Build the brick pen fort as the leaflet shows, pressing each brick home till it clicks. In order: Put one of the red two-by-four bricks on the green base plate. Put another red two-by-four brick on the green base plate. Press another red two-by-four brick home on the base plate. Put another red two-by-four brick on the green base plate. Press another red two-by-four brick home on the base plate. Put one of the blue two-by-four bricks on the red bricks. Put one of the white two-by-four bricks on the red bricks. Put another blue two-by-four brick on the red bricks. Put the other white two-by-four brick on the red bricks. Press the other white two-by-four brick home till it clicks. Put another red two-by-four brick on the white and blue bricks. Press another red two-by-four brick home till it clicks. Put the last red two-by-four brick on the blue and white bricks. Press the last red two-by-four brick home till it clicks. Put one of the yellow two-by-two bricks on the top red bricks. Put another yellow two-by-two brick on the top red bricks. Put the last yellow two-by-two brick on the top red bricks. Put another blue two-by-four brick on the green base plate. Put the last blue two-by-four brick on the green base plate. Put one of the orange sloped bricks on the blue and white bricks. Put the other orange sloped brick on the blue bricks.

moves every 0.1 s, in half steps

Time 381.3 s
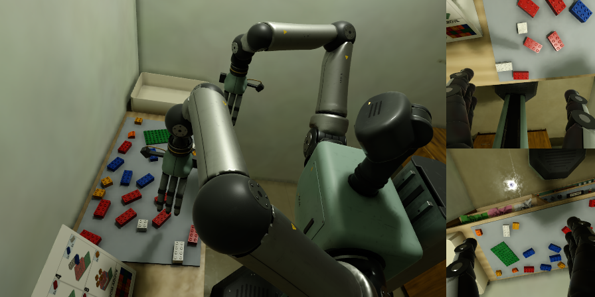C541 R527631454500600500484500401126t500425645i523574647m500574647r477574647e602556463 L491646369500600500516500599126t500576645i523426647m500426647r477426647e514568298

R502498496 L502498496
Ri500503499r500503499
Ri500511495r500511495
R502498499i500517491r500517491
Ri500521487r500521487 L502500499
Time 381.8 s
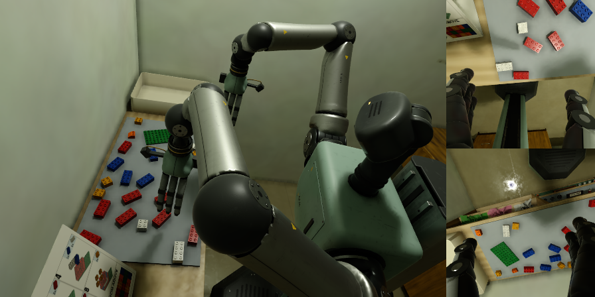C541 R527631454500600500484500401126t500425645i523583643m500574647r477583643e602556464 L491646369500600500516500599126t500576645i523426647m500426647r477426647e514568298

Ri500516489r500516489
Ri500511492r500511492
Ri500507495r500507495
Ri500505496r500505496
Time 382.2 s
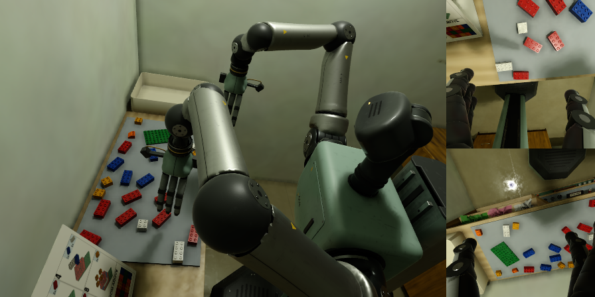C541 R527631454500600500484500401126t500424645i523600631m500574647r477600631e602556464 L491646369500600500516500599126t500576645i523426647m500426647r477426647e514568298

hold
Li500498499r500498499
Ri500502498r500502498 Li500490495r500490495
Li500486493r500486493
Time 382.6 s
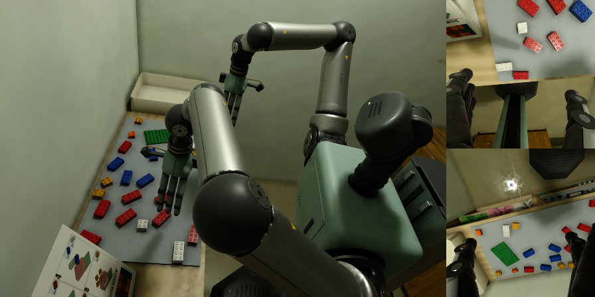C541 R527631454500600500484500401126t500424645i523600632m500574647r477600632e602556464 L491646369500600500516500599126t500576645i523423645m500426647r477423645e514569298

Li500480489r500480489
Li500485491r500485491
Li500487491r500487491
Ri500503497r500503497 Li500491493r500491493
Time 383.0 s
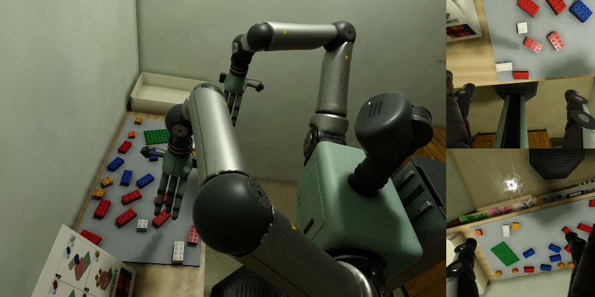C541 R527631454500600500484500401126t500424645i523601631m500574647r477601631e602556464 L491646369500600500516500599126t500576645i523403634m500426647r477403634e514569298

hold
hold
R502494496 L502494496
R502482496e496484500 L502482496e499484503
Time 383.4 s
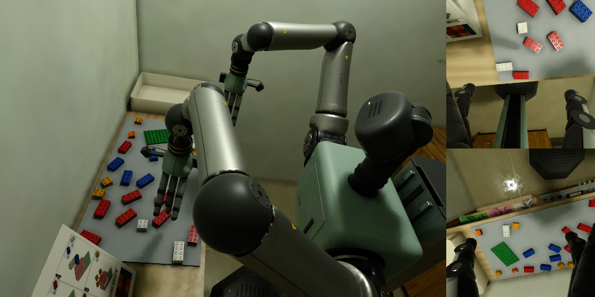C541 R527631454500600500484500401126t500424645i523601631m500574647r477601631e602556463 L491646369500600500516500599126t500576645i523399630m500426647r477399630e514568298

R502466496e496466500 L501466497e499468503
R501452497e496454498 L502452499e499458503
R503444498e496452493 L503446498e502454503
R503448498e497454495 L502448496e502456503
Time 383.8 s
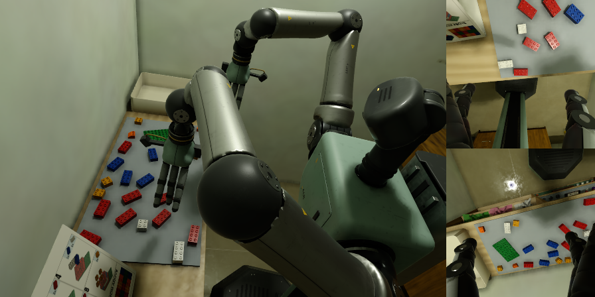C541 R527620454500600500484500401126t500424645i523601631m500574647r477601631e603548463 L491635369500600500516500599126t500576645i523399630m500426647r477399630e514560298

R501454497e495458499 L501454497e499458503
R501458497e494460501 L501460497e499460503
R501458497e496458500 L501460497e499460503
R503460498e496458500 L503458498e499460503
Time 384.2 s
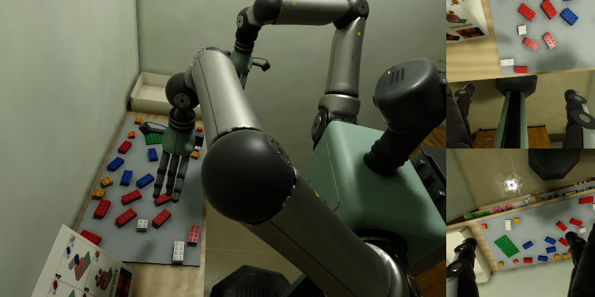C541 R527611454500600500484500401126t500424645i523601631m500574647r477601631e602538463 L491626369500600500516500599126t500576645i523399630m500426647r477399630e514550298

R503458498e496458500 L503458498e499460503
R502464496e496462505 L502466496e497464502
R501478497e494474506 L502480496e494476501
hold
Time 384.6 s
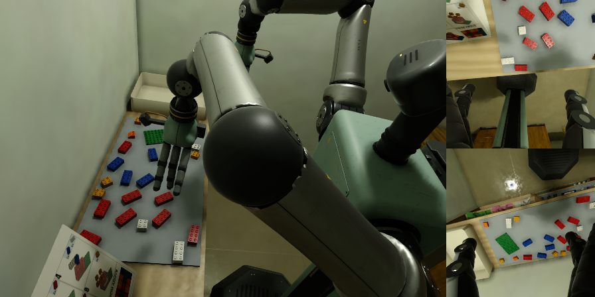C541 R527605454500600500484500401126t500424645i523601631m500574647r477601631e602531463 L491621369500600500516500599126t500576645i523399630m500426647r477398630e514543298

hold
hold
hold
hold
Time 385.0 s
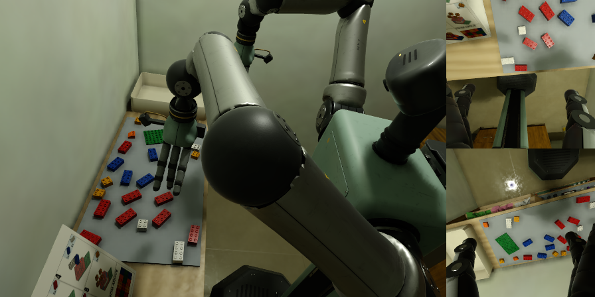C541 R527605454500600500484500401126t500424645i523601631m500574647r477601631e602531464 L491621369500600500516500599126t500576645i523399630m500426647r477398630e514543298

B500497502
L501498497 B502490507
B505478513
B507467520
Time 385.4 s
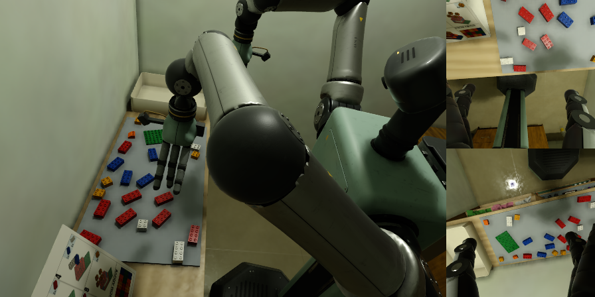C541 R524605456500600501487501401126t500424645i523601631m500574647r477601631e600531468 L490620370500600501514499599126t500576645i523399630m500426647r477398630e514543301

B509457526
B511450531
B512445534
B512443536
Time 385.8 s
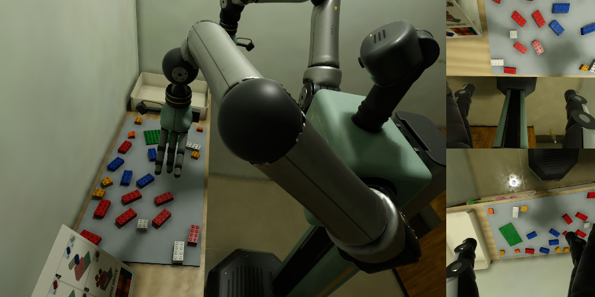C541 R513605470500600500495500400126t500424645i523601631m500574647r477601631e587531488 L487621382500600500505500600126t500576645i523399630m500426647r477398630e517543314

B513443536
B513444535
B511451531
B509457527
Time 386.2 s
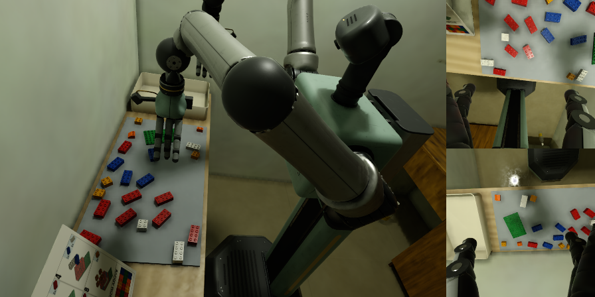C541 R497606485500600500506500400126t500424645i523601631m500574647r477601631e570531509 L481621394500600500494500600126t500576645i523399630m500426647r477398630e519543328

B507465522
B505475515
B503487509
hold
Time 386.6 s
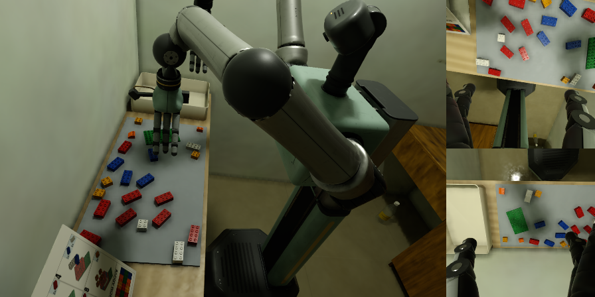C541 R491605490500600500510500401126t500424645i523601631m500574647r477601631e562530518 L478621399500600500490500600126t500576645i523399630m500426647r477398630e519543335

hold
hold
hold
hold
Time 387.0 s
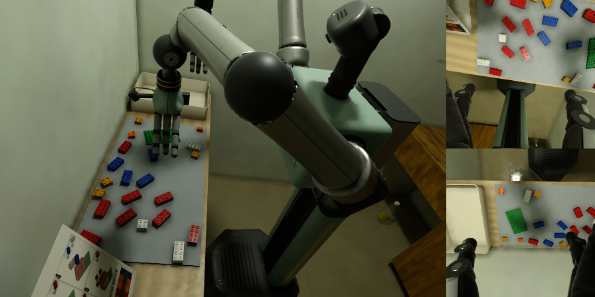C541 R491605489500600500510500401126t500424645i523601631m500574647r477601631e562531518 L479620397500600500490500600126t500576645i523399630m500426647r477398630e519543335

hold
hold
hold
hold
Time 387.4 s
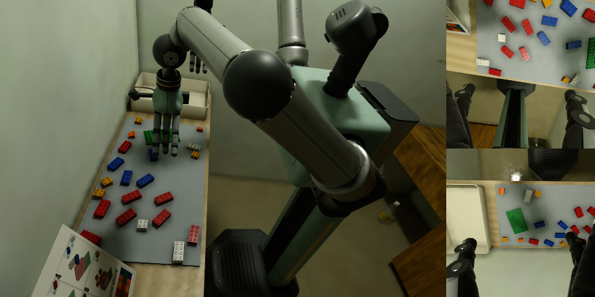C541 R491605489500600500510500401126t500424645i523601631m500574647r477601631e562531518 L479621398500600500490500600126t500576645i523399630m500426647r477398630e519543335

hold
hold
R503502503
R505506509500498500500
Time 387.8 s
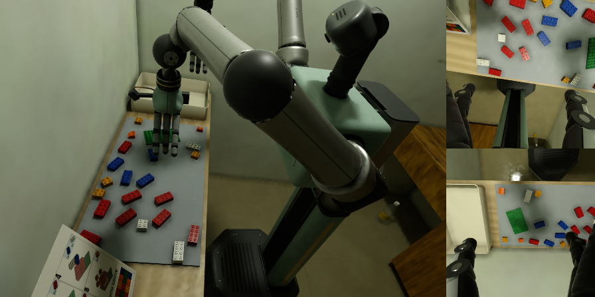C541 R491606490500600500510500401126t500424645i523601631m500574647r477601631e562531518 L479621398500600500490500600126t500576645i523399630m500426647r477398630e519543335

R508510514498496501500
R512514519498496501500
R514522525498494499500e511514516
R517528529496492499500e511516518
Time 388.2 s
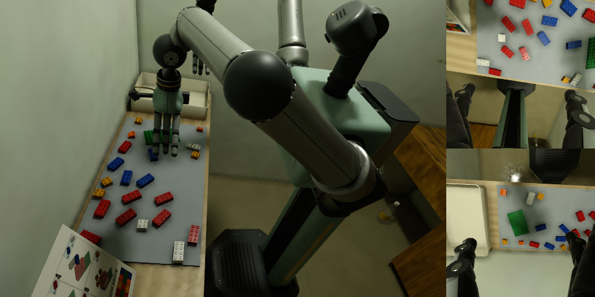C541 R493610495500600498514498401126t500424645i523601631m500574647r477601631e564534522 L479621398500600500490500600126t500576645i523399630m500426647r477398630e519543335

R520534532496492499500e515522525
R522542533494490500500e515528529
R526548532493486498500e515534531
R529556529491486498500e516540533
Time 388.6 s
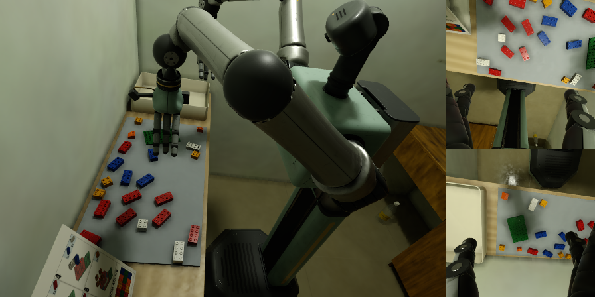C541 R498620503502600493523493403126t500424645i523601631m500574647r477601631e568540528 L479621398500600500490500600126t500576645i523399630m500426647r477398630e519543335

R530562525489484499500
R530568518487484499500
R530572510485486500500
R525574499484488501500
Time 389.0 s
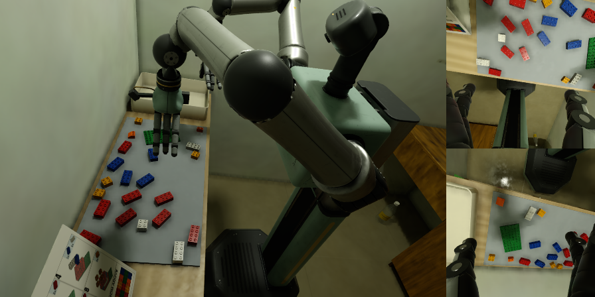C541 R504636506504598482533482407126t500424645i523601631m500574647r477601631e573552537 L479621398500600500490500600126t500576645i523399630m500426647r477398630e519543335

R517574487480490502500e507576538
R509574474478496502500e500588537
R500568463477500500500e489594532
R489562449477502500500e479596527
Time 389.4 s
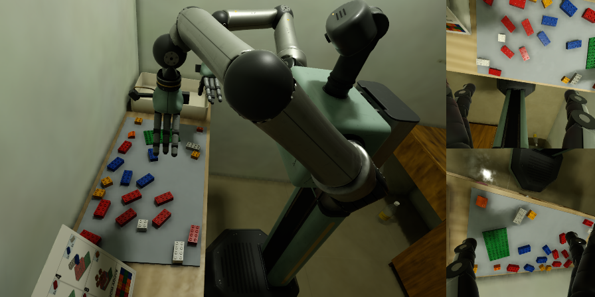C541 R504652500504594466536467413126t500424645i523601631m500574647r477601631e573570545 L479621398500600500490500600126t500576645i523399630m500426647r477398630e519543335

R480556439477502500500e468594520
R474548431479500500500e458592514
R471544421480498497500e443586506
R471540415484496496500
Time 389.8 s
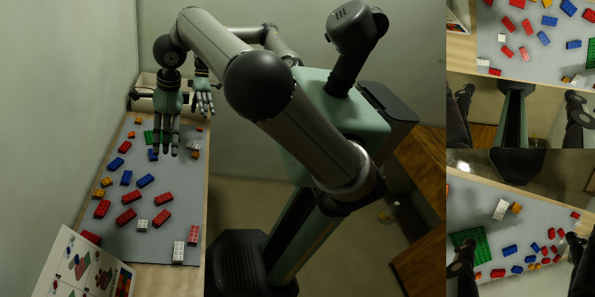C541 R498663484506587451535453419126t500424645i523601630m500574647r477601630e564590548 L479621398500600500490500600126t500576645i523399630m500426647r477398630e519543335

R472536408487492498500e430568489
R473530406491490498500e424554482
R472522404494488500500e416542474
R475516405498484501500e407534466
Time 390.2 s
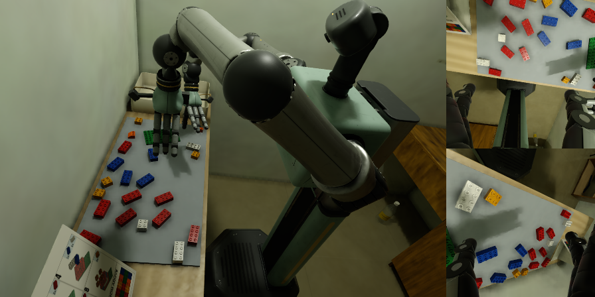C541 R492669464511584447541447426126t500424645i523601630m500574647r477601630e548602544 L479621398500600500490500600126t500576645i523399630m500426647r477398630e519543335

R480514408502482499500e407516460
R483512418506484500500e413504456
R483508428511484503500e418494453
R486506437514484504500e421484450
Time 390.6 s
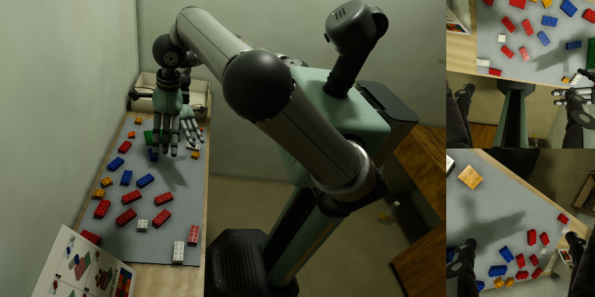C541 R488672447517587454551452429126t500424645i523601630m500574647r477601630e529603534 L478621398500600500490500600126t500576645i523399630m500426647r477398630e519543335

R486504446517484508500e422472447
R485504456517486508500e431464449
R484502465519486509500e441456446
R480500474522488510500e445454445
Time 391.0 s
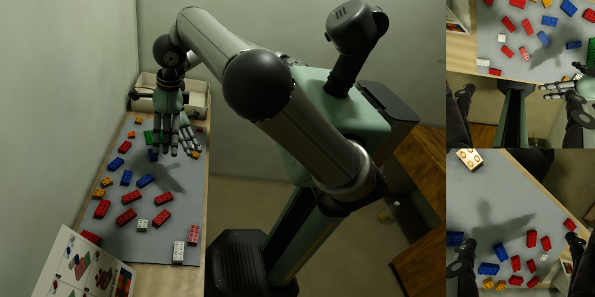C541 R484674439517593468561465429126t500424645i523601630m500574647r477601630e514596523 L479621398500600500490500600126t500576645i523399630m500426647r477398630e519542335

R480498483522490510500e453450447
R479496492522490512500e461450451
R479494498520492513500e470452454
R479492500520494511500e473456456
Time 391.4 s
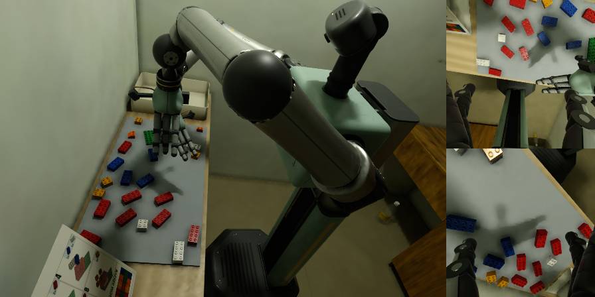C541 R479673438510598484568481429126t500424645i523602630m500574647r477602630e506585513 L479621398500600500490500600126t500576645i523399630m500426647r477398630e519543335

R480492504518496512500e480458460
R481490506517496510500e483460463
R481490507515496508500e487470468
R483490507513498509500e490472474
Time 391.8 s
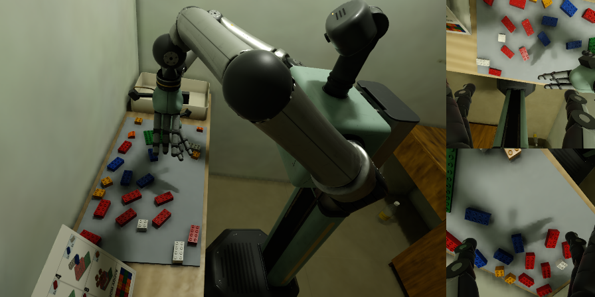C541 R474671439504600494571493430126t500424645i523602630m500574647r477602630e503577505 L479621398500600500490500600126t500576645i523399630m500426647r477398630e519543335

R490492507510498507500e494476479
R493492504508498506500e496484485
R496494501e497492490
hold
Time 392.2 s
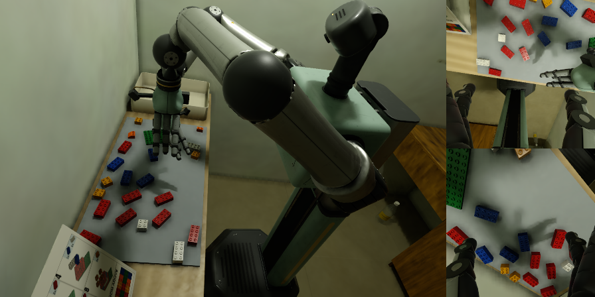C541 R472670440500600500572500430126t500424645i523602630m500574647r477602630e502573502 L479621398500600500490500600126t500576645i523399630m500426647r477398630e519543335

R502498499
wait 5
R506496498
hold
hold
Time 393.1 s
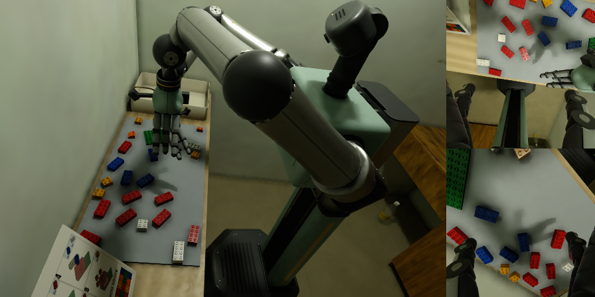C541 R472670440500600500572500430126t500424645i523602630m500574647r477602630e502573502 L479621398500600500490500600126t500576645i523399630m500426647r477398630e519543335

R501498498
hold
R502500493t500503500i500501499m500497500r500501499 L499508496500496500500t500497500m500503500
R505504482t500506500m500494500 L488532489500488500500t500494500m500506500e496504501
R507510467t500509500m500491500 L478560481500480500500t500491500m500509500e491510498
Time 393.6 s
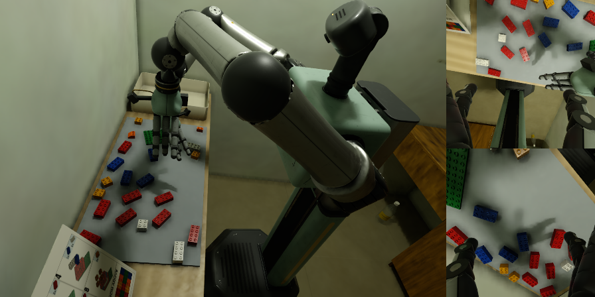C541 R472671439500600500572500430125t500427645i523601630m500570647r477601630e502573501 L477624397500600500486500599126t500573645i523398630m500429647r477398630e519543335

R510518449t500510500m500490500 L468584474500474500500t500490500m500510500e475536493
R513522436t500510500m500490500 L460602470501468502500t500490500m500510500
R511524430t500508500m500490500 L458606468501464502500t500492500m500511500
R511524430t500507499m500489499 L460604470501464502500t500494500m500511500
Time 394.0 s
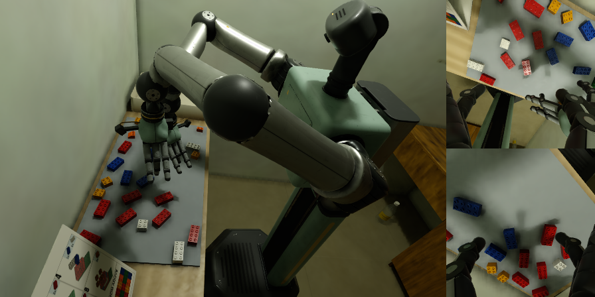C541 R474675426500600500572500430101t500439646i523601631m500558647r477601631e496576490 L469645391500600500464500593101t500561646i523398630m500442647r477398630e512554333

R516524431t500506499m500489499 L463604471501466502500t500494500m500511500
R516526431t500506500m500489500 L463604471501466502500t500494499m500511500
R514530432t500507500m500490500e481520435 L461604472501466502500t500493499m500511500
R511534437500502500500t500508500m500494500e484520432 L461604472498466501500t500492499m500510500
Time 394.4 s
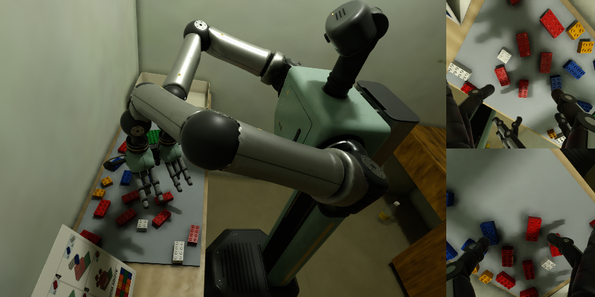C541 R477682411500600500572500430082t500445645i523601631m500545647r477601631e491580476 L460668385500600500440500580081t500554645i523398630m500456647r477398630e506570332

R511540445t500509500m500495500 L464604475501466502500t500491500m500505500
R510540455t500509499m500496500 L471602479501466502500t500491500m500503500
R507536475t500509499 L483584486501474502500t500491500
R505526488t500498500m500497500 L492560494499484502500t500502500m500503500
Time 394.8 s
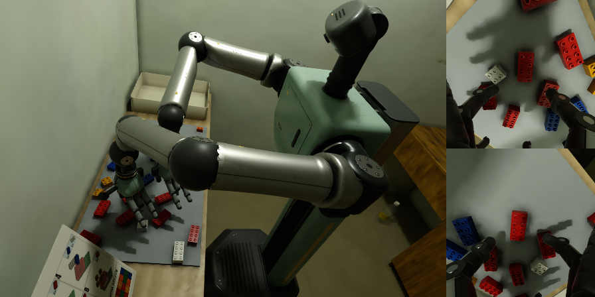C541 R478689402501600500571500430069t500454645i523601631m500540646r477601631e489585466 L453688381501600500424500565068t500546645i523398630m500461647r477398630e502585334

R503512497t500505500i500499500m500486498r500499500 L499526498499492502500t500495500i500501500m500515498r500501500
Rt500502500i500502498m500499500r500502498 L502504499t500498500i500499499m500501500r500499499
Rt500505500i500502498r500502498 Lt500496500m500497500
Rt500504500i500503498r500503498 Lt500496500
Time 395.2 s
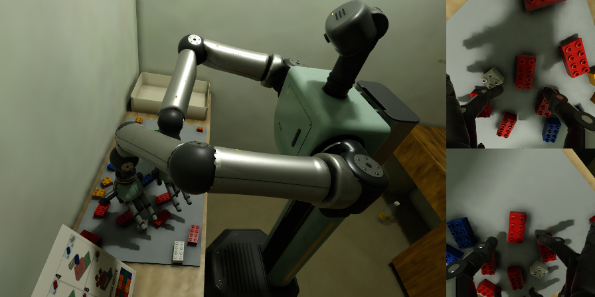C541 R479692401500600500571500430060t500457645i523599632m500535646r477599632e489587465 L452693380500600500421500561060t500543645i523400632m500466647r477400632e502588335

Ri500504496r500504496 Li500496497r500496497
Ri500503497r500503497
R501500502 L504496501i500498498r500499498
hold
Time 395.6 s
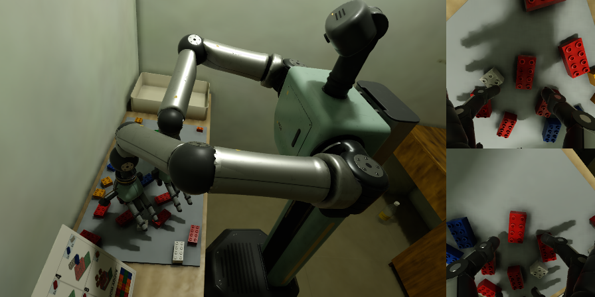C541 R478692401500600500571500430060t500460645i523602629m500537646r477602629e489587465 L452693380500600500421500561060t500540645i523397629m500463647r477398629e502588335

hold
R502498501 Lr500499500
Lr500501501
R502500499t500501500m500499500 Lr500500501
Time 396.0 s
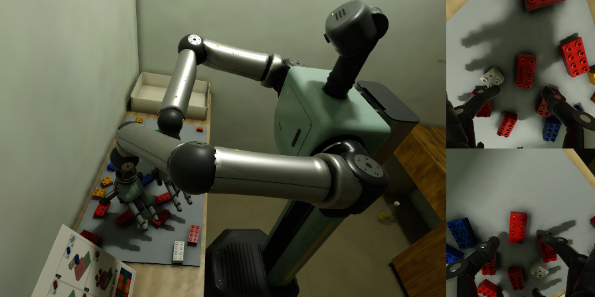C541 R478692402500600500571500430060t500460645i523603629m500537646r477603629e489587466 L452693380500600500421500561060t500540645i523397629m500462647r477397629e502588335

R498524501t500504500m500496500
R492556502499502502500t500508500m500492500
R492558502t500511500m500490500
R497538503t500512500m500488500 L502498499
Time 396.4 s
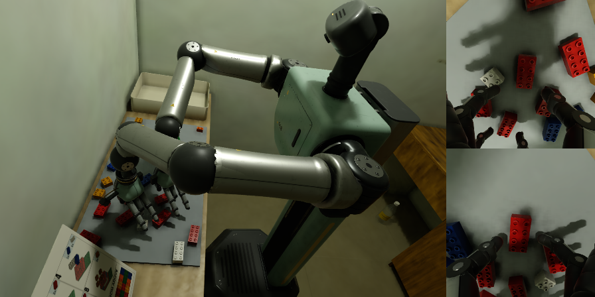C541 R477701402500600500570500429047t500466645i523603629m500531646r477603629e489593465 L452693380500600500421500561060t500540645i523397629m500462647r477397629e502588335

R500516500t500512500m500488500
R504504499t500512500m500488500
Rt500503499m500497499
Rt500509497i500496503m500486495r500497503
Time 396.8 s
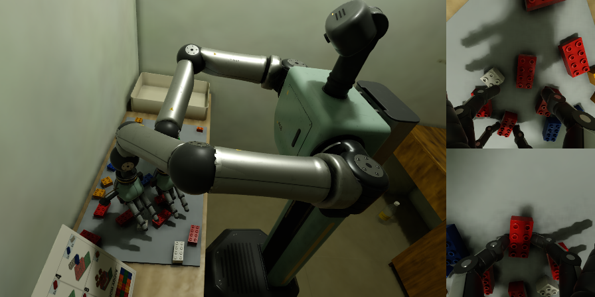C541 R477704402499600500570500429029t500475646i523603629m500522647r477603629e489594464 L452693380500600500421500561060t500540645i523397629m500462647r477397629e502588335

Rt500518493i500494505m500474488r500494505
R501498502t500523491i500494505m500467484r500494505
R499478511t500522491i500494505r500494505
R495456526t500523490i500494505m500467484r500494505
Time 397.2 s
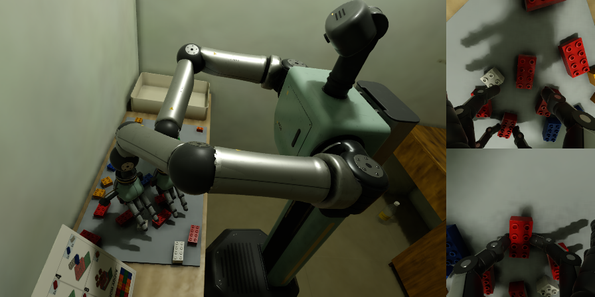C541 R477702403499600500571500429026t500477645i523596634m500520646r477597634e489593466 L452693380500600500421500561060t500540645i523397629m500462647r477397629e502588335

R487452558500504500500i500493505r500493505e507462554
R480464591500508500500t500523491i500493504r500493505e513464575
R476478611500508500500i500493504e519480588
R475490615500508500500i500493504r500495503e524492591
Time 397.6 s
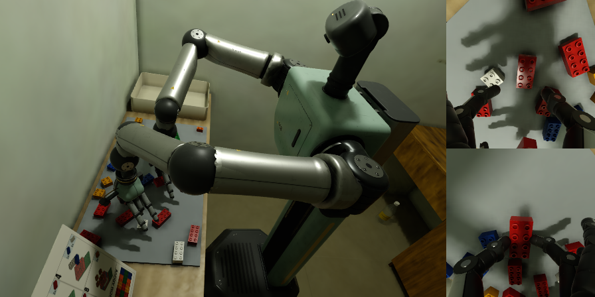C541 R472695420499600500567500426025t500477644i523588640m500520646r477589640e492586482 L452693380500600500421500561060t500540645i523397629m500462647r477397629e502588335

R473498616500508500500i500493504r500497502e528498583
R474498612500508500500i500493504r500497501e531500579
R473498610502510499500e534496574
R474498612502510499500i500496502r500498501e533498563
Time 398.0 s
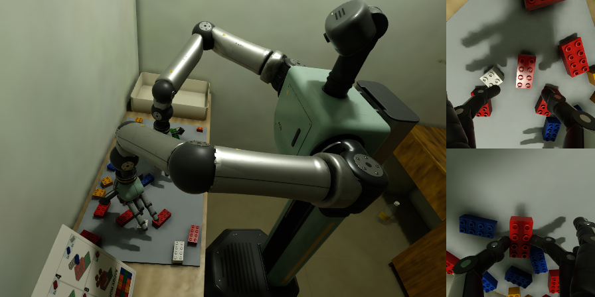C541 R466694445499600500562500422025t500477644i523580644m500520646r477585642e499585500 L452693381499600500421500561060t500540645i523397629m500462647r477397629e502588335

R476498611502508499500r500495502e534502559
R474496612500508500500e537498558
R474500612500508500500e535504550
R472498612501508502500r500497502e534518546
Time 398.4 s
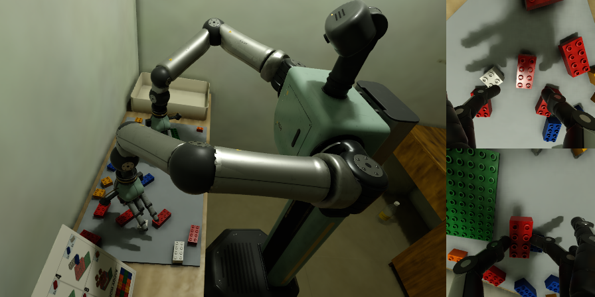C541 R460695470500600500557500418025t500477644i523578645m500520646r477580644e507585514 L452693381500600500421500561060t500540645i523397629m500462647r477397629e502588335

R473498610501508502500e533520543
R475502609502510499500e522514527
R479506587502508499500
R487510556501504502500
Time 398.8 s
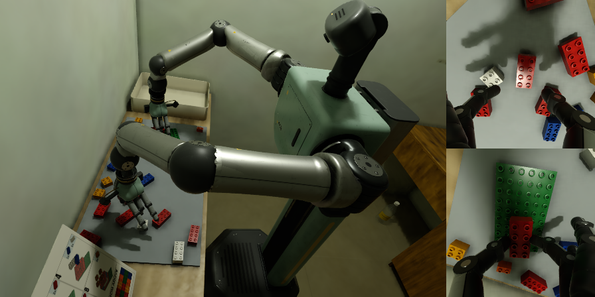C541 R454696493500600500552500415025t500477644i523578645m500520646r477578645e513588521 L452693381500600500421500561060t500540645i523397629m500462647r477397629e502588335

R493510533501502502500
R497506520
R500502508
hold
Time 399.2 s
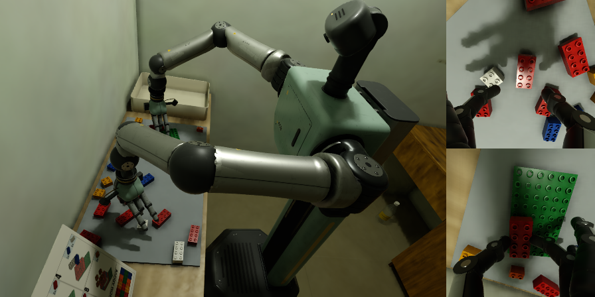C541 R453698499500600500551500414025t500477644i523578645m500520646r477578645e514590522 L452693381500600500421500561060t500540645i523397629m500462647r477397629e502588334

hold
R501496498
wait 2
R503496497
hold
R501496498
R501496498
hold
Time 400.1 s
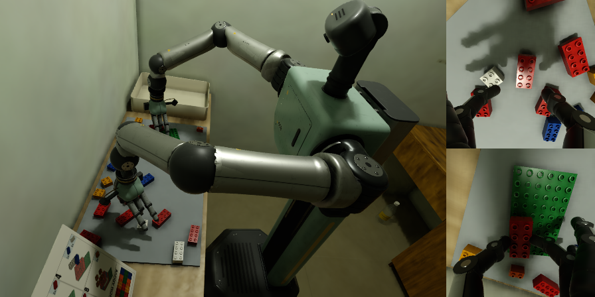C541 R452697498499600500551500414025t500477644i523578645m500520646r477578645e514589522 L452693381500600500421500561060t500540645i523397629m500462647r477397629e502588335

R504500501502504499500
R506506507504510501500
R506512507505512503500
R505512503503508503500
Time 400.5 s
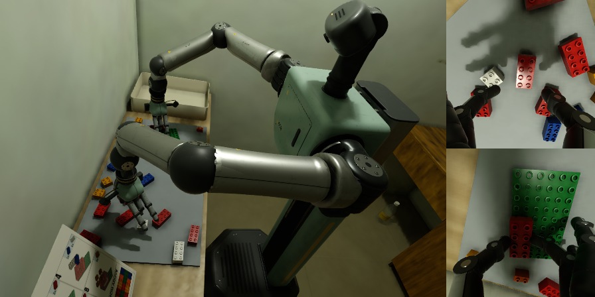C541 R453699500499600503546503411025t500477644i523578645m500520646r477578645e514590522 L452693381500600500421500561060t500540645i523397629m500462647r477397629e502588335

R504512501
R504512499
R502512499
hold
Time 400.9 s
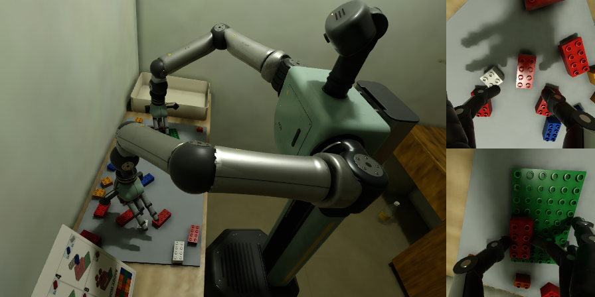C541 R453702500498600503545503411025t500477644i523578645m500520646r477578645e514592522 L452693381500600500421500561060t500540645i523397629m500462647r477397629e502588335

hold
hold
R501512498
R501522498
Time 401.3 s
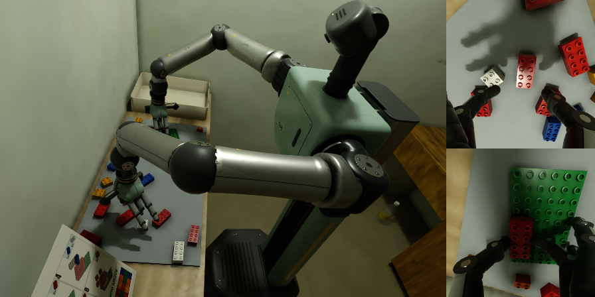C541 R453702500498600503545503411025t500477644i523578645m500520645r477578645e514592522 L453693381499600500421500561060t500540645i523397629m500462647r477397629e502588335

R502524499
R504522499
hold
hold
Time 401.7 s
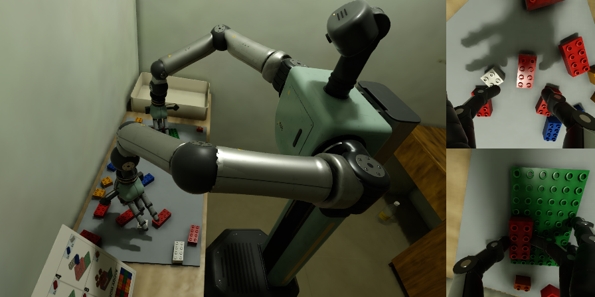C541 R453703500498600503545504411025t500477644i523578645m500520645r477578645e513593522 L453693380499600500421500561060t500540645i523397629m500462647r477397629e502588335

R502504499
R502490499
R502480499
R505468496
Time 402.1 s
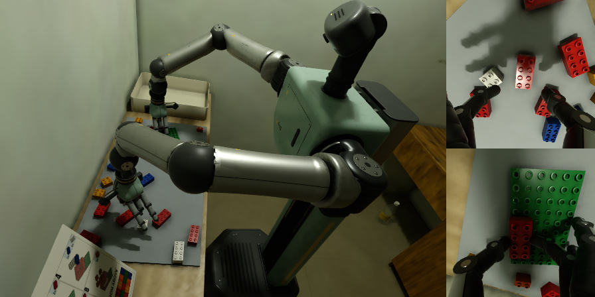C541 R453701500498600503545503411025t500477644i523578645m500520646r477578645e514592522 L452693381500600500421500561060t500540645i523397629m500462647r477397629e502588335

R512454482500494500500e502474501
R516446462500484500500
R524462433500468500500
R532486410500454500500
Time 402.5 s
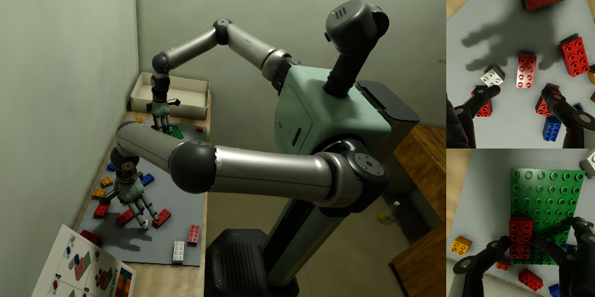C541 R457693489497600502560503420025t500477644i523578645m500520646r477578646e515587523 L453693381500600500421500561060t500540645i523397629m500462647r477397629e502588335

R535496398502448499500
R537498396499448498500e466488460
R537498396499448498500
R537496398500448500500
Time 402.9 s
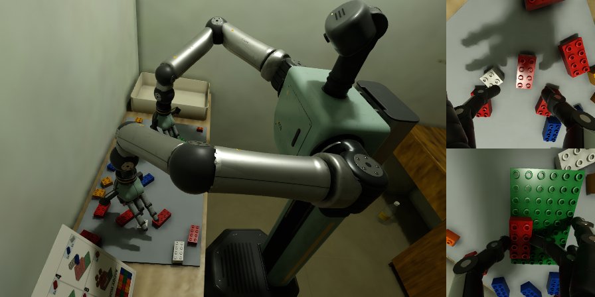C541 R464693467497600502586503449025t500477644i523578645m500520646r477578646e509585516 L452693380500600500421500561060t500540645i523397629m500462647r477397629e502588335

R539498397500448500500
R537498398498448501500
R537498396498448499500e460492434
R537498398499448498500
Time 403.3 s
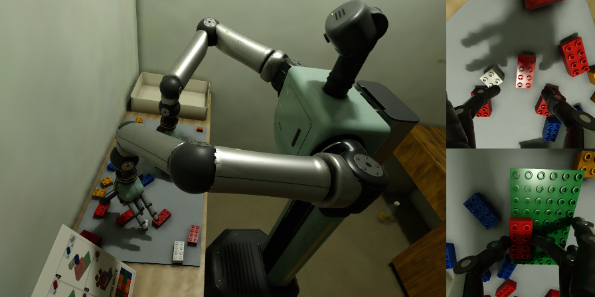C541 R472693445497600500599503487025t500477644i523578645m500520646r477578646e501583504 L452693381500600500421500561060t500540645i523397629m500462647r477397629e502588335

R535498398500448500500
R537498398500448500500
R537498398500448500500
R535500398500448500500e472496410
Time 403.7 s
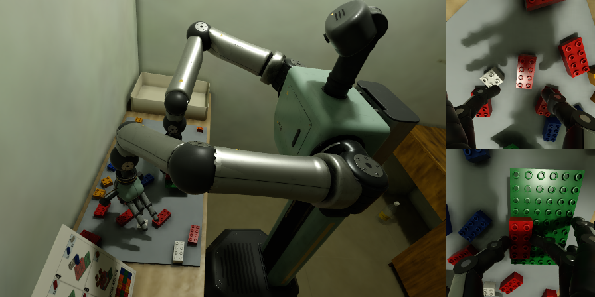C541 R479693422497600499596503526025t500477644i523578645m500520646r477578645e494583487 L452693381500600500421500561060t500540645i523397629m500462647r477397629e502588335

R535504398498448501500e477496407
R533510405498450501500e483508411
R524532433500458500500e487524427
R515550465500466500500
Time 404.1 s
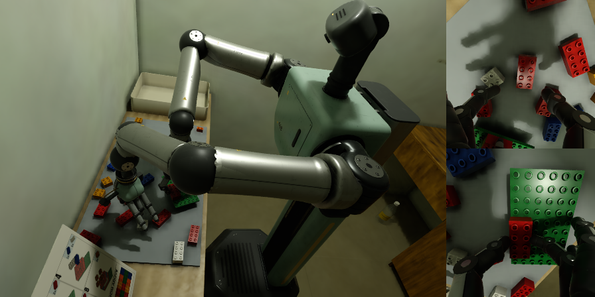C541 R485698405498600499582503558025t500477644i523578645m500520646r477578646e490584468 L452693380500600500421500561060t500540645i523397629m500462647r477397629e502588335

R507544488498480501500
R503526497498494501500
R501510502
hold
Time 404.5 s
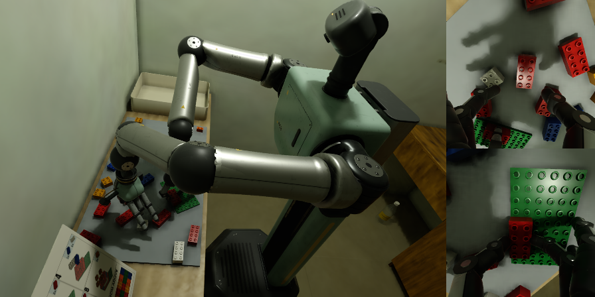C541 R486703404498600498578503562025t500477644i523578645m500520646r477578646e489588466 L452693380500600500421500561060t500540645i523397629m500462647r477397629e502588335

hold
hold
R502500501t500517494m500474489 L496500501
R502498501t500506498m500491497 L492502500
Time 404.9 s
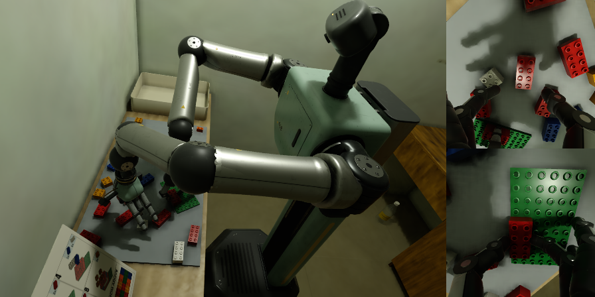C541 R486703404498600498578503562026t500477645i523578645m500520646r477578646e489588466 L452693380500600500421500561060t500540645i523397629m500462647r477397629e502588335

Rt500499500m500500501
R502498501m500501500
hold
R502496501t500500499m500500499
R502486501t500498500m500502500
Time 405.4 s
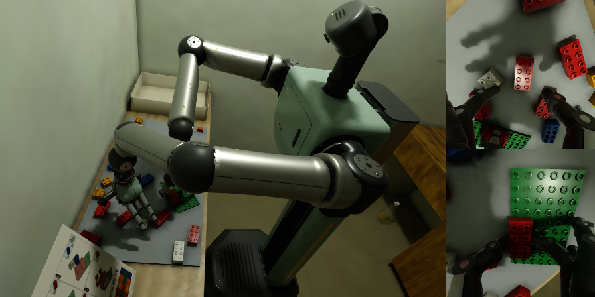C541 R486702404498600498578503562030t500474644i523578645m500523646r477578645e489588466 L451694380500600500421500561060t500540645i523397629m500462647r477397629e502588336

R499474502t500493500i500508496m500507500r500508496
R487466514502506499500t500489500i500514492m500512500r500514492
R473464531502514499500t500488500i500517489m500513500r500514492
R450472552500526500500t500491500i500515489m500510500r500512492
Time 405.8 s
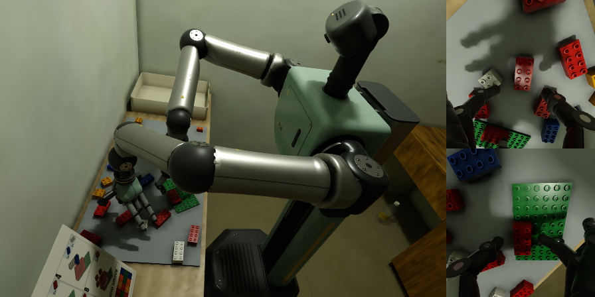C541 R481695408498600499583502556052t500465645i523592637m500534646r477592638e490584470 L451694380500600500421500561060t500540645i523397629m500462647r477397629e502588336

R429482570500536500500i500511492r500509493
R421492581500540500500i500507495r500508493
R421496581500542500500i500504497r500508493
R421498581502542499500e509504537
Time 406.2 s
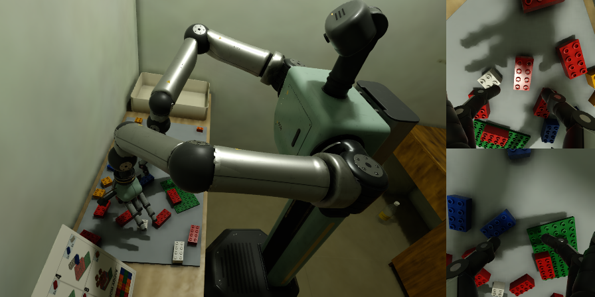C541 R464694426498600499596502529059t500461645i523602630m500538646r477599633e492583483 L451694381500600500421500561060t500540645i523397629m500462647r477397629e502588336

R421498579502542499500r500506494e507502523
R420498577500542500500i500501499r500504496
R419498581500542500500i500502498
R421496579500540500500r500502498
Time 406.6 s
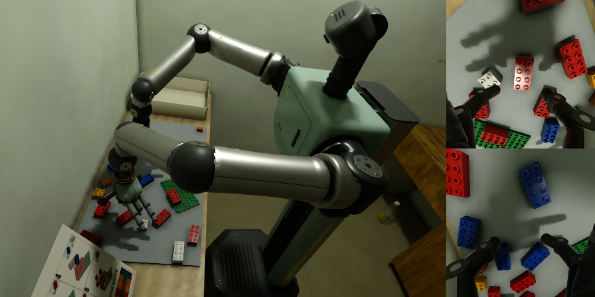C541 R446694444499600500600501498059t500461645i523601631m500538646r477600632e494585488 L451694380500600500421500561060t500540645i523397629m500462647r477397629e502589336

R421498579500542500500
R423500578502542499500
R424502576502540499500i500503497
R439510561500532500500r500502498
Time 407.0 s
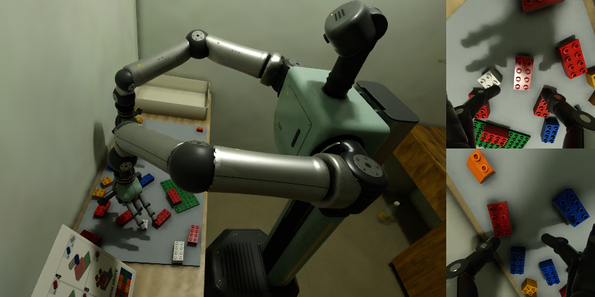C541 R429695461500600500595500468059t500461645i523601631m500538646r477599633e493589487 L451694381500600500421500561060t500540645i523397629m500462647r477397629e502588336

R454514544501522502500
R479510521501512502500
R495502506r500503498
Rr500505495
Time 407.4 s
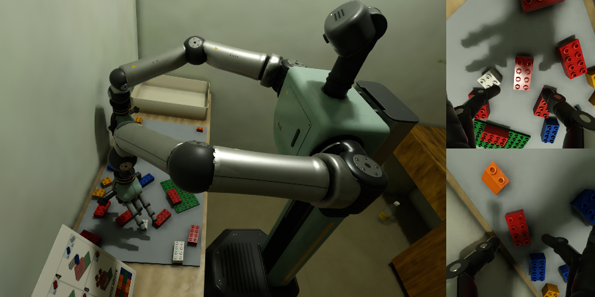C541 R424697465500600500592500460059t500461645i523601631m500538646r477598634e491594483 L451694381500600500421500561060t500540645i523397629m500462647r477397629e502588336

Rr500504496
Rr500503497
hold
R504498499
R506500500
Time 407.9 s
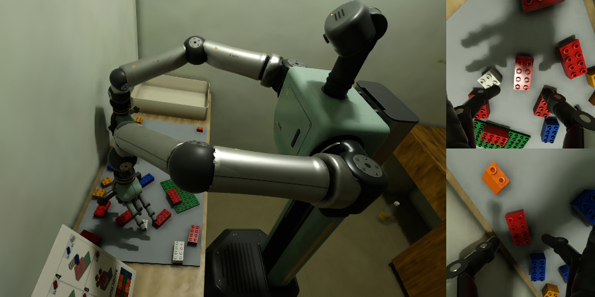C541 R424697465500600500592500461059t500461645i523601631m500538646r477602629e492594483 L451694381500600500421500561060t500540645i523397629m500462647r477397629e502588336

hold
hold
hold
L502526499502502499500t500497500m500503500
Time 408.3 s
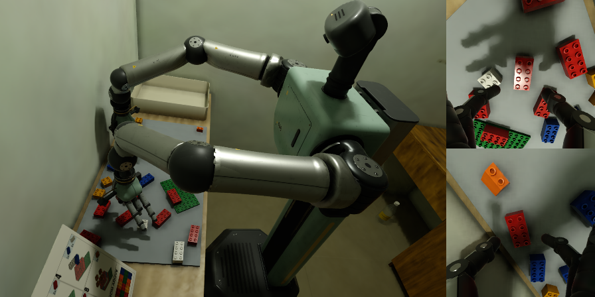C541 R425697465500600500592500461059t500461645i523601631m500538646r477602629e492594483 L451694381500600500421500561060t500540645i523397629m500462647r477397629e502588336

L501552502502504499500t500493500m500507500
L501548502t500490500m500510500
L502530499t500488500m500512500
R504496499 L503514497t500488500m500512500
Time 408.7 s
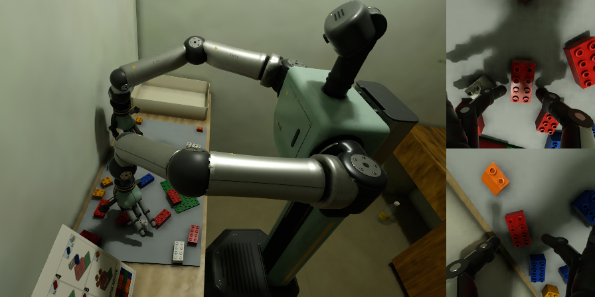C541 R425697465500600500592500461059t500461645i523601631m500538646r477602629e492594483 L451704381500600500422500563039t500530645i523397629m500473647r477397629e501595338

Lt500487500m500512500
L502498499t500497499m500503499
Lt500490497i500504503m500514495r500502502
Lt500482493i500506505m500527488r500505504
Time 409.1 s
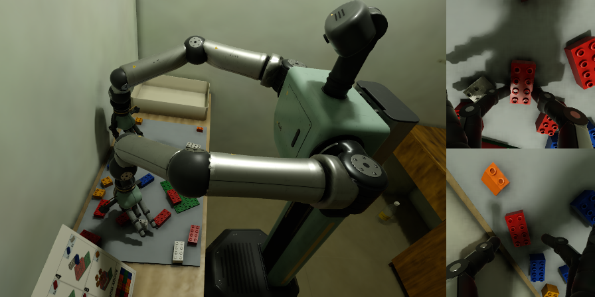C541 R425697465500600500592500461059t500461645i523601631m500538646r477602629e492594483 L451704381500600501422500563027t500524645i523399631m500479646r477398630e501595338

L503494497t500477490i500506505m500534483r500506505
L504472499500502500500i500506505m500532484r500506505
L509450502t500477491i500506505m500533484r500506505
L538444508500508500500i500507505r500506505e504452484
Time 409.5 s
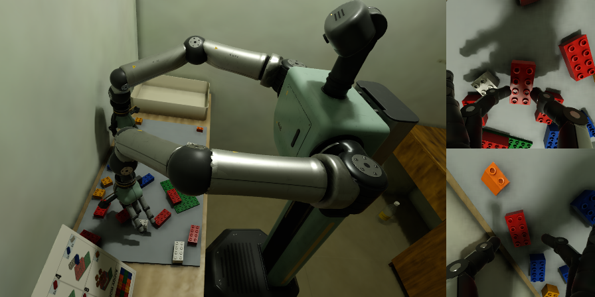C541 R425697465500600500592500461059t500461645i523601631m500538646r477602629e492594483 L451699381500600501423500563025t500523644i523405636m500480646r477404635e501592337

L571452517500516500500i500507504r500507505e506452471
L593472525500518500500i500507504
L603488531500518500500i500507504
L604498530499520498500i500507504r500502501
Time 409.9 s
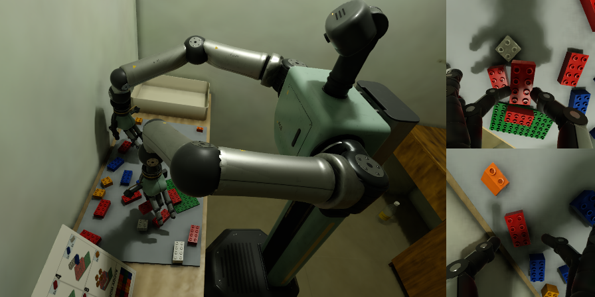C541 R425697465500600500592500461059t500461645i523601631m500538646r477602629e492594483 L472692388499600500433499574025t500522644i523415642m500480646r477411640e503584330

L603500531499520498500i500507504r500502501
L605500532500518500500
L602500529500518500500i500503501r500503502
L579506521499514498500
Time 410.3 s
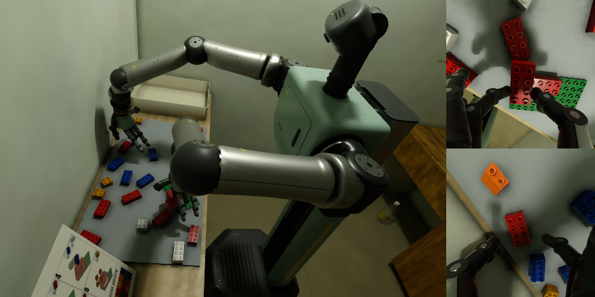C541 R425697465500600500592500461059t500461645i523601631m500538646r477602629e492594483 L494692394499600500443500582025t500522644i523421645m500480646r477414642e503583331

L550514515501508498500i500502500
L527514507502504499500
L515510502500504500500r500500499
L508502500
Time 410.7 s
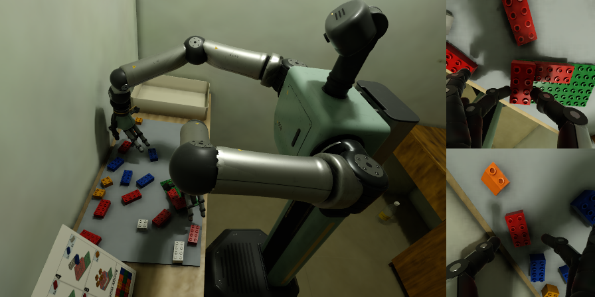C541 R425697465500600500592500461059t500461645i523601631m500538646r477602629e492594483 L499695396500600500446500584025t500522644i523423645m500480646r477416643e502586332

Lr500501500
Lr500504502
Lr500506503
L502502499
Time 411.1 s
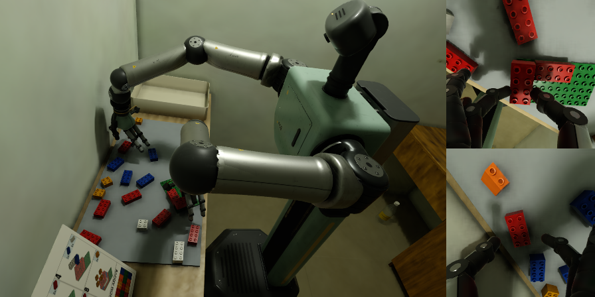C541 R425697465500600500592500461059t500461645i523601631m500538646r477602629e492594483 L499695396500600500446500584025t500522644i523423645m500480646r477420644e502586333

L504514505498498501500
L503526512
L503526510498498501500
L502520501e498508515
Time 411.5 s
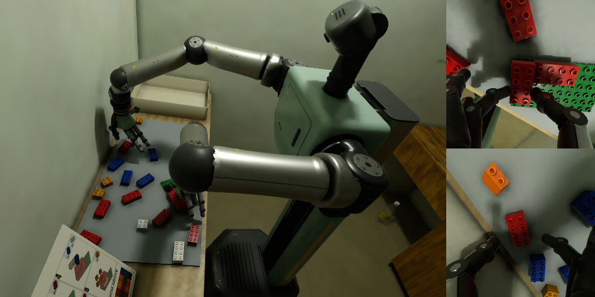C541 R425697465500600500592500461059t500461645i523601631m500538646r477602629e492594483 L499700398500600499445501584025t500522644i523423645m500480646r477421645e502589336

L501516498e499508504
L502514499e499510504
L504510499e499512498
Le499506502
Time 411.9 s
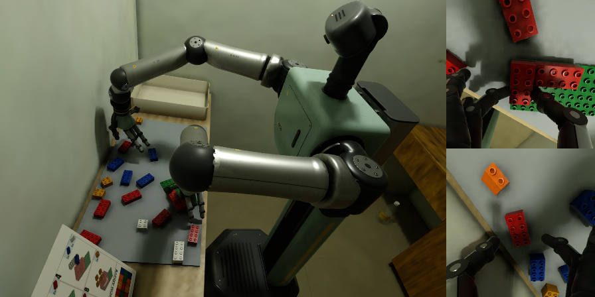C541 R425697465500600500592500461059t500461645i523601631m500538646r477602629e492594483 L499702398500600499445501584025t500522644i523423645m500480646r477421645e502590337

hold
L501506498
L501504498t500483494m500526489r500501500
L501500498t500494498m500510497
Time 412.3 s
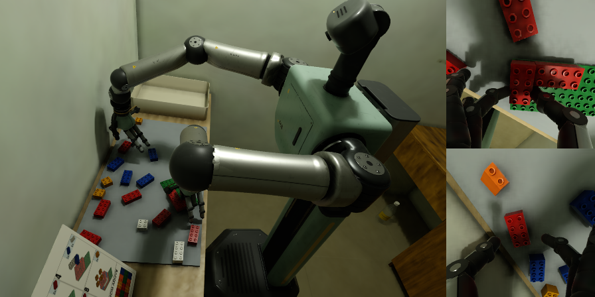C541 R425697465500600500592500461059t500461645i523601631m500538646r477602629e491593483 L499702398500600499445501584025t500522644i523423645m500479646r477422645e501590337

L501498498t500501500m500500501r500499500
L501496498m500500501r500499500
Lt500501500m500500499
Lt500501500m500500499
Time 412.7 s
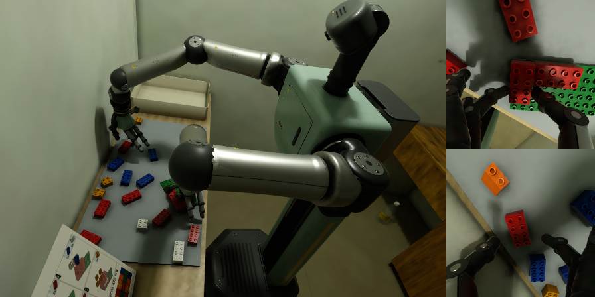C541 R425697465500600500592500461059t500461645i523601631m500538646r477602629e491593483 L499702398500600499445501584030t500524645i523423645m500477647r477421645e501590337

L503494497t500503500i500497499m500498499r500497499
L503482497t500508500i500490495m500493500r500490495
L503470495t500512500i500486493m500490500r500487492
L505470482494500495500t500512500i500486492m500488500r500488492
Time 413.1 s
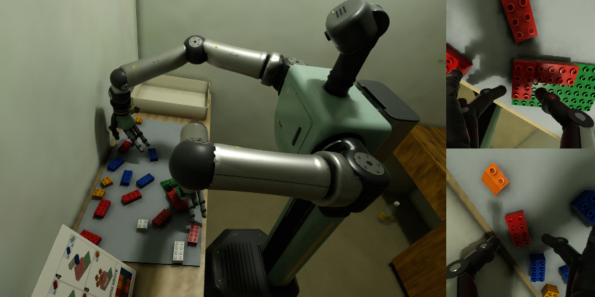C541 R425697465500600500592500461059t500461645i523601631m500538646r477602629e491593483 L499698397500600498445501584045t500532645i523412640m500470646r477411640e502587336

L510478468490500493500t500509500i500488492m500491500r500489492
L513486457487500489500i500489492r500489492
L513494457487500489500i500492493r500492493
L507510473i500495496r500495496
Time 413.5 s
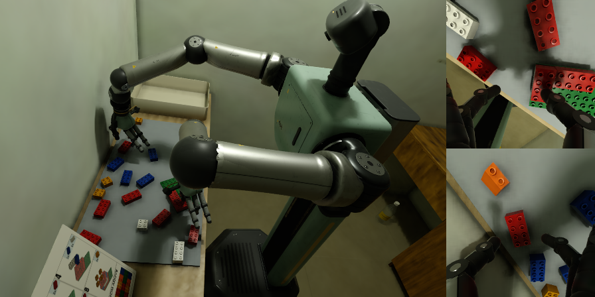C541 R425697465500600500592500461059t500461645i523601631m500538646r477602629e491593483 L501696389507599489446513583058t500539645i523399631m500463646r477399631e502585335

L504524491
L503528497i500497497r500497497
L505534494t500502501i500498498r500498498
L507530494t500504502
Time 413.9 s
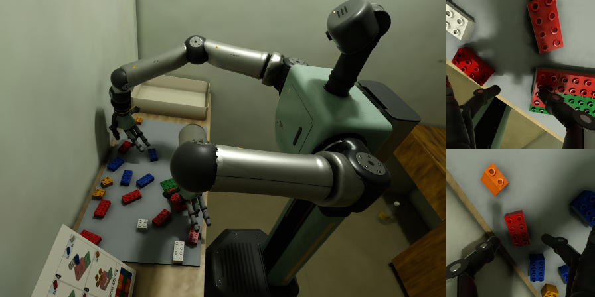C541 R425697465500600500592500461059t500461645i523601631m500538646r477602629e491593483 L501699389506599491445511583054t500534643i523399631m500463646r477399631e502587335

Li500497498r500498498
L505520494494500495500t500508503
Lt500510503i500498498
Lt500511503r500497497
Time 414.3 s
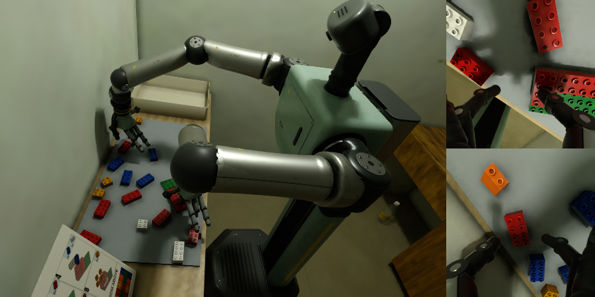C541 R425697465500600500592500461059t500461645i523601631m500538646r477602629e491594482 L501699389506599492445510583054t500534643i523397629m500463646r477399631e502587334

Lt500512503
R501500498t500501500i500502498m500498500 L507518494t500513503
R498516501t500505500m500495500 L508502491t500514503
R497532503t500508500m500492500 L509486489t500514503
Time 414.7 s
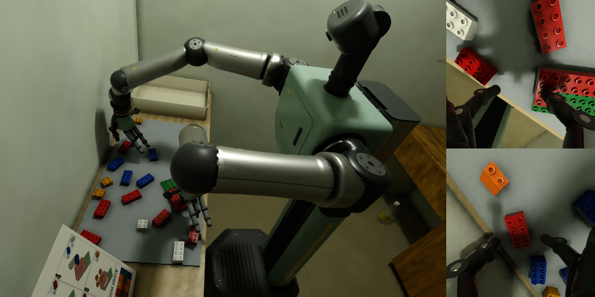C541 R424700465500600500592500461054t500463645i523600631m500535646r477602629e491595482 L502698388506599491445511583060t500540645i523397629m500463646r477399631e502587333

R499532502t500511500m500489500 L505474494t500512502
R502520499t500512500m500489500 L505466496498498499500t500507501
R504506499t500512500m500489500 L510476485500484500500t500499499
R506500498t500512500m500489500 L516492470503466503500t500493498
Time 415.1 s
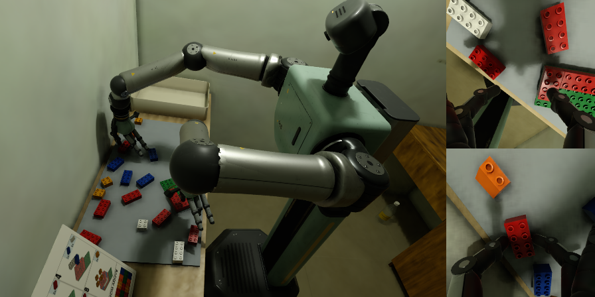C541 R424704466500600500592500461030t500475645i523600632m500523646r477602629e491598480 L503693386508599491438512578067t500547646i523397629m500463646r477399631e503583331

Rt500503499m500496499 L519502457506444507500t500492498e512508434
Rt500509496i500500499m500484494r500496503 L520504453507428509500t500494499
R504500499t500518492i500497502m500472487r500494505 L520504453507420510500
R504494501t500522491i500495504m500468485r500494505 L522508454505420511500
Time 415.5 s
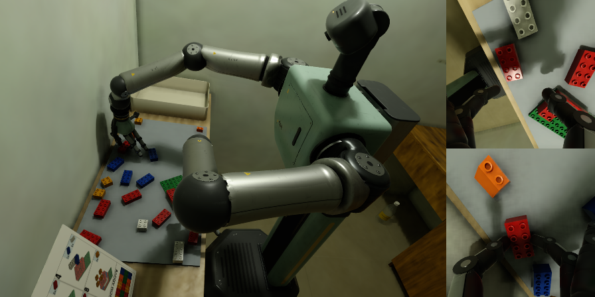C541 R424704466500600500592500461026t500477644i523595635m500521646r477598633e491598480 L507694376504600499406504535060t500541645i523397629m500463646r477399631e507586315

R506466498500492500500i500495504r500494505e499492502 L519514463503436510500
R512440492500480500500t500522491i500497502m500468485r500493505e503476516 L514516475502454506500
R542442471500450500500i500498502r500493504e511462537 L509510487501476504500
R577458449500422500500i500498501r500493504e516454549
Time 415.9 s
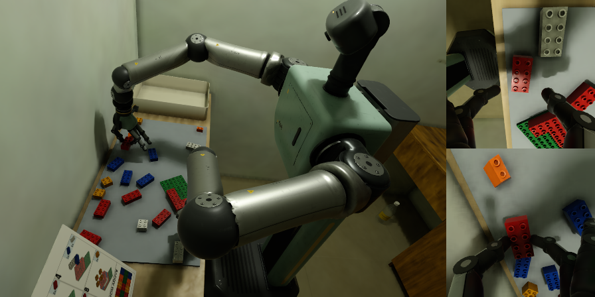C541 R430694461500600500599500486026t500477644i523591639m500521646r477590638e493593486 L509697371500600501400500507060t500540645i523397629m500463646r477399631e510590307

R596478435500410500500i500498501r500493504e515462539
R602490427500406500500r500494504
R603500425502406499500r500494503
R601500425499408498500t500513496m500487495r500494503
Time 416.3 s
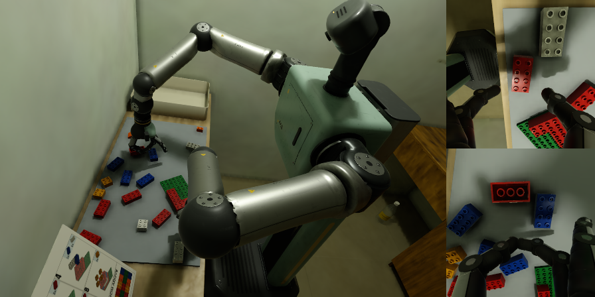C541 R451692446499600501584500554000t500489640i523584643m500501638r477582643e495585494 L509697371500600501400500507060t500540645i523397629m500463646r477399631e510590307

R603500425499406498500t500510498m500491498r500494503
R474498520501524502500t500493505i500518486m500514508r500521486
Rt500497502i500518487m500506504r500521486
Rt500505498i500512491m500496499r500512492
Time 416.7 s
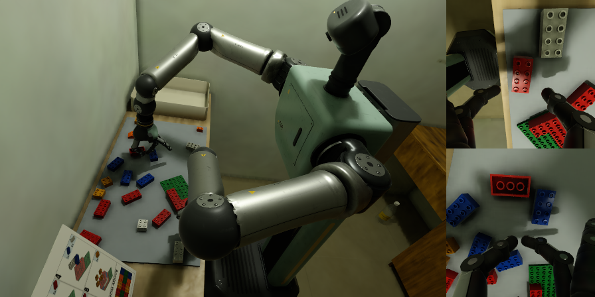C541 R451692446499600501584500554004t500487643i523597634m500508644r477597633e496585494 L509697371500600501400500507060t500540645i523397629m500463646r477399631e510590307

Rt500513494i500502499m500482491r500495503
Ri500495504m500483491r500494504
R502496499500502500500t500492503i500504496m500513505r500507495
R496498507497502497500t500488503i500504496m500516505
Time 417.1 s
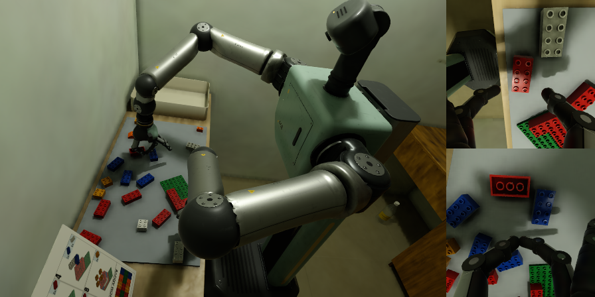C541 R451692446499600500585500553001t500488643i523596635m500507644r477598633e496585494 L509697371500600501400500507060t500540645i523397629m500463646r477399631e510590307

R490498515493504496500t500485503i500507493m500519504
R484500523488506495500t500486501i500506495m500515501
R480498531485506492500t500487500m500513500
R477498536483506490500t500487500i500503497m500512500
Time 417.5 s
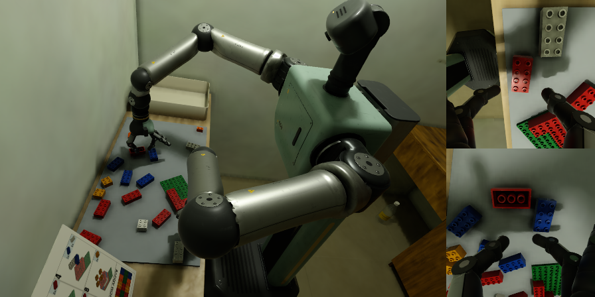C541 R446692452505599491587500549037t500473645i523601631m500527647r477603629e497586497 L509697372500600501400500507060t500540645i523397629m500463646r477399631e510590307

R474500539483508490500t500487500i500502498m500512500
R472500541480510489500t500487500m500512500
R472502539480508489500t500487500m500512500
R476504534483506492500t500487500m500512500
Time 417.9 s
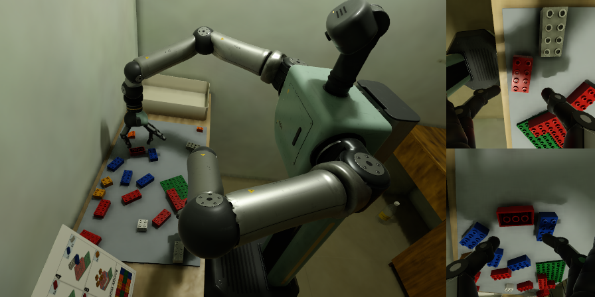C541 R440693460512597477590500544065t500458645i523602630m500541647r477603629e498590499 L509697372500600501400500507060t500540645i523397629m500463646r477399631e510590307

R481504526486506494500t500487500m500512500
R487506518491504496500t500488500m500511500
R493504510496502499500m500508500
R499502504
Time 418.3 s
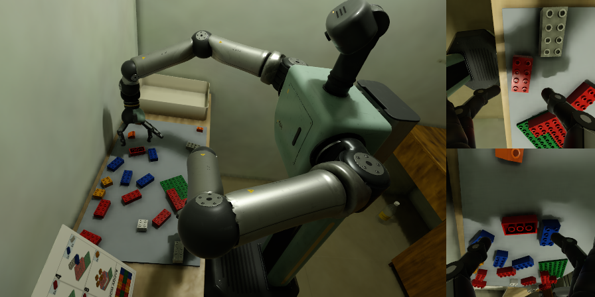C541 R437694464513595471591500542088t500447645i523602630m500552647r477603629e497593498 L509697372500600501400500507060t500540645i523397629m500463646r477399631e510590307

R502500501
hold
hold
R504520499t500506500m500498500
R504540501t500509500m500495500
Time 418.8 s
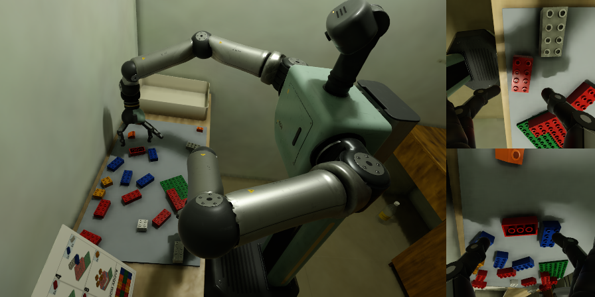C541 R437696464513595470591500541090t500446645i523602630m500554647r477603629e497594497 L509697372500600501400500507060t500540645i523397629m500463646r477399631e510590307

R504542501t500512500m500491500
R502528499m500489500
R503514497t500506500m500489500
R504504499500500500500t500504500m500489500
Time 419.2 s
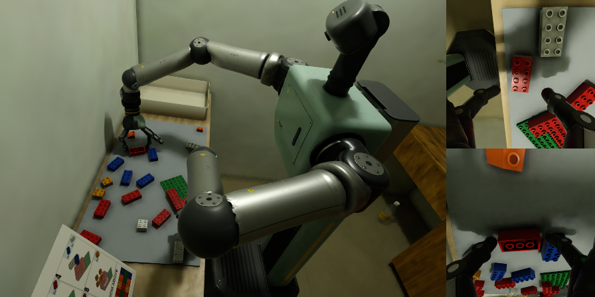C541 R437703464513595471591500542069t500456645i523602630m500542647r477603629e496599496 L509697372500600501400500507060t500540645i523397629m500463646r477399631e510590307

Rt500504500m500489500
Rt500506500m500495500
Rt500501500m500499500
Rt500509499i500498502m500486497r500498502
Rt500518496i500494505m500472492r500495504
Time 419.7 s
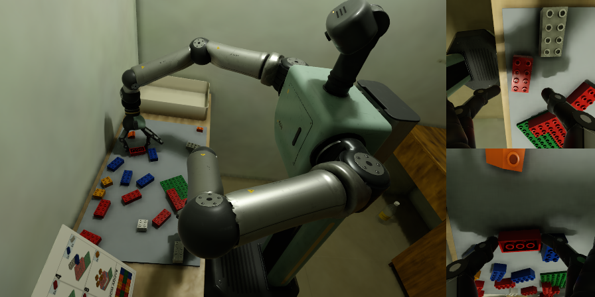C541 R437703464514595470591500542060t500459645i523602630m500536647r477603629e496599495 L509697372500600501400500507060t500540645i523397629m500463646r477399631e510590307

R502494499502498501500t500525495m500463488r500492506
R504484499509494504500t500524495i500494505r500494505
R506472498517492508500t500526494i500494505m500463487r500494505
R508470498525488514500i500493505r500493505
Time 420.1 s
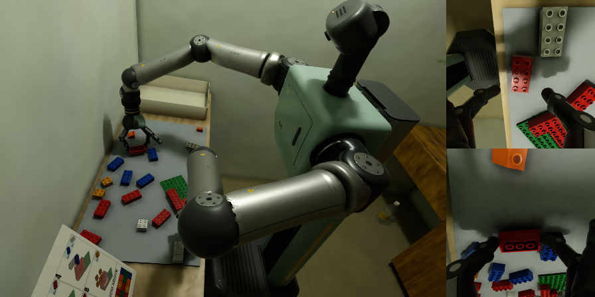C541 R438701465512597477589500545057t500460645i523595636m500535646r477595635e496595496 L509697372500600501400500507060t500540645i523397629m500463646r477399631e510590307

R508472500532482518500i500494504
R511476501535480521500
R511478503535482521500i500495503r500495503
R512482507533482522500i500495503r500494503e502480499
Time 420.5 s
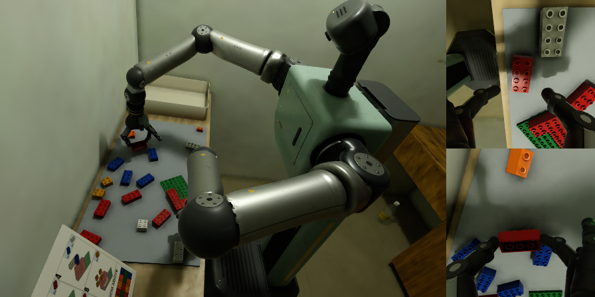C541 R439696466499600502583500556057t500460645i523589640m500535646r477588640e497587497 L509697371500600501400500507060t500540645i523397629m500463646r477399631e510590307

R515486508532482524500e504494505
R518490512532482524500i500496502r500495502e502506506
R518492513531482527500r500495502
R518498513529480527500i500497501r500495502
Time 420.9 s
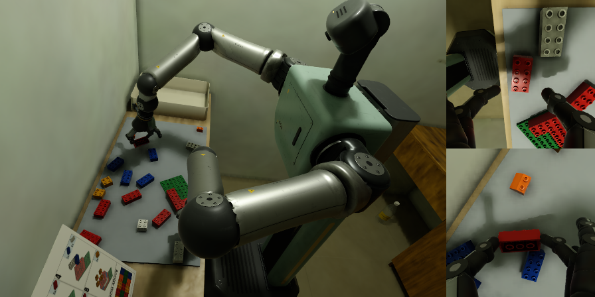C541 R441693468478595523574500567057t500460645i523583643m500535646r477581643e498586499 L509697372500600501400500507060t500540645i523397629m500463646r477399631e510590307

R520502513529480529500i500497501
R518502513529482529500
R519506515527482530500i500496501
R519510515526482532500
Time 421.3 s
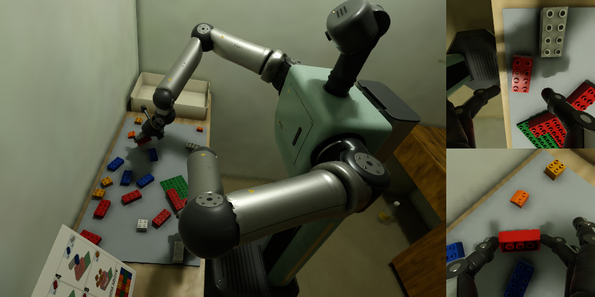C541 R445694472455581537563500578057t500460645i523579644m500535646r477578645e497587497 L509697371500600501400500507060t500540645i523397629m500463646r477399631e510590307

R516514512524482533500
R513518511524482533500
R512520507522482533500
R507520504519484530500
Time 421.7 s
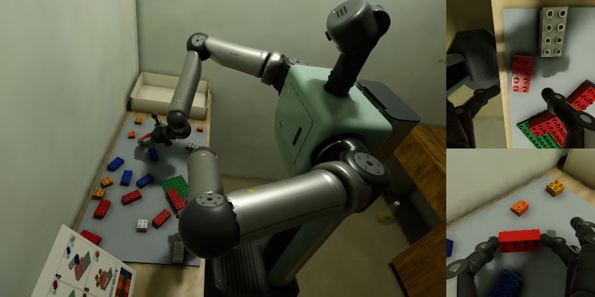C541 R447698475432560542552500585057t500460645i523577645m500535646r477578645e494595490 L509697371500600501400500507060t500540645i523397629m500463646r477399631e510590307

R507520502516486527500
R504516499509492516500
R504512499
R502504499e503512503
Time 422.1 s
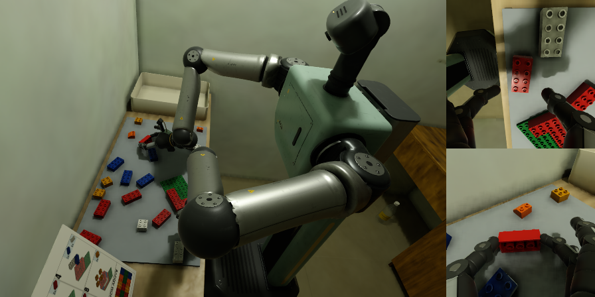C541 R447701475423549541546499589057t500460645i523577645m500535646r477578645e492604484 L509697371500600501400500507060t500540645i523397629m500463646r477399631e510590307

Re502506508
hold
R502498499
hold
Rt500519496m500471492
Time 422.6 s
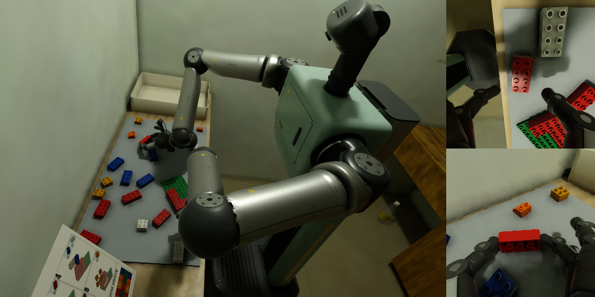C541 R447702475423549541546499589057t500460645i523577645m500535646r477578645e493605485 L509697371500600501400500507060t500540645i523397629m500463646r477399631e510590307

Rt500507499m500490498
Rt500499500m500500501e502504508
Rm500501500
Rt500499500
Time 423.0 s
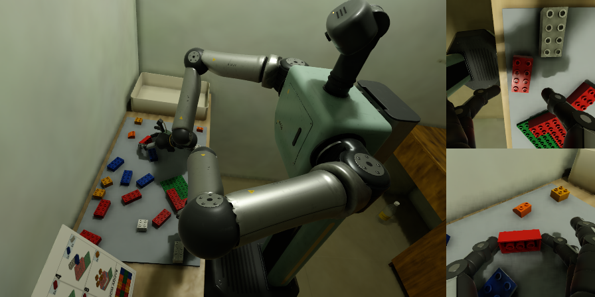C541 R447702475423549541546499589061t500458645i523577645m500537647r477578645e493605486 L509697371500600501400500507060t500540645i523397629m500463646r477399631e510590307

Rt500499500m500500499
Rt500497500i500505498m500503500r500505498
Rt500492500i500511495m500509500r500511495
Rt500488500i500513493m500512500r500514492
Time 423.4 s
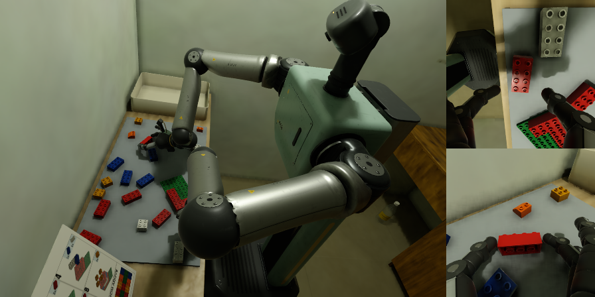C541 R447702475423549541546499589071t500454645i523584642m500543647r477585642e493605486 L509697371500600501400500507060t500540645i523397629m500463646r477399631e510590307

Rt500487500i500516490m500512500r500513491
Rt500490500i500514490m500509500r500513491
Rt500495500i500511492
Rt500499500r500507495
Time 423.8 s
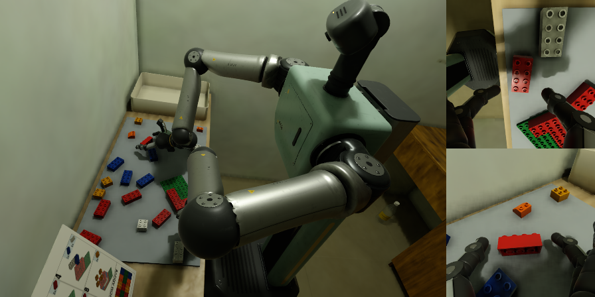C541 R447702475423549541546499589093t500443645i523600631m500553647r477600631e493605486 L509697371500600501400500507060t500540645i523397629m500463646r477399631e510590307

Rt500502500i500504497r500503497
Rt500501500
Rr500502498
R504496499498500499500r500503498
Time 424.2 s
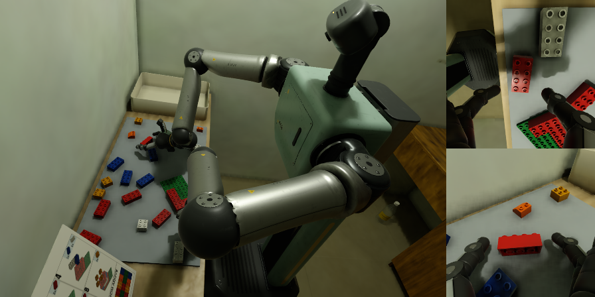C541 R447702475423549541546500589092t500444645i523603629m500553647r477600632e493605486 L509697371500600501400500507060t500540645i523397629m500463646r477399631e510590307

R502488501493500490500e510466535
R502480501489500476500e522446571
R501478502480500460500e542436602
R499482498473500449500e556456609
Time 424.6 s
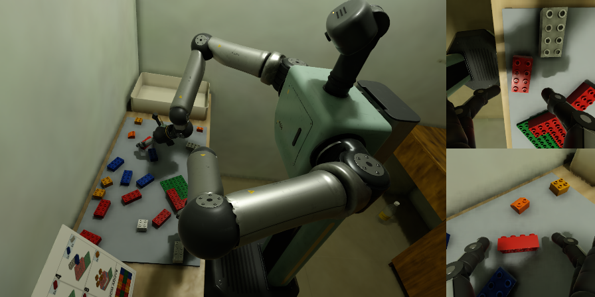C541 R447699476436568535547499588092t500444645i523603629m500553647r477602629e498596500 L509697371500600501400500507060t500540645i523397629m500463646r477399631e510590307

R495480497467498445500e555472597
R494482500467498443500
R492484502469498442500
R490482503469500442500
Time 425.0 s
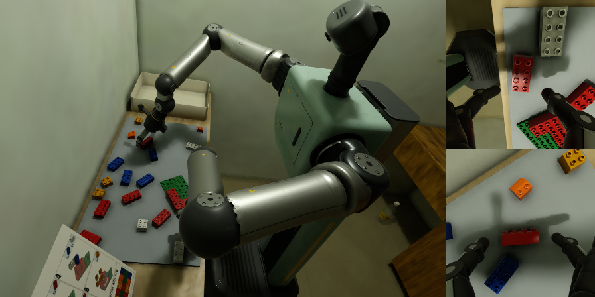C541 R446696476471594516546500589092t500444645i523603629m500553647r477602629e506590514 L509697372500600501400500507060t500540645i523397629m500463646r477399631e510590307

R491488505471500442500
R489490505471500444500
R491496505474500451500
R492498502478500460500
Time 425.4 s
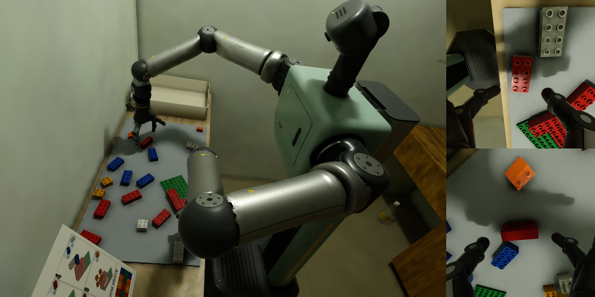C541 R444696476505600498546500589092t500444645i523603629m500553647r477602629e501591506 L509697372500600501400500507060t500540645i523397629m500463646r477399631e510590307

R498498499487500477500
hold
hold
hold
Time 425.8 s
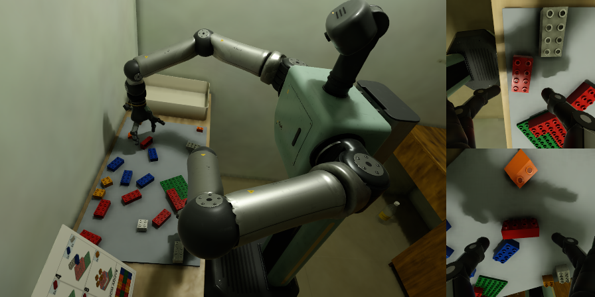C541 R444695476516598492546500589092t500444645i523603629m500553647r477602629e498592501 L509697372500600501400500507060t500540645i523397629m500463646r477399631e510590307

R506508500501498502500t500502500m500498500
R508518498500496500500t500505500m500495500
R506524498t500509500m500491500
R504524499t500511500m500489500
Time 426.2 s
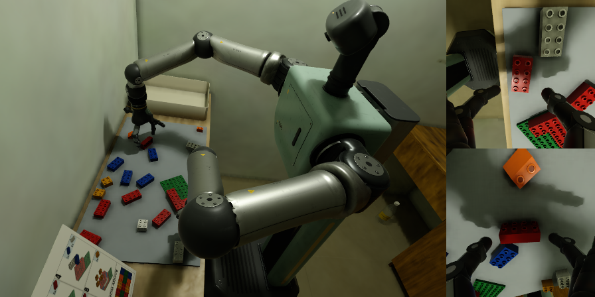C541 R445700476516598492544500590080t500450645i523603629m500547647r477602629e498594500 L509697372500600501400500507060t500540645i523397629m500463646r477399631e510590307

R504514499t500509500m500489500
R502502499t500507500m500489500
Rt500505500m500489500
Rt500506500m500495500
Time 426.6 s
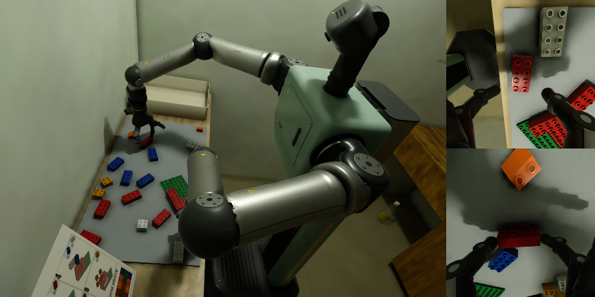C541 R445701476516598492544500590061t500457645i523603629m500535647r477602629e498596500 L509697372500600501400500507060t500540645i523397629m500463646r477399631e510590307

Rt500499500m500499500
Rt500508499i500498502m500487497r500498502
Rt500517497i500495504m500473492r500494505
R504494499502500501500t500525495i500494505m500464488
R504482501505500509500i500494505r500494505
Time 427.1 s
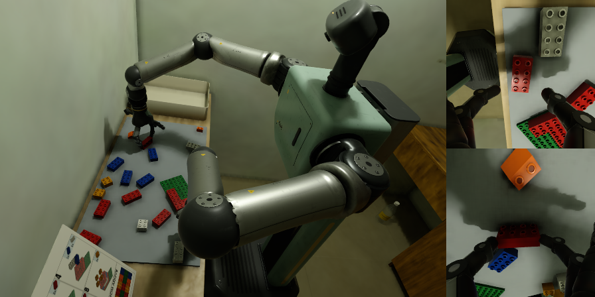C541 R445701476516599493545500590058t500458645i523598633m500533646r477598633e498595500 L509697372500600501400500507060t500540645i523397629m500463646r477399631e510590307

R507470504509500518500t500526495i500494505m500464488r500494505
R513466509514500527500i500494505r500493505
R516470512516500533500i500493505r500493505
R518478518517500537500
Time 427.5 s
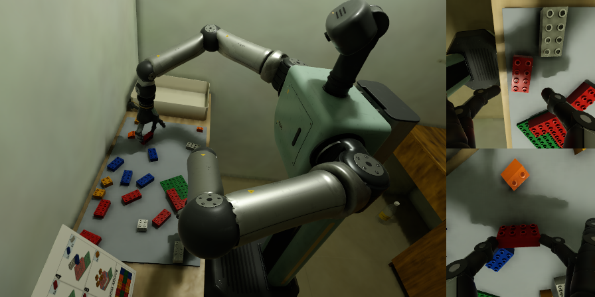C541 R446695479497600502545500590057t500458645i523592638m500533646r477591639e505590512 L509697372500600501400500507060t500540645i523397629m500463646r477399631e510590307

R519486524519502538500r500494503
R522494525519502538500i500498501r500496502
R522498525519502536500i500497501r500496502
R520502526519500536500i500497502r500495503e521502523
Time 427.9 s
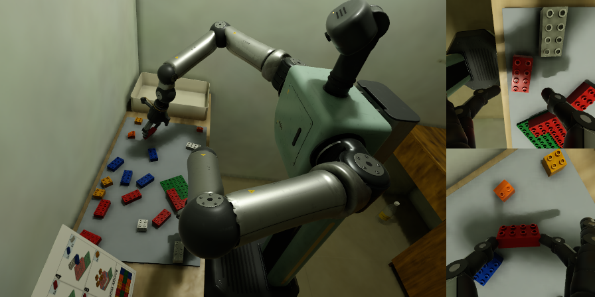C541 R450693485469594516546500589057t500459645i523587641m500533646r477585642e514589522 L509697372500600501400500507060t500540645i523397629m500463646r477399631e510590306

R519508524519500536500i500496502r500495503e516510518
R518516520519502536500i500495502e515536516
R515524516519502536500i500498501e512550511
R512526511516500535500i500497501
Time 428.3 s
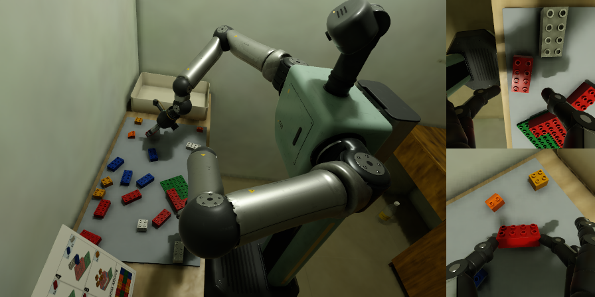C541 R452697490446579528546500589057t500459645i523582643m500533646r477581644e518595526 L509697372500600501400500507060t500540645i523397629m500463646r477399631e510590307

R507524504514500527500i500496502
R504520501509500516500e497528497
R501512498e506524498
R502504499
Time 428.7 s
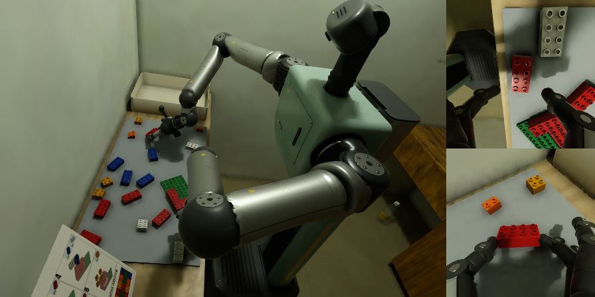C541 R453701491436569533546500589057t500459645i523579645m500533646r477580645e518601526 L509697372500600501400500507060t500540645i523397629m500463646r477399631e510590307

hold
hold
hold
Rt500520496i500499500m500472492
Rt500507499i500499500m500490498
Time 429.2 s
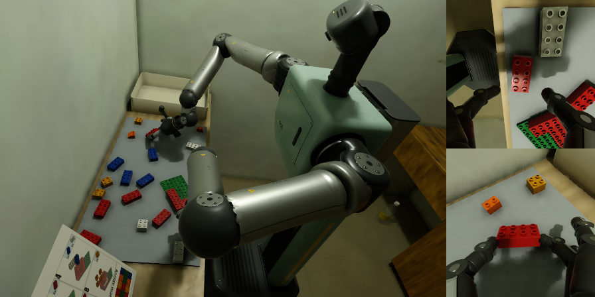C541 R453701491436569533546500589057t500458645i523578645m500534646r477580645e518602526 L509697372500600501400500507060t500540645i523397629m500463646r477399631e510590307

Rt500499500i500501500m500500501
Ri500501500m500501500
Rt500499500
Rt500499500m500500499
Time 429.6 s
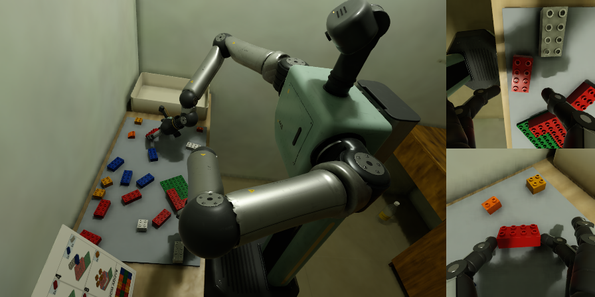C541 R453701491436569533546500589062t500457645i523579645m500536646r477580645e518602526 L509697372500600501400500507060t500540645i523397629m500463646r477399631e510590307

Rt500497500m500502500
Rt500493500i500508496m500508500r500507496
Rt500491500i500514492m500512500r500512493
Rt500494500i500514492m500510500r500516489
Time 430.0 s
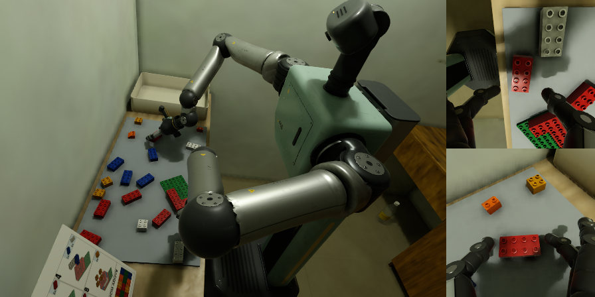C541 R453701491436569533546500589077t500450645i523588640m500545646r477589640e518602526 L509697372500600501400500507060t500540645i523397629m500463646r477399631e510590307

Rt500498500i500512492r500514489
Rt500501500i500509493r500510492
Rr500507495
Ri500504497r500504497
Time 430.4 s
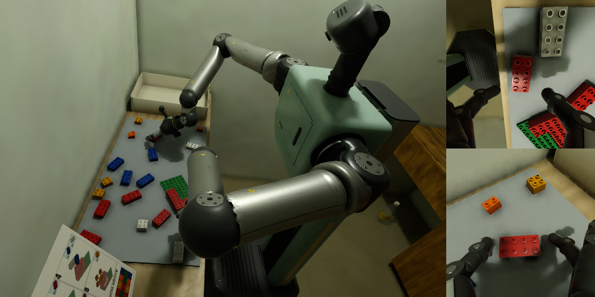C541 R453701491436569533546500589081t500450645i523597634m500548646r477602630e518602526 L509697372500600501400500507060t500540645i523397629m500463646r477399631e510590307

R501496498499500498500i500504497
R499486498494500487500
R498474501486500475500i500503497
R499468502480500458500i500503497
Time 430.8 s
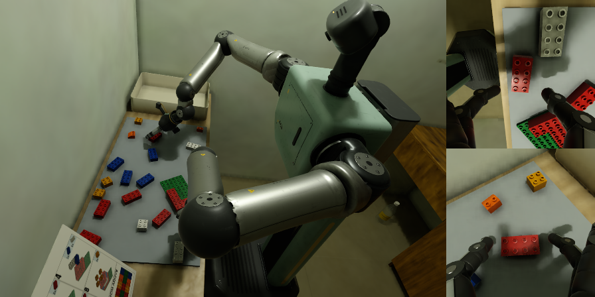C541 R453699491446580528546500589080t500450645i523600632m500548646r477602630e520599528 L509697372500600501400500507060t500540645i523397629m500463646r477399631e510590307

R499468502472500446500i500504497
R497468503470500440500
R494468502470500438500
R496472499472500448500i500501499
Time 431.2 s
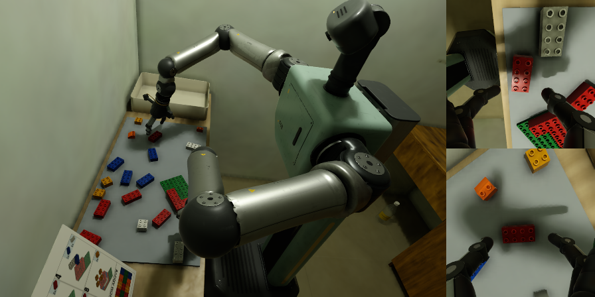C541 R453694491481598511546499589080t500450645i523602629m500548646r477602629e518593526 L509697372500600501400500507060t500540645i523397629m500463646r477399631e510590307

R498478499478500459500
R499486498487500477500
hold
hold
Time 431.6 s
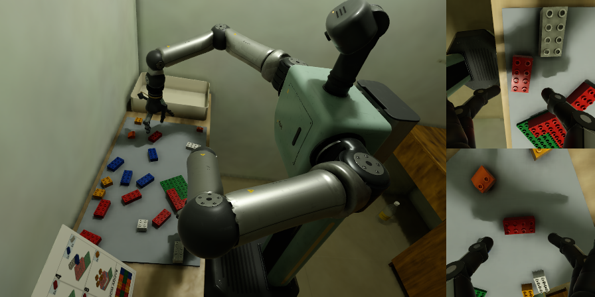C541 R452691491500600500546500589080t500450645i523603629m500548646r477602629e514592522 L509697372500600501400500507060t500540645i523397629m500463646r477399631e510590307

hold
R503498497502522499500t500502500m500498500 L503498497
R503500495502544499500t500505500m500494500 L503496497
R503504495500562500500t500508500 L503496497498500501500
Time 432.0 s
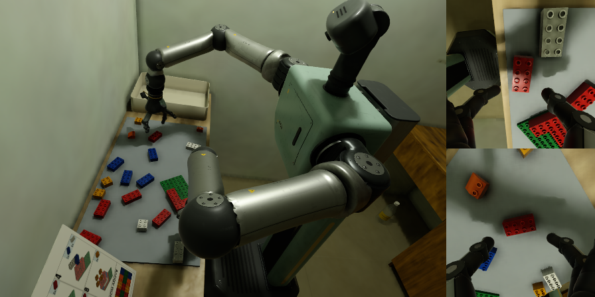C541 R453691490500600500565500576075t500452645i523603629m500545646r477602629e513593522 L509696371500600501400500507060t500540645i523397629m500463646r477399631e510590306

R505506496500574500500t500509500m500495500
R506506498500580500500t500502500m500495500
R503506497500582500500t500501500m500495500e499510496 L502500499
R503506497500582500500t500503500e494496493 Le500502500
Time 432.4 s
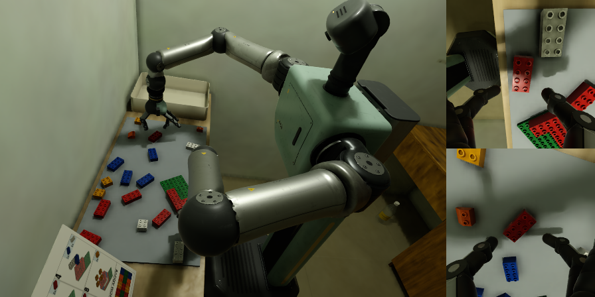C541 R453693490500600500597500526065t500457645i523603629m500539646r477602629e514596522 L509696371499600500400500507060t500540645i523397629m500463646r477399631e510590307

R503506497500582500500t500504500i500499501m500495500
R501506498500582500500t500501500i500499500m500499500
R504510499502580499500t500501500i500499500m500498500e494510493
R501508498500564500500t500501500i500501499m500501500
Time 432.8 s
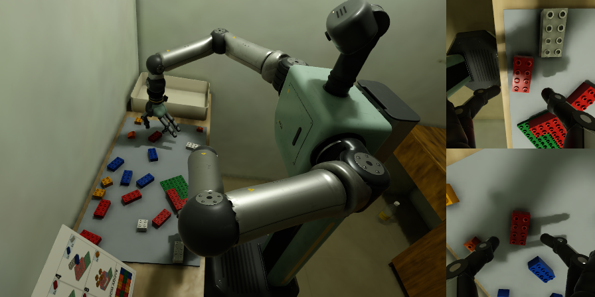C541 R453695490500600500595500468060t500459645i523601630m500537646r477602629e513596522 L509697371500600500400500507060t500540645i523397629m500463646r477399631e510590307

R501508498500544500500
R504506499500524500500i500501500
hold
hold
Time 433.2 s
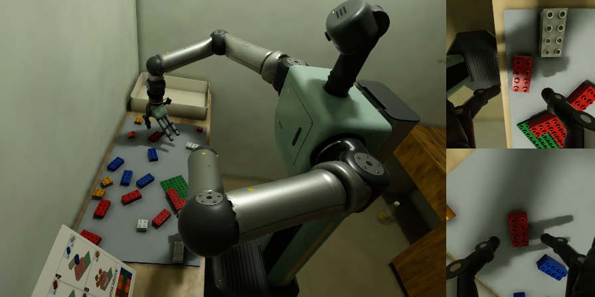C541 R453697490500600500588500453060t500460645i523603629m500537646r477602629e513598522 L509696371499600500400500507060t500540645i523397629m500463646r477399631e510590307

hold
R499516498t500503500m500497500
R499534498t500507500m500493500
R499534498501498502500t500510500m500490500
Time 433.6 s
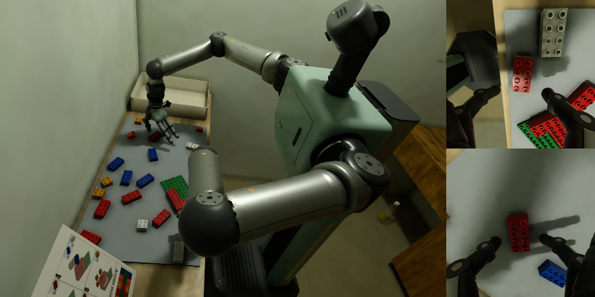C541 R453702490500600500589500454052t500463645i523603629m500533646r477602629e513599521 L509696371499600500400500507060t500540645i523397629m500463646r477399631e510590307

R500524500t500512500m500489500
R504512499t500512500m500488500
Rt500512500m500488500
Rt500504500m500499500
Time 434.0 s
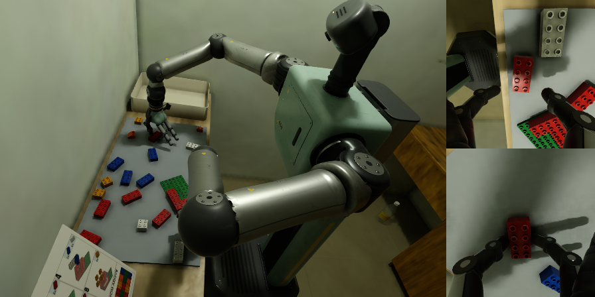C541 R453704490499600500589501454029t500475645i523603629m500522647r477602629e513601521 L509696371499600500400500507060t500540645i523397629m500463646r477399631e510590307

Rt500507498i500499501m500490497r500498502
Rt500515494i500496504m500477490r500494505
R503494497t500523490i500493506m500466483
R505472490502494499500i500493506r500494505
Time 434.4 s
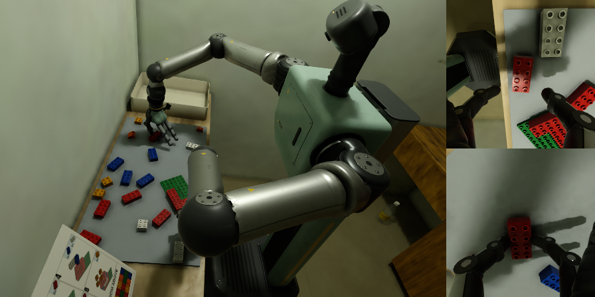C541 R453703490500600500589501455025t500478644i523598633m500520646r477597634e513601521 L509697371500600500400500507060t500540645i523397629m500463646r477399631e510590307

R513448480502482499500t500522491i500493505m500466484r500494505
R526442453500454500500i500493505r500493505
R540452430500426500500i500494504r500494505
R548470415500412500500i500493504e483478486
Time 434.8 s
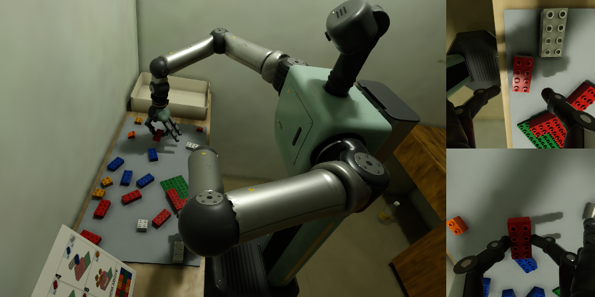C541 R459693479499600500600501494025t500478644i523590639m500520646r477591639e513596522 L509696371500600500400500507060t500540645i523397629m500463646r477399631e510590307

R551488408500408500500i500494504r500497502
R552496406502408499500i500494503r500499501
R553500408501410498500
R552498406499410498500
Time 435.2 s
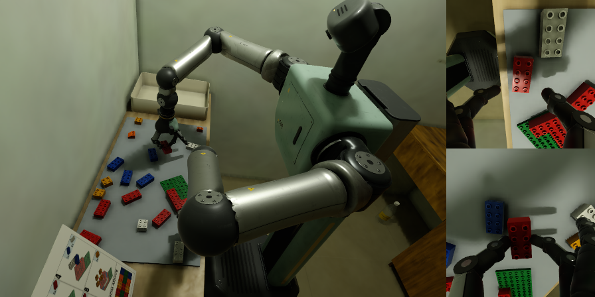C541 R469692461499600501585500552025t500478644i523583643m500520646r477588641e508594516 L509697371500600500400500507060t500540645i523397629m500463646r477399631e509590307

R553498408499410498500i500496502e463492452
R553498408500410500500e462492446
R553498408500412500500i500496502e461496438
R551498408499412498500e461494430
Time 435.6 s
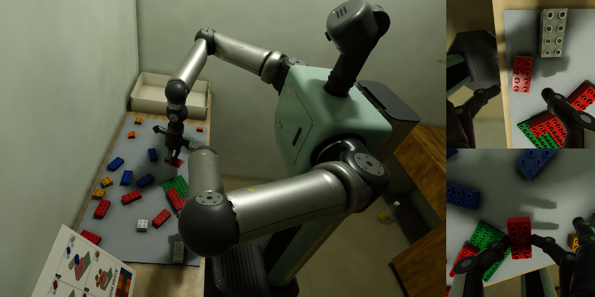C541 R481692438499600501525499597025t500478644i523579645m500520646r477589640e500592504 L509696371499600500400499507060t500540645i523397629m500463646r477399631e510590307

R551500410499410498500e463492428
R551502410500412500500
R550504413498416501500
R540510430498434499500
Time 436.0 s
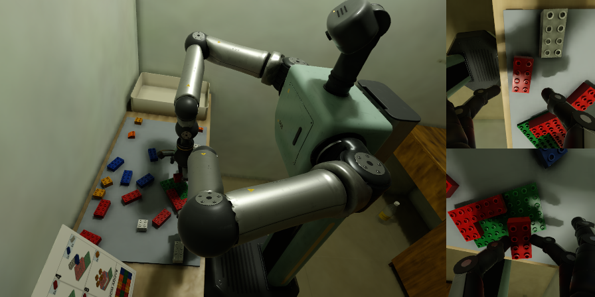C541 R491693419500600500462500593025t500478644i523579645m500520646r477589640e493591487 L509697371500600500400500507060t500540645i523397629m500463646r477399631e509590307

R525512457500458500500
R516510475500474500500
R509506487500486500500
R505502494500494500500
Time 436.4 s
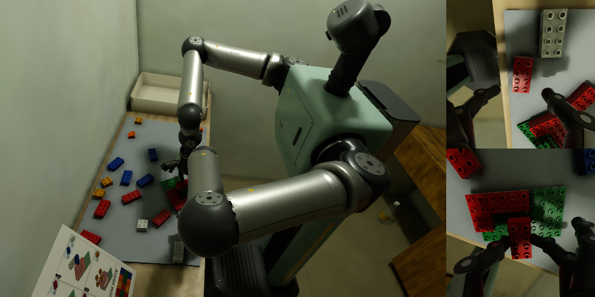C541 R494695414500600501447499585025t500478644i523579645m500520646r477589640e491593480 L509697371500600500400500507060t500540645i523397629m500463646r477399631e509590307

hold
hold
hold
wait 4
R496514501502500501500
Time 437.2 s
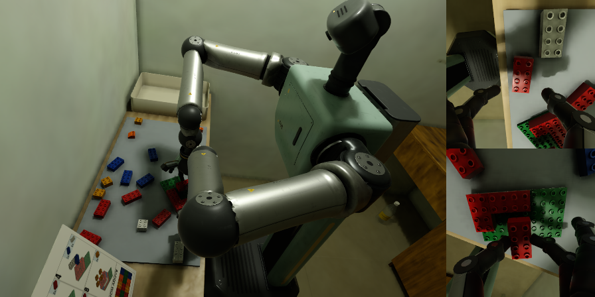C541 R494695414500600501446499584025t500478644i523579645m500520646r477589640e491593479 L509697371499600500400500507060t500540645i523397629m500463646r477399631e509590307

R492528500
R496528499502502501500
R499518498
R500512500
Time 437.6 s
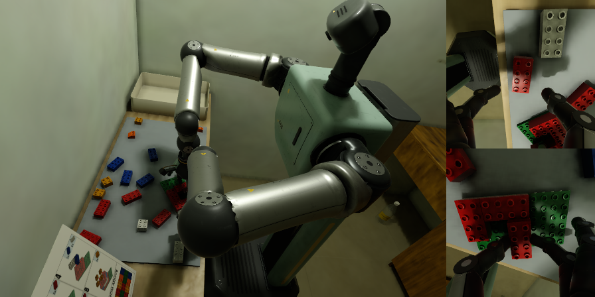C541 R493701414499600502447497585025t500478644i523579645m500520646r477589640e490596477 L509697371500600500400500507060t500540645i523397629m500463646r477399631e509590307

R502512501
hold
hold
hold
R502498499
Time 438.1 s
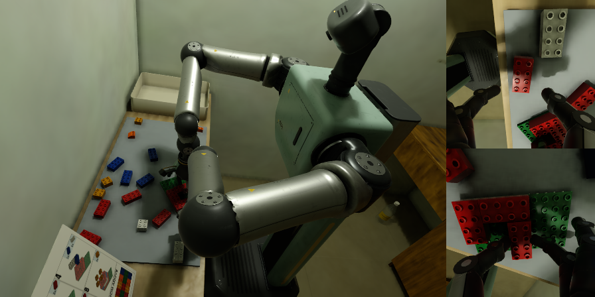C541 R493702414499600502447497585025t500478644i523579645m500521646r477589640e490597477 L509697371499600500400499507060t500540645i523397629m500463646r477399631e509590307

R504492499
hold
hold
R502504501
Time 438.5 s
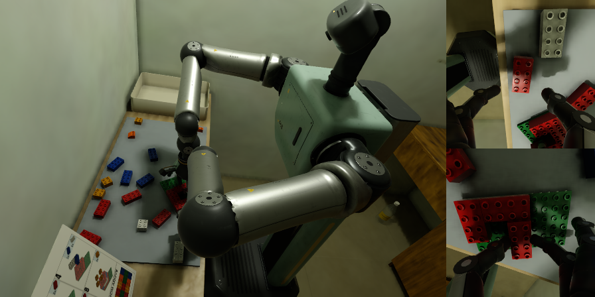C541 R493701414499600502447497585025t500478644i523579645m500521646r477589640e490596477 L509697371500600500400500507060t500540645i523397629m500463646r477399631e509590307

R502510501
hold
hold
R502514501
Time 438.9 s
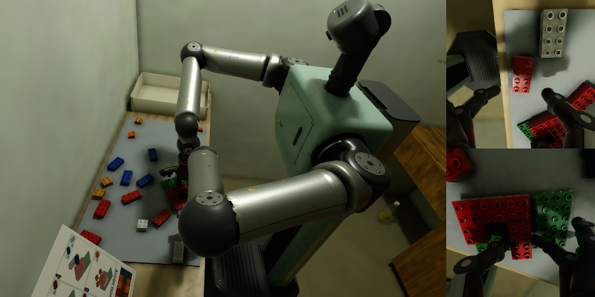C541 R493702414499600502447497585025t500478644i523579645m500521646r477589640e490597477 L509696371499600500400499507060t500540645i523397629m500463646r477399631e509590307

R502524501
R502524501
R502522501
hold
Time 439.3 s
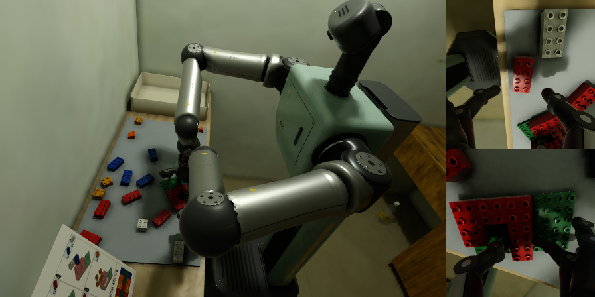C541 R493704414498600502447497585025t500479643i523579645m500521646r477589640e490598476 L510696371499600500400499507060t500540645i523397629m500463646r477399631e509590307

hold
R501508502t500516494i500499500m500473489 L500516500501502498500t500498500m500501501r500498498
R501498504t500505499m500490498 L499532498501504498500t500495500m500505501
R502498501t500499500i500501500m500500501 L499534498t500492500m500509500
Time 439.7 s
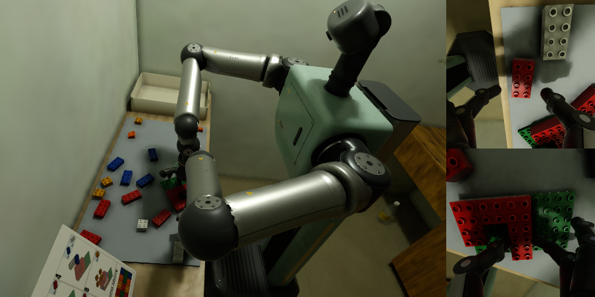C541 R493703414499600502447497585027t500477644i523578645m500522646r477589640e490598477 L509701371501600500400501509055t500538645i523397629m500465647r477400631e509593307

R502498501i500501500m500501500 L500524500t500489500m500511500
L504510501t500488500m500511500
R502496501t500500499m500500499 L504502501t500488500m500512500
R502486501t500498500m500502500 Lt500488500m500511500
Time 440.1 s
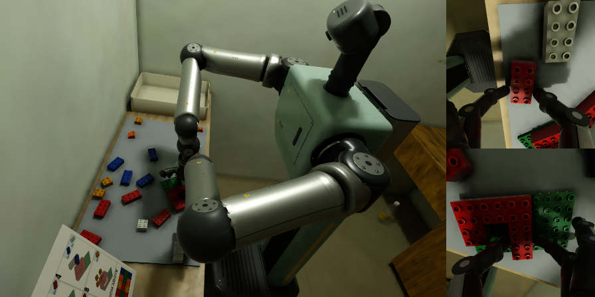C541 R493703414499600502447497585030t500476644i523579645m500524646r477589640e490598477 L509704371501600500400501509030t500526645i523397629m500478647r477400632e509595307

R501476502500502500500t500492500i500508496m500507499r500504497 Lt500494500m500506500
R492470502500512500500t500487501i500514492m500511500r500507495 Lt500495498i500501501m500507497
R484468502500528500500t500486501i500514492m500512500r500507494 Lt500487495i500505505m500521491r500501500
R474474505500554500500i500512492r500508494e500476506 L502490501t500480491i500506505m500531484r500504503
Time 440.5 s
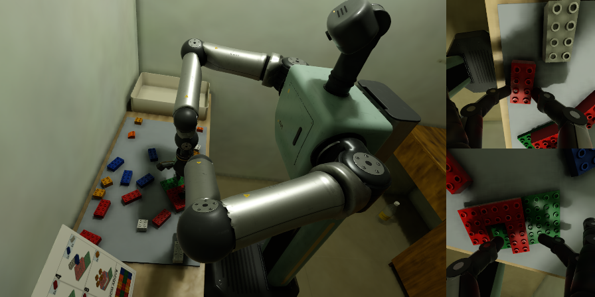C541 R491697414499600502456497590049t500466644i523591639m500533646r477595636e490595478 L509704371501600501400501509027t500524645i523398630m500480647r477401632e509595307

R469480507500578500500i500509493r500504497e501470502 L501480504t500478490i500506505m500533483r500506505
R467486507500588500500r500505496e502488506 L498470509500496500500t500478491i500506505m500534483r500505503
R465490508498590501500i500504497r500504496e504506513 L501464516500492500500t500478491i500506505r500503502e499494502
R463494511498588501500i500506494r500504496e502512514 L498460530500484500500i500507505r500503502e492476523
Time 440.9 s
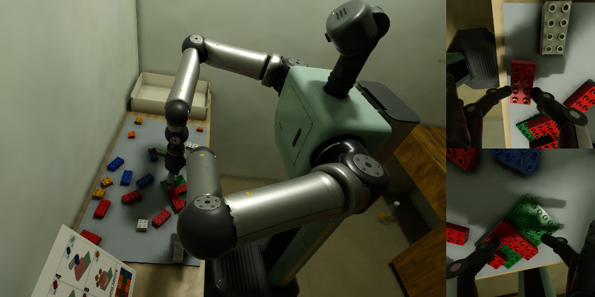C541 R482694416501600501525499597059t500461645i523598633m500537646r477599633e491592480 L509697373501600501400500505025t500523644i523406637m500480646r477409639e509593308

R463494511500588500500i500504496r500504496e502500506 L497464540498476501500r500506504
R463498509500590500500i500503497r500502498e499492498 L496474551498474501500
R463498509500588500500 L497484555500474500500i500504503r500503502
R464498506501588502500e499504502 L493490556500472500500i500505503r500501501
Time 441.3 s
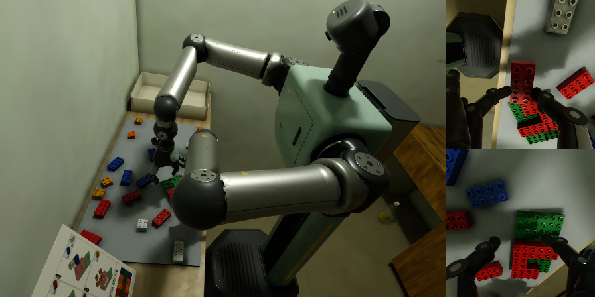C541 R474694418502600500580498560059t500461645i523602630m500537646r477597634e491591481 L508692385500600500401500485025t500523644i523411640m500480646r477414642e506589317

R465500508501588502500e499498498 L495494556500472500500i500503502
R463498509501588502500r500503498e498500501 L495496556501472502500i500501500r500499499
R465498508501588502500e498512501 L495498556501472502500i500501500r500498498
R465502508501588502500r500504497e498512494 L495502556500474500500e491500555
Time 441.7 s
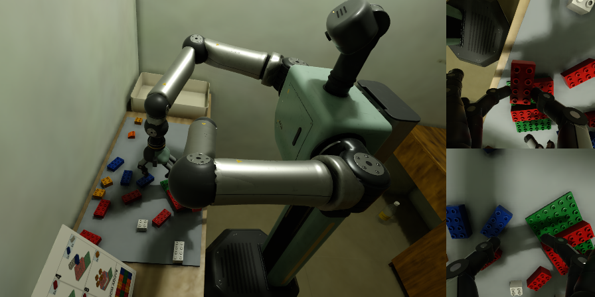C541 R466694420501600500600499497059t500461645i523602629m500537646r477599633e491592482 L506692397500600500407500464025t500523644i523415642m500480646r477416643e503590329

R465502508500588500500r500504496e498500492 L497504555500474500500i500503502e493486562
R464502506500588500500e497502488 L495504549501476502500i500504502
R464504506501586502500r500503497 L496506543501480502500
R472508504501568502500 L498508528502486499500
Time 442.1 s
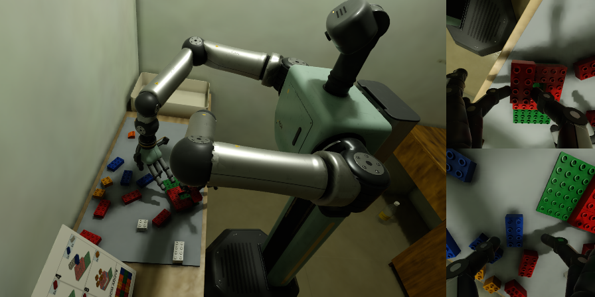C541 R458695422500600499578499438059t500461645i523602629m500537646r477599632e491594480 L505693407500600500414500449025t500523644i523419644m500480646r477416643e501590341

R478512504501550502500 L501510518502490499500
R490508501500526500500 L502506508i500502501
R499502498500508500500
Rr500504496
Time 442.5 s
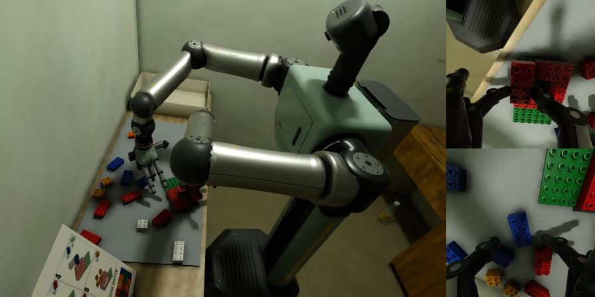C541 R455697422500600499566500425059t500461645i523602629m500537646r477600632e491597480 L504694409501600501416501446025t500523644i523421645m500480646r477416643e501591343

hold
hold
hold
L496518499499500498500
L489534499499502498500
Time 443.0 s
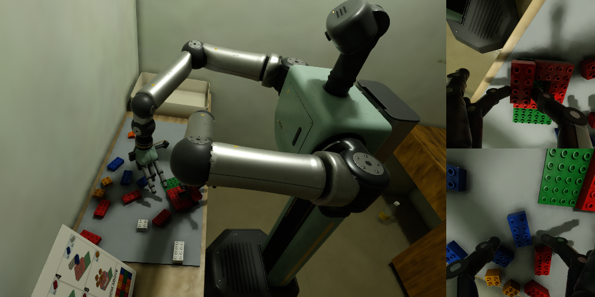C541 R455697422500600499567500426059t500461645i523602629m500537646r477600632e491597480 L504696409501600501416501446025t500523644i523421645m500480646r477416643e501592343

R502498499 L492530500
L498520499
L502516499500500500500
L502516499
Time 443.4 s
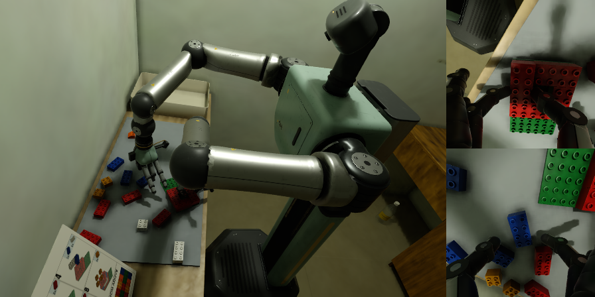C541 R455697422500600499567500426059t500461645i523602629m500537646r477600632e491596480 L502701409502600500415502447025t500523644i523421645m500480646r477416643e501596344

L502510499
hold
hold
L501502498t500489496m500518493r500497498
L503498497t500501500m500501500r500499500
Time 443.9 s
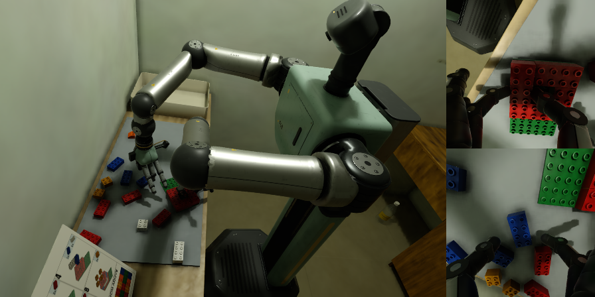C541 R455697422500600499567500426059t500461645i523602629m500537646r477600632e491597480 L502702409502600500415502447025t500523644i523421645m500480646r477417643e501596344

Lm500500501
L502498499m500500499
Lt500501500m500500499
L502494499i500498499m500500499
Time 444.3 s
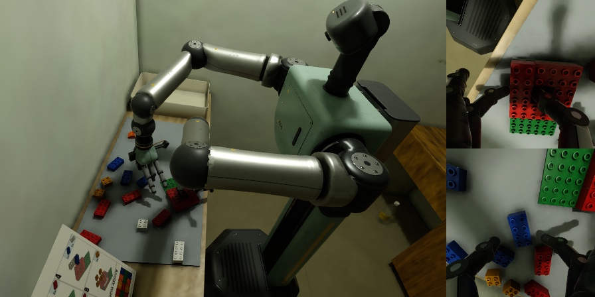C541 R455697422500600499567500426059t500461645i523602629m500537646r477600632e491597480 L502702409502600500415502447030t500525645i523421645m500477646r477416643e501596344

L504482499t500505500i500494497m500495500r500496497
L506470498t500510500i500487492m500490500r500489493
L520472503505500494500t500512500i500486492m500488500r500489493
L535480507507500490500t500512500i500487491m500489500r500489492
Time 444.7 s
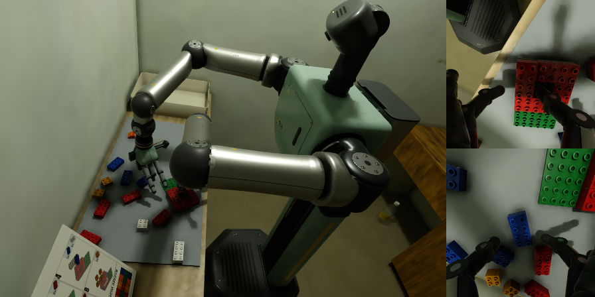C541 R455697422500600499567500426059t500461645i523602629m500537646r477600632e491596480 L505697410504600502415505447049t500534645i523407637m500467646r477406636e501594342

L544488508509500487500t500508500i500489492r500493494
L541498507509500487500t500504500i500493494r500496497e498506486
L528512504i500493493r500496497e500510494
L511524501i500496496e501518502
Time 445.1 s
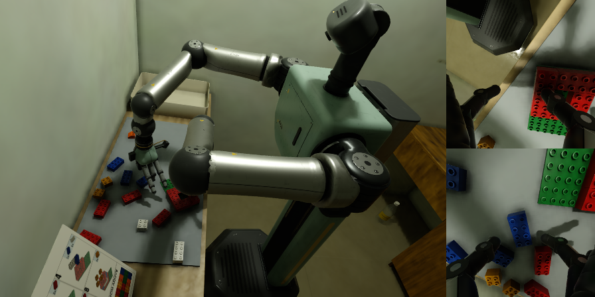C541 R455697422500600499567500426059t500461645i523602629m500537646r477600632e491596480 L512697411510599507416512448059t500539644i523400632m500463646r477402633e501595340

L504530501i500496497r500496496
L504536501i500498498r500496496
L504532501t500501502i500496497
Lt500503503
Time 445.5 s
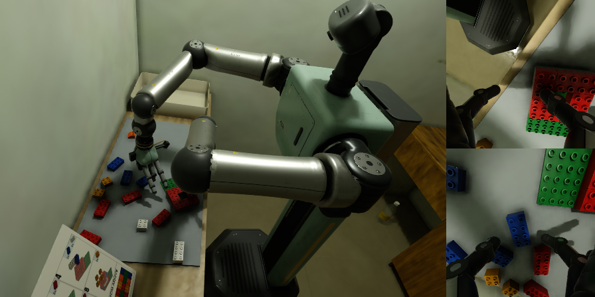C541 R456697422500600500567500426059t500461645i523602629m500537646r477600632e491596479 L511698411507600505416509447057t500537643i523397629m500462646r477398629e501596341

Li500499499
Lt500504504
Lt500505504i500499499
Lt500506504
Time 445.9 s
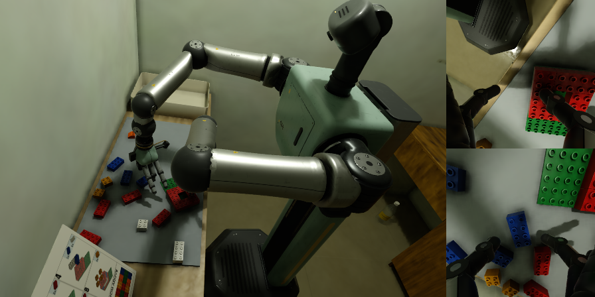C541 R456697422500600500567500426059t500461645i523602629m500537646r477600632e491597479 L511698411506600505416508447057t500537643i523399631m500462646r477397629e501596342

R500502500t500502500m500498500r500503497 L509526502t500507504
R498516501502502499500t500505500m500495500 L511512503t500507504
R498532501502504499500t500508500m500492500 L514496504t500507503
R500532500t500511500m500489500 L509482504
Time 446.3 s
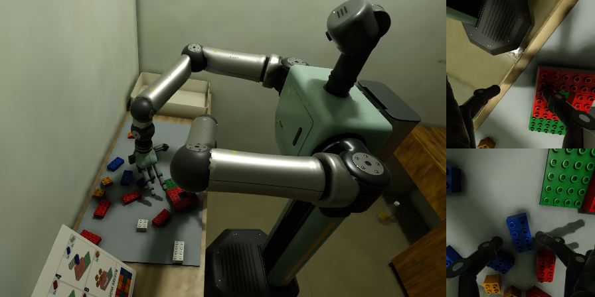C541 R455702422500600501565500424049t500466645i523602629m500532646r477599632e491599478 L513697412509599506415511448063t500543647i523399631m500462646r477397629e501596342

R502524499t500512500m500488500 L505474496
Rt500512500m500488500 L499478473501506498500t500498499
R506500498t500512500m500489500 L491490446500512500500t500496498
Rt500503499m500495499r500503497 L481498418499518502500t500496498
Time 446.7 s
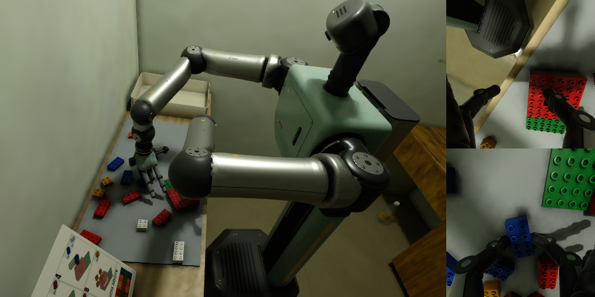C541 R455704422500600500565500424028t500476646i523602629m500522647r477599632e491601478 L511693404510599505413512453061t500541646i523399631m500462646r477397629e502593335

R501500498t500510496i500496503m500483493r500501499 L475498399497524505500
Rt500518492i500494505m500471486r500498502 L475498391498526507500e519472413
R502496499t500522490i500494505m500467483r500495504 L475498391498528507500e524472416
R502474501t500523491i500494505m500467484r500494504 L474498389497528505500e530474415
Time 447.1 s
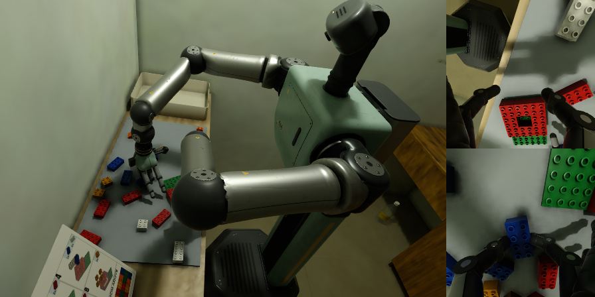C541 R455704422500600500566500424026t500477644i523597633m500520646r477596635e491601478 L506693384506600503405507469060t500540645i523399631m500462646r477397629e506588317

R506452498501502502500i500493505r500494504 L475500391498526507500
R524438491501512502500i500493504r500495504e499450504 L475502391498528507500
R549438482500522500500i500493504r500493504e501440502 L476504395498526507500
R573460473499524498500i500493504e501456496 L481512414498522507500
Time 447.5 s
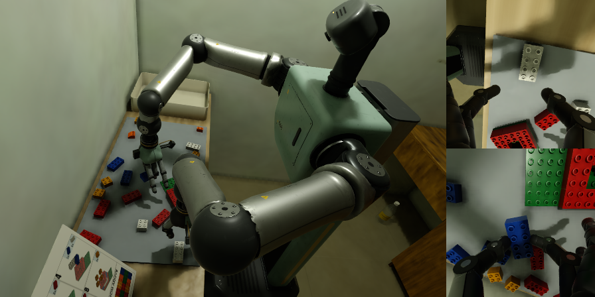C541 R462691419499600500557501418025t500477644i523588639m500520646r477587641e491591480 L499694358501600501400501490060t500540645i523399631m500462646r477397629e515584299

R593488467501524498500i500494504r500496502e498486494 L489518439497516505500
R598500464500526500500i500494503r500496502e497492482 L493514469
R591502468500524500500i500494503r500495502e496490478
R566508477499518498500i500494503e496498478
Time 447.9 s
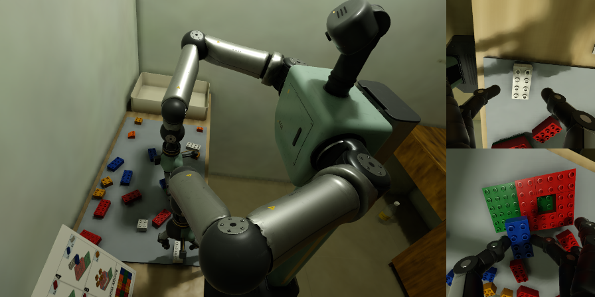C541 R481691411499600500542501409025t500477644i523581643m500520646r477581644e490587477 L498697352500600500400500495060t500540645i523399631m500462646r477397629e518584293

R542516486499512498500r500496502e496510487
R525514493e498514492
R515508496500502500500
R508502498500502500500
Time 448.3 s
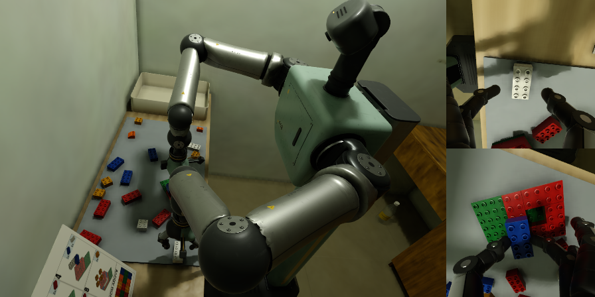C541 R486694410500600500538501407025t500477644i523578645m500520646r477579645e490589475 L498697352500600499400500495060t500540645i523399631m500462646r477397629e518585294

hold
hold
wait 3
L501498504
hold
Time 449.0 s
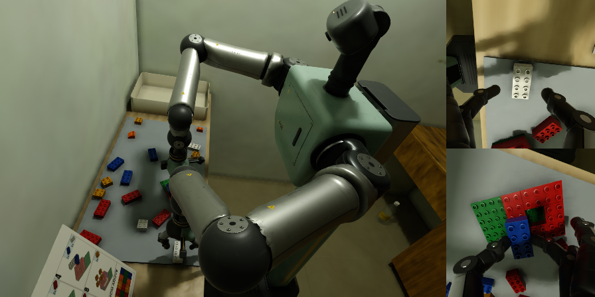C541 R486694410500600500537500407025t500477644i523578645m500520646r477578645e490589475 L498696352500600499400500495060t500540645i523399631m500462646r477397629e518585294

hold
hold
R505504503498494501500
R506510505498488501500
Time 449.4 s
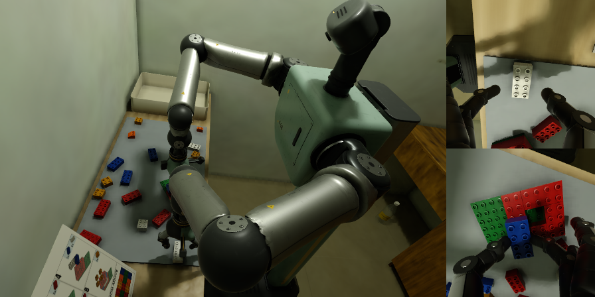C541 R486694410500600500539500408025t500477644i523578645m500520646r477578645e490590475 L498696352500600499400500495060t500540645i523399631m500462646r477397629e518585294

R506512505
R502508501
R501510502
R502512501
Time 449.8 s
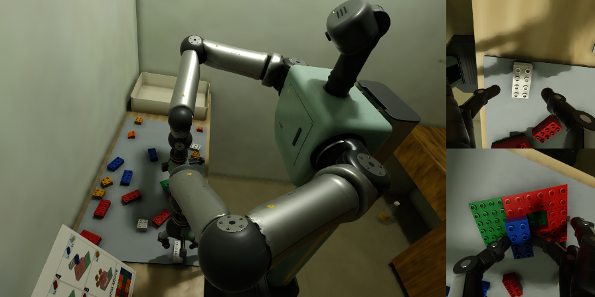C541 R486697410500600500542500409025t500477644i523578645m500520646r477578645e490591475 L498696352500600499400500495060t500540645i523399631m500462646r477397629e518585294

R502508501
hold
hold
R502514501
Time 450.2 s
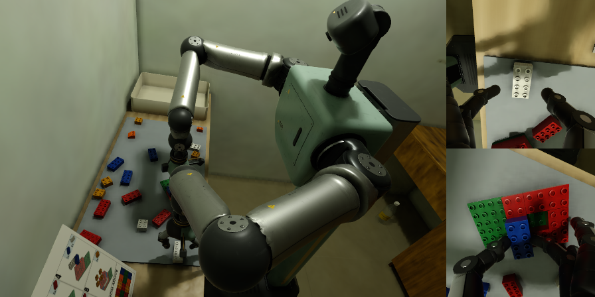C541 R486697410499600500542500409025t500477644i523578645m500520646r477578645e490592475 L498696352500600499400500495060t500540645i523399631m500462646r477397629e518585294

R502524501
R502526501
R502520501
hold
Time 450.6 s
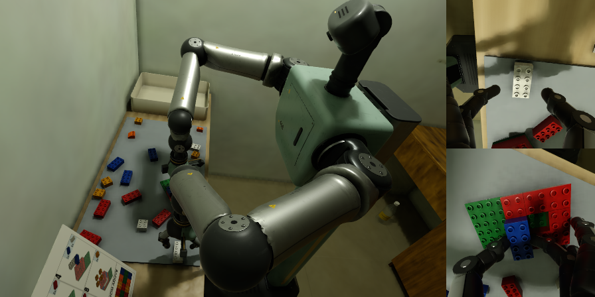C541 R486699410499600499542500409025t500477644i523578645m500520645r477578645e490593475 L498696352500600499400500495060t500540645i523399631m500462646r477397629e518585294

hold
R503508503t500512496m500483494 L498518499502502499500t500497500m500503500
R503498503t500501500m500499500 L498534499502504499500t500493500m500507500
R502498501t500499500m500499500 L499534498t500490500m500510500
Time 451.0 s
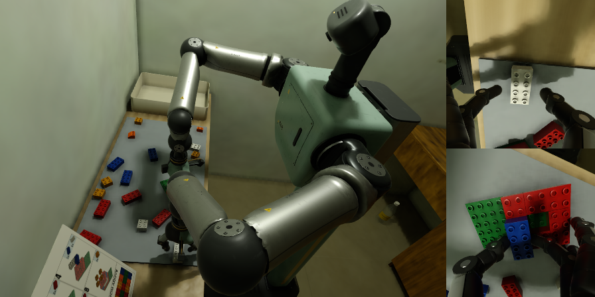C541 R486698410500600500542500409028t500476645i523578645m500522645r477578645e490593475 L497701352500600500400500497052t500536645i523399631m500466647r477397629e517587294

R502498501m500499500 L502522499t500488500m500511500
Rt500499500m500499500 L504510501t500488500m500512500
R502496501t500499500m500500499 L504502501t500488500m500512500
R502486501t500495500i500502499m500504500r500502499 Lt500497500m500502500
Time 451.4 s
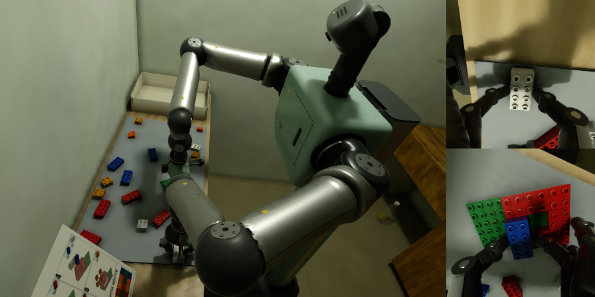C541 R486698410500600500542500409031t500474645i523578645m500523645r477578645e490592475 L497704352500600500400500497029t500524645i523399631m500478647r477397629e517589294

R499474502500496500500t500490500i500512493m500510500r500513493 Lt500493498i500500499m500510497r500502502
R481468507500486500500t500488500i500517491m500514501r500516490 Lt500485494i500503502m500523490r500505504
R456466513500472500500t500489500i500516490m500512501r500516489 L502494501t500477490i500505504m500534483r500506505
R421478521500450500500t500493500i500513491r500513491e502470501 L500468508500496500500i500505504r500506505
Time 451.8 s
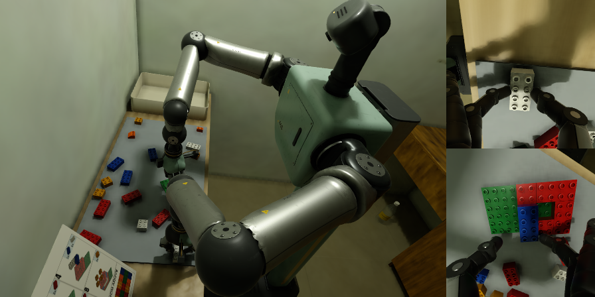C541 R479691412500600500556500417055t500463645i523595635m500536646r477595635e490588477 L498703352500600500400500497025t500523644i523406636m500480646r477402633e517589294

R396492528500432500500i500505496r500508494e501472489 L499440517500492500500t500477491i500504503m500533484r500506505
R387498533500424500500i500508493r500505496 L495428547500480500500t500478491i500503502r500507505
R385498533500420500500i500504496r500503498 L490430582500470500500i500502501r500507504
R383500534501418502500i500503497 L485452608498464501500i500501500r500507504e453480584
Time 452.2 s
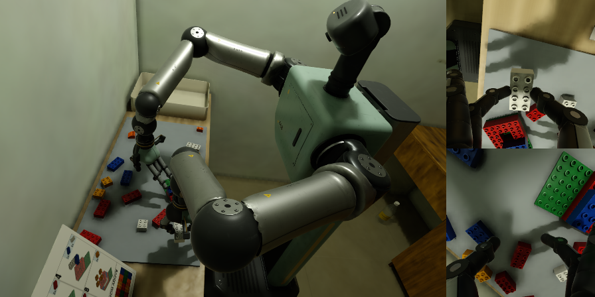C541 R454691419501600500592499461059t500461645i523600632m500537647r477603629e490583474 L496688364500600501402500480025t500522644i523413641m500480646r477410639e515582299

R386502531499422502500i500503497 L485478621498462501500r500507504e448496609
R417520522499436502500i500502498e493524454 L487496622500464500500r500507504e455510611
R446534514501452502500r500501499e493548467 L489502620500464500500r500507504
R479526506501476502500r500502498 L491508590501472502500r500506503
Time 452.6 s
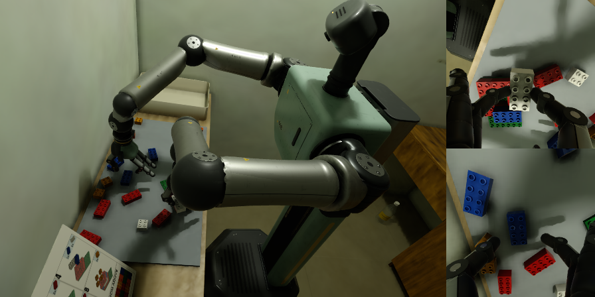C541 R437696423500600500600500503059t500461645i523598633m500537647r477601631e489587465 L492688390500600500411500454025t500522644i523416643m500480646r477418643e505583323

R497508503501492502500 L495512562502482501500r500505503
Ri500503498 L497510534502490501500
R505498496i500505495 L501506516
Ri500504496 L500502506500498500500
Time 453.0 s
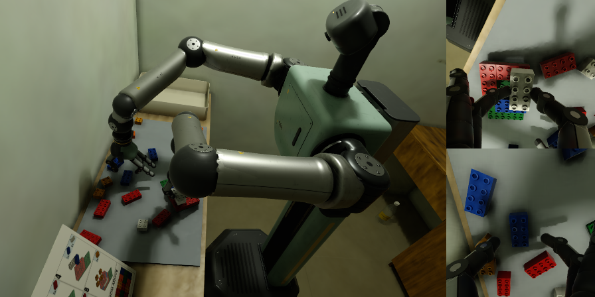C541 R437697423500600500600500504059t500461645i523600631m500537647r477601631e489588465 L491690397500600500414500448025t500522644i523416643m500480646r477422645e502586331

Ri500503497 L501500502
hold
hold
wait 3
R504498499 L501498498
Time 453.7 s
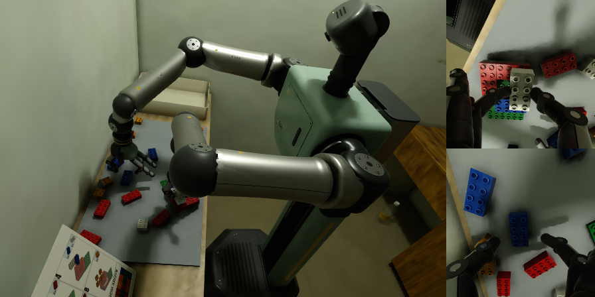C541 R437697423500600500600500504059t500461645i523602629m500537647r477601631e489588465 L491690397500600500415500448025t500522644i523416643m500480646r477422645e502586332

hold
hold
L504498499
hold
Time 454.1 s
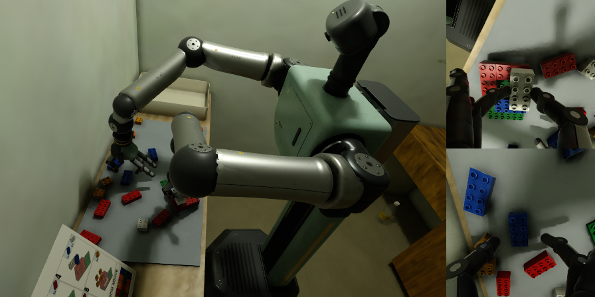C541 R437697423500600500600500504059t500461645i523602629m500537647r477601631e489588465 L491690397500600500415500448025t500522644i523416643m500480646r477422645e502586332

L501508502
L497524505502498499500
L499532504
L501524502
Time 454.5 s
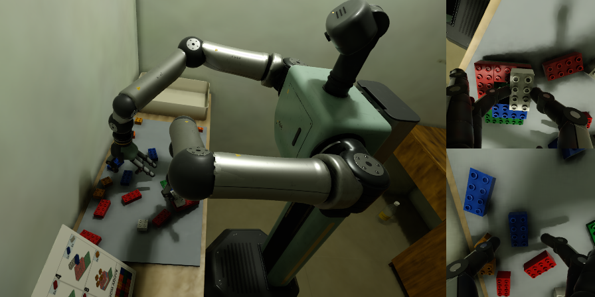C541 R437697423500600500600500504059t500461645i523602629m500537647r477601631e489588465 L491695398501600501415501447025t500522644i523416643m500480646r477422645e502590332

L501516502
L502512499
L502510499
hold
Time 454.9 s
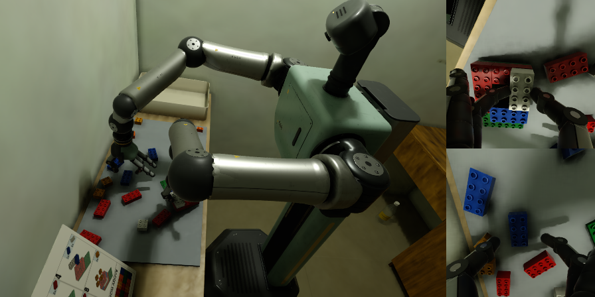C541 R438697423500600500600500504059t500461645i523602629m500537647r477601631e489588465 L490697398500600501415501447025t500522644i523416643m500480646r477422645e502591333

hold
hold
L502514499
L502524499
L504524499
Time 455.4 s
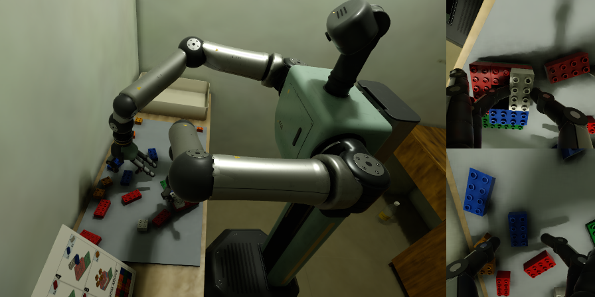C541 R438696423500600500600500504059t500461645i523602629m500537647r477601631e489588465 L490698398500600501415501447025t500522644i523416643m500480645r477422645e502592333

L504520499
L504520499499500498500
hold
hold
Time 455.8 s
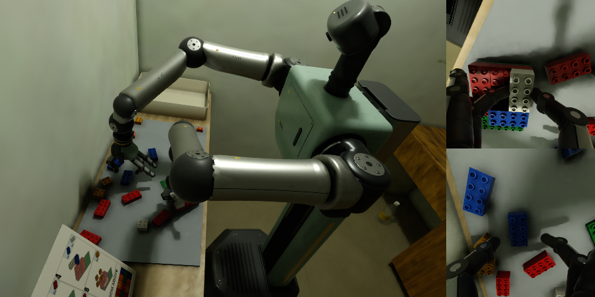C541 R438697423500600500600500504059t500461645i523602629m500537647r477601631e489589465 L490699398500600501415501447025t500522644i523416643m500480645r477422645e502593333

hold
R498518501500502500500t500503500m500497500r500502498 L504506499t500489496i500497499m500518494
R496534501t500507500m500493500 L504498499t500499500i500499500m500501500
R498534501500502500500t500510500m500490500 L501498498t500501500m500499500
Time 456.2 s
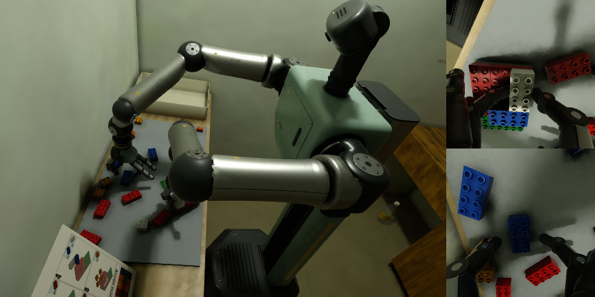C541 R437702423500600500600500503052t500464645i523602629m500533647r477601631e489592463 L490698398501600501415501447028t500523644i523415643m500478646r477422645e502593333

R500522500t500512500m500488500r500502498 Li500502501
R502510501t500512500m500488500 L504498499t500501500m500501500
R504502501t500512500m500488500 L504496499t500501500i500501501m500500499r500498499
Rt500503500m500498500 L504486499t500505500i500496498m500496500r500494497
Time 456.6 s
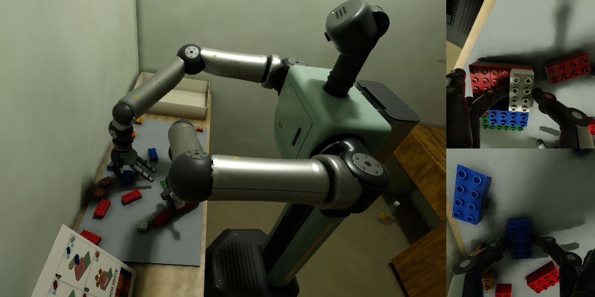C541 R437704423500600500600500503028t500476645i523602629m500522647r477600632e489594463 L490698398501600501415501447031t500525644i523416643m500477645r477421645e502593333

Rt500506498i500498502m500489496r500501499 L502474499500502500500t500511500i500488492m500490500r500486492
Rt500515495i500495504m500477490r500499501 L498460492500510500500t500514501i500488491m500487501r500483490
R504494499t500522490i500494505m500466483r500496504 L490450480500524500500i500492494m500489501r500484489
R508470498500504500500t500522491i500494505m500468484r500494505 L474452453500546500500i500490492r500490492e510452468
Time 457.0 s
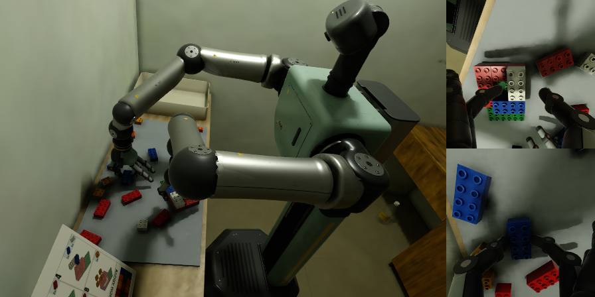C541 R437703423500600500600500503025t500477644i523597633m500520646r477597634e489594463 L489689395501600501409501459055t500537645i523408638m500464646r477403634e502587331

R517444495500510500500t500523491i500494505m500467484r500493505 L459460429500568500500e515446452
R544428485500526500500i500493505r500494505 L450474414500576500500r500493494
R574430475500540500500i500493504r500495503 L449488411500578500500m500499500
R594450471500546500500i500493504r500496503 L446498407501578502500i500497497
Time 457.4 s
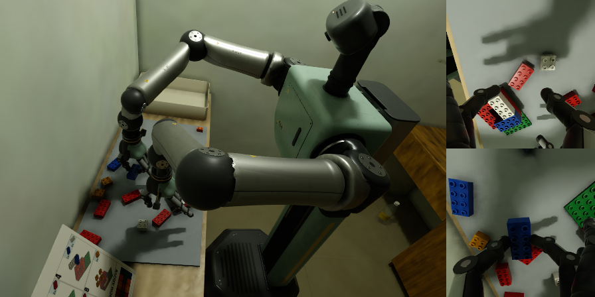C541 R448689419499600500598501480025t500477644i523589639m500520646r477589640e490585471 L477685376501600500401500515059t500539645i523399631m500463646r477398630e506577320

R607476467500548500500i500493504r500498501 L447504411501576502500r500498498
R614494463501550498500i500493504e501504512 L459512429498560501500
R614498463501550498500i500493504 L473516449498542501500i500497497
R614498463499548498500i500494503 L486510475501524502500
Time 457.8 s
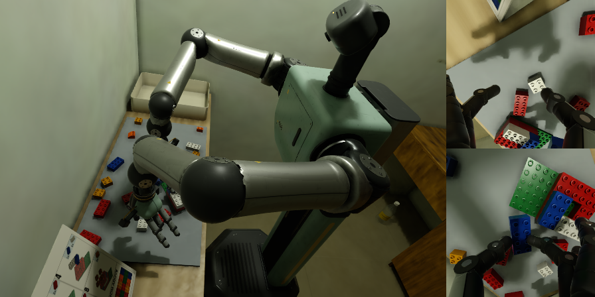C541 R472687411499600500584501446000t500487641i523581644m500503639r477584643e490585475 L469687362500600500415500553059t500539645i523400632m500462646r477397629e509575313

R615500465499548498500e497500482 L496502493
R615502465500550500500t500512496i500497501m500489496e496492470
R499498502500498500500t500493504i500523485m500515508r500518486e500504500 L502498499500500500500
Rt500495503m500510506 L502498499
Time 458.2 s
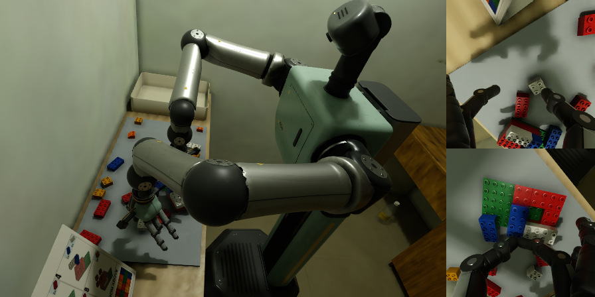C541 R482687408499600500576501435001t500487643i523590639m500506642r477590639e490585473 L469687362500600501416499554059t500539645i523400632m500462646r477397629e509576313

R468498513t500503500i500514491m500499501r500513490
Rt500511496i500498502m500485493r500503497
Rt500512495i500494505m500483492r500498502
Rt500495502i500503498m500511504r500505496
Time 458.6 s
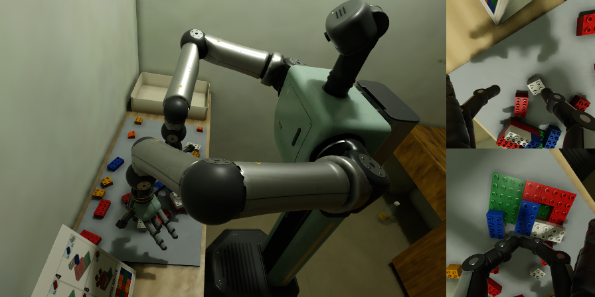C541 R481687408500600500577500436000t500490642i523595636m500503642r477593637e490586474 L469687362500600501416499554059t500539645i523400632m500462646r477397629e509576313

R506498519500508500500t500491503i500506495m500515505 L503498512499484502500
R509500547500520500500t500488502i500504496m500517504r500505496 L504498528497464503500
R516502579500532500500t500487502i500504496m500515502r500505495 L504498549494442502500
R521502600500540500500t500487501i500503497m500513501 L505498559492424502500
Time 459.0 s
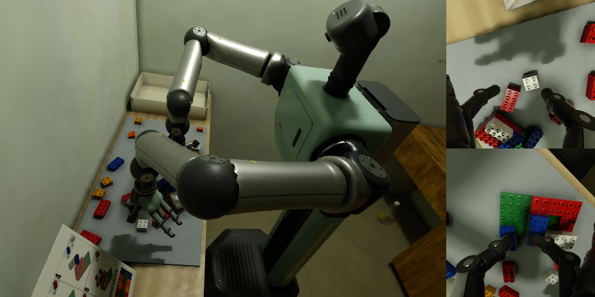C541 R483688420500600500564500423026t500478645i523600631m500522647r477600632e492586484 L469687369499600498403500524059t500539645i523400632m500462646r477397629e507578317

R524502612500546500500t500487500m500512500r500503497e537504608 L505500567492414502500
R524502614500548500500t500487500m500512500r500502498e547504605 L505500567492412500500
R526502611500548500500t500488500m500511500e557504604 L506498565491412498500e481526578
R526502611500546500500e564506600 L506498563491412496500e488512587
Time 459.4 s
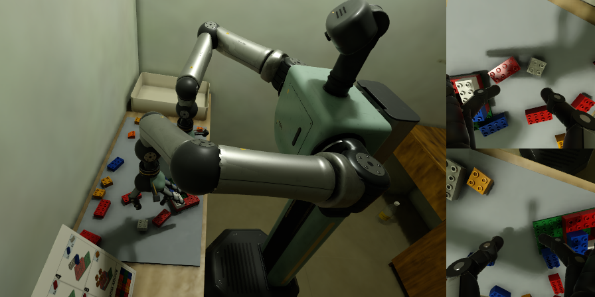C541 R488689445499600499533500406054t500464645i523602629m500535647r477598633e502587508 L470687383504600492409500460059t500539645i523400632m500462646r477397629e503583331

R523500610500546500500r500502498 L504498563493412496500e492500590
R524502612502548499500 L504498563493412496500e497504582
R525508607502548499500r500505495 L503498562494414495500e500512571
R524516605500546500500 L505500561496412495500e502516566
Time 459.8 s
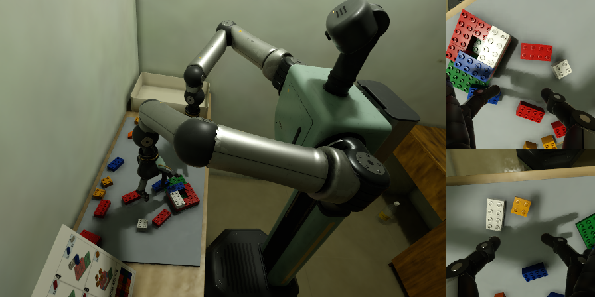C541 R493690467499600500502500400059t500461645i523602629m500538647r477597634e520589528 L470687396512599492446500416059t500539645i523400632m500462646r477397629e502584348

R517526582500540500500r500506495 L504502559498412492500e503522553
R513538552502530499500 L505504559500414492500e501530539
R507530525502516499500r500503497 L503512555500414494500e502532529
R502512508r500502498 L503518553502412493500e502538514
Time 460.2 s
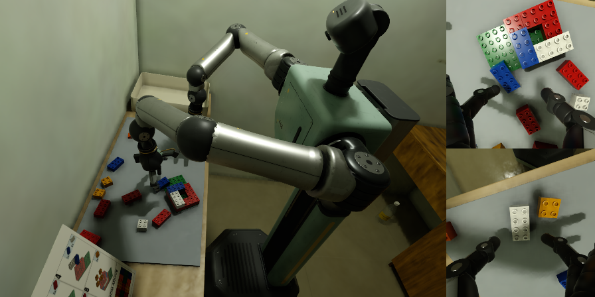C541 R495697481500600500479500402059t500461645i523602629m500538647r477601630e531593536 L470689410521598502509500400059t500539645i523400632m500462646r477397629e502590357

L504524543502426493500
R503498497500500500500 L505530526503444495500
L505522511501468498500
L502508501502488499500
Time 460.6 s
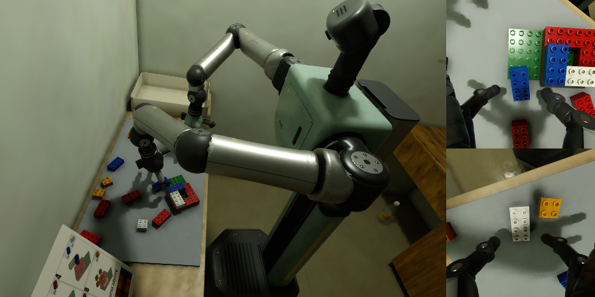C541 R495697481500600500479500402059t500461645i523602629m500538647r477602630e531593536 L471695417522597512551499414059t500539645i523400632m500462646r477397629e502598356

hold
hold
hold
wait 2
R499498498
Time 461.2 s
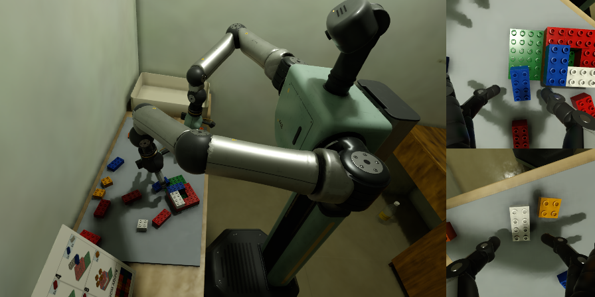C541 R495697481500600500479500402059t500461645i523602629m500538647r477602630e531593536 L471695417522597513551500414059t500539645i523400632m500462646r477397629e502598356

hold
R501498498
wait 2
L506516498501500502500t500498500i500497497m500502500
L506532500t500494500m500506500
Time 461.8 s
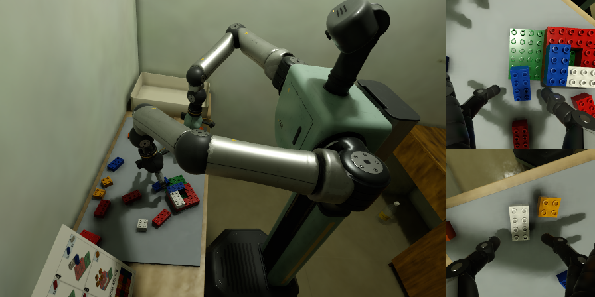C541 R495697480500600500479500402059t500461645i523602629m500538647r477602629e530593536 L471696417522597513551500414059t500539645i523400632m500462646r477397629e502599355

L506532500t500491500m500509500
L504522499t500489500i500497497m500511500
L504512499t500488500m500512500
Lt500488500m500512500
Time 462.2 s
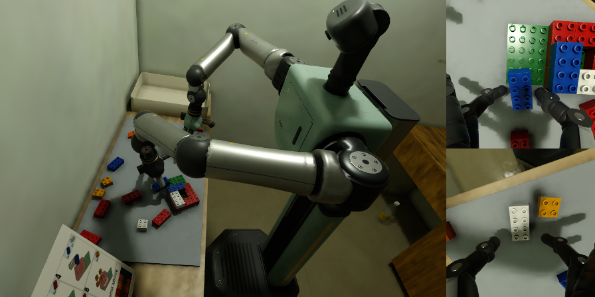C541 R495697481500600500479500402059t500461645i523602629m500538647r477602629e530593536 L471702417522597513550500414037t500529645i523401632m500474647r477397629e502602357

L503498497t500493500m500505500
Lt500493498i500498498m500510497r500502502
Lt500486494i500501500m500523490r500506505
L501494498500502500500t500478490i500503503m500534483
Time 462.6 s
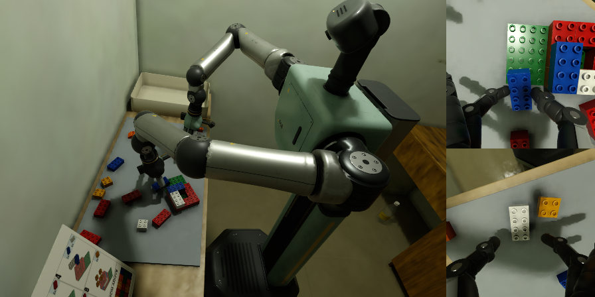C541 R495697480500600500479500402059t500461645i523602629m500538647r477602630e530593536 L471702417521597513551501414027t500523645i523403634m500478646r477399631e502602356

L502476499501508502500i500505504r500506505
L502454499501518502500t500478491i500504503m500534484r500506505
L504450499499546502500i500505503r500506505
L508454500499574504500i500504503r500507505
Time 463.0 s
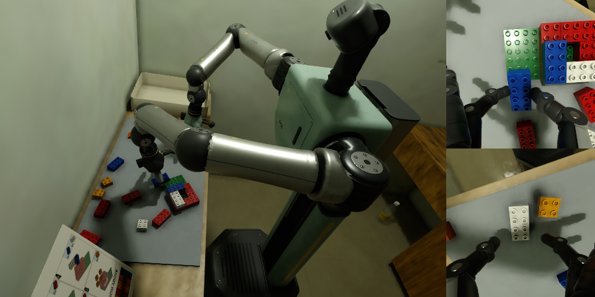C541 R495697480500600500479500402059t500461645i523602629m500538647r477602629e530593536 L471694417522597509534501406025t500522644i523408638m500480646r477406637e502596359

L516460497500588506500e511444547
L523466491498590507500i500504503m500532484e509438533
L529476483500588506500i500501501r500502501
L534486482502588506500
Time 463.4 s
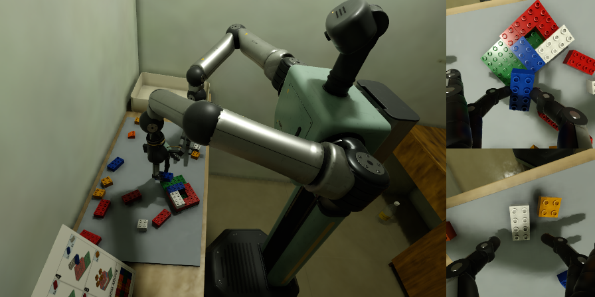C541 R495697481500600500479500402059t500461645i523602629m500538647r477602629e531593536 L475687415518598495468501405024t500522644i523412641m500480646r477412640e504584365

L540494480504590505500r500503502e501470489
L540496480504590505500r500504502e501472481
L538498481506588505500
L540498480505590503500
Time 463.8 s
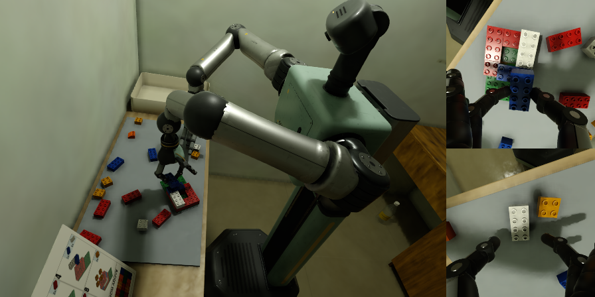C541 R495697480500600500479500402059t500461645i523602629m500538647r477602629e530593536 L483687411507599489415500447025t500522644i523412641m500480646r477416643e505576361

L538498481505588503500r500502501
L540498480506590500500r500503501e504470476
L540498480508590498500e499482467
L538498481508590498500
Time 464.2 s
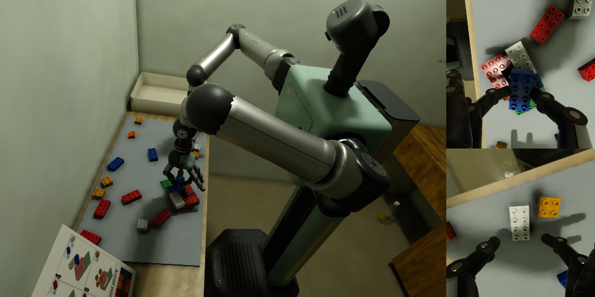C541 R495697481500600500479500402059t500461645i523602629m500538647r477602629e530593536 L491687408499600491401500511025t500522644i523412641m500480646r477419644e505570355

L538500479508588498500r500503501
L538500479505588496500
L538500481505590494500
L536504481505586494500
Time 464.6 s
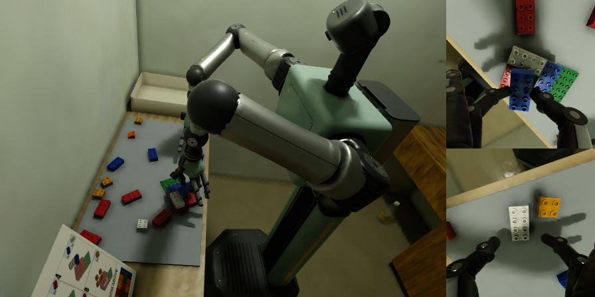C541 R495697480500600500479500402059t500461645i523602629m500538647r477602629e530593536 L499687404498600497429501571025t500522644i523412641m500480646r477422645e507564351

L529512483505572494500e505488494
L519516488503550495500
L511510495501528498500
hold
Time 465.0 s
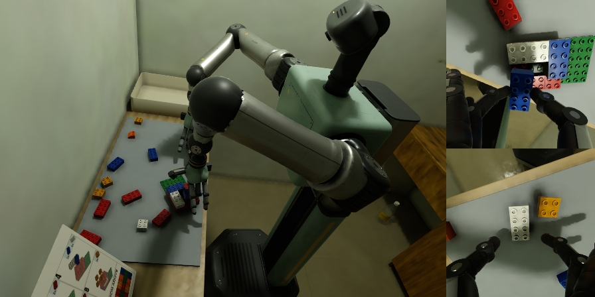C541 R495697480500600500479500402059t500461645i523602629m500538647r477602629e530593536 L504690401500600500463500593025t500522644i523412641m500480646r477422645e507563350

hold
hold
L501496498499490498500
L501492498498480499500
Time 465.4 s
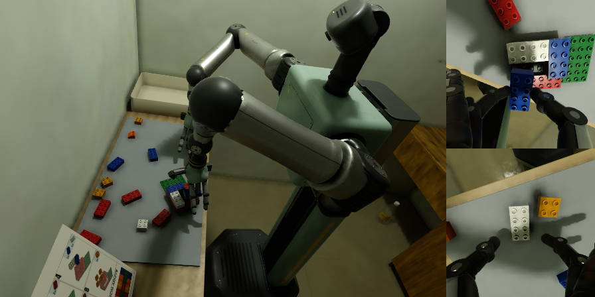C541 R495697480500600500479500402059t500461645i523602629m500538647r477602629e530593536 L504690401500600500461501592025t500522644i523412641m500480646r477422645e507563350

L501492498495476497500
L499496498497476497500
L499502498498486499500
L501506498
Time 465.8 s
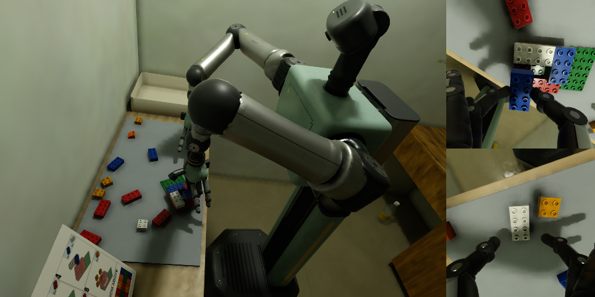C541 R495697481500600500479500402059t500461645i523602629m500538647r477602629e530593536 L503689401502600497447504585025t500522644i523412641m500480646r477422645e507564350

hold
hold
hold
L501516498502498499500
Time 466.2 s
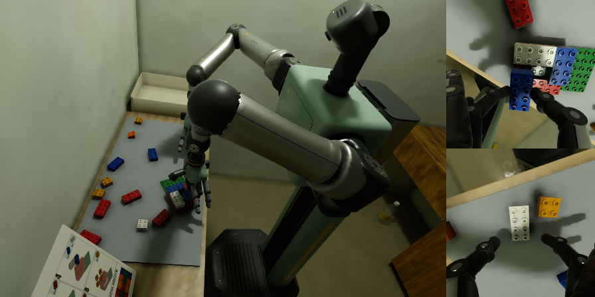C541 R495697480500600500479500402059t500461645i523602629m500538647r477602629e530593536 L503690401502600497447504585025t500522644i523412641m500480646r477422645e507564350

L499534496
R501498498 L496530495
L499518496
L501512498500500500500
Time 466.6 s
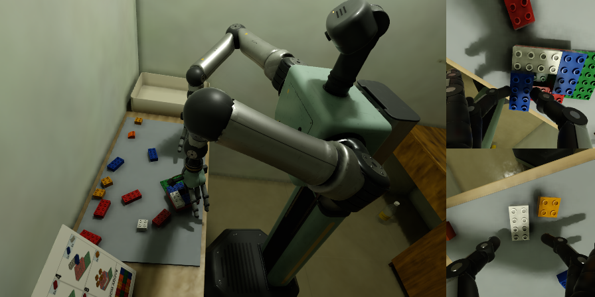C541 R495697480500600500479500402059t500461645i523602629m500538647r477602629e530593536 L502696401503600498446504584025t500522644i523412641m500480646r477422645e505569351

L504512499e493522498
L502508499e494518495
Le498508499
hold
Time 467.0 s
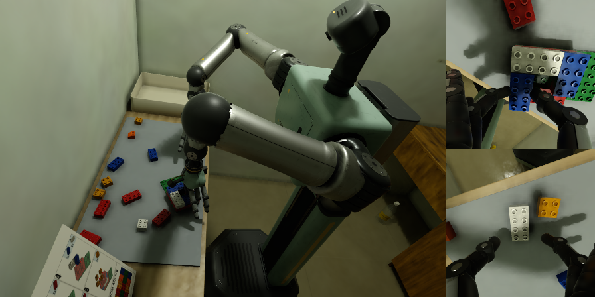C541 R495697480500600500479500402059t500461645i523602629m500538647r477602629e530593536 L502697401503600498446504584025t500522644i523412641m500479646r477422645e504571350

hold
L504516499
L503524497
L503524497
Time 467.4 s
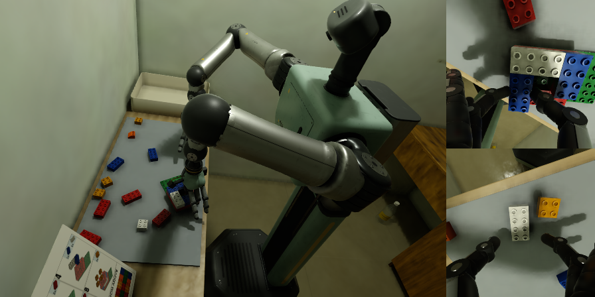C541 R495697480500600500479500402059t500461645i523602629m500538647r477602629e530593536 L502698401503600498446503584025t500521644i523412641m500479645r477422645e504572350

L503520497
L503520497
hold
hold
R501516498500502500500t500504500m500496500 L505508496t500490497i500499500m500519494
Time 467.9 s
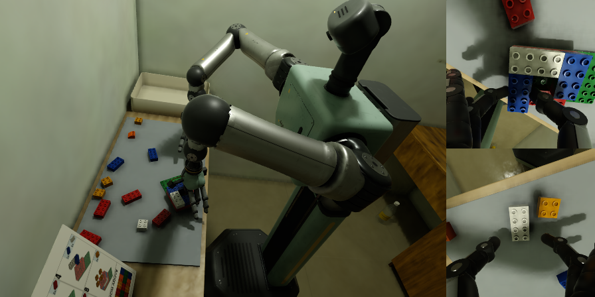C541 R495697480500600500479500402059t500461645i523602629m500538647r477602629e530593536 L502699401503600498446503584025t500520643i523412641m500478645r477422645e504573350

R501534498t500507500m500493500 L505500494499500498500t500501500m500501500
R501534498502502499500t500510500m500490500 L503498497m500499500
R503522497t500512500m500489500 Li500499500
R503510497t500512500m500488500 Lt500500499
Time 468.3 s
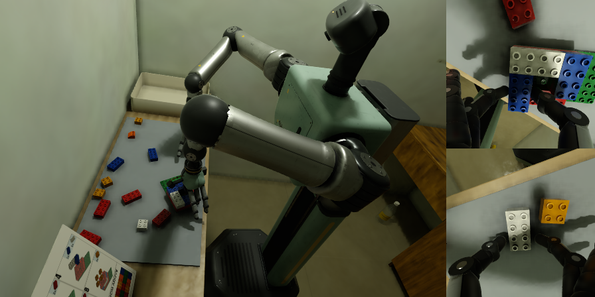C541 R495704480500600501477501403038t500471645i523602629m500527647r477602629e528596534 L502698401504600498446504584029t500523643i523410640m500476646r477422645e504572350

Rt500513500m500488500 L505496496t500501500m500499500
Rt500504499m500494499 L503486497t500505500m500496500r500498499
Rt500511496i500496503m500484494r500496503 L499474496t500511501i500494496m500490500r500488494
Rt500518492i500494505m500471486r500494505 L490464488500494500500t500515501i500492494m500488501r500483491
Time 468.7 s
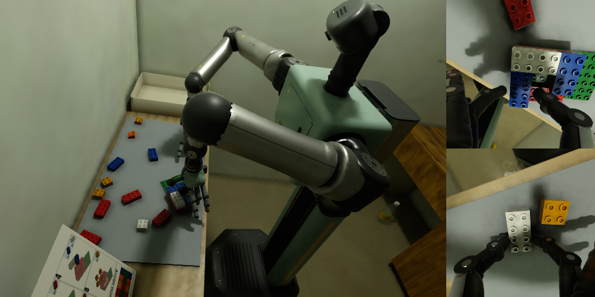C541 R495704480500600501478501403027t500477645i523600631m500521647r477600631e528596534 L502695400504600498446504584042t500529644i523411640m500470646r477415642e505570349

R501494498t500523490i500494505m500466483r500494505 L477458478501486502500i500487490m500490501r500484490
R502470493500492500500i500494505r500494505 L450464458503474503500t500508501i500490492r500489492
R504444484500480500500t500523491i500493505m500466483r500494505 L428480439503464503500r500493494
R504432463500452500500i500493504r500493505 L419500428503460503500i500494494r500492493e497526432
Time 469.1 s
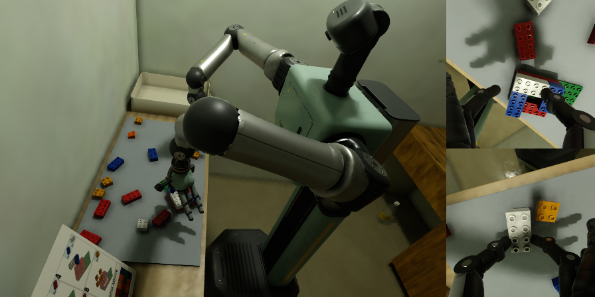C541 R495696478500600500489500401025t500478644i523592637m500521646r477593637e529594535 L490689390502600500429501571059t500539645i523402633m500463647r477403634e506566338

R506434440500422500500i500493504r500493504 L424518432501462502500i500496496r500494495e494542441
R506452421500410500500i500493504r500496503 L444536451501468502500i500496496e492544471
R509472408500408500500i500494504r500495503 L469544473501476504500i500498498r500496497e491548482
R510488404500406500500i500494503r500495503 L490530488r500498498e493540490
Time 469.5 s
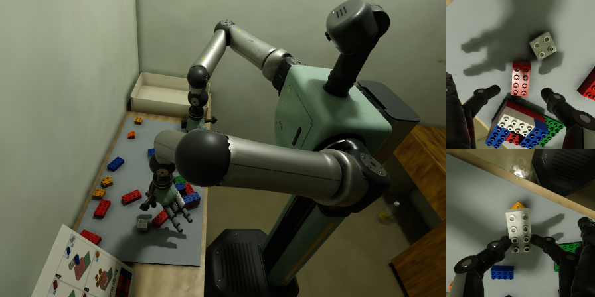C541 R496688460500600500553500415025t500478644i523584642m500521646r477587641e518589526 L479696382501600501416500554059t500539645i523402634m500462647r477398630e504575329

R511496401500408500500i500494503r500498501e420484417 L499508496499496502500e498516499
R512498399500408500500i500494503r500498501e423486408 Li500498498e499504504
R509498402500410500500e434490407 L504498499500500500500r500498498
R509500402500408500500e441494403
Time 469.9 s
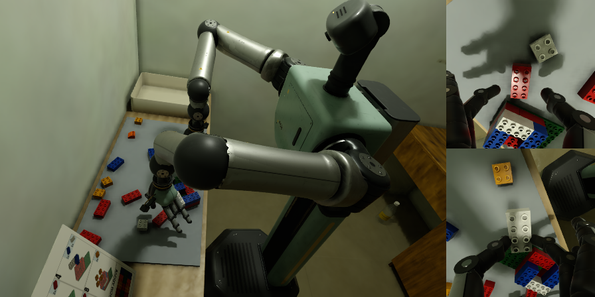C541 R498687438500600500595500470025t500478644i523578645m500521646r477584643e502585507 L479697381500600500415500553059t500539645i523404635m500462647r477399631e504577329

R509500402500408500500e448496400 Li500496497
R509502400500408500500r500498501e456498396 L502500499r500497497
R510504405500414500500e465498400 Li500495496
R510508426498432501500e478502425 Li500496496
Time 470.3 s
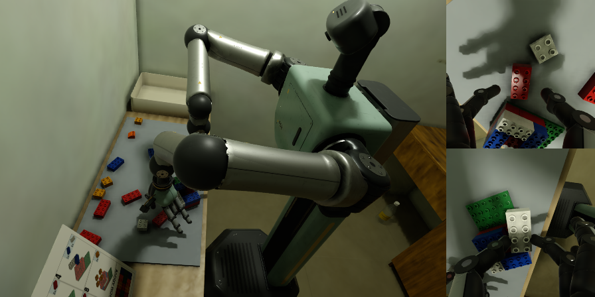C541 R500688418500600501594500535025t500478644i523578645m500521646r477582643e492584484 L479697381500600500416500553059t500539645i523401632m500462647r477399631e504577329

R507512450498454501500 Li500496497
R504510472500472500500
R501506483500484500500
hold
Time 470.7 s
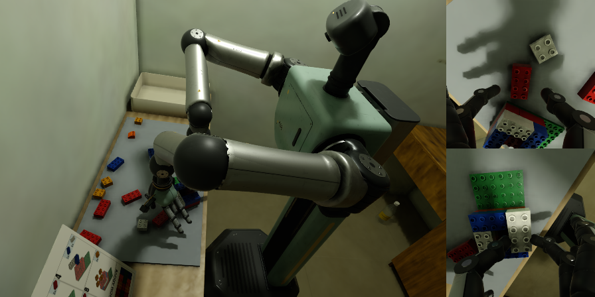C541 R500691412500600501585500552025t500478644i523578645m500521646r477582644e490585475 L479697381500600500415500553059t500539645i523398630m500462647r477399631e504577329

hold
hold
R504498499
hold
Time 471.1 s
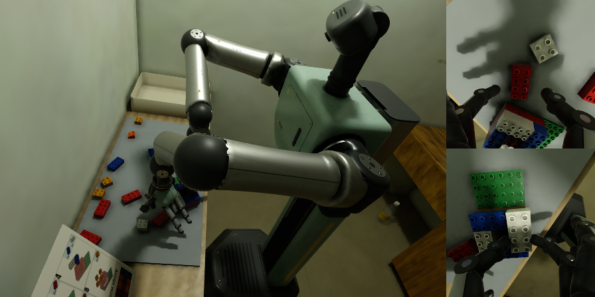C541 R501691412500600500585500552025t500478644i523578645m500521646r477582644e490586475 L479697381500600500416500553059t500539645i523397629m500462647r477399631e504577329

L502498501
hold
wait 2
R503516495502500499500
R501530489504502499500
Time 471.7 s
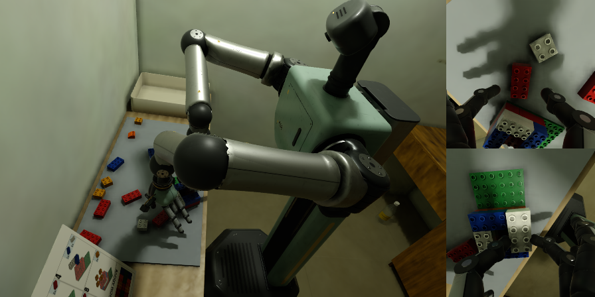C541 R501692411500600501585500552025t500478644i523578645m500521646r477582644e490586474 L479697382500600500416500553059t500539645i523397629m500462647r477399631e504577329

R501528489
R500516494
R501514498
R502516501 L502498501
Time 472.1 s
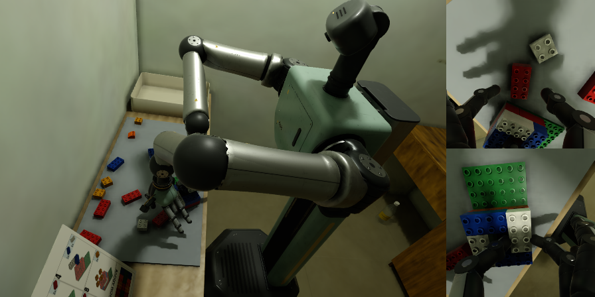C541 R500697410500600502586499551025t500478644i523578645m500521646r477582644e489590471 L479697382500600500416500553059t500539645i523397629m500462647r477399631e504577329

R502512501
hold
hold
R502502501t500517494m500473489r500499500
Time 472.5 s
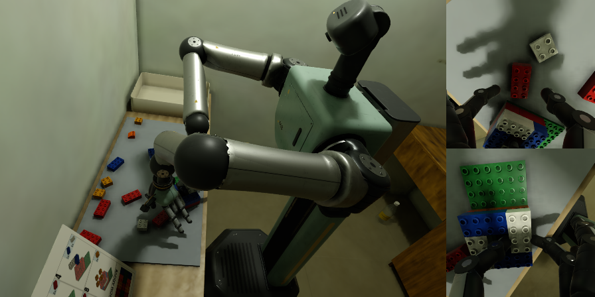C541 R500698410500600502586499551025t500478644i523578645m500521646r477582644e489591471 L479697382500600500416500553059t500539645i523397629m500462647r477399631e504577329

R502498501t500506498m500490497
R502498501t500499500m500500501r500501500
R502498501m500501500r500501500
hold
R502494501t500499500m500500499
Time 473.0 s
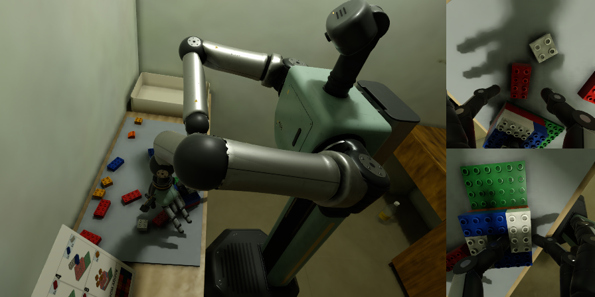C541 R500697410500600502586499551029t500476645i523578645m500523647r477582644e489590471 L479697382500600500416500553059t500539645i523397629m500462647r477399631e504577329

R502482501t500498500m500502500
R503470503502500499500t500493500i500508496m500507500r500507496
R515472515503500495500t500489500i500514492m500510500r500511493
R524480526505500488500t500488500i500514492m500511500r500511493
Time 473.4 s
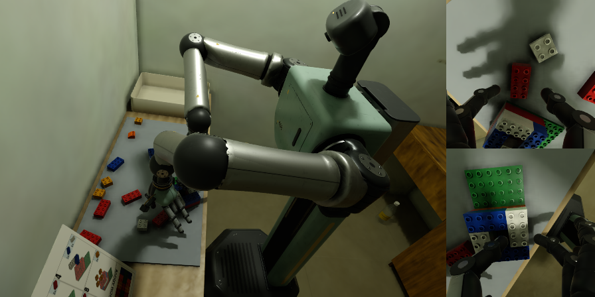C541 R502693411502600503586497551041t500470645i523584642m500529647r477588641e490587473 L479697382500600500416500553059t500539645i523397629m500462647r477399631e504577329

R528488533506500484500t500490500i500513491m500509500r500509493
R528496533506500484500i500511493m500506500r500509493
R518512520504500491500i500509494r500508493
R508524506i500506495r500506495
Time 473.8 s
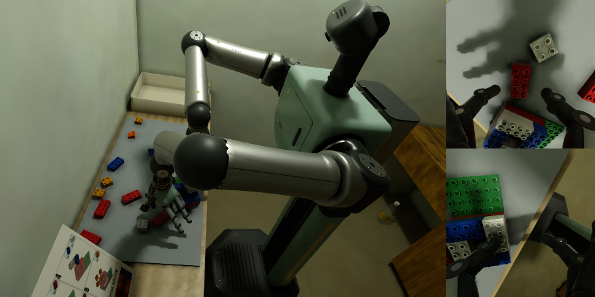C541 R507692418512599507585487551058t500462645i523600632m500537647r477599632e490588477 L479697382500600500416500553059t500539645i523397629m500462647r477399631e504577329

R502528499
R504530501t500496501i500502498r500502498e497512490
R504528501i500502498e497514490
Rt500493502
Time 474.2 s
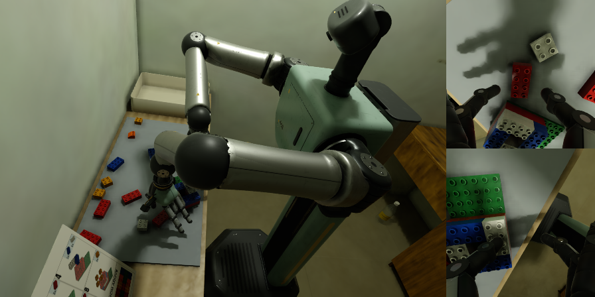C541 R506695417509599505585490551054t500466643i523599633m500538647r477602629e490589477 L479697382500600500416500554059t500539645i523397629m500462647r477399631e504577329

Rt500491503
Rt500489503
Rt500488503i500503498
Rt500487504i500505495
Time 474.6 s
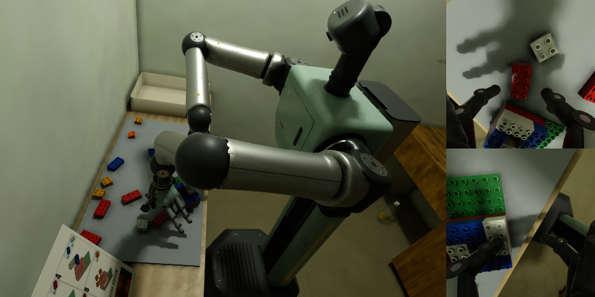C541 R506695417508600505585490551054t500466643i523599633m500538647r477602629e490589477 L479697382500600500416500554059t500539645i523397629m500462647r477399631e504577329

R507518504t500486504i500504496 L500502500t500498500m500502500r500498498
R510504505t500485504i500503497 L499516498500502500500t500495500m500505500
R512488507t500485503 L501530498500504500500t500491500m500509500
R507476504t500487502 L501530498t500489500m500511500
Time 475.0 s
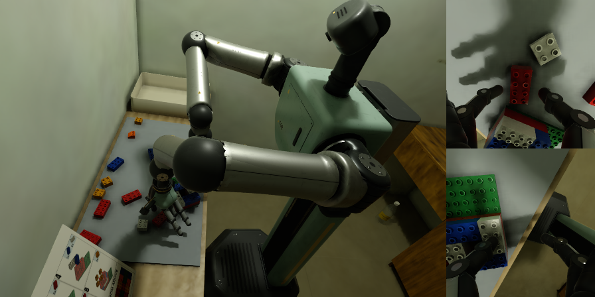C541 R508693418511599506585488551065t500455647i523602629m500538647r477602629e491588478 L479701382500600500416500555048t500534645i523397629m500468647r477400632e504580330

R499468502503502495500t500492500 L503520497t500488500m500512500e497524497
R480466510502516499500t500499499 L504510499t500488500m500512500
R454470521501532502500t500507498 Lt500491500
R423478537499550504500t500509498 Lt500493498i500502501m500510497r500498498
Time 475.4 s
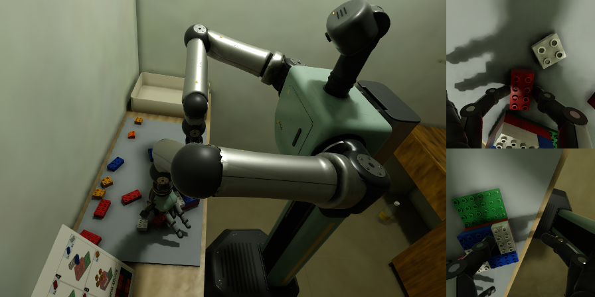C541 R501686422511599504593488536066t500454646i523602629m500538647r477602629e492584483 L479703381500600500416500555028t500524646i523398629m500478648r477400632e503583329

R401490547497566505500 Lt500486495i500506505m500522491r500501501
R392496552498574507500e520500557 Lt500478490i500506505m500533483r500504503
R392498552500576508500t500502500 L502494499t500478490i500506505m500533483r500506505
R392498550503576510500 L504472499500502500500t500477490i500506505m500535482r500507505e503492489
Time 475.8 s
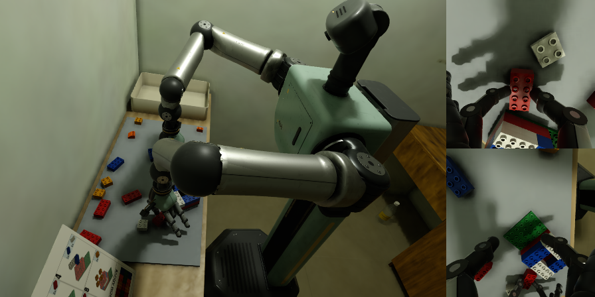C541 R477685433507600498598493481061t500459645i523602629m500538647r477602629e496584495 L479703381500600500417500555025t500522644i523404635m500479646r477405636e503583329

R392500550502574508500t500501500 L507448502500508500500i500507505r500507505e506476486
R393500547504572507500 L518426513500522500500i500507504
R395502547504572507500 L535418529500536500500i500507504r500506504
R415510539504558507500 L557442546500544500500i500507504
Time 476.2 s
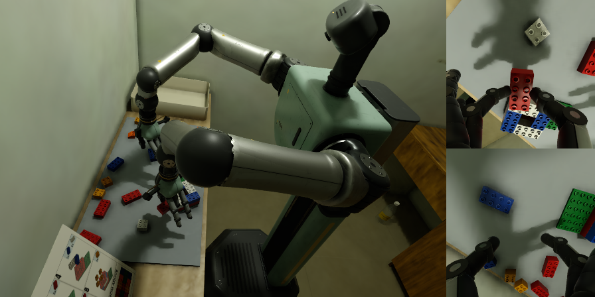C541 R453686444502600498574497433060t500460645i523602629m500538647r477602629e497587497 L484687386499600501429499570025t500522644i523413640m500480646r477412641e505573328

R439516528504542505500 L569474559500544500500i500507504
R468512513503522503500 L558500550500532500500i500507504
R490504503 L538512531500520500500
L524512518500512500500i500504502
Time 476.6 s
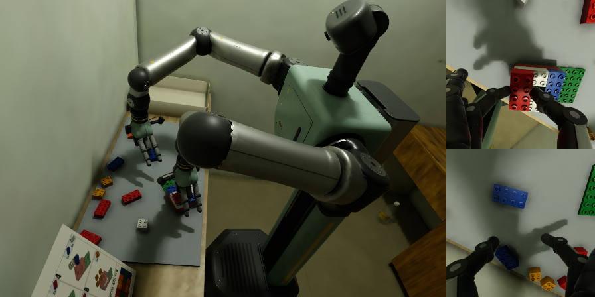C541 R447689447501600500564499423060t500460645i523602629m500538647r477602629e495589494 L495688396499600500446500584025t500522644i523420644m500480646r477414642e505571335

R503498497501500502500 L515506508500506500500
L507502504
L504500501502502499500
hold
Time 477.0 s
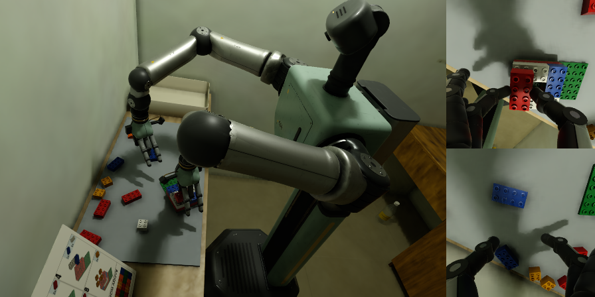C541 R447688447500600500564500423060t500460645i523602629m500538647r477602629e496589495 L496688397500600501448499585025t500522644i523421645m500480646r477414642e504572337

L501500498500500500500
hold
L499504498498498499500
L499510496498496499500
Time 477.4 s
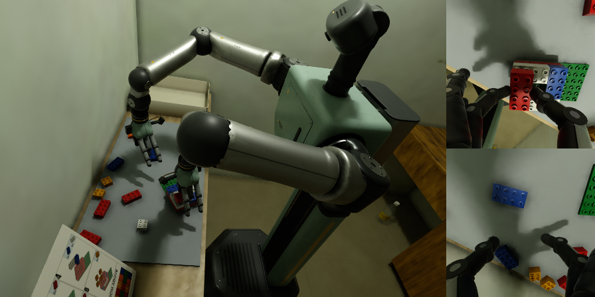C541 R447688447500600500564500423060t500460645i523602629m500538647r477602629e496589495 L496689397500600499447501585025t500522644i523422645m500480646r477414642e504572337

L499512498
L501510498
L503512497
L503512497
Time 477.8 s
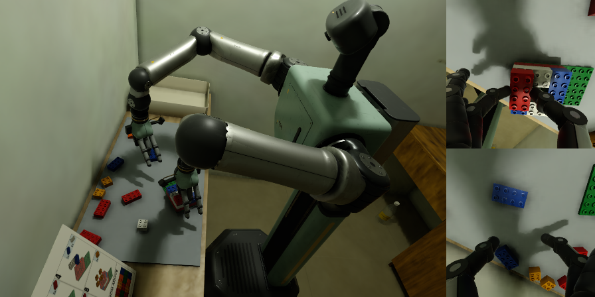C541 R447688447500600500564500423060t500460645i523602629m500538647r477602629e496589495 L496692396501600499447501585025t500522644i523422645m500480646r477414642e504574338

L502508499
hold
hold
L502498499
L502492499
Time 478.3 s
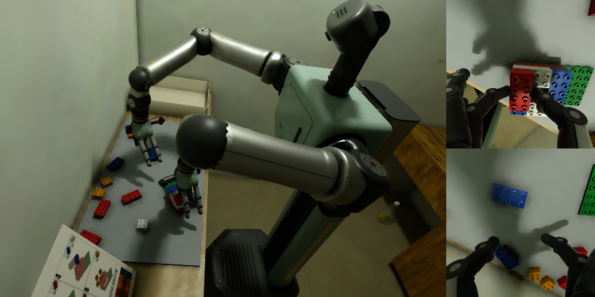C541 R447689447500600500564500423060t500460645i523602629m500538647r477602629e496589495 L496692396501600499447501585025t500522644i523422645m500479646r477414642e504575338

hold
L502498499
L504504499
L503508497
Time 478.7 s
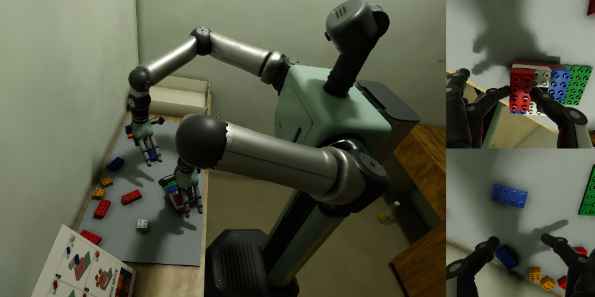C541 R447688447500600500564500423060t500460645i523602629m500538647r477602629e496589495 L496692397501600499447501585025t500522644i523422645m500479646r477414642e504575338

L501506498
hold
hold
L501516498
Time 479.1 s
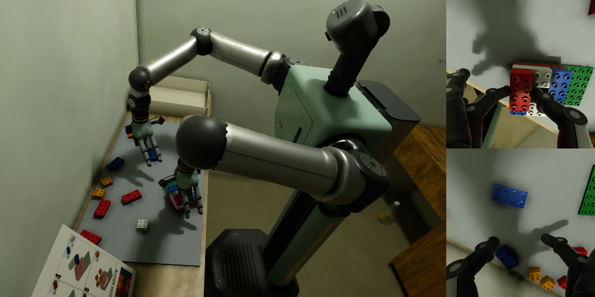C541 R447688447500600500564500423060t500460645i523602629m500538647r477602629e496589495 L496692397500600499447501585025t500522644i523422645m500479646r477414642e503575338

L501526498
L504524499e496514509
L501520498
L503520497
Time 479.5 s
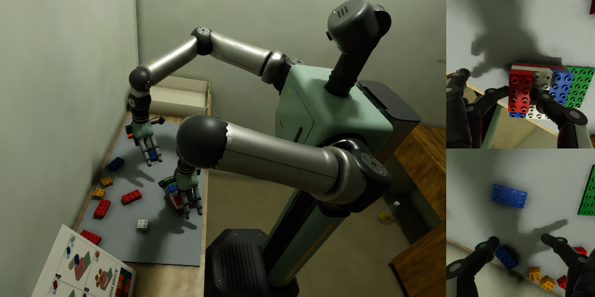C541 R447688447500600500564500423060t500460645i523602629m500538647r477602629e495589494 L495694397500600499446501584025t500521643i523422645m500478646r477414642e503575339

hold
hold
R502498472 L503508497t500484494m500528489
R502498443 L503500497t500495499m500510498
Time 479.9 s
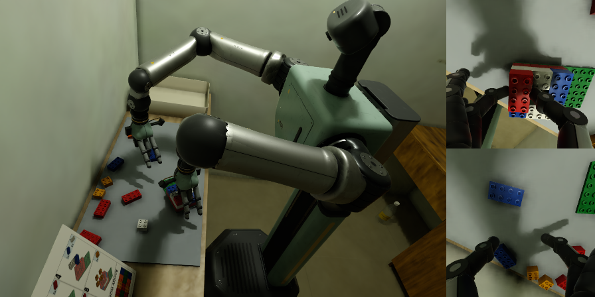C541 R447689443500600499564500423060t500460645i523602629m500538647r477602629e495589493 L495694397500600499446501584025t500521643i523422645m500478646r477414642e503575339

R502500414 L503500497t500501500m500501500
R502500398e476504415 L503500497m500500499
R503500389e478492400 Lm500500499
R505500388e483492397 L503496497t500500499m500500499
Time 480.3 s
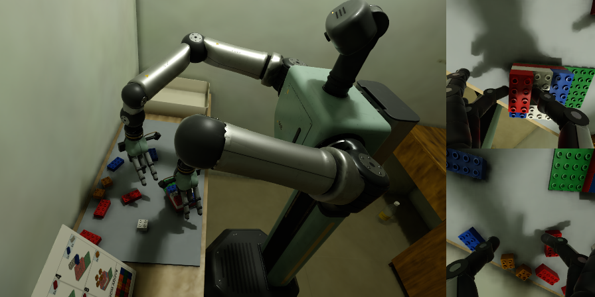C541 R447689421500600500564500423060t500460645i523602629m500538647r477602629e490589477 L495694397501600499447501585029t500523644i523422645m500476646r477414642e503575339

R506508392e489508397 L503486497t500502499m500498500
R504520399e493520402 L501476498500498500500t500507500i500492496m500493500r500494496
R503534424 L492468488500492500500t500513501i500486492m500490501r500491494
R501538454 L480464473500484500500t500514502i500483490m500488501r500491493
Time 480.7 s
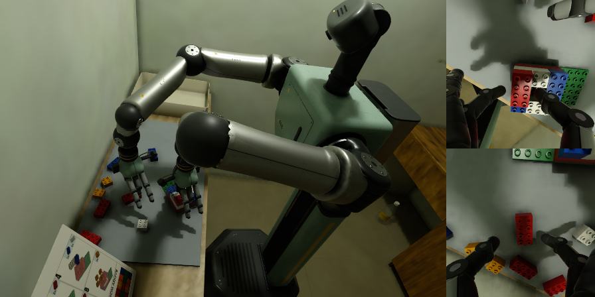C541 R448695402500600500564500423060t500460645i523602629m500538647r477602629e489592457 L494688394500600499443501582045t500531644i523412640m500469646r477408638e504572337

R503526480 L460472449500470500500t500511501i500487491r500492494
L444482429500456500500i500490492r500492494
R502498499 L439492418500450500500i500496496r500493494
L439498418501450502500i500494495r500496496
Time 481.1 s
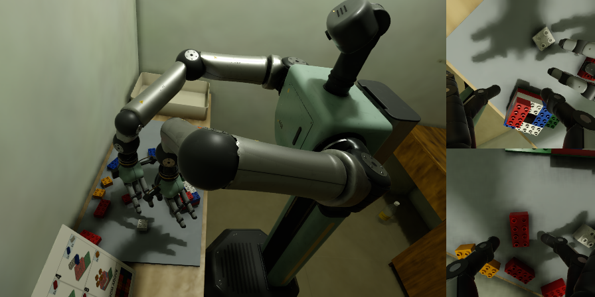C541 R448697400500600500564500423060t500460645i523602629m500538647r477602629e489595454 L482685379501600500420501560059t500539645i523404635m500463647r477401632e506571324

L436500416501448502500r500497497
L439504420501450502500i500494495
L452512435501460502500
L468516455498472501500
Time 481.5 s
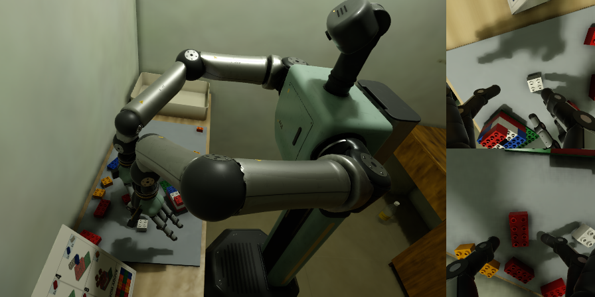C541 R448697400500600500564500423060t500460645i523602629m500538647r477602629e489595454 L470687363500600501405500530059t500539645i523398630m500462647r477401632e509574314

L483510478498486501500
hold
R503498503
hold
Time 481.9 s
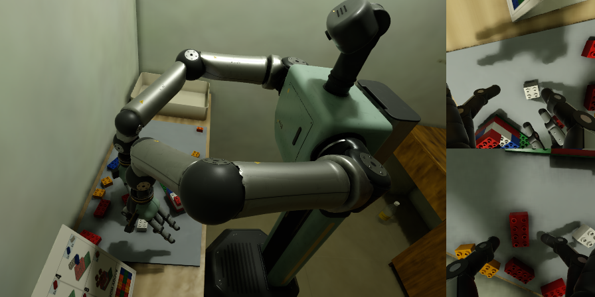C541 R448697400500600500564500423060t500460645i523602629m500538647r477602629e489595454 L468688362500600500404500527059t500539645i523398629m500462647r477401632e509576313

hold
hold
R502500501
R503500503
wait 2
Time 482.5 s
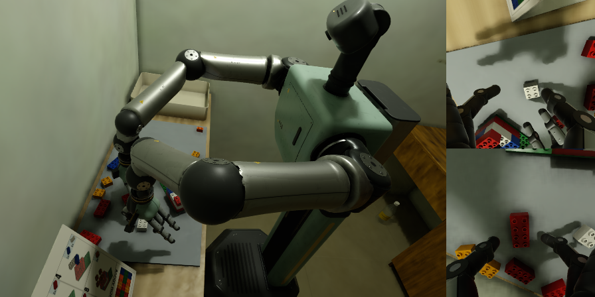C541 R448697401500600500564500423060t500460645i523602629m500538647r477602629e489595455 L468688362500600500404500527059t500539645i523398629m500462647r477401632e509576313

R502498501
hold
R502508501t500503500m500496500
R502524499502502499500t500507500m500493500
R502532499t500510500m500490500
R502528499500502500500t500512500m500489500
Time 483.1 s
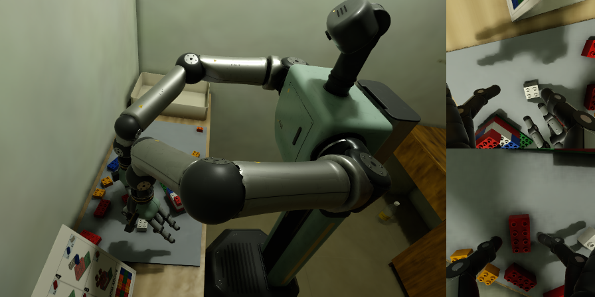C541 R448701401500600501563500423049t500465645i523602629m500532647r477602629e489598453 L468688362500600500404500527059t500539645i523398629m500462647r477401632e509576313

R502518501t500512500m500488500
R502506501t500512500m500488500
Rt500506500m500499500
Rt500507498i500499501m500490496r500498502
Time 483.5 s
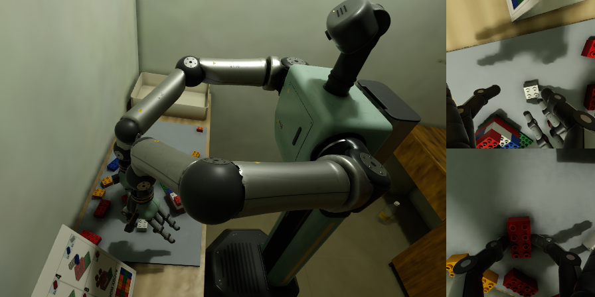C541 R447704401500600500563500422029t500476645i523602629m500522647r477602629e489599452 L468688362500600500404500527059t500539645i523398629m500462647r477401632e509576313

Rt500514494i500495504m500476489r500496504
Rt500522490i500494505m500465482r500494505
R502486501501498502500t500521491i500494505m500467484r500494505
R505462503501494502500t500522491i500494505m500466484r500494505
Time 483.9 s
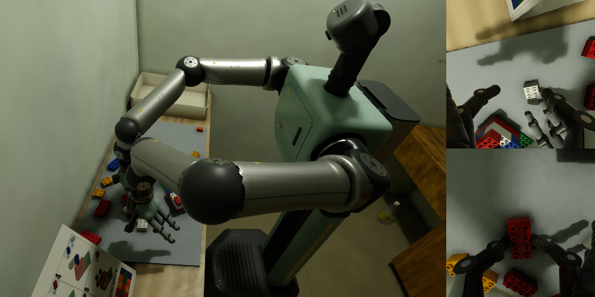C541 R447703401500600501563500423025t500477644i523597634m500520646r477597634e489599453 L468688362500600500404500527059t500539645i523398629m500462647r477401632e509576313

R513438502500474500500i500493505r500494505
R526422503499444498500i500493504r500493505
R544422508499424498500i500493504e503426530
R563438511500420500500i500493504 Le498498509
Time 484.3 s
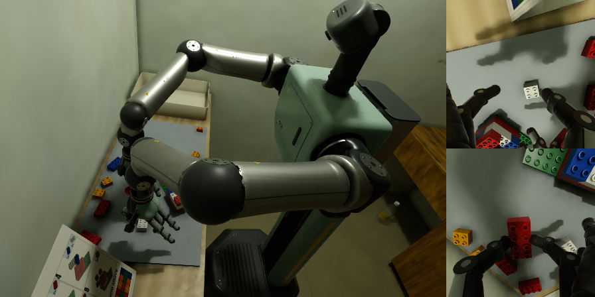C541 R452688401500600500587500450025t500477644i523588639m500520646r477590639e489586458 L468688362500600500404500527059t500539645i523398629m500462647r477401632e509576313

R581458512500418500500i500493504r500496502
R591478511499416498500i500493504r500496502
R595494512501416498500i500493503r500495503
R593502513502418499500r500495503
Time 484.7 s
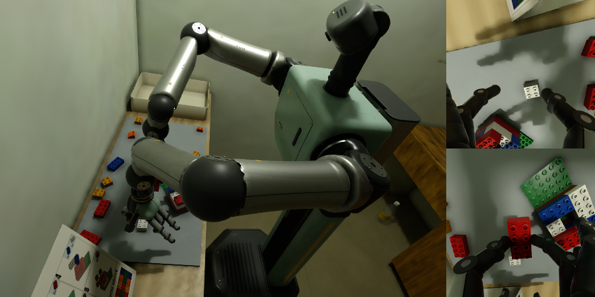C541 R471683403499600500599500511025t500477644i523581644m500520646r477585642e491576466 L468688362500600500404500527059t500539645i523398629m500462647r477401632e509575314

R579506513499430498500
R557512509499452498500
R535510505500472500500
R521508502499484498500
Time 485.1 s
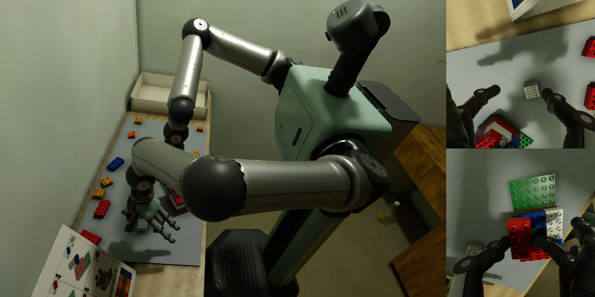C541 R484685405499600500587500549025t500477644i523578645m500520646r477582644e491575468 L468688362500600500404500527059t500539645i523398629m500462647r477401632e509575314

R511504501499492498500
hold
R502498501
R502498501
hold
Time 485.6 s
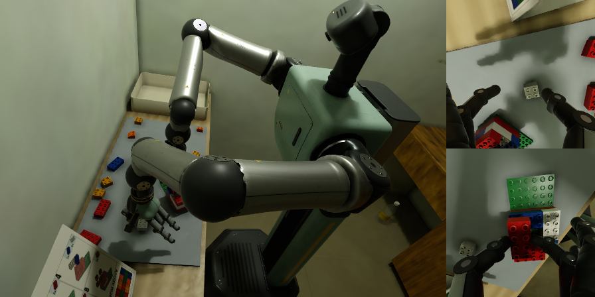C541 R485686405500600500586500552025t500477644i523578645m500520646r477582644e491575468 L468688362500600500404500527059t500539645i523398629m500462647r477401632e509575314

R501508498502498499500
R500522494505496496500
R502528493
R503522495
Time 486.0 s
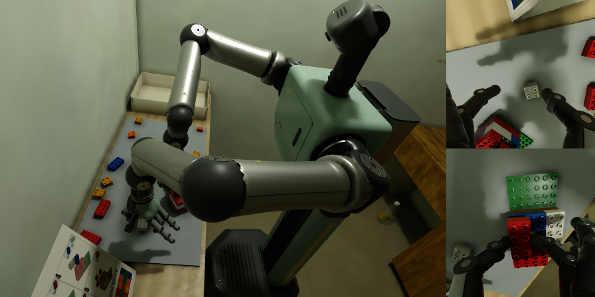C541 R485690404502600503585497553025t500477644i523578645m500520646r477582644e490578465 L468688362500600500404500527059t500539645i523398629m500462647r477401632e509575314

R501514498
R502512501500500500500e499504490
R502510501
hold
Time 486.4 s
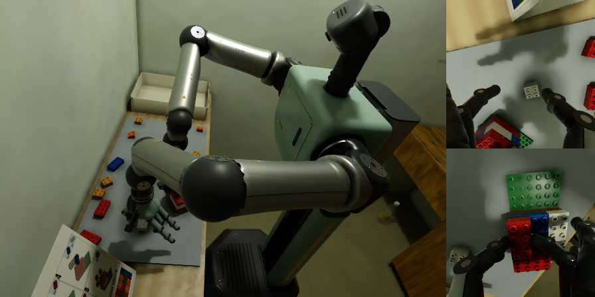C541 R485692404502600503585497553025t500478644i523578645m500520646r477582644e490579463 L469688362500600500404500527059t500539645i523398629m500462647r477401632e509575314

hold
R502514501
R502524501
R502524501
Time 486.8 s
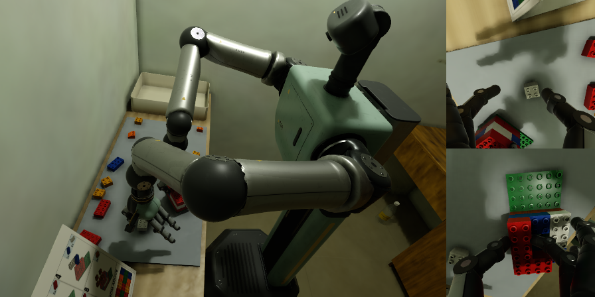C541 R485694404502600502585497553025t500478644i523578645m500521646r477582644e490580463 L469688362500600500404500527059t500539645i523398629m500462647r477401632e509575314

R502520501
hold
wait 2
R505508503t500510497m500481494
R505498503t500499500m500499500
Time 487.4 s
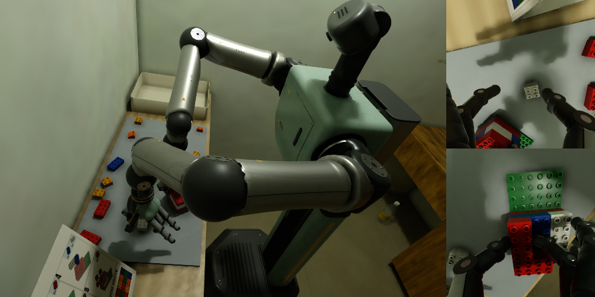C541 R485694404502600502585497553025t500478644i523578645m500521646r477582644e490580463 L469688362500600500404500527059t500539645i523398629m500462647r477401632e509575314

R502498501m500501500
R502498501
Rt500500499
R504496501t500499500i500502499m500501500r500501499
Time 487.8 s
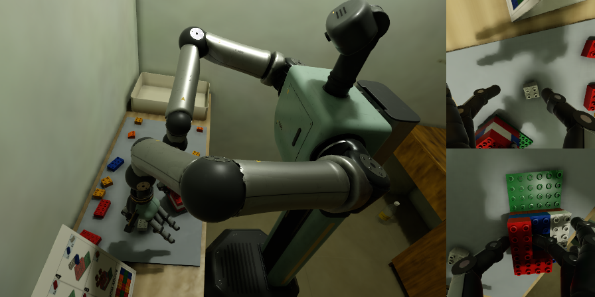C541 R485694404502600503585497553029t500476644i523578645m500523646r477582644e490580463 L468688362500600500404500527059t500539645i523398629m500462647r477401632e509575313

R502486501t500495500i500505498m500505500r500504498
R498474501t500490501i500514493m500510500r500512493
R482462497498506501500t500485501i500516491m500511500r500515490
R459456489496512499500i500513491m500510500r500513491
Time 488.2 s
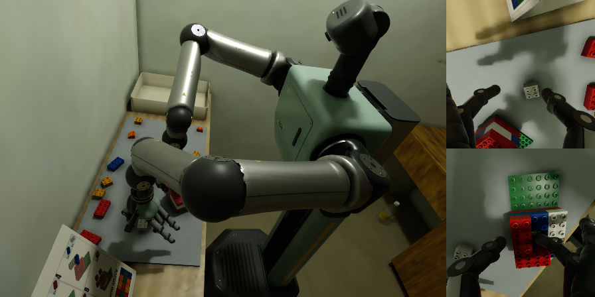C541 R483689404502600502585497552046t500468644i523589639m500531646r477592638e491577464 L468688362500600500404500527059t500539645i523398629m500462647r477401632e509575313

R424464480493522496500t500492500i500512492r500508494
R397478474488530495500t500497500i500508494m500504500r500507494
R383490469487534498500r500504497
R381496470487536499500i500503498r500504496
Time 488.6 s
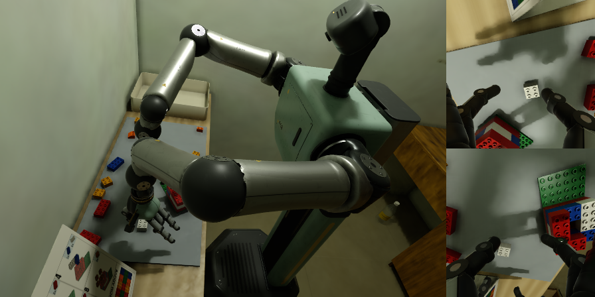C541 R463683398505600494594498534059t500461645i523601631m500537646r477600632e490579462 L468688362500600500404500527059t500539645i523398629m500462647r477401632e509575314

R383498469485536500500e496532456
R385502469484534501500i500501499r500502498e498538442
R392520471486534502500r500502498
R401540474487534504500
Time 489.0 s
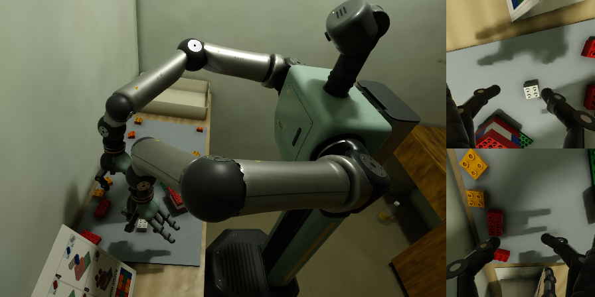C541 R437685391503598482600499508059t500461645i523602630m500538646r477599632e490587450 L468688362500600500404500527059t500539645i523398629m500462647r477401632e509575313

R432556482488528503500
R464560492491520505500
R487542498495512504500r500503498
hold
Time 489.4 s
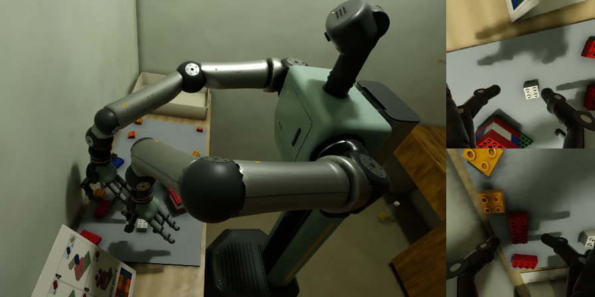C541 R427697389498597476600500492059t500461645i523602629m500538646r477599633e491600442 L468688362500600500404500527059t500539645i523398629m500462647r477401632e509575313

Rr500504496
hold
hold
hold
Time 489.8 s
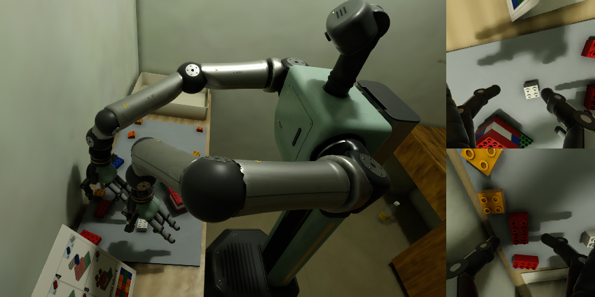C541 R427697388498597476600500492059t500461645i523602629m500538646r477602629e491600442 L468688362500600500404500527059t500539645i523398629m500462647r477401632e509575313

R504518505500502500500t500503500m500497500
R504536505500504500500t500506500m500494500
R506536505t500510500m500490500
R503524503t500511500m500489500
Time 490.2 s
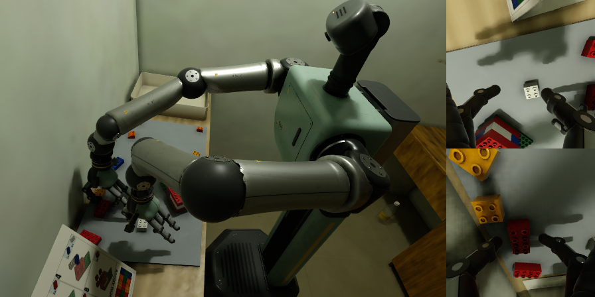C541 R426702389498597476600500490050t500465645i523602629m500533646r477602629e492604441 L468688362500600500404500527059t500539645i523398629m500462647r477401632e509575313

Rt500512500m500488500
R504502501t500512500m500489500
hold
Rt500506498i500498501m500491497r500498502
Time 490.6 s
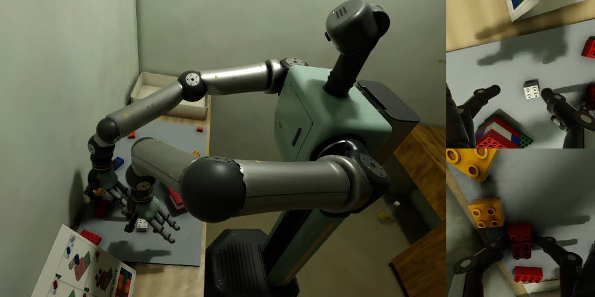C541 R426704389497597476600500490028t500476645i523602629m500522647r477602629e492605440 L468688362500600500404500527059t500539645i523398629m500462647r477401632e509575313

Rt500513495i500494505m500478491r500496504
R505494503t500521490i500494505m500467483r500494505
R507468504501498502500t500521491i500494505m500468484r500494505
R512440505501494502500t500522491i500494505m500467484r500494505
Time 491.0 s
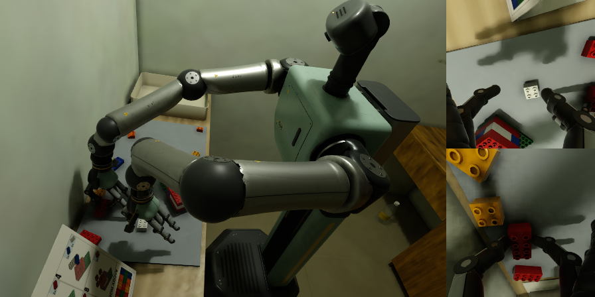C541 R427702389497597476600501491025t500478644i523596634m500521646r477597634e492603442 L468688362500600500404500527059t500539645i523398629m500462647r477401632e509575313

R532416511500486500500i500493505r500494505
R557410517499478498500i500493504r500493505
R584428524500474500500i500493504
R604460528500474500500i500493504e501450591
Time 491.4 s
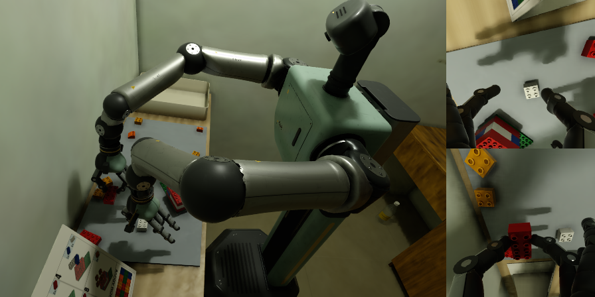C541 R434686391499597476600501502025t500478644i523589639m500521646r477591639e489588459 L468688362500600500404500527059t500539645i523398629m500462647r477401632e509575313

R615480531499474498500i500493504r500497502
R618494533499474498500i500493504r500496502
R620500532499472498500i500494503
R617500531501474498500
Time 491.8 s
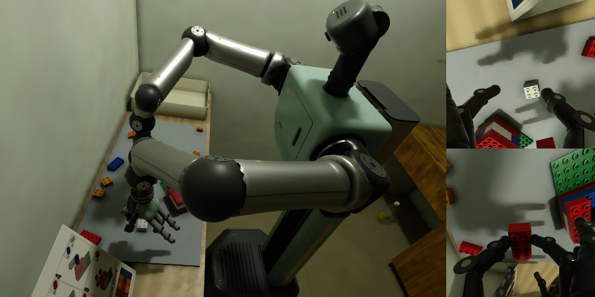C541 R462683399504597476597502524025t500478644i523580644m500521646r477585642e491583477 L468688362500600500404500527059t500539645i523398629m500462647r477401632e509575313

R617500529501474498500i500497501r500496502
R619500530501472498500e512492540
R615502531499474498500r500496502e512492534
R610506529499476498500
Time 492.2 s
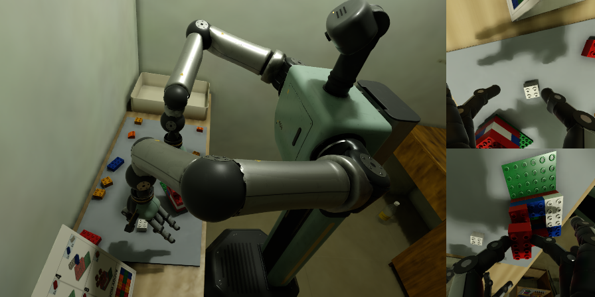C541 R484683405508597478591501541025t500478644i523577645m500521646r477582643e494581487 L468688362500600500404500527059t500539645i523398629m500462647r477401632e509575313

R587510521499480498500r500497501
R558514514501486498500
R534510509r500497501
R520506505500496500500
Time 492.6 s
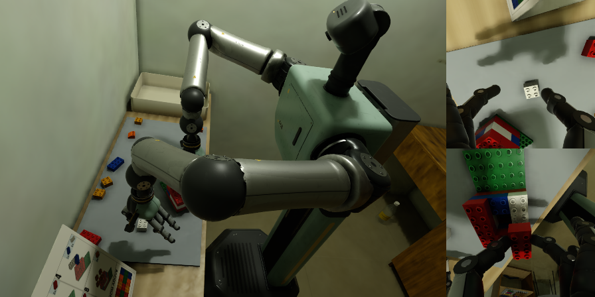C541 R501686409512597480585500552025t500478644i523577645m500521646r477578645e494582490 L468688362500600500404500527059t500539645i523398629m500462647r477401632e509575314

R511502503
hold
hold
hold
hold
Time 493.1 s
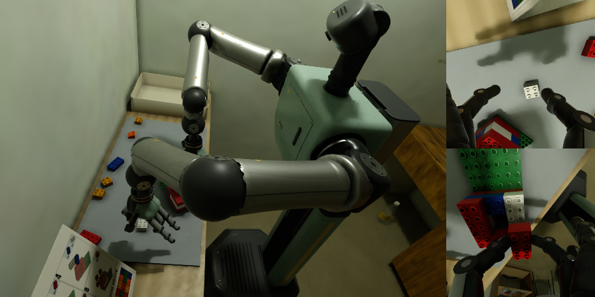C541 R502686409512597479585501553025t500478644i523577645m500521646r477578645e495583490 L468688362500600500404500527059t500539645i523398629m500462647r477401632e509575314

hold
R501498498
hold
hold
hold
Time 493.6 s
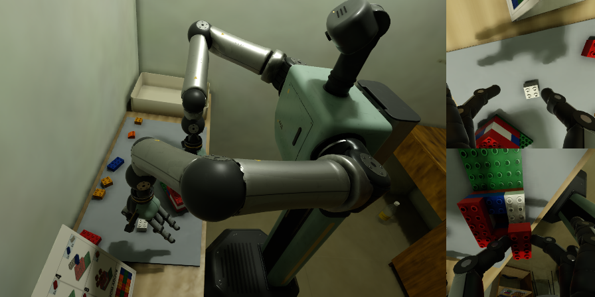C541 R502686409512597479585501553025t500478644i523577645m500521646r477578645e494583490 L468688362500600500404500527059t500539645i523398629m500462647r477401632e509575314

R498516499501500498500
R493530496501500496500
R495526497
R499516498
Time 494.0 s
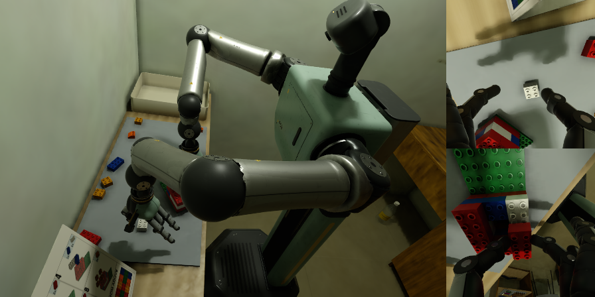C541 R501691409514597480585499553025t500478644i523577645m500521646r477578645e494586489 L468688362500600500404500527059t500539645i523398629m500462647r477401632e509575314

R500514500
R502516499
R502510499
hold
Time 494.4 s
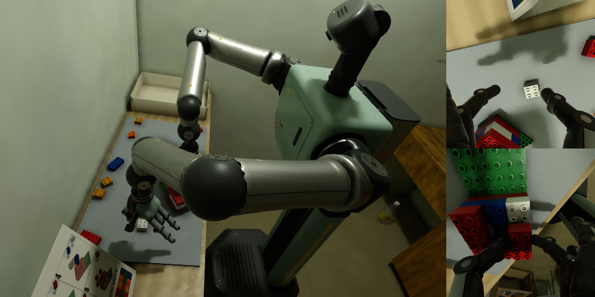C541 R501693409514597480585499553025t500478644i523577645m500521646r477578645e493587488 L469688362500600500404500527059t500539645i523398629m500462647r477401632e509575314

hold
R502504499t500511497m500482494
R504500499t500499500m500499500
R504498499m500500501
Rm500501500
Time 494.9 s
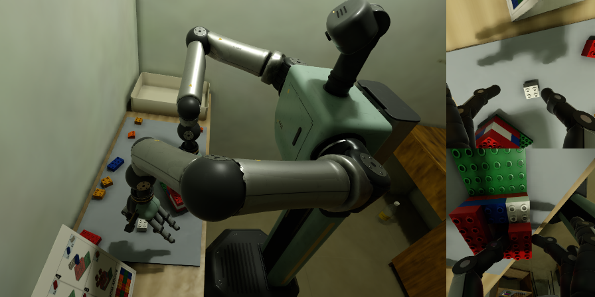C541 R501693409514597480585499553029t500476644i523577645m500523647r477578645e493587488 L468688362500600500404500527059t500539645i523398629m500462647r477401632e509575314

Rt500499500
R504496501m500500499
R502482501t500495500i500502499m500504500r500502499
R504470501502500499500t500490500i500512494m500508500r500512494e501476498
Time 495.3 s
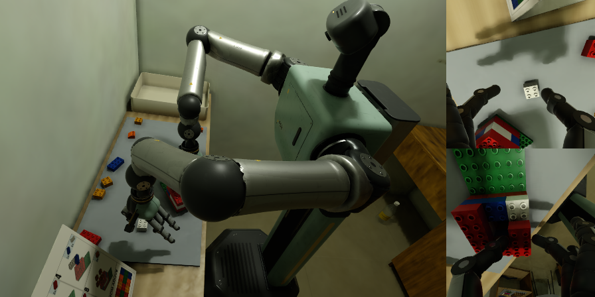C541 R501690409514597480585499553034t500474644i523578645m500525646r477579645e493587489 L468688362500600500404500527059t500539645i523398629m500462647r477401632e509575314

R513474502511500501500t500487500i500517491m500511500r500514492e495470476
R524484504520498503500t500488500i500516490m500511500r500514492
R530488504523498502500i500513491r500513491
R533490505526498503500i500509493r500510492
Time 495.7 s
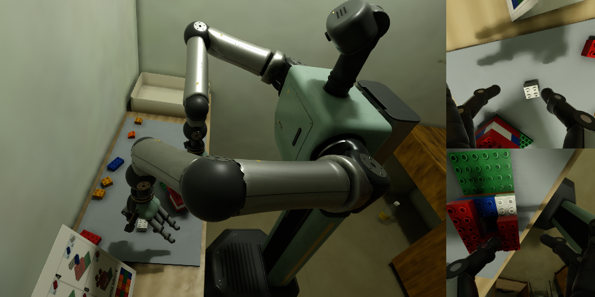C541 R506687410513599494584492553057t500462644i523598633m500536646r477596634e492581480 L468688362500600500404500527059t500539645i523398629m500462647r477401632e509575314

R531494508526498503500i500506495r500508494
R529500506523500502500
R520512503515500500500t500500501i500502498
R509524502
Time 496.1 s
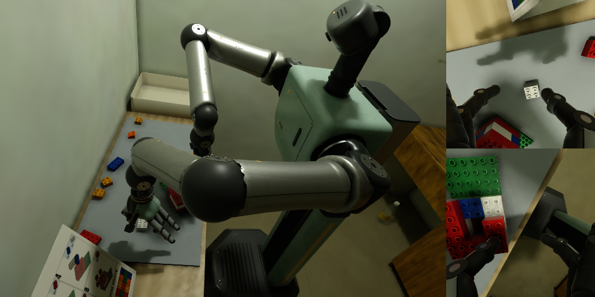C541 R510687411511599507584487552059t500461644i523600632m500537646r477602629e490579468 L469688362500600500404500527059t500539645i523398629m500462647r477401632e509575314

R505532503i500504496
R506536505t500499501
R506534507
Rt500495502
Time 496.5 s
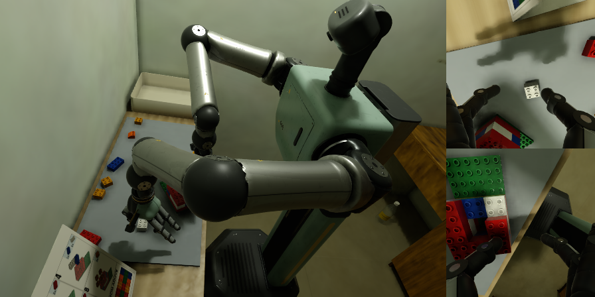C541 R510689410507600505585491553055t500465643i523600631m500537646r477602629e490580468 L469688362500600500404500527059t500539645i523398629m500462647r477401632e509575314

Rt500494503
Rt500492504
hold
Rt500490504
R510526507t500490504 L496498501500496500500
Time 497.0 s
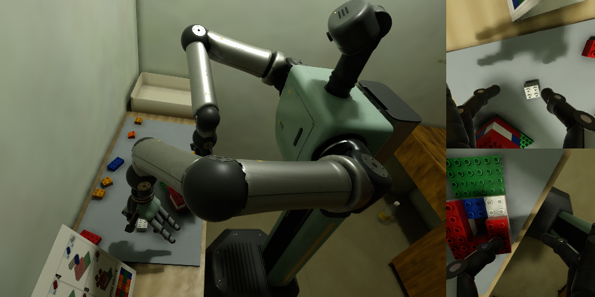C541 R510689410507600505585492553055t500465643i523600631m500537646r477602629e490580468 L469688362500600500404500527059t500539645i523398629m500462647r477401632e509575314

R513512511t500489504 L479500500502480499500
R514496513t500489504 L460500497504462499500
R511484509t500491503 L438500493506442500500r500496496
R502476508t500495502 L423500493507428502500
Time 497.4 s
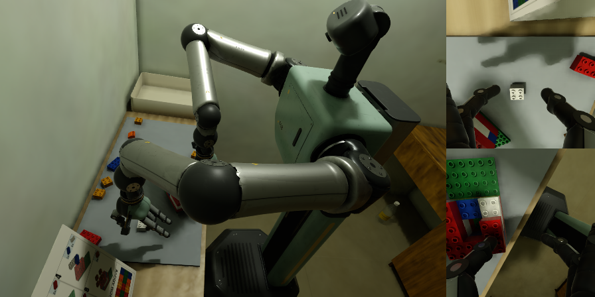C541 R512687412510599507584488553065t500454647i523600631m500537646r477602629e491579469 L460688361500600503400500500059t500539645i523398629m500462647r477401632e508579314

R484480523501504498500t500503499e506482527 L419500494507424502500
R464492548500506500500t500507498e511484551 L419500494505420503500
R444502574498510501500 L417502493506418505500
R432504588499514502500 L417506495506420507500
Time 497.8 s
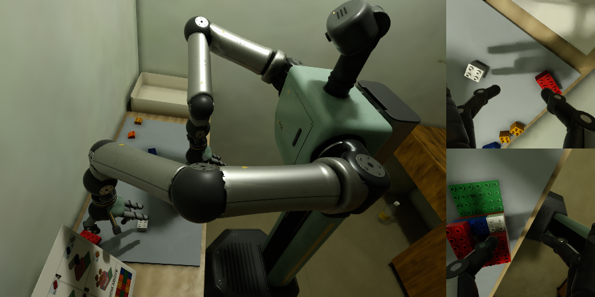C541 R506685418511599507586487550062t500457646i523600631m500537646r477602629e493576480 L444689359497600506413500450059t500539645i523398629m500462647r477401632e505587321

R423504595499516502500t500502499 L419516494504422507500
R425504594499516502500 L427524494504426507500
R426504596499516504500 L447532497502438508500
R427502592499516504500e530502560 L472534498500458506500
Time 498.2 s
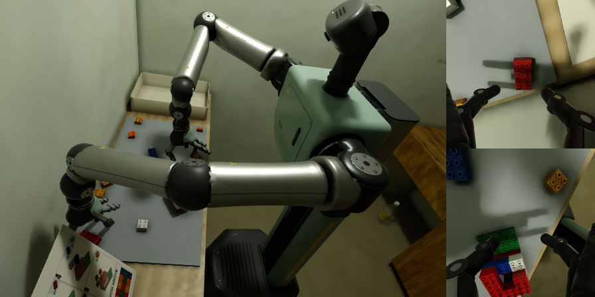C541 R487686442510599504592489538059t500460645i523600631m500537646r477602629e500577500 L425694358489599506459501409059t500539645i523398629m500462647r477401632e502598333

R425502592499516504500e529496552 L491522498499478504500
R423502593500516506500e525508543
R425504592500516506500e522526541
R425504592499516504500e518524532 L504498499
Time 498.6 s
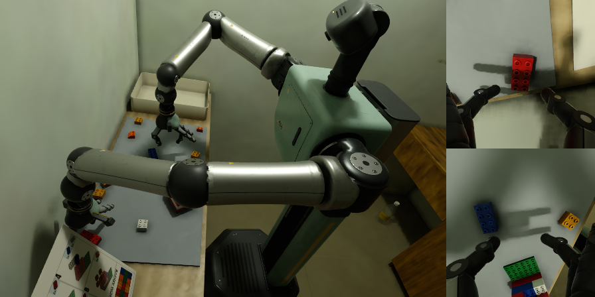C541 R470687463507600502596493527059t500460645i523600631m500537646r477602629e506578511 L423697358487599504468500405059t500539645i523398629m500462647r477401632e502601336

R425504592499516504500e509518516
R423502593502516506500
R425502592502514506500e496526501
R425502592499516504500e490528493
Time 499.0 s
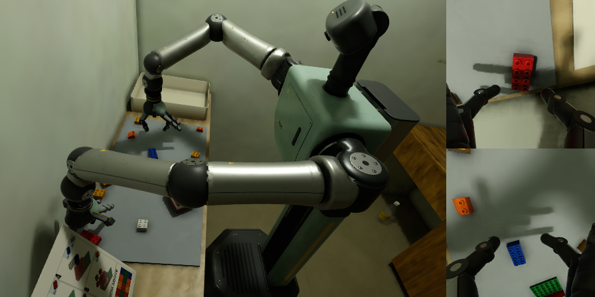C541 R453688483505600501599495516059t500460645i523600631m500537646r477602629e508582514 L423697358486599504468499405059t500539645i523398629m500462647r477401632e502601336

R427504592499516504500e482526482
R424504591502516506500e475520470
R425510588502516506500e465538458
R429516585502514506500
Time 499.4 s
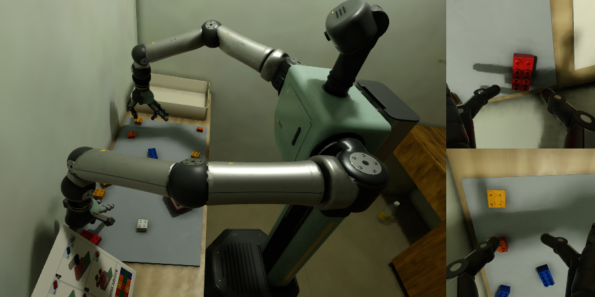C541 R438689502503600500600497505059t500460645i523600631m500537646r477602629e503588509 L423697358486599504468499405059t500539645i523398629m500462647r477401632e502601336

R450532564501512504500
R466542541501510504500
R485530519
hold
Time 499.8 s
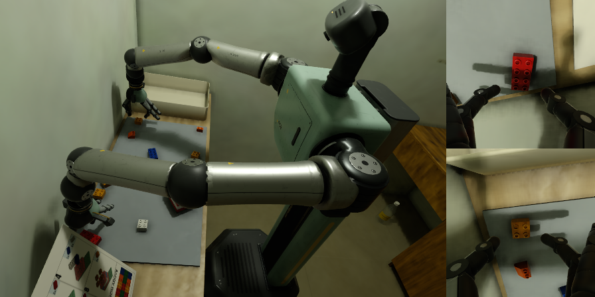C541 R427697514501600499600499497059t500460645i523600631m500537646r477602629e497599498 L423697358486599504468500405059t500539645i523398629m500462647r477401632e502601336

hold
hold
hold
hold
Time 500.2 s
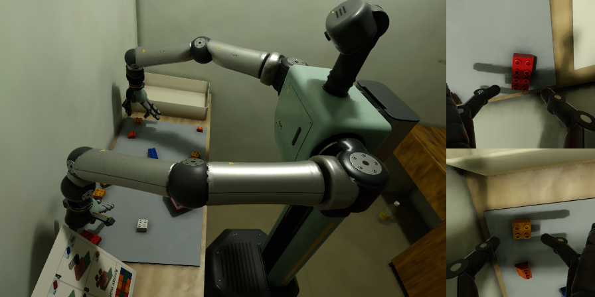C541 R427697515500600500600500497059t500460645i523600631m500537646r477602629e497599498 L423697358486599504468499405059t500539645i523398629m500462647r477401632e502601336

R505498496 L505500496
R507496496 L507500496
R507496496
hold
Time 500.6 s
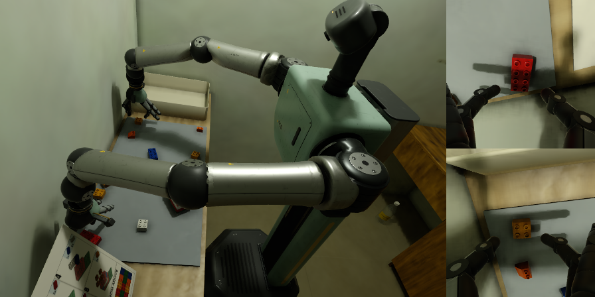C541 R427697514500600500600500496059t500460645i523600631m500537646r477602629e497598499 L423697357486599504468500405059t500539645i523398629m500462647r477401632e502601335

hold
L506514498502502499500t500497500m500503500r500497497
L506530500t500494500m500507500
L506530500t500490500m500510500
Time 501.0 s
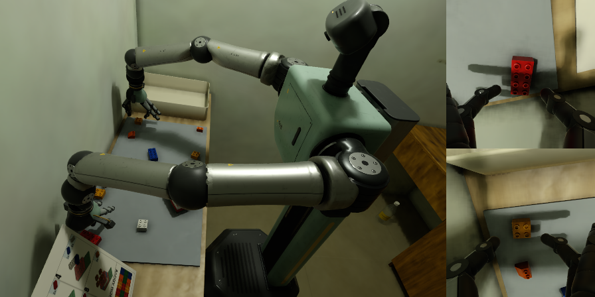C541 R427697514500600500600500497059t500460645i523600631m500537646r477602629e497598499 L423700358487599505467501406055t500538645i523398629m500465647r477401633e502603336

L506520500t500488500m500511500
L506510498t500488500m500512500
Lt500488500m500512500
Lm500504500
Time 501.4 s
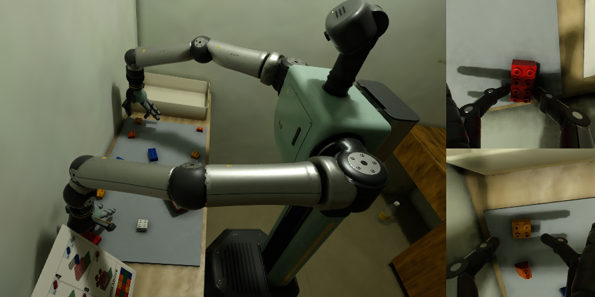C541 R427697514500600500600500497059t500460645i523600631m500537646r477602629e497598499 L423703358487599505467500406029t500525645i523398629m500478647r477402633e502606338

Lt500494498i500501501m500510496r500497497
Lt500487495i500504503m500523490r500499500
L506494498t500479491i500507506m500534483r500503502
L504468499500498500500t500479491i500506505r500505504
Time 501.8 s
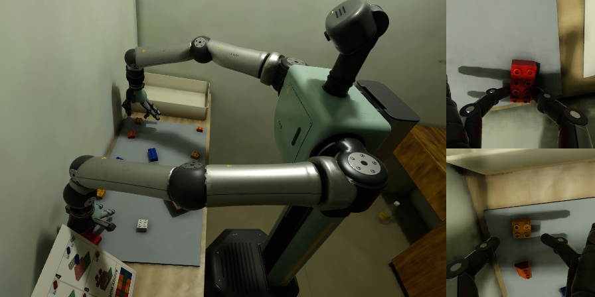C541 R427697514500600500600500497059t500460645i523600631m500537646r477602629e497598499 L423703358487599505467500406026t500523645i523400632m500480646r477402633e502605338

L506436498500494500500t500477491i500506505m500533484r500506505
L516410504500484500500i500506505r500507505
L530400516500474500500i500506504r500505503e503436466
L557428540499470498500e503452466
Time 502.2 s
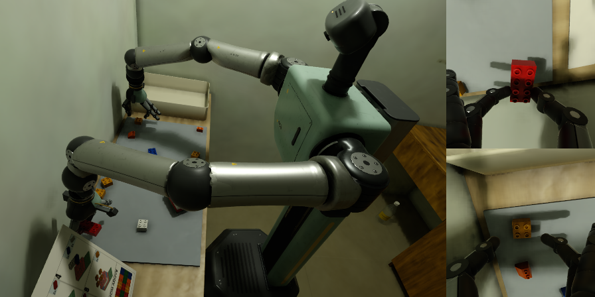C541 R427697514500600500600500497059t500460645i523600631m500537646r477602629e497598499 L426686360486599503478500402025t500523644i523409638m500480646r477410639e502594330

L582470562499470498500i500504502r500504503e504482470
Re495508489 L595492577500468500500i500505503r500506504e504488484
L595496579500468500500i500506503r500505503e501474504
L599498576499470498500i500506503r500500499e499476517
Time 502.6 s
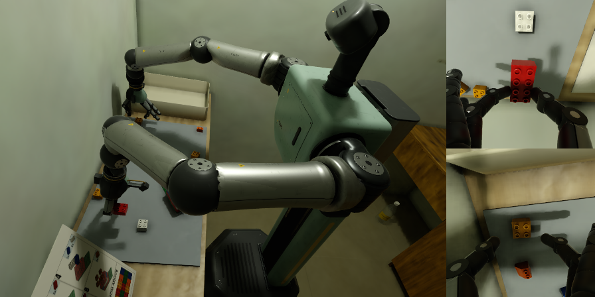C541 R427697514500600500600500497059t500460645i523600631m500537646r477602629e497599499 L444682375485599500501500400025t500523644i523414642m500480646r477416643e504588325

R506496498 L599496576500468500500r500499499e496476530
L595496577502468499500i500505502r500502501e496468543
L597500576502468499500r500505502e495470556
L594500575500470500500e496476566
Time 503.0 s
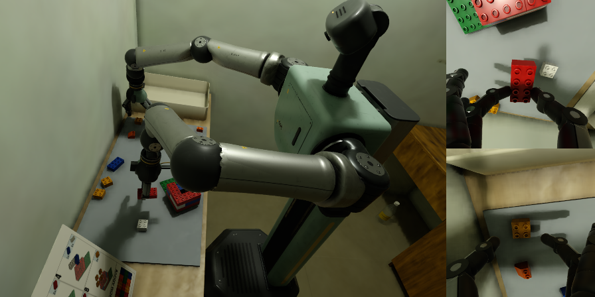C541 R427697514500600500600500497059t500460645i523600631m500537646r477602629e497598499 L465682392486599497525500403025t500523644i523421644m500480646r477417643e503581333

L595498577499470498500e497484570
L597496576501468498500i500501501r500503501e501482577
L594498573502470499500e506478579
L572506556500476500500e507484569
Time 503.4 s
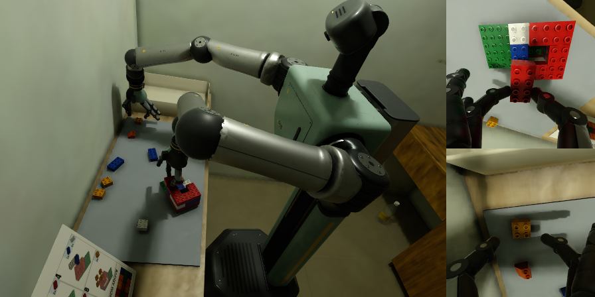C541 R427697514500600500600500497059t500460645i523600631m500537646r477602629e497598499 L485682409487599494546500411025t500523644i523422645m500480646r477421644e503576349

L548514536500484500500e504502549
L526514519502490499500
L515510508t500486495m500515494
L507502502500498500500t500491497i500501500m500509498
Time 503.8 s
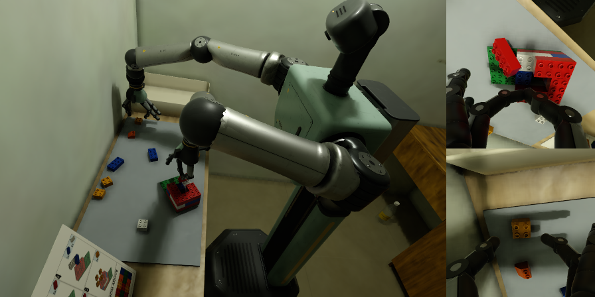C541 R427697514500600500600500497059t500460645i523600631m500537646r477602629e497598498 L492685414488599493553500415000t500511641i523422645m500499639r477422645e503577355

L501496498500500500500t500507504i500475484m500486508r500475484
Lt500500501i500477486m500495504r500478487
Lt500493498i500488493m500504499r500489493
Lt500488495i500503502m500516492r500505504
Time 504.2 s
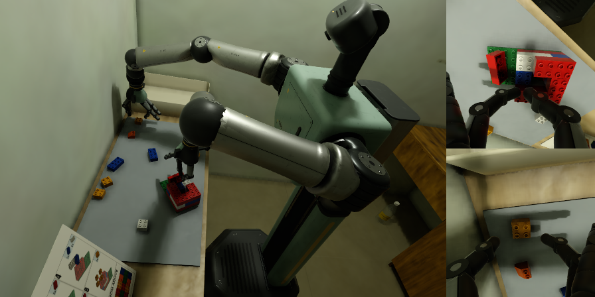C541 R427697514500600500600500497059t500460645i523600631m500537646r477602629e497598499 L492684414488599493553500415000t500512643i523402633m500494644r477402633e503577355

Lm500514492r500506505
Lt500507503i500492493m500488504r500492494
R505496496t500499500m500502500 L503498495t500506503i500487489m500490504r500492494
R514482483504496501500t500496500m500505500 L516498477502500499500t500509503m500488504r500495496
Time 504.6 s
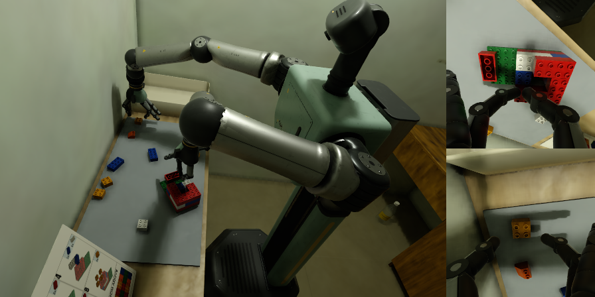C541 R427697514500600500600500497059t500460645i523600631m500537646r477602629e497598499 L492684414488599493553500415005t500513644i523403634m500490645r477401633e503577355

R525466464508492500500t500492500m500508500 L534500451501500498500t500510501i500493494m500489501r500496496
R544464435515486500500t500489500m500510500e522464541 L552498421503500495500t500511500m500489500
R559474410519482501500t500488500m500511500e521468538 L565498402504500493500t500512500m500488500
R566484398520480503500t500490500m500510500e513474515 L568498395504500493500t500512500i500499499m500488500
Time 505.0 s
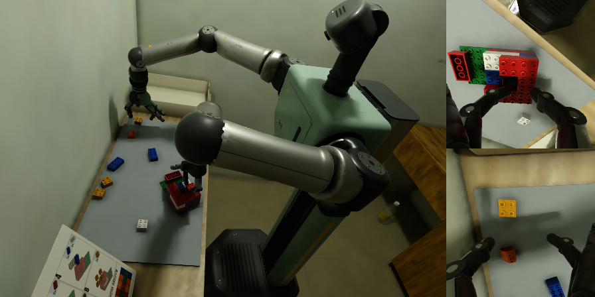C541 R435691502499600510600500506079t500451645i523600631m500548646r477602629e503590508 L502684399492600495553500415029t500524645i523397629m500477646r477401632e503576339

R567494393519480501500 L569500393504500493500t500512500m500488500r500498498e515496394
R570502397519480501500m500503500 L569502393504500491500t500512500m500488500e522498394
R566496396518480503500 L568502397504500493500t500509500e528500394
R570502397520480503500 L564514411504500493500r500497498e531514404
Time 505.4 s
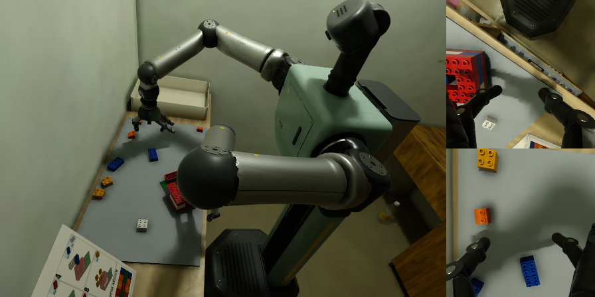C541 R449691480494597523598501521091t500445645i523600631m500554646r477602629e501585505 L517685377497600499553501415055t500537645i523397629m500464646r477402633e508576316

R568498395520480503500 L547518432502500493500e526518430
R568500395518480505500e461478407 L528516459r500496496
R568500397518480505500e461460378 Lr500497497
R569498399518480505500e466468366
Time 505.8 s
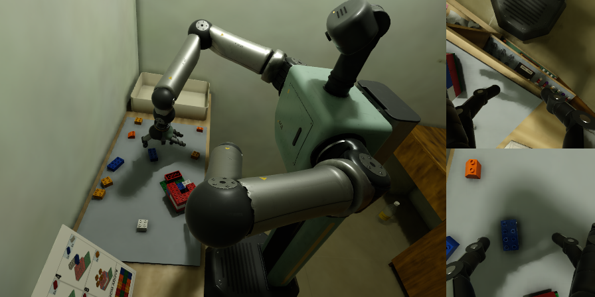C541 R463691457486592535593501536091t500445645i523600631m500554646r477602629e493580486 L524688367500600500553500415059t500539645i523397629m500462646r477399630e512579306

R569498399518480505500e476476351
R567502402519480507500e490476334
R567504400517480510500e508476319
R555510417515484508500e518496351
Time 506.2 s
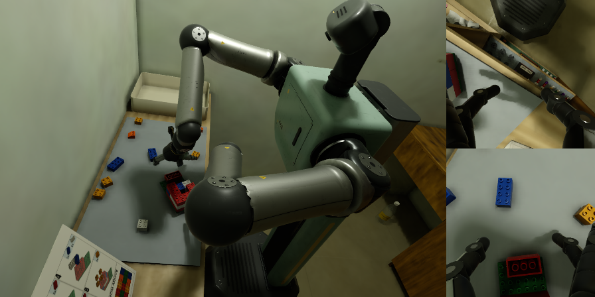C541 R476691438476587543588500548091t500445645i523600631m500554646r477602629e492575451 L523688367500600500553500415059t500539645i523397629m500462646r477398629e512578306

R544516435510488505500e517518393
R526514468505494503500
R510506491
hold
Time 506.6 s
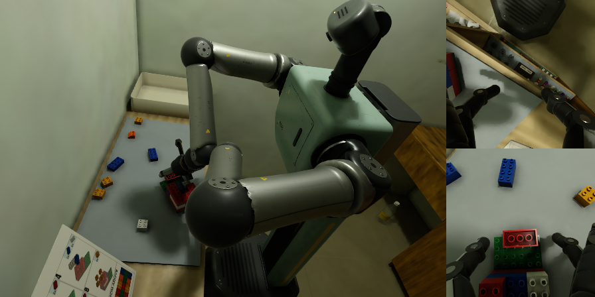C541 R483694426469583547584500555091t500445645i523600631m500554646r477602629e494578436 L523688367500600500553500415059t500539645i523397629m500462646r477398629e512578306

hold
hold
hold
R501498502
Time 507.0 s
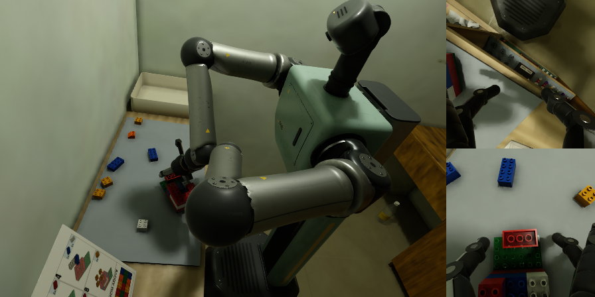C541 R483694426469583547584500555091t500445645i523600631m500554646r477602629e494578436 L523688367500600500553500415059t500539645i523397629m500462646r477398629e512578306

R497498505 L499498502
hold
hold
hold
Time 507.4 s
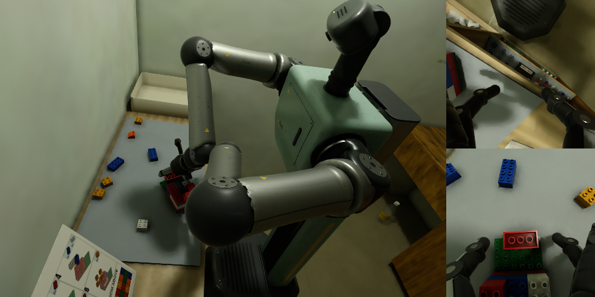C541 R483694427469583547584500555091t500445645i523600631m500554646r477602629e494578436 L523688367500600500553500415059t500539645i523397629m500462646r477398629e512578306

R507520494497500497500t500505500i500503498m500497500
R509540489494502495500t500508500m500494500
R507540494t500511500m500490500
R504530499t500509500m500489500
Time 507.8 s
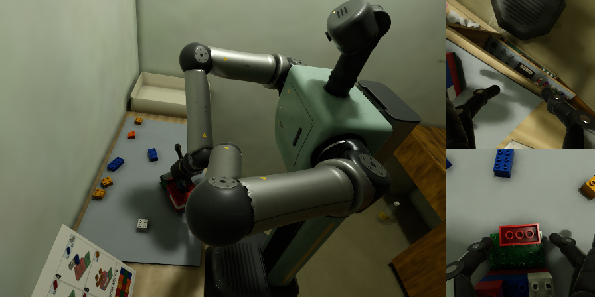C541 R484701425472584545584500554080t500451645i523602630m500548646r477602629e493583436 L523688367500600500553500415059t500539645i523397629m500462646r477398629e512578306

R502514501498500501500t500507500m500488500
Rt500505500m500488500
Rt500505500m500495500
Rt500506500m500495500
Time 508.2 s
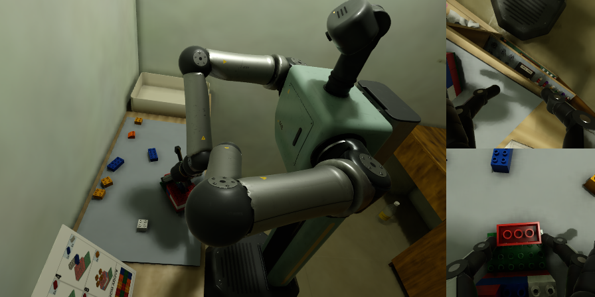C541 R484702425471585545584500554062t500457645i523603629m500536646r477602629e493584436 L523688367500600500553500415059t500539645i523397629m500462646r477398629e512578306

Rt500503499i500499501m500493499
Rt500512498i500495504m500478495r500497503
Rt500521496i500494505m500466490r500494505
R501496502t500524495i500494505m500465488r500494505
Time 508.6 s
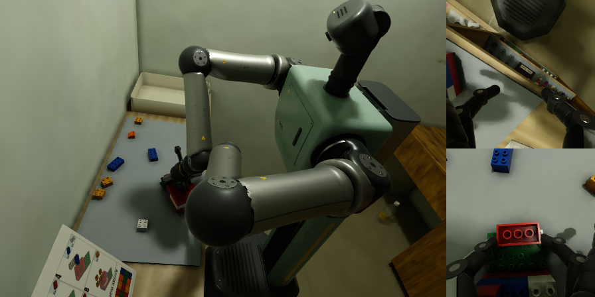C541 R484702425471585545584500554058t500458645i523599632m500534646r477600632e493584436 L523688367500600500553500415059t500539645i523397629m500462646r477398629e512578306

R497482503492504494500t500526494i500494505m500464487r500494505
R493466504482508488500i500494505r500494505
R483462507471512485500i500493505r500493505
R474468510465516481500i500493504e490472632
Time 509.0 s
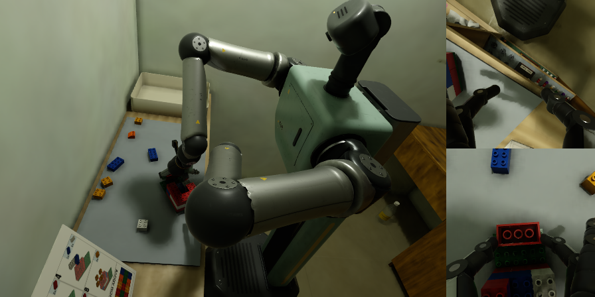C541 R482697426480591535587500549057t500459645i523592638m500534646r477592638e491577449 L523688367500600500553500415059t500539645i523397629m500462646r477398629e512578306

R465476510461516480500e497498640
R460486514462516482500i500495503r500496502e505508634
R460492514462516484500i500493504r500496502
R460496512460516484500r500496503
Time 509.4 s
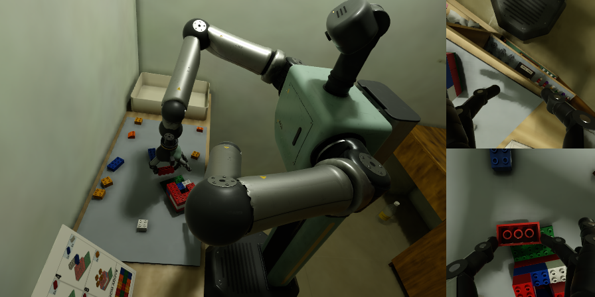C541 R473694428496599510593500538057t500459645i523585642m500534646r477587641e492577477 L523688367500600500553500415059t500539645i523397629m500462646r477398629e512578306

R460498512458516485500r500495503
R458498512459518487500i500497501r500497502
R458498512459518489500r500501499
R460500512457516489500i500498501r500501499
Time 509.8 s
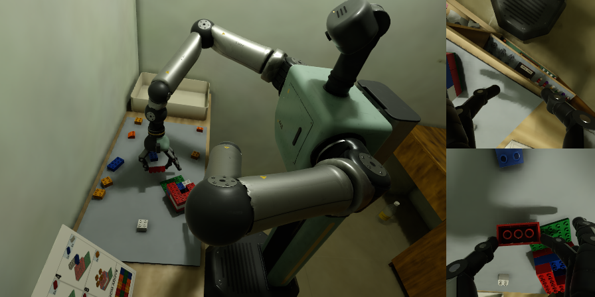C541 R464694430506598479597500525057t500459645i523579645m500534646r477583643e497584497 L523688367500600500553500415059t500539645i523397629m500462646r477398629e512578306

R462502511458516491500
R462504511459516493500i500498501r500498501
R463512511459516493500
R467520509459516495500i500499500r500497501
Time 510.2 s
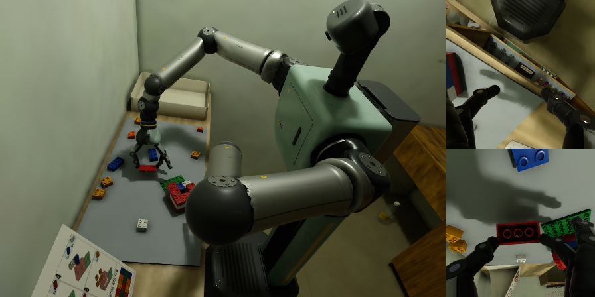C541 R455695432508586449599499514050t500462644i523578645m500529645r477583643e503593509 L523688368500600500553500415059t500539645i523397629m500462646r477398629e512578306

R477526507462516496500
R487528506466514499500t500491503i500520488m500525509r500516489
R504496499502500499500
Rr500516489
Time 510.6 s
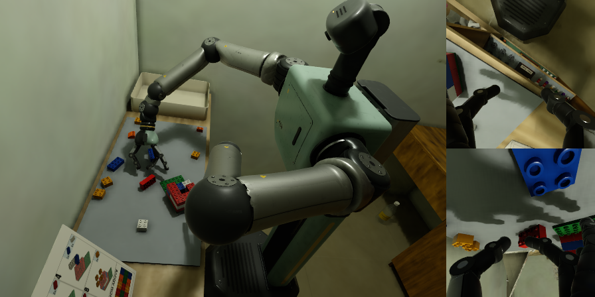C541 R452699433506576435600499507029t500474643i523591638m500521644r477593637e506601513 L523688368500600500553500415059t500539645i523397629m500462646r477398629e512578306

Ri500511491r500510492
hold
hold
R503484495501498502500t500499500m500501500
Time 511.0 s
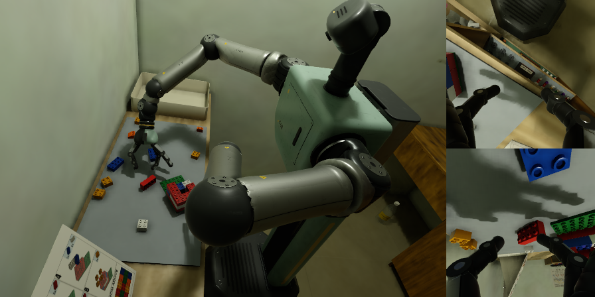C541 R452698432506578438600499508047t500466645i523601630m500531646r477602629e505600512 L523688367500600500553500415059t500539645i523397629m500462646r477398629e512578306

R505472490502492501500t500496500m500505500
R506474484509474504500t500492500m500508500
R507484479516456504500t500490500m500511500
R505490476521448507500t500488500m500511500
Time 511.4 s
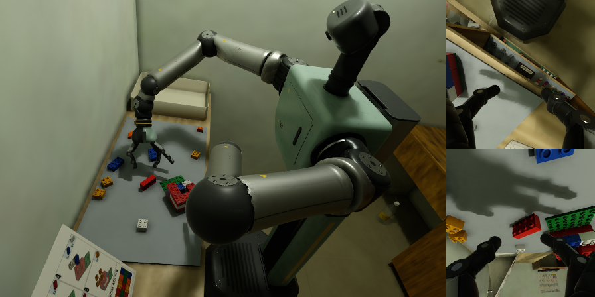C541 R454693430515582444596500526060t500461645i523602629m500538647r477602629e501594505 L523688368500600500553500415059t500539645i523397629m500462646r477398629e512578306

R507492475521446508500t500488500m500512500
R509494474520444511500t500487500m500512500
R510498476518444513500e470484409
R512500476517446514500e476490417
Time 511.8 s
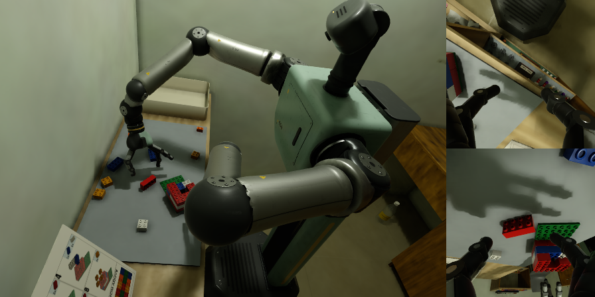C541 R455693425527590466577501564087t500447645i523602629m500552647r477602629e493587486 L523688367500600500553500415059t500539645i523397629m500462646r477398629e511578306

R512502478514450513500e484494421
R507504481512462511500e486502446
R506508486507476509500
R504506493504488505500
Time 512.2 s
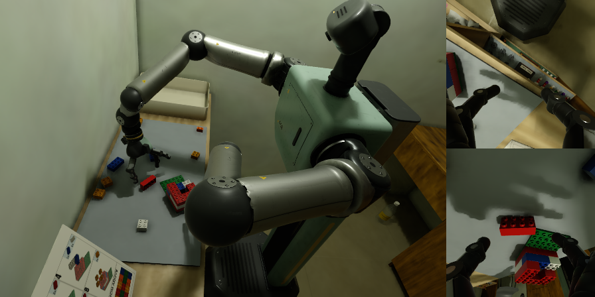C541 R456694421527594481555500583091t500445645i523602629m500553647r477602629e490586475 L523688367500600500553500415059t500539645i523397629m500462646r477398629e512578306

hold
hold
R505514496501508502500t500503500m500498500
R507532494501516502500t500507500m500495500
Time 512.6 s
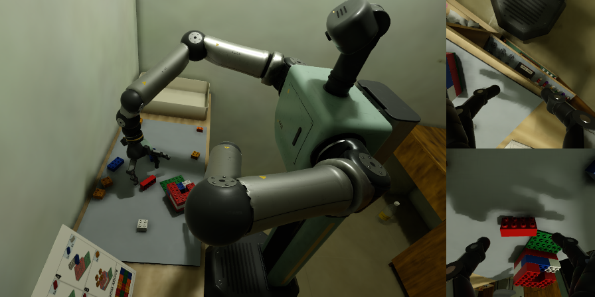C541 R457696420526595482556500583090t500445645i523602629m500553647r477602629e490587474 L523688367500600500553500415059t500539645i523397629m500462646r477398629e512578306

R505536496t500510500m500491500
R502526499t500510500m500489500
R502514499m500489500
Rt500505500m500489500
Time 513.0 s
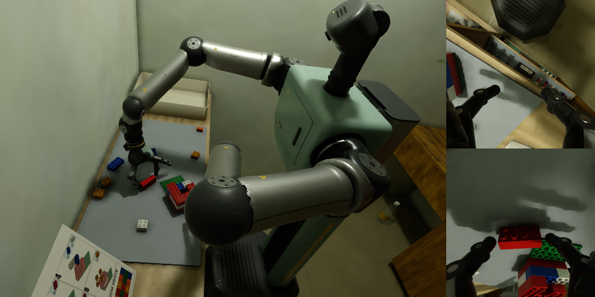C541 R457702420525595481560500580069t500455645i523602629m500542647r477602629e490592474 L523688367500600500553500415059t500539645i523397629m500462646r477398629e512578306

Rt500505500m500489500
Rt500506500m500495500
Rt500499500m500499500
Rt500508499i500499501m500486497r500498502
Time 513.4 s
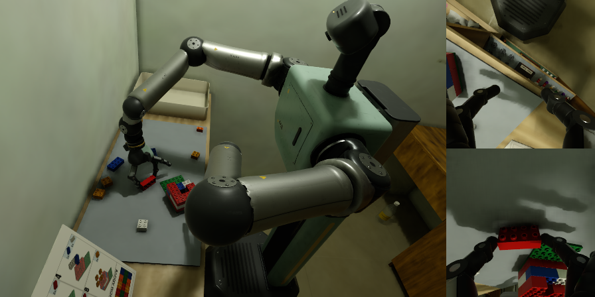C541 R457702420525595481560500580061t500457645i523602629m500536647r477602629e490592474 L523688367500600500553500415059t500539645i523397629m500462646r477398629e512578306

Rt500517497i500497503m500472492r500496503
R502496499501502502500t500525495i500495505m500464488r500494505
R500488500507500510500i500494505r500494505
R496482499514498519500t500527494i500494505m500464488r500494505
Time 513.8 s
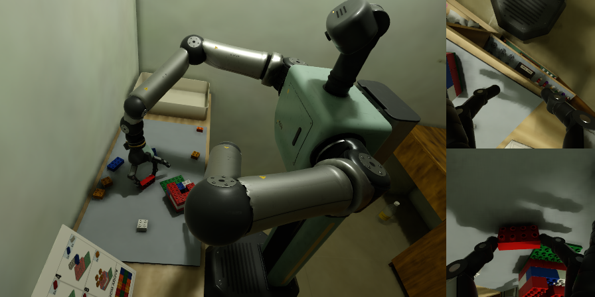C541 R456701420520597484560501580057t500459645i523597634m500533646r477596634e490590475 L523688367500600500553500415059t500539645i523397629m500462646r477398629e512578306

R495484497520498527500i500494505r500493505
R497490497525498535500t500526494i500493505r500493504
R498494499528498538500i500493505r500493504
R496496499528496538500r500493504
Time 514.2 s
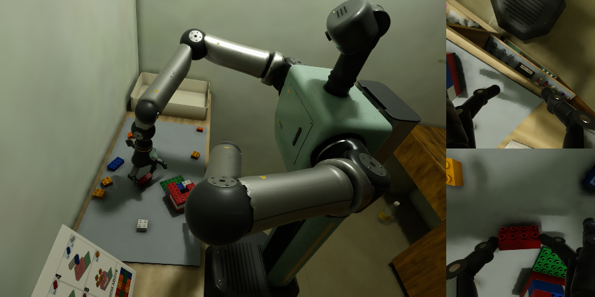C541 R455699420498600500558501581057t500459645i523590639m500534646r477589639e490584471 L523688367500600500553500415059t500539645i523397629m500462646r477398629e512578306

R495500497528496538500i500495503r500494503
R495500497528498538500r500494503e495514447
R496502499528498538500e495532447
R496504499528498538500i500497502m500463487r500497502
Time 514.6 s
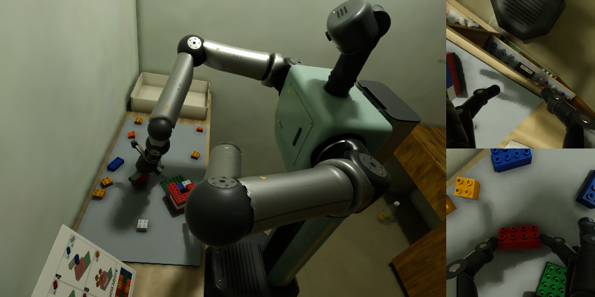C541 R452699420467592522556500583057t500459645i523586642m500534646r477582643e489586461 L523688367500600500553500415059t500539645i523397629m500462646r477398629e512578306

R498506499528496538500
R498506499526496538500r500497502
R499510498523498537500
R499510498520498532500i500501499r500497501
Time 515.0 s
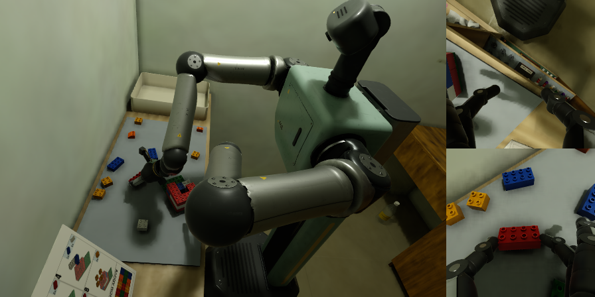C541 R451701419444575536554501584057t500459645i523584643m500534646r477579644e491592444 L523688367500600500553500415059t500539645i523397629m500462646r477398629e512578306

R500510500511498518500
R502510501
R501506504i500498501
hold
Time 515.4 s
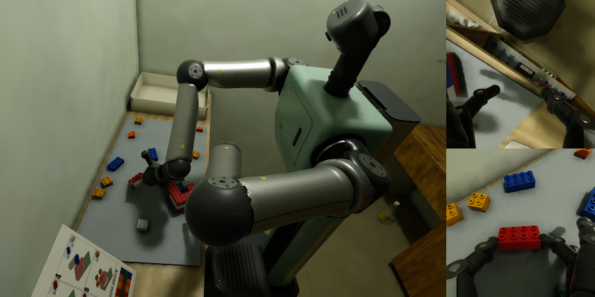C541 R451702419440571538554500584057t500459645i523584643m500534646r477577645e492596438 L523688367500600500553500415059t500539645i523397629m500462646r477398629e512578306

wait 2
Rt500519497m500471492
Rt500507499m500490498
R502498501t500499500i500501500m500500501
Rm500501500
Rt500499500
Ri500499500
Rt500497500i500502499m500503500r500503499
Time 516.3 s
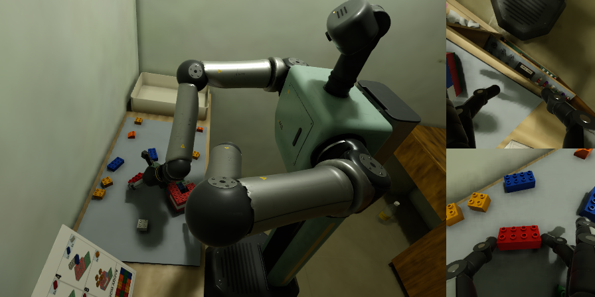C541 R451702419440571538554500584062t500457645i523584643m500536646r477577645e492596438 L523688367500600500553500415059t500539645i523397629m500462646r477398629e512578306

Rt500493500i500507496m500509500r500510495
Rt500490500i500509494m500513500r500514493
Rt500493500i500513490m500509500r500514492
Rt500497500i500512491r500512492
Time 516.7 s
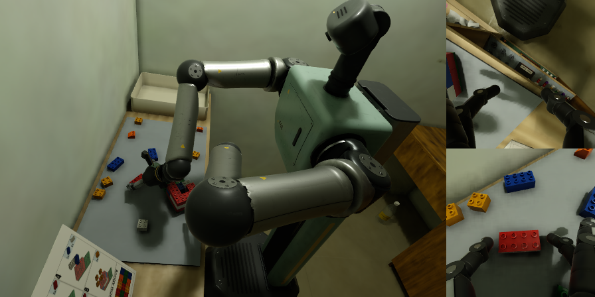C541 R451702419440571538554500584080t500449645i523590639m500547647r477590638e492596438 L523688367500600500553500415059t500539645i523397629m500462646r477398629e512578306

Rt500501500i500511491r500511492
Ri500507494r500509493
Ri500507494
R502496501499500498500i500505495
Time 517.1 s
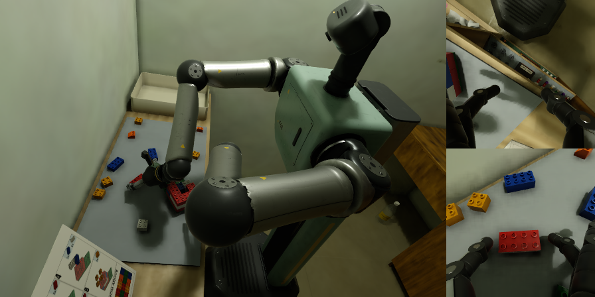C541 R451702419440571538554500584080t500450645i523598633m500548647r477601630e492596438 L523688367500600500553500415059t500539645i523397629m500462646r477398629e512578306

R501486504493502490500i500504496
R501476504485502477500i500502498
R499472504476500461500
R497470505467500449500
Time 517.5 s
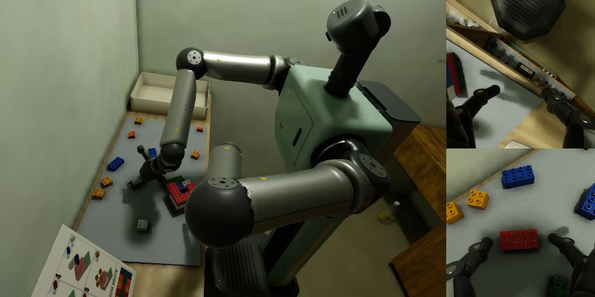C541 R451699419453583531554500584080t500450645i523602629m500548647r477602630e490589450 L523688367500600500553500415059t500539645i523397629m500462646r477398629e512578306

R495468506463500442500
R497468503463498442500
R496472501465498452500
R496480501473500464500
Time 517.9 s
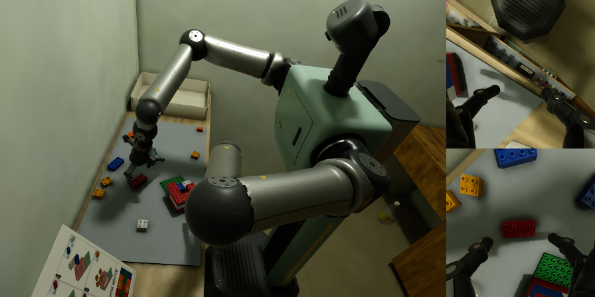C541 R450693420490599506554500584080t500450645i523603629m500548647r477602630e490584470 L523688367500600500553500415059t500539645i523397629m500462646r477398629e512578306

R501490502486500479500
R502496499
hold
hold
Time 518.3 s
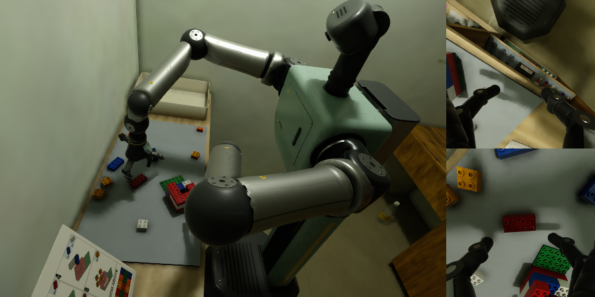C541 R450692419499600500554501584080t500450645i523603629m500548647r477602630e490585472 L523688367500600500553500415059t500539645i523397629m500462646r477398629e512578306

R502494501500520500500t500502500m500498500
R503490503500544500500t500505500m500495500
R502486506500562500500t500508500
R502486508500574500500t500509500m500495500
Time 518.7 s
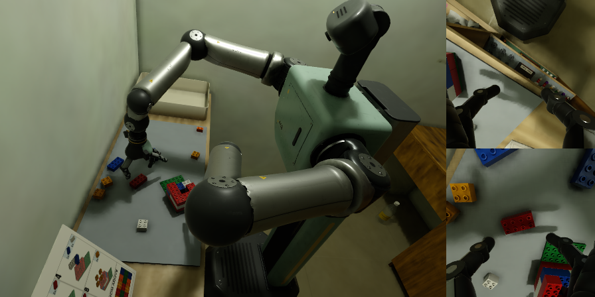C541 R450690420499600500575501566073t500454645i523603629m500544647r477602630e490586474 L523688367500600500553500415059t500539645i523397629m500462646r477398629e512578306

R503494510500580500500t500502500m500495500e500514508
R503506510500582500500t500501500m500495500e500520506
R502514506500584500500t500503500m500496500e499528502
R501516504500582500500t500505500i500499501m500494500r500499501e497530503
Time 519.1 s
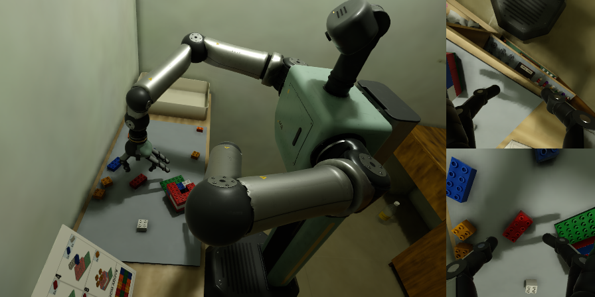C541 R450691422499600500600501510064t500457645i523603629m500539647r477602630e490590477 L523688367500600500553500415059t500539645i523397629m500462646r477398629e512578306

R502516501500580500500t500501500i500500501m500499500r500501500
R502518501500576500500t500501500m500498500e496520495
R502518501500562500500m500501500e495508491
R502516499500546500500e497510490
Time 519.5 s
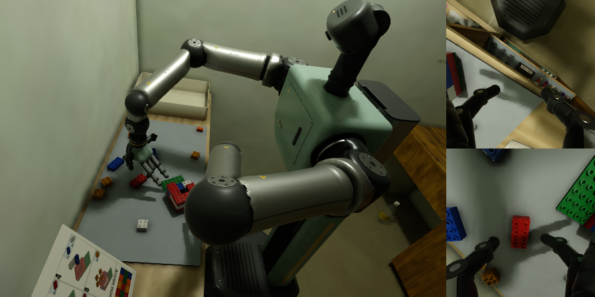C541 R450696422500600500590500456060t500460645i523602630m500537647r477602630e490594477 L523688367500600500553500415059t500539645i523397629m500462646r477398629e511578306

R502508499498524501500i500501499e499508498
Re500502500
hold
Ri500502498
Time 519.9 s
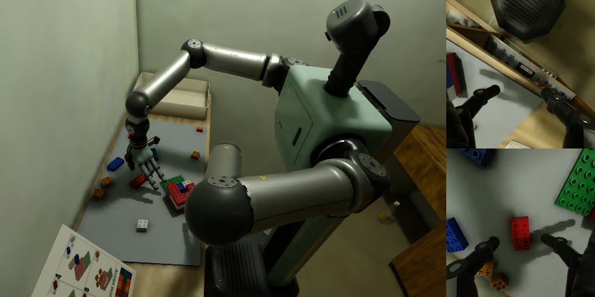C541 R450697422500600499584500446060t500460645i523601631m500537647r477602630e490595477 L523688367500600500553500415059t500539645i523397629m500462646r477398629e512578306

R502500499t500502500i500501499m500498500
R504516501502500499500t500505500m500495500
R505532503t500508500m500491500
R505532503t500511500i500502498m500489500
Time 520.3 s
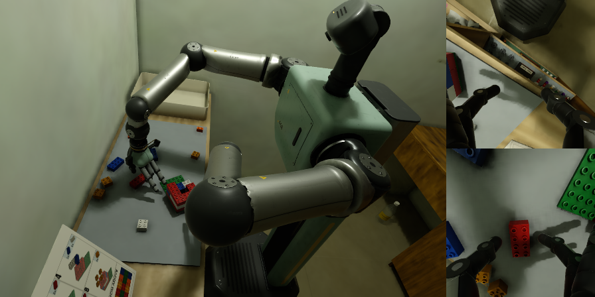C541 R451701422500600500584500446049t500465645i523601631m500531647r477602630e490597476 L523688367500600500553500415059t500539645i523397629m500462646r477398629e512578306

R502524501t500512500m500488500
R502512501t500512500m500488500
Rt500512500m500489500
Rt500505500m500495500
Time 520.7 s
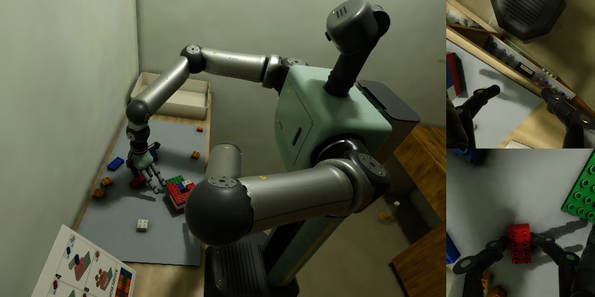C541 R451704423500600500584500446028t500475646i523600631m500521647r477602630e490599475 L523688367500600500553500415059t500539645i523397629m500462646r477398629e512578306

Rt500504498i500502498m500493497
Rt500512495i500499500m500479491r500498502
R502496499500498500500t500521491i500496503m500468484r500495504
R504474499500492500500t500523490i500494504m500467483r500492506
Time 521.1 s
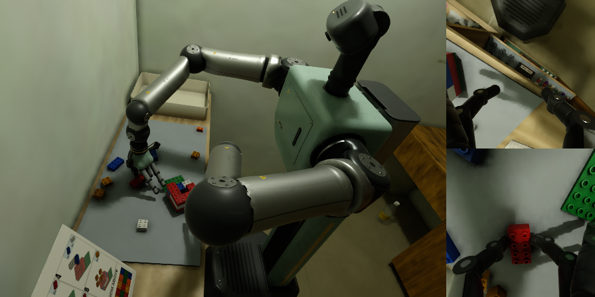C541 R451703423500600500585500447025t500476644i523594636m500519646r477598633e490599475 L523688367500600500553500415059t500539645i523397629m500462646r477398629e512578306

R506450500500480500500t500523491i500495503m500466483r500493505
R510438499500450500500i500498502r500493505
R518440497500422500500i500499500r500493504
R527448494500410500500r500493504
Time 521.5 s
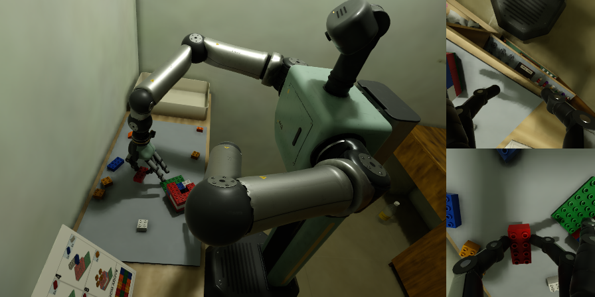C541 R453691422499600500599501488025t500477644i523588640m500519646r477589639e490590478 L523688367500600500553500415059t500539645i523397629m500462646r477398629e512578306

R538454493502408499500i500499500r500493504
R545462491502408499500i500495503r500493504
R551470489500408500500i500493504r500493504e506456498
R555480490499408498500
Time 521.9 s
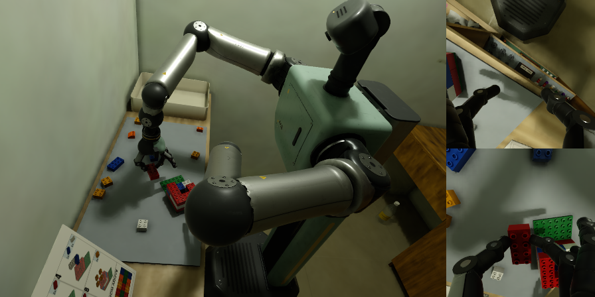C541 R463683420499600501583501555025t500477644i523583643m500519646r477581644e492580479 L523688367500600500553500415059t500539645i523397629m500462646r477398629e512578306

R559488489501408498500r500496502
R559496487499408498500
R557498488499408498500i500498501
R559500487499408498500
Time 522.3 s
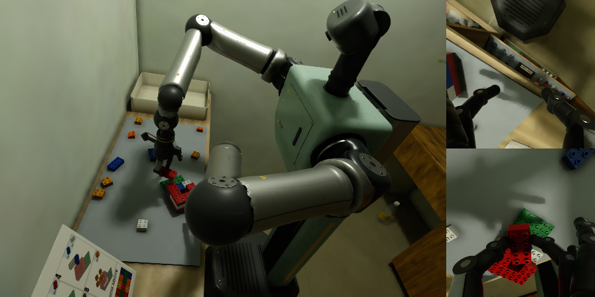C541 R476683417500600501528499596025t500477644i523581644m500519646r477578645e493575479 L523688367500600500553500415059t500539645i523397629m500462646r477398629e512578306

R559500487500408500500
R561502487499408498500e501480483
R557504488499412498500e502480477
R549510490499426498500
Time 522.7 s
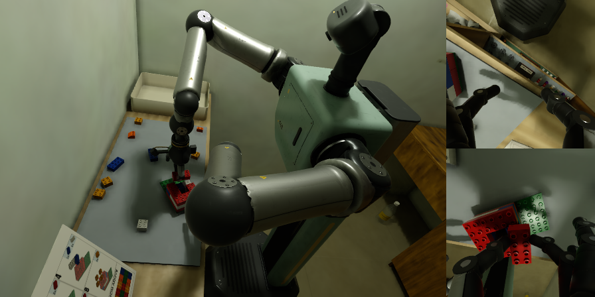C541 R488684414500600501462499593025t500477644i523580644m500519646r477578645e493570475 L523688367500600500553500415059t500539645i523397629m500462646r477398629e512578306

R536514494500448500500
R520510498500472500500
R508502500
hold
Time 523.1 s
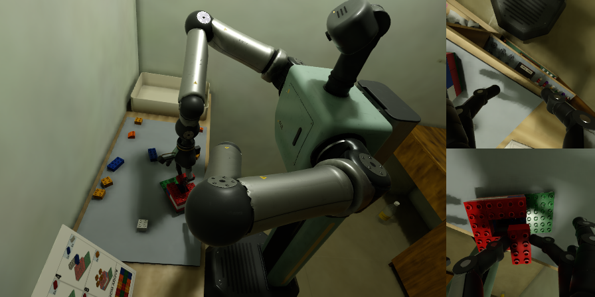C541 R491686413500600501446499584025t500477644i523580644m500519646r477578645e493570473 L523688367500600500553500415059t500539645i523397629m500462646r477398629e512578306

R502498499500500500500
R502500499
R496514495
R493526491
R496524493
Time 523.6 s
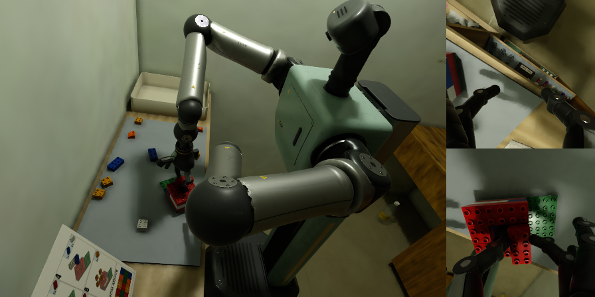C541 R490690412500600501446499584025t500477644i523580644m500519646r477578645e492573471 L523688367500600500553500415059t500539645i523397629m500462646r477398629e512578306

R499518498
R502514499
R502516499
R502510501
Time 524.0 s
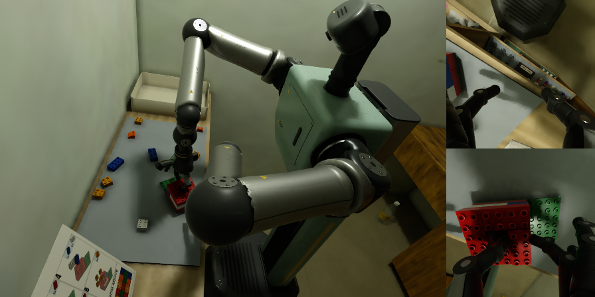C541 R490692412500600501446499584025t500477644i523580644m500520646r477578645e491575470 L523688367500600500553500415059t500539645i523397629m500462646r477398629e512578306

R502506501
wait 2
R502502501t500511496m500482493
R502498501t500501500m500499500
R502496501t500499500m500501500
hold
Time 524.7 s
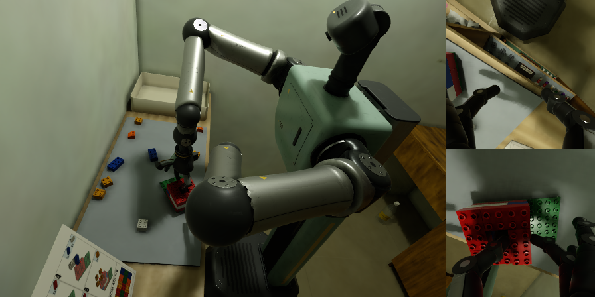C541 R490692412500600501446499584028t500476644i523580644m500521646r477578645e491575470 L523688367500600500553500415059t500539645i523397629m500462646r477398629e512578306

Rt500499500
R502494501m500500499
R502482501t500495500i500501499m500504500r500502499
R501470504t500490500i500512493m500511500r500513493
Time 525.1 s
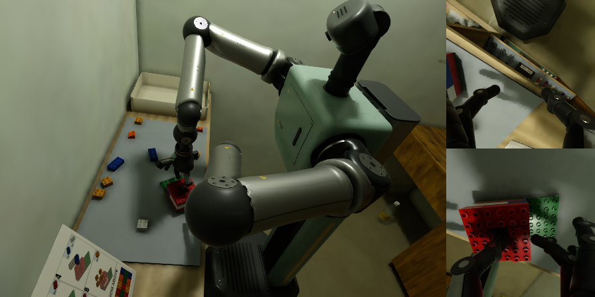C541 R490690412500600501446499584034t500472645i523581644m500524646r477579645e492574471 L523688367500600500553500415059t500539645i523397629m500462646r477398629e512578306

R497472518506500505500t500488500i500514492m500513500r500518489
R495482533513500509500t500488500i500513491m500513500r500518488
R493490541515500510500t500493500i500511492m500508500r500512491
R491496542513500509500i500509493r500508494
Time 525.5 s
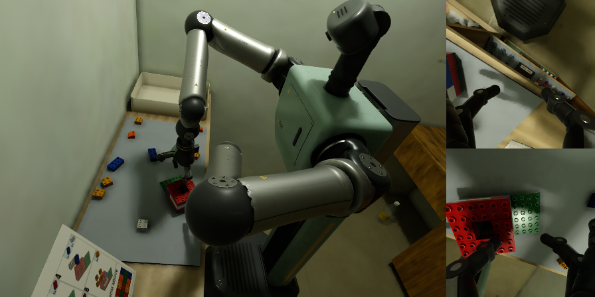C541 R488686419494599509446489584059t500461645i523598633m500537646r477599632e493570471 L523688367500600500553500415059t500539645i523397629m500462646r477398629e512578306

R495510526508500506500i500507494
R501524510r500502498
R502528501
R501528502i500504496
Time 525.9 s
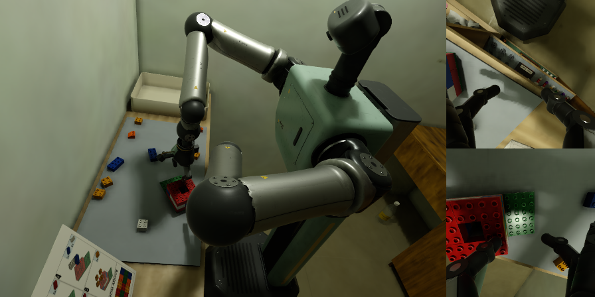C541 R488689421493599510446487584057t500464644i523599633m500538646r477602630e492571471 L523688367500600500553500415059t500539645i523397629m500462646r477398629e512578306

R501528502i500504496r500501499
Rt500495502
Rt500493503
Rt500492503
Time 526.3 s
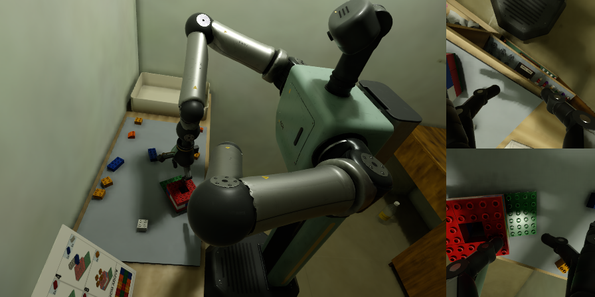C541 R488690421493599509446489583055t500465643i523599633m500538646r477602629e492572472 L523688367500600500553500415059t500539645i523397629m500462646r477398629e512578306

Rt500490504
Ri500504496
R499518504t500489504 L499496498
R496504509t500488503 L497490482
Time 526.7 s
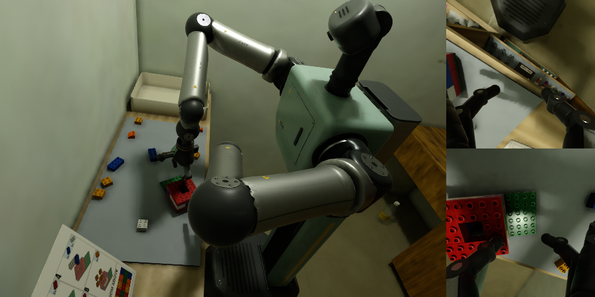C541 R488689421494599509446489583057t500464645i523598633m500538646r477602629e492572472 L523687367500600500553500415059t500539645i523397629m500462646r477398629e512578306

R495488512t500487503i500504496e503484489 L495482462
R498476507e505476488 L494484435
R499468498505504503500 L494490412
R486478494502518499500t500503499i500504496 L495496402
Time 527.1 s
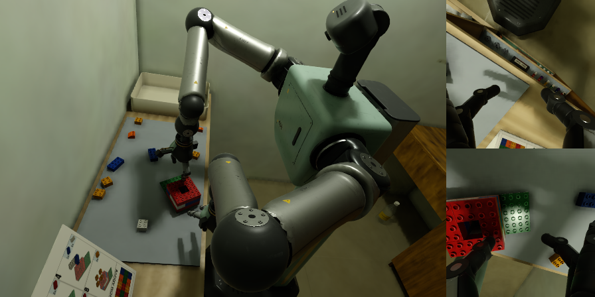C541 R486685422493599511449487585068t500453647i523598633m500538646r477602629e493568472 L521685352500600500553500415059t500539645i523397629m500462646r477398629e521576291

R465492493501536498500t500507498 L494502406
R444502495499560496500 L492512427e566534431
R434506494497578497500 L494518452
R430506495497586497500t500502499i500504496 L497512476
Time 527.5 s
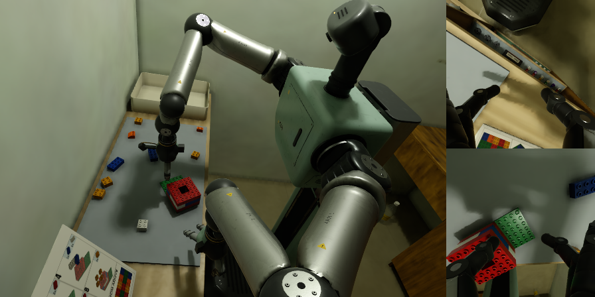C541 R474685420502599512494489599061t500460645i523598633m500538646r477602629e492572471 L519688337500600500553500415060t500539645i523397629m500462646r477398629e536581275

R430504495497588497500 L500502494
R432504495495588497500
R434504494494588500500
R434504494494586500500i500504496
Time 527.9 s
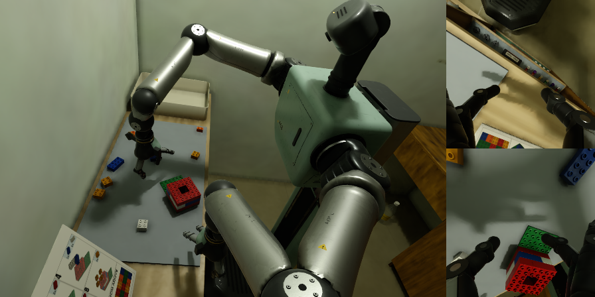C541 R459686419510599504556491582060t500460645i523598634m500538646r477602629e490580471 L519688337500600500553500415060t500539645i523397629m500462646r477398629e537582275

R434504494494586502500
R431504493494588502500
R433504492494588502500
R434504494495588504500
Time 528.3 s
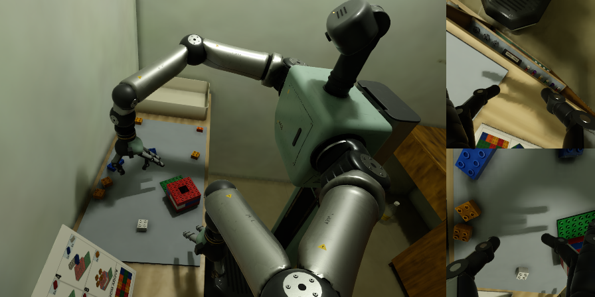C541 R444687417508599493595494530060t500460645i523597634m500538646r477602629e489588469 L519688337500600500553500415060t500539645i523397629m500462646r477398629e537582275

R434506494495588506500i500504496
R436508494495588506500
R436510494496588507500
R437518491498588507500
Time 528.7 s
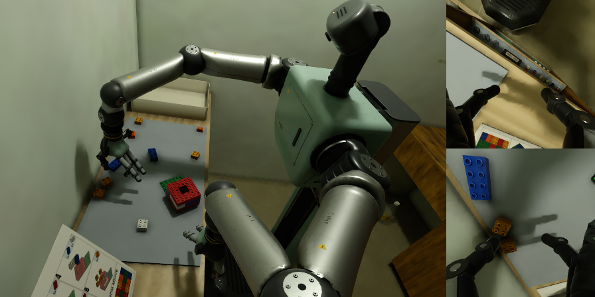C541 R429690415498599488593498464060t500460645i523597634m500538646r477602629e489595465 L519688337500600500553500415060t500539645i523397629m500462646r477398629e537582275

R444524493498582507500i500504497
R461530495500566506500
R479532498499550504500
R493520498499528502500i500504496
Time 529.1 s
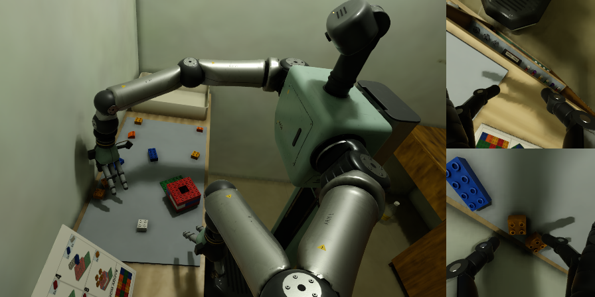C541 R421697414491599490568499427060t500460645i523599632m500538646r477602629e489603457 L519688337500600500553500415060t500539645i523397629m500462646r477398629e537582275

R501506502
Ri500504497
Ri500502498
Ri500504497
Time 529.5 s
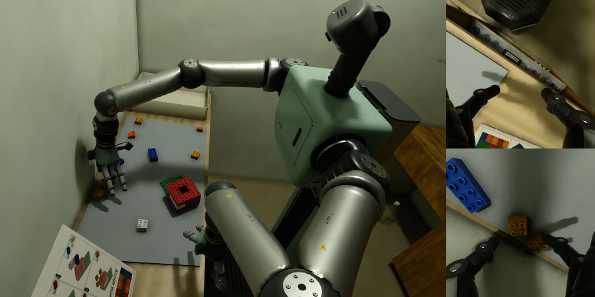C541 R421697414490599490567500426060t500460645i523601631m500538646r477602629e489604457 L519688337500600500553500415060t500539645i523397629m500462646r477398629e537582275

Ri500502498
R503498503i500501499
L501498504
Ri500502498
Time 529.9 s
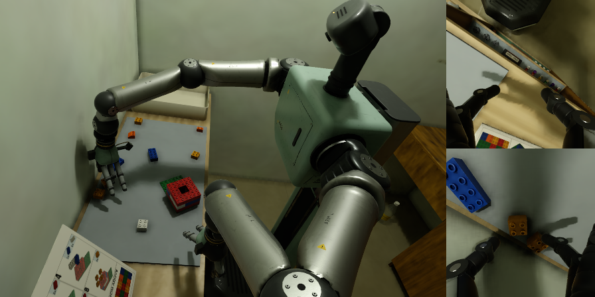C541 R421697414490599490567500426060t500460645i523601631m500538646r477602629e489604457 L519688337500600500553500415060t500539645i523397629m500462646r477398629e537582275

hold
hold
R506516507501502502500t500503500i500502498m500497500
R505534511t500507500m500493500
R505536509t500510500m500490500
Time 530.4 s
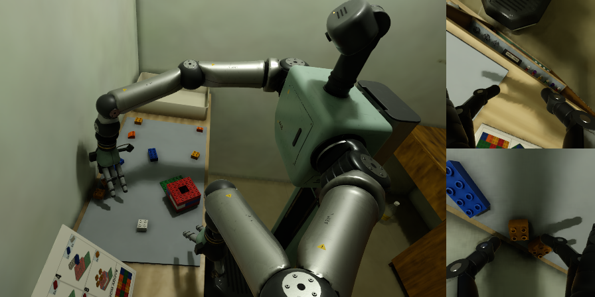C541 R421701415489599491567500426056t500462645i523600631m500536646r477602629e490606458 L519688337500600500553500415060t500539645i523397629m500462646r477398629e537582275

R503526503t500512500m500488500
R505514503t500512500m500488500
Rt500512500m500488500
Rt500506500m500496500
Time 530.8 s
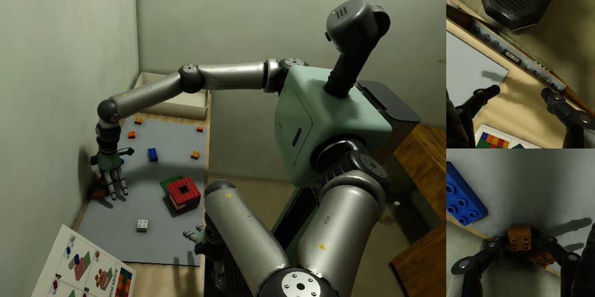C541 R421705416489599491567500426030t500475645i523600632m500522647r477602629e490608457 L519688337500600500553500415060t500539645i523397629m500462646r477398629e537582275

Rt500507498i500501499m500490497r500498502
Rt500514494i500499501m500477490r500495505
R502492501t500522490i500496503m500466482r500494505
R504470501500502500500i500494505m500467484r500494505
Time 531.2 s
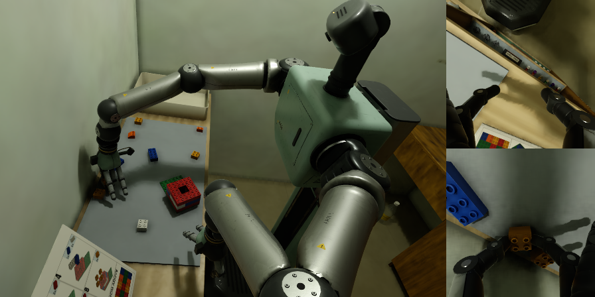C541 R421704416489599491567500426026t500477644i523598633m500521646r477599633e490608457 L519688337500600500553500415060t500539645i523397629m500462646r477398629e537582275

R509442502t500522491i500493505m500466484r500494505e491462513
R524416497500504500500i500493505r500493505
R545404489500504500500r500493505
R572420481500506500500i500494504e501454554
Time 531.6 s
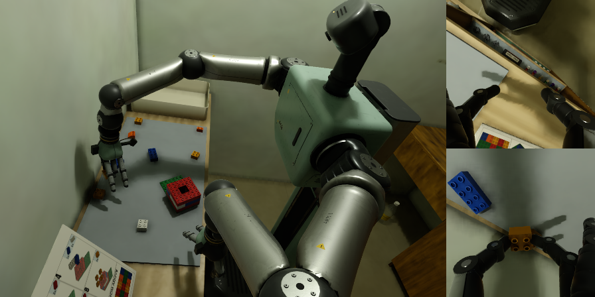C541 R426688414488599491565501424025t500478644i523590639m500521646r477591639e489597466 L519688337500600500553500415060t500539645i523397629m500462646r477398629e537582275

R593448475500506500500r500495503e504450544 Le498498501
R608474471501506498500e504458530
R613492467501506498500e504482520
R615500467499506498500r500496502e502502516
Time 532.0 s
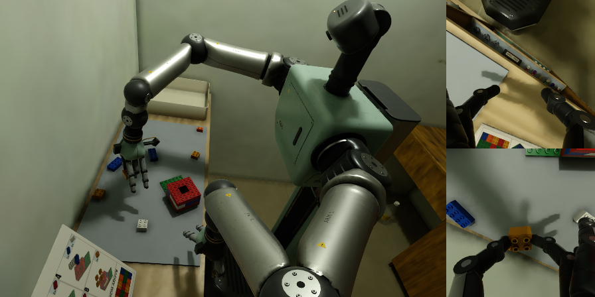C541 R447681407488599492561501421025t500478644i523586642m500521646r477586641e490589475 L519688337500600500553500415060t500539645i523397629m500462646r477398629e537581275

R611500468499506498500e501488504
R613500467499506498500e499482490 L501498502
R615502467499506498500r500497502e498480480
R613502467499506498500e497480470
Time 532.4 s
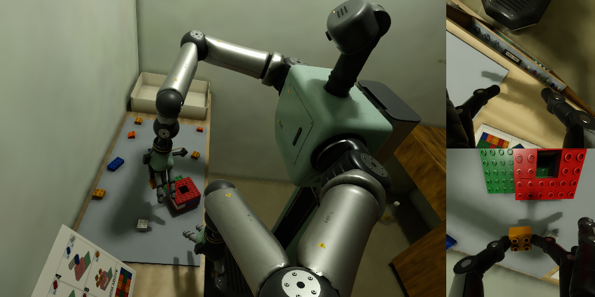C541 R469681401488599492558501418025t500478644i523586642m500521646r477583643e490586474 L519688337500600500553500415060t500539645i523397629m500462646r477398629e537581275

R606504470500506500500e496494464
R583510478r500500499e496504466
R554514486501504498500e496512472
R531510493r500500499
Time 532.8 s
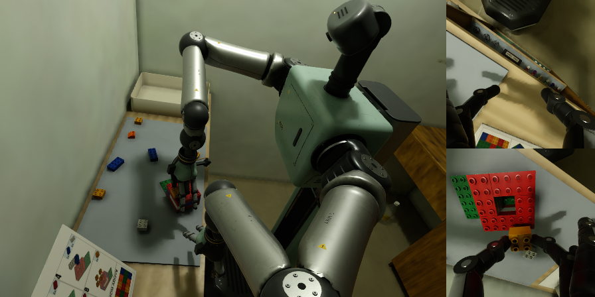C541 R490683394487599493554501416025t500478644i523586642m500521646r477581644e489586467 L519688337499600500553500415060t500539645i523397629m500462646r477398629e537581275

R520506496r500497501
R510502499
R504500501
hold
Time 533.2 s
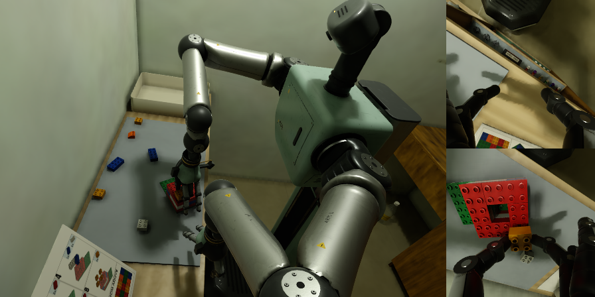C541 R492684394488599493554501416025t500478644i523586642m500521646r477578645e489587465 L519688337500600500553500415060t500539645i523397629m500462646r477398629e536581275

hold
hold
hold
R501498502
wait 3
R501504504494500502500
R501510504492500502500
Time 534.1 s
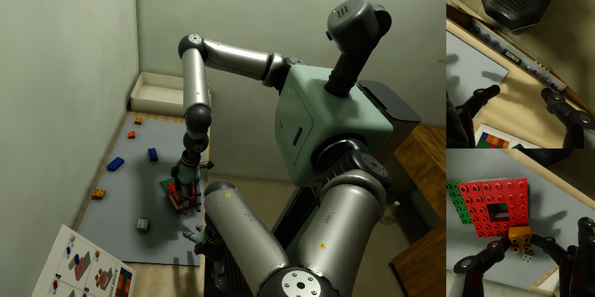C541 R492685394488599492554500416025t500478644i523586642m500521646r477578645e489587466 L519688337500600500553500415060t500539645i523397629m500462646r477398629e536581275

R502512506
R501512504
R502512501498500501500
R502512501
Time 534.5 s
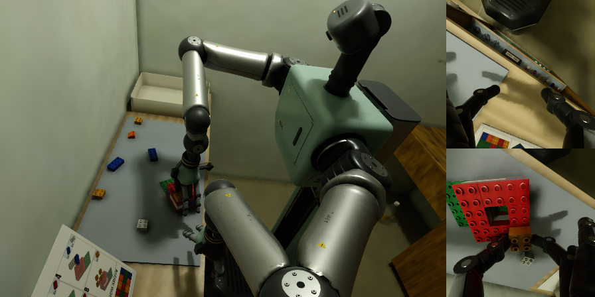C541 R492688394487599490554498416025t500478644i523586642m500521646r477578645e489590468 L519688337500600500553500415060t500539645i523397629m500462646r477398629e536581275

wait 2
R501504502
hold
R501506502
R501514502
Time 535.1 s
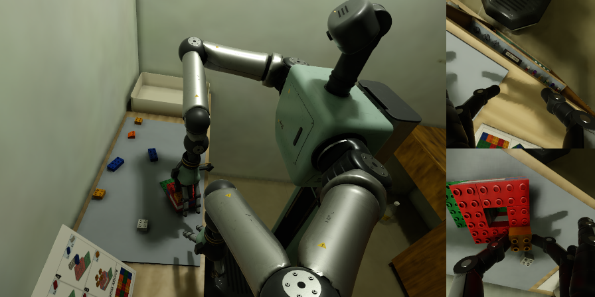C541 R492688394487599489554498416025t500478644i523586642m500521646r477578645e489590468 L519688337499600500553500415060t500539645i523397629m500462646r477398629e536581275

R501522502
R501520502
R502520501
hold
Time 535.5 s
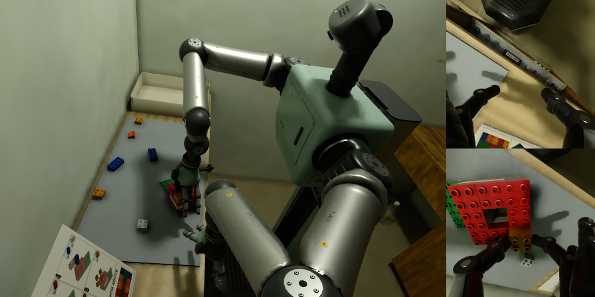C541 R492689394486598489554498416025t500478643i523586642m500521646r477578645e489591468 L520688337499600500553500415060t500539645i523397629m500462646r477398629e536581275

hold
R501508502t500511497m500482494
R501500502t500500501m500499500
R501498502t500499500m500501500
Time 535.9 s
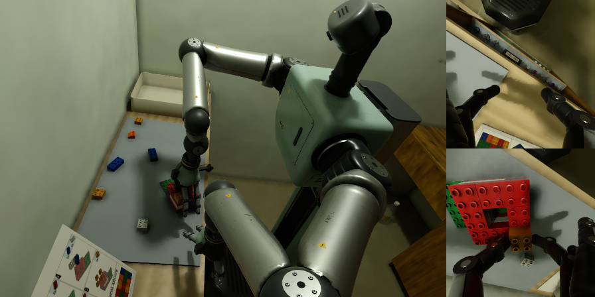C541 R492689394487599489554498416028t500477644i523586642m500522646r477578645e489591468 L519688337500600500553500415060t500539645i523397629m500462646r477398629e536581275

hold
R502498501t500499499
R502496501m500500499
R502486501t500495500i500501499m500504500r500502499
R499476502t500490500i500509494m500510500r500512494
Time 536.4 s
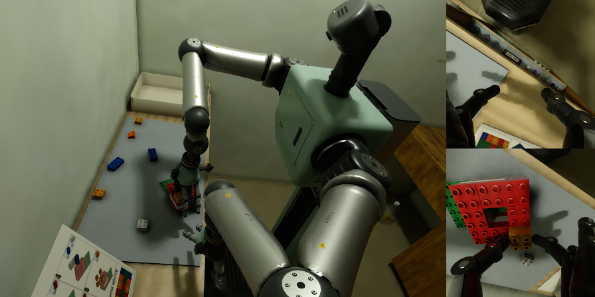C541 R492688394487599489554498416032t500475644i523586642m500524646r477578645e489590468 L519688337500600500553500415060t500539645i523397629m500462646r477398629e536581275

R476470505500504500500t500486501i500513491m500512501r500517491
R448470507500510500500t500488501i500512491m500511501r500516490
R415478508499518502500i500508493m500507500r500511492e503482510
R391488511499526504500i500504497e501490504
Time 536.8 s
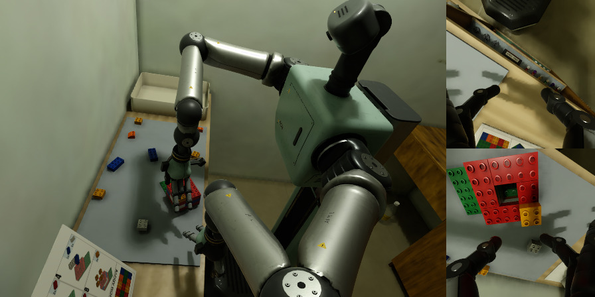C541 R481682395486598490547498412057t500462645i523598634m500536647r477595635e490586470 L519688337499600500553500415060t500539645i523397629m500462646r477398629e536581275

R381494511499528504500i500504496r500504497e500496492
R379496512499530504500r500504497
R379496512499530504500i500503497r500504497
R379498512500530506500r500504496
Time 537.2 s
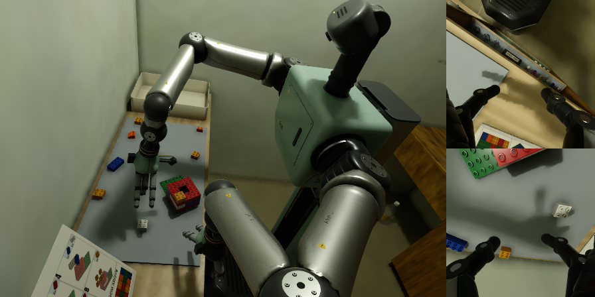C541 R454681397482598494527499404060t500461645i523601630m500538646r477599632e489586467 L519688337500600500553500415060t500539645i523397629m500462646r477398629e537581275

R382500511500528506500
R384506510500528506500
R391528511500528506500
R405552509500528506500r500501499e506544411
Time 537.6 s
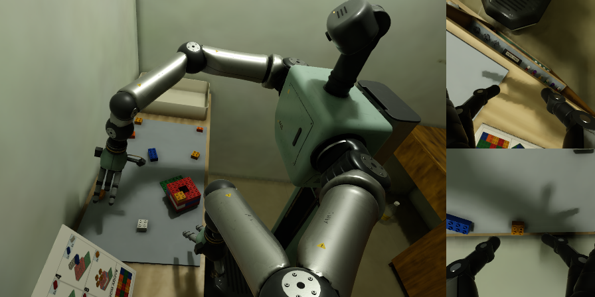C541 R428684400478597498506499400060t500461645i523602630m500538646r477602629e489591455 L519688337499600500553500415060t500539645i523397629m500462646r477398629e537581275

R435566506501524504500e511550416
R471562500501516504500e513552438
R494540500501508504500e509536466
Re504512486 L501496504500500500500
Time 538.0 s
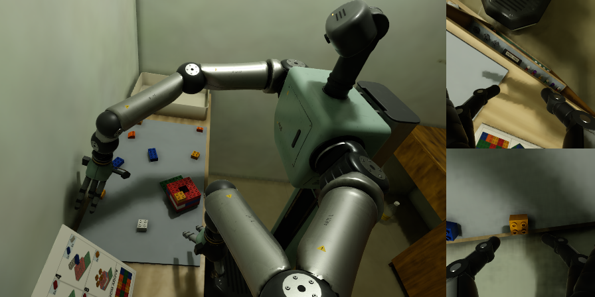C541 R419696400476597502492500400060t500461645i523602630m500538646r477602629e491600442 L519688337499600500553500415060t500539645i523397629m500462646r477398629e537582275

hold
hold
hold
hold
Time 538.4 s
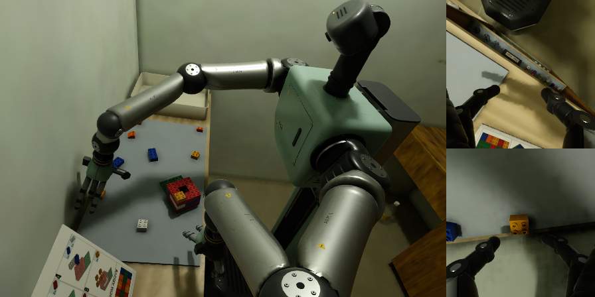C541 R419697400475597502492500400060t500461645i523602630m500538646r477602629e491600442 L519688337500600500553500415060t500539645i523397629m500462646r477398629e537582275

hold
R505498503
hold
hold
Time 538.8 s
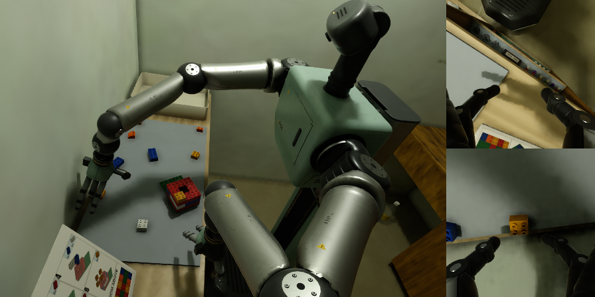C541 R419697400475597502493500400060t500461645i523602630m500538646r477602629e491600443 L519688337500600500553500415060t500539645i523397629m500462646r477398629e537582275

hold
R505518503t500503500m500497500
R505536503500502500500t500507500m500493500
R505538503t500510500m500490500
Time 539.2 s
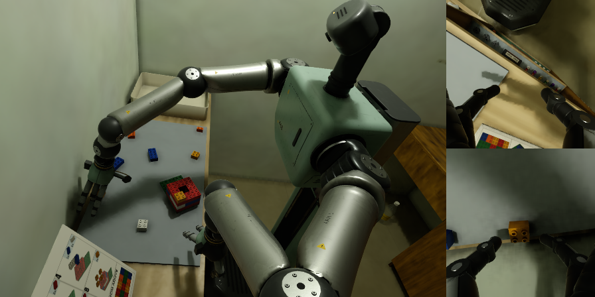C541 R419702400476597502492500400052t500464645i523602630m500534646r477602629e492603441 L519688337500600500553500415060t500539645i523397629m500462646r477398629e537582275

R501526504t500512500m500488500
R503512503498500501500t500512500m500488500
Rt500512500m500488500
R503498503t500503500m500499500
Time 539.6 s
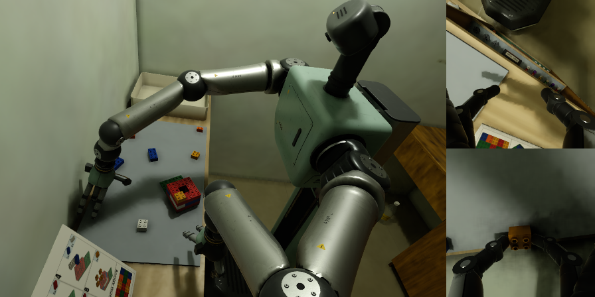C541 R419704400476597502492500400029t500476645i523602630m500522647r477602629e492606441 L519688337500600500553500415060t500539645i523397629m500462646r477398629e537582275

Rt500507498i500498502m500490497r500498502
Rt500515494i500495504m500476490r500496504
R502494501t500522490i500494505m500466483r500494505
R503468503500498500500i500494505r500494505
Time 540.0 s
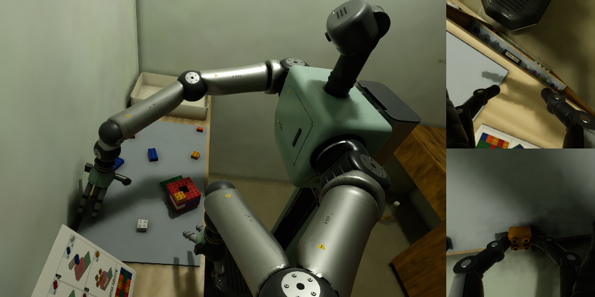C541 R419704400476597502492500400025t500478644i523597633m500520646r477598633e492606440 L519688337500600500553500415060t500539645i523397629m500462646r477398629e537582275

R507436504500496500500t500522491i500494505m500467484r500494505
R519410507500490500500i500493505r500494505
R539396505500482500500i500493504r500493505
R568410505500478500500i500493504m500466484
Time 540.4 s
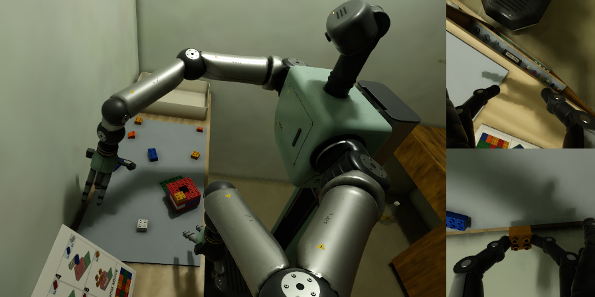C541 R424684400475597499502500400025t500478644i523589639m500521646r477591639e489593452 L519688337500600500553500415060t500539645i523397629m500462646r477398629e537582275

R595438506499478498500i500493504
R614466505499476498500i500493504r500496502
R622486504502476499500i500493504r500496503
R622498504502478499500i500494503r500495503e505490546
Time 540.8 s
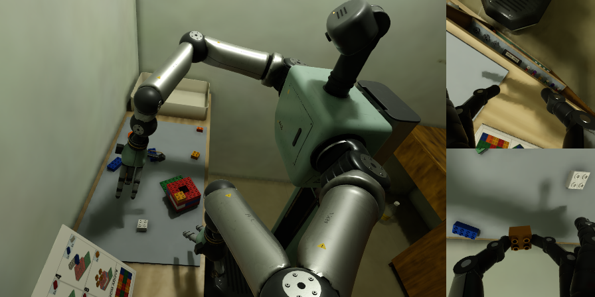C541 R449678401475597495519500402025t500478644i523581644m500521646r477587641e490585469 L519688337500600500553500415060t500539645i523397629m500462646r477398629e537582275

R622500504499478498500e505492540
R626502505499478498500r500501499e505496532
R624500506499478498500r500500499e504498522
R624500504501478498500i500499500r500499500e502490508
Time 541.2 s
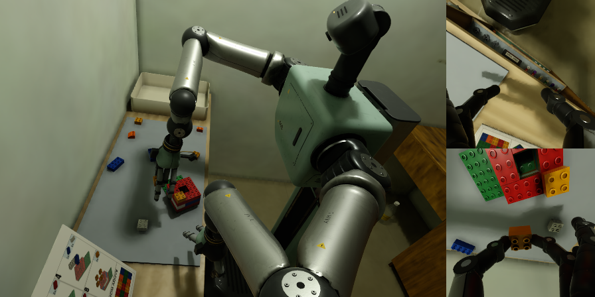C541 R475678402476597491535500406025t500478644i523579645m500521646r477584642e491584476 L519688337500600500553500415060t500539645i523397629m500462646r477398629e537582275

R624500504501478498500r500497502e501488496
R622506504499478498500r500495502e501490487
R614512505500478500500e499478473
R585520505502484499500r500498501e496488466
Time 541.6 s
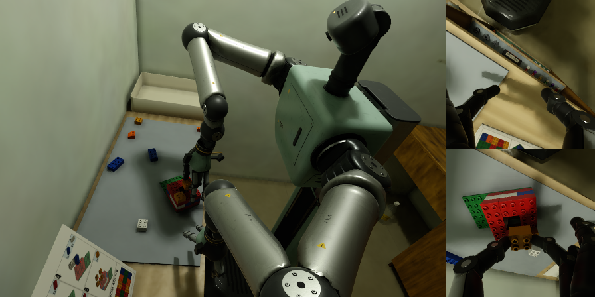C541 R500680402478597487550500413025t500478644i523578645m500521646r477579645e491580473 L519688337500600500553500415060t500539645i523397629m500462646r477398629e537582275

R555526503501490498500r500498501e495510476
R532522501499494498500e497518488
R518512503499496498500e499510496
R509506504
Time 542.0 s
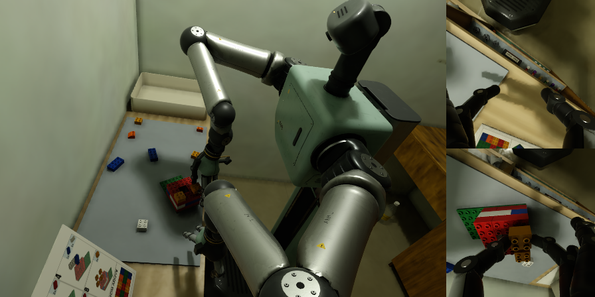C541 R506684402480597487553500415025t500478644i523578645m500521646r477578645e490581469 L519688337500600500553500415060t500539645i523397629m500462646r477398629e536582275

hold
hold
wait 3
R501498502
R499498502
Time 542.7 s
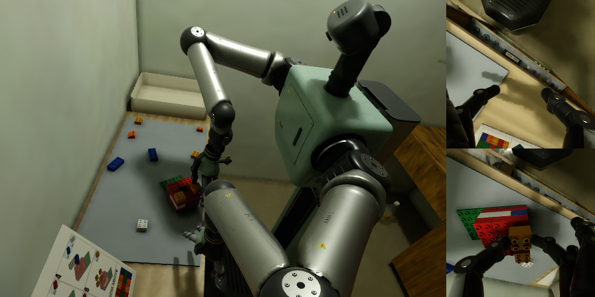C541 R506684402480597487553500415025t500478644i523578645m500521646r477578645e490582469 L519688337500600500553500415060t500539645i523397629m500462646r477398629e536582275

hold
hold
hold
R502504501496498501500
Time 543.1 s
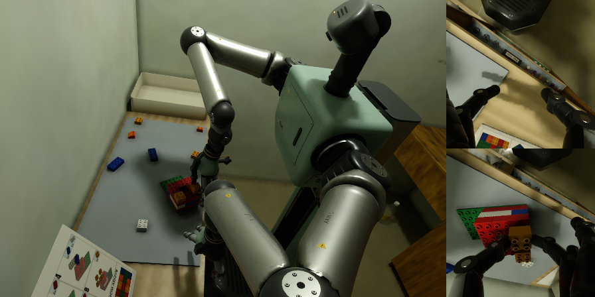C541 R506684402480597487554500416025t500478644i523578645m500521646r477578645e490582469 L519688337500600500553500415060t500539645i523397629m500462646r477398629e536582275

R502510501492498502500
R502512501494498500500
R502510501
R501510502
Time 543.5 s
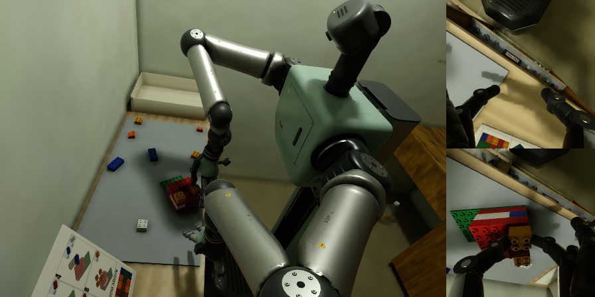C541 R506687402480596483555497416025t500478644i523578645m500521646r477578645e490585473 L519688337500600500553500415060t500539645i523397629m500462646r477398629e537582275

R502512501
R502508501
hold
hold
R503498503
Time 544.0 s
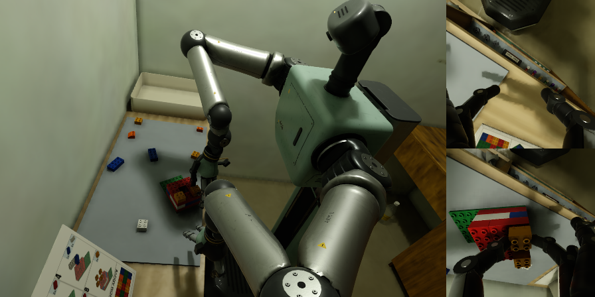C541 R505688402479596483555497416025t500478644i523578645m500521646r477578645e490586473 L519688337500600500553500415060t500539645i523397629m500462646r477398629e536582275

R505492503
hold
R502498501
R501506502
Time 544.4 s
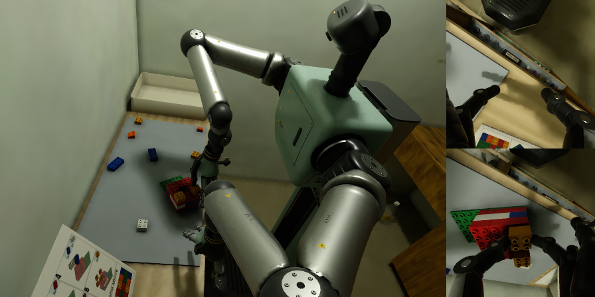C541 R506687402480596483555497416025t500478644i523578645m500521646r477578645e490585473 L519688337500600500553500415060t500539645i523397629m500462646r477398629e536582275

R501510502
hold
hold
R502514501
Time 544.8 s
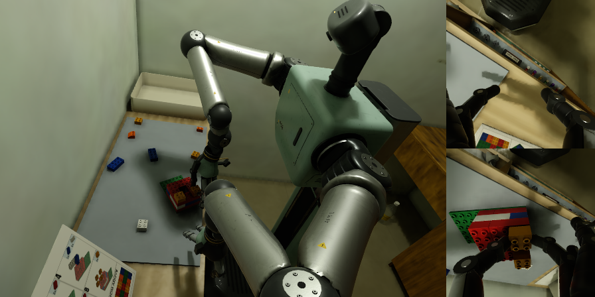C541 R506688403480596483555497416025t500478644i523578645m500521646r477578645e490586473 L519688337500600500553500415060t500539645i523397629m500462646r477398629e536582275

R502522501
R502520501
R502520501
hold
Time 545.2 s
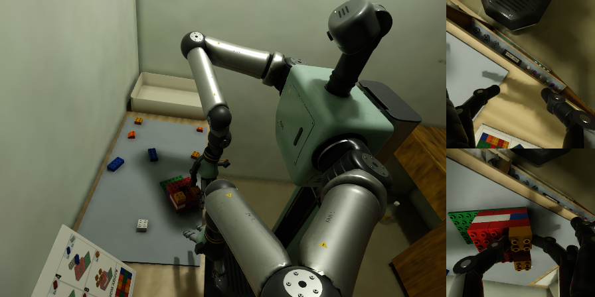C541 R506689403479596483555497416025t500478644i523578645m500521646r477578645e490587473 L520688337500600500553500415060t500539645i523397629m500462646r477398629e536582275

R502518501499500498500
hold
hold
R502508501t500511497m500482494
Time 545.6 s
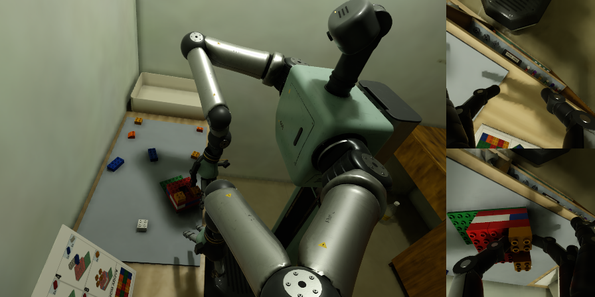C541 R505689402479596482555497416025t500478644i523578645m500521645r477578645e490588473 L519688337500600500553500415060t500539645i523397629m500462646r477398629e536582275

R503498503t500499500m500499500
R502498501m500500501
Rm500500499
R504498501t500499500m500500499
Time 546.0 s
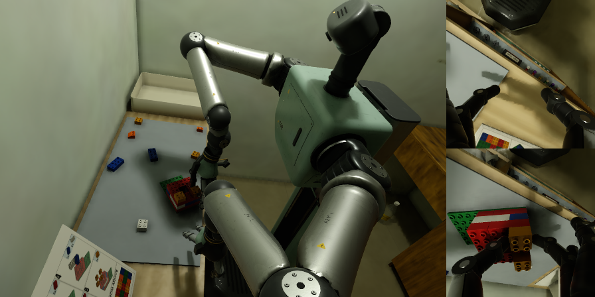C541 R505689402480596483555497416029t500476644i523578645m500523647r477578645e490587473 L519688337500600500553500415060t500539645i523397629m500462646r477398629e537582275

R504496501
R502486501t500495500i500502499m500504500r500502499
R502476506t500490500i500512494m500510500r500513493
R500468523502496499500t500486501i500517491m500512501r500519489
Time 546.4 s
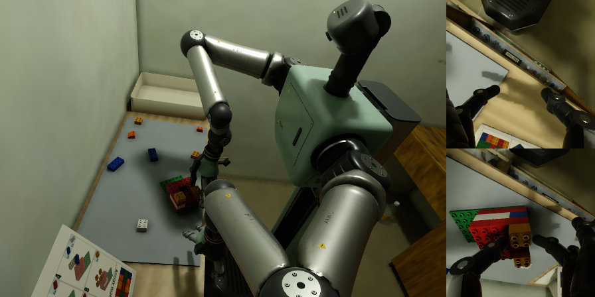C541 R506686403480596483555497416037t500472644i523581643m500526646r477581644e490585474 L519688337500600500553500415060t500539645i523397629m500462646r477398629e537581275

R499466546503490497500t500488501i500514492m500511501r500518488e515468560
R497476578505482494500t500493501i500512491r500512491e528476598
R495490606507474494500i500509493m500504500r500508494e543492629
R494498618508470491500i500507494r500505496e558500635
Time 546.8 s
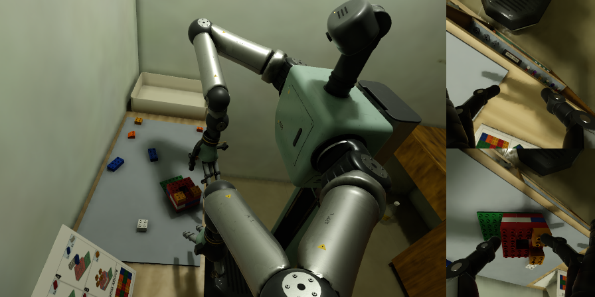C541 R505682418485598484565498424058t500461645i523598633m500537647r477600632e496581493 L519688337500600500553500415060t500539645i523397629m500462646r477398629e537582275

R494500618510470491500e566500627
R496500618510468493500i500501499e574502612
R496498616511468495500e578502598
R495498614511470495500e579506586 L502498499
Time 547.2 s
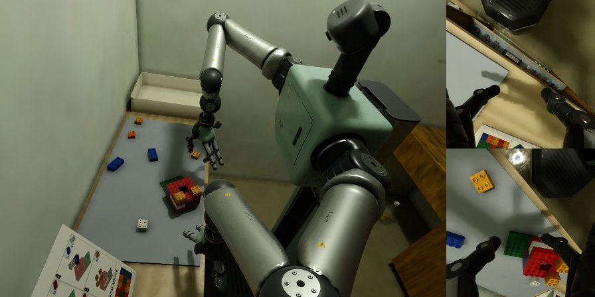C541 R503682444494599489581498441059t500461645i523600632m500538647r477602630e512581519 L519688337500600500553500415060t500539645i523397629m500462646r477398629e537582275

R494504610513470494500i500504497e570510571
R495530597513470496500e545518541
R494556574512470499500i500502498e520528517
R497568540510476499500e493538498
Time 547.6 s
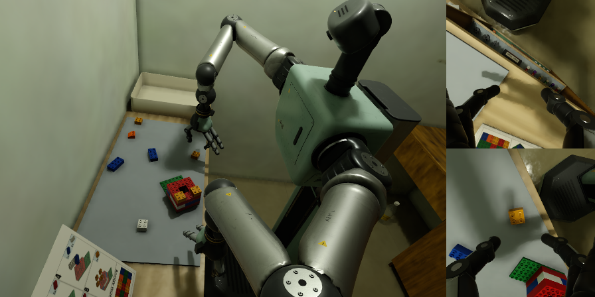C541 R502688465499600496592500461059t500461645i523603629m500538647r477602630e524585530 L519688338500600500553500415060t500539645i523397629m500462646r477398629e536581275

R499562511508484498500e477544486
R501538498504490499500e479524485
Re492508494
R502498499501500502500
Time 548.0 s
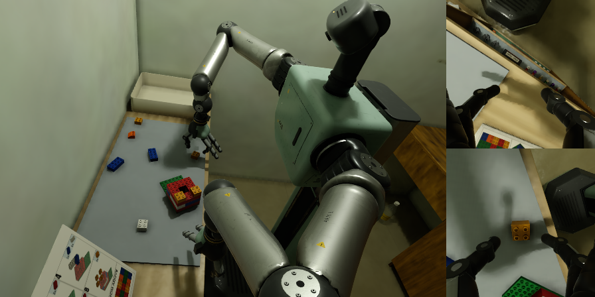C541 R502697467500600500595500469059t500461645i523603629m500538647r477602630e521590529 L519688337500600500553500415060t500539645i523397629m500462646r477398629e537581275

hold
R502500499t500502500m500498500
R501516498500502500500t500505500m500495500
R503532497500504500500t500509500m500491500
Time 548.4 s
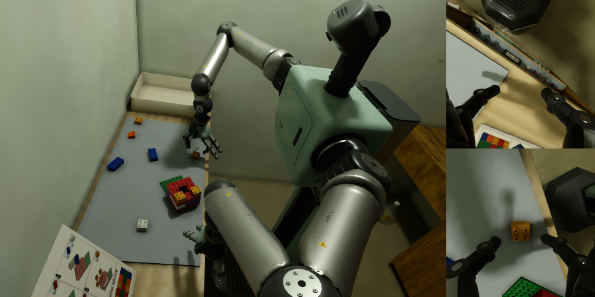C541 R502699467500600500595500468056t500462645i523603629m500536647r477602630e520591528 L519688337500600500553500415060t500539645i523397629m500462646r477398629e537582275

R504532499501504502500t500511500m500489500
R504524499t500512500m500489500
R502512499t500513500m500488500
Rt500512499m500489500
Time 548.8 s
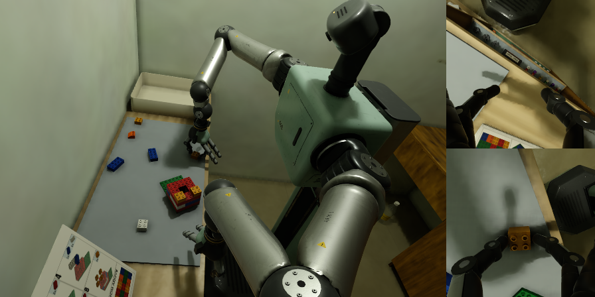C541 R502704467499600500594501466031t500475645i523603629m500524647r477602630e519594527 L519688337500600500553500415060t500539645i523397629m500462646r477398629e537582275

R502498499500500500500t500507498i500498502m500491498r500499501
Rt500513494i500494505m500479491r500496504
Rt500521491m500467484r500494505
R502494499t500522490i500494505m500467483r500493506
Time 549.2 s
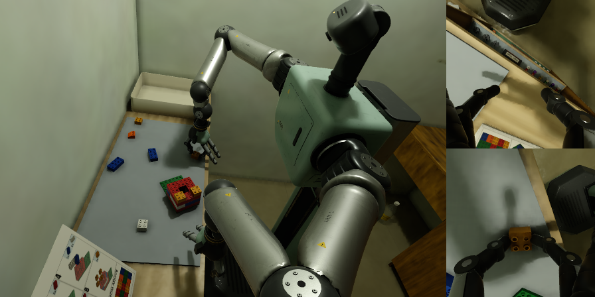C541 R502704467499600500594501466026t500478645i523598633m500521646r477599633e519594527 L519688337500600500553500415060t500539645i523397629m500462646r477398629e537582275

R501470498500496500500t500523490i500494505m500466483r500493505
R500442494500492500500i500494505r500495504
R494416481500478500500i500493505r500496503
R489406462502464499500r500495503e476446476
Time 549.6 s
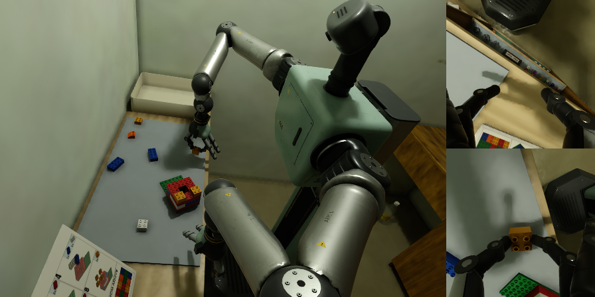C541 R502693464499600500597501474025t500478644i523592638m500521646r477591639e520589528 L519688338500600500553500415060t500539645i523397629m500462646r477398629e537582275

R481424433502460499500r500497502e446446443
R471448406502458499500i500497502e426456415
R465474393502458499500i500497502r500498501e419472398
R466492389500458500500e426488394
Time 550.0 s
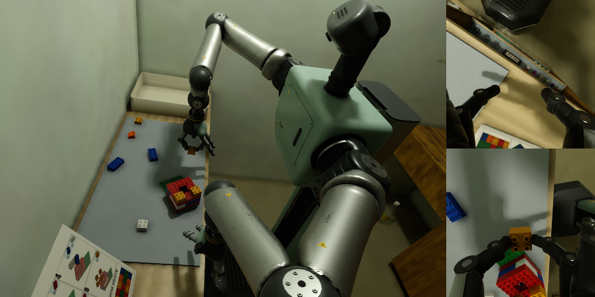C541 R495681446499600501600501505025t500478644i523587641m500521646r477588641e506580511 L519688337500600500553500415060t500539645i523397629m500462646r477398629e537582275

R466498389500456500500e435492390
R467500391500456500500r500498501e447492386
R466500389498458501500
R467502393498460501500i500501499r500497501
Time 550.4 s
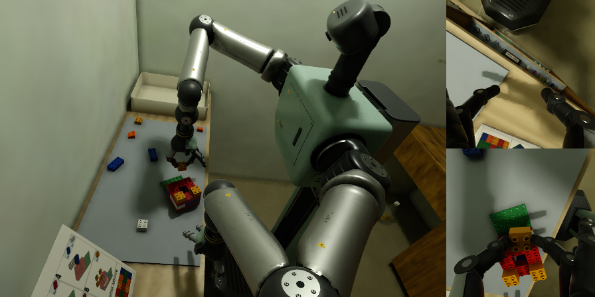C541 R488681422499600501593500536025t500478644i523586642m500521646r477585642e494578487 L519688337500600500553500415060t500539645i523397629m500462646r477398629e536582275

R474508418500468500500
R485514448500480500500i500499500r500497501
R492512471498488501500i500497501r500496502
R496506487
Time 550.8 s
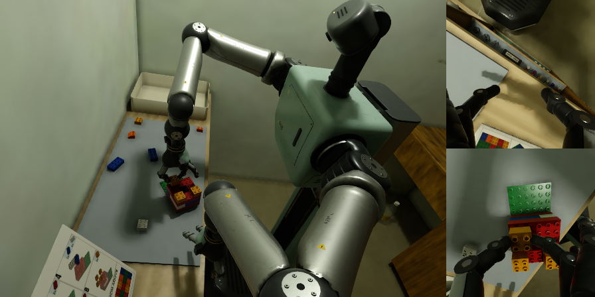C541 R484684408500600501585499553025t500478644i523585642m500521646r477581644e491580473 L519688337500600500553500415060t500539645i523397629m500462646r477398629e537581275

R498500494499498502500i500496502r500497501
Ri500495502
hold
hold
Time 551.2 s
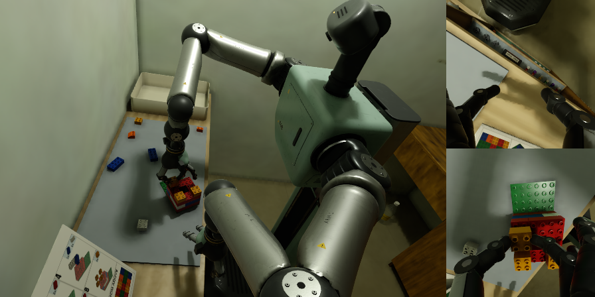C541 R483684407499600501585500553025t500478644i523579644m500521646r477578645e491580472 L519688337500600500553500415060t500539645i523397629m500462646r477398629e537582275

R499504504499500496500
R497510505500500494500
R497512505
R501512502499500498500
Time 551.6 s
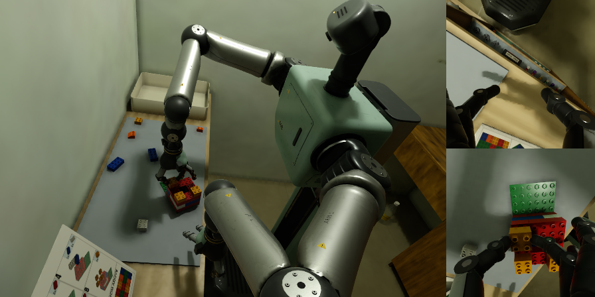C541 R482686407502600501585498553025t500478644i523578645m500521646r477578645e490581472 L519688337500600500553500415060t500539645i523397629m500462646r477398629e537582275

R502512501
R502512501
hold
R502504501
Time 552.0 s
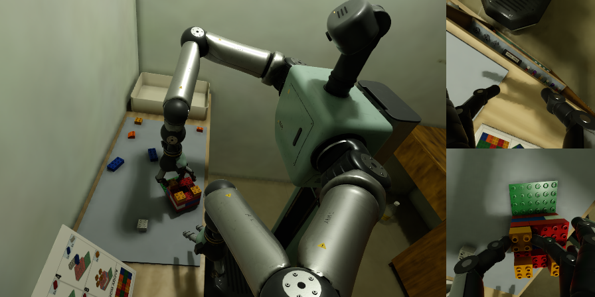C541 R483688407502600500585498553025t500479644i523578645m500521646r477578645e490583472 L519688337500600500553500415060t500539645i523397629m500462646r477398629e537581275

hold
hold
R502514501
R502522501
R503520503
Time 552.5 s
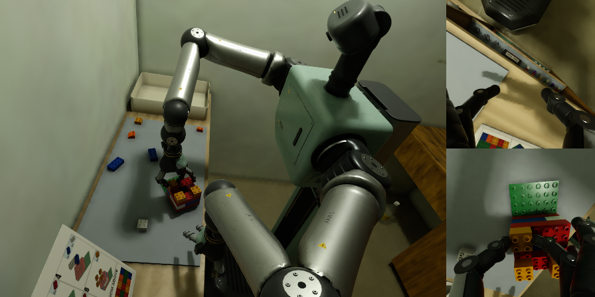C541 R482689407502600500585498553025t500479644i523578645m500522646r477578645e490584472 L519688337500600500553500415060t500539645i523397629m500462646r477398629e537581275

R503518503
hold
R503518503
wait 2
R505508503t500511497m500481494
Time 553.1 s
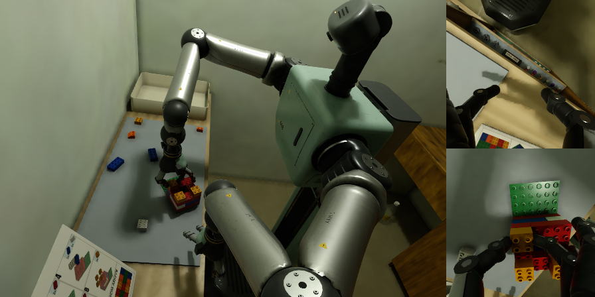C541 R482689407502600500585498553025t500480643i523578645m500522646r477578645e490584472 L520688337500600500553500415060t500539645i523397629m500462646r477398629e536582275

R505500503t500499500m500499500
R503500503m500500501
R503500503m500501500
Rt500500499
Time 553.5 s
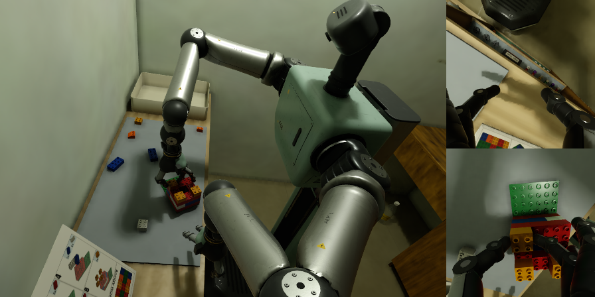C541 R482689407503600500585498553029t500478644i523578645m500524647r477578645e490584472 L519688337500600500553500415060t500539645i523397629m500462646r477398629e537582275

R505496503t500499500
R503486503t500495500i500502499m500504500r500502499
R499476504t500489501i500512494m500508500r500512494
R492472523500502500500t500485501i500517490m500511500r500517491
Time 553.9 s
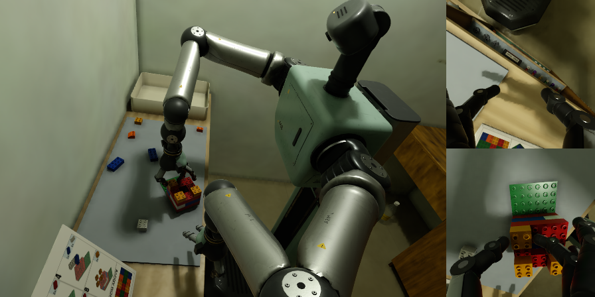C541 R482686408502600500585498553037t500473644i523582643m500527646r477581643e490582473 L519688337500600500553500415060t500539645i523397629m500462646r477398629e537581275

R480470545500506500500t500487501i500516490m500511500r500514492e511474537
R463478575500510500500i500512491m500507500r500512491
R452488595500514500500t500496500i500508494r500508493
R449496606498516501500i500506496r500507494
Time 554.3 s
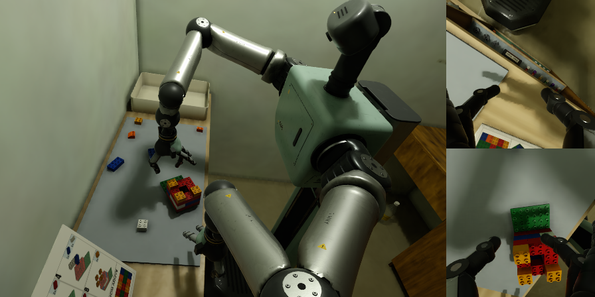C541 R475682422503600500588498547058t500461645i523599632m500537646r477598633e494578485 L519688337500600500553500415060t500539645i523397629m500462646r477398629e537582275

R447498607499516502500
R447498605501516502500i500501499
R447498605502516501500r500501499
R449500604500516500500i500502498e523500543
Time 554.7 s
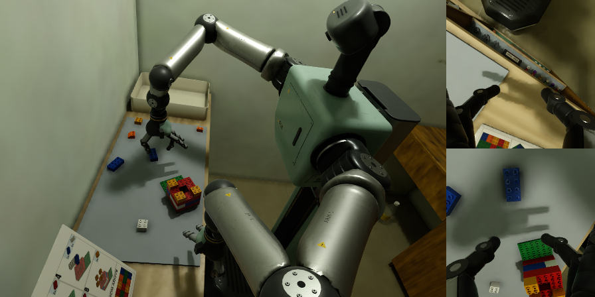C541 R463682445502600500593498536059t500461645i523601631m500538646r477602630e500579501 L519688337500600500553500415060t500539645i523397629m500462646r477398629e537582275

R447500607500516500500e521500538
R447498605501516502500e520502534
R450498602501516502500e516504527
R449498604501516502500
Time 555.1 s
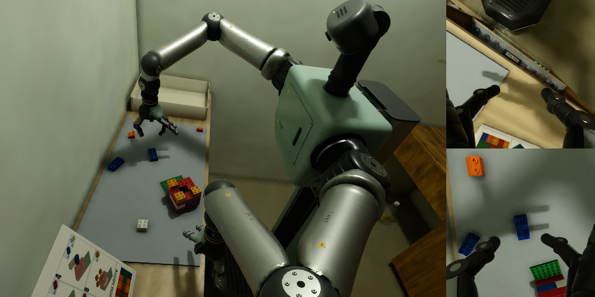C541 R451682468502600499597499525059t500461645i523601631m500538646r477602629e504579509 L519688337500600500553500415060t500539645i523397629m500462646r477398629e537581275

R447500605501516502500
R448500602501516502500
R447500605501516502500
R447500605502516501500
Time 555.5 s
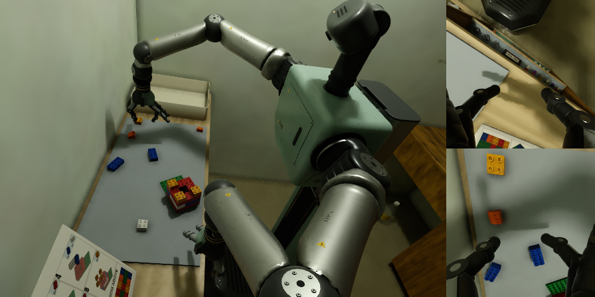C541 R439682491501600499599499513059t500461645i523601631m500538646r477602629e505581511 L519688337500600500553500415060t500539645i523397629m500462646r477398629e537581275

R448508602502516501500
R455528588501516502500
R462550578501516502500
R473560551501512502500e467576445
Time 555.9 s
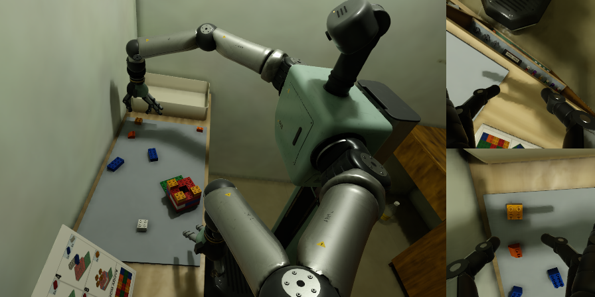C541 R429688511501600499600499501059t500461645i523601631m500538646r477602629e499590503 L519688337500600500553500415060t500539645i523397629m500462646r477398629e537581275

R487562527502510501500e477576450
R498540507e489548468
R502514499501502502500e496520485
Re498506492
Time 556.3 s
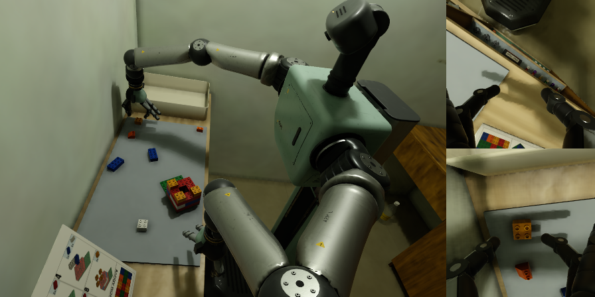C541 R427697515501600500600499497059t500461645i523601631m500538646r477602629e496600497 L519688337500600500553500415060t500539645i523397629m500462646r477398629e537581275

R506498498
hold
R504498499t500501500i500502498m500499500
R506512500t500504500m500496500
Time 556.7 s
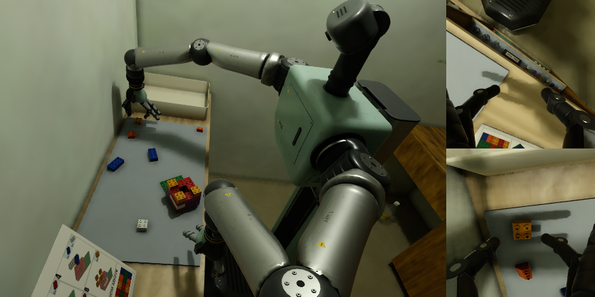C541 R427697515500600499600500496059t500461645i523601631m500537646r477602629e497600497 L519688337500600500553500415060t500539645i523397629m500462646r477398629e537581275

R511528501502502501500t500508500m500492500
R511530501t500511500m500490500
R509524502t500512500m500488500
R506512500t500512500m500488500
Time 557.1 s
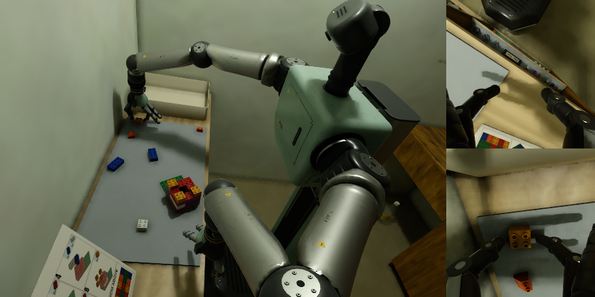C541 R428704515500600500600500496040t500470645i523600631m500528646r477602629e497603497 L519688337500600500553500415060t500539645i523397629m500462646r477398629e537581275

R506504498t500512500m500488500
Rt500502499i500502498m500497499
Rt500509497i500500499m500486495r500497503
Rt500517493i500497502m500473488r500495504
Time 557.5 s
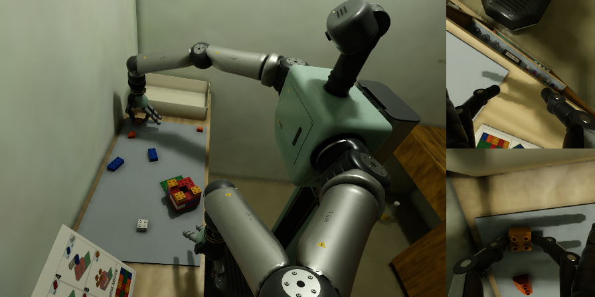C541 R428704515500600500600500496028t500476645i523599632m500521646r477602630e497604497 L519688337500600500553500415060t500539645i523397629m500462646r477398629e537581275

R504496499t500522491i500495504m500467484r500494505
R503472497i500495504r500494505
R507440496500498500500t500523491i500496503m500468484r500494505
R518414482500492500500r500493505
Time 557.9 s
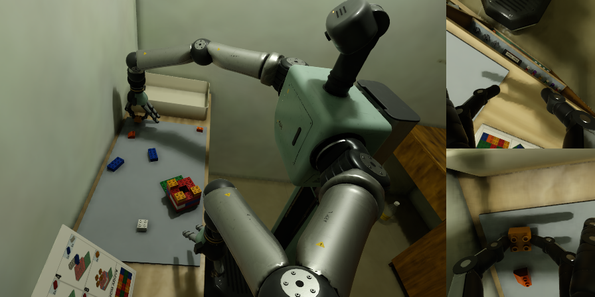C541 R428698515500600500600500496025t500477644i523592638m500520646r477595635e498599500 L519688337500600500553500415060t500539645i523397629m500462646r477398629e537581275

R531402464500486500500i500498501r500493504
R548416436500484500500i500498501m500467484r500493504
R563448415500484500500r500493504
R570474403499484498500i500496502r500493504
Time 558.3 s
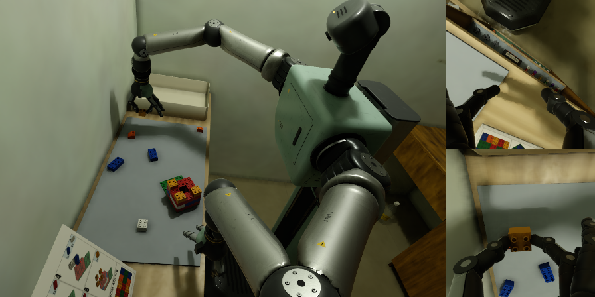C541 R437682502499600501600501507025t500477644i523589640m500520646r477586641e507586514 L519688337500600500553500415060t500539645i523397629m500462646r477398629e537581275

R571492399499484498500i500495503r500493504
R572500396499482498500
R575500397499482498500i500496502r500496502
R575498397499484498500
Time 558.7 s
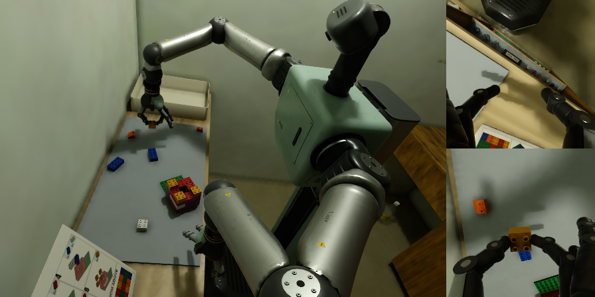C541 R452681480499600501598501520025t500477644i523584643m500520646r477580644e510585518 L519688337500600500553500415060t500539645i523397629m500462646r477398629e537581275

R573498398499484498500e487492485
R572500396498484499500i500497501r500499500e479478471
R571500399499484498500e472478460
R571500400500484500500i500497501e468492455
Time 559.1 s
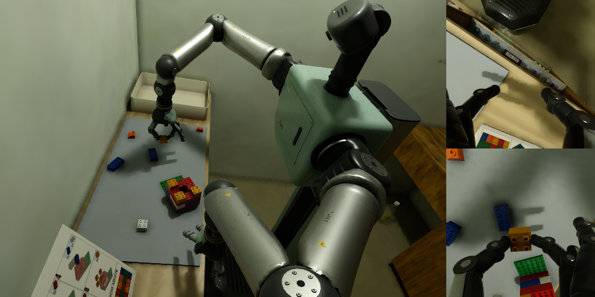C541 R468681458499600501595500532025t500477644i523580644m500520646r477578645e507581513 L519688337500600500553500415060t500539645i523397629m500462646r477398629e536581275

R573500398500482500500e466494447
R572500402499484498500
R571498400499484498500
R571500399499482498500
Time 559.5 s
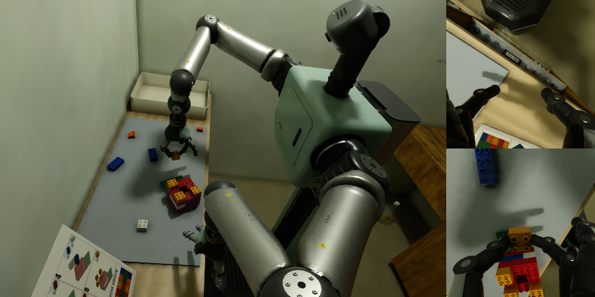C541 R483681436499600501590500543025t500477644i523578645m500520646r477578645e499580500 L519688337500600500553500415060t500539645i523397629m500462646r477398629e537582275

R570504403500484500500
R556508421498488501500
R540512445498490499500
R525512470
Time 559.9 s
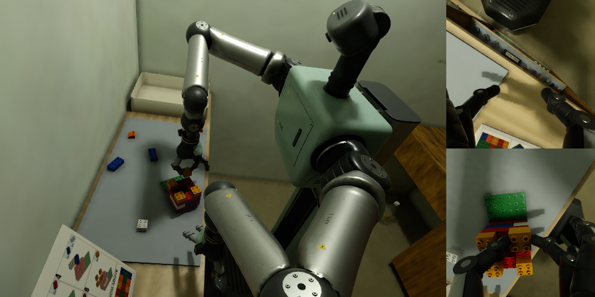C541 R495683418499600501585500552025t500477644i523578645m500520646r477578645e493583485 L519688337500600500553500415060t500539645i523397629m500462646r477398629e537582275

R516508483500498500500
R508502491498498501500
hold
hold
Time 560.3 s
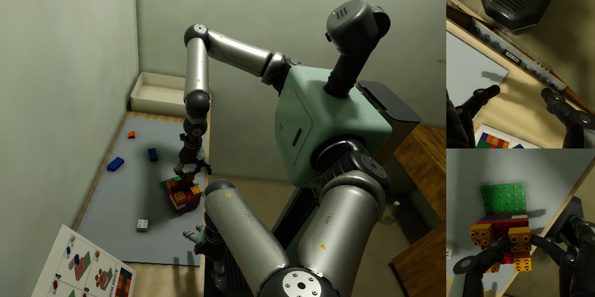C541 R497684415500600500585500553025t500477644i523578645m500520646r477578645e492584482 L519688337500600500553500415060t500539645i523397629m500462646r477398629e537582275

R499506504499500498500
R498512507
R497510505
R501508502e498500494
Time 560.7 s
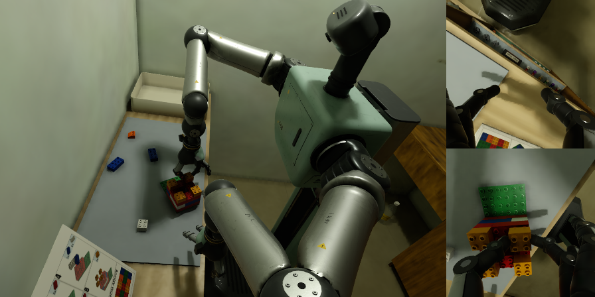C541 R496686416501600500585500553025t500477644i523578645m500520646r477578645e492585483 L519688337500600500553500415060t500539645i523397629m500462646r477398629e537582275

R502510501
R502512501500500500500
hold
hold
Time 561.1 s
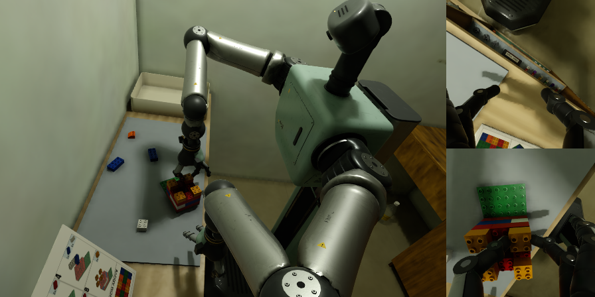C541 R496688416501600500585499553025t500477644i523578645m500520646r477578645e492585482 L519688337500600500553500415060t500539645i523397629m500462646r477398629e536581275

R501514502
R502522501
R502520501
R503518503
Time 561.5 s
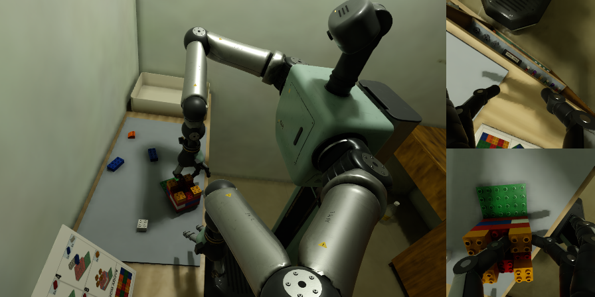C541 R496689416500600500585500553025t500478644i523578645m500521645r477578645e492586482 L520688337500600500553500415060t500539645i523397629m500462646r477398629e536581275

R503518503
hold
R503518503
hold
R503516503t500516495i500499500m500474490
R503508503t500505499i500499500m500490498
R503500503t500499500i500501500m500499500
R503500503i500501500m500500501
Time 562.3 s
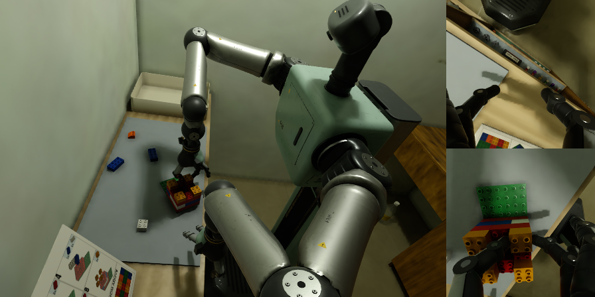C541 R496689416501600500585500553027t500477644i523578645m500522646r477578645e492586482 L519688337500600500553500415060t500539645i523397629m500462646r477398629e536581275

R503500503t500500499m500500499
R503498503t500499500m500500499
R502496501t500498500m500502499
R502486501t500493500i500508496m500507500r500508496
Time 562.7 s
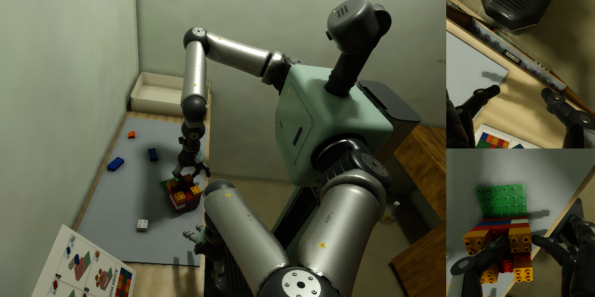C541 R496689416501600500585499553032t500475644i523579645m500524645r477578645e492586482 L519688337500600500553500415060t500539645i523397629m500462646r477398629e536581275

R499474502t500487501i500514492m500511501r500516491
R482462509500504500500t500485501i500514492m500512501r500517490e507466510
R459456518500510500500t500490501i500513491m500509501r500515490e512448513
R425464530500516500500i500511492r500510493e514456519
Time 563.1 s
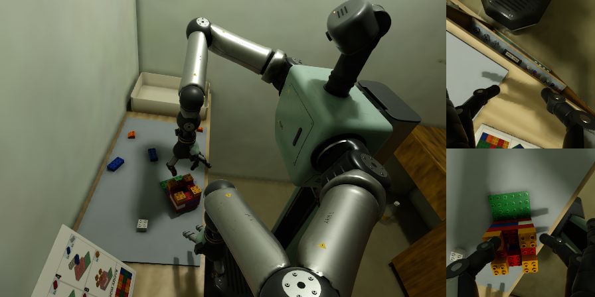C541 R490681419501600500587500549057t500462645i523595635m500536647r477597634e493579484 L519688337500600500553500415060t500539645i523397629m500462646r477398629e537581275

R397478540500520500500i500509493r500507495e511482524
R384492546500524500500e506500519
R382496546501524502500m500501500e501504504
R382498546501524502500r500502498e496508495
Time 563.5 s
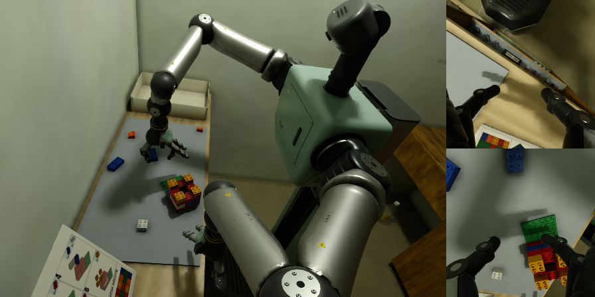C541 R464679428501600500594499533059t500461645i523602630m500538647r477601631e495576488 L519688337500600500553500415060t500539645i523397629m500462646r477398629e537581275

R384498544501524502500e493508481
R382502544501524502500
R385510541501524502500
R395534539501524502500
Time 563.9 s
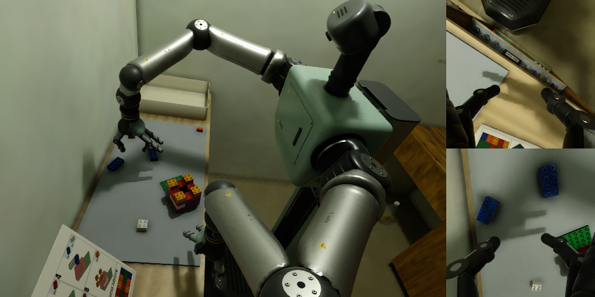C541 R438681438501600500599499515060t500461645i523602630m500538647r477601631e492579482 L519688337500600500553500415060t500539645i523397629m500462646r477398629e537581275

R412560534501522502500
R444572522501518504500
R474570512501514504500
R495542504499508502500
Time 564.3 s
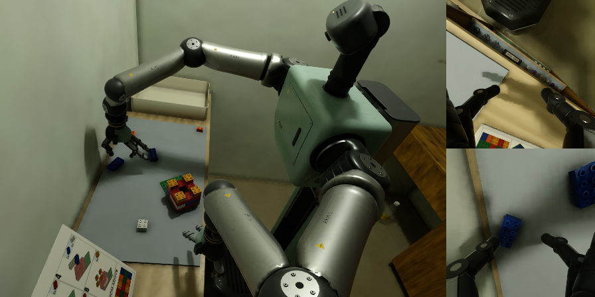C541 R428695442501600501600499503060t500461645i523602630m500538647r477601631e489591472 L519688337500600500553500415060t500539645i523397629m500462646r477398629e537581275

R502514501
hold
hold
hold
hold
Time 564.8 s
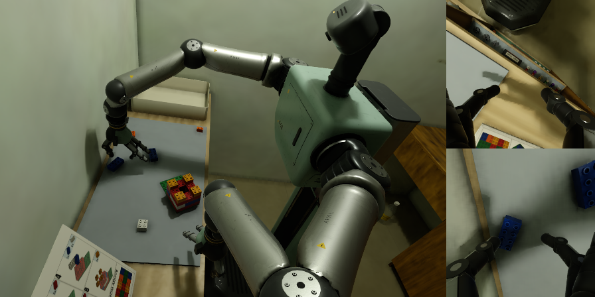C541 R428696442500600500600500503060t500461645i523602630m500538647r477601631e489593472 L519688337500600500553500415060t500539645i523397629m500462646r477398629e537581275

hold
R504498501
hold
hold
hold
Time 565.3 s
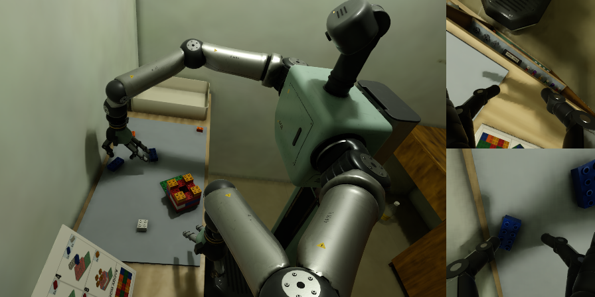C541 R428696442500600500600500503060t500461645i523602630m500538647r477601631e489593472 L519688337500600500553500415060t500539645i523397629m500462646r477398629e537581275

R498516501
R496530501
R499530502
R502522499501502502500
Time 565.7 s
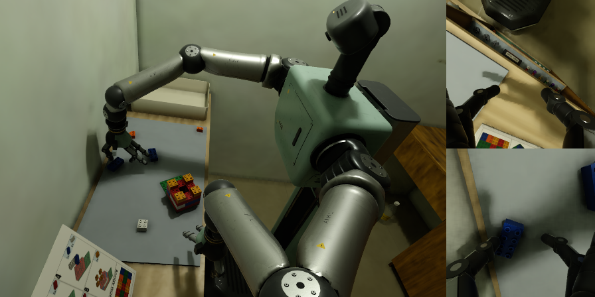C541 R427702442500600500600500502060t500461645i523602630m500538647r477601631e489596470 L519688337500600500553500415060t500539645i523397629m500462646r477398629e537581275

R515510494
R530502489
R538500487
R535496490
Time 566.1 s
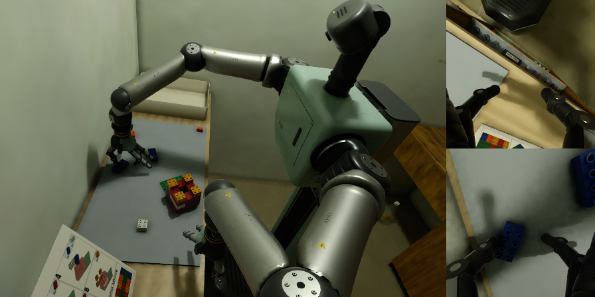C541 R433703439499600500600501502060t500460645i523602630m500538647r477601631e490596474 L519688337500600500553500415060t500539645i523397629m500462646r477398629e537581275

R521486492
R506478498
R495472497499512498500
R488472495500526500500
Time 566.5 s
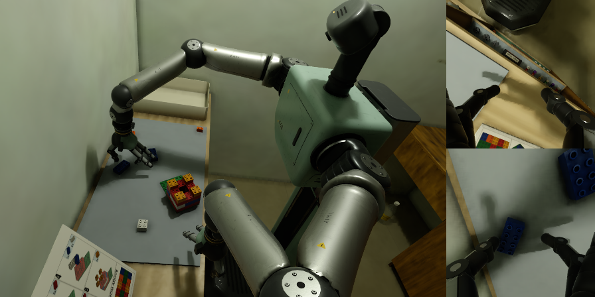C541 R433698438500600500600500495060t500460645i523602630m500538647r477601631e490594475 L519688337500600500553500415060t500539645i523397629m500462646r477398629e537581275

R480482489500532500500
R478496488500532500500
R485502492500522500500
hold
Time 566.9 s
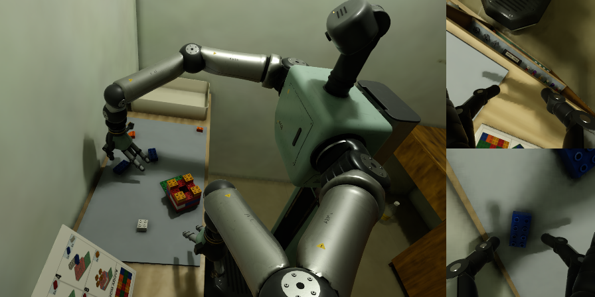C541 R429697436500600500597500477060t500460645i523602630m500538647r477601631e489596470 L519688337500600500553500415060t500539645i523397629m500462646r477398629e537581275

hold
hold
hold
R502516501500504500500t500502500m500498500r500502498
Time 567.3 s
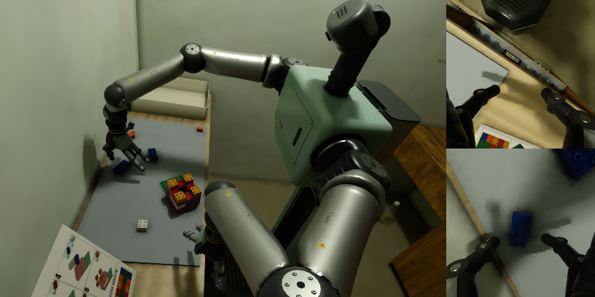C541 R429697436500600500597501476060t500460645i523602630m500538647r477601631e489596470 L519688337500600500553500415060t500539645i523397629m500462646r477398629e537581275

R501532502500508500500t500505500m500495500
R502534501t500508500m500491500
R502524501t500511500m500489500
R502510501t500512500m500488500
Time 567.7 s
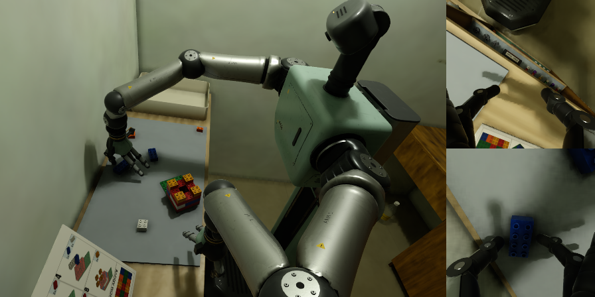C541 R429704436500600500596500473043t500468645i523602630m500528647r477600631e489600468 L519688337500600500553500415060t500539645i523397629m500462646r477398629e537581275

R503502503t500512500m500488500
Rt500512500m500489500
Rt500506500m500494500
Rt500505498m500492497r500502498
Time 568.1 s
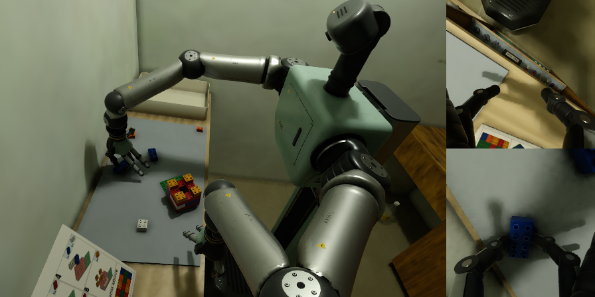C541 R429704436500600500596501473029t500476646i523602630m500522648r477600631e489600468 L519688337500600500553500415060t500539645i523397629m500462646r477398629e537581275

R506496500t500513495i500497502m500479491r500499500
R518476497500496500500t500521491i500494505m500468484r500496503
R535456490500486500500t500522490i500494505m500467483r500494505
R567456481500462500500t500522490i500494505m500467483r500495504
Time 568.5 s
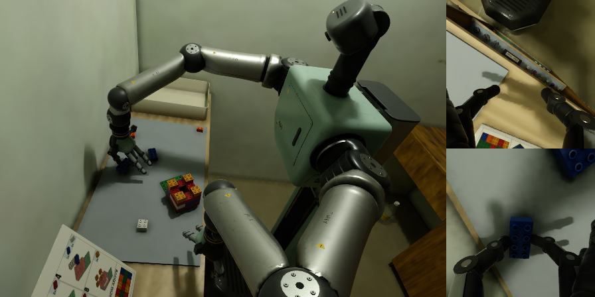C541 R434698434500600500598501482026t500477645i523597634m500520646r477593637e489596472 L519688337500600500553500415060t500539645i523397629m500462646r477398629e537581275

R597468470500440500500i500494505m500466483r500497502
R612482464500430500500t500521491i500493505r500497502
R616494461499426498500i500494504
R616502461499426498500r500497502
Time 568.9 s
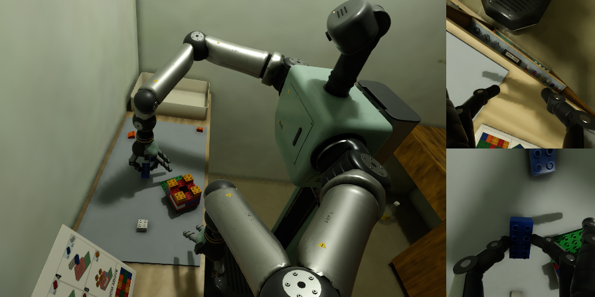C541 R457695426499600500594501534025t500477644i523589640m500520647r477590639e491589482 L519688337500600500553500415060t500539645i523397629m500462646r477398629e537582275

R608504465499432498500i500496502e501484498
R586508473499448498500i500496502
R557512482499466498500i500496502
R535512490499480498500i500495502
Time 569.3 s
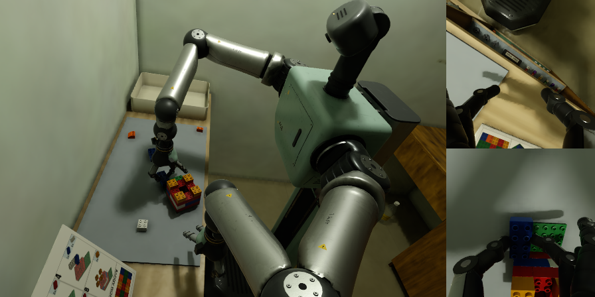C541 R474698421500600500576500565025t500477644i523584642m500520647r477587641e491587482 L519688337500600500553500415060t500539645i523397629m500462646r477398629e537582275

R520508496499488498500
R510502499i500495502
hold
hold
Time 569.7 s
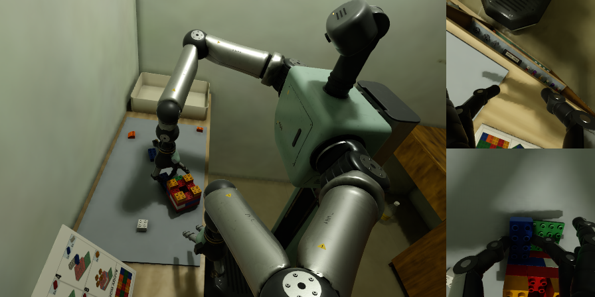C541 R475698420500600500574500567025t500477644i523579644m500520647r477587641e491588481 L519688337500600500553500415060t500539645i523397629m500462646r477398629e537582275

R506502492502506499500
R508504485503510497500
R507506488
R505506494502502499500
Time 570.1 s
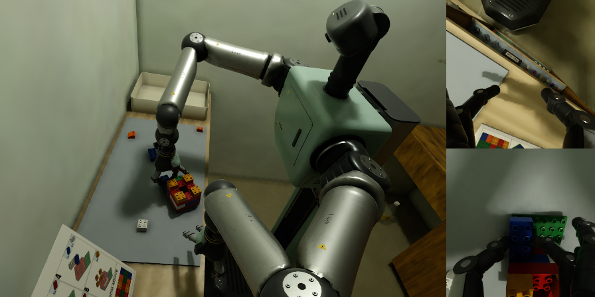C541 R476700418502600502577498564025t500477644i523579644m500520647r477587641e491589478 L519688337500600500553500415060t500539645i523397629m500462646r477398629e537582275

R502506499
R502508501
R502510501
R502512501
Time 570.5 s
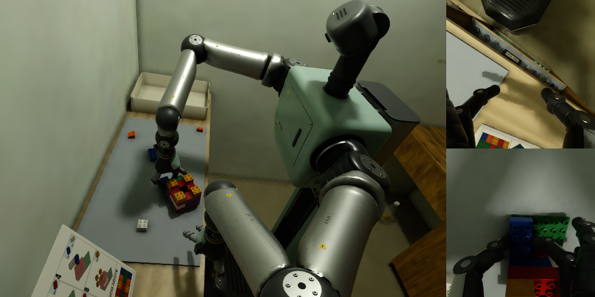C541 R476702418502600502577497564025t500477644i523579644m500520647r477587641e490590477 L519688337500600500553500415060t500539645i523397629m500462646r477398629e537582275

hold
hold
R502514501
R502524501
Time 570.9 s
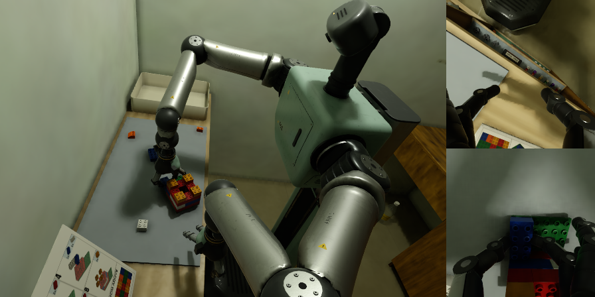C541 R476703418501600502577498564025t500478644i523579644m500521646r477587641e490591477 L519688337500600500553500415060t500539645i523397629m500462646r477398629e537582275

R502526501
R502524501
hold
hold
R503508503t500515495i500499501m500473489
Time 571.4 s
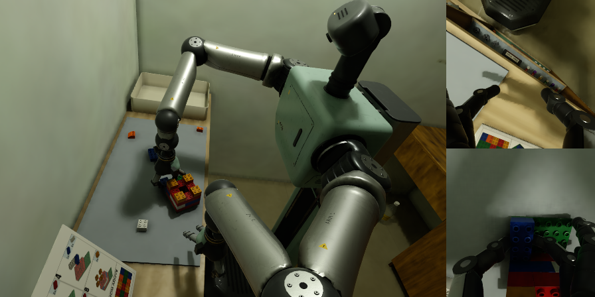C541 R476704417501600502577498564025t500479643i523579644m500521646r477587641e490592476 L519688337500600500553500415060t500539645i523397629m500462646r477398629e537582275

R503498503t500505499i500499500m500490498
R502498501t500500499i500500499m500500501
Rt500500499i500501500m500501500
Ri500501500
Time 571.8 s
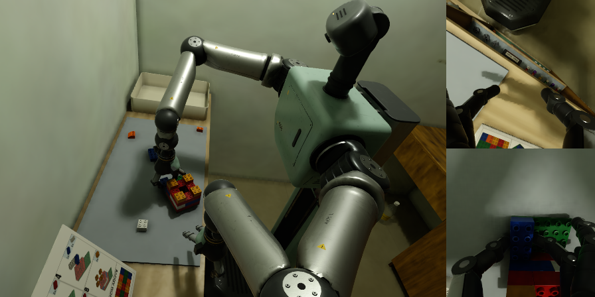C541 R476703417502600502577497564029t500477643i523579644m500524647r477587641e490592476 L519688337500600500553500415060t500539645i523397629m500462646r477398629e537582275

R502496501t500499500m500500499
R502486501t500498500m500502499
R501474504t500492501i500508496m500507500r500505497
R495464518500504500500t500487501i500514492m500511500r500508494
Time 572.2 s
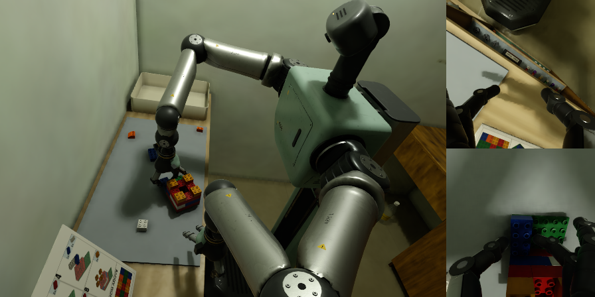C541 R476700418502600502577497563037t500472644i523583643m500527646r477589640e490590477 L519688337500600500553500415060t500539645i523397629m500462646r477398629e537582275

R485462535500508500500t500486501i500514492m500512500
R472468562498512501500t500490501i500513491r500508494
R458478587499518502500i500511492m500505500r500509493e521480565
R452490601499520502500
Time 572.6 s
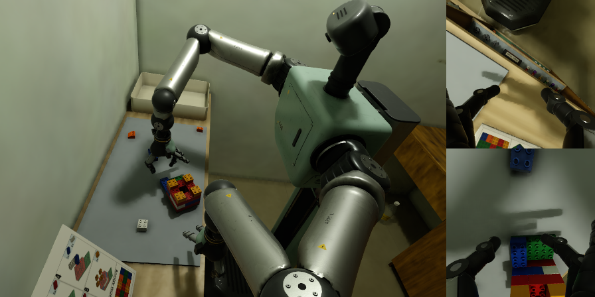C541 R469694433501600501584499555058t500461645i523599632m500537646r477600632e494586489 L519688337500600500553500415060t500539645i523397629m500462646r477398629e537582275

R452496601498520501500i500505496
R454500601498522501500r500502498
R455504596499522502500
R462512579501516502500
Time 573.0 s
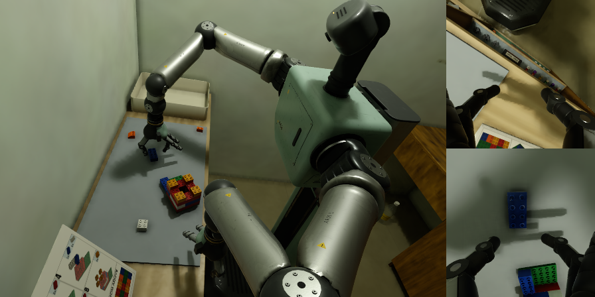C541 R458695454500600500591500541059t500461645i523602630m500538646r477601631e499586502 L519688337500600500553500415060t500539645i523397629m500462646r477398629e537582275

R474516555501512502500r500502498
R487510527
hold
Rr500503497
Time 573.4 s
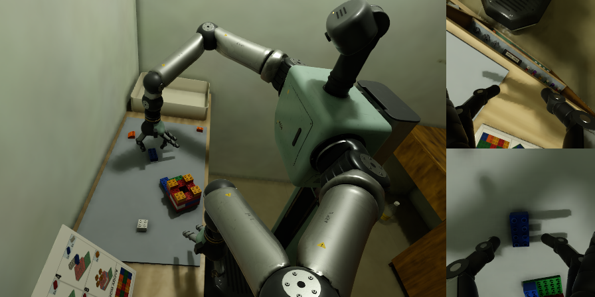C541 R455697459500600500593500538059t500461645i523602630m500538646r477601631e501588505 L519688337500600500553500415060t500539645i523397629m500462646r477398629e537582275

hold
hold
hold
R502518499500502500500t500503500m500497500r500502498
R502534499t500507500m500493500
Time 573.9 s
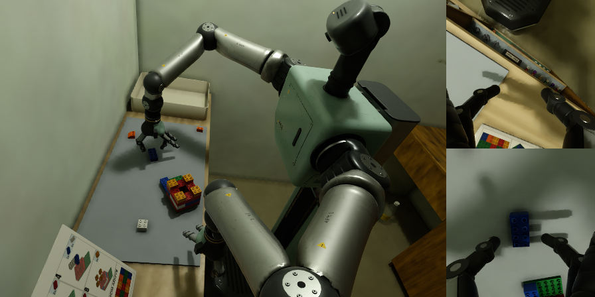C541 R456698459500600500593500537059t500461645i523602630m500537646r477600631e501588505 L519688337500600500553500415060t500539645i523397629m500462646r477398629e537582275

R502534501t500510500m500490500
R502524501t500512500m500489500e493508490
R502512499t500512500m500488500
Rt500512500m500488500
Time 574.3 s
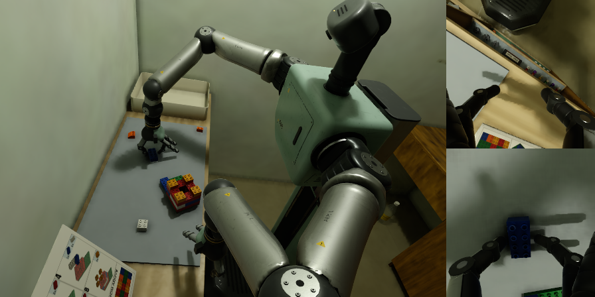C541 R456704460500600500593500537039t500471645i523602630m500527646r477600632e500591503 L519688337500600500553500415060t500539645i523397629m500462646r477398629e536581275

R502500499t500503500m500499500
Rt500507498i500499501m500490497r500502499
Rt500515494i500496503m500477490r500499501
R504496499t500522490i500493506m500466483r500495504
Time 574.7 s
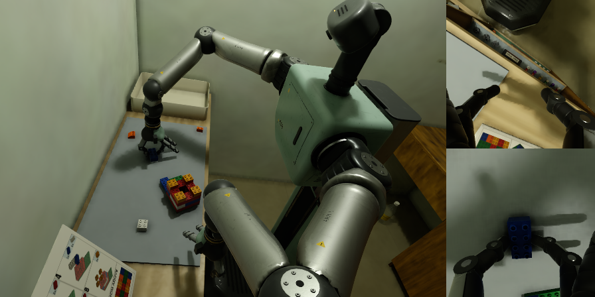C541 R455704459500600500593500537027t500477645i523601631m500521646r477600631e499591503 L519688337500600500553500415060t500539645i523397629m500462646r477398629e536581275

R512476492i500494505m500468484r500494505
R524458481500498500500t500522491i500494505m500467484r500494505
R547456460500494500500i500493505r500494505
R570468438500488500500r500494504
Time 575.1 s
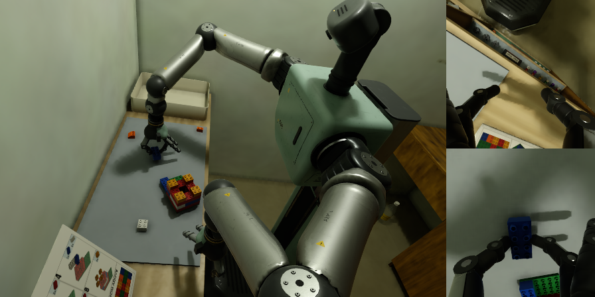C541 R461698454499600500592501539025t500478644i523593637m500521646r477593637e500587505 L519688337500600500553500415060t500539645i523397629m500462646r477398629e536581275

R581482429500486500500
R584492422500486500500i500496502r500497502
R584500424502486499500i500496503r500496502e478500459
R580504429499486498500i500495503r500496502e477504448
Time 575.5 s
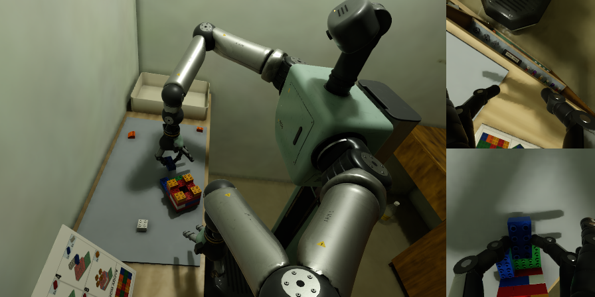C541 R478696438499600500588501548025t500478644i523588641m500521646r477588640e498587499 L519688337500600500553500415060t500539645i523397629m500462646r477398629e536581275

R562510447499490498500
R540512466500494500500i500499500r500496502
R524512481500496500500i500499500r500495502
R516506489i500498501
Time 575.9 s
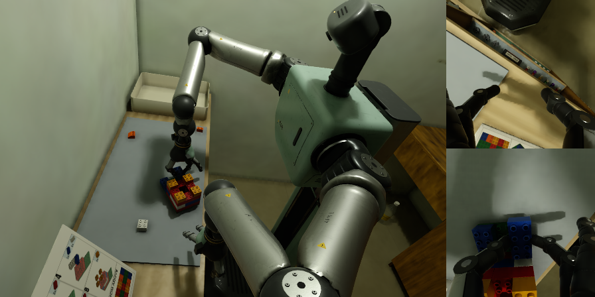C541 R488698429499600500585500553025t500478644i523584642m500521646r477583643e494589492 L519688337500600500553500415060t500539645i523397629m500462646r477398629e537581275

R507502496i500496502r500496502
hold
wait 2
Ri500498501r500499500
R502498499
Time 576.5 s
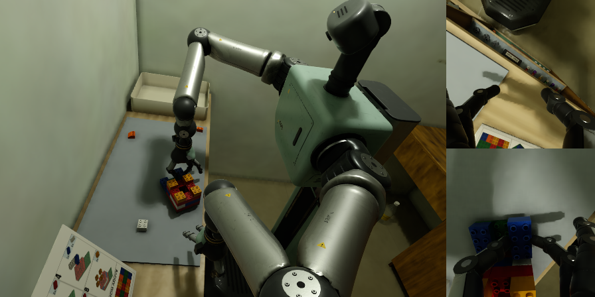C541 R489699429500600500585500553025t500478644i523580644m500521646r477578645e494589491 L519688337500600500553500415060t500539645i523397629m500462646r477398629e537581275

R504502493499500498500
R509504487501498498500
R507506490
R505506494
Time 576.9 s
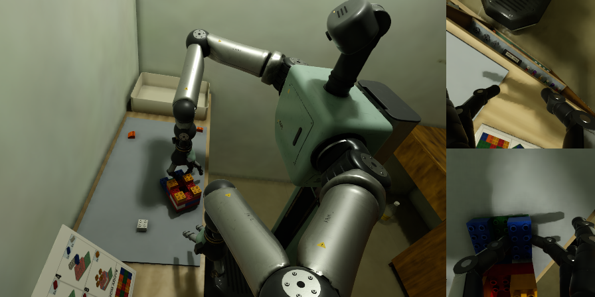C541 R490700427501600501584499554025t500478644i523579645m500521646r477578645e493590489 L519688337500600500553500415060t500539645i523397629m500462646r477398629e537581275

R504508499
R504508501
R502510501
R500512500
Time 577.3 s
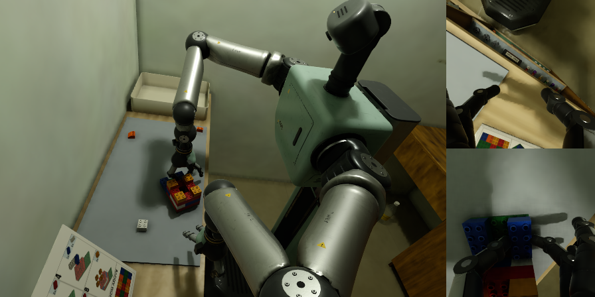C541 R490702426501600501584499554025t500478644i523579645m500521646r477578645e493591488 L519688337500600500553500415060t500539645i523397629m500462646r477398629e537581275

hold
R502502501
hold
hold
R502514501
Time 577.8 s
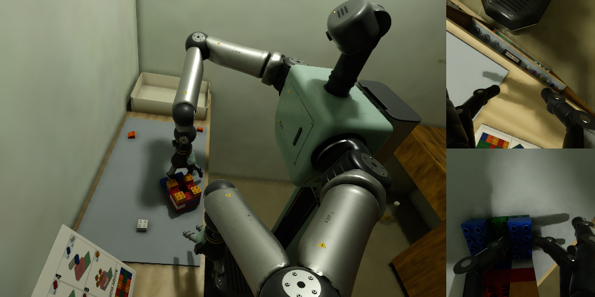C541 R490702426501600501584499554025t500478644i523579645m500521646r477578645e493592488 L519688337500600500553500415060t500539645i523397629m500462646r477398629e536581275

R502524501
R502524501
R501522502
hold
R503518503
hold
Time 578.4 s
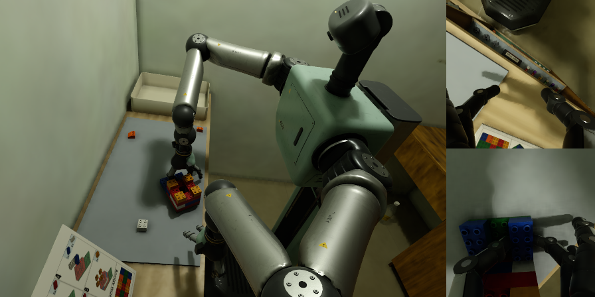C541 R490704426500600501584499554025t500480643i523579645m500522645r477578645e493593488 L520688337500600500553500415060t500539645i523397629m500462646r477398629e536582275

hold
R503508503t500510497m500482495
R503500503t500499500m500499500
R503498503m500501500
hold
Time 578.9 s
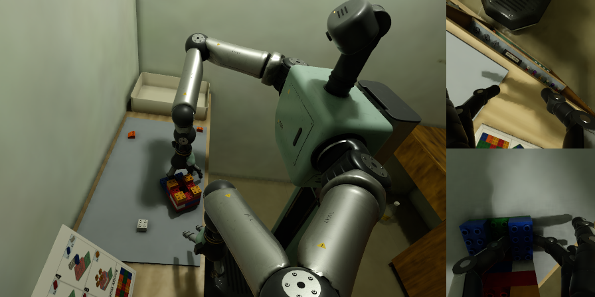C541 R490704426501600501584499554029t500478643i523579645m500524646r477578645e493593488 L519688337500600500553500415060t500539645i523397629m500462646r477398629e537582275

Rt500500499
R504496501t500499500m500500499
R502486501t500495500i500502499m500504500r500502499
R502474506500502500500t500489501i500512493m500510501r500512494
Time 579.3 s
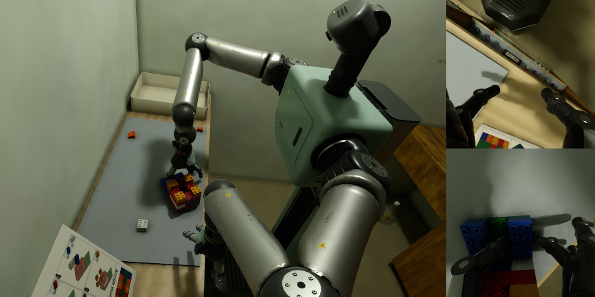C541 R490702426501600501584499554032t500476643i523579645m500525645r477578645e493592488 L519688337500600500553500415060t500539645i523397629m500462646r477398629e537581275

R504464522500506500500t500485501i500517490m500512501r500517491
R508462543500510500500i500517489m500510501r500516490
R514468577500518500500t500492501i500511492r500512492e535476577
R518480605498526501500i500506495r500507494e553484599
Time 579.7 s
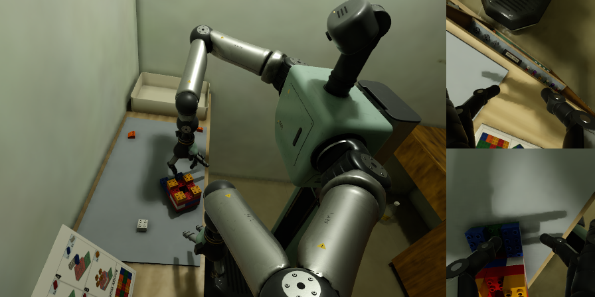C541 R491695435501600501588499547057t500462645i523598634m500537647r477595636e497587499 L519688337500600500553500415060t500539645i523397629m500462646r477398629e537581275

R522492619498530501500i500504496r500508493e568492612
R520498621500530500500i500503497m500501500e576500605
R520500619500530500500i500504496r500504496
R520500619500532500500i500503498r500504496
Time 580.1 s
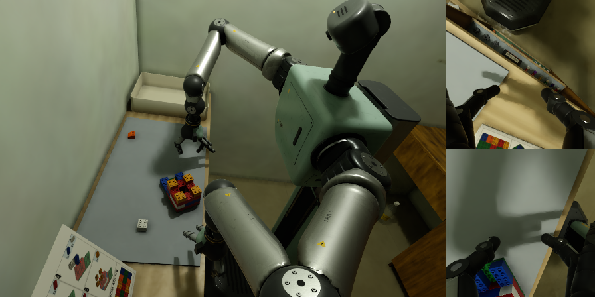C541 R495694462501600500597500526059t500461645i523599633m500538647r477600632e514587523 L519688337500600500553500415060t500539645i523397629m500462646r477398629e537582275

R519498617500532500500
R520500619500530500500i500504497r500502498
R519500617502530499500i500502498
R519500615502530501500
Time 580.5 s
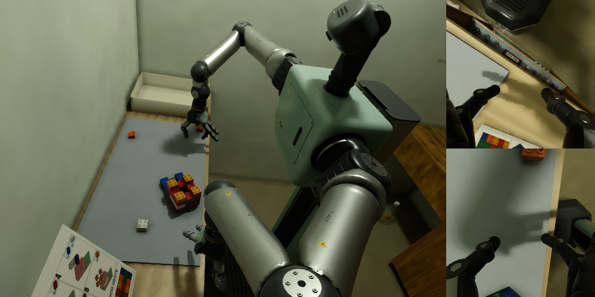C541 R499694488501600499600499502059t500461645i523602630m500538647r477598633e539591540 L519688337500600500553500415060t500539645i523397629m500462646r477398629e537581275

R518500613501530502500i500501499
R517504612500530500500r500503498
R516512593502524499500i500503497
R513516567502516501500r500504496
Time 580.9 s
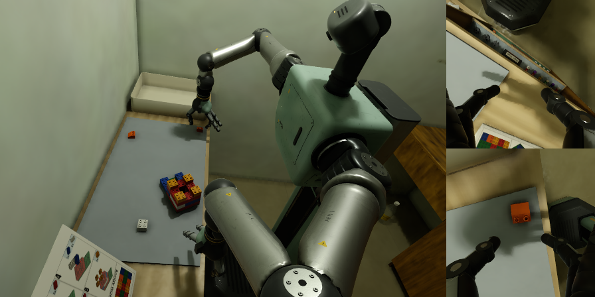C541 R503696511500600499598499482059t500461645i523601631m500538647r477599632e560597547 L519688338500600500553500415060t500539645i523397629m500462646r477398629e537581275

R506510536502508501500r500503497
Ri500503497
hold
R501498498
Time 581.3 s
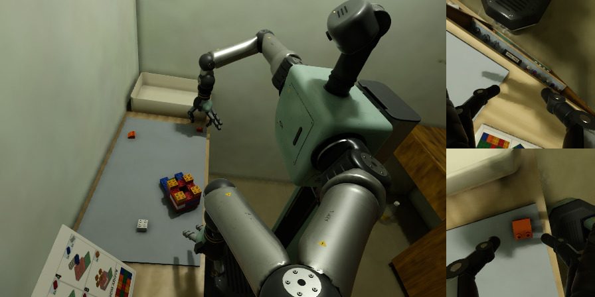C541 R503697516500600500598500478059t500461645i523600631m500538647r477602629e563597548 L519688338500600500553500415060t500539645i523397629m500462646r477398629e536581275

R504502499500502500500t500502500i500502498m500498500
R506516498t500505500m500495500
R509530495500504500500t500509500m500491500
R507530496t500511500m500489500
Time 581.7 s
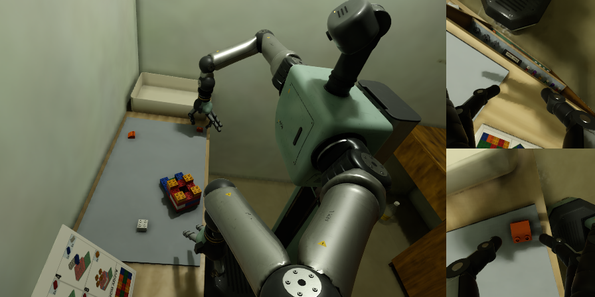C541 R504701516500600500597500476052t500464645i523600632m500534647r477602629e562597547 L519688338500600500553500415060t500539645i523397629m500462646r477398629e536581275

R506524498t500512500m500488500
Rt500512500m500488500
R502502499t500509500
Rt500507498i500502498m500491497r500499501
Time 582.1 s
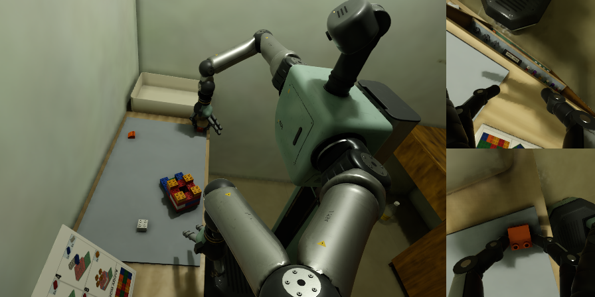C541 R505705516500600500597500476029t500476646i523600632m500522647r477602629e561598547 L519688338500600500553500415060t500539645i523397629m500462646r477398629e536581275

Rt500514495i500499500m500478491r500495504
Rt500521490i500497503m500467483r500494505
R503494497t500522490i500495504m500467483r500494505
R501468489500498500500t500523490i500495504m500466483r500494505
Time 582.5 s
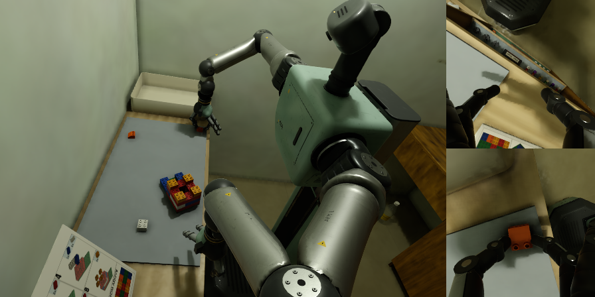C541 R505704516500600500597500476025t500478644i523595635m500521646r477597634e561598547 L519688338500600500553500415060t500539645i523397629m500462646r477398629e536581275

R499440473501494502500t500522491i500495504r500493505
R492436438502486501500i500496503r500493505
R487446404502478499500i500497502r500493504
R483468382499474498500r500493504
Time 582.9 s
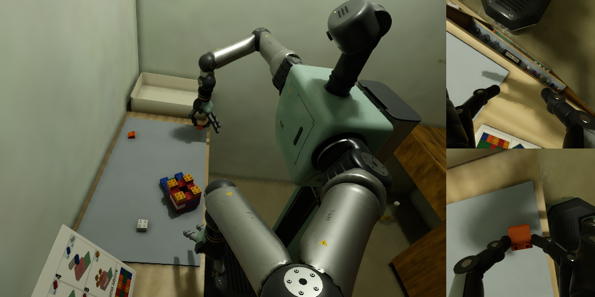C541 R503692503499600500599501486025t500478644i523590639m500521646r477589639e555595546 L520688338500600500553500415060t500539645i523397629m500462646r477398629e536581275

R483488376499474498500r500493504
R485498375499474498500i500499501r500493504
R485498375500474500500
R485498375500474500500
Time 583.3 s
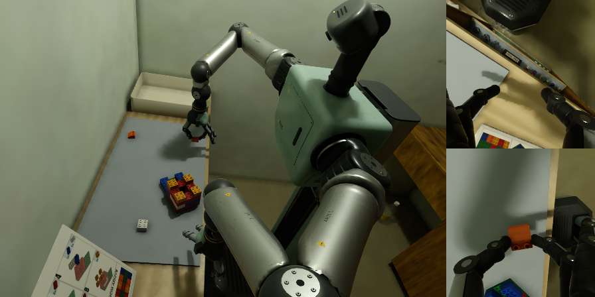C541 R498691476500600501600500506025t500478644i523589640m500521646r477581644e529592535 L519688337500600500553500415060t500539645i523397629m500462646r477398629e536581275

R485498375500474500500r500497501e385490412
R483498376498474501500e394486399
R481498374498474501500
R482500374500474500500
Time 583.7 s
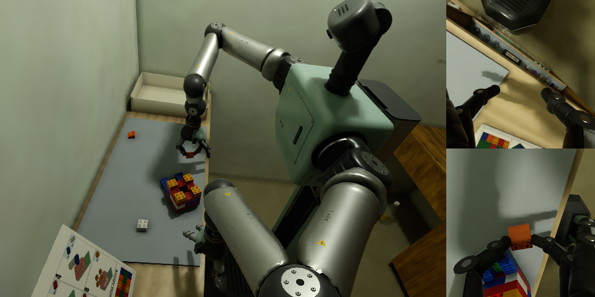C541 R495691452500600500597500523025t500478644i523587641m500521646r477578645e506589513 L519687337500600500553500415060t500539645i523397629m500462646r477398629e536581275

R485504382500476500500
R487508406498480501500
R494512435498486501500
R496510464e485504461
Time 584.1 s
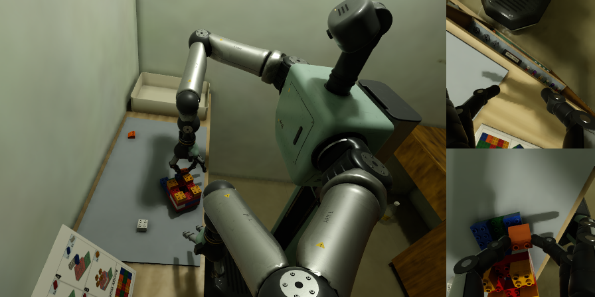C541 R492693427500600501592499539025t500478644i523587641m500521646r477578645e495592493 L519688337500600500553500415060t500539645i523397629m500462646r477398629e536581275

R496506480498496501500
R498502494
R502500499
hold
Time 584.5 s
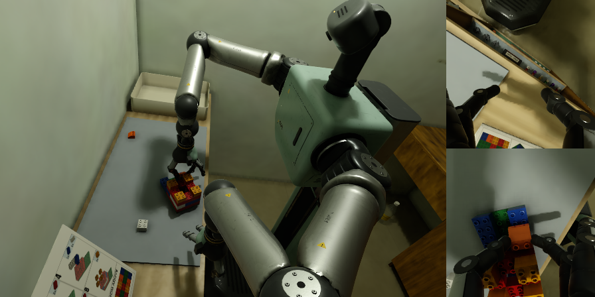C541 R491694424500600500591500541025t500478644i523587641m500521646r477578645e494592490 L519688337500600500553500415060t500539645i523397629m500462646r477398629e537581275

hold
R509502493500496500500
R513504488499494498500
R510504491
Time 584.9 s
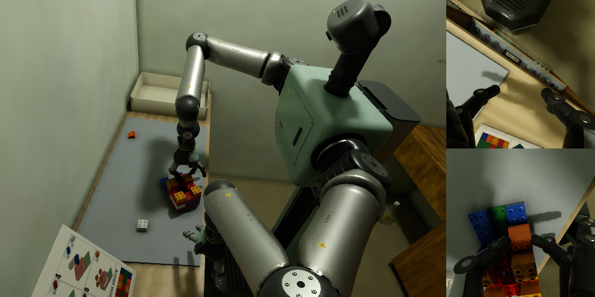C541 R492695423501600500590499543025t500478644i523587641m500521646r477578645e493592489 L519688337500600500553500415060t500539645i523397629m500462646r477398629e537581275

R505506496500498500500
R504508499
R502510499
R500512500
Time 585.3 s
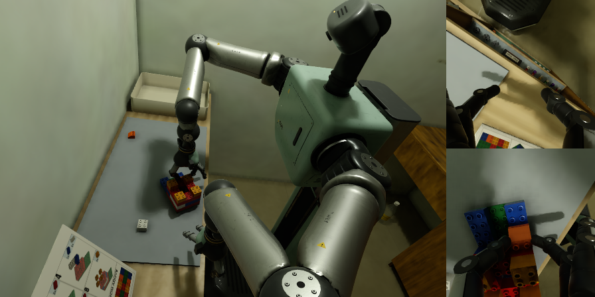C541 R493697422501600500590499544025t500478644i523587641m500521646r477578645e493594488 L519688337500600500553500415060t500539645i523397629m500462646r477398629e536581275

R502512501
R502508501
hold
hold
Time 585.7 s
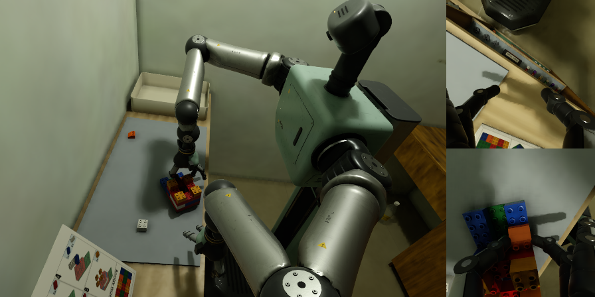C541 R493698422501600500590499544025t500478644i523587641m500521646r477578645e493595488 L519688337500600500553500415060t500539645i523397629m500462646r477398629e536581275

R502514501
R502522501
R502520501
R502520501
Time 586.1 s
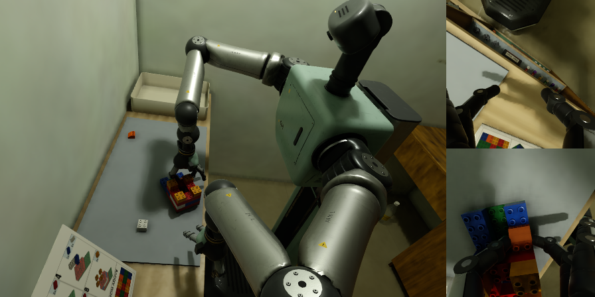C541 R493699422500600500590500544025t500479644i523587641m500521645r477578645e493595488 L520688337500600500553500415060t500539645i523397629m500462646r477398629e536581275

hold
hold
hold
R503506503t500511496m500482494
R503498503t500499500i500501500m500499500
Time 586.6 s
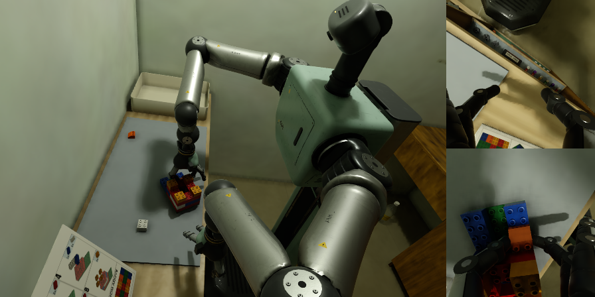C541 R493699422501600500590499544025t500478644i523587641m500521645r477578645e493596488 L519688337500600500553500415060t500539645i523397629m500462646r477398629e536582275

R502498501m500500501
R502498501m500501500
Rt500500499
R503496503t500499500i500499501m500500499
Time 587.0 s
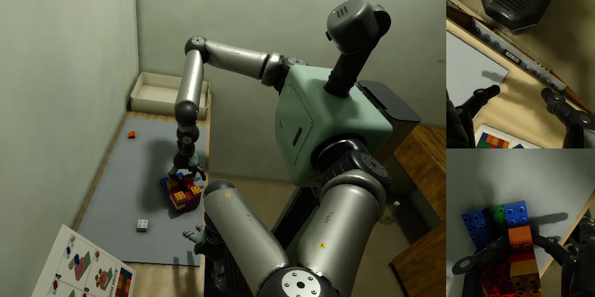C541 R493699422501600500590499544030t500476644i523587641m500524646r477578645e493595488 L519688337500600500553500415060t500539645i523397629m500462646r477398629e537581275

R502486501t500495500i500499501m500504500r500502499
R499474504500502500500t500489501i500507495m500509501r500512493
R483470520500510500500t500486501i500511492m500512501r500517491
R464472540500522500500t500488501i500509494m500511501r500516490
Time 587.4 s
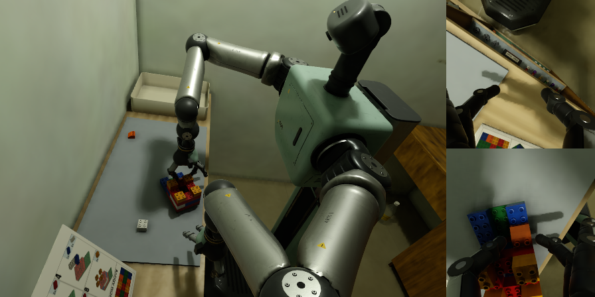C541 R491695424501600500591499541046t500468645i523591638m500531646r477589640e494593490 L519688337500600500553500415060t500539645i523397629m500462646r477398629e537581275

R439478561500540500500r500512491
R421486579500556500500i500505495r500504496e525486559
R415494587500564500500i500506494r500505496
R413498588501566502500i500506495
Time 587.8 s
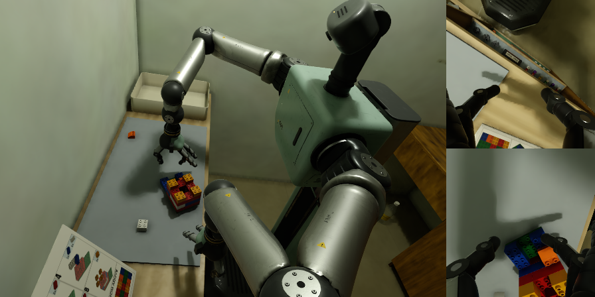C541 R475692439501600499600499504059t500461645i523599632m500538647r477595635e499590502 L519688337500600500553500415060t500539645i523397629m500462646r477398629e537581275

R415500587501564502500r500503497
R415498587501564502500r500504496
R416498584501562502500r500504496
R414498585501562502500r500502498
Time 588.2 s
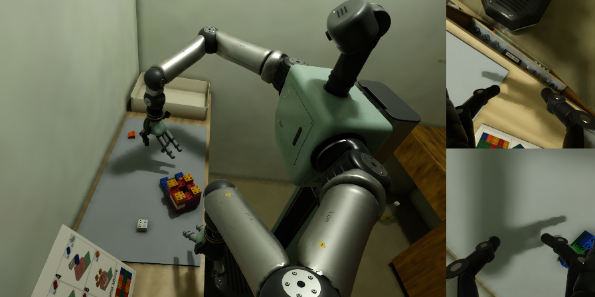C541 R456692458500600499590499457060t500461645i523603629m500538647r477597634e502592508 L519688337500600500553500415060t500539645i523397629m500462646r477398629e537581275

R414498583501562502500
R414498583501564502500
R414502583502562501500r500504497
R417508582502560501500r500505496
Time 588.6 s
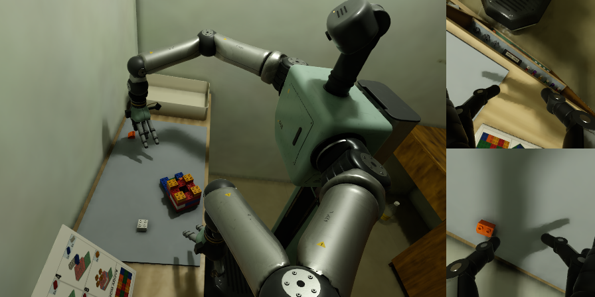C541 R437692477500600499560500420060t500461645i523603629m500538647r477595635e500595504 L519688337500600500553500415060t500539645i523397629m500462646r477398629e537581275

R435520564501550502500
R456528544501536502500r500504496
R478520525502520501500r500504497
hold
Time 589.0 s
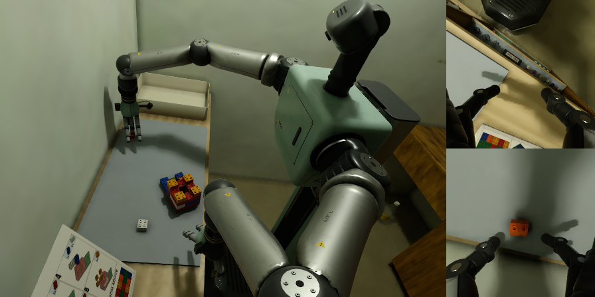C541 R426697487500600499536500407060t500461645i523603629m500538647r477599632e496600495 L519688337500600500553500415060t500539645i523397629m500462646r477398629e537581275

hold
hold
hold
hold
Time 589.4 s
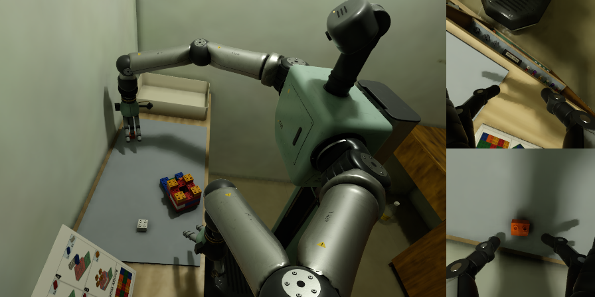C541 R426697488499600500535500406060t500461645i523603629m500538647r477602629e496600495 L519688337500600500553500415060t500539645i523397629m500462646r477398629e537581275

R504518501500502500500t500504500m500496500
R506536500500504500500t500507500m500493500
R506538500t500510500m500490500
R504526501t500512500m500489500
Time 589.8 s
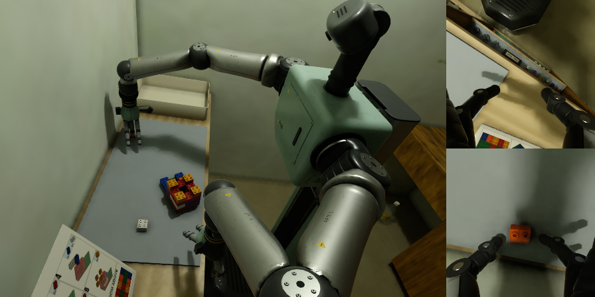C541 R426702488500600500533500406051t500464645i523603629m500533647r477602629e495604493 L519688337500600500553500415060t500539645i523397629m500462646r477398629e537581275

Rt500512500m500488500
R504502499t500513500m500488500
Rt500503499m500496499
Rt500510497i500497503m500485495r500497503
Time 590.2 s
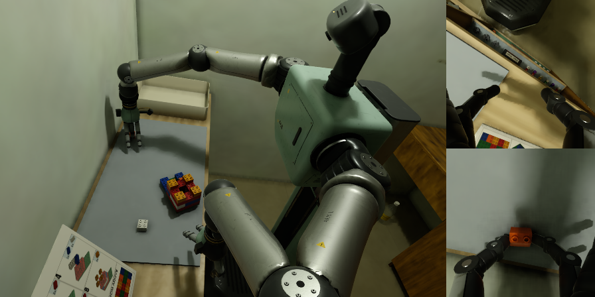C541 R426705488500600500533501406029t500476646i523603629m500522647r477602629e495605493 L519688337500600500553500415060t500539645i523397629m500462646r477398629e537581275

Rt500518493i500494505m500473488r500494505
R506494498t500523490i500494505m500466483r500494505
R510468493500504500500i500494505r500494505
R518442482500512500500t500523490i500494505m500466483r500494505e507462525
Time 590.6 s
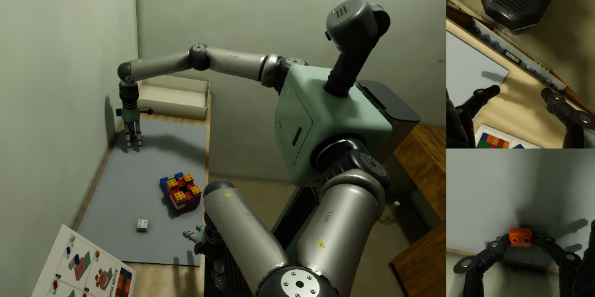C541 R427704488500600501533501406026t500477644i523597634m500520646r477597634e496603495 L519688337500600500553500415060t500539645i523397629m500462646r477398629e537581275

R535436455498526501500i500494505r500494505e511454537
R556446426500540500500i500494504r500494504e514456533
R569466407499546498500e508466521
R573486400499548498500i500497502r500497502e501474504
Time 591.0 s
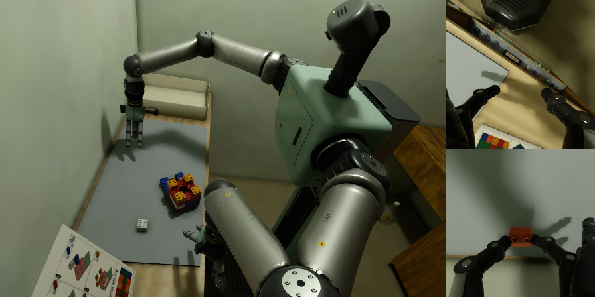C541 R437691473499600500507500400025t500478644i523590639m500521646r477589640e499593503 L519688337500600500553500415060t500539645i523397629m500462646r477398629e537581275

R575498399499548498500i500495503r500496502e496488495
R573500398498548499500e491490484 Le500500500
R573500400499548498500e486496473
R573496400499548498500i500498501r500496502e482492468
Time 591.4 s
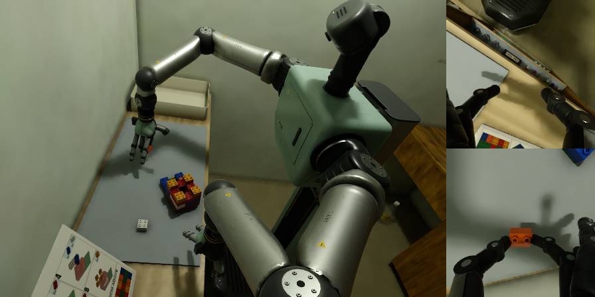C541 R451691453499600500476500403025t500478644i523586642m500521646r477585642e498591501 L519688337500600500553500415060t500539645i523397629m500462646r477398629e537581275

R573498400500548500500i500498501r500495502e480494458
R574500402500548500500e478502454
R571502400498548499500i500498501r500496502e478498444
R569504405498548499500e478496438
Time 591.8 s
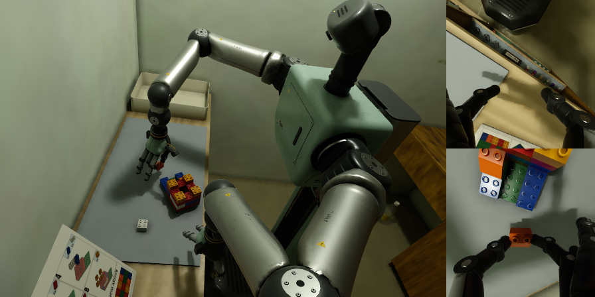C541 R468691429499600500440500420025t500478644i523583643m500521646r477580644e494590490 L519688337500600500553500415060t500539645i523397629m500462646r477398629e536581275

R554508426499536498500
R538512452500524500500
R523510472500514500500i500498501r500498500
R513506486498508501500
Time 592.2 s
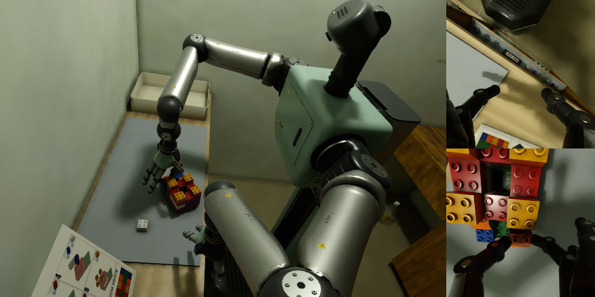C541 R477694416500600500425500434025t500478644i523582644m500521646r477578645e491592481 L519688337500600500553500415060t500539645i523397629m500462646r477398629e536581275

R507502494
R504500499
hold
hold
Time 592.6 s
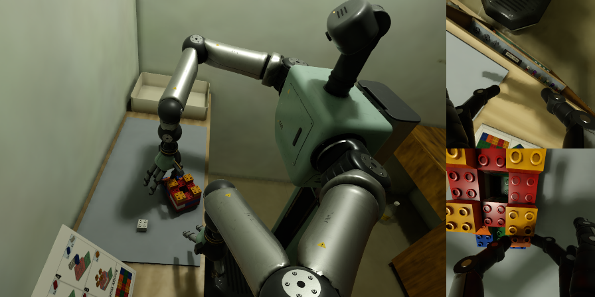C541 R477694415499600500424499435025t500478644i523581644m500521646r477577645e491592481 L519688337500600500553500415060t500539645i523397629m500462646r477398629e537581275

R508502498498506501500
R513504494499510502500
R511504495
R505506496
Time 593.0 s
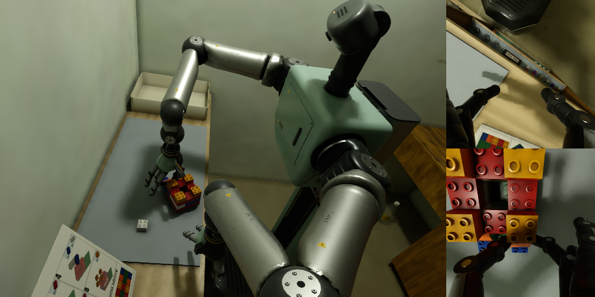C541 R479695414498600499421498439025t500478644i523581644m500521646r477577645e491593481 L519688337500600500553500415060t500539645i523397629m500462646r477398629e537581275

R504508499
R504510501
R502512501
R502512501
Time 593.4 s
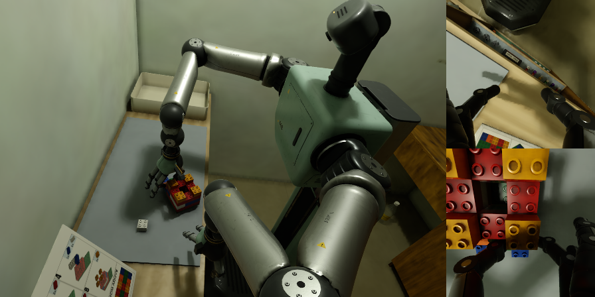C541 R479698414498600499421498439025t500478644i523581644m500521646r477577645e491595480 L519688337500600500553500415060t500539645i523397629m500462646r477398629e537581275

R501506502
R501504502
hold
hold
R501514502
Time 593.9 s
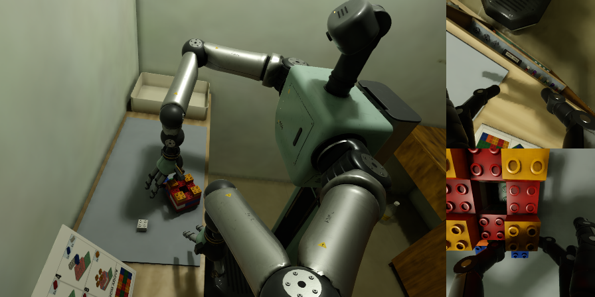C541 R479698414498600499421498439025t500478644i523581644m500521646r477577645e491595480 L519688337500600500553500415060t500539645i523397629m500462646r477398629e536581275

R501522502
R501520502
R502520501
R502520501500500500500
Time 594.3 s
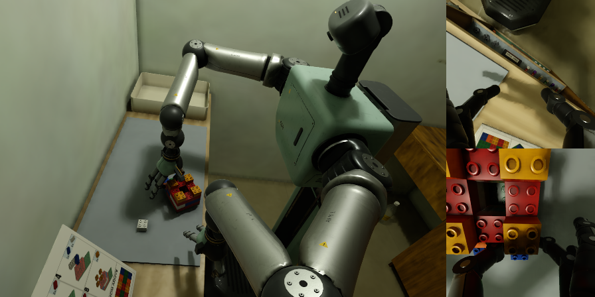C541 R479699414498600499421498439025t500477644i523581644m500520645r477577645e491596480 L520688337500600500553500415060t500539645i523397629m500462646r477398629e536581275

hold
R503518503
hold
R503516503t500518494m500475490
R503508503t500506499m500491498
R503500503t500499500m500499500
R503498503m500499500
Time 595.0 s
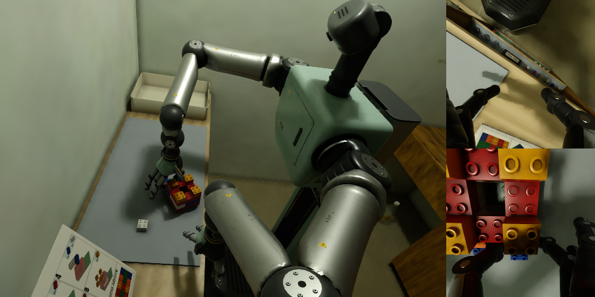C541 R479699414498600499421498439027t500476644i523581644m500521645r477577645e491596480 L519688337500600500553500415060t500539645i523397629m500462646r477398629e536581275

Rt500499500m500500499
R503498503m500500499
R502496501t500497500i500504498m500504500r500505498
R502486501t500492500i500510494m500508501r500511495
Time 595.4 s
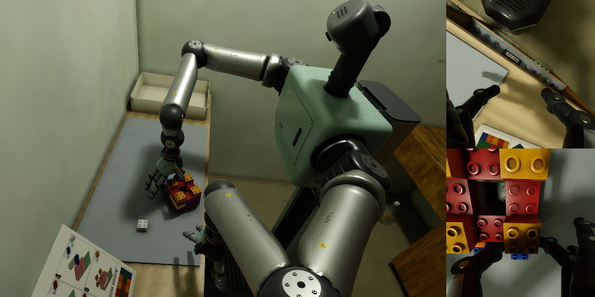C541 R479699414498600499421498439031t500474644i523582644m500523645r477578644e491596480 L519688337500600500553500415060t500539645i523397629m500462646r477398629e537581275

R502472501t500489500i500513492m500513501r500513493
R501454504t500488501i500512492m500513501r500516490e502470506
R502436506i500511492r500514490e503450510
R505416524i500509493r500511492e511422518
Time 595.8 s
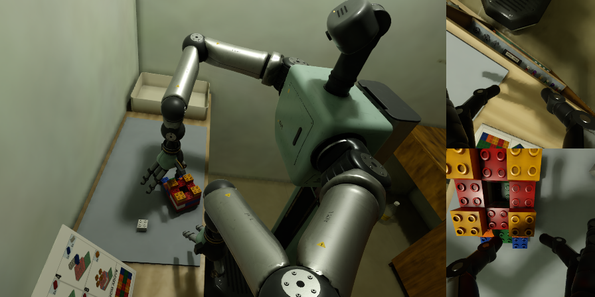C541 R479689414498600499421498439056t500463645i523596635m500536646r477595635e491589482 L519688337500600500553500415060t500539645i523397629m500462646r477398629e536581275

R509408547501500498500e523402535
R514424577i500503497r500504497e535422563
R518448599e544456587
R521476615501500498500i500502498
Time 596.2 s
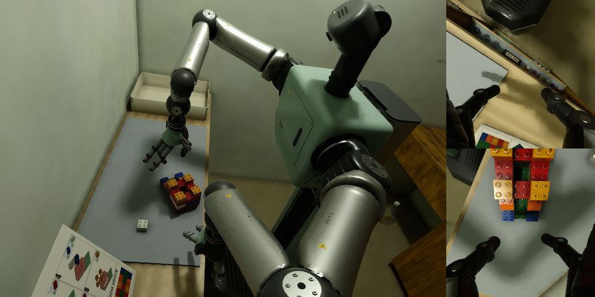C541 R481674429498600499421498439060t500461645i523600631m500538646r477602629e498573496 L519688337500600500553500415060t500539645i523397629m500462646r477398629e537581275

R519490617
R521500617
R519504611501500498500
R518512593e554512566
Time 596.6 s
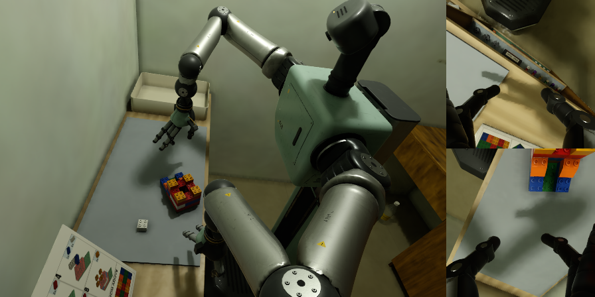C541 R485673454500600499421499439060t500460645i523601631m500538646r477603629e512576518 L519688337500600500553500415060t500539645i523397629m500462646r477398629e537581275

R513516567
R507510533
R503504510
hold
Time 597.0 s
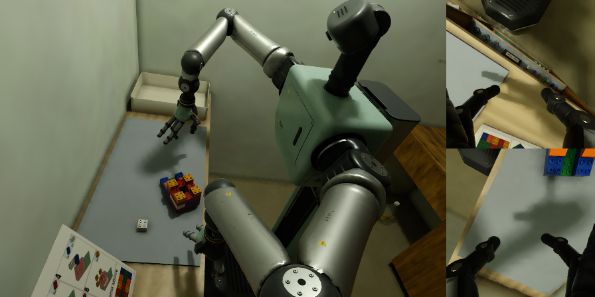C541 R487676464500600500421500439060t500460645i523601631m500538646r477603629e518577524 L519688337500600500553500415060t500539645i523397629m500462646r477398629e536581275

hold
hold
hold
hold
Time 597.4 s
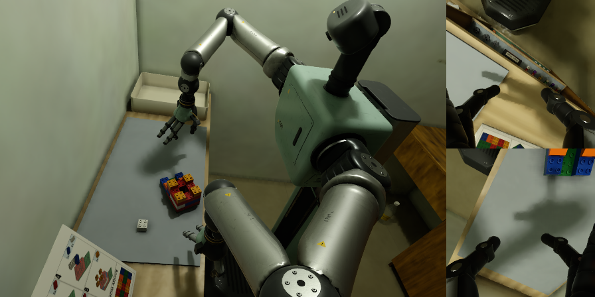C541 R487676463500600500421500439060t500460645i523601631m500538646r477603629e517577524 L519688337500600500553500415060t500539645i523397629m500462646r477398629e536581275

hold
hold
hold
hold
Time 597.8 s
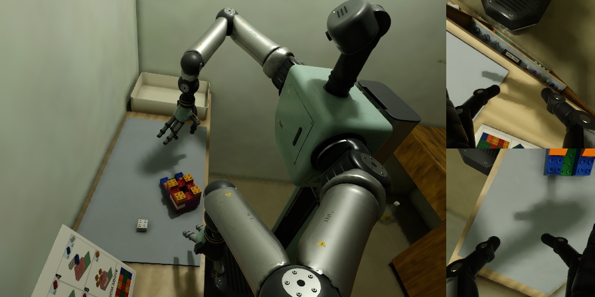C541 R487676463500600500421500439060t500460645i523601631m500538646r477603629e517577524 L519688337500600500553500415060t500539645i523397629m500462646r477398629e536581275

done
